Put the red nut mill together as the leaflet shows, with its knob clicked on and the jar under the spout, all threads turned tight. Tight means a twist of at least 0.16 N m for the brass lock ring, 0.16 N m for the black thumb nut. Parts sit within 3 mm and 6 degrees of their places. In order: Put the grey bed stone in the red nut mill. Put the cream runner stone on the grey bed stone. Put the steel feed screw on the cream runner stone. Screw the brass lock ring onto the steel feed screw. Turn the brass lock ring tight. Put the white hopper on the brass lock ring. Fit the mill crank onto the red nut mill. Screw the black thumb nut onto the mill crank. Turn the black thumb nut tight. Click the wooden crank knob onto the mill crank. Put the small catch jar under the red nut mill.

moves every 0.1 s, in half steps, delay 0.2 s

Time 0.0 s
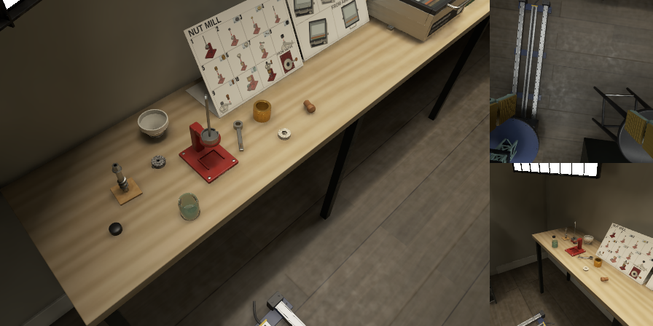C552 R708673331500600500574500567176e720518236

hold
B502500500
B506500501
B511500503
B517500505
B522500506
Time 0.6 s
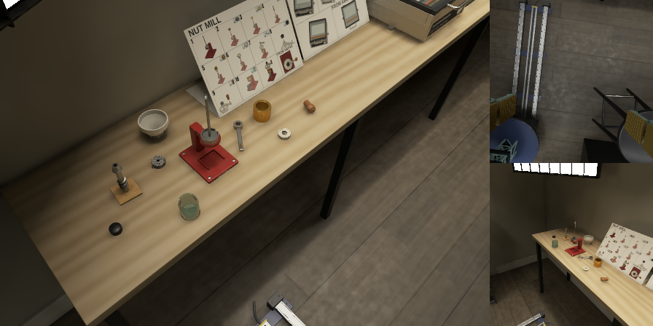C552 R705673333500600500574500567176e718518238

B528500507
B533499509
B538499510
B542499511
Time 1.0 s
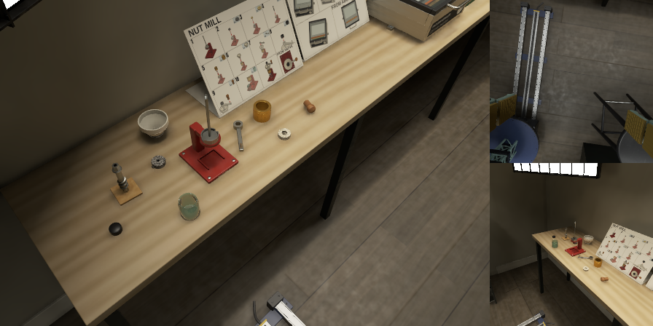C552 R693673341500600500572500569176e707518246

B546498512
B551498513
B555498514
B558496515
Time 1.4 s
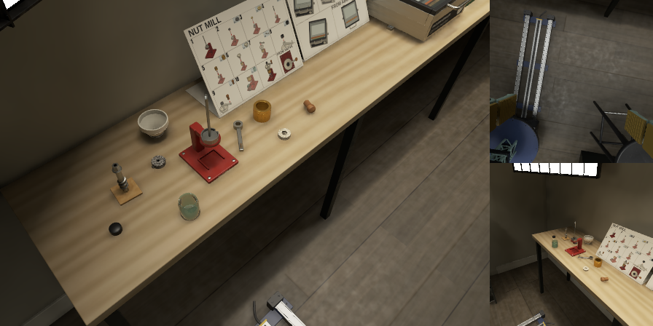C552 R672673354500600500570500572176e690518261

B560495516
B563495516
B565494517
B567492518
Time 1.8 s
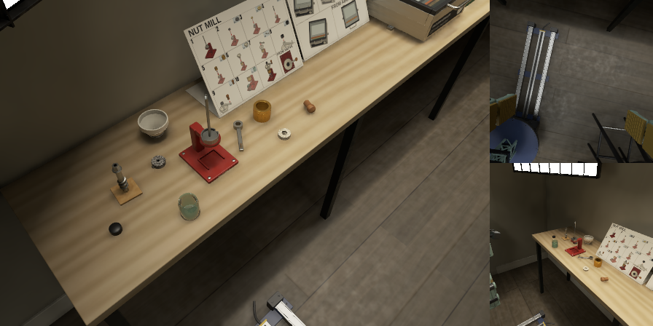C552 R644673372500600500566500575176e667518279

B568491518
B569491518
B569490518
B569488518
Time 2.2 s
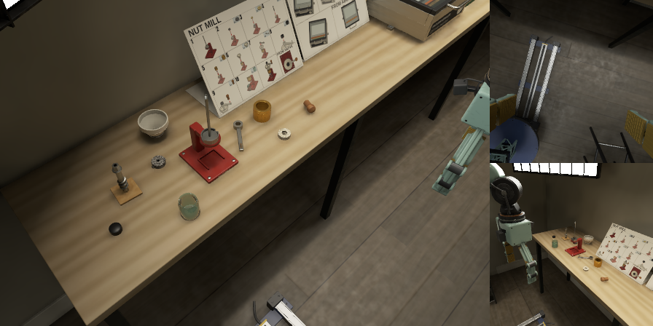C552 R617673389500600500563500578176e647518295

B567487517
B566487517
B565487517
B563486517
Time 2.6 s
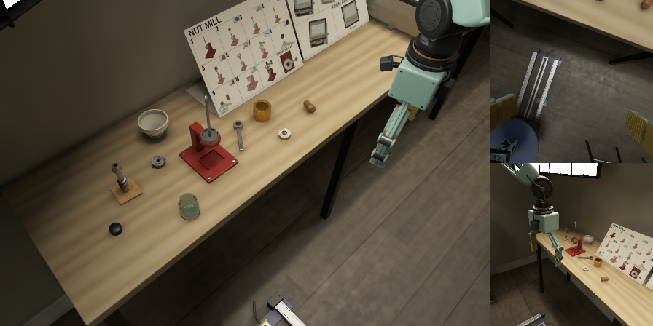C552 R586673408500600500558500581176e621518316

B560485516
B556486515
B553486514
B550486514
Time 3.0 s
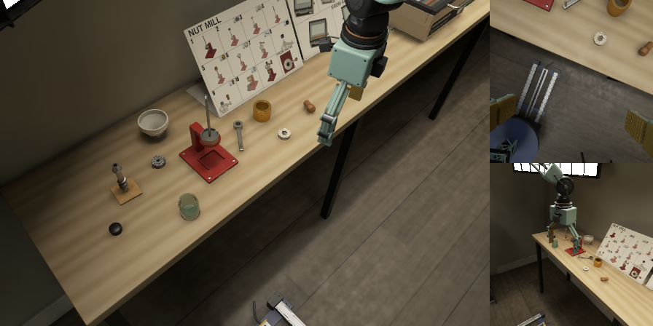C552 R555673427501600500554500584176e591518339

B546487513
B541488511
B537488510
B532489509
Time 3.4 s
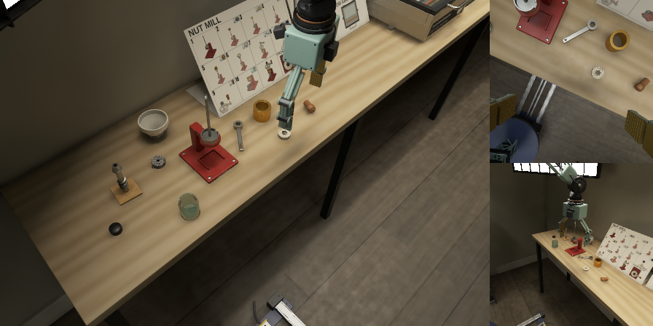C552 R533673439501600500550500587176e573518353

B528491508
B523493506
B517494505
B511496503
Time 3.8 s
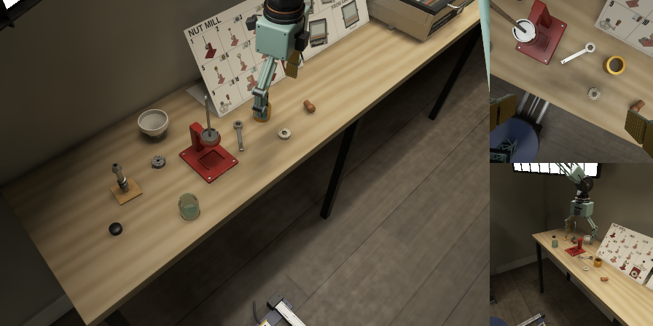C552 R520673447501600500548500588176e562518361

B507498502
hold
hold
hold
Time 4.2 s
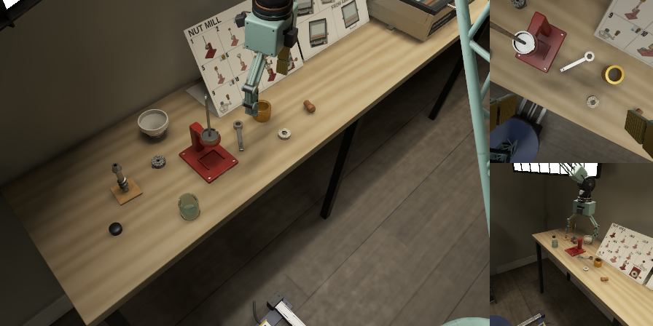C552 R516673449500600500547500588176e559518364

hold
hold
R500486500
R498476496500502500460
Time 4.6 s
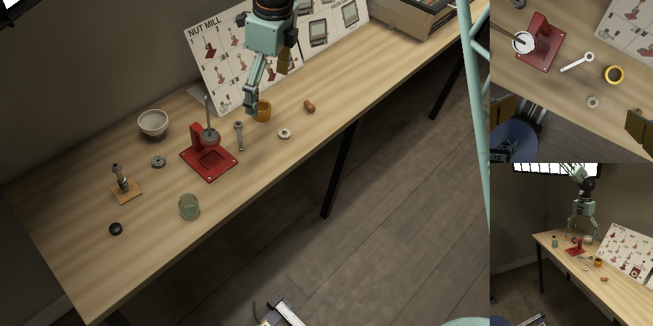C552 R516673449500600500547500588176e559518364

R484482473500504500460
R466496449500504500460
R452510428500506500460
R449518418500506500460
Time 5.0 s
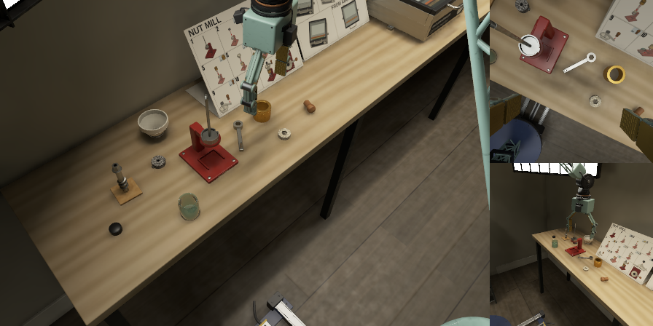C552 R512670443500600500549500587150e558515359

R445524416500506500460
R445526414498506500460
R443528419496506500460
R437530425496508502469
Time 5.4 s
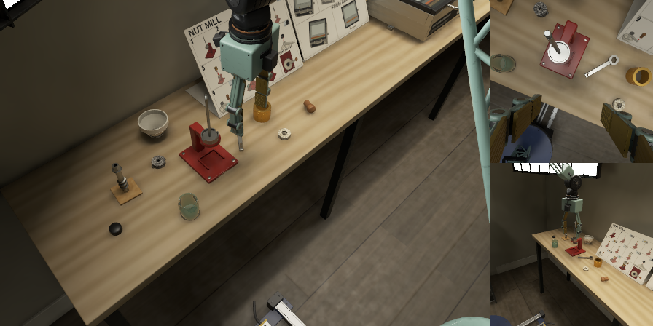C552 R501675424501600501554499584093e551512350

R428534436498508502500
R419536449498506502500
R411538471496506502500
R407540492496506502500
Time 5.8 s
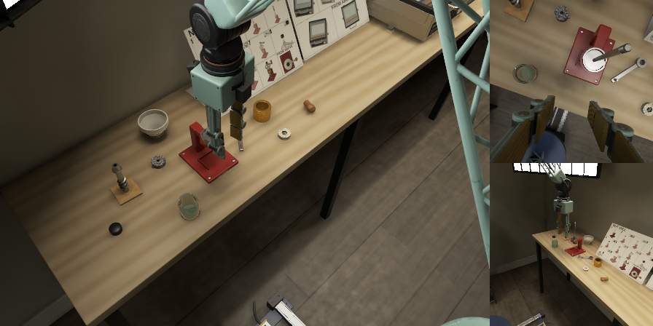C552 R485682410501600501559498581062e541515346

R407538516498506502500
R409536536500506504500
R414532551500508504500
R417532559500508504500
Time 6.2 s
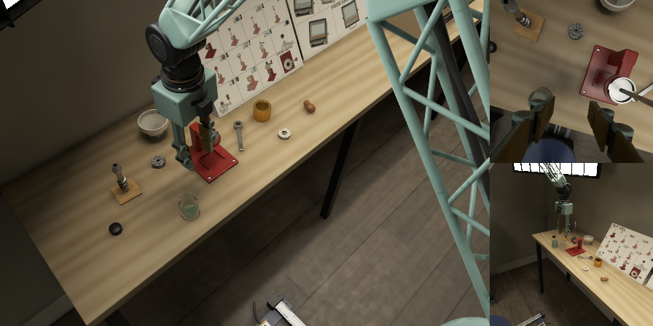C552 R465690412502600500563499578062e526526351

R419532563500506504500
R421532565502506506500
R421536563502506506500
R429538558502506506500
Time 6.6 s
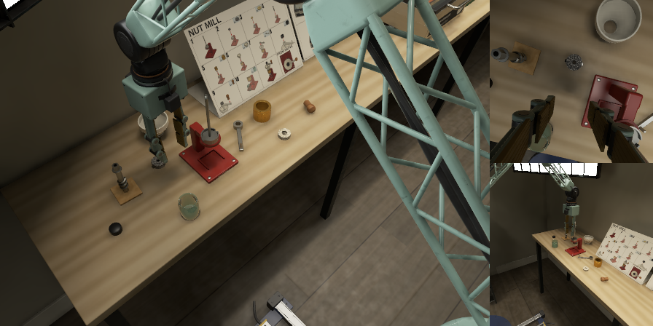C552 R447697424502600499567499574062e514541360

R448546545504506504500
R470548527504506504500
R487542513
R497532506
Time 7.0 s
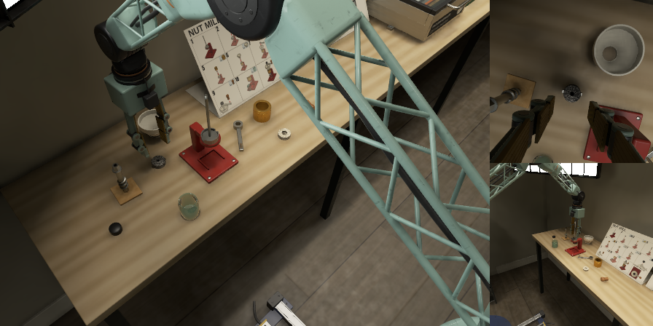C552 R435705432502600499570499571062e506554366

R500516502
hold
hold
hold
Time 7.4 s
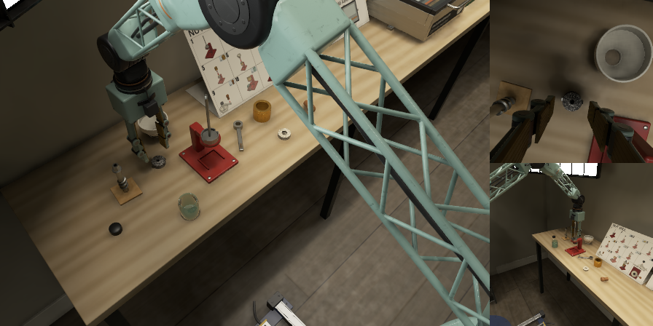C552 R434711434501600500571500571062e504558368

R502510502
R502522500
R502536500500500502500
R500544500
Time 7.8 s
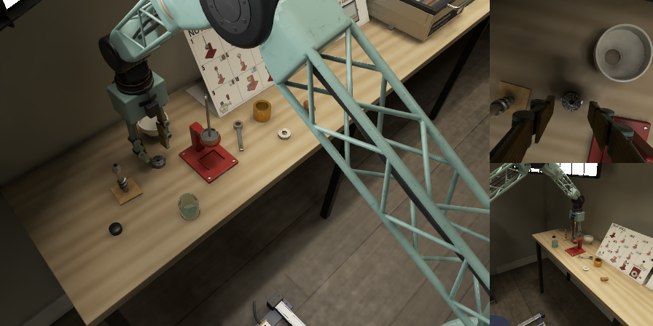C552 R435713434500600500571500571062e504559368

R500538502
R500528500
R502518500
R500514500
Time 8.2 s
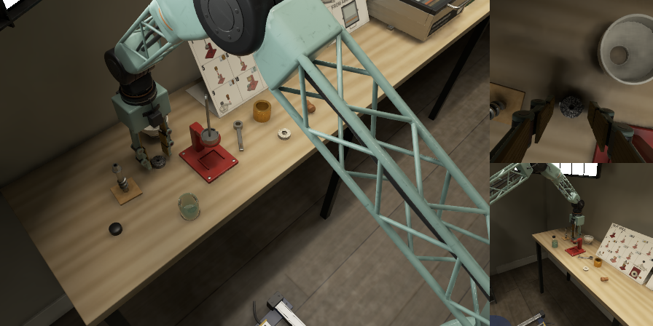C552 R435721434500600500571500571062e502563370

hold
hold
R500498500500500500460
R500500500500500500460
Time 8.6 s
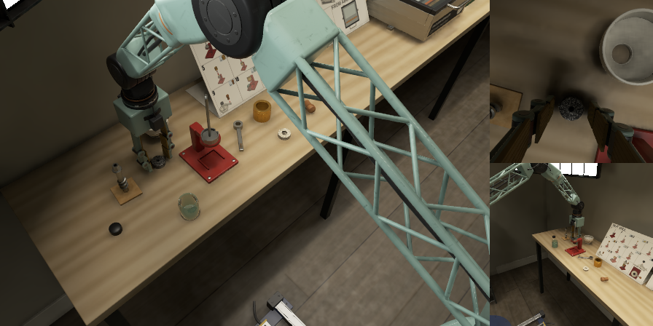C552 R435723434500600500571500571062e502564371

R500500500500500500460
R500500500500500500460
R500500500500500500460
R500500500500500500490
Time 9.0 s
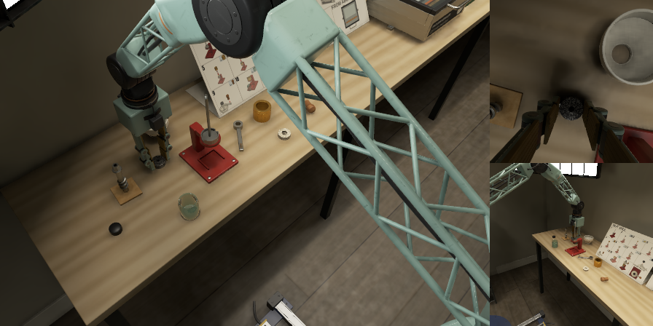C552 R435723434500600500571500571041e502564371

R500500500500500500490
R500500500500500500490
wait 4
R500488500
R502470498
R511446489
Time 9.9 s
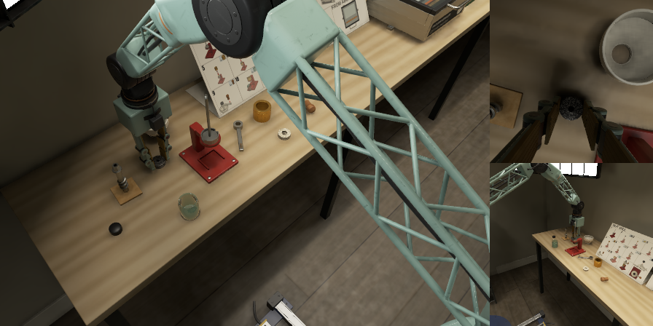C552 R435722434500600500571500571041e502563370

R520428478
R529414467500502498500
R537412459498502498500
R540416456
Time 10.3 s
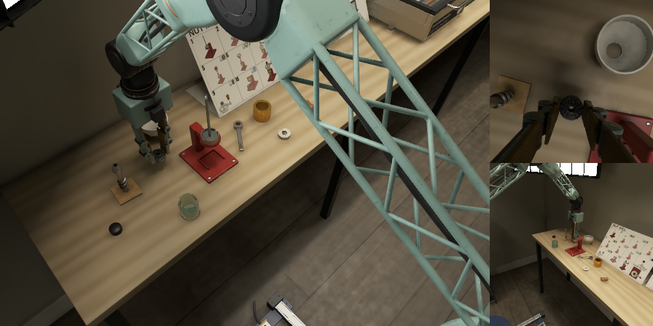C552 R439707429498600501571500570041e508550364

R542416456
R543414460496502496500
R545410466
R546408478
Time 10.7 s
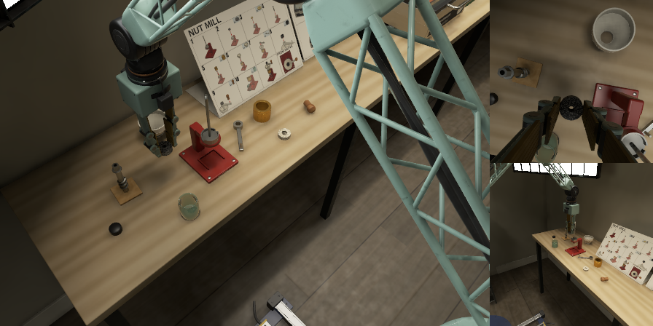C552 R448689420498600502572500570041e519533354

R547408490
R547408504
R548408516
R545412528498502496500
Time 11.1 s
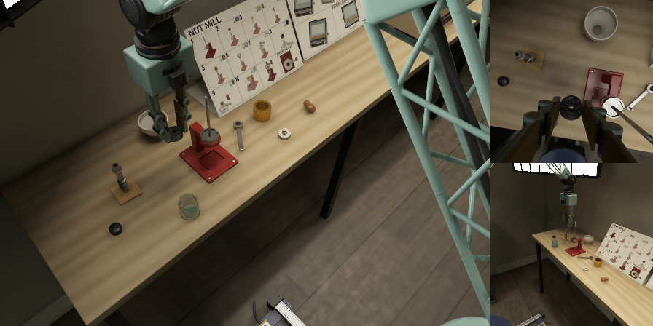C552 R459668417498600501572501569041e531520346

R545414538
R544418544
R544422548
R542442551500502498500
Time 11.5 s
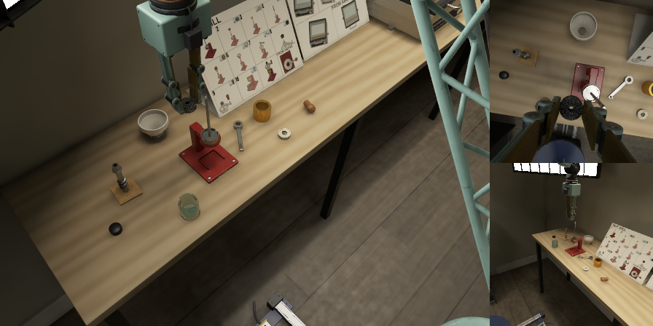C552 R468649425499600500572501569041e541514345

R540470545
R524516528
R509556511
R498560504
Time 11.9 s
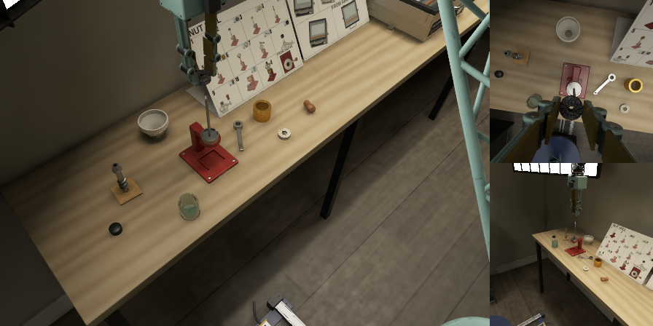C552 R476642433499600499573502568041e546514348

R498538500
R500512498
hold
R500500500
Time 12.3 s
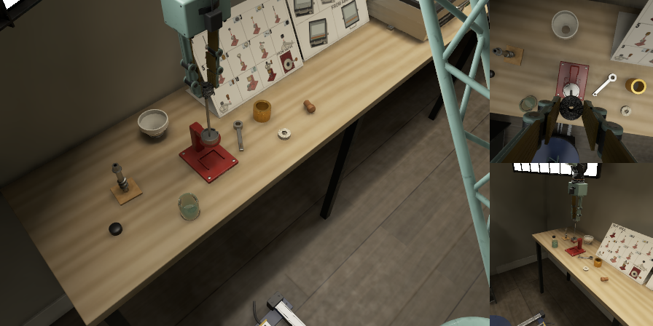C552 R476652434500600500573500568041e543516350

hold
hold
R500502500
R500506500500502500500
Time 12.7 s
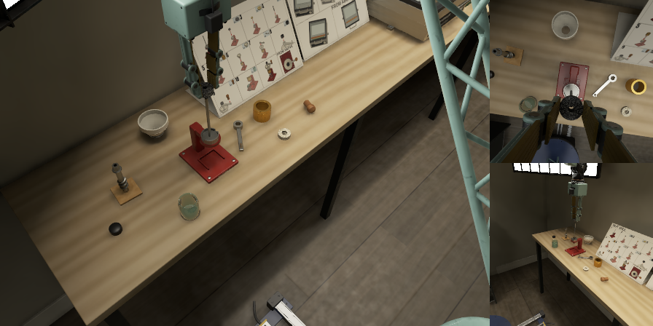C552 R476652434499600500573500568041e543516350

R500508500
R500508500
R500508500
R500510500
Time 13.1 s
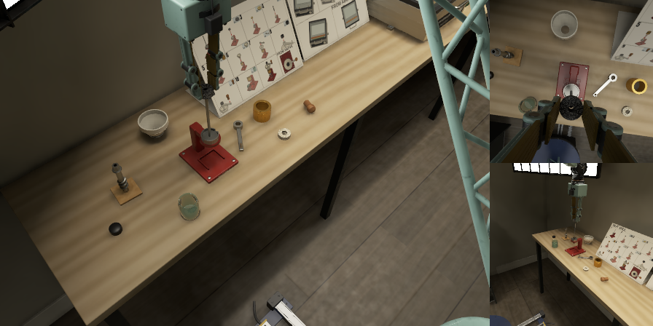C552 R476653434500600500574500568041e543517351

R500508500
R500504500
hold
hold
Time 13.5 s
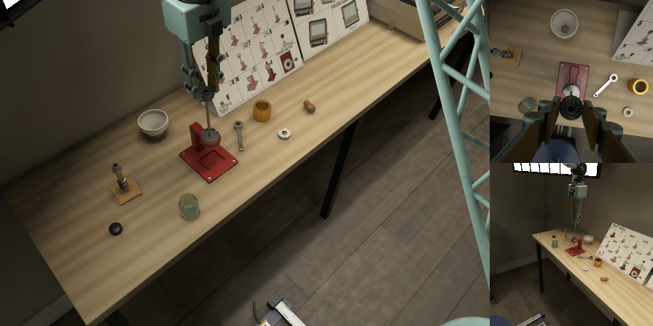C552 R476655434499600500574500568041e543517351

R500512500
R500530500
R500556500
R500574500
R500586500
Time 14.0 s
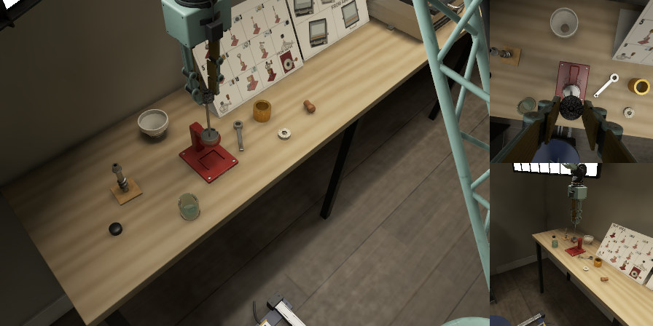C552 R476660434500600500574500568041e541519354

R500590500
R500586498
R500578498
R500554498
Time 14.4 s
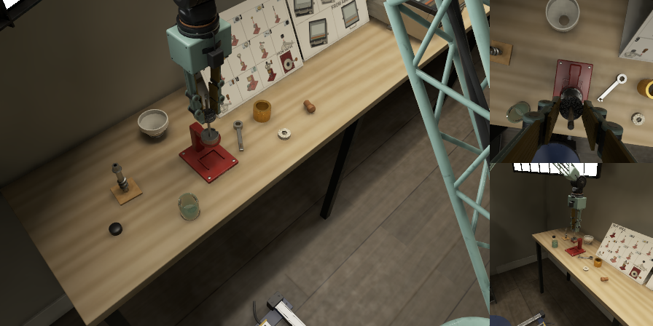C552 R476679434500600499574500568041e536526360

R500536500
R500520500
R500514500
R500508500
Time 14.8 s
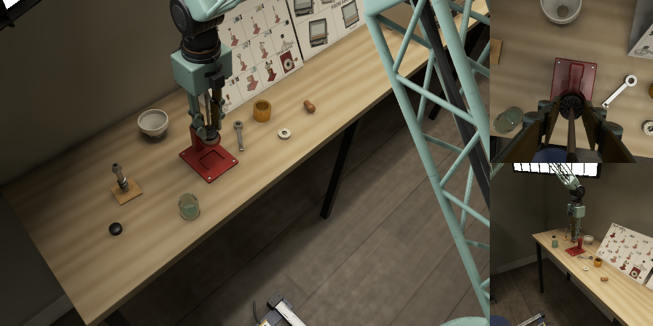C552 R476690434500600500574500568041e533530363

hold
hold
R500502500500500500517
hold
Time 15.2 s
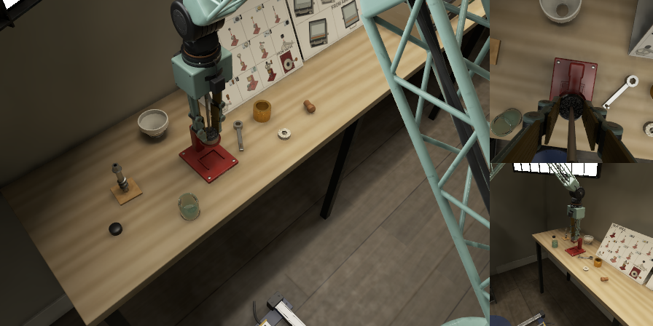C552 R476691434500600500574500568041e533530363

hold
hold
hold
hold
hold
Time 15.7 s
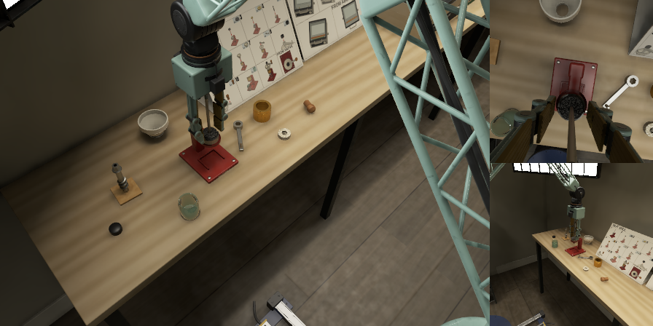C552 R476692434500600500574500568058e533530363

hold
R500486500
R502470500
R508456497
R520454496
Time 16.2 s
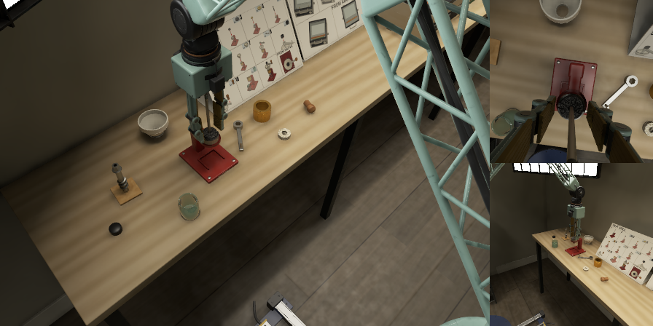C552 R476689434500600500574500568058e534529362

R549476492498506500500
R581504487498512500500
R599522488498518500500
R603526487500520500500
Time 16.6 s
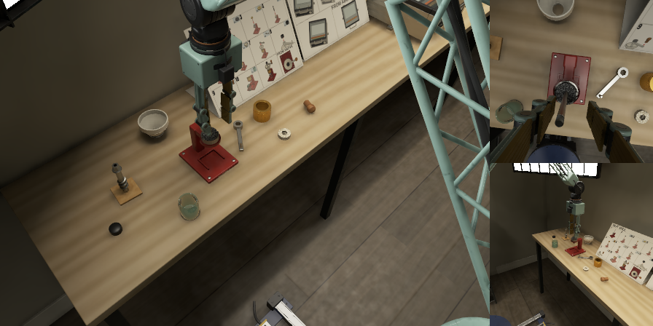C552 R487684432499600500577500564058e541523359

R602532499500522498500
R600534514498522496504
R592536538498522496500
R581534557500522498500
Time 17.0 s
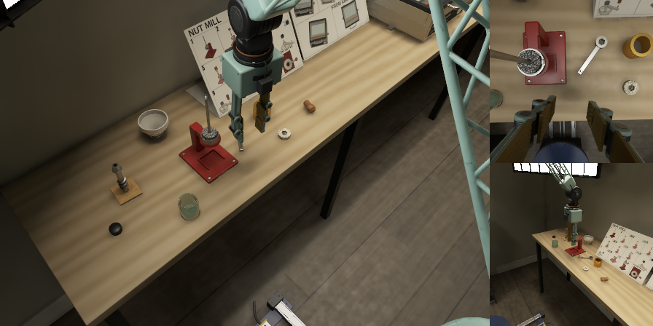C552 R509691432498600500586501551058e552520362

R569534574500522498500
R559534585500522496500
R552536588502522496500
R545538584502520498500
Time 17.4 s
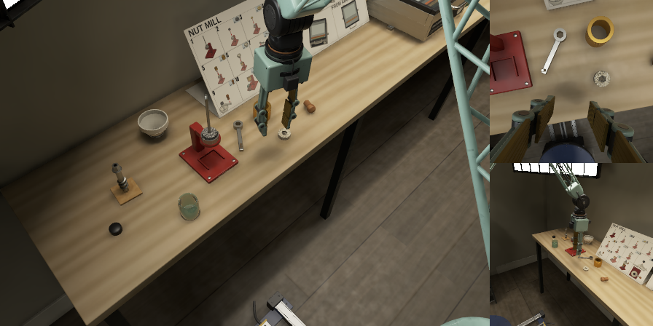C552 R525698448498600499594502535062e559527375

R533544563504518498500
R519552539504514498500
R507546515504508498500
R501534506
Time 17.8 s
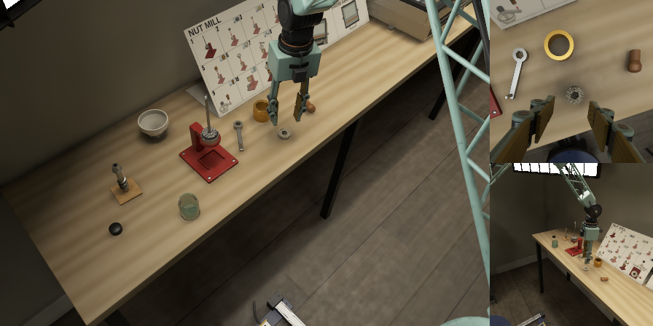C552 R533708461499600498598501522062e562537387

R498518500
hold
hold
hold
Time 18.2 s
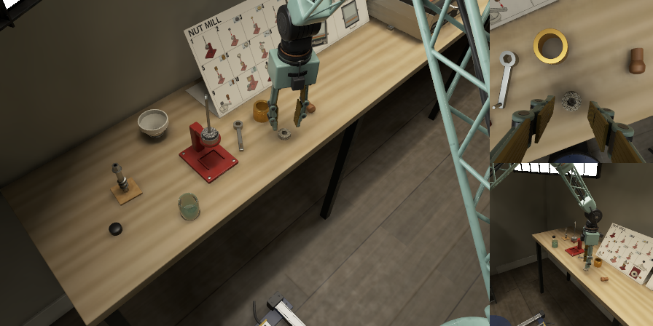C552 R533713462500600499598501521062e561540389

R500510498
R498520498
R498534500
R500542500
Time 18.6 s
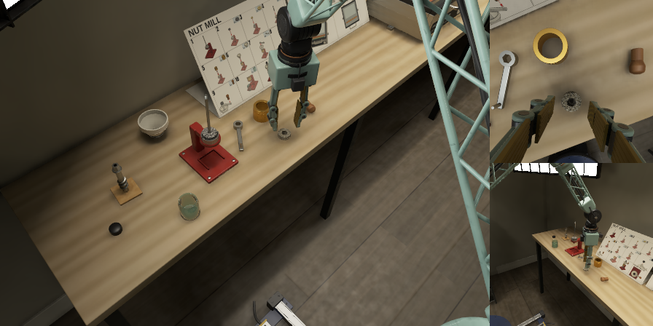C552 R533715462500600500598500521062e561540390

R500538500502500500500
R500526500
R500516498
R500514500
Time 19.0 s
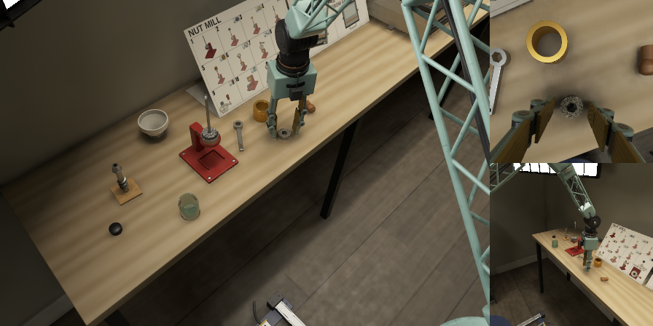C552 R533722462500600500598500521062e559545393

hold
hold
R500500500500500500460
R500500500500500500460
R500500500500500500460
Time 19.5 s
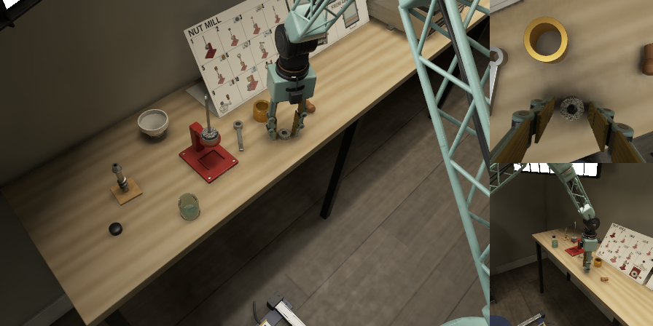C552 R533724462500600500598500521062e559546394

R500500500500500500460
R500500500500500500460
R500500500500500500490
R500500500500500500490
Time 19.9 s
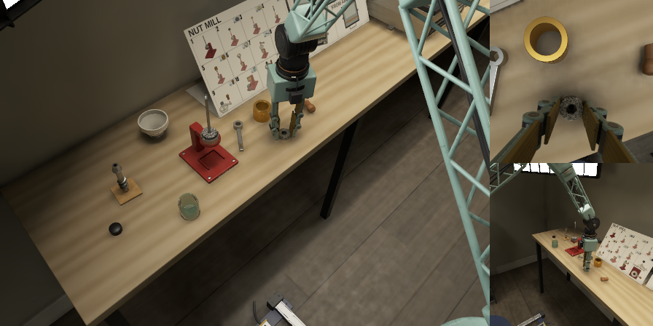C552 R533724462500600500598500521041e559546394

R500500500500500500490
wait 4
R500486500
R500470500
R500442500
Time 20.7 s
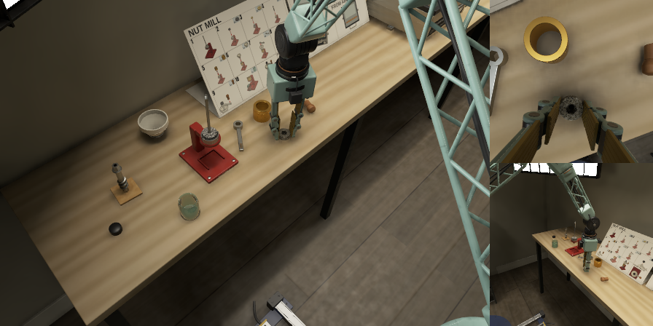C552 R533723462500600500598500521041e559545393

R500418500
R502400500
R498396500
R490398495
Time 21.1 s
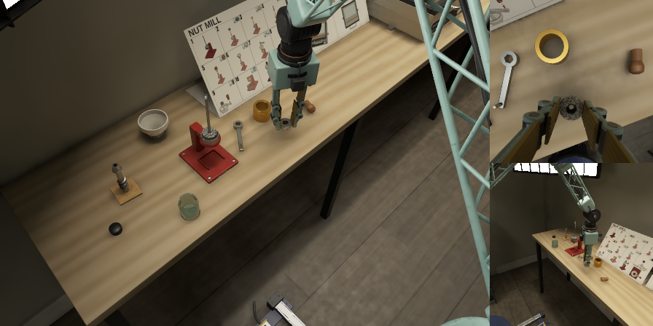C552 R533706462500600501598500521041e562535385

R479400490498498498500
R464406483
R450412476498498500500
R437420471
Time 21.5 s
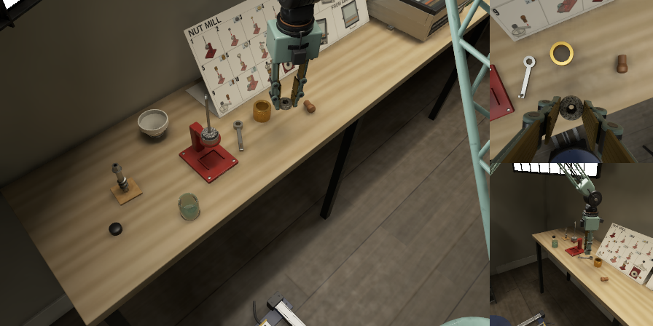C552 R529684460500600501598500522041e563524374

R431428468
R425436464496498500500
R420442461
R416446461498498500500
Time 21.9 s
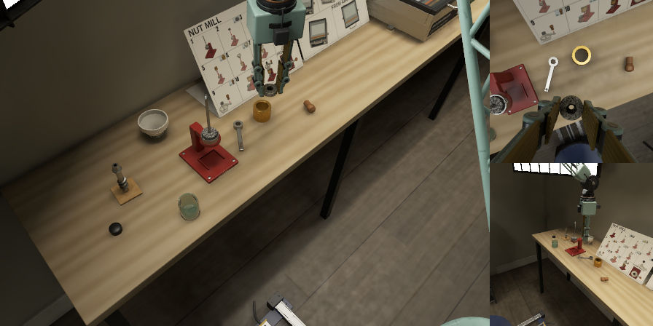C552 R514667452500600501597500523041e559518363

R416448459
R414452459498498502500
R414452459
R414456459
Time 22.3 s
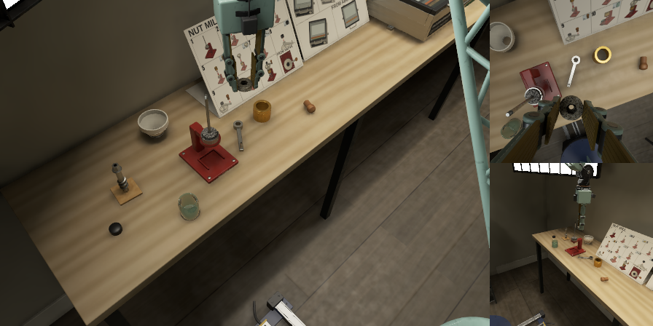C552 R496656443501600501597499524041e552515355

R418462461498498502500
R437484469
R460508479
R479526492
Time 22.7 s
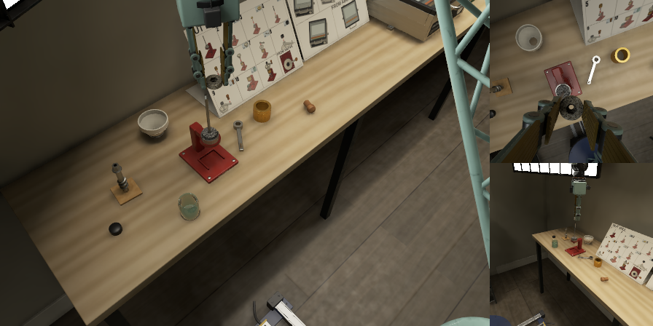C552 R479648435501600501597499525041e545515349

R494528499
R500516502
R502504500
hold
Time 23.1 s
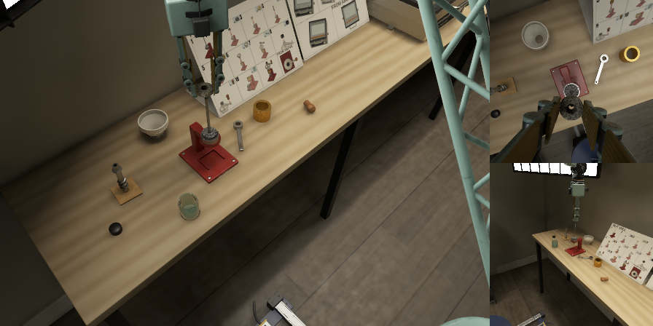C552 R476653434500600500597500525041e543516351

hold
hold
R500504502
R500506502
R500508502
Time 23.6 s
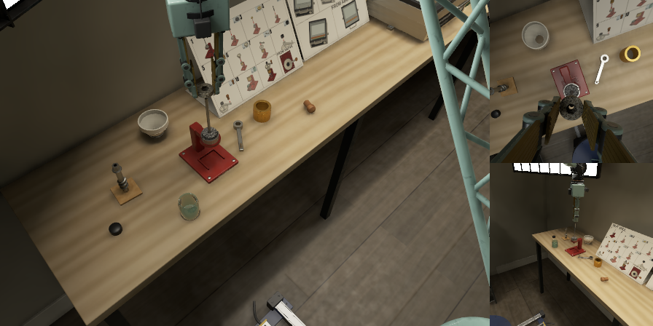C552 R476653434500600500597500525041e543516351

R500508500
R500510500
R500510500
R500508500
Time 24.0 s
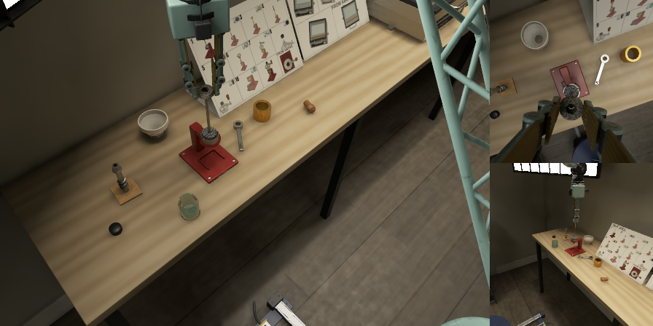C552 R476655434500600500597500525041e543517351

hold
R500502500
hold
hold
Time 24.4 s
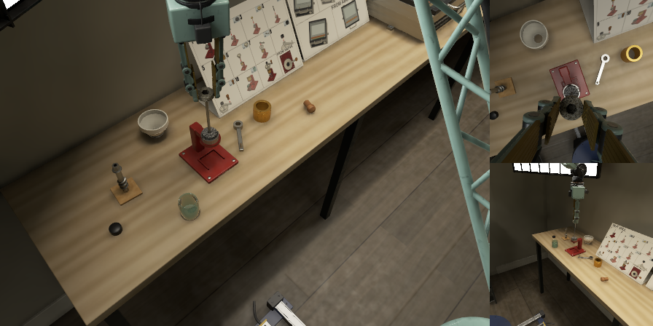C552 R476656434500600500597500525041e542517352

hold
R500510500
R500526500
R500550500
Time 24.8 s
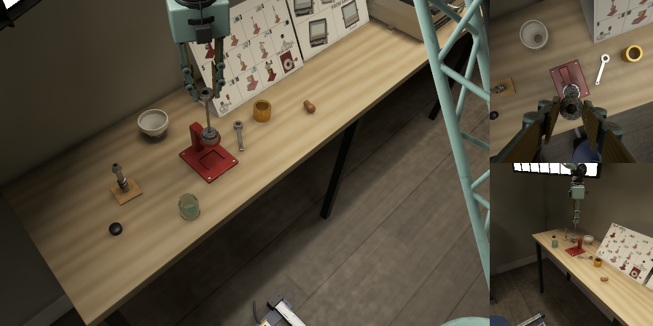C552 R476657434500600500597500525041e542517352

R500568500
R500578500
R500584500
R500578502
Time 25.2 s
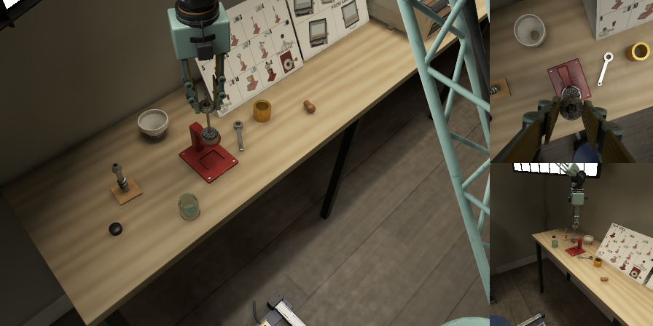C552 R476671434500600500597500525041e538522356

R502568500
R500546500
R500530500
R502518500
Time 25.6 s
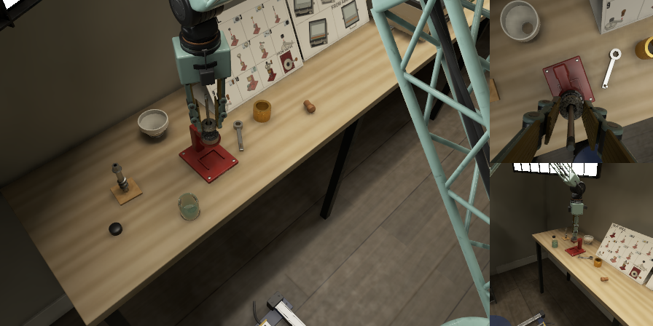C552 R476686434500600500597500525041e534528361

R500512500
R500506500
hold
hold
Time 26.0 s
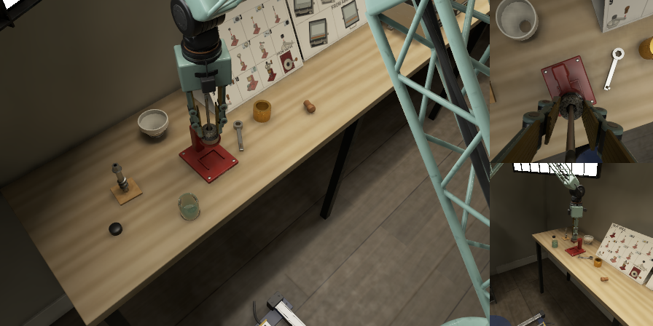C552 R476689434500600501597500525041e534529362

R500502500500500500517
hold
hold
hold
hold
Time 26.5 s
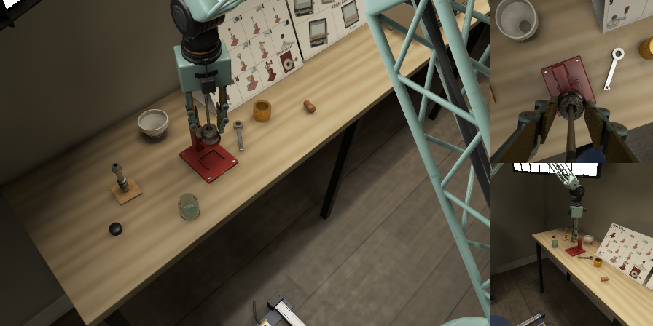C552 R476689434500600501597500525057e534529362

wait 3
R500486500
R500472498
R499454494
R497450484
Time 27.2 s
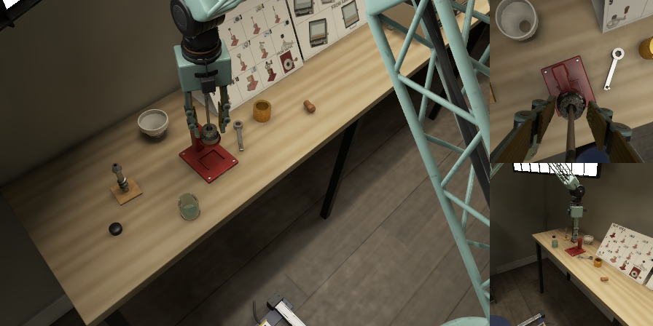C552 R476687434500600501597500525058e535528361

R492460451502498500500
R485478419504494502500
R482490401508490503500
R481494399510488505500
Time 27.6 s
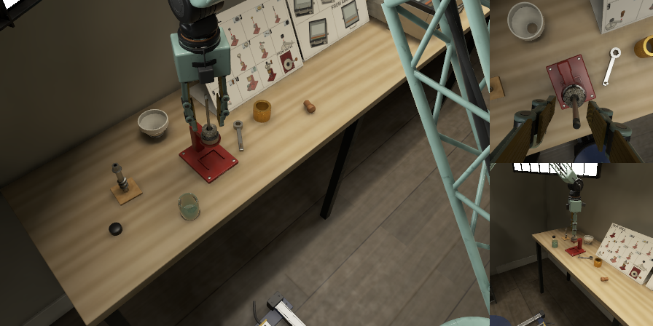C552 R476678429499600501597501525058e537522355

R479494395510488505500
R473494398508488505480
R460496405508488505500
R445496418508488505500
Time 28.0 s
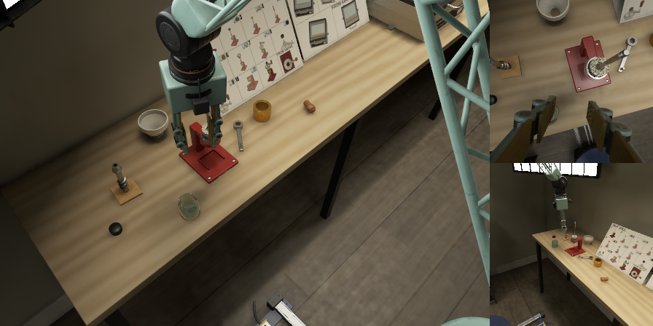C552 R471677403494599511594502534058e538510334

R421496444508488503500
R406498476508488505500
R398500509508488505500
R400496533511488507500
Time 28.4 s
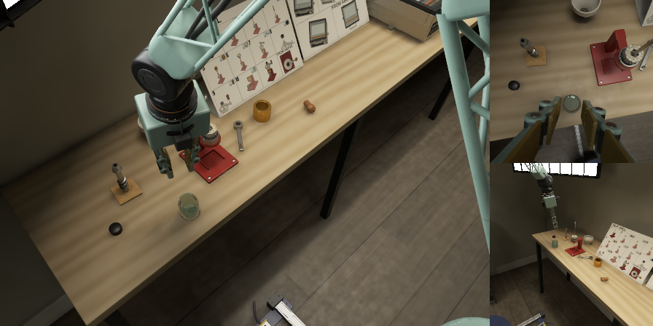C552 R456675388489598519590501543038e532509324

R402498546511488509500
R406500552511486509500
R408502554513486509500
R412508550515488511500
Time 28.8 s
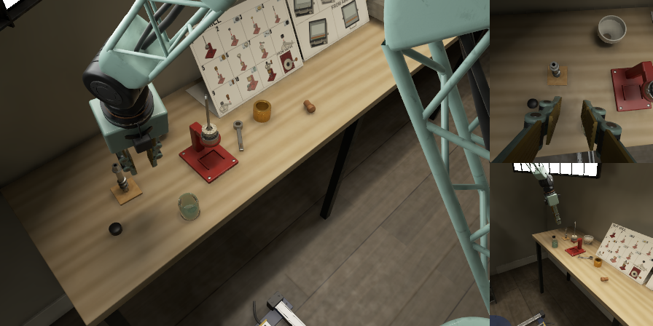C552 R435675395485595525586500551038e521517327

R433522540513490509500
R458536530511492509500
R480538520
R493530513
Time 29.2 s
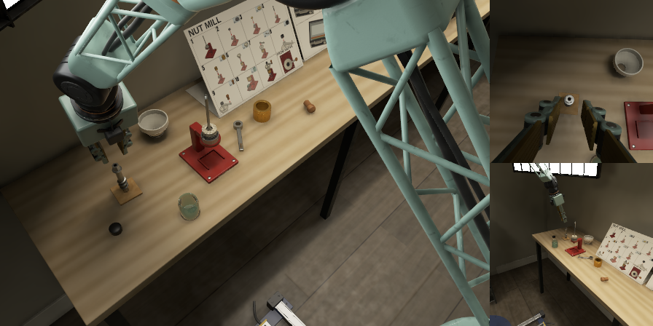C552 R418679403479593531581499558038e512525331

R501514508
R500506504502500502500
hold
hold
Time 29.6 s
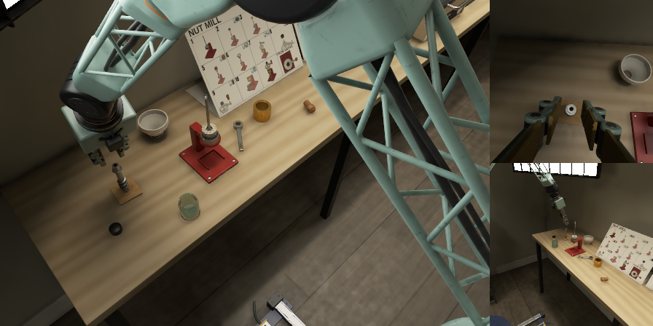C552 R416684405476592532581500559038e510527332

R502510502
R500520504
R497534508
R495542508
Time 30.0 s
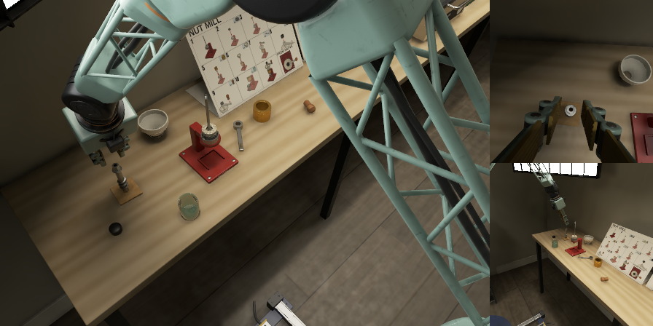C552 R416685406476591533581500559038e510527332

R495538506
R496528504
R498518504
R498512502
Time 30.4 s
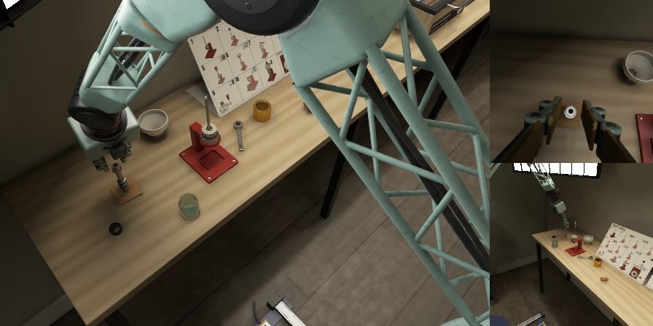C552 R415694407476591533581500559038e505533336

R500506500
hold
R500500500
R500500500500498500462
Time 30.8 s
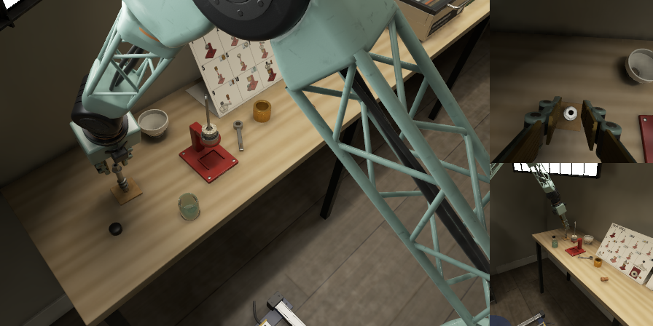C552 R415696408476591533581500559038e505533336

hold
R500500500500500500500
hold
hold
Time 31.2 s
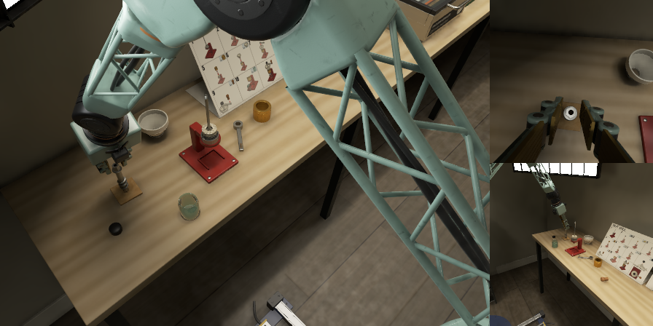C552 R415696408476591533580500560026e505533337

hold
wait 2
R500488500
R500472500
R500444500
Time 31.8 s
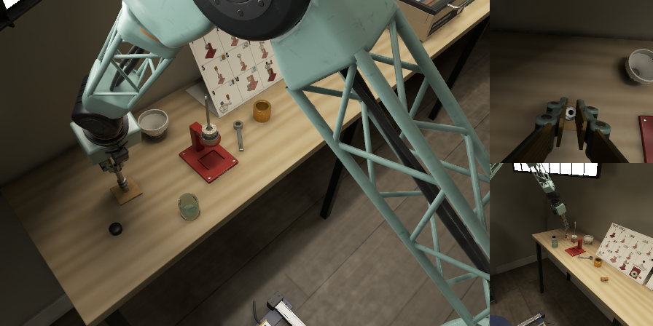C552 R415696408476591533580500560015e505533336

R502426502
R519422506500498500500
R535428515500496500500
R552428522
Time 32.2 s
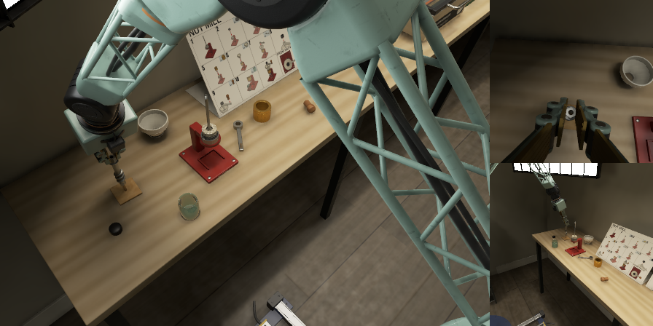C552 R415683408476591533580500560015e512526333

R562428527498496500500
R569428528
R571428530500496498500
R571428530
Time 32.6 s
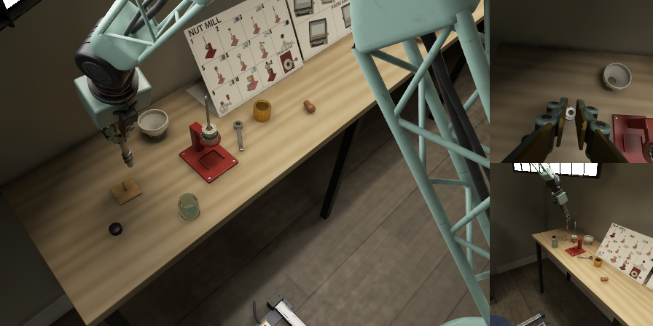C552 R427667413474591532578501562015e527515331

R569430530500498498500
R569430530500496498500
R571430530500496498500
R571430530500496498500
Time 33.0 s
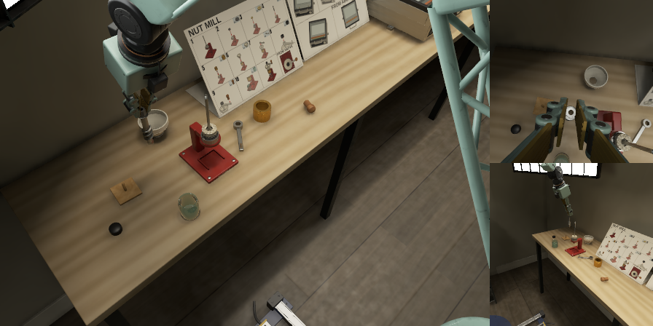C552 R443651419472591531576501565015e542507329

R573432530
R573432530500498498500
R571432532500496498500
R571434532500496498500
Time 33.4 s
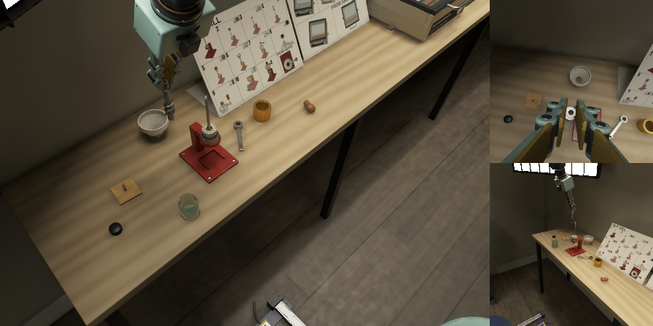C552 R458636426471591530574501567015e556500326

R569444528500498498500
R552468522500498498500
R534498517
R515520509
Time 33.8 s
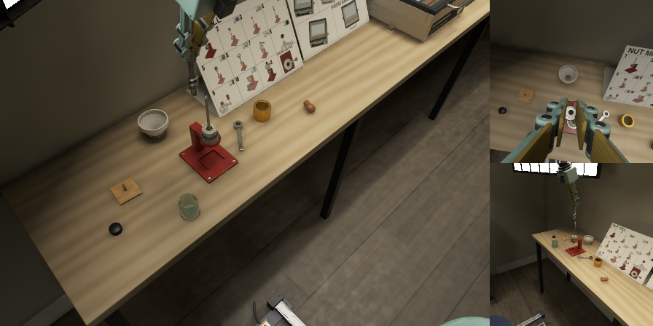C552 R473623432470591529572501569015e566496324

R504526504502500498500
R500516500
hold
hold
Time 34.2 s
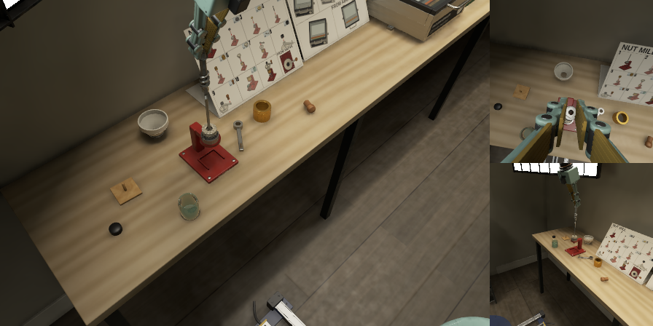C552 R476626434471591529571501570015e566497325

hold
hold
R500502500
R500506500
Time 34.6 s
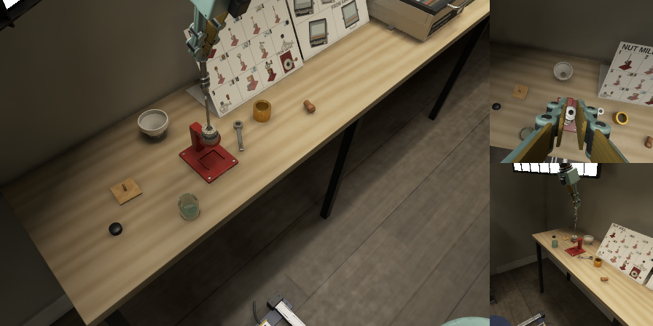C552 R476627434471591529572500570015e565497325

R498508500
R498508500
R500508500
R500508500
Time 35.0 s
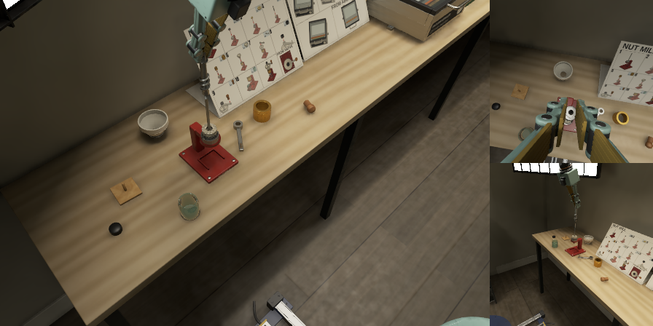C552 R476628434471591529572500570015e565497326

R500506500
R500506500
R500504500
R500504500
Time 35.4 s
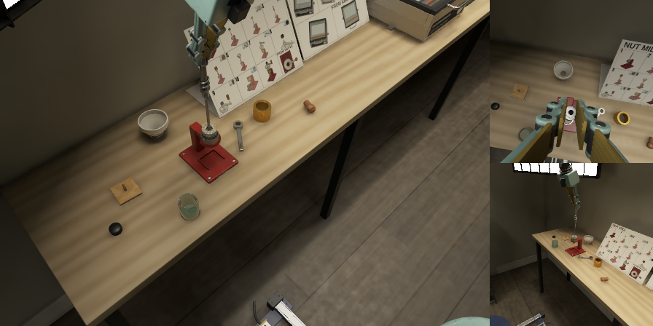C552 R476630434471591529571500570015e564498326

hold
hold
hold
R500512500
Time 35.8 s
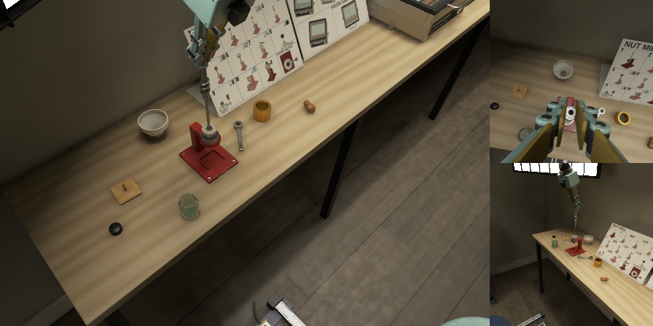C552 R476631434471591529571500570015e564498326

R500532500
R500560500
R502580498
R500590500
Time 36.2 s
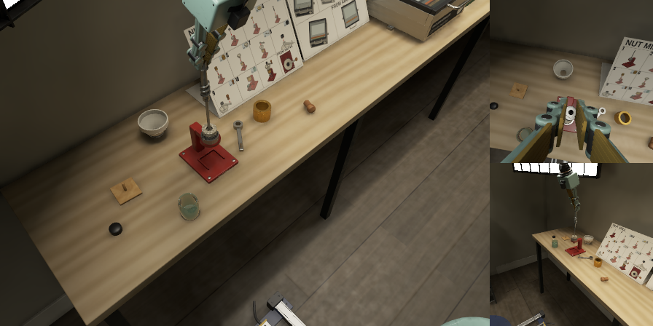C552 R476636434471591529571500570015e562499329

R500586498
R502566498
R502540500
R502516498
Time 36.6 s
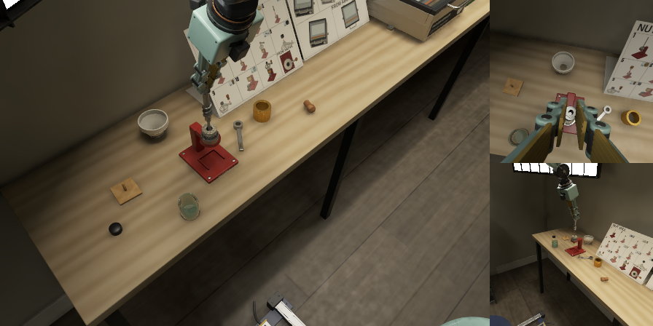C552 R476655434471591529571500570015e556504336

hold
R500498500
hold
hold
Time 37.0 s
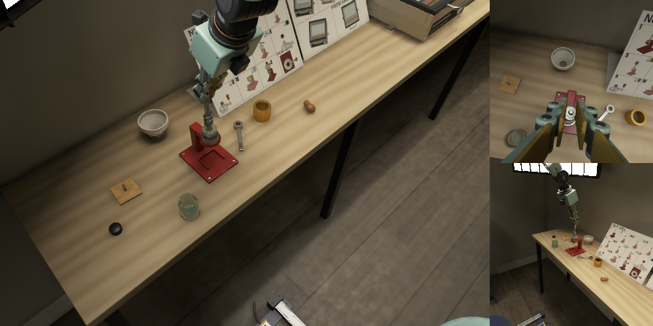C552 R476658434471591530572500570015e556505337

R500502500
R500506500
R500510500
R500510500
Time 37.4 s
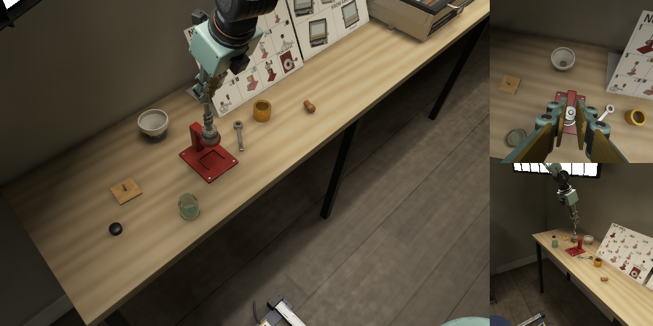C552 R476659434471591529572500570015e555505338

R500508500
R500508500
R500506500
R500506500
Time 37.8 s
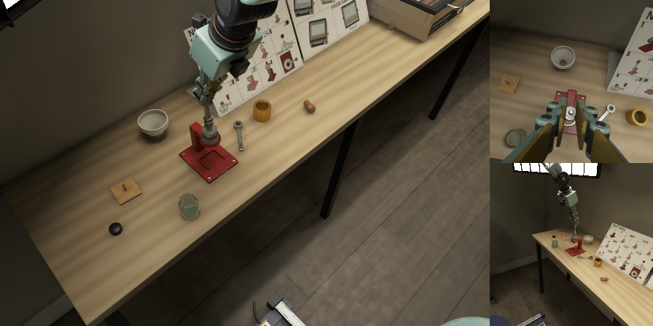C552 R476661434471591529571500570015e555506339

hold
R500500500
hold
hold
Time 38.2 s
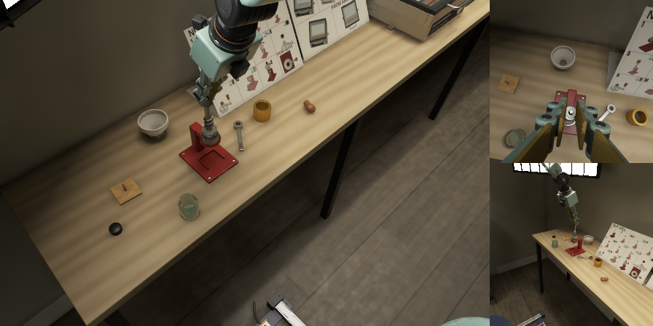C552 R476661434471591529571500570015e555506339

hold
hold
hold
R500500500500500500519
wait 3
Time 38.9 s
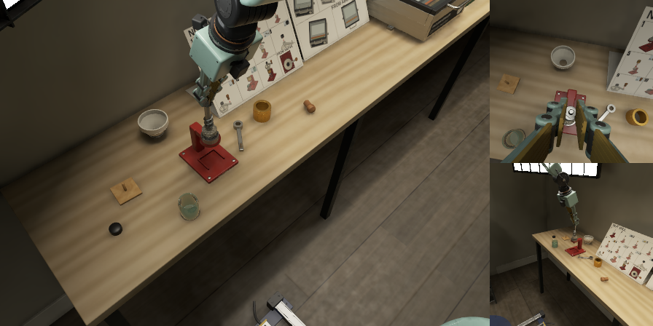C552 R476661434471591529571500570023e555506339

hold
hold
R502488498
R506472496500498500540
R507444493498498496540
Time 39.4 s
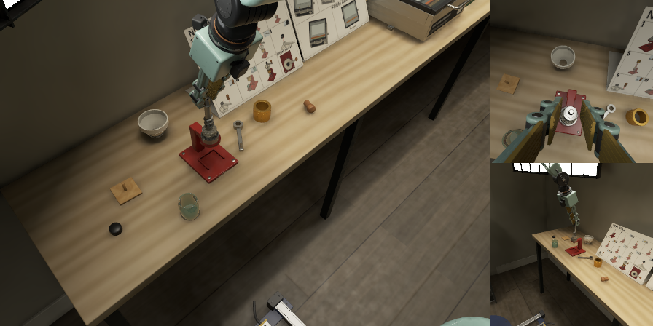C552 R476661434471591529571500570035e555505338

R510428497496496494540
R521442516493496493540
R538468545493496493528
R550502566491494491500
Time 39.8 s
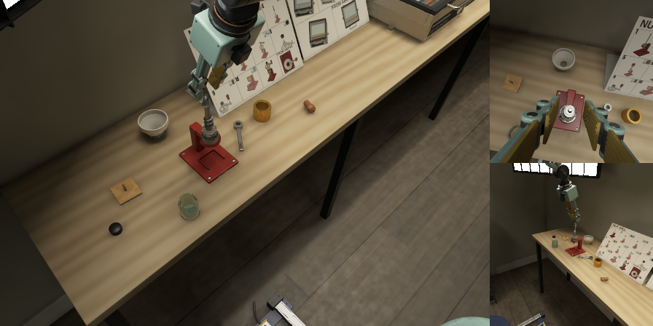C552 R478648433473592527570499572059e560502334

R557526575491494491500
R557542579491494491500
R555544580493494491500
R555546578495494490500
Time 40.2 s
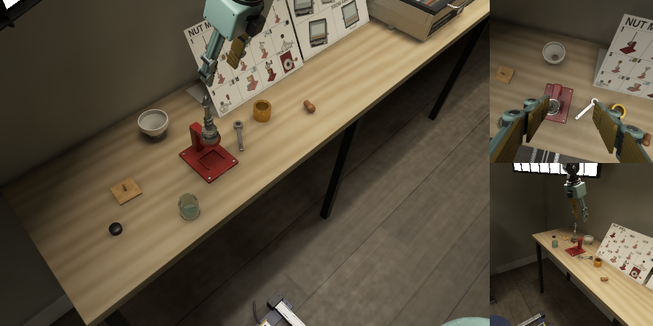C552 R489650447478595520567500575080e561508347

R555548576495494490500
R554552574495496490500
R552556572497496488500
R550562568497494488500
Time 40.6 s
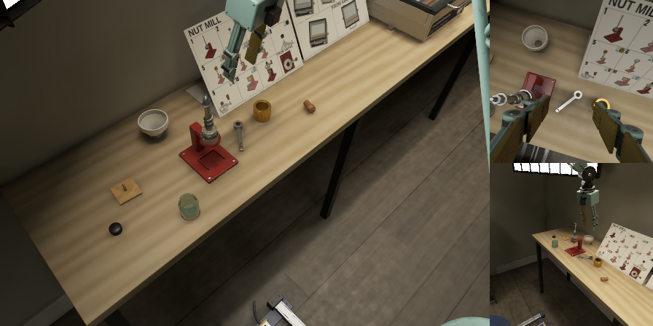C552 R501660464483598512563501578080e560518365

R546568564495494490500
R541578555495496490500
R532586543497496490500
R518594527497494490500
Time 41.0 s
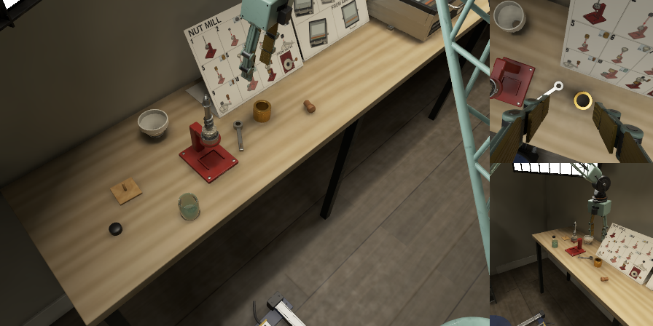C552 R512674479490599506559501581080e560533382

R509600511497494490500
R500596502497496490500
R498582498497496490500
R498558496
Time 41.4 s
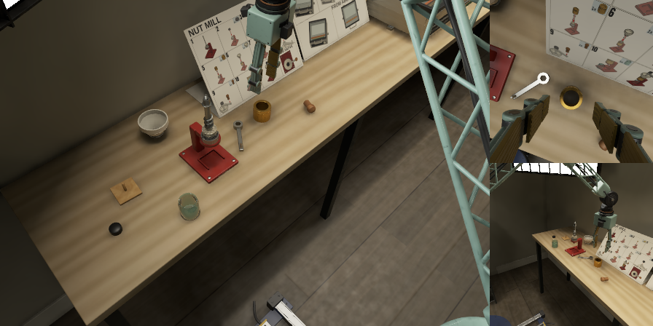C552 R516695485497600501555501583080e555547394

R500536498
R502516500
hold
hold
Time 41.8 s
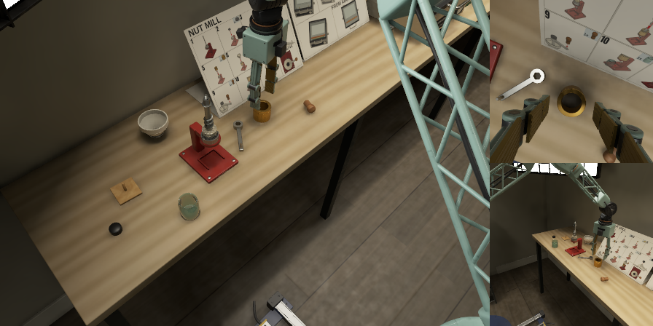C552 R516707484500600499554501584080e553552397

hold
R498510498
R498520498
R500534498
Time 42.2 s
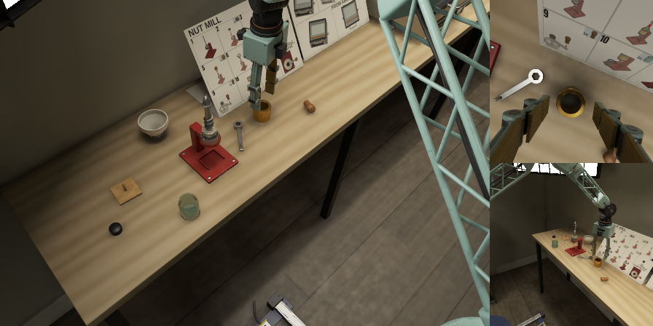C552 R516707484500600500554500584080e552552397

R500542500
R500540500
R500528500
R500516500
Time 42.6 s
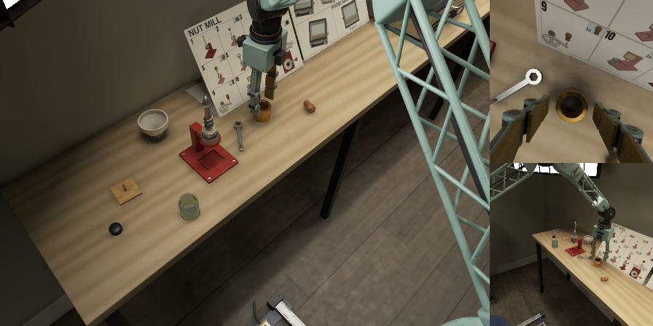C552 R515715484500600499554500584080e551557400

R500512500
R500508500
hold
hold
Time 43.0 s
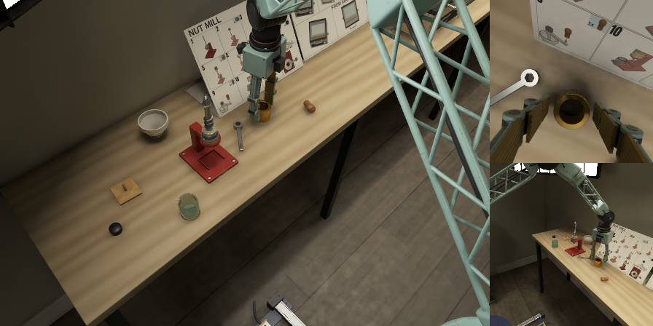C552 R515718484500600500554500584080e551558400

R500498500500500500460
R500498500500500500460
R500500500500500500460
hold
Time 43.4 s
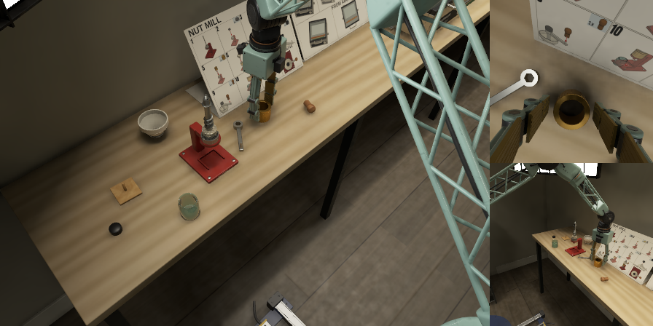C552 R515718484500600500554500584079e551558400

R500500500500500500460
R500500500500500500460
R500500500500500500490
R500500500500500500490
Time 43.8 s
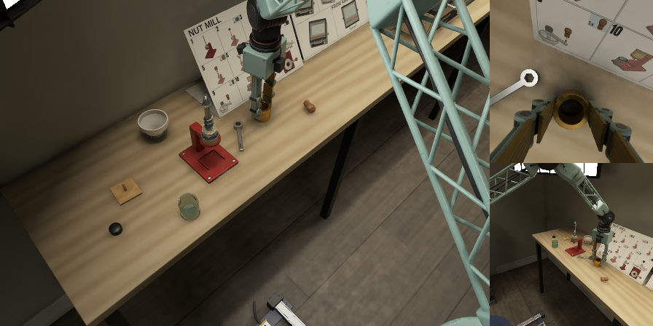C552 R515718484500600500554500584057e551558400

R500500500502500500490
hold
hold
hold
hold
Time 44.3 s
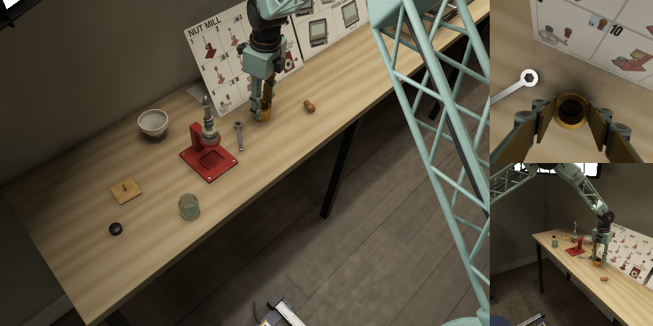C552 R515718484500600501554499584057e551558400

R500488500500496500500
R500470500500490500500
R500438500500472500500
R500412500500454500500
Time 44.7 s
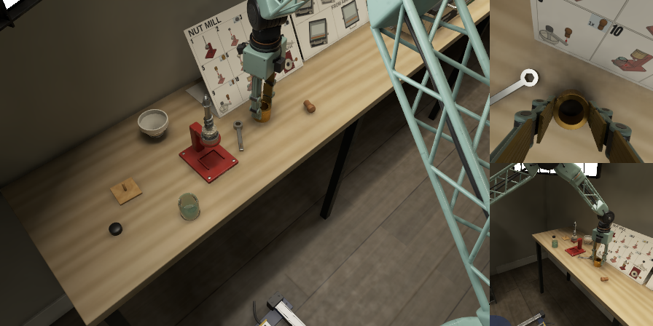C552 R515717484500600500552500585057e551557399

R500396500500444500500
R498396498500440500500
R493396491498438498500
R486396481498438498500
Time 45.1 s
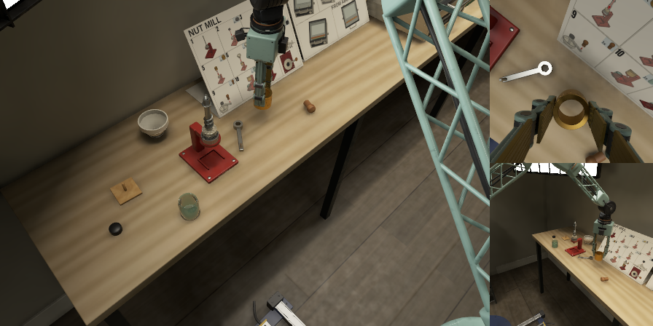C552 R515698484499600501518499598057e554545392

R475402468498438498500
R464410457498438498500
R455418446498438498500
R453426440498438498500
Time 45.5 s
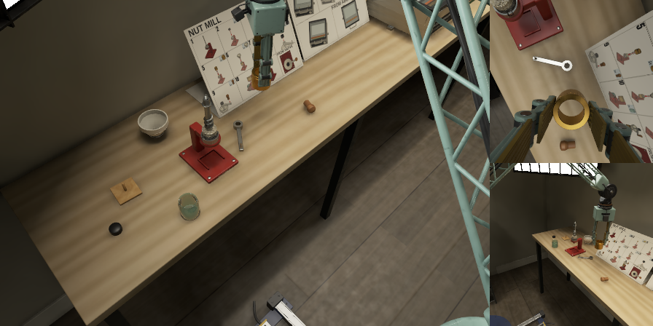C552 R512676479500600501470499595057e555534381

R448434434498438500500
R444440430498436500500
R442442429498436500500
R442446427496438500500
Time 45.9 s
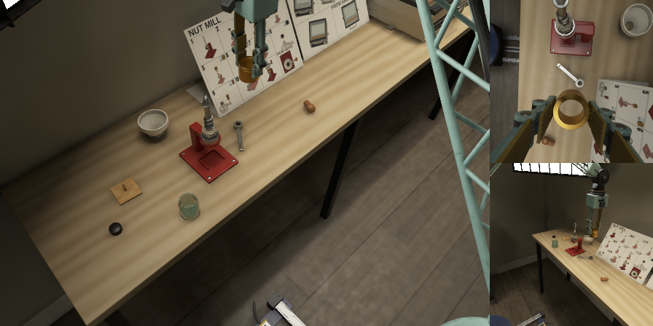C552 R501660465500600501429499570057e552524368

R441450425496438500500
R439450425496438500500
R439452425498438500500
R444460428498442500500
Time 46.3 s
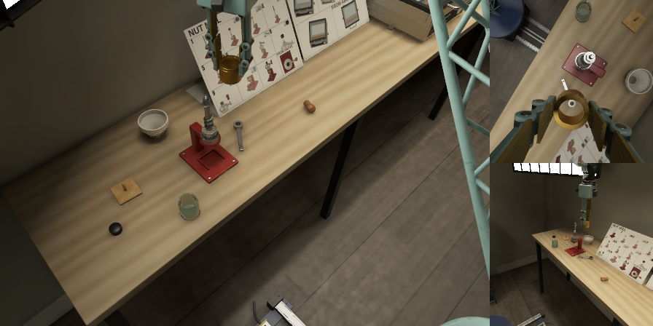C552 R490650451500600501406499534057e549519359

R455482444496450500500
R469504463496460500500
R485524483496476500500
R496528494498490500500
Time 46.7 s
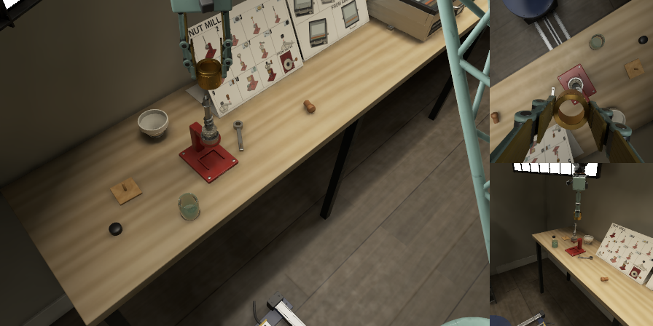C552 R477642435500600501401501486057e545514348

R500518500
hold
hold
hold
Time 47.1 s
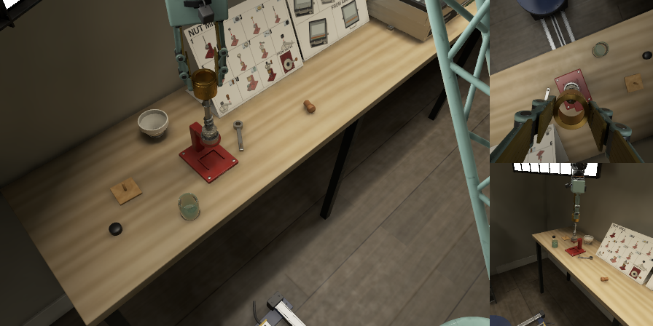C552 R476647434501600500402500478057e544515349

R500510500
R500524498
R498546500
R498562500
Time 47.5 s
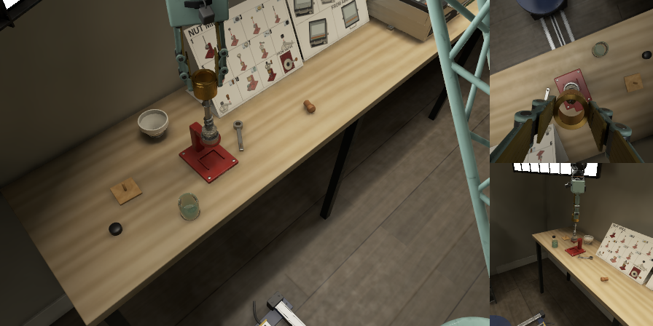C552 R476647433500600500402500478057e544515349

R500574500
R502578500
R500576500
R500576500
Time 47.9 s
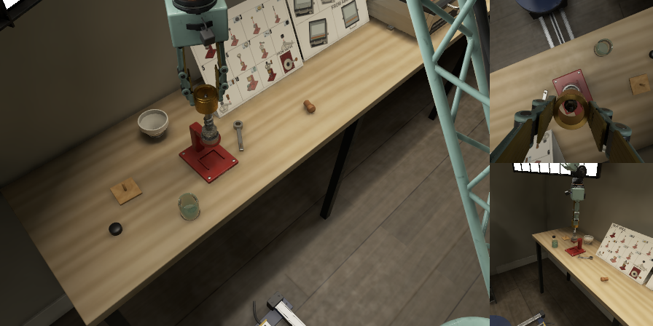C552 R476663433501600500402501478057e540520355

R500566500
R500554500
R500538500
R502524498
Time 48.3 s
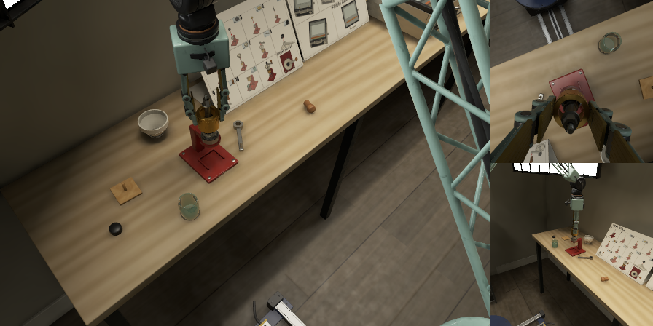C552 R476680433501600500402501478057e535526360

R502510498
hold
hold
hold
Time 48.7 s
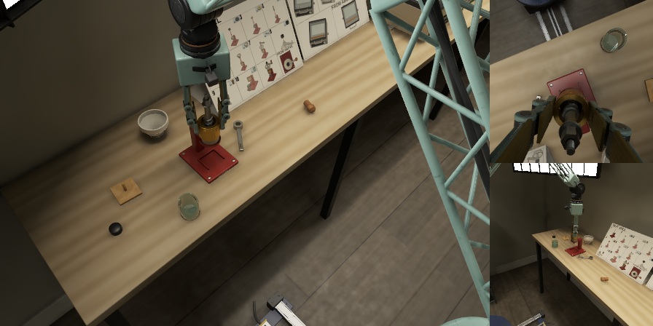C552 R476685433500600500402500479057e535527361

hold
R498502500
R498506500
R500508500
R500508500
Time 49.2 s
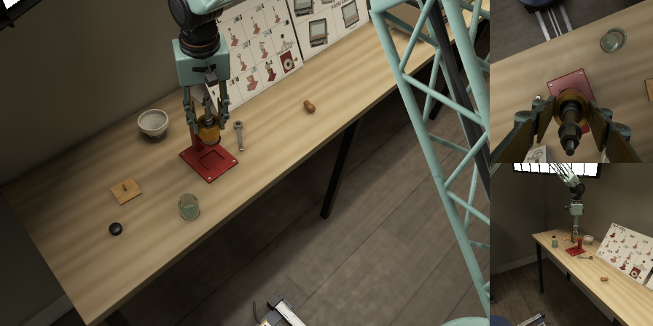C552 R476685433500600500402500479057e534527361

R500508498
R500506498
R500504500
R498504500
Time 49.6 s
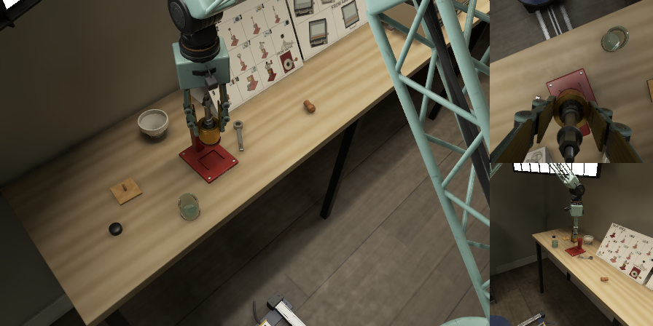C552 R476687433501600501402501479057e534528361

R500498500500500500500
hold
hold
R498498498
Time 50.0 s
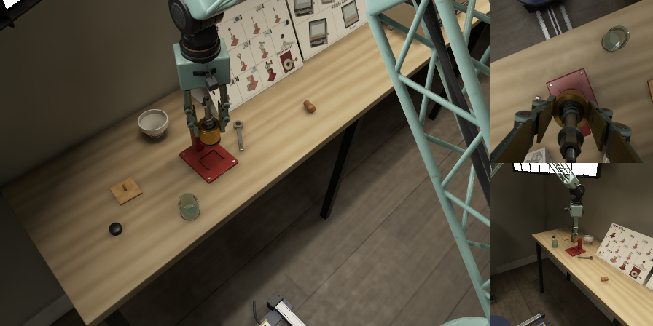C552 R476688433500600500402500478057e534529362

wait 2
R498498498500502500500
R498498498500516502500
R498500498500534502500
R498500498500552502500
R498500498500566502500
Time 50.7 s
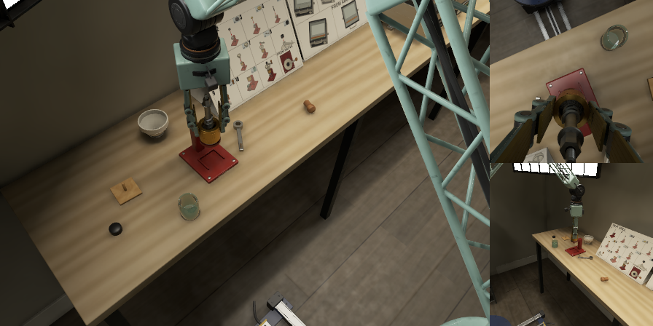C552 R476688433500600500401500487057e534529362

R498500498500574502500
R498500498500576502500
R498500498500578502500
R498500498500578502500
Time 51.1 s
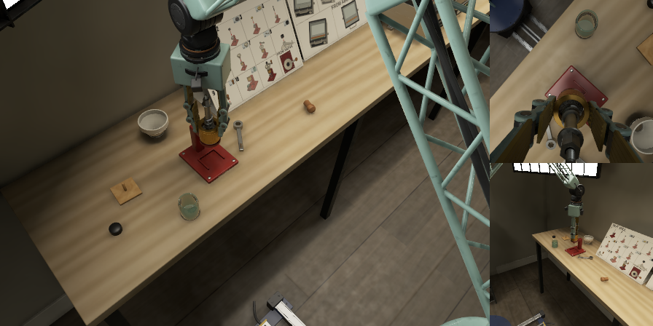C552 R476688433501600501407500538057e533529362

R500500498500578502500
R500500498500578502500
R500500498500578502500
R500500496500580502500
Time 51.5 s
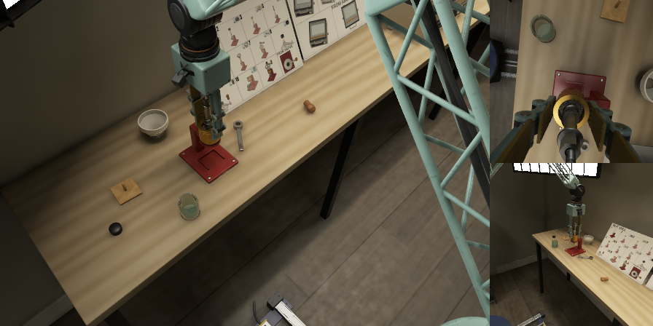C552 R476688433501600500445500584057e533529362

R500500496500580502500
R500500496500578502500
R500500496500578502500
R500500496500578500500
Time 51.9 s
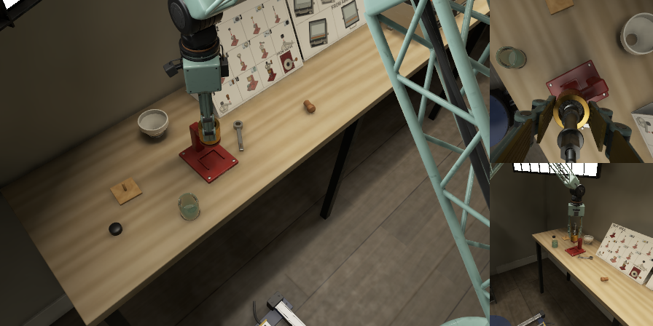C552 R476688434500600500503500600057e534529362

R500500496500578500500
R500500496500578500500
R499500494500578500500
R499500494500580500500
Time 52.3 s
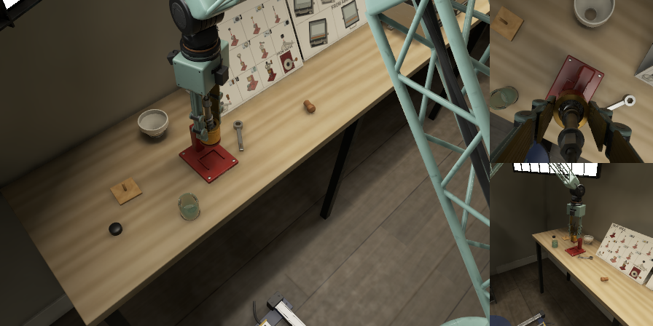C552 R476688434500600500559500580057e534529362

R499500494500580500500
R499500494498578500500
R499500494498578500500
R498500494498578500500
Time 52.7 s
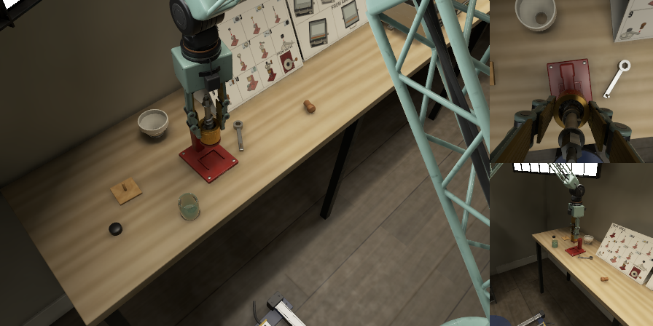C552 R476688434500600501595500532057e534529362

R498500494498578500500
R498500494498578502500
R498500494498578502500
R498500494498578502500
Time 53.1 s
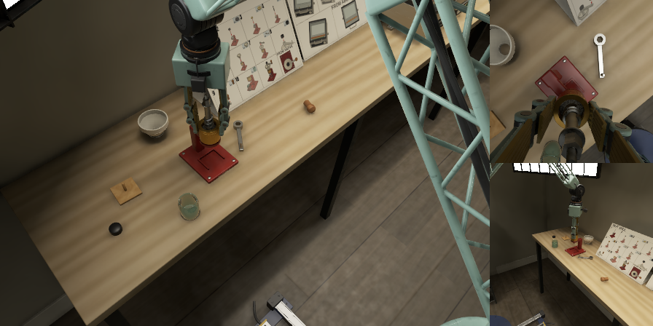C552 R476688434500600501596500472057e534529362

R498500494498578502500
R498500494498580502500
R498500494498578502500
R496500494500578502500
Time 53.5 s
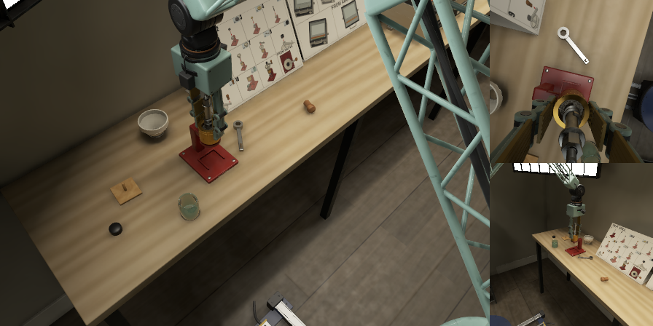C552 R476688434501600501563500422057e533529362

R496500494500578502500
R496500496500578502500
R496500496500578504500
R496500496500580504500
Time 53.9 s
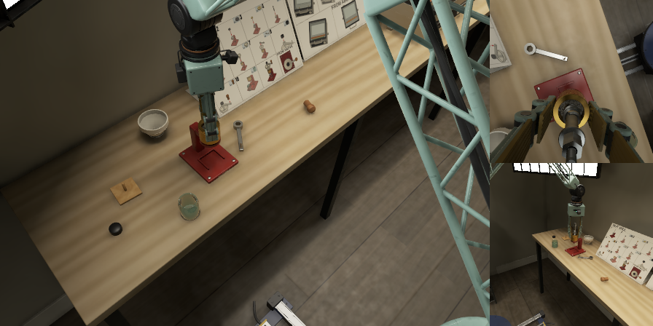C552 R476688434501600500508500400057e533529362

R496500496500572502500
R496500496500562500500
R496500496500542502500
R496500496500518502500
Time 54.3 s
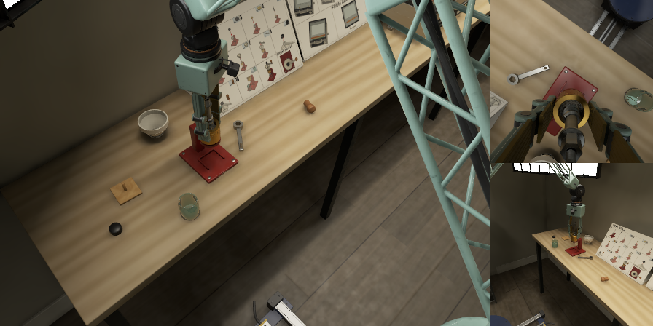C552 R476688434500600500453500412057e534529362

hold
hold
R500498500500500500500
hold
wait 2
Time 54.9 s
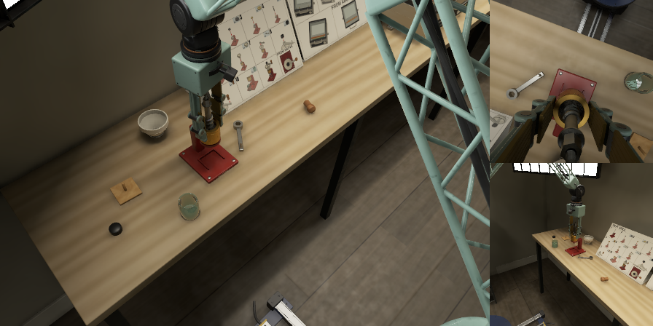C552 R476688434500600500441500419057e534529362

R500498500
hold
hold
hold
R500500500500500500512
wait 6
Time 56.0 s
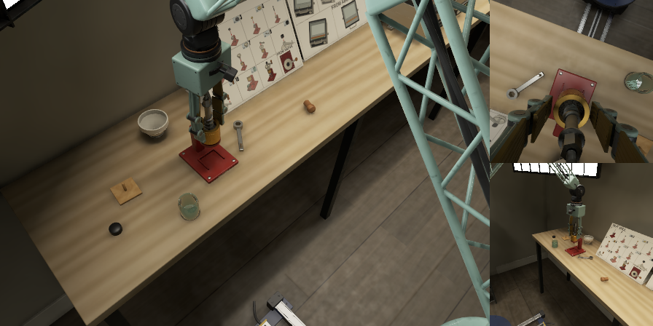C552 R476688434500600500441500419070e534529362

R498500500500488500500
R496498500500472500500
R496498498500452500500
R498498500500432500500
R500500500500422500500
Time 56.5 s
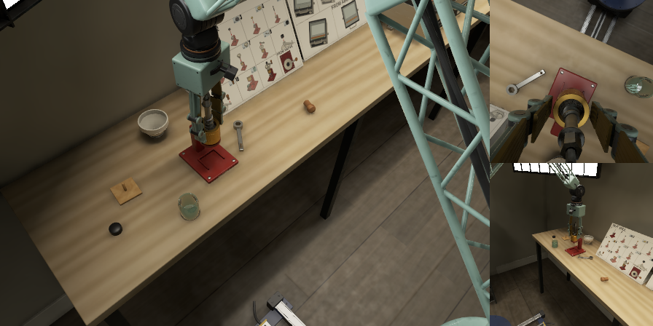C552 R476688434500600500454500411070e533529362

R500500500500420500500
R500500500500422500500
R500500500500422500500
R500500500500422500500
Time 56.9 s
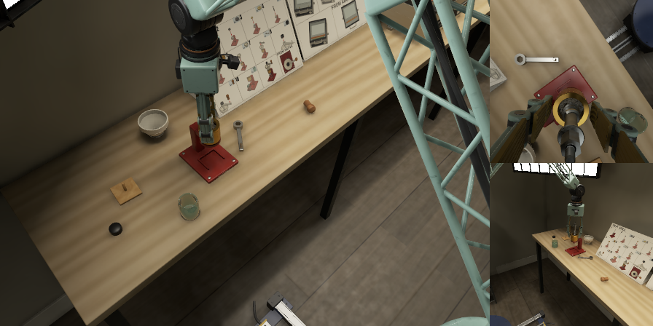C552 R476688433500600500513500401070e534529362

R500500500500422500500
R500500500500422500500
R500500500500422500500
R500500500500422500500
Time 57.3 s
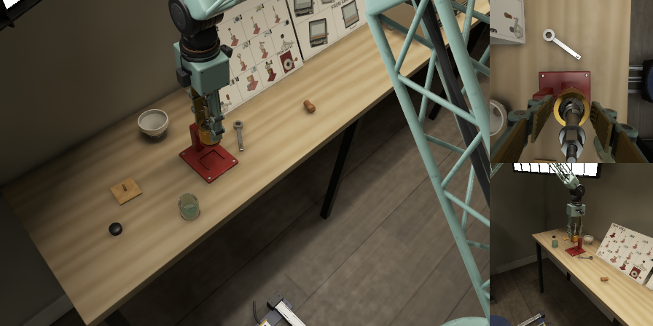C552 R476688433500600500567500426070e534529362

R502500500500422500500
R500500500500422500500
R500500500500422500500
R500500500500422500500
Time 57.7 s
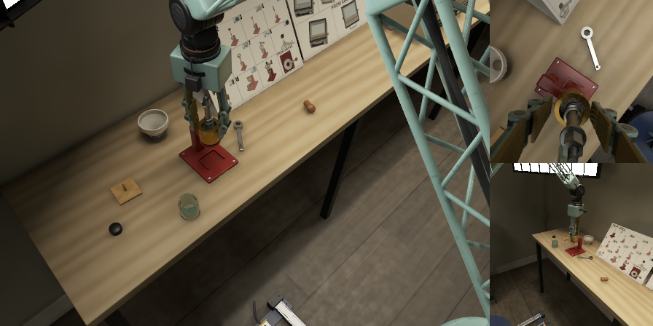C552 R476688433500600500598500479070e534529362

R500500500500422500500
R500500500500422500500
R500500500502422500500
R500500502502422500500
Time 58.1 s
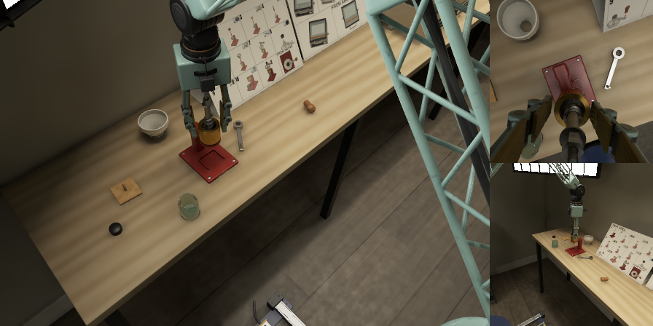C552 R476688433500600500592500539070e534529362

R500498500500422498500
R500500500500422498500
R500500500500422500500
R500500500500422500500
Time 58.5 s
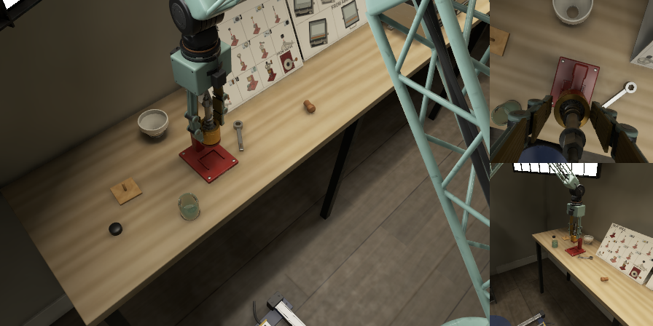C552 R476688434500600500553500585070e533529362

R500500500500422500500
R500500500500422500500
R500500500500422500500
R500500500500422500500
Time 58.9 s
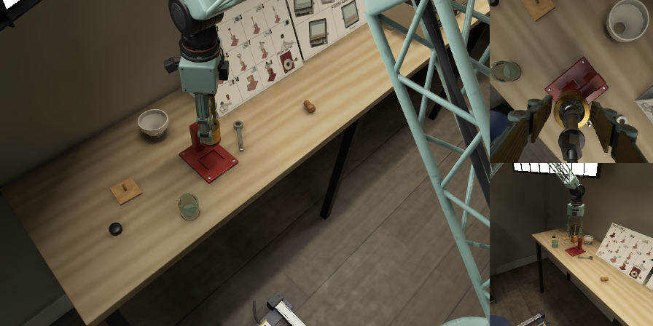C552 R476688433500600500494500600070e534529362

R500500500500422500500
R500500500500422500500
R500500500500422500500
R500500500500422500500
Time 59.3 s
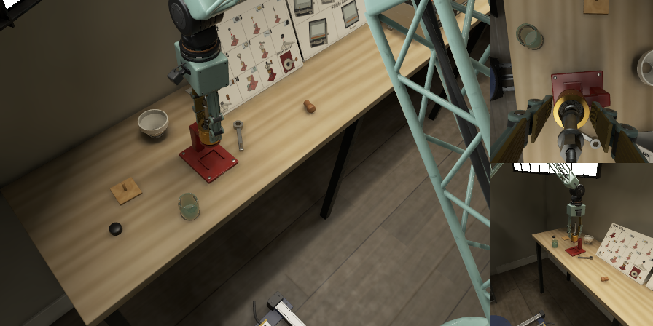C552 R476688433500600500438500578070e534529362

R500500500500422500500
R500500500500422500500
R500500500500420500500
R500500500500422500500
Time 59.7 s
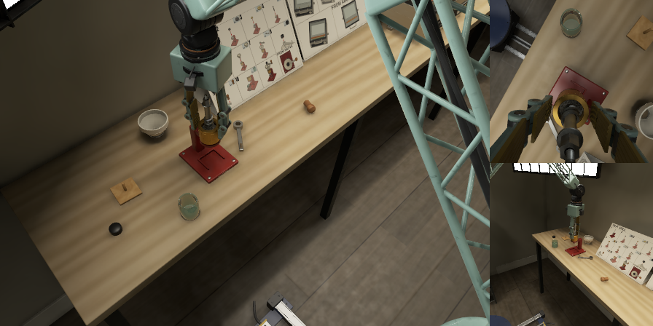C552 R476688433500600500404500528070e534529362

R500500500500430500500
R500500500500440500500
R500500500500460500500
R500500500500484500500
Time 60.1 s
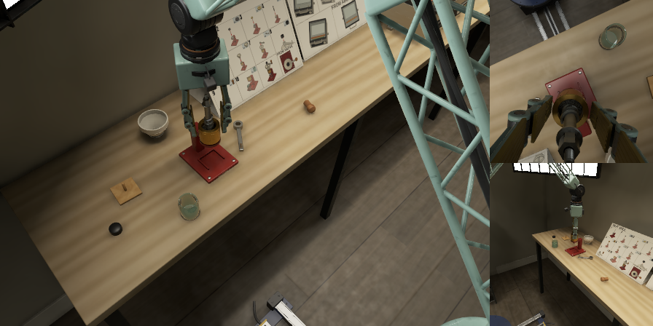C552 R476688433500600500404500471070e533529362

hold
R500500500500500500460
R500500500500500500460
R500500500500502500460
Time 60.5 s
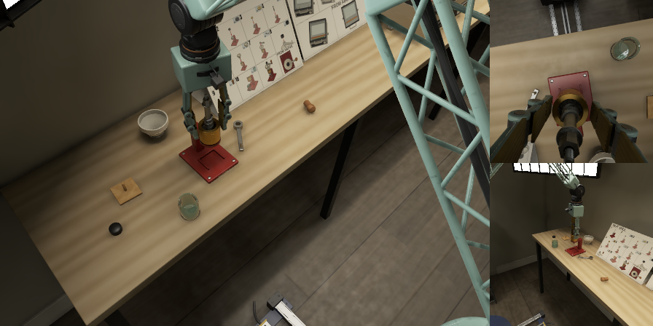C552 R476688433500600500409500459070e533529362

R498500500500502500460
R498500500500500500490
R498500500500516502490
R498500500500544502490
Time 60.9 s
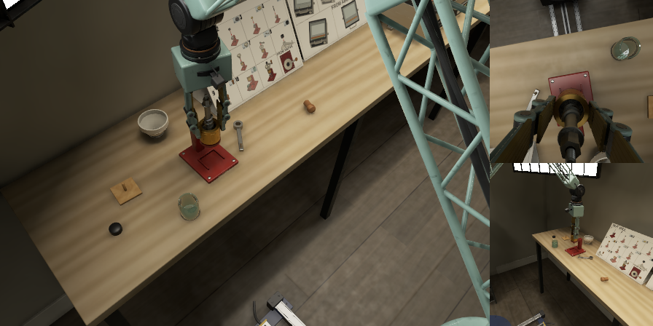C552 R476688434500600500409500459058e534529362

R498500500500564500500
R498500500500574500500
R498500500500576502500
R498500500500578502500
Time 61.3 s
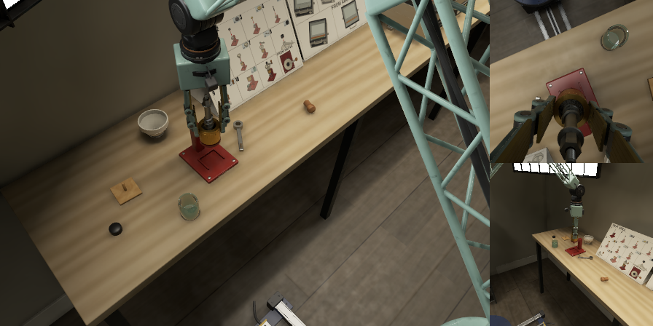C552 R476688434500600500401500487058e534529362

R498500500500578502500
R498500500500578502500
R498500500500578502500
R498500500500578502500
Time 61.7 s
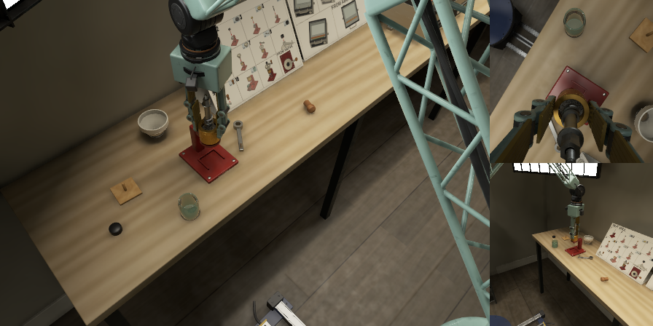C552 R476688434500600500415500552058e533529362

R498500500500576502500
R498500500500578502500
R498500498500578502500
R498500498500578500500
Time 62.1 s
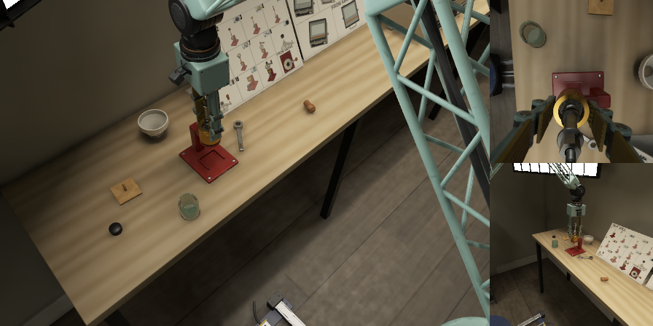C552 R476688434500600500459500591058e533529362

R500500498500578500500
R500500498500578502500
R500500498502578502500
R498500498500578500500
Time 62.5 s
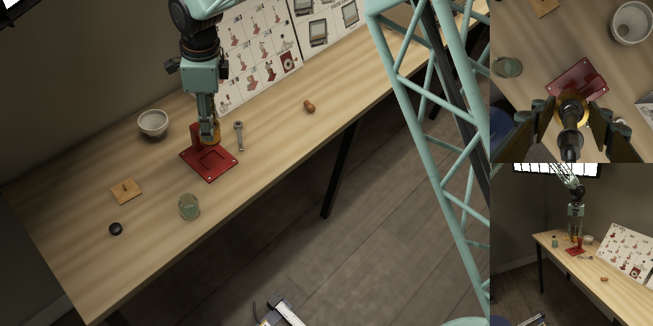C552 R476688434500600500519500598058e534529362

R498500498500578498500
R498500498500576500500
R498500498500576500500
R498500498500578500500
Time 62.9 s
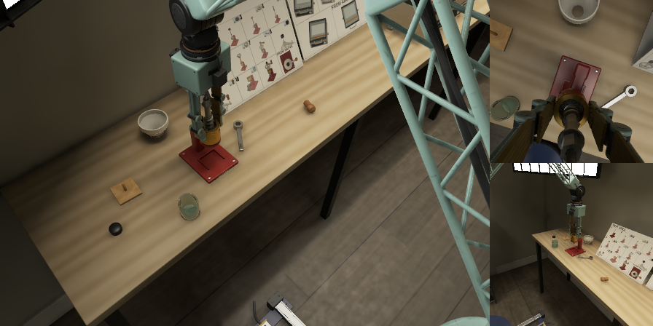C552 R476688434500600500566500575058e533529362

R498500498500578500500
R498500498500578500500
R498500498500578500500
R498500498500578500500
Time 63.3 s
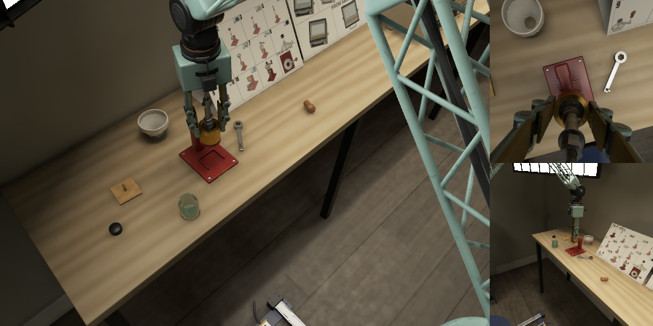C552 R476688434500600500598500517058e534529362

R498500498500578500500
R498500498500578500500
R498500498500576500500
R498500498500576500500
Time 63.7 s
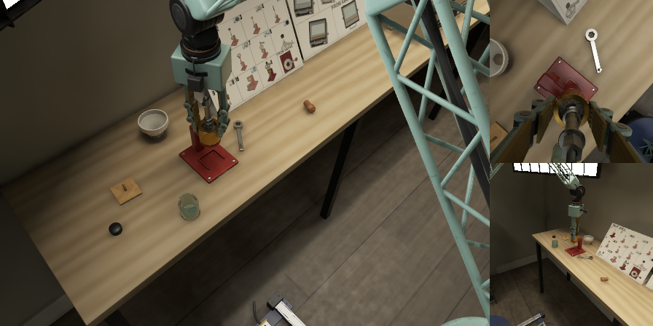C552 R476688434500600500591500458058e533529362

R498500498500578502500
R498500498500578502500
R496500498500578502500
R496500498500578502500
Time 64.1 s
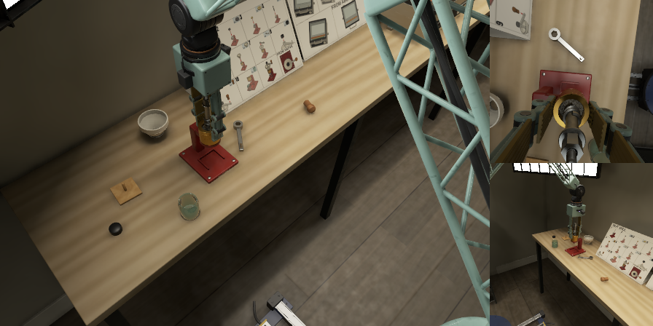C552 R476689434501600500557500418058e533529362

R496500498500578502500
R498500498500578502500
R498500498500578502500
R496500498500572502500
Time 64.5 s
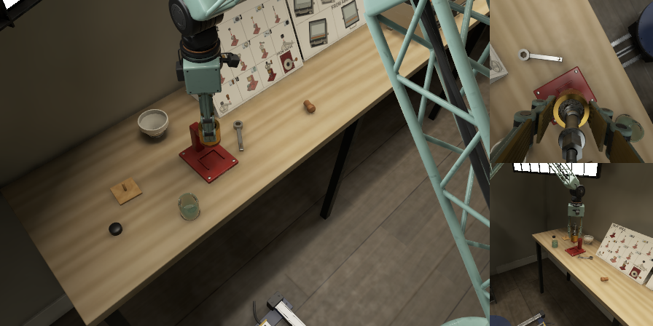C552 R476689434501600500493500400058e533529362

R496500498500562502500
R496500498500542502500
R496500498500518502500
hold
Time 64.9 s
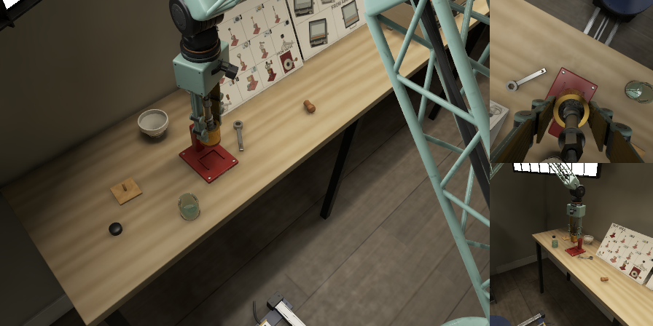C552 R476689434500600500445500417058e533529362

hold
R500500500500500500500
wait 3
R498500500500500500511
hold
hold
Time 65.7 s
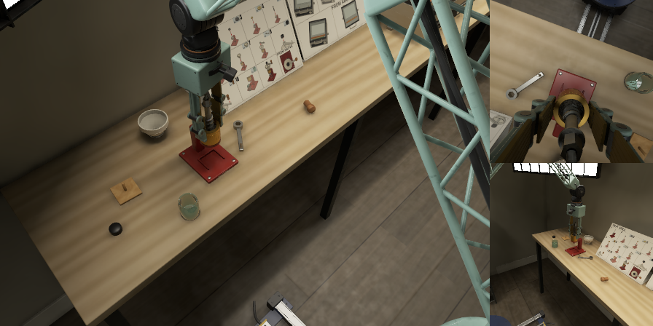C552 R476689434500600500441500419058e533529362

hold
R502500500500498500500
R500500498500486500500
R498500498500470500500
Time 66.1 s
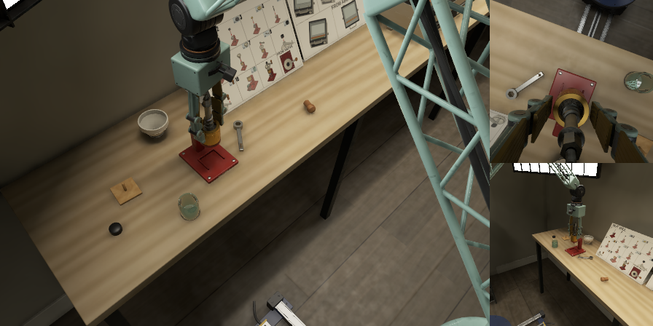C552 R476689434500600500442500419069e533529362

R496500498500450500500
R498500500500432500500
R500500500500424500500
R500500500500422502500
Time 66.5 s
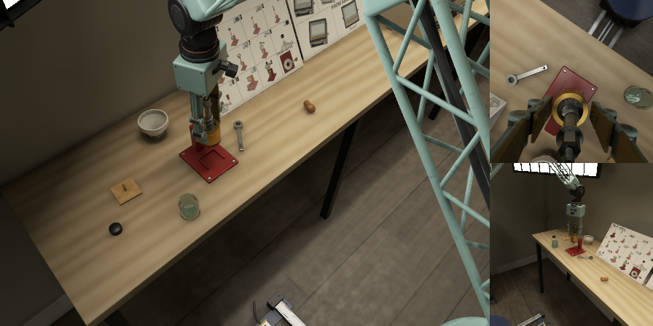C552 R476689433500600500475500403069e533529362

R500500500500422502500
R502500500500422500500
R500500500500422500500
R500500500500422500500
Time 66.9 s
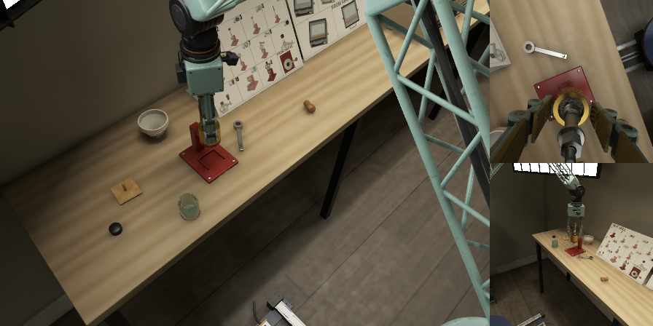C552 R476689433500600500528500404069e533529362

R500500500500422500500
R500500500500422500500
R500500500500422500500
R500500500500430500500
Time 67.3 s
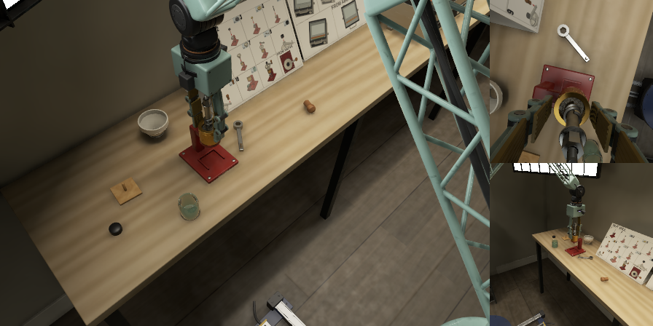C552 R476689433500600500583500444069e533529362

R500500500500442500500
R500500500500466500500
hold
hold
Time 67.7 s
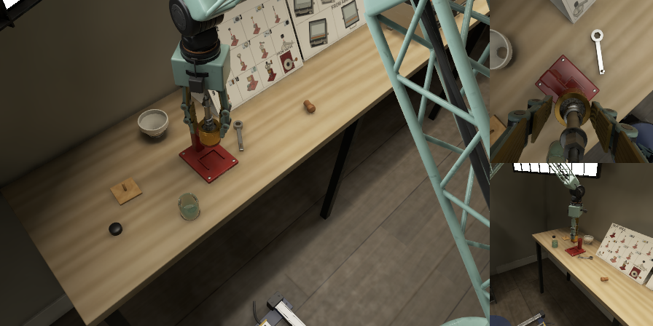C552 R476689433500600500599500483069e533529362

R500500500500500500460
R500500500500500500460
R500500500500500500460
R500500502502500500460
R498500502502500500490
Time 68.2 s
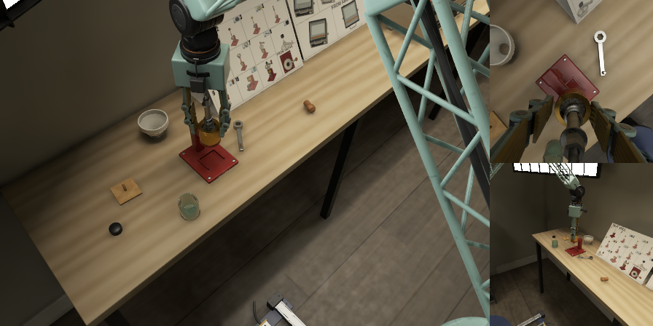C552 R476689433500600500599500485058e533529362

R498500502500500500490
R498500502500502500490
R498500502500522500500
R496500502500548500500
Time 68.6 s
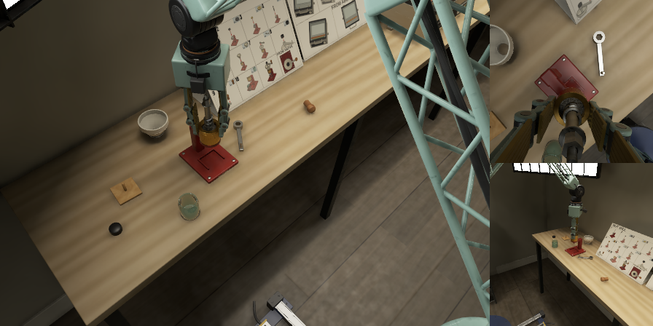C552 R476689433500600500599500485058e533529362

R498500502500562500500
R498500502500564500500
R498500502500564500500
R498500502500564500500
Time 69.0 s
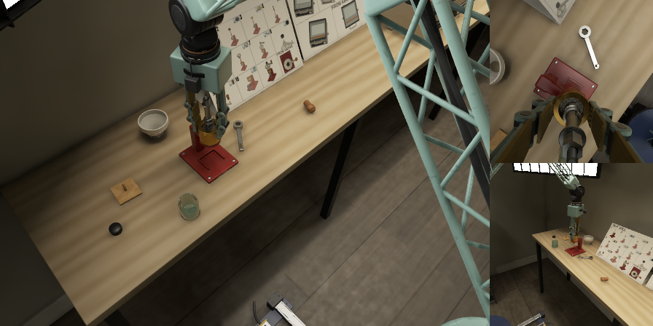C552 R476689433500600500587500450057e533529362

R498500500500560500500
R500500500500556500500
R500500500500546500500
R500500500500534500500
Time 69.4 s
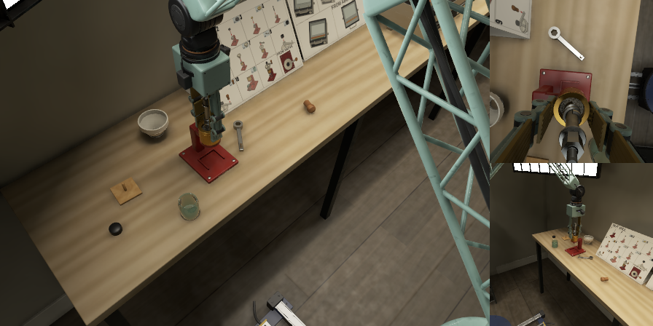C552 R476689433500600500555500416057e533529362

R500500500500528500500
R500500500500528500500
R500500500500528500500
R500500500500528500500
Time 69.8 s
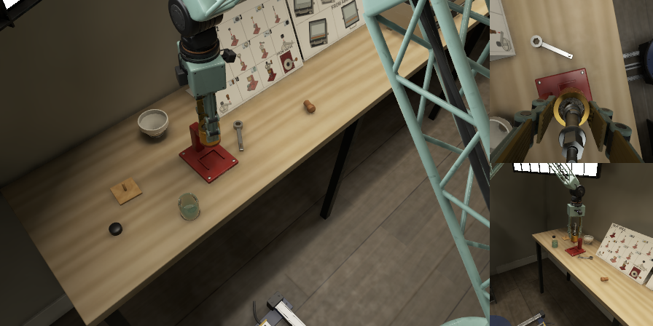C552 R476689433500600500531500405057e533529362

R500500498500528500500
R500500498500528500500
R500500500500498500500
hold
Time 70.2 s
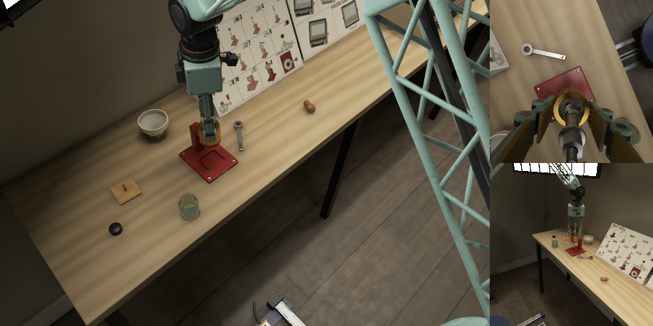C552 R476689434500600500515500401058e533529362

hold
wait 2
R502500500500498500518
hold
hold
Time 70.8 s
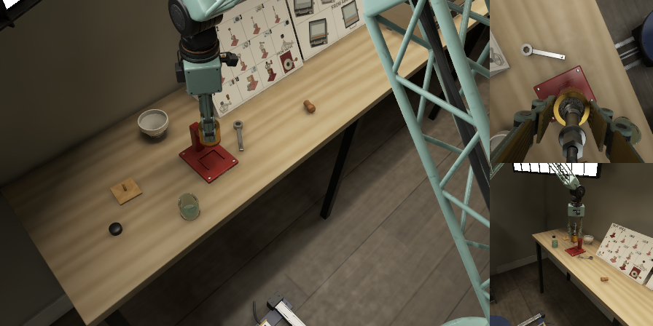C552 R476689434500600500516500401058e533529362

R500500500
hold
hold
hold
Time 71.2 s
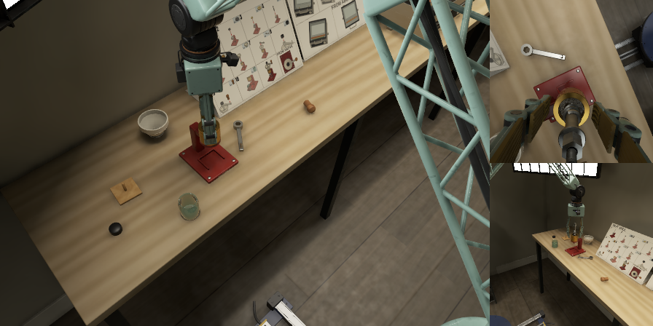C552 R476689434500600500516500401076e533529362

hold
R500486500
R502474500
R516476503500494500500
R537488509500488500500
R565504515500482500500
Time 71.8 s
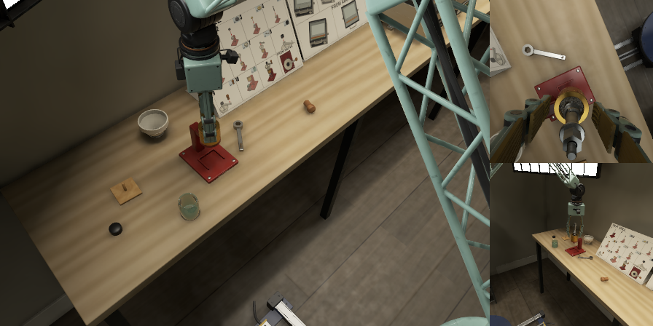C552 R476686433500600500516500401076e534528361

R588516519500474500500
R598522524500468500500
R601522528500468498538
R593526536500468498500
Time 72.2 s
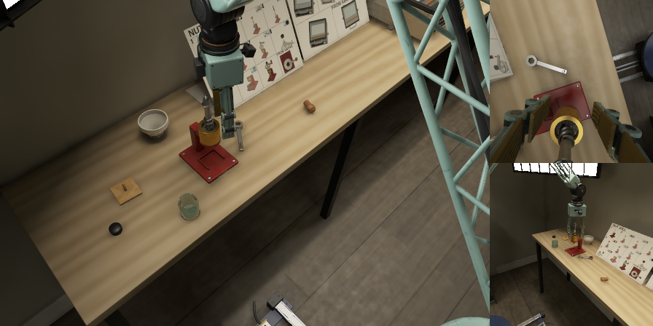C552 R492687437499600500534501406076e544525364

R573530552500470498500
R524530568500470496500
R473524579500470496500
R436516574502468496500
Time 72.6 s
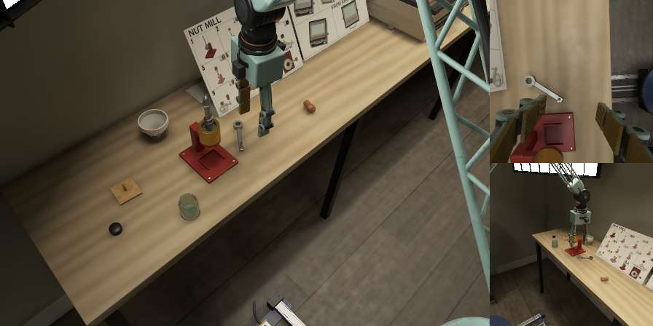C552 R510693447499600500556500417105e551529373

R417506561504468498500
R399502541504468500500
R390504523504468502500
R387504514504468502500
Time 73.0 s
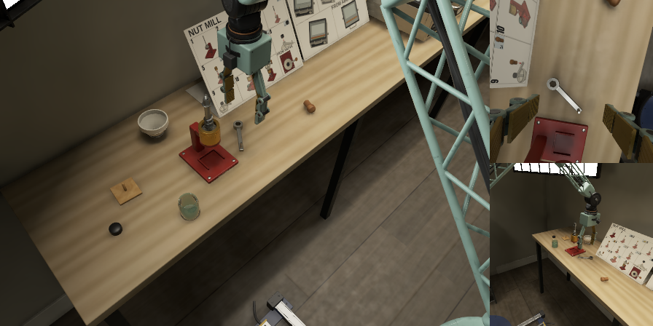C552 R495695462501600498575498433114e541542382

R386502508504468502500
R386508504504468502500
R388508501502468504500
R388506499502468504500
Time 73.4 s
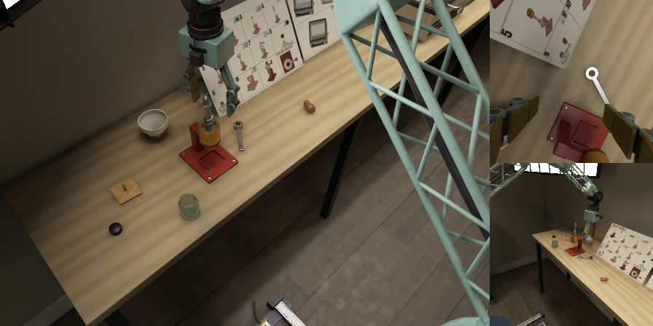C552 R471696465502600499589498454114e526552382

R388506499502468504500
R387508497502468504500
R392508499502468504500
R408508500502474504500
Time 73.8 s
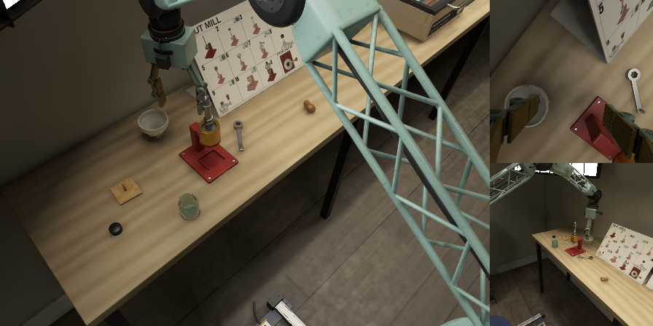C552 R447697464502600499598498478114e513566382

R430510500502482504500
R458518500502490504500
R480522500
R494516501
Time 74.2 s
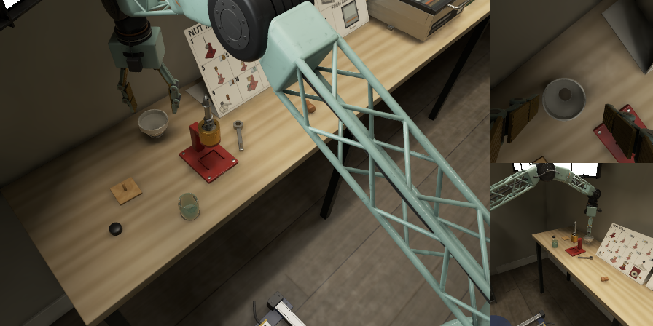C552 R430699464502600500600498496114e504577383

hold
hold
hold
R500510500
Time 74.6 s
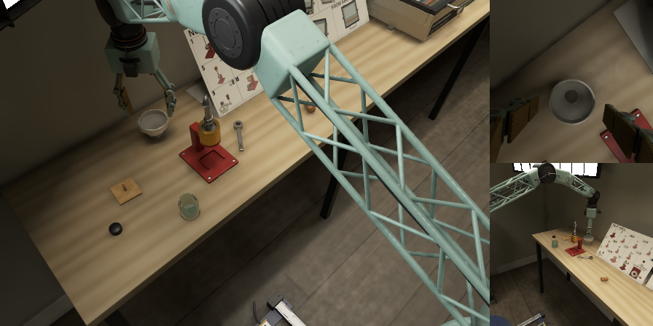C552 R428702464501600500600499496114e504578383

R502520500
R502536502
R500544502
R498540500500500502500
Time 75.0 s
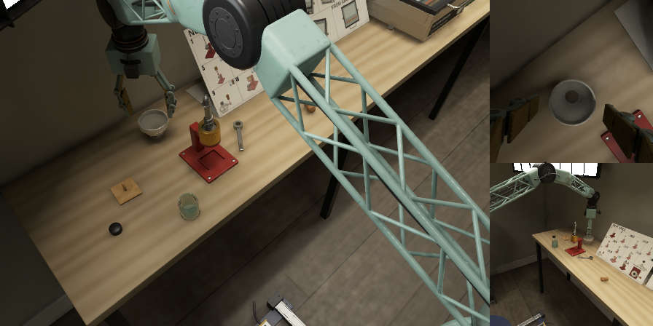C552 R429705464501600500600500496114e503579383

R500528500
R502516500
R500512500
R500506500
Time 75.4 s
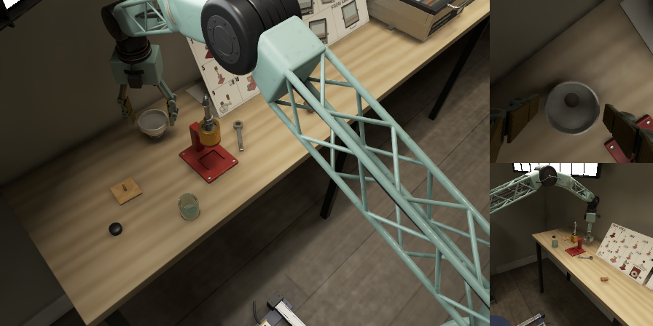C552 R429713465500600500600500496114e503582385

hold
R500500500500500500460
R500500500500500500460
R500500500500500500460
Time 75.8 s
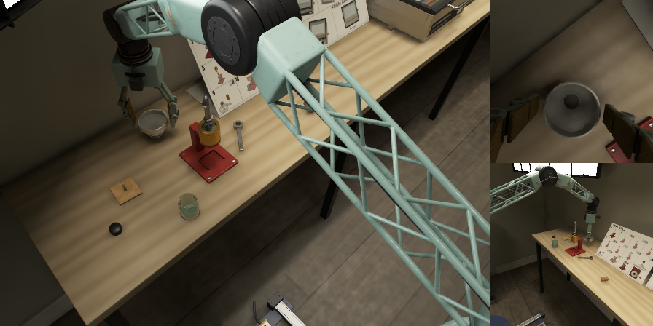C552 R429714465500600500600500496114e503583385

R500500500500500500460
R500500500500500500460
R500500500500500500490
R500500500500500500490
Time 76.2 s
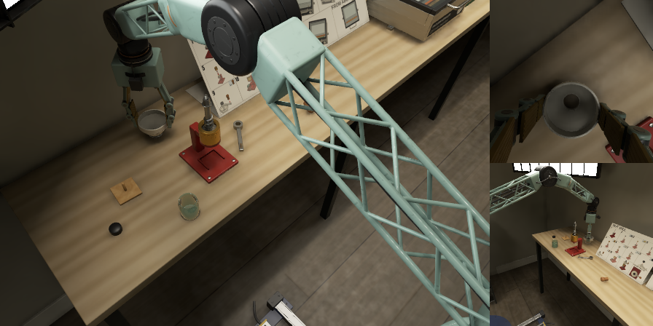C552 R429714465500600500600500496092e503583385

R500500500500500500490
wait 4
R504486498
R512470497
R530452493
R549450492
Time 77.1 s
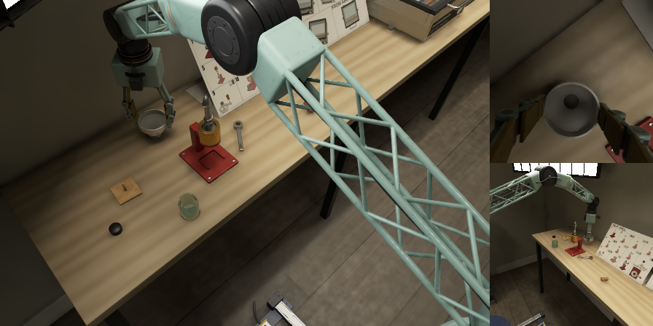C552 R429712464500600500600500496092e504580384

R574478498
R591512508
R594518518
R590490520
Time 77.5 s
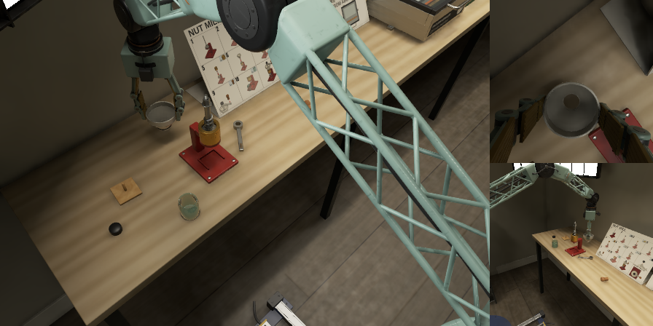C552 R442706464499600501600501496092e513566383

R572448520
R552416520
R536396519
R528394518
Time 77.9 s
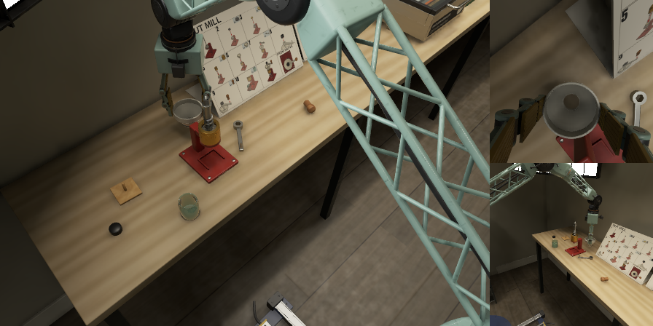C552 R460700468498600501600502496092e524557384

R523394516
R519392514
R517390513
R517392509
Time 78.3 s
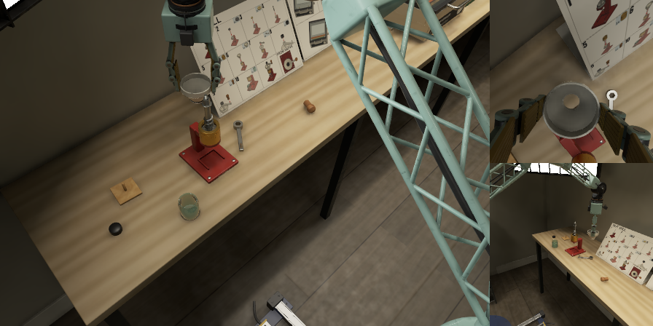C552 R466677472499600501600501496092e531547381

R518392500
R517392491
R518396474
R518408454
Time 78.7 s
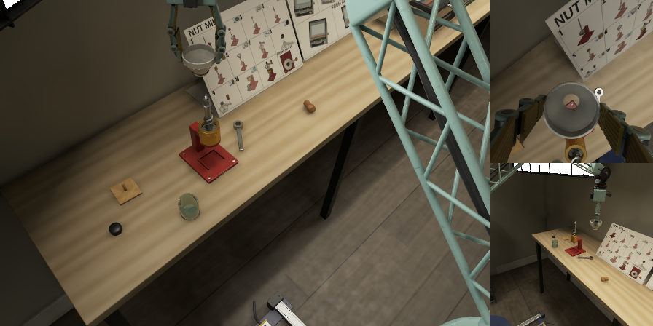C552 R470656473499600501600501496092e535541378

R516438426
R512468405
R507496393
R505510393
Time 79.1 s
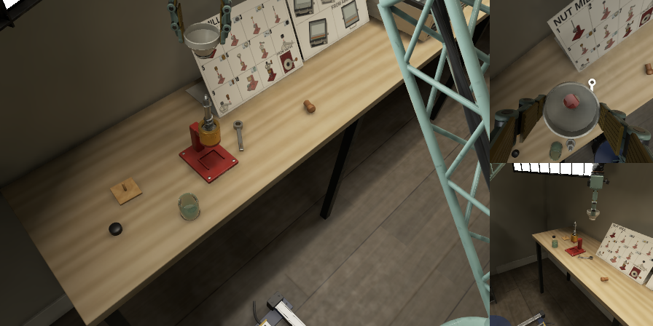C552 R475637461499600501600501496092e542524362

R504516403
R503516417
R502518448
R500520476
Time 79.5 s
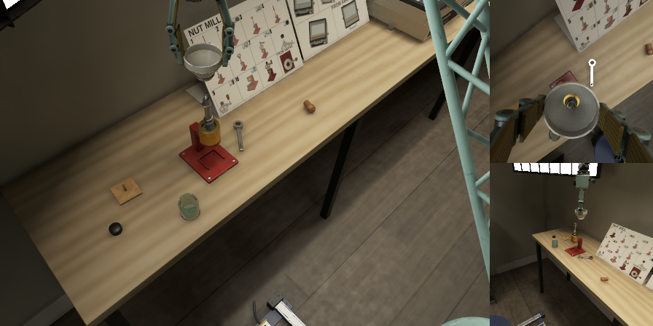C552 R476639439499600502600501496092e546514348

R498514494
hold
hold
hold
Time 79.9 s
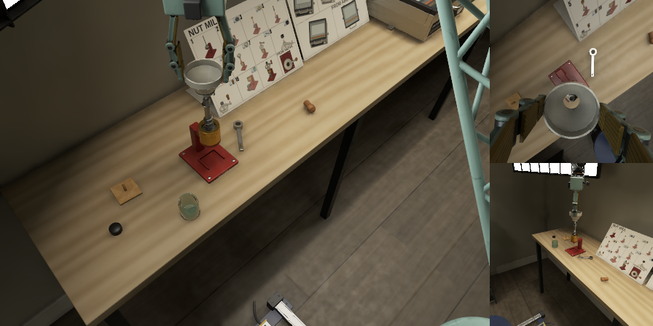C552 R476642433500600501600500496092e545513347

R500512500
R500526500
R500548502
R500564500
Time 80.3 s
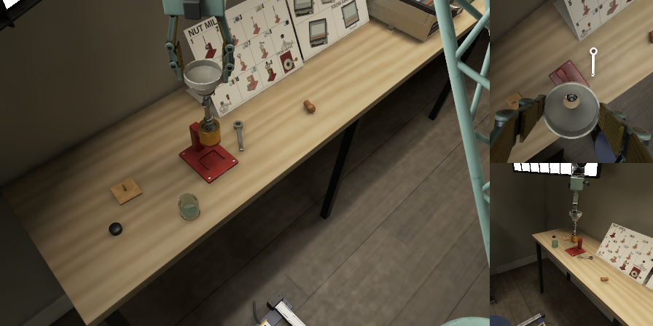C552 R476644433500600500600500496092e545514348

R500576500
R500576500
R500568500
R500556500
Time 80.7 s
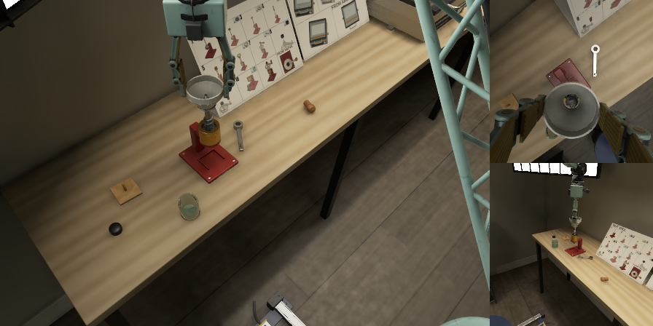C552 R476659433500600500600500496092e541519353

R500538500
R500526500
R502510498
hold
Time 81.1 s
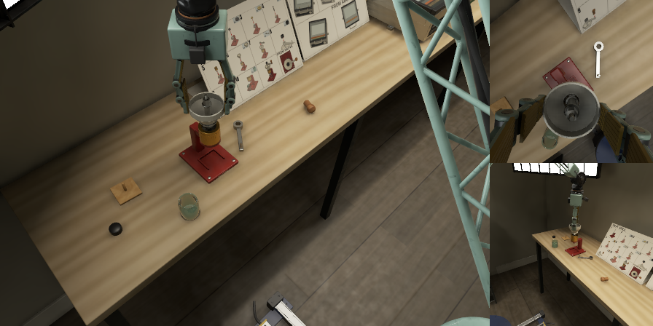C552 R476670434500600500600500496092e539522356

R500498500
hold
hold
R500502500
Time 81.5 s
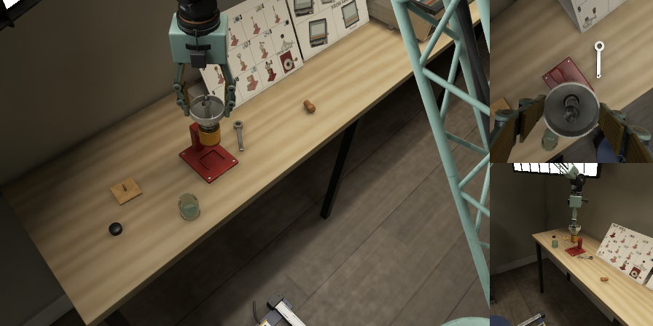C552 R476671433500600500600500496092e539522356

R500506500
R498508500
R498508500
R500506500
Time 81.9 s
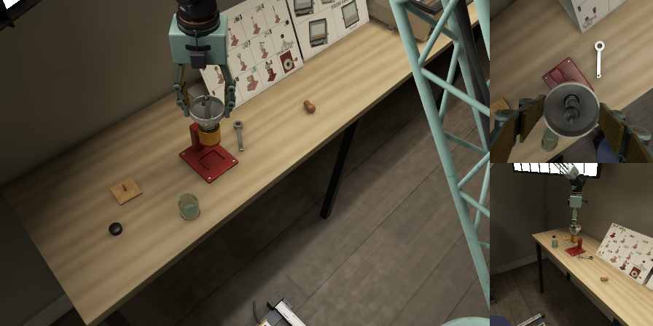C552 R476672433500600500600500496092e538522356

R500508498
R500510498
R500508500
R500504500
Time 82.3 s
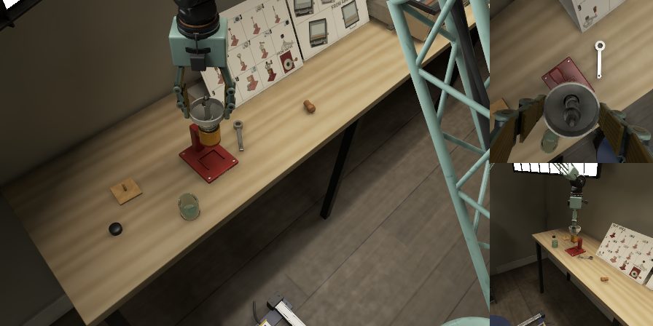C552 R476674433500600501600500496092e538523357

R500504500
hold
R500500500
hold
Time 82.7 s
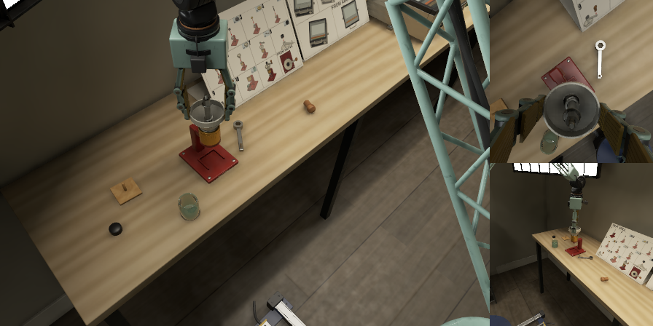C552 R476674433500600500600500496092e538523357

hold
hold
hold
hold
R500500500500500500518
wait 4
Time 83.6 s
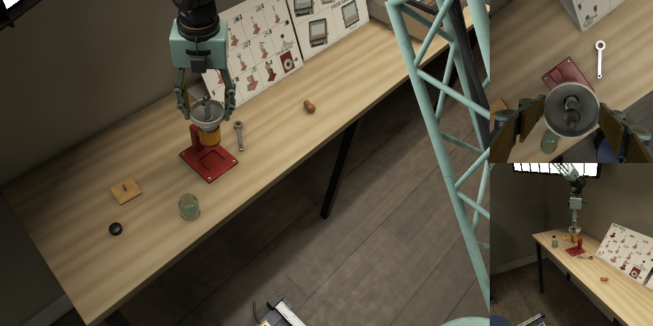C552 R476674433500600500600500496102e538523357

hold
R500486498
R500470498
R500442500500498500500
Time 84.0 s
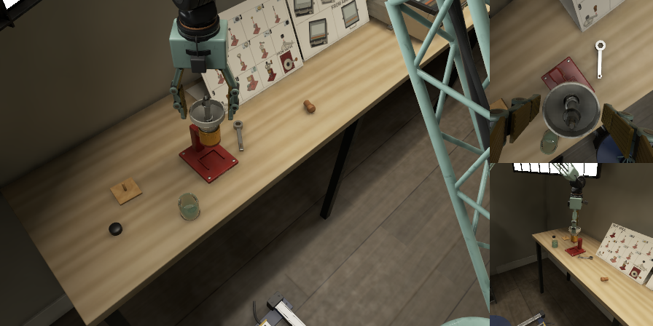C552 R476674433500600500600500496110e538523357

R501426506500496500500
R514438525500494500500
R526468550498492500500
R536506573498492498500
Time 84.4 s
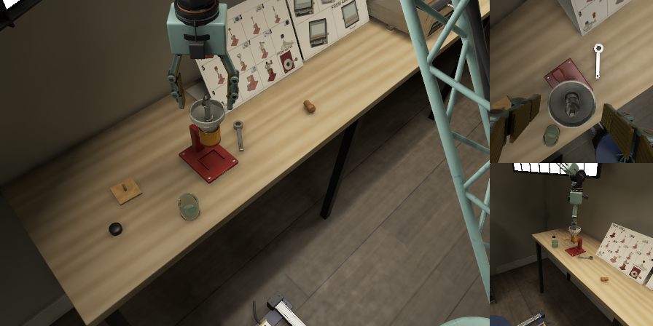C552 R476661434499600501600501498110e542518353

R541534583500492498500
R543552585500492500500
R543556583500492500460
R541562577502492500460
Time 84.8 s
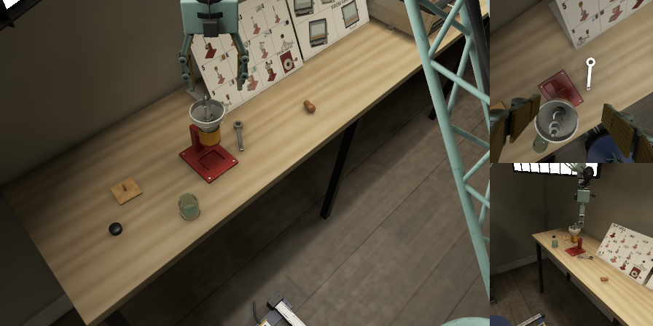C552 R484663450500600500600500505110e544526365

R536572573504492500460
R531584562
R524594548504498500460
R514602529504500500465
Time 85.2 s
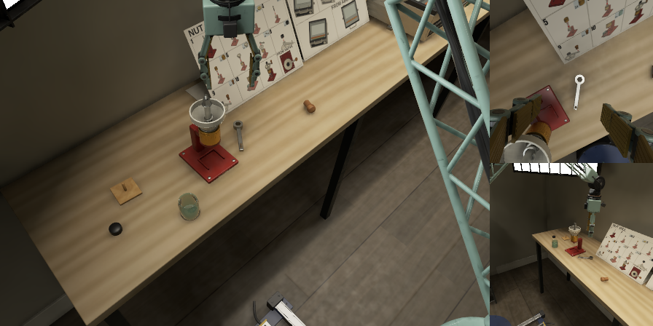C552 R493677467500600498599500510094e544537380

R507604513
R502598504
R502588500
R500564498
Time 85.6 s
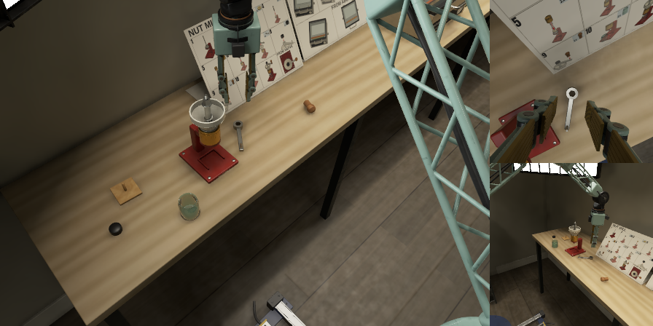C552 R495699472500600498599500510052e542549389

R500540500
R500516500
hold
hold
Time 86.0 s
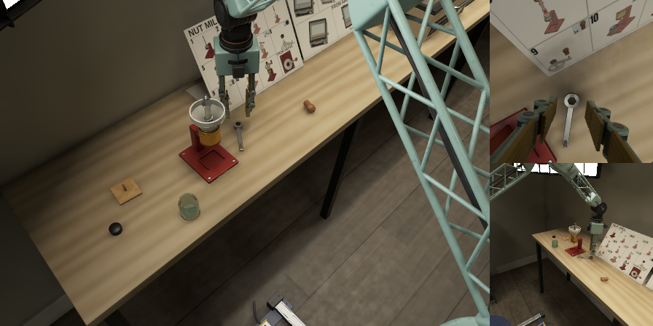C552 R495711472500600499599500511052e540553391

hold
R500512500
R500522500
R502538500
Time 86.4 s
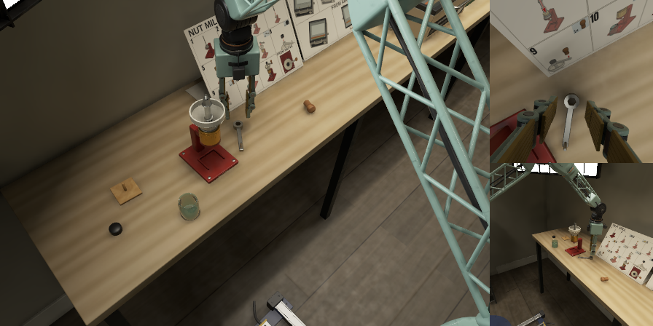C552 R495711472500600500599500511052e540553391

R502546498
R500542500
R498528500
R500518500
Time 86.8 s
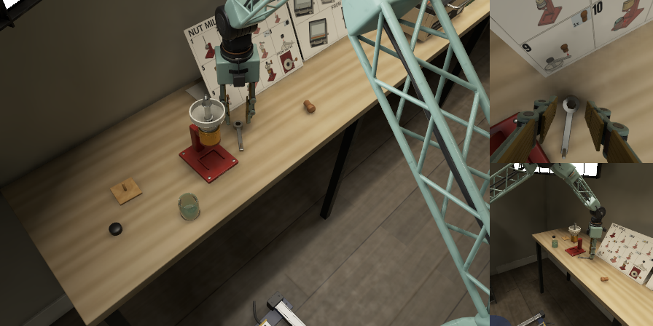C552 R496720472500600499599500510052e538558394

R500514500
R500506500
hold
hold
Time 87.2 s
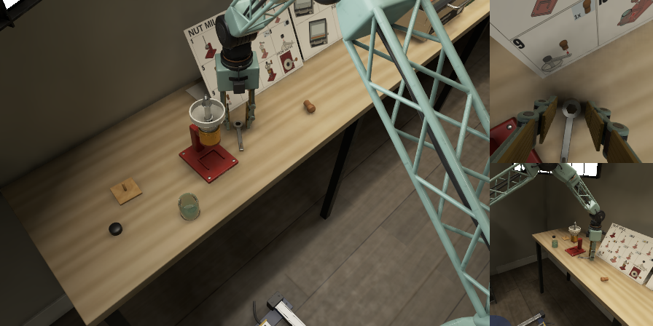C552 R495724472500600500599500510052e538560395

R500500500500500500460
R500500500500500500460
R500500500500500500460
R500500500500500500460
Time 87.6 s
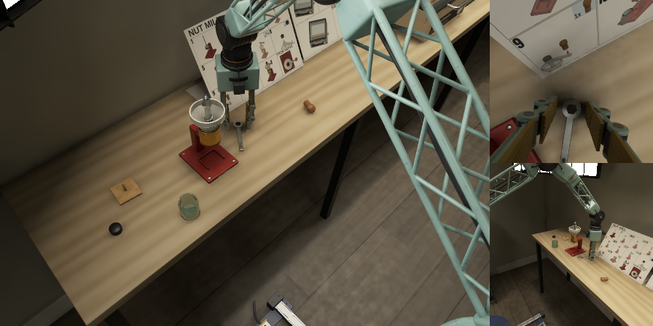C552 R495724472500600500599500511043e538560395

R500500500500500500468
hold
hold
hold
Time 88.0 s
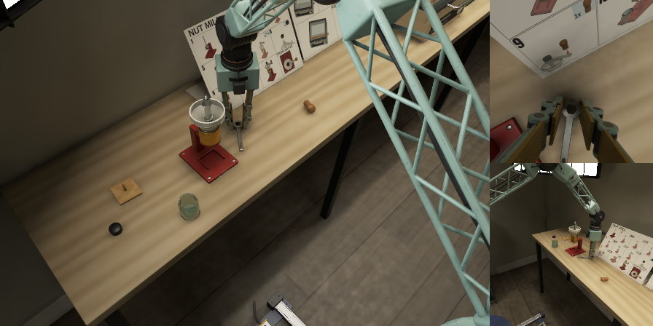C552 R495724472500600500599500511031e538560395

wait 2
R500486502500496500500
R500470500500488500500
R500442500500470500500
R500422500500452500500
R502404498500440500500
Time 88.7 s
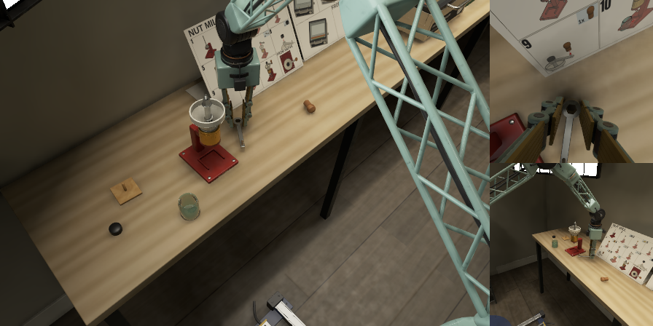C552 R495717472500600501597500522031e539556393

R500400498498436498500
R498400494498434498500
R493402489498434498500
R488404477498434498500
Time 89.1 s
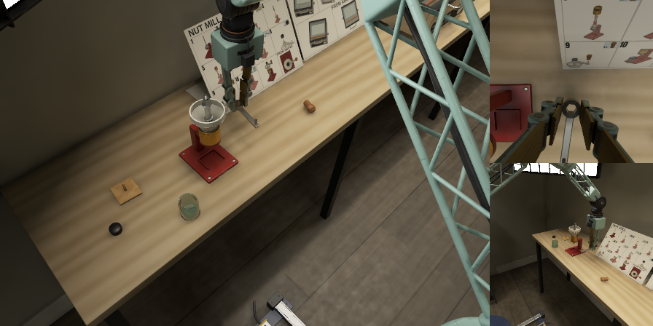C552 R495698472499600501580500560031e542547387

R483408465498434498500
R478414456498434498500
R474418448498434498500
R469426440498436498500
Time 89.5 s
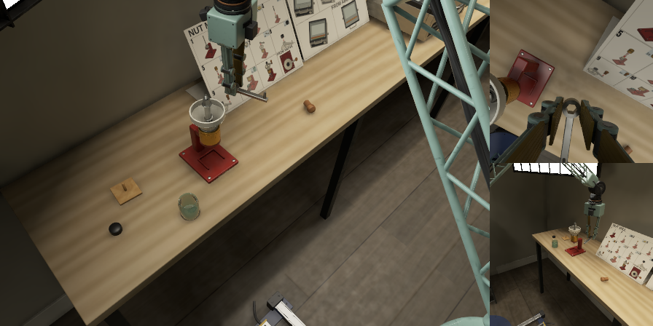C552 R492675464499600502533499594031e545532374

R466430435498436498500
R464434431496434498500
R464438429496434498500
R462442429496436498500
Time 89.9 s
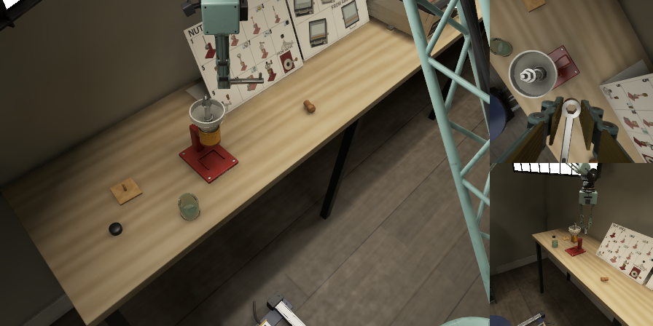C552 R485659450499600502483498598031e545522361

R464448429498438498500
R471472444498446498500
R481500461496458498500
R491522483496474500500
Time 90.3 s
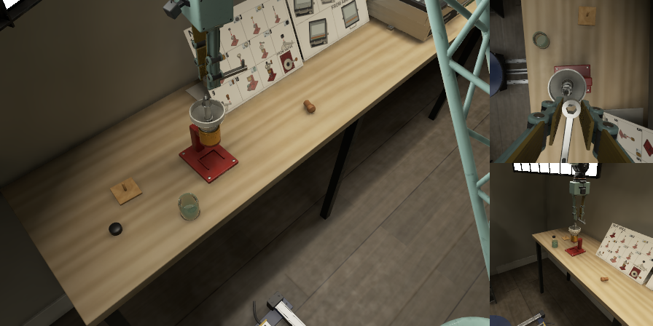C552 R478648436500600502440498580031e545515350

R498528496496490500500
R500518502498498500500
R500506500
hold
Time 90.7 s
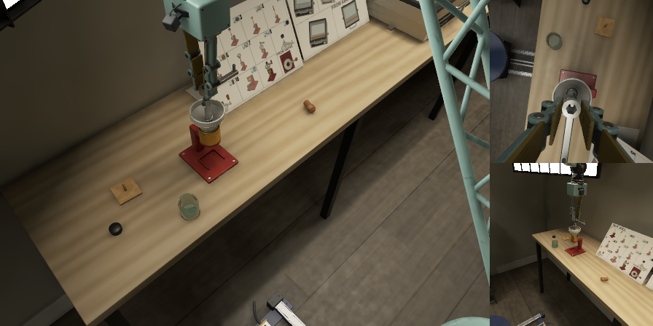C552 R476653433500600500431500572031e543516350

hold
hold
R500504502
R500508502
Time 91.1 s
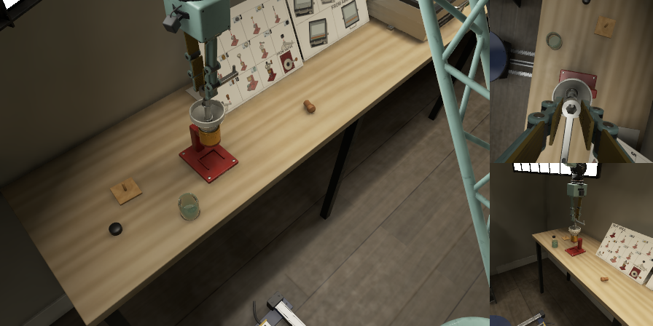C552 R476653433500600500431500572031e543516350

R500510502
R500510500
R500510500
R500510500
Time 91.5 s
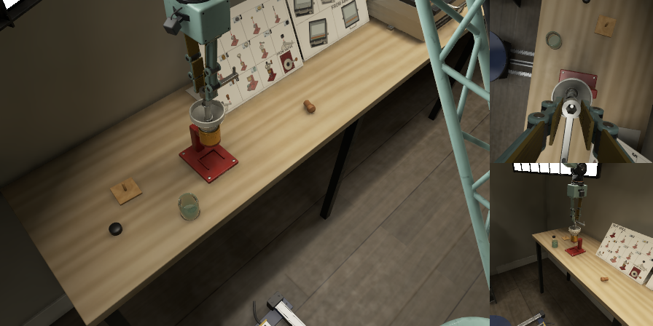C552 R476655434500600500431500572031e542517351

R500508500
R500510500
R500510500
R500510500
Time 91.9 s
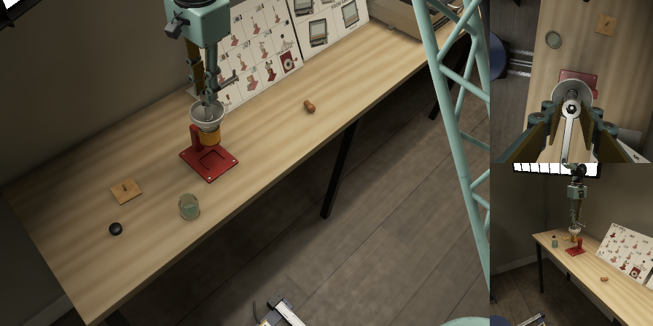C552 R476657434500600500431500572031e542518352

R500508500
R500510500
R500510500
R500510500
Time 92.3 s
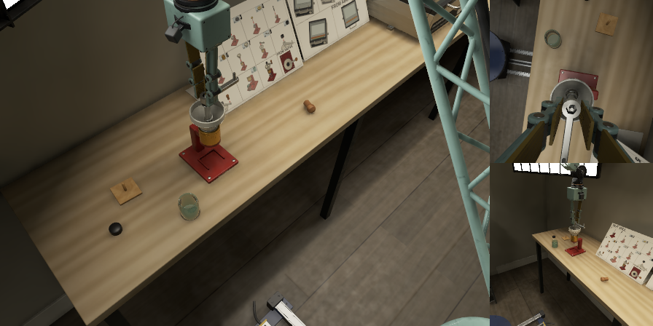C552 R476659434500600500431500572031e541518353

R500508500
R500510500
R500508500
R500506500
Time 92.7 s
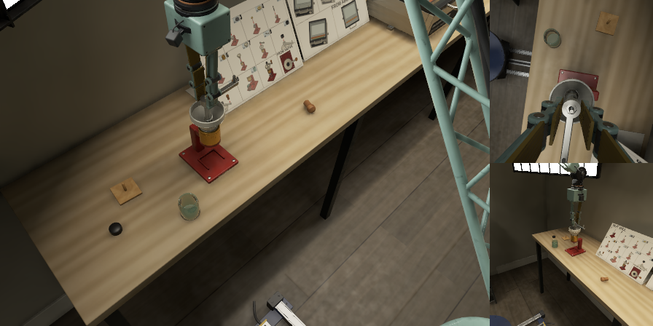C552 R476662434500600500431500572031e541519353

R500500500
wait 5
R500500500500500500517
hold
hold
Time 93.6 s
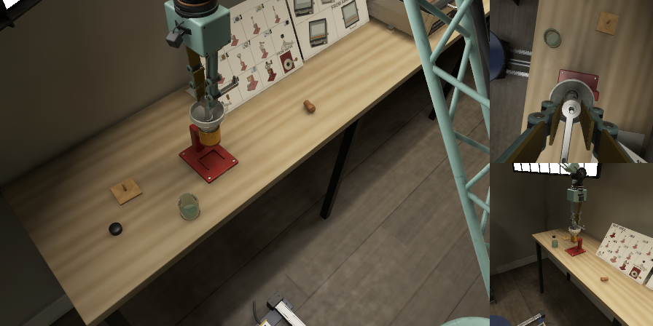C552 R476662434500600500431500572031e541519353

hold
hold
hold
R500486500
R500468500500498500504
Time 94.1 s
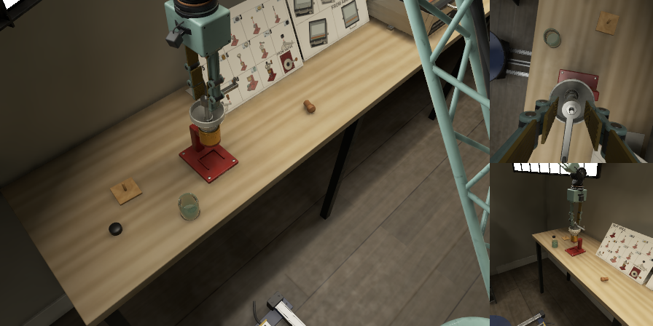C552 R476662434500600500431500572048e541519353

R502440500500492500500
R498424494500486500500
R489444467500482500500
R477480440500478500500
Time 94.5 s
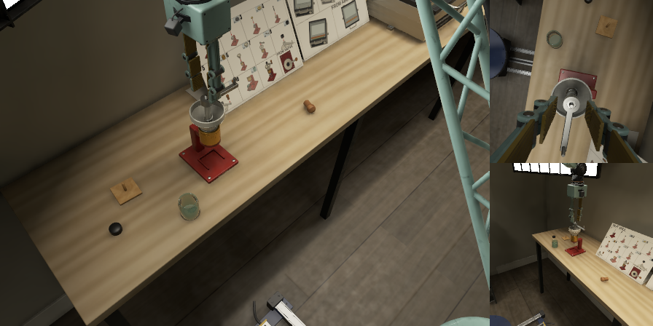C552 R476650433500600501426499568052e544515349

R469520420500476498500
R467542413498474498500
R466554411498474500500
R467558415498476500500
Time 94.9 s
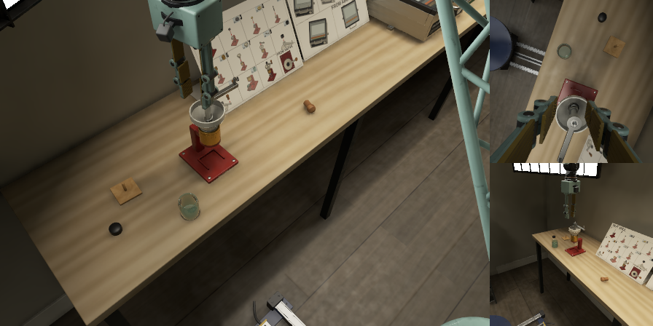C552 R470652417500600501415500553052e542511340

R461560419498476500500
R453562424498474500500
R446562430498474502500
R438562437498474502500
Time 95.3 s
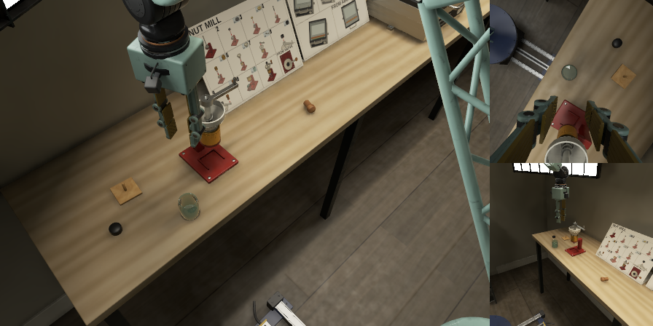C552 R462665399501600501407500536052e534512335

R431564446498474502500
R424564452498476502500
R421562463498476502500
R415560469498474502500
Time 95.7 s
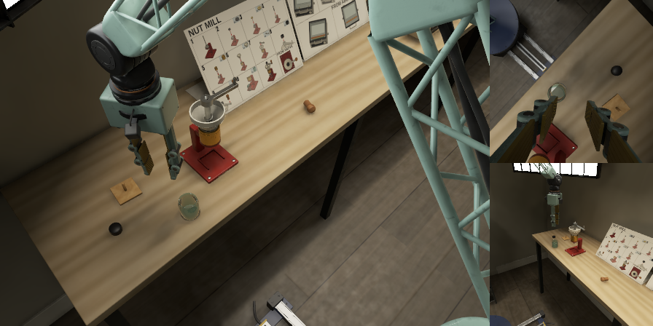C552 R447679386501600501401501517052e521519333

R411560473498474504500
R410560478498476504500
R412562479498476504500
R418566483500474504500
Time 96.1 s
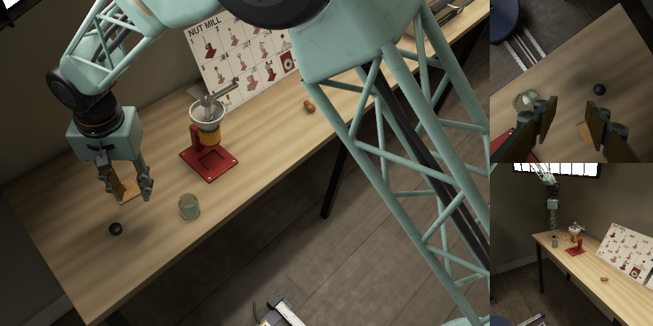C552 R430691380502600500400502499052e509529333

R439564487501478506500
R459562491501482506500
R480550498501490506500
R494536501
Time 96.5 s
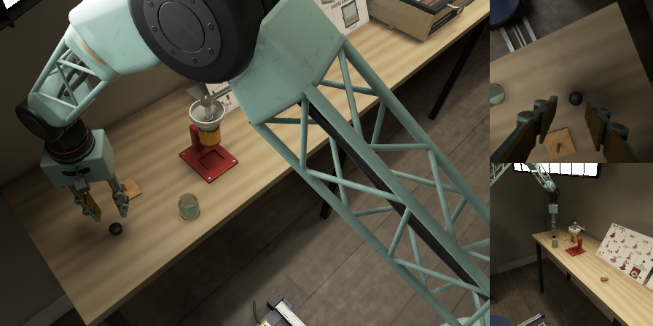C552 R414707376502600500402502480052e492545334

R502516504
R500504502500500504500
hold
hold
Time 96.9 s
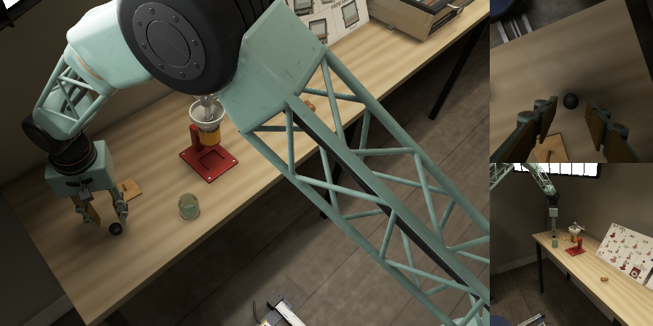C552 R413712376500600500402500478052e490547335

R500508502
R500520502
R500536500
R500542500
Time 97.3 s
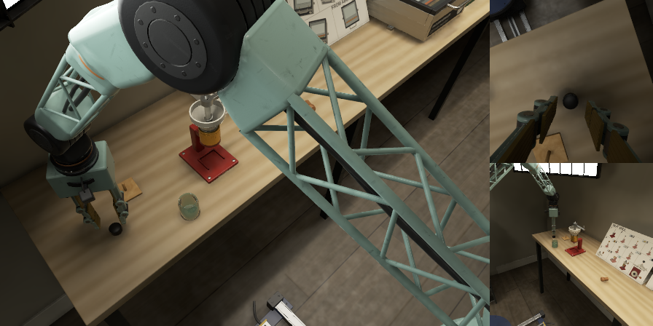C552 R413714376500600500402500478052e490548336

R500538500
R500528500
R500518500
R500512500
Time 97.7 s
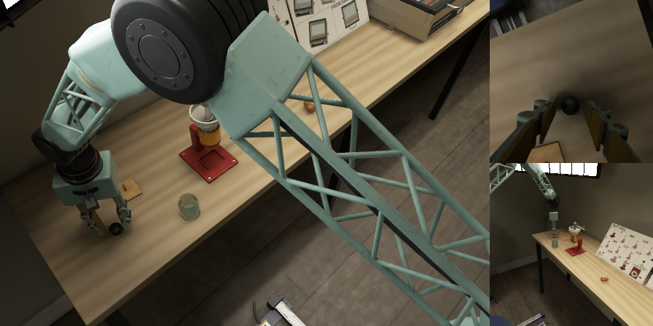C552 R413722376500600500402500478052e487553337

hold
hold
R500500500500500500460
R500502500500500500460
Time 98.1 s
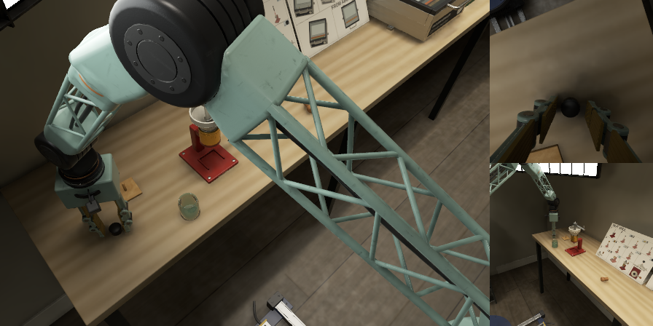C552 R413723376500600500402500478052e486554337

R500502500500500500460
R500500500500500500461
hold
hold
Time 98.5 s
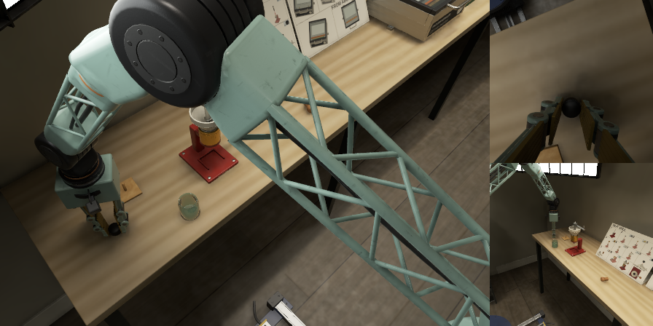C552 R413724376500600500402500478032e486554338

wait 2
R500486500
R504470500
R520452504
R537440509
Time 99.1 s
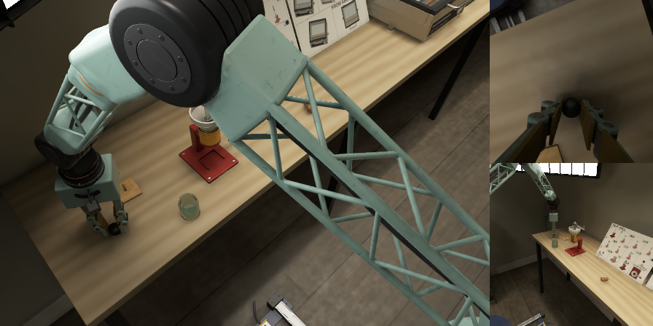C552 R413722376500600500402500478032e487552337

R557430515
R574430518
R582434521
R582436521
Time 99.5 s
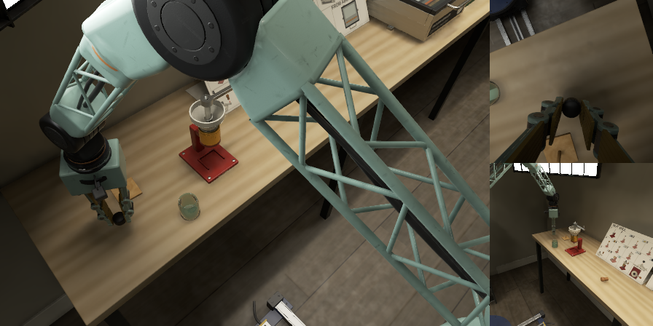C552 R423708379498600501402498478032e499538336

R582436525
R581434527
R577434534
R574434540
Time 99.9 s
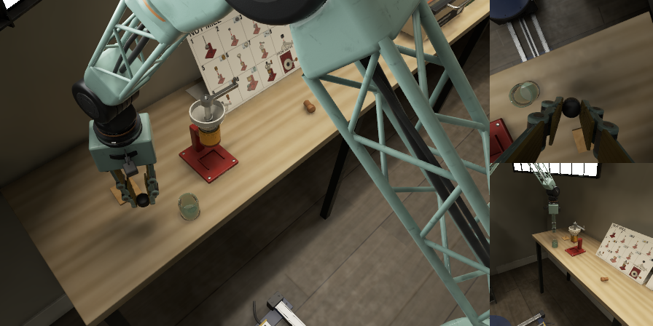C552 R439696383498600501402498478032e511528336

R568434548
R561432555
R555432562
R550434566
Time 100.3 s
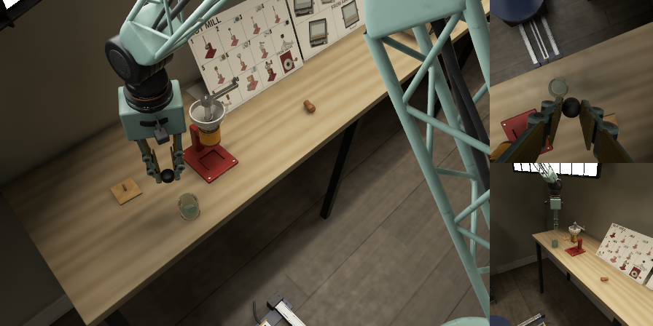C552 R457679393498600500402498478032e530516337

R542434573
R537436579
R533436582
R531438584
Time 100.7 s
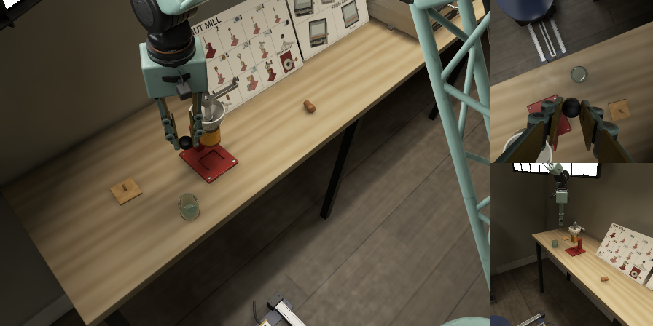C552 R467664408499600500402498478032e539513340

R529440584
R527450580
R521474562
R516502543
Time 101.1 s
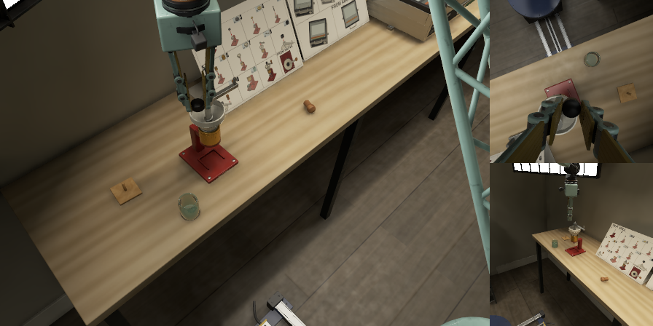C552 R474650426499600499402499478032e544514347

R508522523
R501526508
R498516500
R500506500
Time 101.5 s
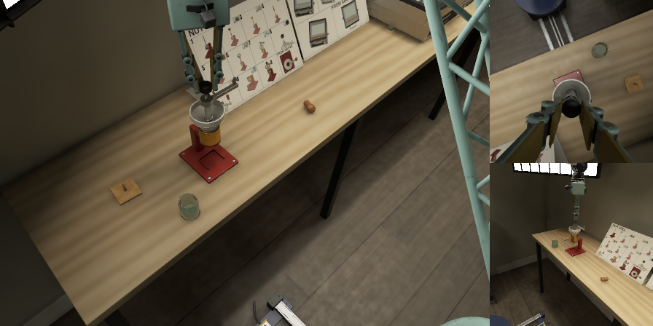C552 R477650434500600499402499478032e544516350

hold
R500500500
hold
R498502500
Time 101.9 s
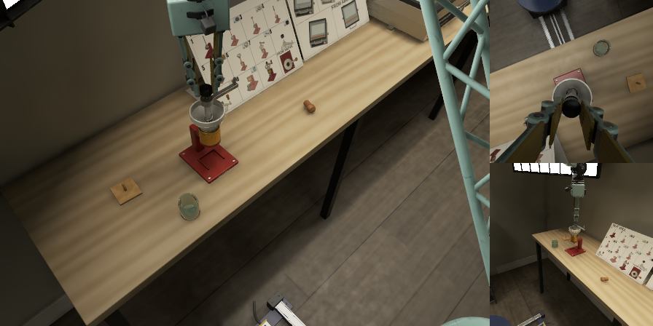C552 R476652434500600500402500478032e543516351

R498506500
R498508500
R500510500
R500510500
R500510500
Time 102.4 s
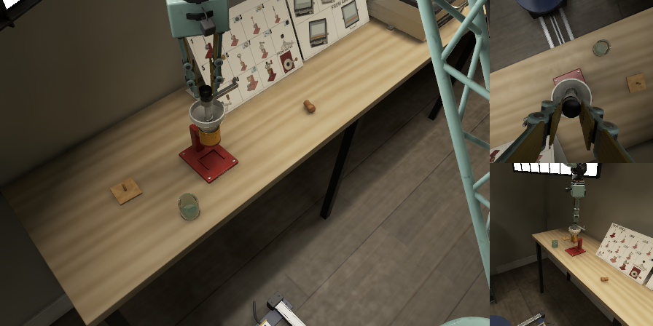C552 R476654434500600500402500478032e543517351

R500508500
R500508500
R500506500
R500506500
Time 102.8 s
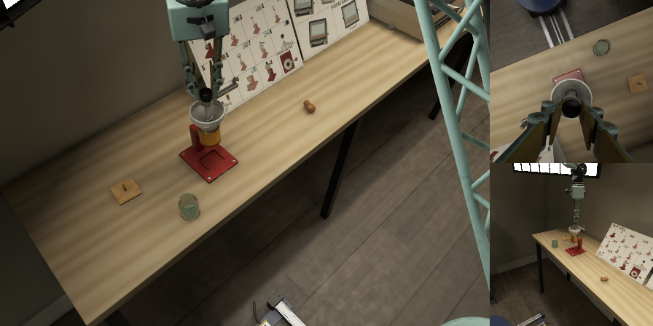C552 R476656434500600500402500478032e542517352

hold
R500500500
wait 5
R500500500500516500500
R500502500500536500500
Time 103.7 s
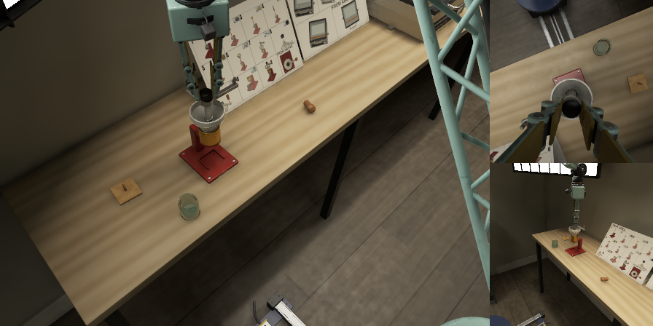C552 R476656434500600500402500478032e542517352

R500502500500552500500
R500502500500566500500
R498502500500574500500
R498502500500576500500
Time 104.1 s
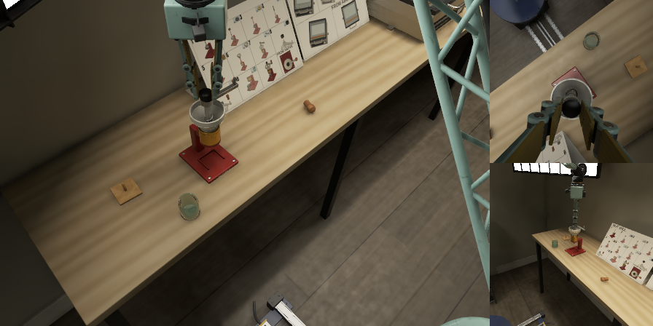C552 R476656434500600500401500517032e542517352

R498502500500578502500
R500502500500578502500
R498502500500576500500
R498502500500578500500
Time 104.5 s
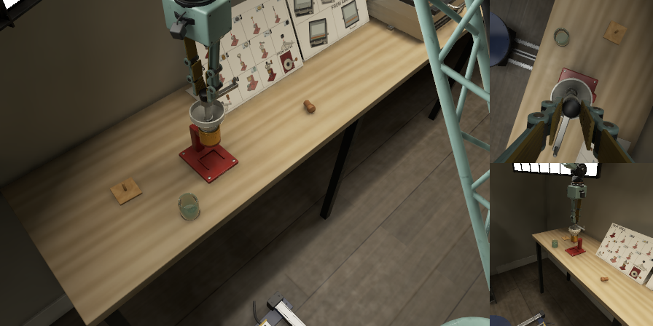C552 R476656434500600500428500570032e542517352

R498502500500578502500
R498502500500578502500
R498502500500578502500
R498502500500578502500
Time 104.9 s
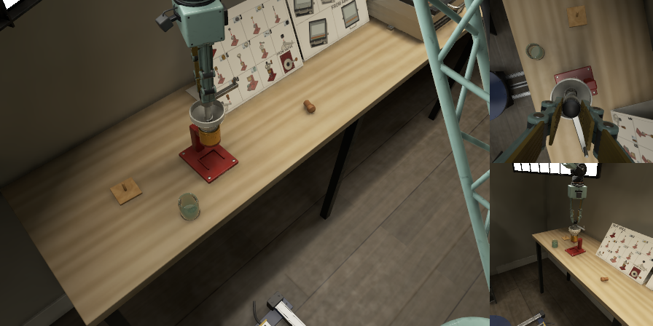C552 R476656434500600500481500598032e542517352

R498502500500578502500
R498502500500578500500
R498502500500576502500
R498502502500578502500
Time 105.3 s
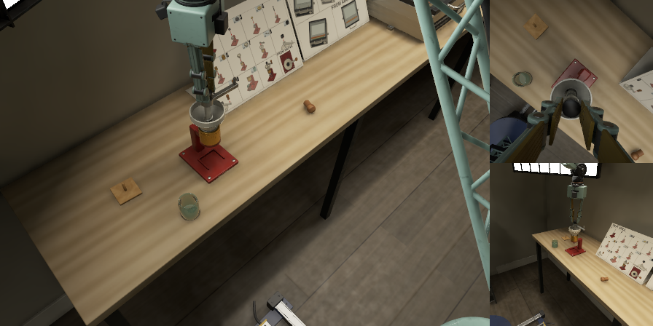C552 R476656434500600500541500591032e542517352

R498502502500578502500
R498502502500578500500
R498502502500578502500
R498502502500578502500
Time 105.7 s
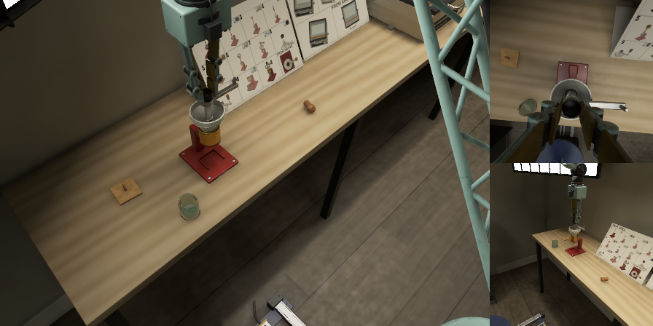C552 R476656434500600500586500551032e542517351

R498502502500576502500
R498502502500578502500
R498502502500578502500
R498502502500578502500
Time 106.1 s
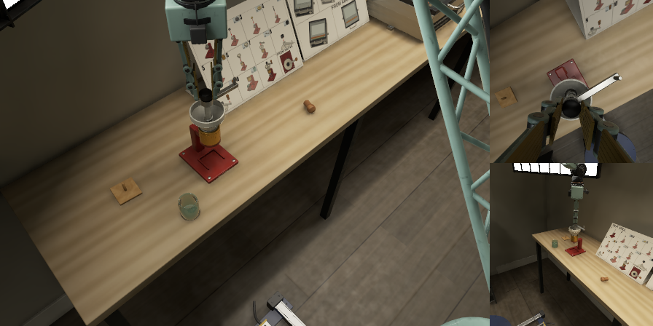C552 R476656434500600500600500493032e542517351

R500502502500578502500
R500502502500578502500
R500502502500578502500
R500502502500576502500
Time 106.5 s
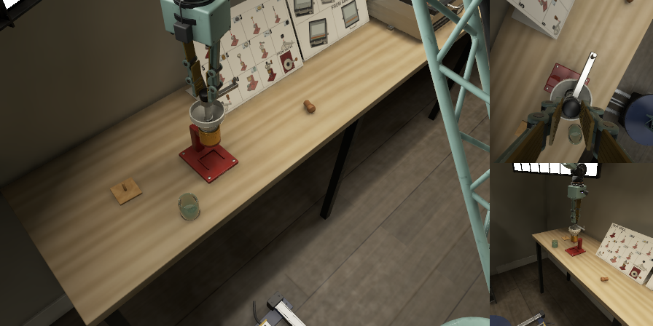C552 R476656434501600500578500437032e542518352

R500502502500576502500
R500502502500578502500
R500502502500578502500
R500502500502578500500
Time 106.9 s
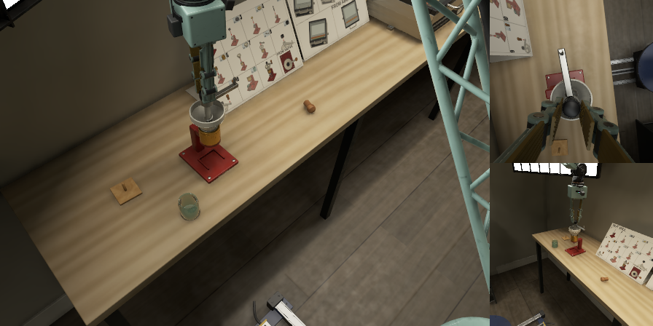C552 R476656434500600500529500404032e542518352

R500502500502578500500
R500502500500578500500
R500502500500572502500
R500502500500562500500
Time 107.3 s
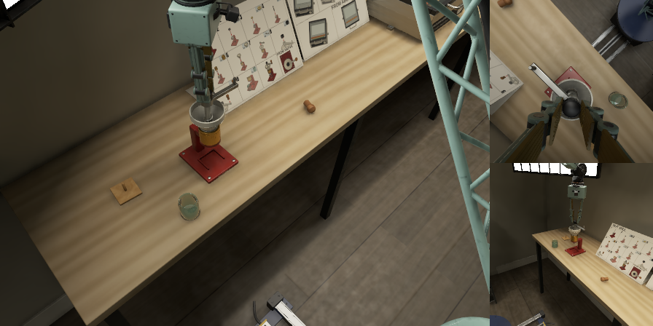C552 R476656434500600500469500405032e542518352

R500502500500540500500
R500502500500516500500
hold
hold
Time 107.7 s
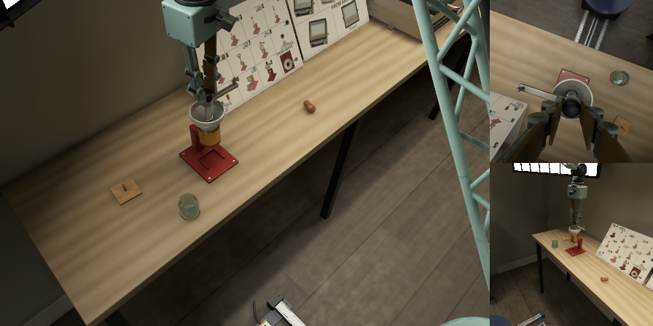C552 R476656434500600500440500420032e542517352

R500502500500500500511
hold
hold
hold
R500498500500496500500
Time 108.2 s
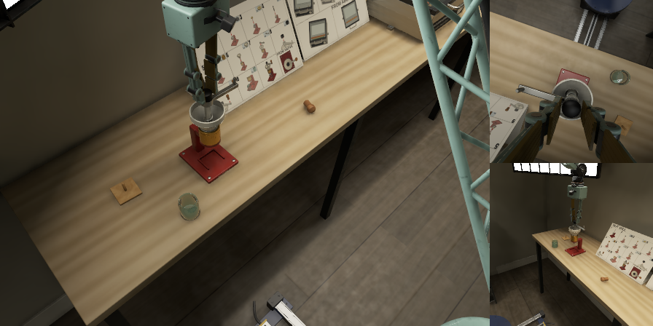C552 R476657434500600500440500420043e542518352

R498498498500482500500
R498496498500464500500
R500498498500442500500
R500498500500426500500
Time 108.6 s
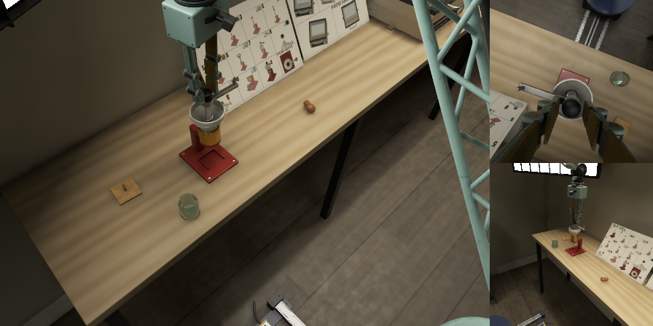C552 R476656433500600500448500414043e542517351

R500500500500422500500
R500500500500422500500
R500500500500422500500
R500500500500420500500
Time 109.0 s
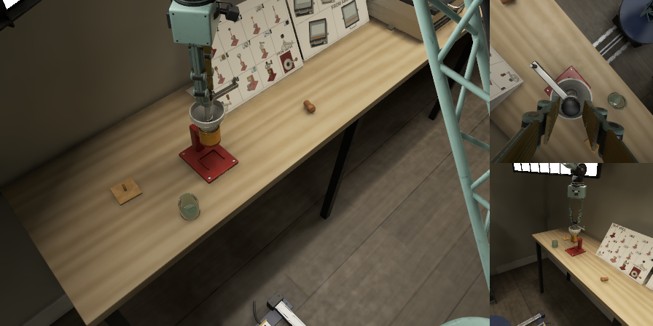C552 R476656433500600500502500400043e542517351

R500500500500420500500
R500500500502422500500
R500500500502422500500
R500500500500422500500
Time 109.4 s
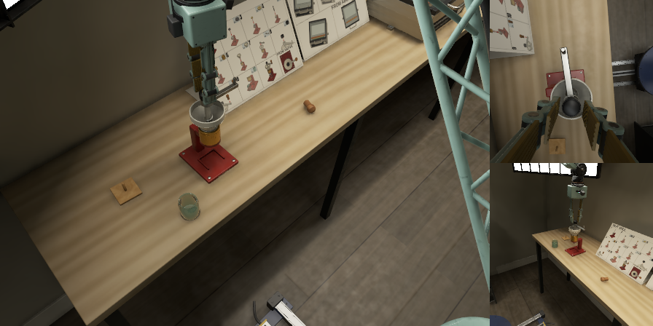C552 R476656433500600500560500420043e542517351

R500500500500422500500
R500500500500422500500
R500500500500422500500
R500502502500420498500
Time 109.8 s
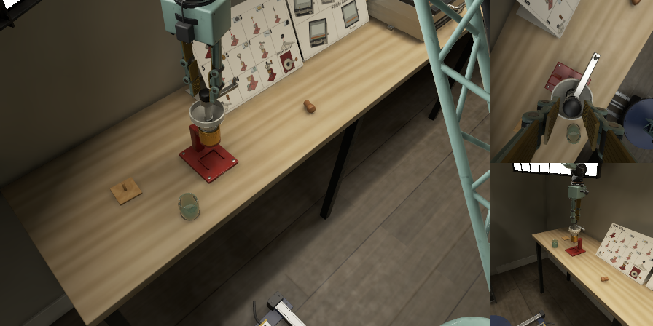C552 R476656433499600500592501461043e542517351

R500500500500422498500
R500500498500422500500
R502500500500422500500
R500500500500422500500
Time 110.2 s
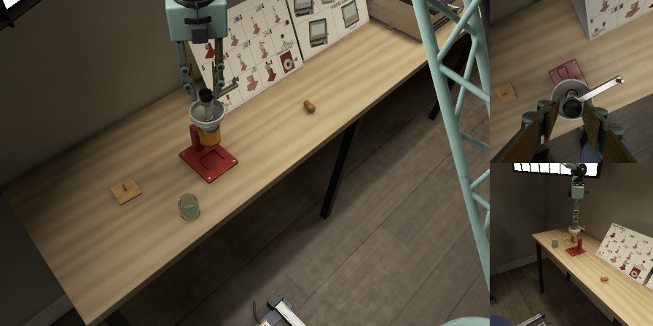C552 R476656433500600500596500529043e542517351

R498500500500422500500
R500500500502420500500
R500500500502420500500
R500500500500422500500
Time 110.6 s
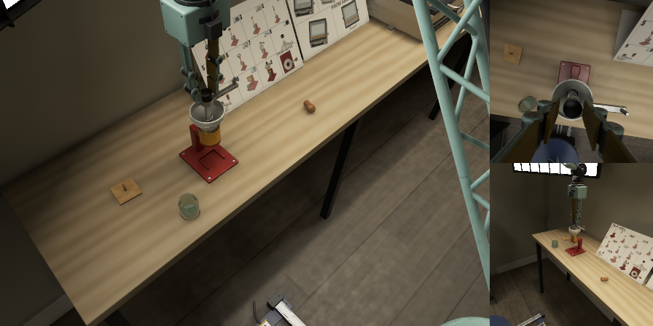C552 R476656433500600500561500579043e542517351

R500500500500422500500
R500500500500422500500
R500498500500422500500
R500500502500422500500
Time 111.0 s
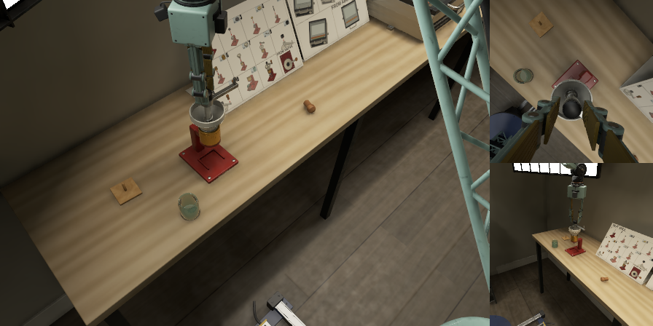C552 R476656433500600500503500600043e542517351

R500502500500422500500
R500500498500422500500
R500500500502422500500
R500500500502422500500
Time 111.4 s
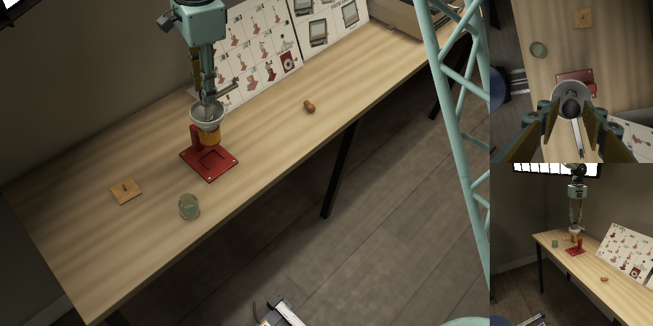C552 R476656433500600500445500584043e542517352

R500500500500422500500
R500500500500422500500
R500500500500422500500
R500500500500422500500
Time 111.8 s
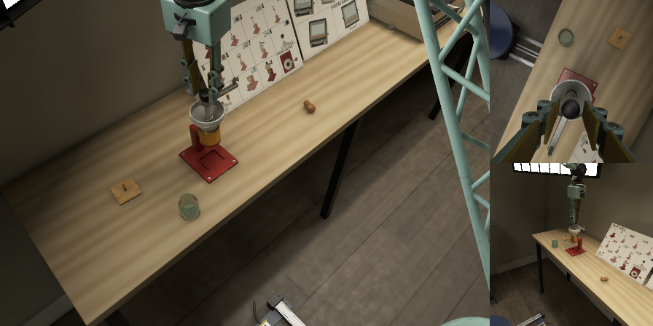C552 R476656433500600500407500537043e542517351

R500500502500422500500
R500500500500432500500
R500500500502446500500
R500500500502470500500
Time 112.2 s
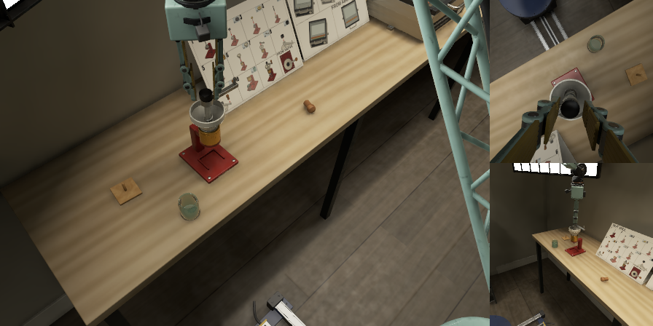C552 R476656433499600500401499484043e542517352

R500500500500492500500
R500500500
R500500500500500500460
R500500500500500500460
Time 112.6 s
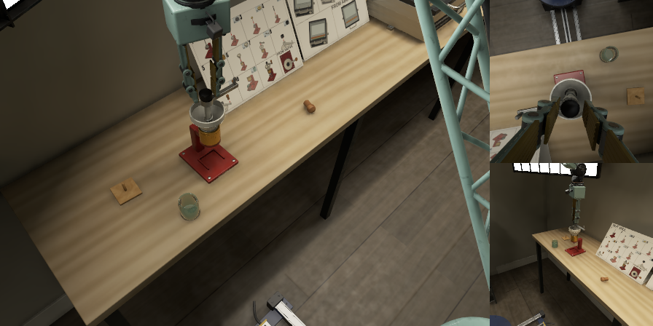C552 R476656433500600500409500459043e542517351

R500500500500502500460
R500500500500500500460
R498500498500500500500
hold
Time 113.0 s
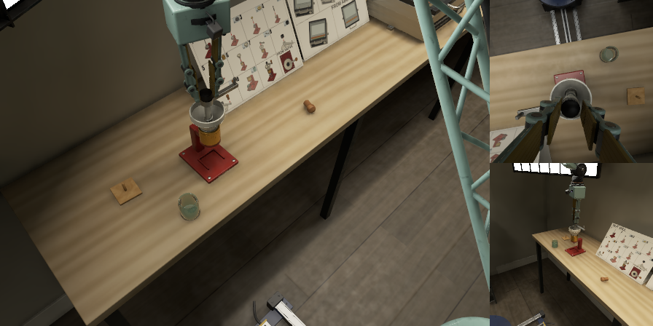C552 R476656434500600500408500460033e542517351

R498500498500504500500
R498500498500526500500
R498500498500552500500
R498500498500570500500
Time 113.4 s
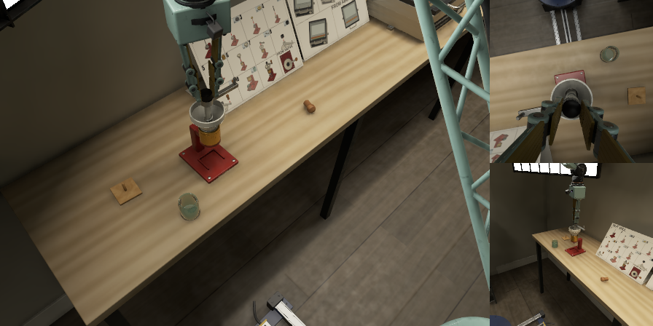C552 R476656434500600501407500463032e542517351

R498500498498576500500
R498500498498578502500
R498500498500578502500
R498500498500578500500
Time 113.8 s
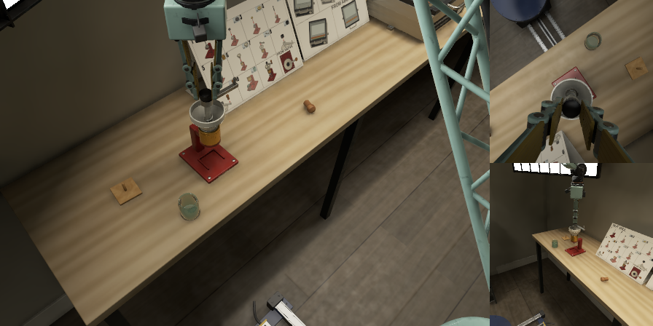C552 R476656434500600500401500515032e542517351

R498500498500580502500
R498500498498580502500
R498500498498578502500
R498500498500578502500
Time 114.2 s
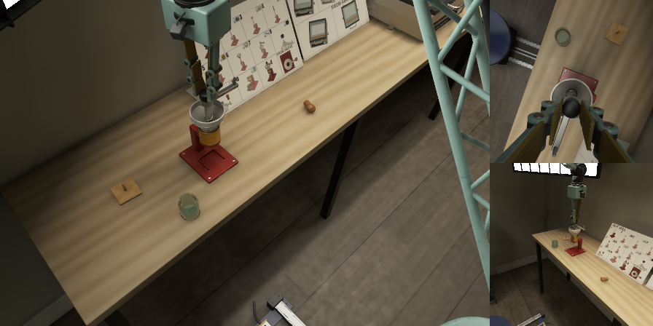C552 R476656434500600501423500563032e542517351

R498500498500578500500
R498500498500580500500
R498500498500580502500
R498500498500578502500
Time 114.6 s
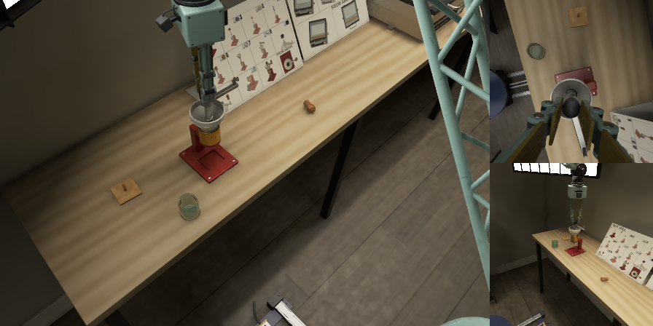C552 R476656434500600500479500598032e542517351

R498500498500578502500
R498500498500578502500
R498500498500578502500
R498500498498578500500
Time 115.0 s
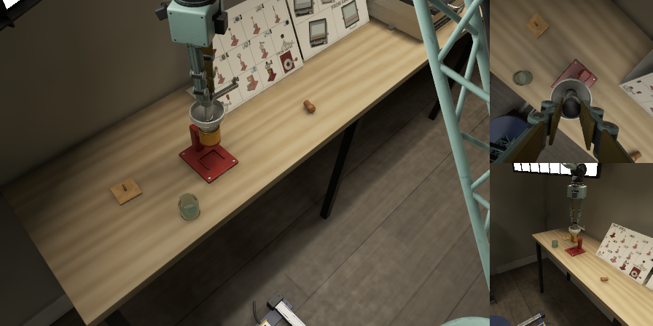C552 R476656434500600500539500592032e542517351

R498500498498580500500
R498500498500580502500
R498500498500578502500
R498500498498578502500
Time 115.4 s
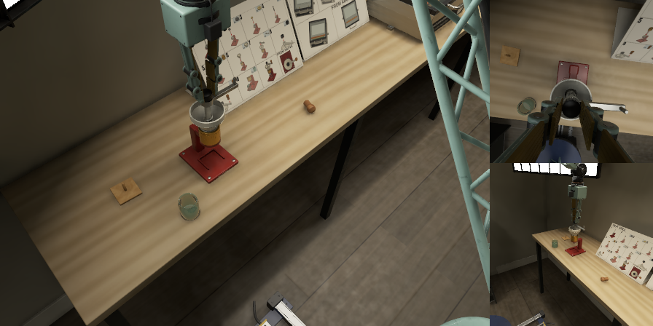C552 R476656434500600500584500554032e542517351

R498500498498580500500
R498500498498580502500
R498500498500578502500
R498500498500578502500
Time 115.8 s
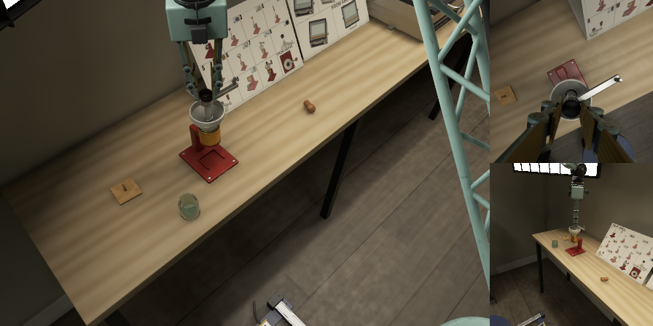C552 R476656434501600501600499496032e542517351

R498500498500578502500
R498500498498578502500
R498500498498578502500
R498500498500578502500
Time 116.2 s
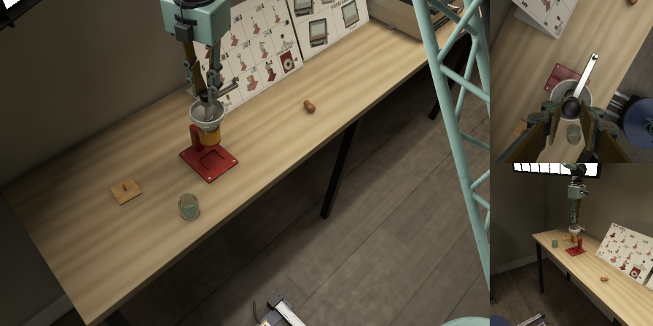C552 R476656434501600501580500440032e542517352

R498500498500578502500
R498500498500578502500
R498500498500578502500
R498500498500578502500
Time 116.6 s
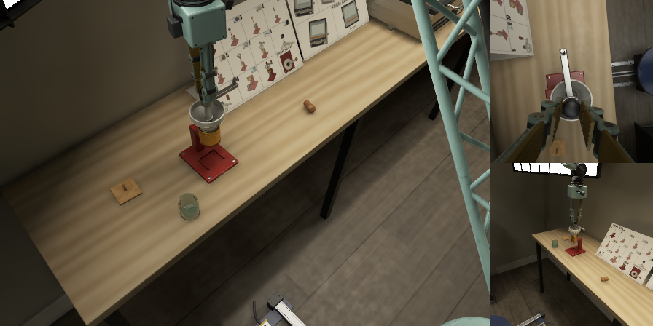C552 R476656434501600500539500408032e542518352

R498500498500578502500
R498500498500578502500
R498500498500570502500
R498500498500558502500
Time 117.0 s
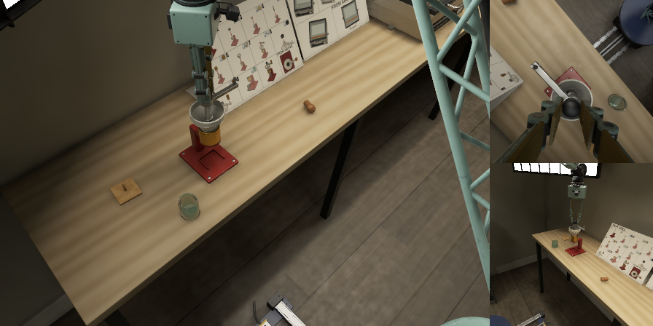C552 R476656434500600500473500404032e542518352

R498500498500534500500
R498500498500512500500
hold
hold
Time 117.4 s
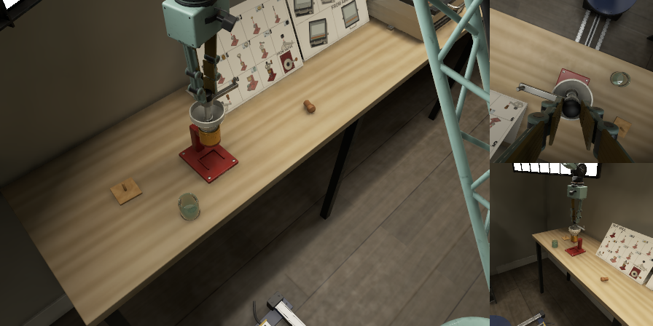C552 R476656434500600500442500419032e542517352

R498500498500500500511
hold
R498500498
hold
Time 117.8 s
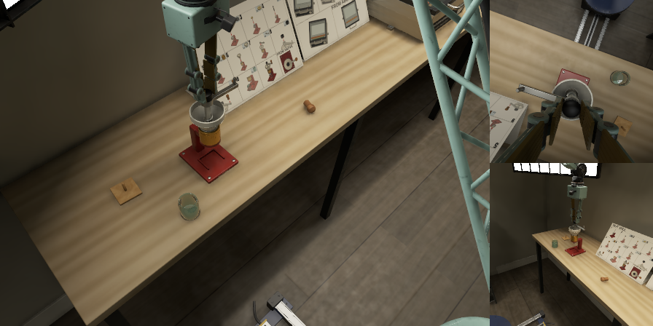C552 R476656433500600500441500419038e542517351

R500500500500492500500
R500500500500478500500
R500500500500458500500
R500500500500438500500
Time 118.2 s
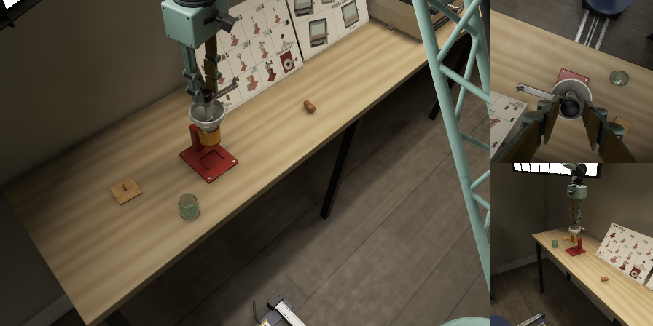C552 R476656433500600500445500416043e542517351

R500500500500426500500
R500500500500422500500
R500500500500420500500
R500500500500420500500
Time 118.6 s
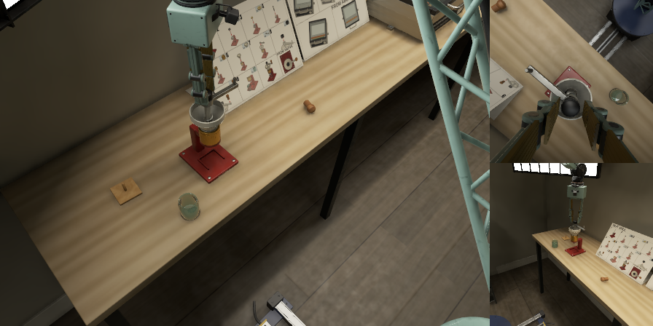C552 R476656433500600500491500400043e542517351

R500500500500422500500
R500500500500422500500
R500500500500422500500
R500500500500422500500
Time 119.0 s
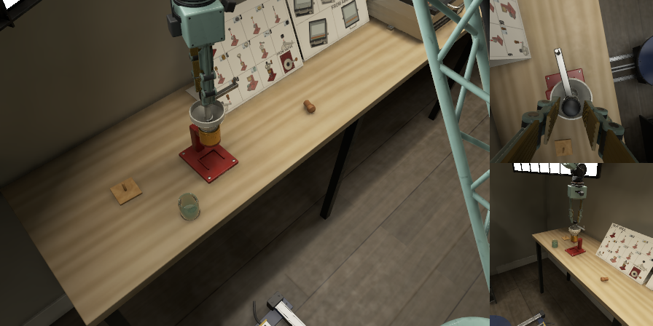C552 R476656433500600500551500414043e542517351

R500500500502422500500
R500500500502422500500
R500500500500422500500
R500500502500422500500
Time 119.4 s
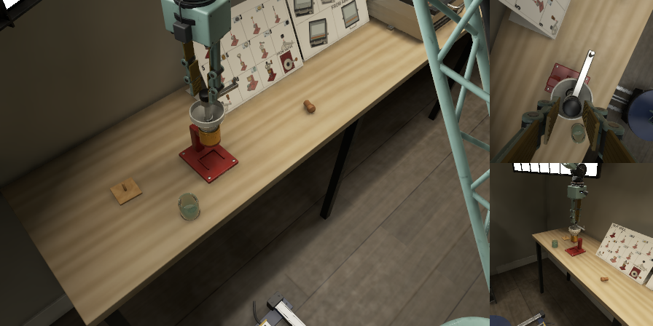C552 R476656433500600500591501459043e542517351

R500500500500422500500
R500500500500422500500
R500500500500422498500
R500500500502420498500
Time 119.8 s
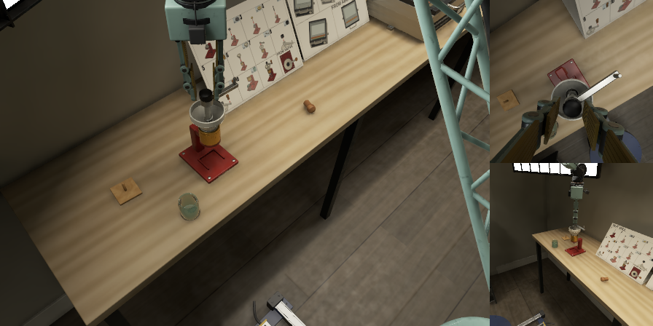C552 R476656433499600500599501511043e542517351

R500500500502422500500
R500500500500422500500
R500500500500422500500
R500500500500422500500
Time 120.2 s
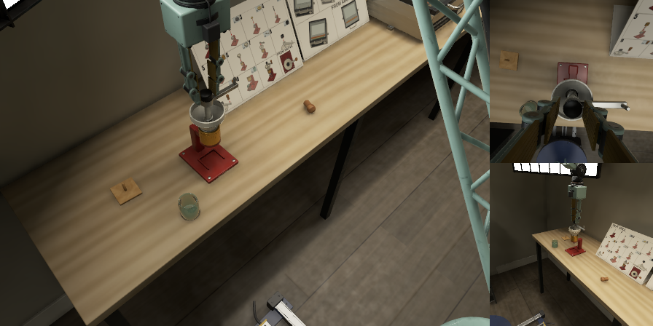C552 R476656433500600501569500572043e542517351

R502500500500422500500
R500500500500422500500
R498500500500422500500
R500500500500422500500
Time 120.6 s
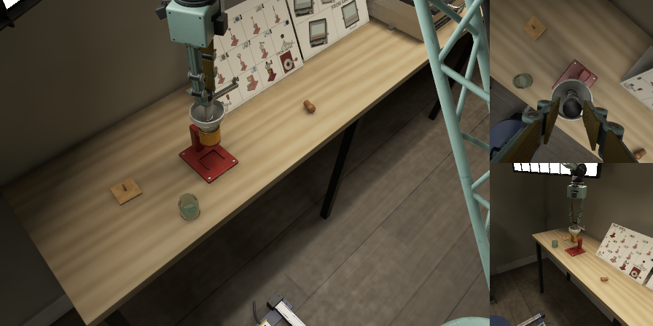C552 R476656433500600500515500599043e542517351

R500502500500422500500
R500500500502422500500
R500498500502422500500
R500498500500420500500
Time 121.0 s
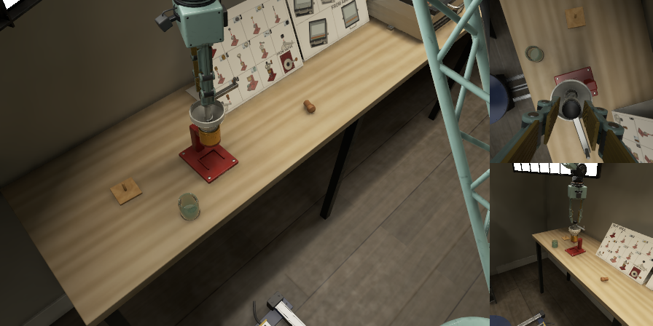C552 R476656433499600500455500589043e542517351

R500500500500422500500
R500502500500422500500
R500500500500422500500
R500500500502422500500
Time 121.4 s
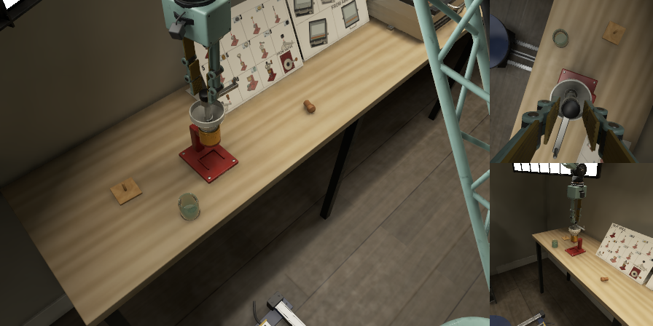C552 R476656433499600500416500553043e542517351

R500500500502422500500
R500500500500426500500
R500500502500436500500
R500500500500452500500
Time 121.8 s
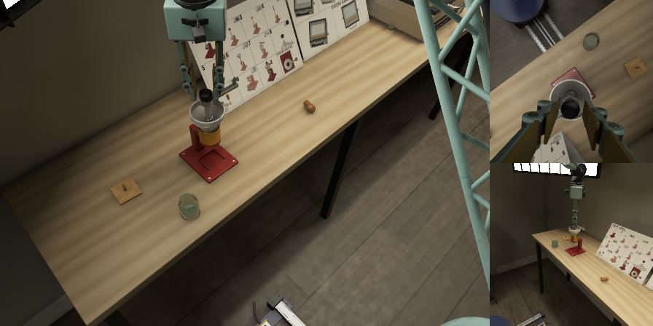C552 R476656433499600500401499488043e542517351

R500500498500476500500
hold
R500500500
R500498500500502500460
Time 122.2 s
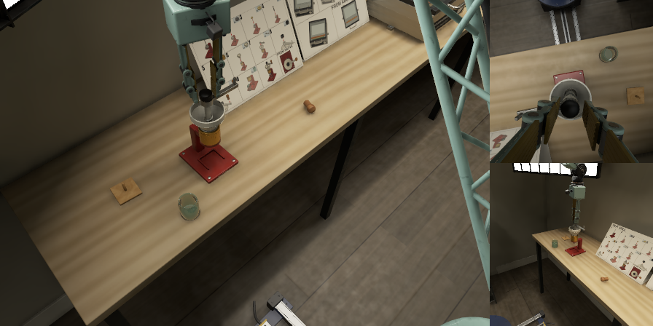C552 R476656433499600500409499459043e542517351

R500500500500502500460
R500500500500500500460
R500500500500500500460
R498500500500500500467
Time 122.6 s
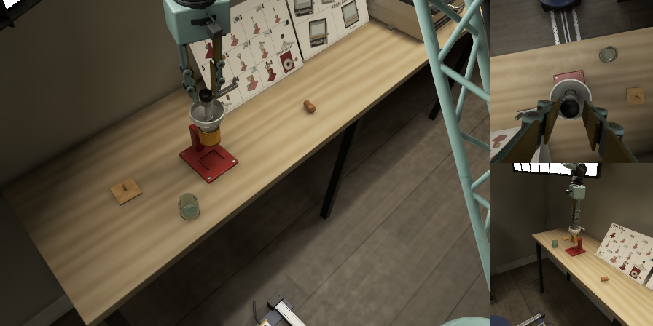C552 R476656433499600500408500460037e542517351

hold
R498500500500510500500
R496500498500536500500
R496500498500558500500
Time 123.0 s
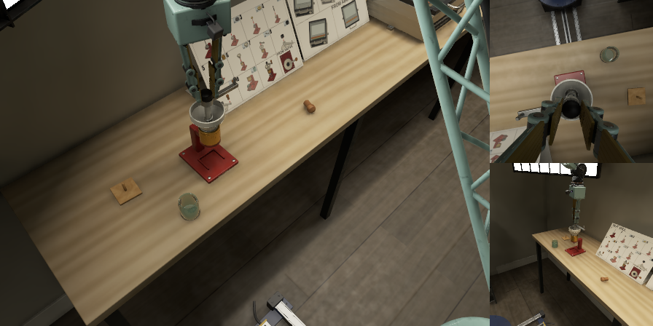C552 R476656434500600500408500461032e542517352

R498500498500570500500
R498500500500576500500
R498500500500578500500
R498500498500580500500
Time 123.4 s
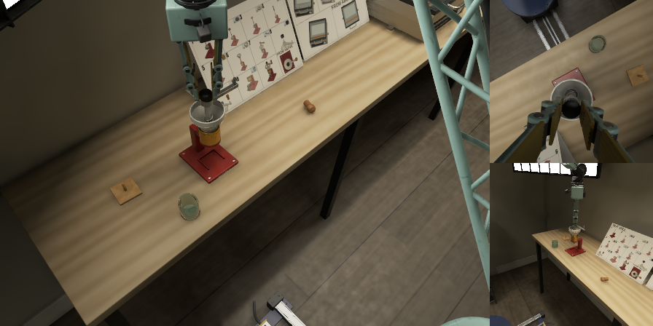C552 R476656433500600500400500497032e542517351

R498500498500580500500
R498500498500578502500
R498500498498578502500
R498500500498578502500
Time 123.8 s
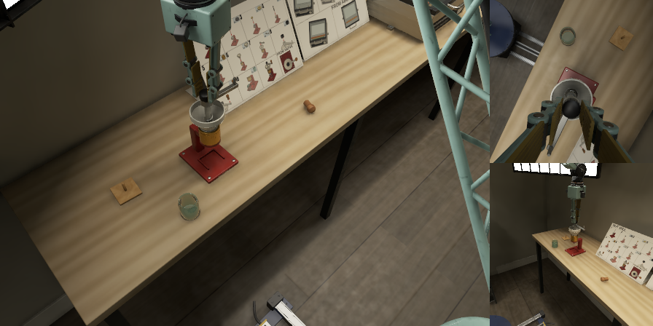C552 R476656434500600501421500561032e542517351

R498500498500580502500
R498500498500580500500
R498500498500578500500
R498500498500578502500
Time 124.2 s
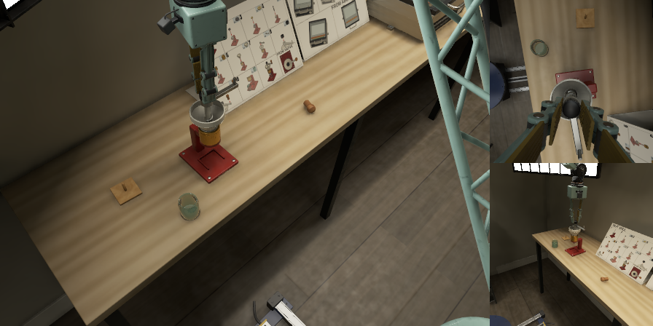C552 R476656434500600500470500595032e542517352

R498500498500578502500
R500500498500578502500
R498500498498578500500
R498500498498580500500
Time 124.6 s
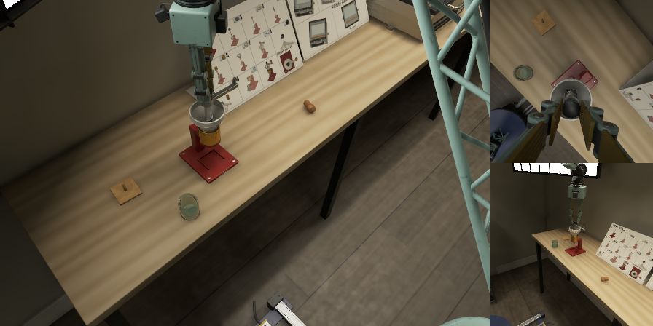C552 R476656434500600501522499598032e542517351

R498500496500580502500
R498500496500578502500
R498500498498578502500
R498500498498578500500
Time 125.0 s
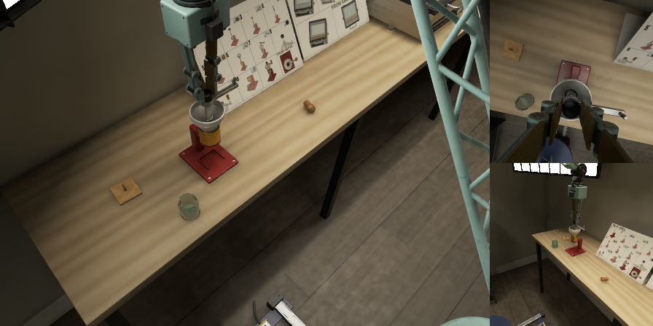C552 R476656434500600501578500562032e542517351

R498500496498580502500
R498500496498580502500
R498500496498578502500
R498500496498578502500
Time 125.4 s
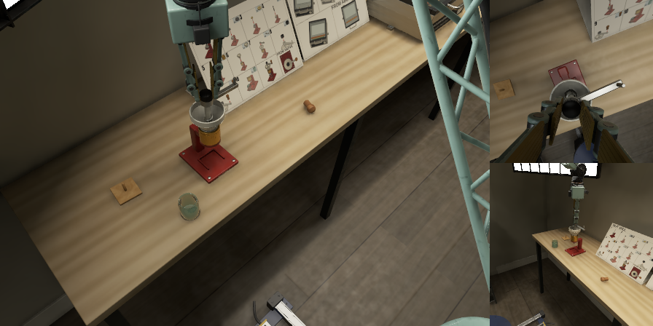C552 R476656434500600501600500506032e542517351

R498500496498578502500
R498500496498578502500
R498500496500580502500
R498500496500580502500
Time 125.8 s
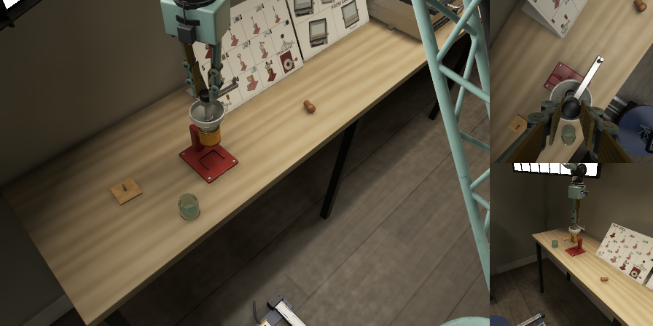C552 R476656434500600501590500456032e542517352

R496500496500578502500
R496500496500578504500
R496500498500578504500
R498500498500578504500
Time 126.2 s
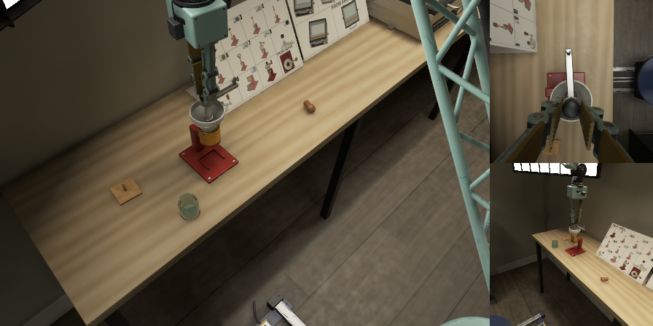C552 R476657434501600500542500409032e542518352

R496500498500578502500
R496500498500578502500
R496500498500576502500
R496500498500568502500
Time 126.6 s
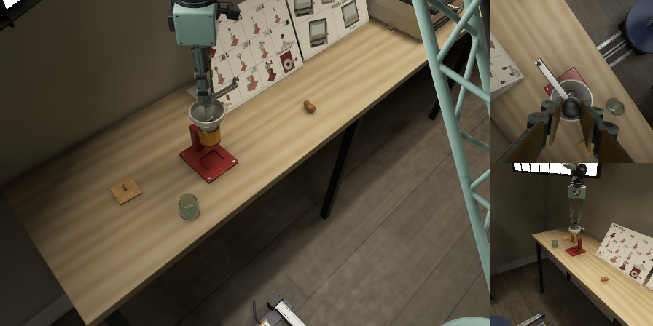C552 R476657434500600500483500401032e542518352

R496500498500552502500
R496500498500526502500
hold
R496500498500502500500
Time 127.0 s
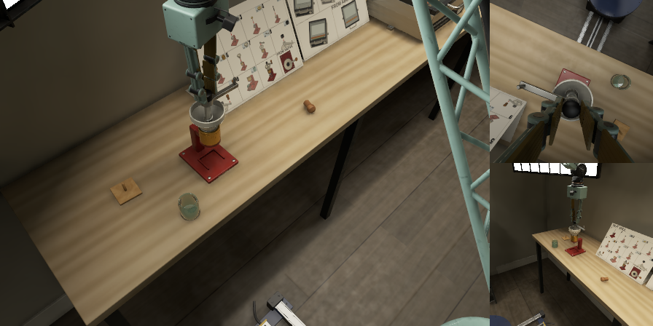C552 R476657434500600500442500419032e542517352

hold
hold
R500500500500500500500
hold
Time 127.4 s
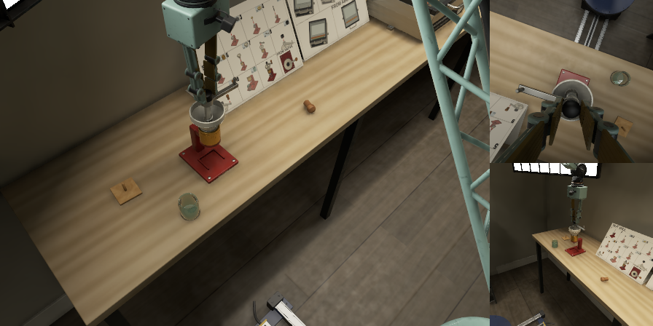C552 R476657434500600500441500419032e542517352

hold
hold
R500500500
hold
hold
hold
R500500500500500500511
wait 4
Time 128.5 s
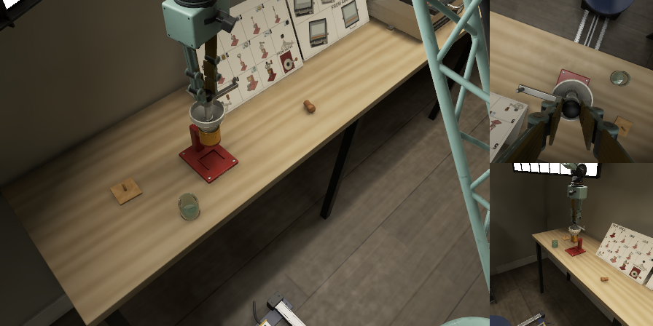C552 R476657434500600500441500419032e542517352

R498500500500488500500
R498500498500470500500
R498500498500448500500
R500500500500430500500
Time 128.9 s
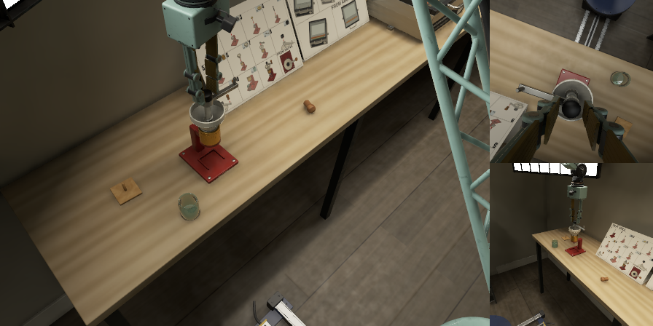C552 R476657434500600500447500415043e542518352

R500500500500422500500
R500500500500422500500
R500500500500422500500
R500500500500422500500
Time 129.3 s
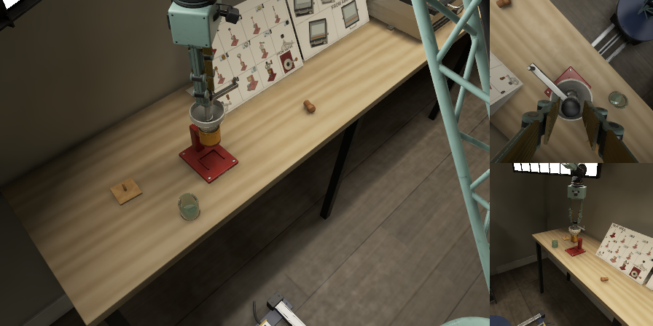C552 R476657433500600500498500400043e542517352

R500500500500422500500
R500500500500422500500
R500500500500422500500
R500500500500420500500
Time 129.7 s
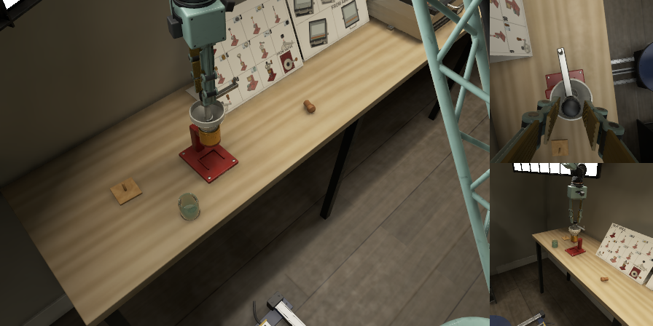C552 R476657433500600500549500413043e542517352

R500500500500422500500
R500500500500422500500
R500500500500422500500
R500500500500422500500
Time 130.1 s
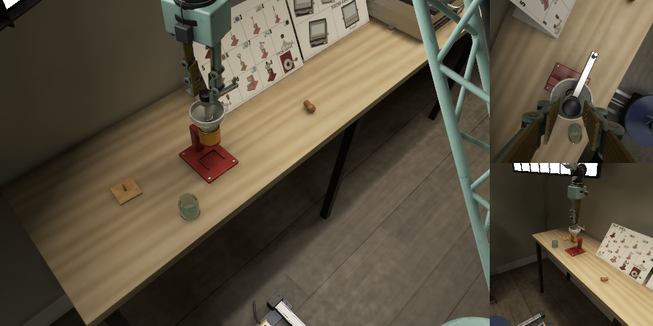C552 R476657433500600500593500464043e542517352

R500500500500422500500
R500500500502420500500
R500500500502420500500
R500500500500422500500
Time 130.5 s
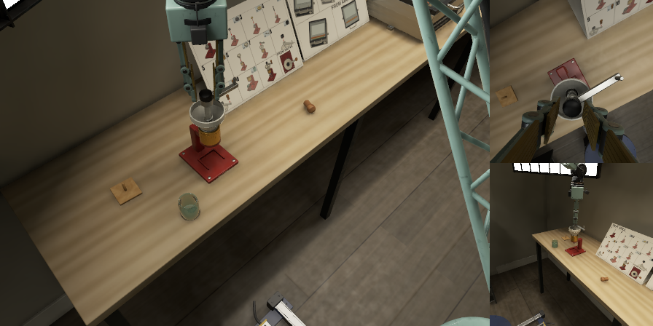C552 R476657433500600500597500525043e542517351

R500500502500422500500
R500500500500422500500
R500500500500422500500
R500500500502422500500
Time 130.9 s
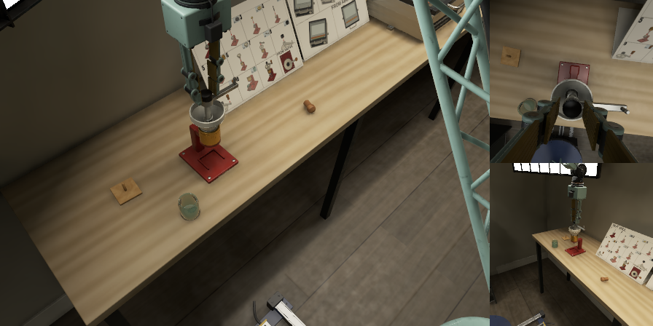C552 R476657433499600500564500577043e542517352

R500500500502422500500
R500498500500422498500
R500500502500422498500
R498502500500422500500
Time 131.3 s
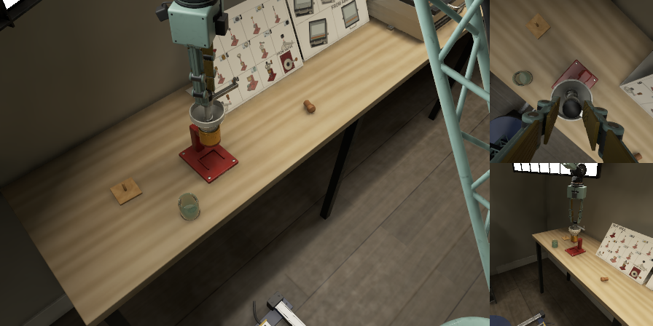C552 R476656433499600500508500600043e542517352

R500500498500422500500
R500500500500422500500
R500500500500422500500
R500500500500422500500
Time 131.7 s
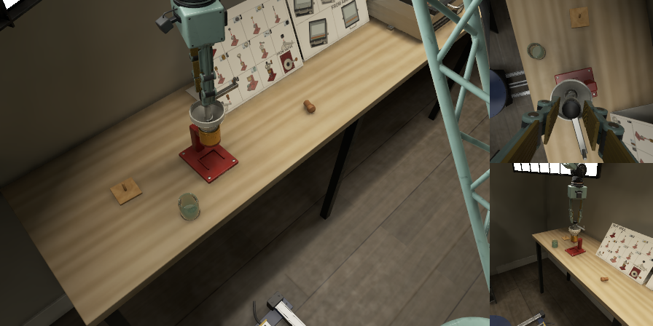C552 R476657433500600500449500586043e542518352

R500500500500420500500
R500500500500420500500
R500500500500422500500
R500500500502422500500
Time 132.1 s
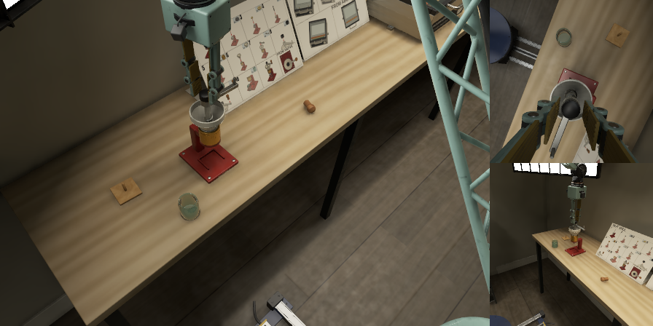C552 R476657433500600500409500541043e542518352

R500500500502422500500
R500498500500430500500
R500500500500442500500
R500500500500462500500
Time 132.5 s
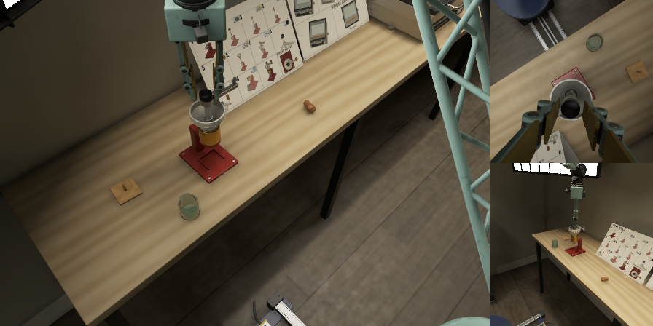C552 R476656433500600501402500482043e542517351

R500500500
hold
R500500500500500500460
R500500500500500500460
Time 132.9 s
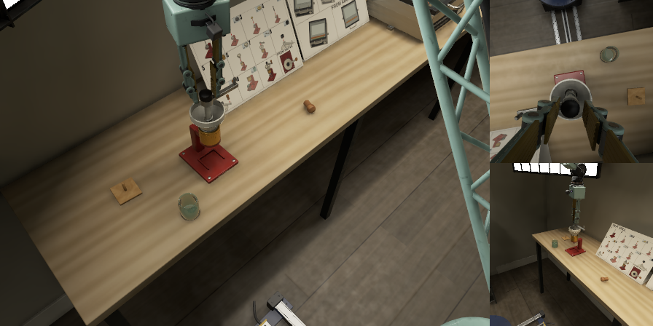C552 R476657433500600500409500459043e542517351

R500500500500502500460
R500500500500500500461
hold
hold
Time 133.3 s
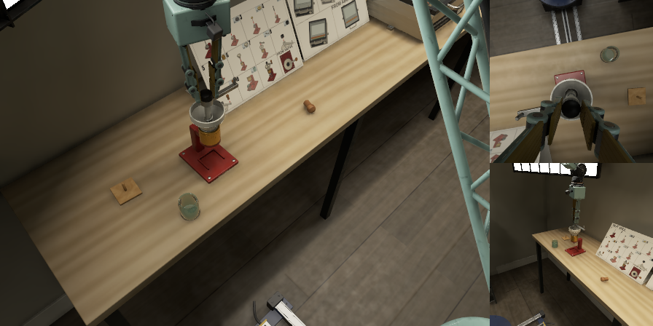C552 R476657434500600500408500460032e542517351

R498500498500502500500
R498500498500520500500
R498500498500546502500
R498500498500564502500
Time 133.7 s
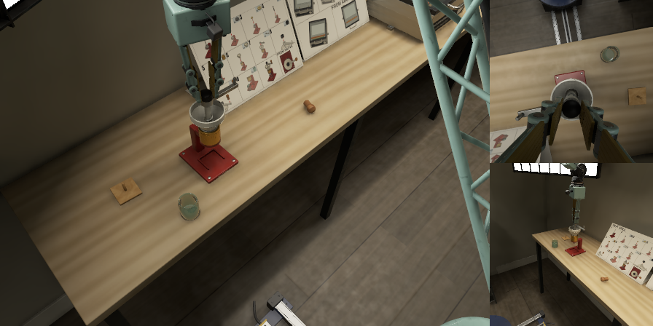C552 R476657434500600501406500465032e542517351

R498500498498574500500
R498500498498578500500
R498500498500580502500
R498500498500578502500
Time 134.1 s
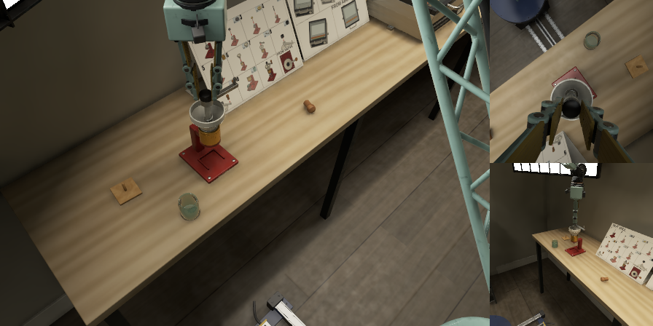C552 R476657434500600500402500518032e542517352

R498500498498578502500
R498500498498578502500
R498500498500580502500
R498500498500580502500
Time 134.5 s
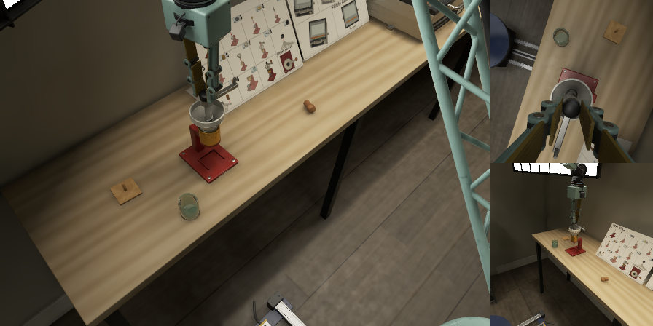C552 R476657434500600500429500571032e542518352

R498500498500578502500
R498500498500578502500
R498500498500578502500
R498500498500578502500
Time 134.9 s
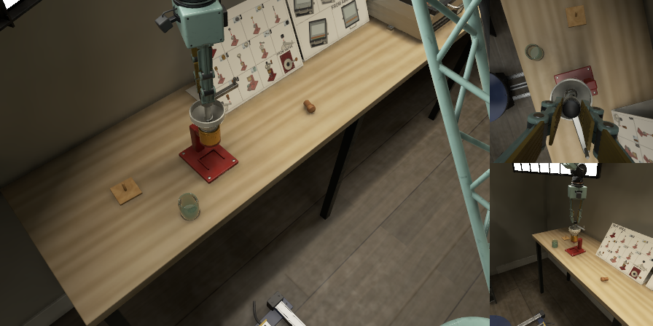C552 R476657434500600500483500598032e542518352

R498500498500578502500
R498500498500580500500
R498500498500580500500
R498500498500578502500
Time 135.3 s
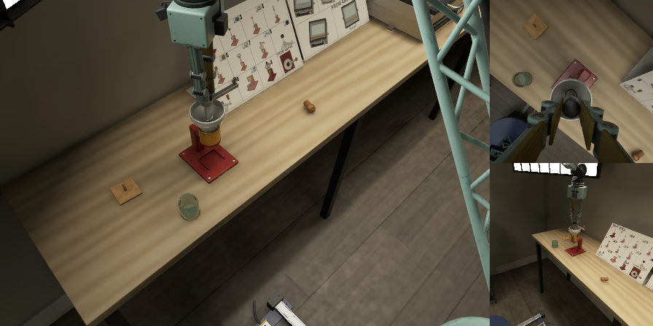C552 R476657434500600500542500591032e542518352

R498500498500578502500
R498500498500578500500
R498500498498578500500
R498500498500578502500
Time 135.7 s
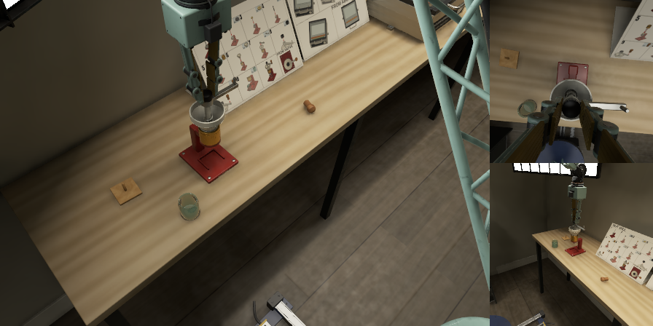C552 R476657434500600501586500551032e542517352

R498500498500580500500
R498500498498580500500
R498500498498578502500
R498500498500578502500
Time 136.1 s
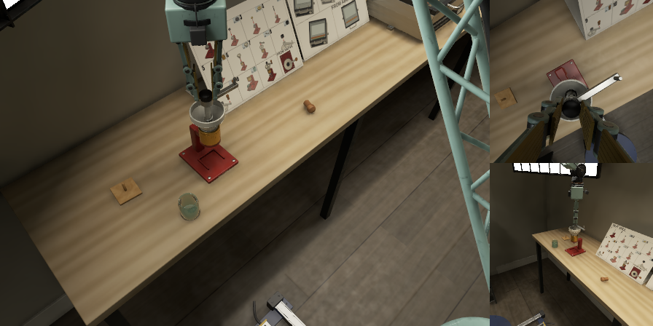C552 R476657434500600501600500501032e542517351

R498500498500578502500
R498500498498578502500
R498500498498578502500
R498500498500580502500
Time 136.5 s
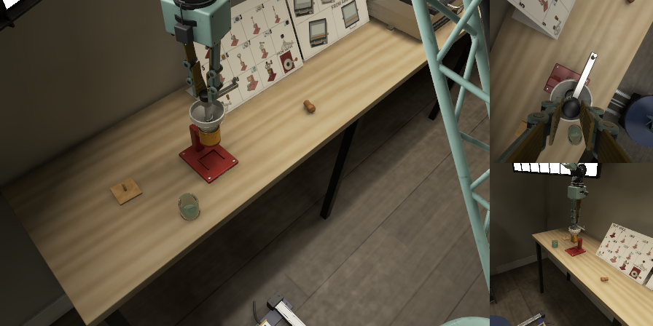C552 R476657434500600500579500438032e542518352

R498500498500580502500
R498500498500578502500
R498500498500578502500
R498500498500578502500
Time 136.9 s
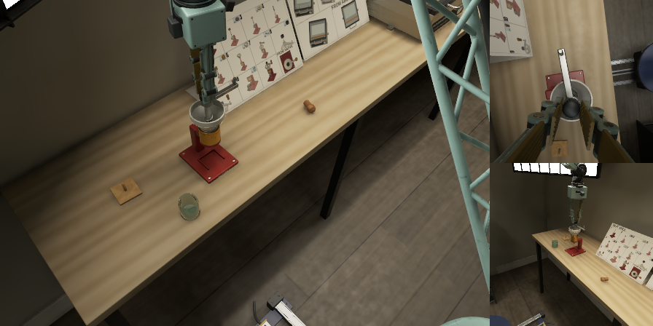C552 R476657434500600500529500404032e542518352

R498500498500578502500
R498500498500578502500
R498500498500572502500
R498500498500562500500
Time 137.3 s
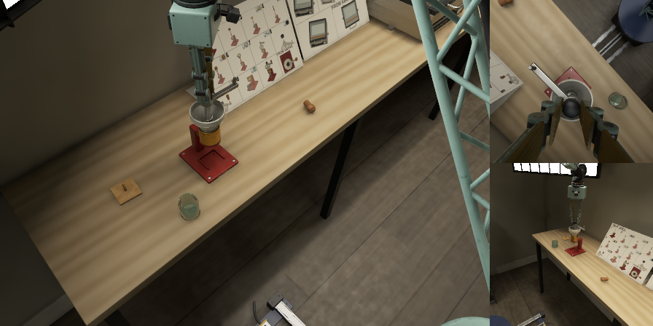C552 R476657434500600500470500405032e542518352

R498500498500542500500
R498500498500518500500
hold
hold
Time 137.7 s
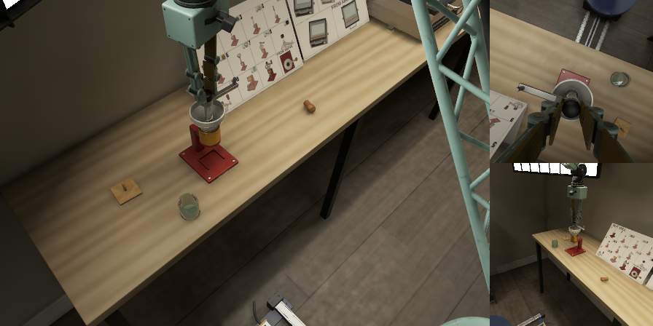C552 R476657434500600500442500419032e542518352

R500500500
hold
hold
hold
R500500500500500500511
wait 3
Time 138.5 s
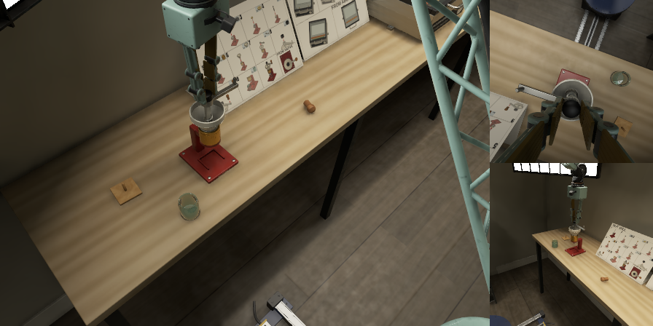C552 R476657434500600500442500419032e542518352

R500500500500498500500
R498500498500486500500
R498500498500470500500
R498500498500448500500
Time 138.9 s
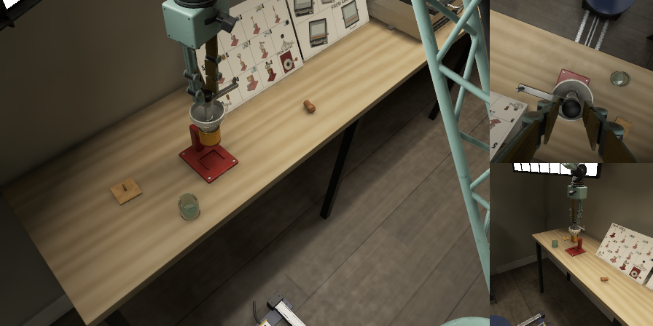C552 R476657434500600500445500416043e542518352

R500500500500428500500
R500500500500422500500
R500500500500422500500
R500500500500420500500
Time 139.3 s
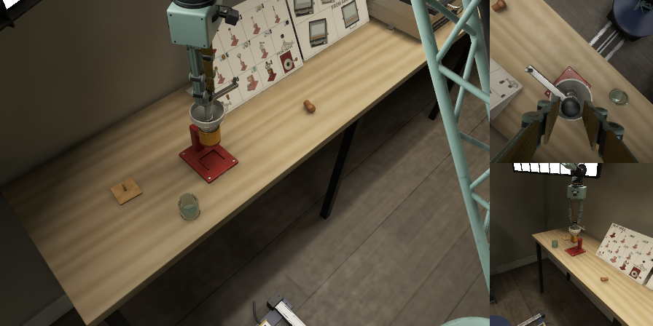C552 R476657433500600500492500400043e542518352

R500500500500420500500
R500500500500420500500
R500500500500422500500
R500500500500422500500
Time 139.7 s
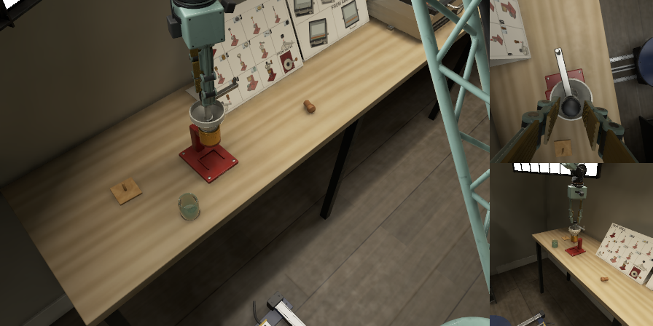C552 R476657433500600500552500415043e542517352

R500500500500420500500
R500500500500420500500
R500500500500422500500
R500500500500422500500
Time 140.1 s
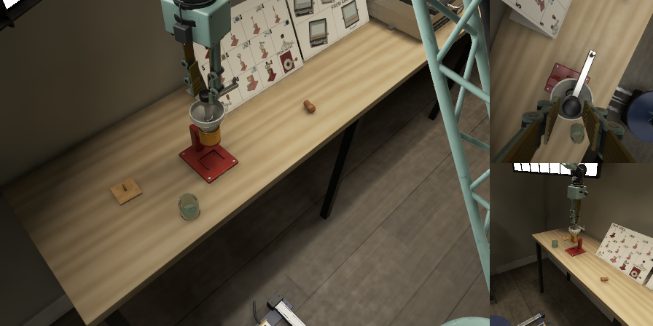C552 R476657433500600500589500454043e542517352

R500500500500422500500
R500500500502422500500
R500500500502420500500
R500500500500420500500
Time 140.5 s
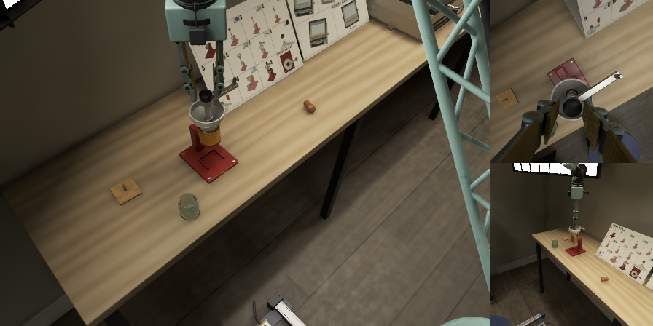C552 R476657433500600500598500521043e542517352

R500502502500426500500
R500500500500438500500
R500498500500456500500
R500500500500478500500
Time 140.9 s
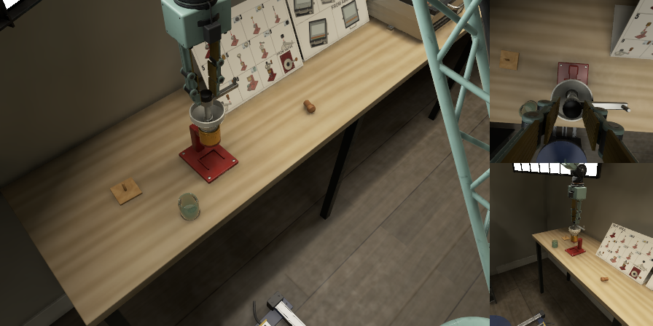C552 R476657433499600500571500570043e542517352

hold
hold
R500500500500502500460
R500500500500502500460
R500500500500500500460
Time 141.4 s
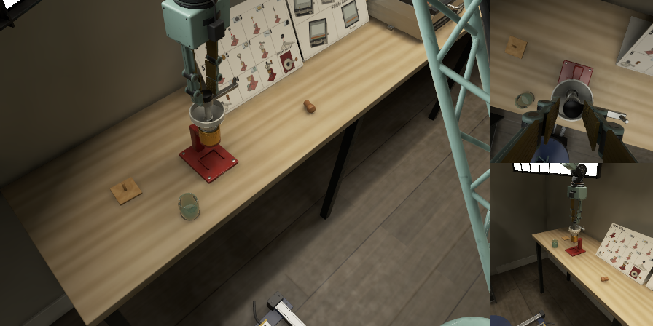C552 R476657433499600500564500577043e542517352

R500500500500500500462
hold
hold
R498500498500512500500
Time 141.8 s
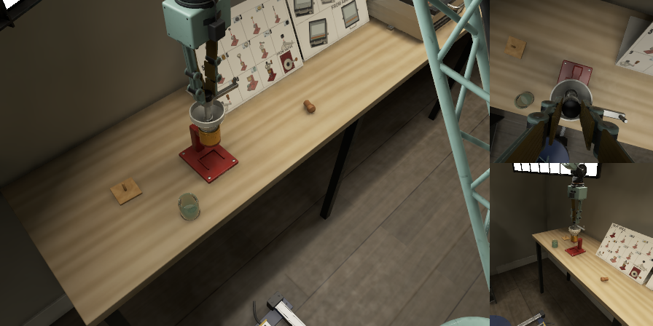C552 R476657434500600500564500577031e542517352

R498500498500538500500
R498500498500560500500
R498500498500572500500
R498500498500578500500
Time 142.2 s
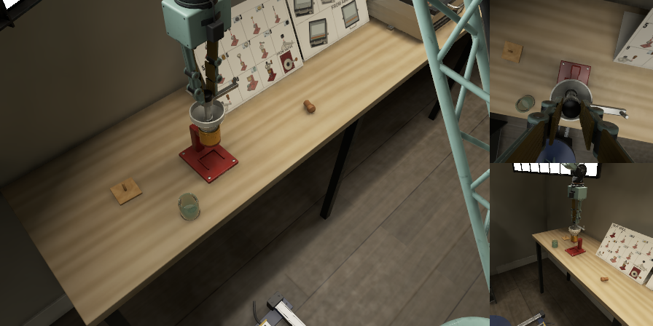C552 R476657434500600500578500563031e542517352

R498500498500580500500
R498500498500578500500
R498500498500578500500
R498500498498580500500
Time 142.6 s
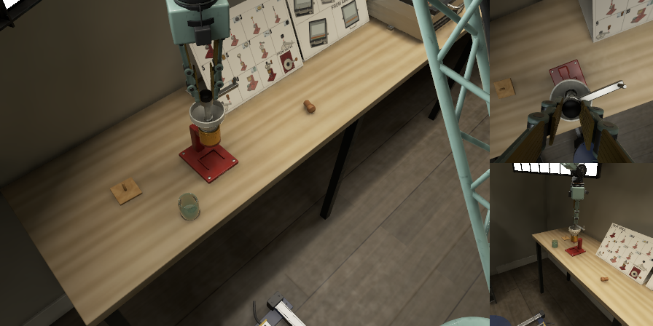C552 R476657434500600501600500508031e542517352

R498500498498580500500
R498500498500580500500
R498500498500578500500
R498500498498574502500
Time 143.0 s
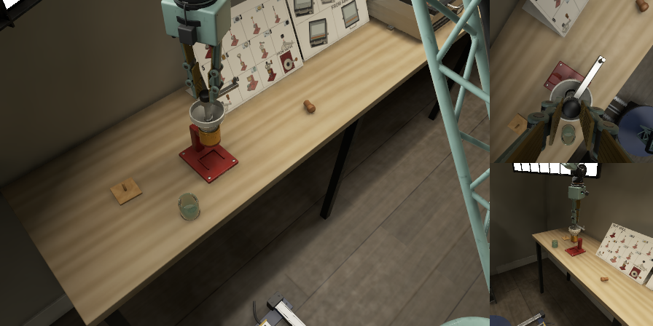C552 R476657434500600500586500450031e542518352

R498500498498564502500
R498500498500552500500
R498500498500540500500
R498500498500530502500
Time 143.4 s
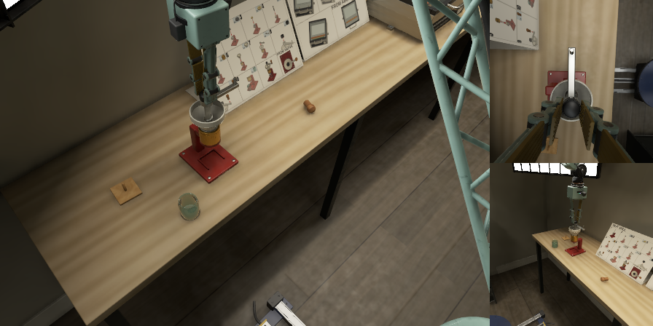C552 R476657434500600500550500413031e542518352

R498500498498528502500
R498500498498526500500
R500500498500518500500
R500500498500512500500
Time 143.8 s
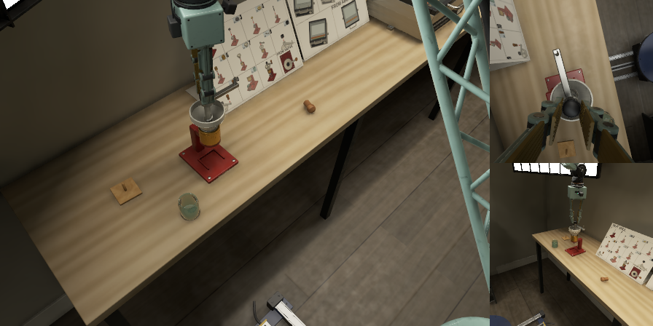C552 R476657434500600500528500404031e542518352

R500500498500510500500
R500498498500510500500
R500498498500510500500
R500498498500512500500
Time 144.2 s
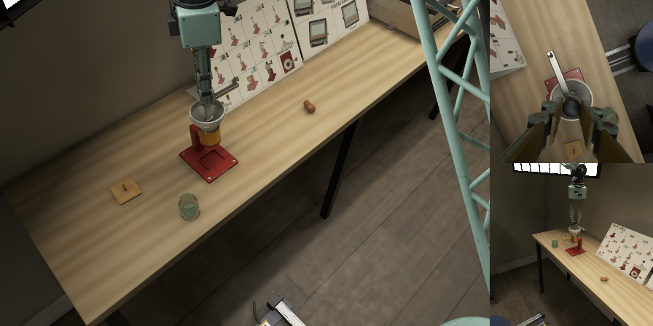C552 R476657434500600501520501402031e542518352

R500498498500512500500
R500498498500510500500
R500498498500510502500
R500498498498512502500
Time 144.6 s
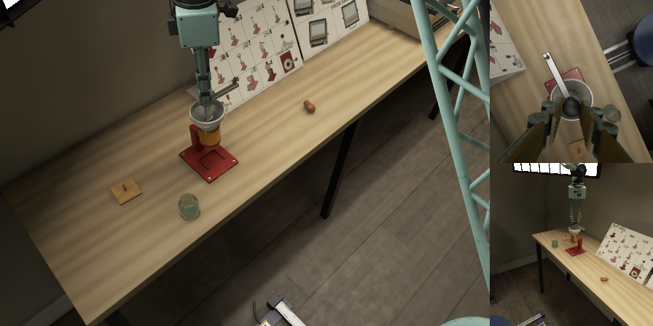C552 R476657434500600501513501401031e542518352

R500498498498512500500
R500498498500510498500
R500498498500510500500
R500498498500512500500
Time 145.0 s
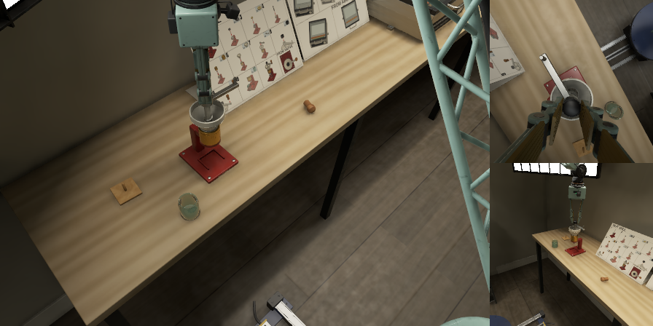C552 R476657434500600500506500400031e542518352

R500498498500512500500
R500498498500510500500
R502498498500510500500
R500498498500514500500
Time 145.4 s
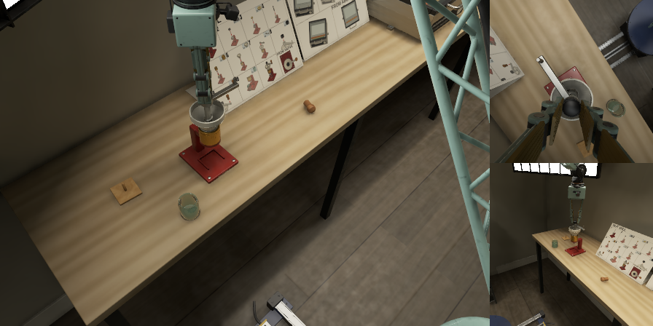C552 R476657434500600501499501400031e542518352

R500500500500498500500
hold
R500500500500498500500
hold
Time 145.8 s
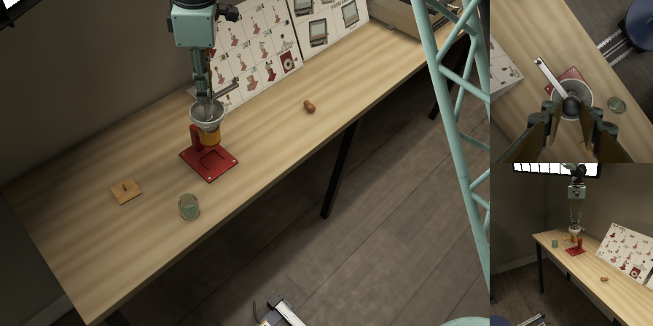C552 R476657434500600501498501400031e542518352

hold
R500500500500500500517
hold
hold
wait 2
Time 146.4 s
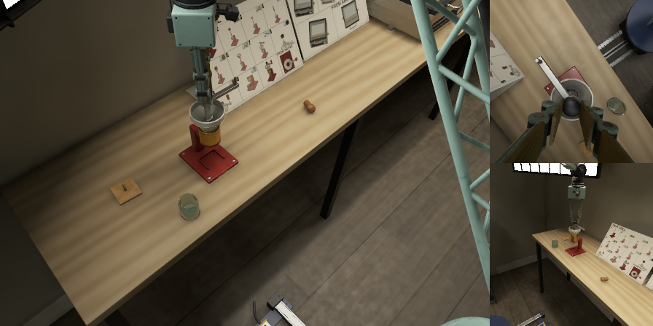C552 R476657434500600501498501400038e542518352

hold
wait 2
R500486500
R500466500500498500504
R502438498500486500500
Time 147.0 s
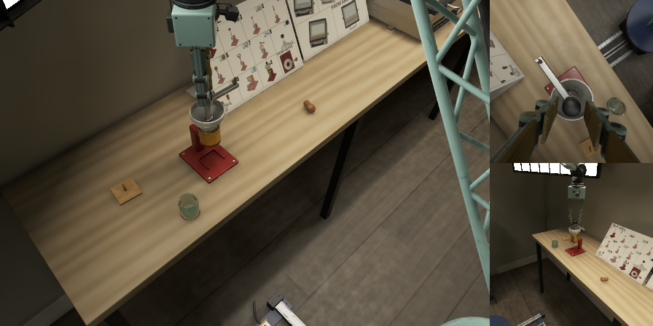C552 R476657434500600501498501400048e542517351

R506426499502474498500
R535446505502466498500
R565482511502462498500
R590518516502460496500
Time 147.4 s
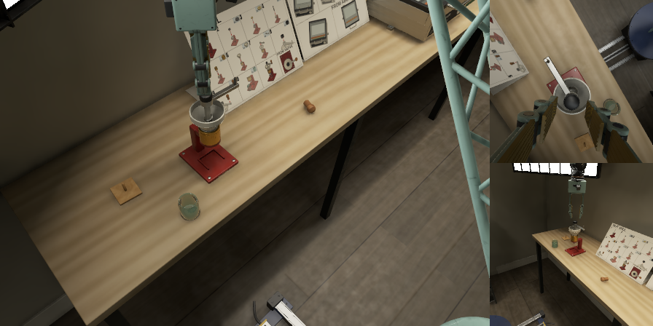C552 R477643434500600502512502401052e547513347

R596538514504458496500
R596552514504456496500
R596554514504456496500
R592556518504456496500
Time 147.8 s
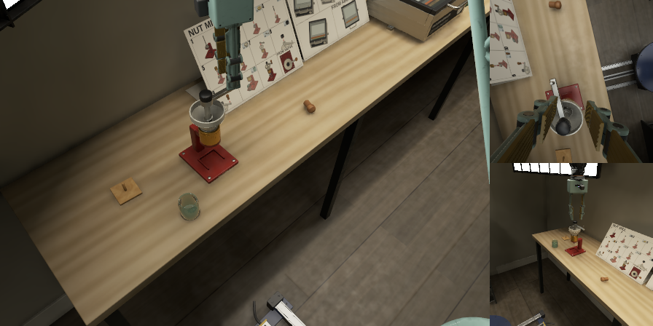C552 R496649437501600504542504409052e556509347

R588558525504458496500
R585560531504458496500
R583560537503456494500
R580562547505456494500
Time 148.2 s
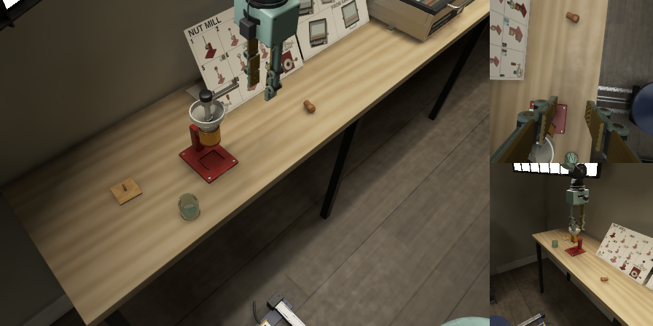C552 R516661442500600507570505429052e563509352

R573560554506458496500
R567560559506458496500
R564560565506456496500
R558560571506456496500
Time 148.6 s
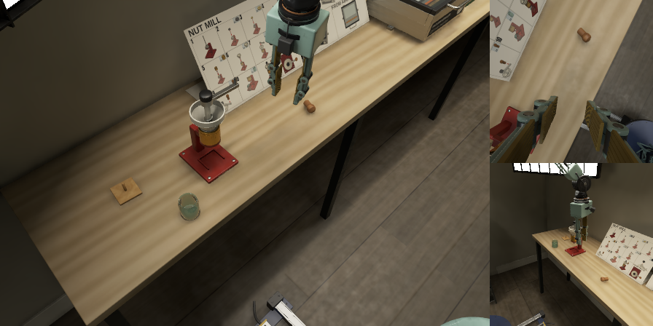C552 R533675453499600509590505457052e569515363

R555558578506458496500
R551558580508458497500
R549558580508456497500
R549560578508456497500
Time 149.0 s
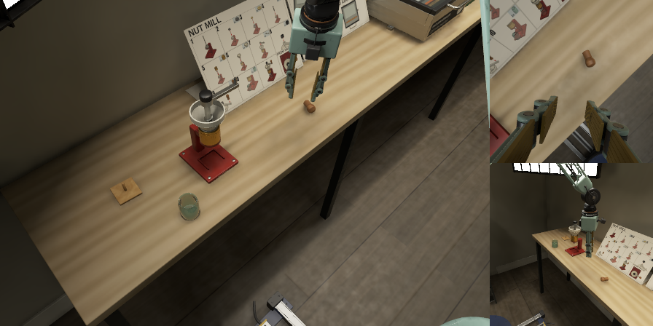C552 R546688469498599510599503490052e574525378

R544564575508458497500
R533566559508462497500
R519562539508470497500
R508550519508484497500
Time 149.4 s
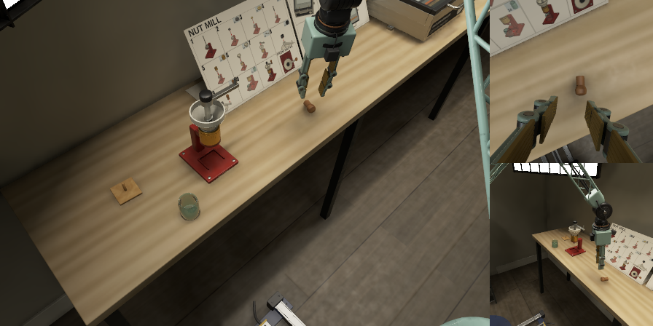C552 R556702485495599511597502524052e579538393

R501534508506496499500
R496518502
hold
hold
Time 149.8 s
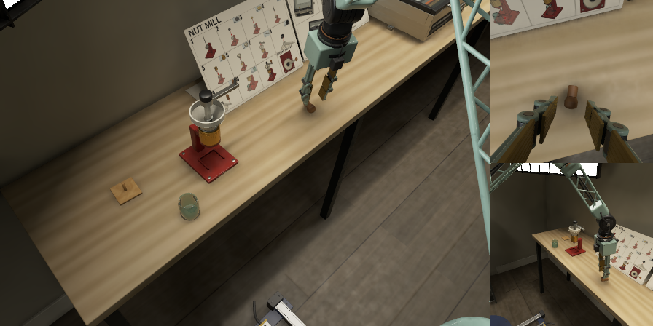C552 R558711489495599513594501534052e579543397

hold
R500510500
R500520500
R498534502
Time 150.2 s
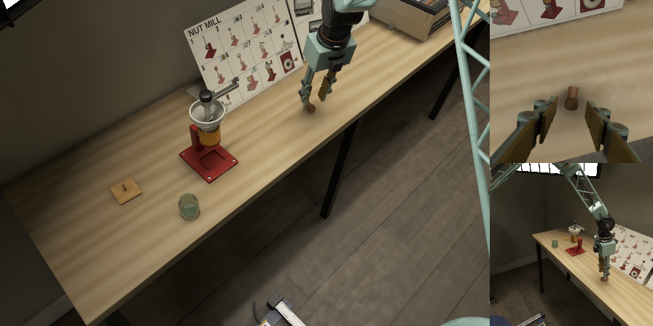C552 R558712489495599514594500534052e579543397

R498542502
R498540502
R500528502
R500516502
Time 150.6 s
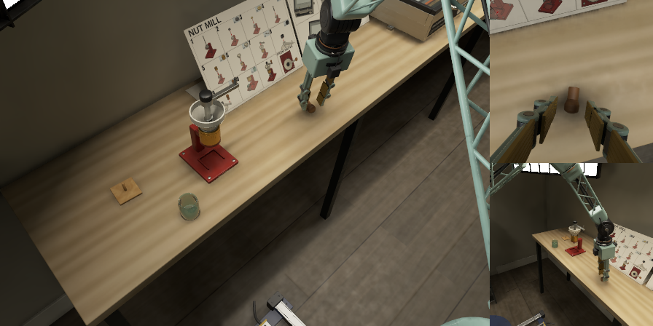C552 R558720489495599514594500534052e578548401

R500512500
hold
R500502500
R500500500
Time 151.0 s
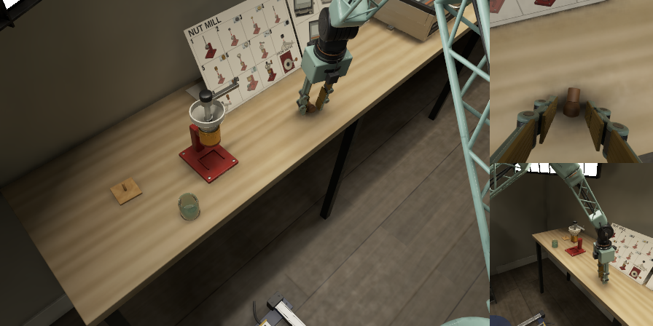C552 R558723490495599514594500534052e578550403

R500500500500500500460
R500500500500500500460
R500500500500500500460
R500500500500500500460
R500500500500500500467
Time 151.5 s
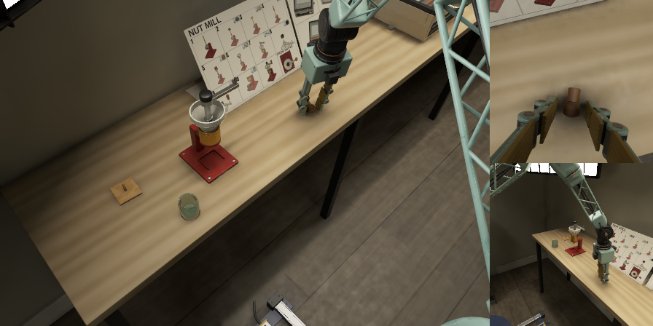C552 R558723490495599514594500534040e578550403

hold
hold
hold
hold
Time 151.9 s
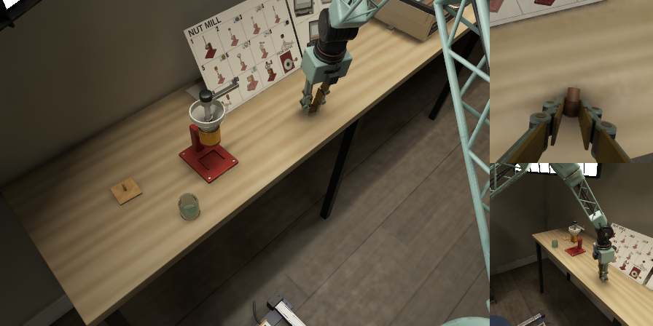C552 R558723490495599514594500534027e578550403

hold
R500488500498500500500
R498472498494504501500
R487450491482510504500
R473436484470518507500
R456426474461522509500
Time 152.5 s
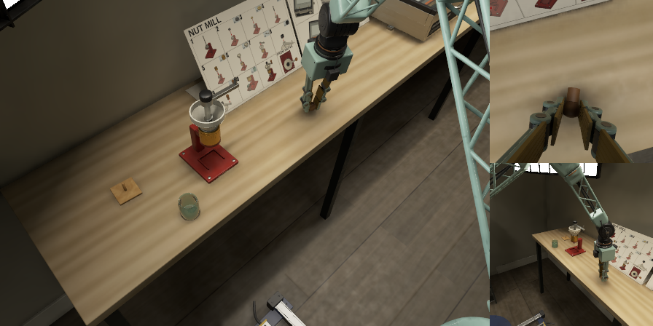C552 R557718489494599509595503530027e578548401

R443422467457524512500
R439422463455526514500
R439422463455526516500
R439424463453526516500
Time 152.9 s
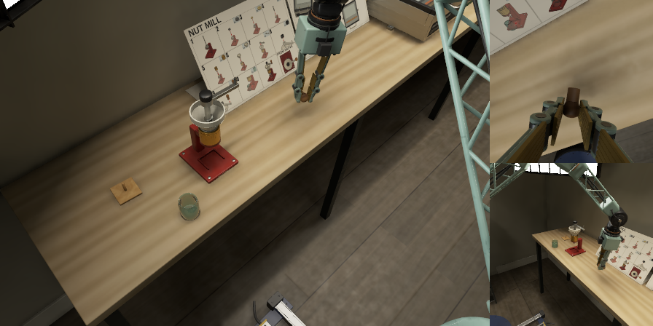C552 R545700482488598483599514509027e576549402

R439426463451526516500
R439426463451526516500
R438424461451526516500
R437426463453526518500
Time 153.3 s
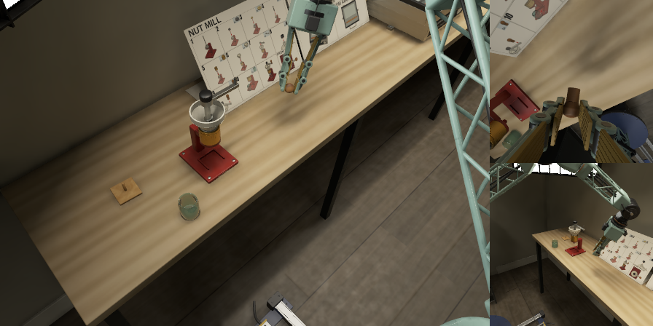C552 R532683473474587458596521484027e576555406

R437426463453528518500
R438424461451528518500
R438424461451528518500
R437424463453526518500
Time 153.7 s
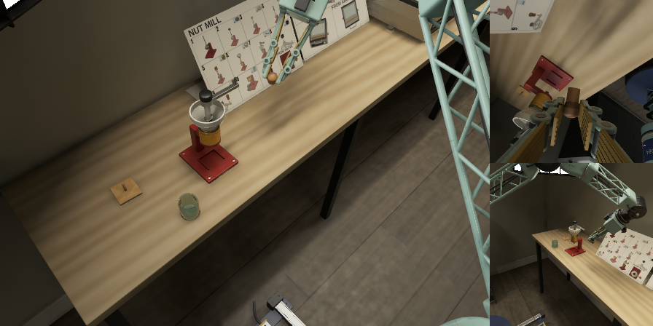C552 R520669466459571443590520461027e576559409

R437426463453526516500
R437428465453526516500
R441436467457526516500
R456464474465522513500
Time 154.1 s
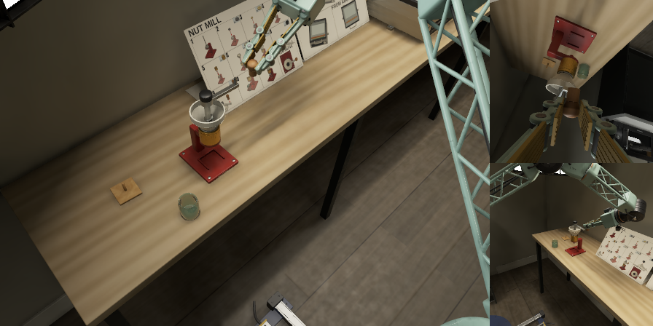C552 R504650456439543433577510437027e577560410

R471492484473516510500
R486516495483510507500
R496524498
R500516498498502500500
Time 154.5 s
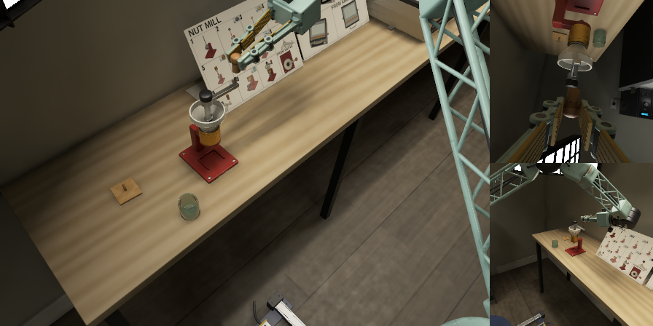C552 R497647453429525434568501427027e577561411

hold
hold
hold
R500502502500500500500
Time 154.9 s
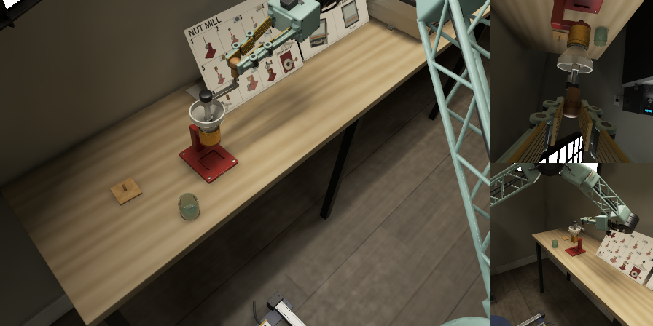C552 R497649452428524435567500426027e577562411

R498504502
R498506504
R498508502
R500508502
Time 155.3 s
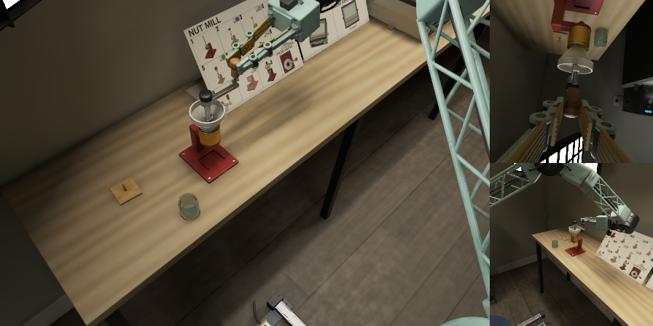C552 R497650453428525435567500426027e577563412

R500508502
R500508502
R500508500
R500508498
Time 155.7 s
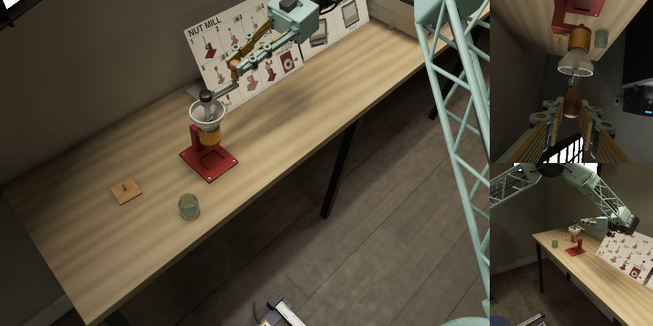C552 R497652453428524435567500426027e577565413

R500508500
hold
R500502500
hold
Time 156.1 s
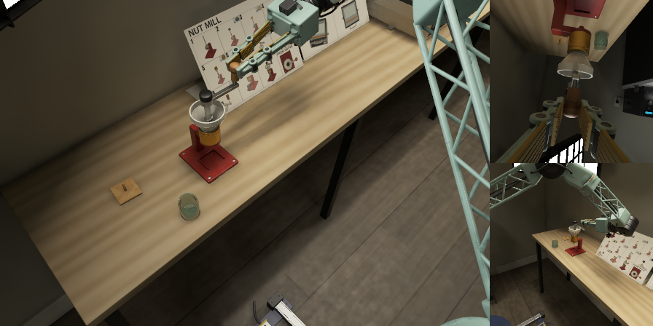C552 R497653453428524435567500426027e577565413

hold
hold
R500508500
R500516500
R500518500
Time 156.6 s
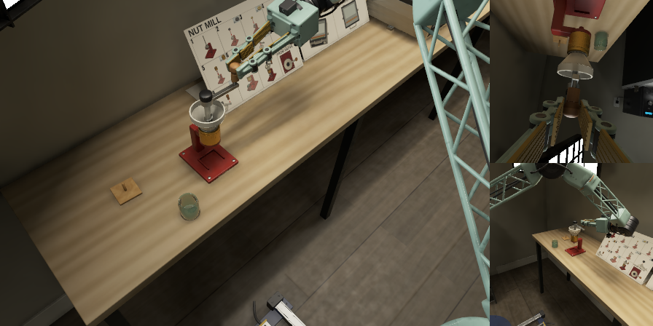C552 R497654453428525435567500426027e577566413

R500514500
R500512500
R500512500
R500512500
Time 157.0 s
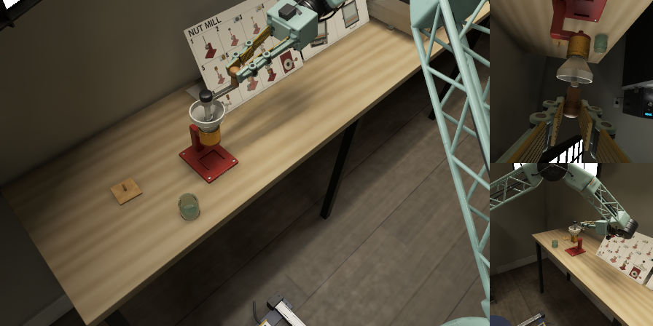C552 R497657453428524435567501426027e576568414

R500512500
R500512500
hold
R498506500
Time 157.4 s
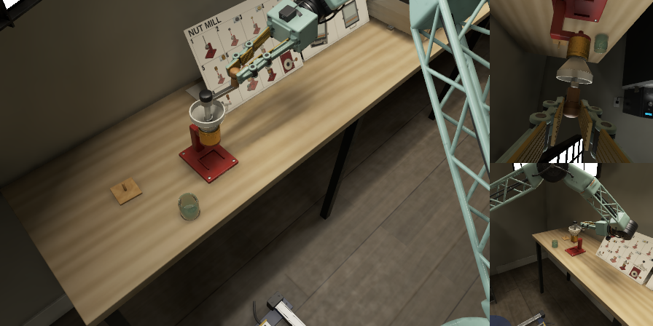C552 R497658453428523435567501426027e577568415

R498500500
R498496500
R500490500
R500488500
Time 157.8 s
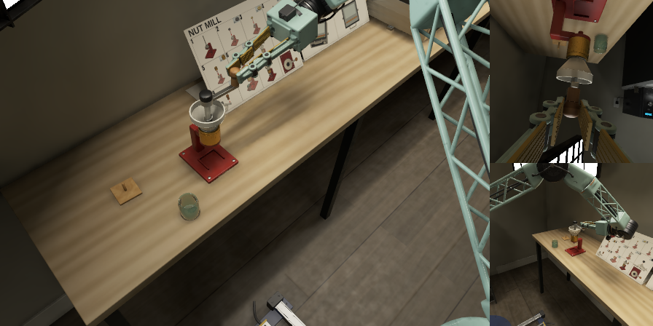C552 R497657453428524435567500426027e576567414

R502488500
R502492502
hold
hold
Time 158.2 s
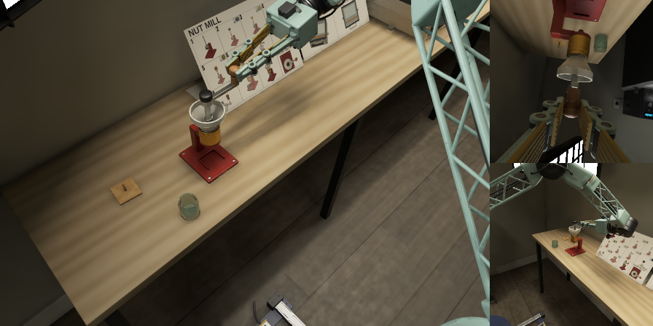C552 R497655453428525435567500426027e576566413

hold
R502500502
R504504502
R504506502
R502508502500500500521
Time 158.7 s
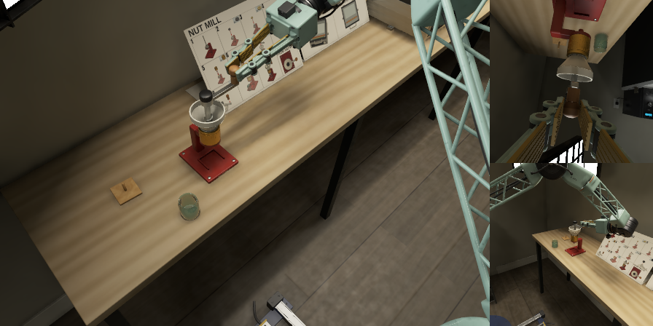C552 R497655453428525435567500426027e576566413

hold
hold
hold
hold
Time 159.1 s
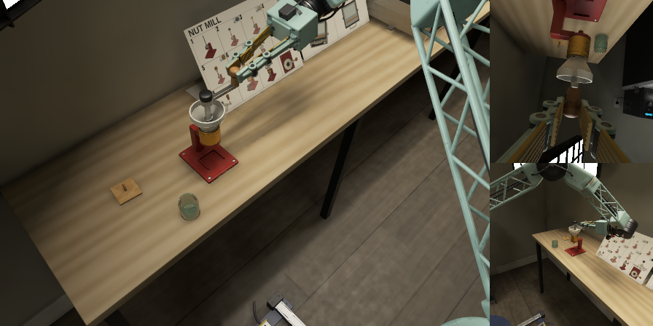C552 R497657453428524435567500426032e576567414

hold
hold
hold
R506490505500500500530
R513474513
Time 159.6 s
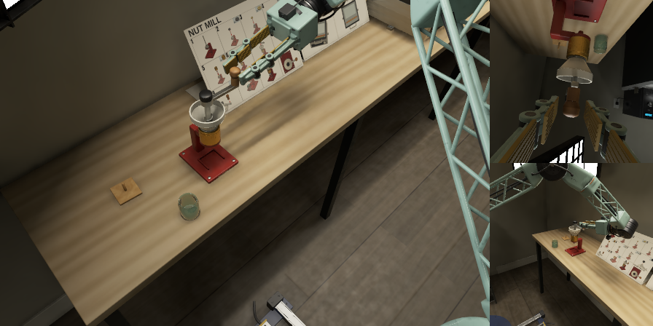C552 R497657453428525435567500426049e576567414

R517444515500502500500
R515420513500504500500
R520406502502504498500
R527414490502506498500
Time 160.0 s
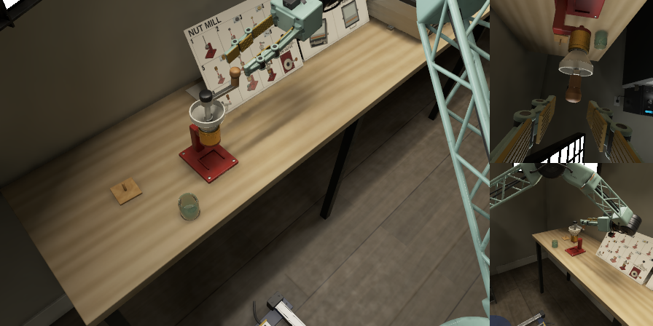C552 R500645456427525436566500425073e579562411

R543454458500506500500
R556500429500506500500
R559534419500504498500
R557548419500502496500
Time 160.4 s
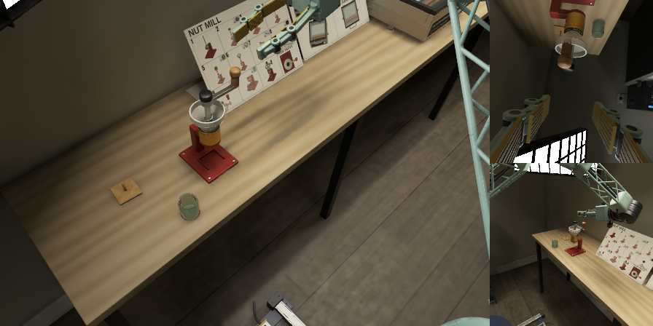C552 R509635447424526441562501421079e587546401

R550560424502502496500
R546562422502500496500
R533568421501498494500
R519576422501500492500
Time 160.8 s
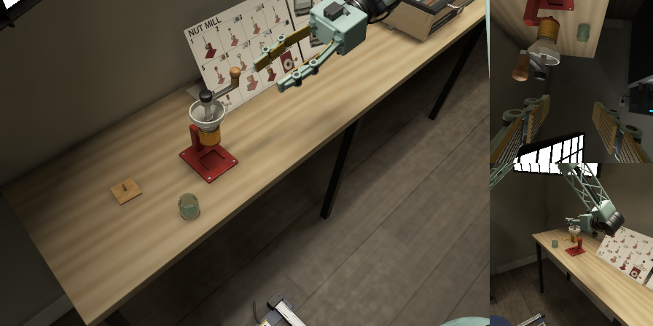C552 R520647430421526445557501418079e594538396

R498580426503500492500
R478580432503500494500
R453582442501500494500
R438578453501502492500
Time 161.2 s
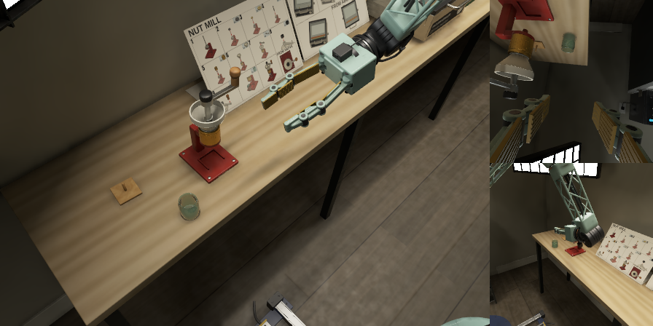C552 R522661415419528448554501416079e595538395

R425570464503502492500
R417564471503504494500
R412564477503506494500
R412562477503506494500
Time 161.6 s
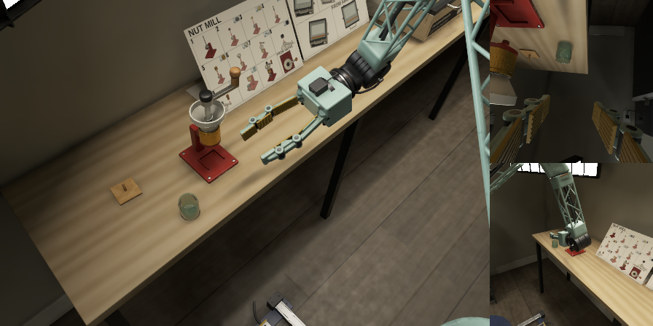C552 R505679405419530450552500415079e582546400

R412562477504508496500
R414562477504508496500
R424562478504508496500
R438560481504508498500
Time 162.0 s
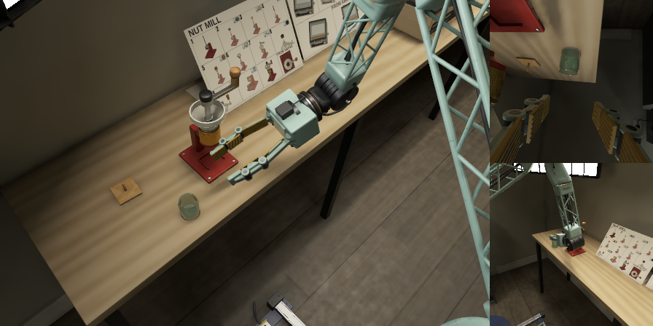C552 R485693399418533453549499413079e566553402

R459548485
R477532492
R492516497
hold
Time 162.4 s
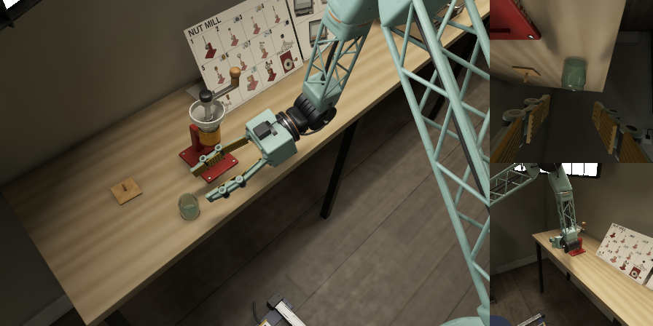C552 R475703396417533456547500412079e556561404

hold
hold
R494508497
R487518493
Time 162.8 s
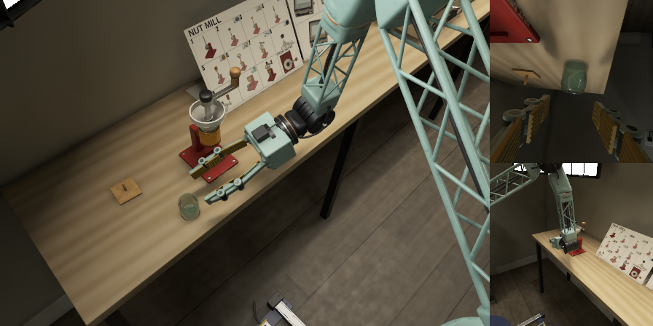C552 R475704396416534457546500411079e556561404

R479532490500502498500
R475542486
R471546484
R471544486500500500500
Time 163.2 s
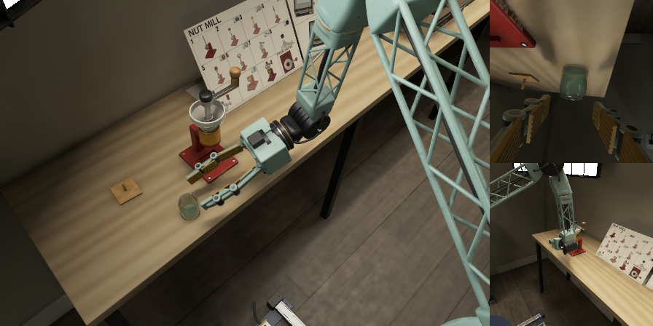C552 R471710394417535457546500411079e551566406

R477536490
R485528493
R491518493
R494510495
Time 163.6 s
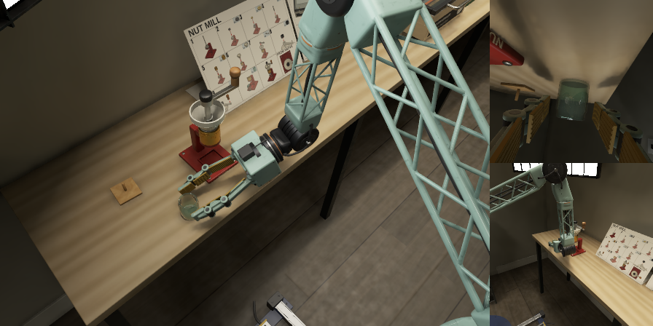C552 R466719391417534456546500411079e545574408

R496504498
hold
hold
R502500500500500500460
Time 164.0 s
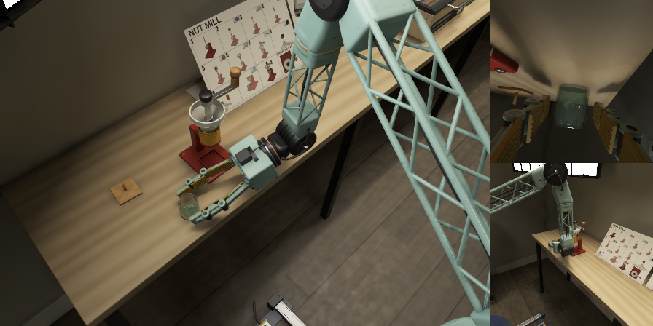C552 R465720391417534457546500411079e544575408

R500500500500500500460
R500500500500500500460
R500500500500500500460
R500500500500500500460
R500500500500500500460
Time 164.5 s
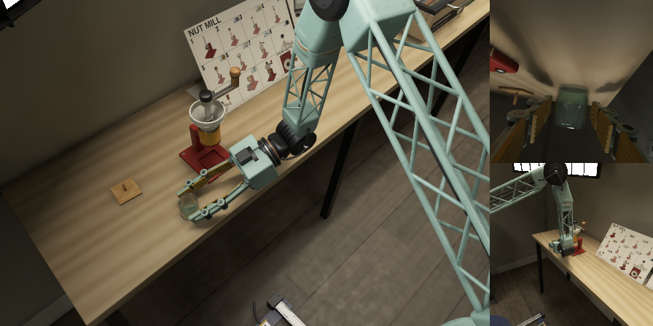C552 R465720391417534457546500411057e544575408

R500500500500500500490
R500500500500500500490
R500500500500500500490
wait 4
R500488500500504500500
R502474502500508500500
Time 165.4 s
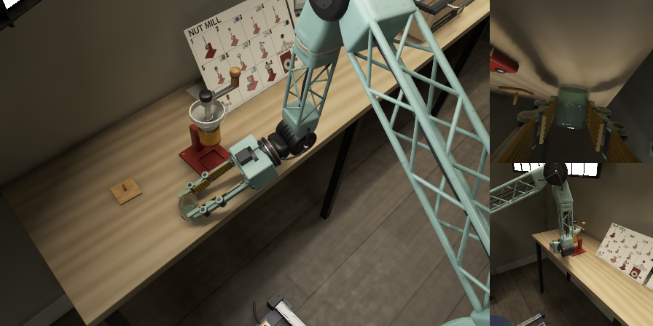C552 R465720391417534457546500411051e544575408

R511462511500524500500
R522460526500540500500
R540466545500552500500
R553476560500560500500
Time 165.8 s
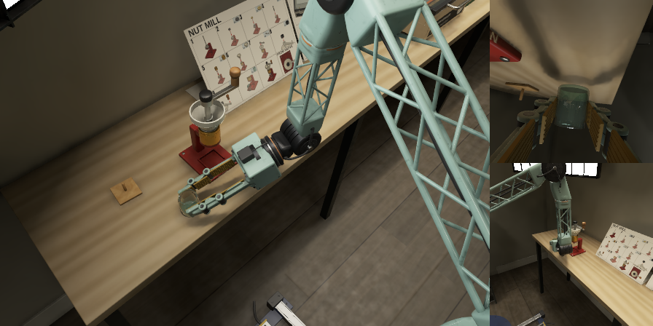C552 R466714393412535469533500406052e548566405

R560482567500562502500
R562488567500562502500
R562492569500562500500
R558498565502558500500
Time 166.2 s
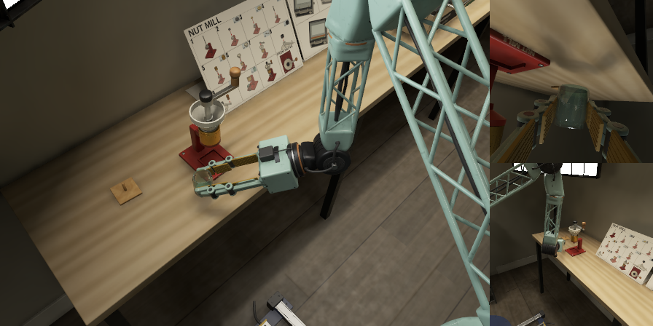C552 R478709406407535510489500401052e554561404

R544512550502538500500
R531530534
R513534517
R502530506
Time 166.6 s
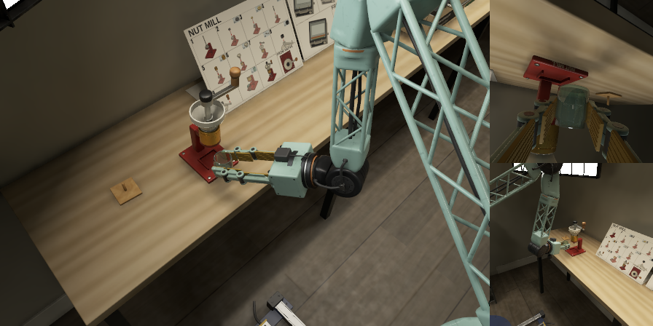C552 R490710418415535540458500409052e554565406

R500516500
R500504500
hold
hold
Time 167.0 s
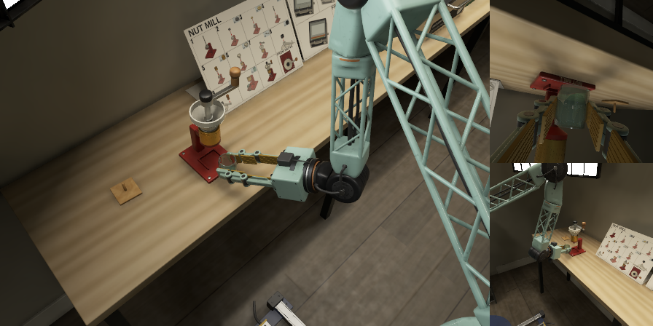C552 R491715419415534540457500410052e553570409

R493502509
R485504517
R476508528
R473506532
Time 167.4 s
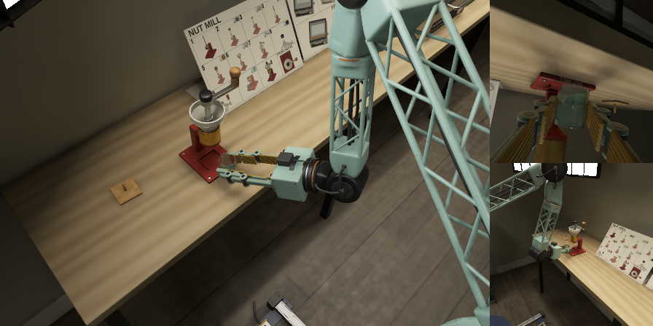C552 R489715420415535540457500410052e552570409

R471504535
R474500530
R478500526
R480498522
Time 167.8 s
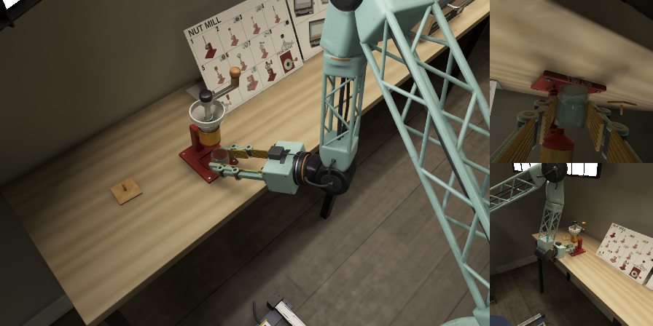C552 R483717427415534539458499409052e550570408

R485500515
R489500513
R493502509
R496504504
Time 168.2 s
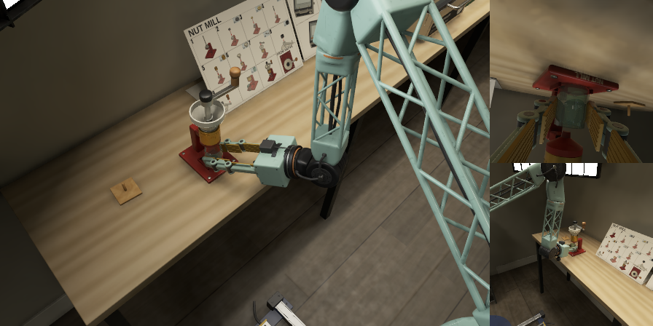C552 R479717432415535540458500409052e548570406

hold
R500502500
hold
hold
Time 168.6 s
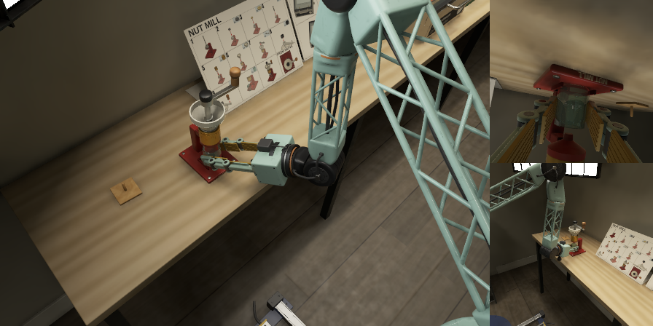C552 R478717433415535540457500410052e547570406

R500500500
hold
hold
hold
R500500500500500500516
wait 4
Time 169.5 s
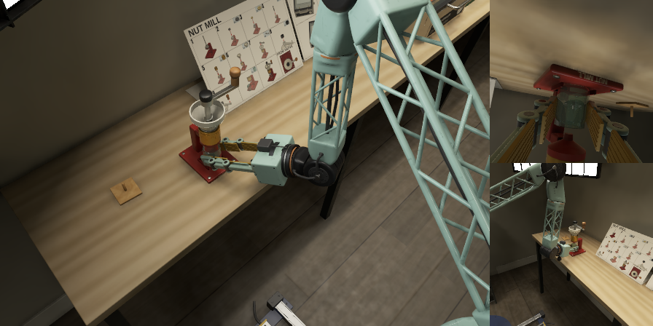C552 R478717433415535540457500410061e547570406

hold
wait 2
R511496493
R527490486
R548480478
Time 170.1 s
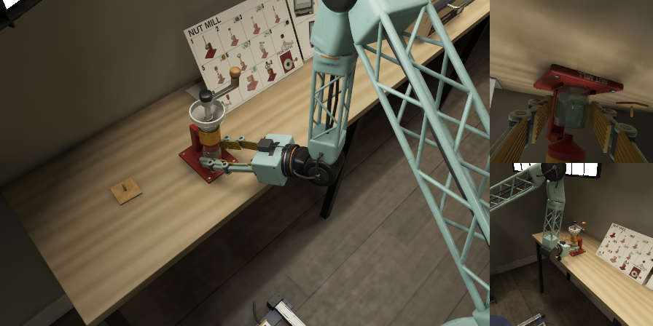C552 R479717432415535540457500410068e548570406

R562470471
R560454471498498494500
R550442476493498489500
R542436476491498485500
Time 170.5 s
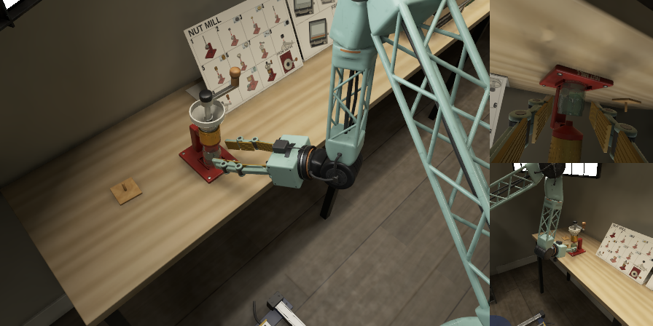C552 R491710427416536541457500410068e558562405

R541438481490498481500
R537442483490498481500
R533454483493500485500
R525470488495500488500
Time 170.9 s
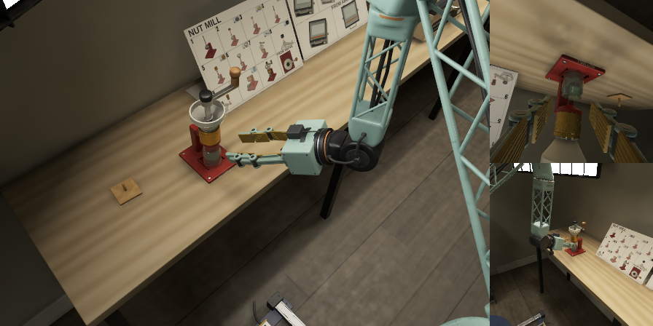C552 R500697422421548538457500410068e568537390

R512486495
hold
hold
hold
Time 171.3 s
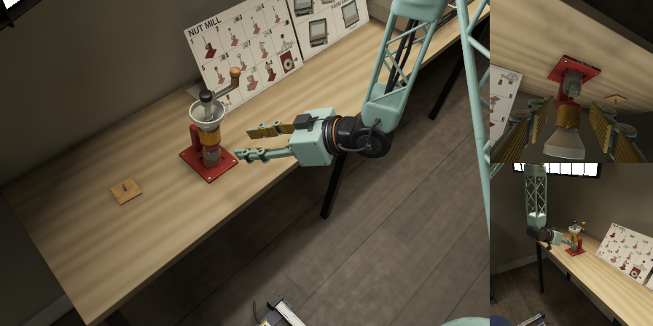C552 R504692421424553537457500410068e571530383

hold
hold
hold
hold
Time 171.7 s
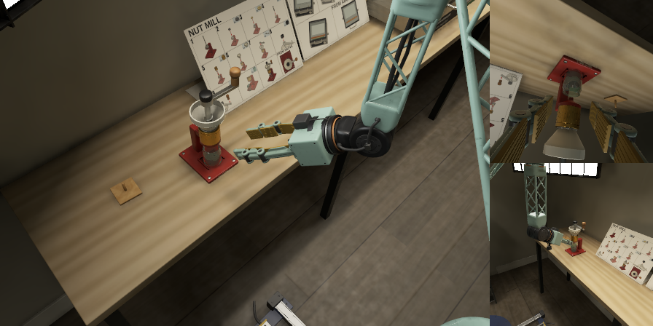C552 R504692421423553536457500410068e571530383

hold
hold
hold
hold
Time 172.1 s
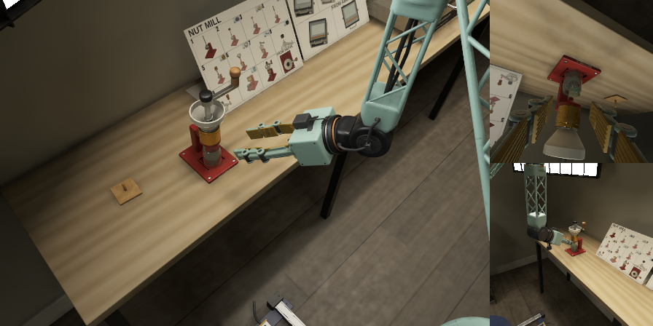C552 R504692421423553536457500410068e571530383

done
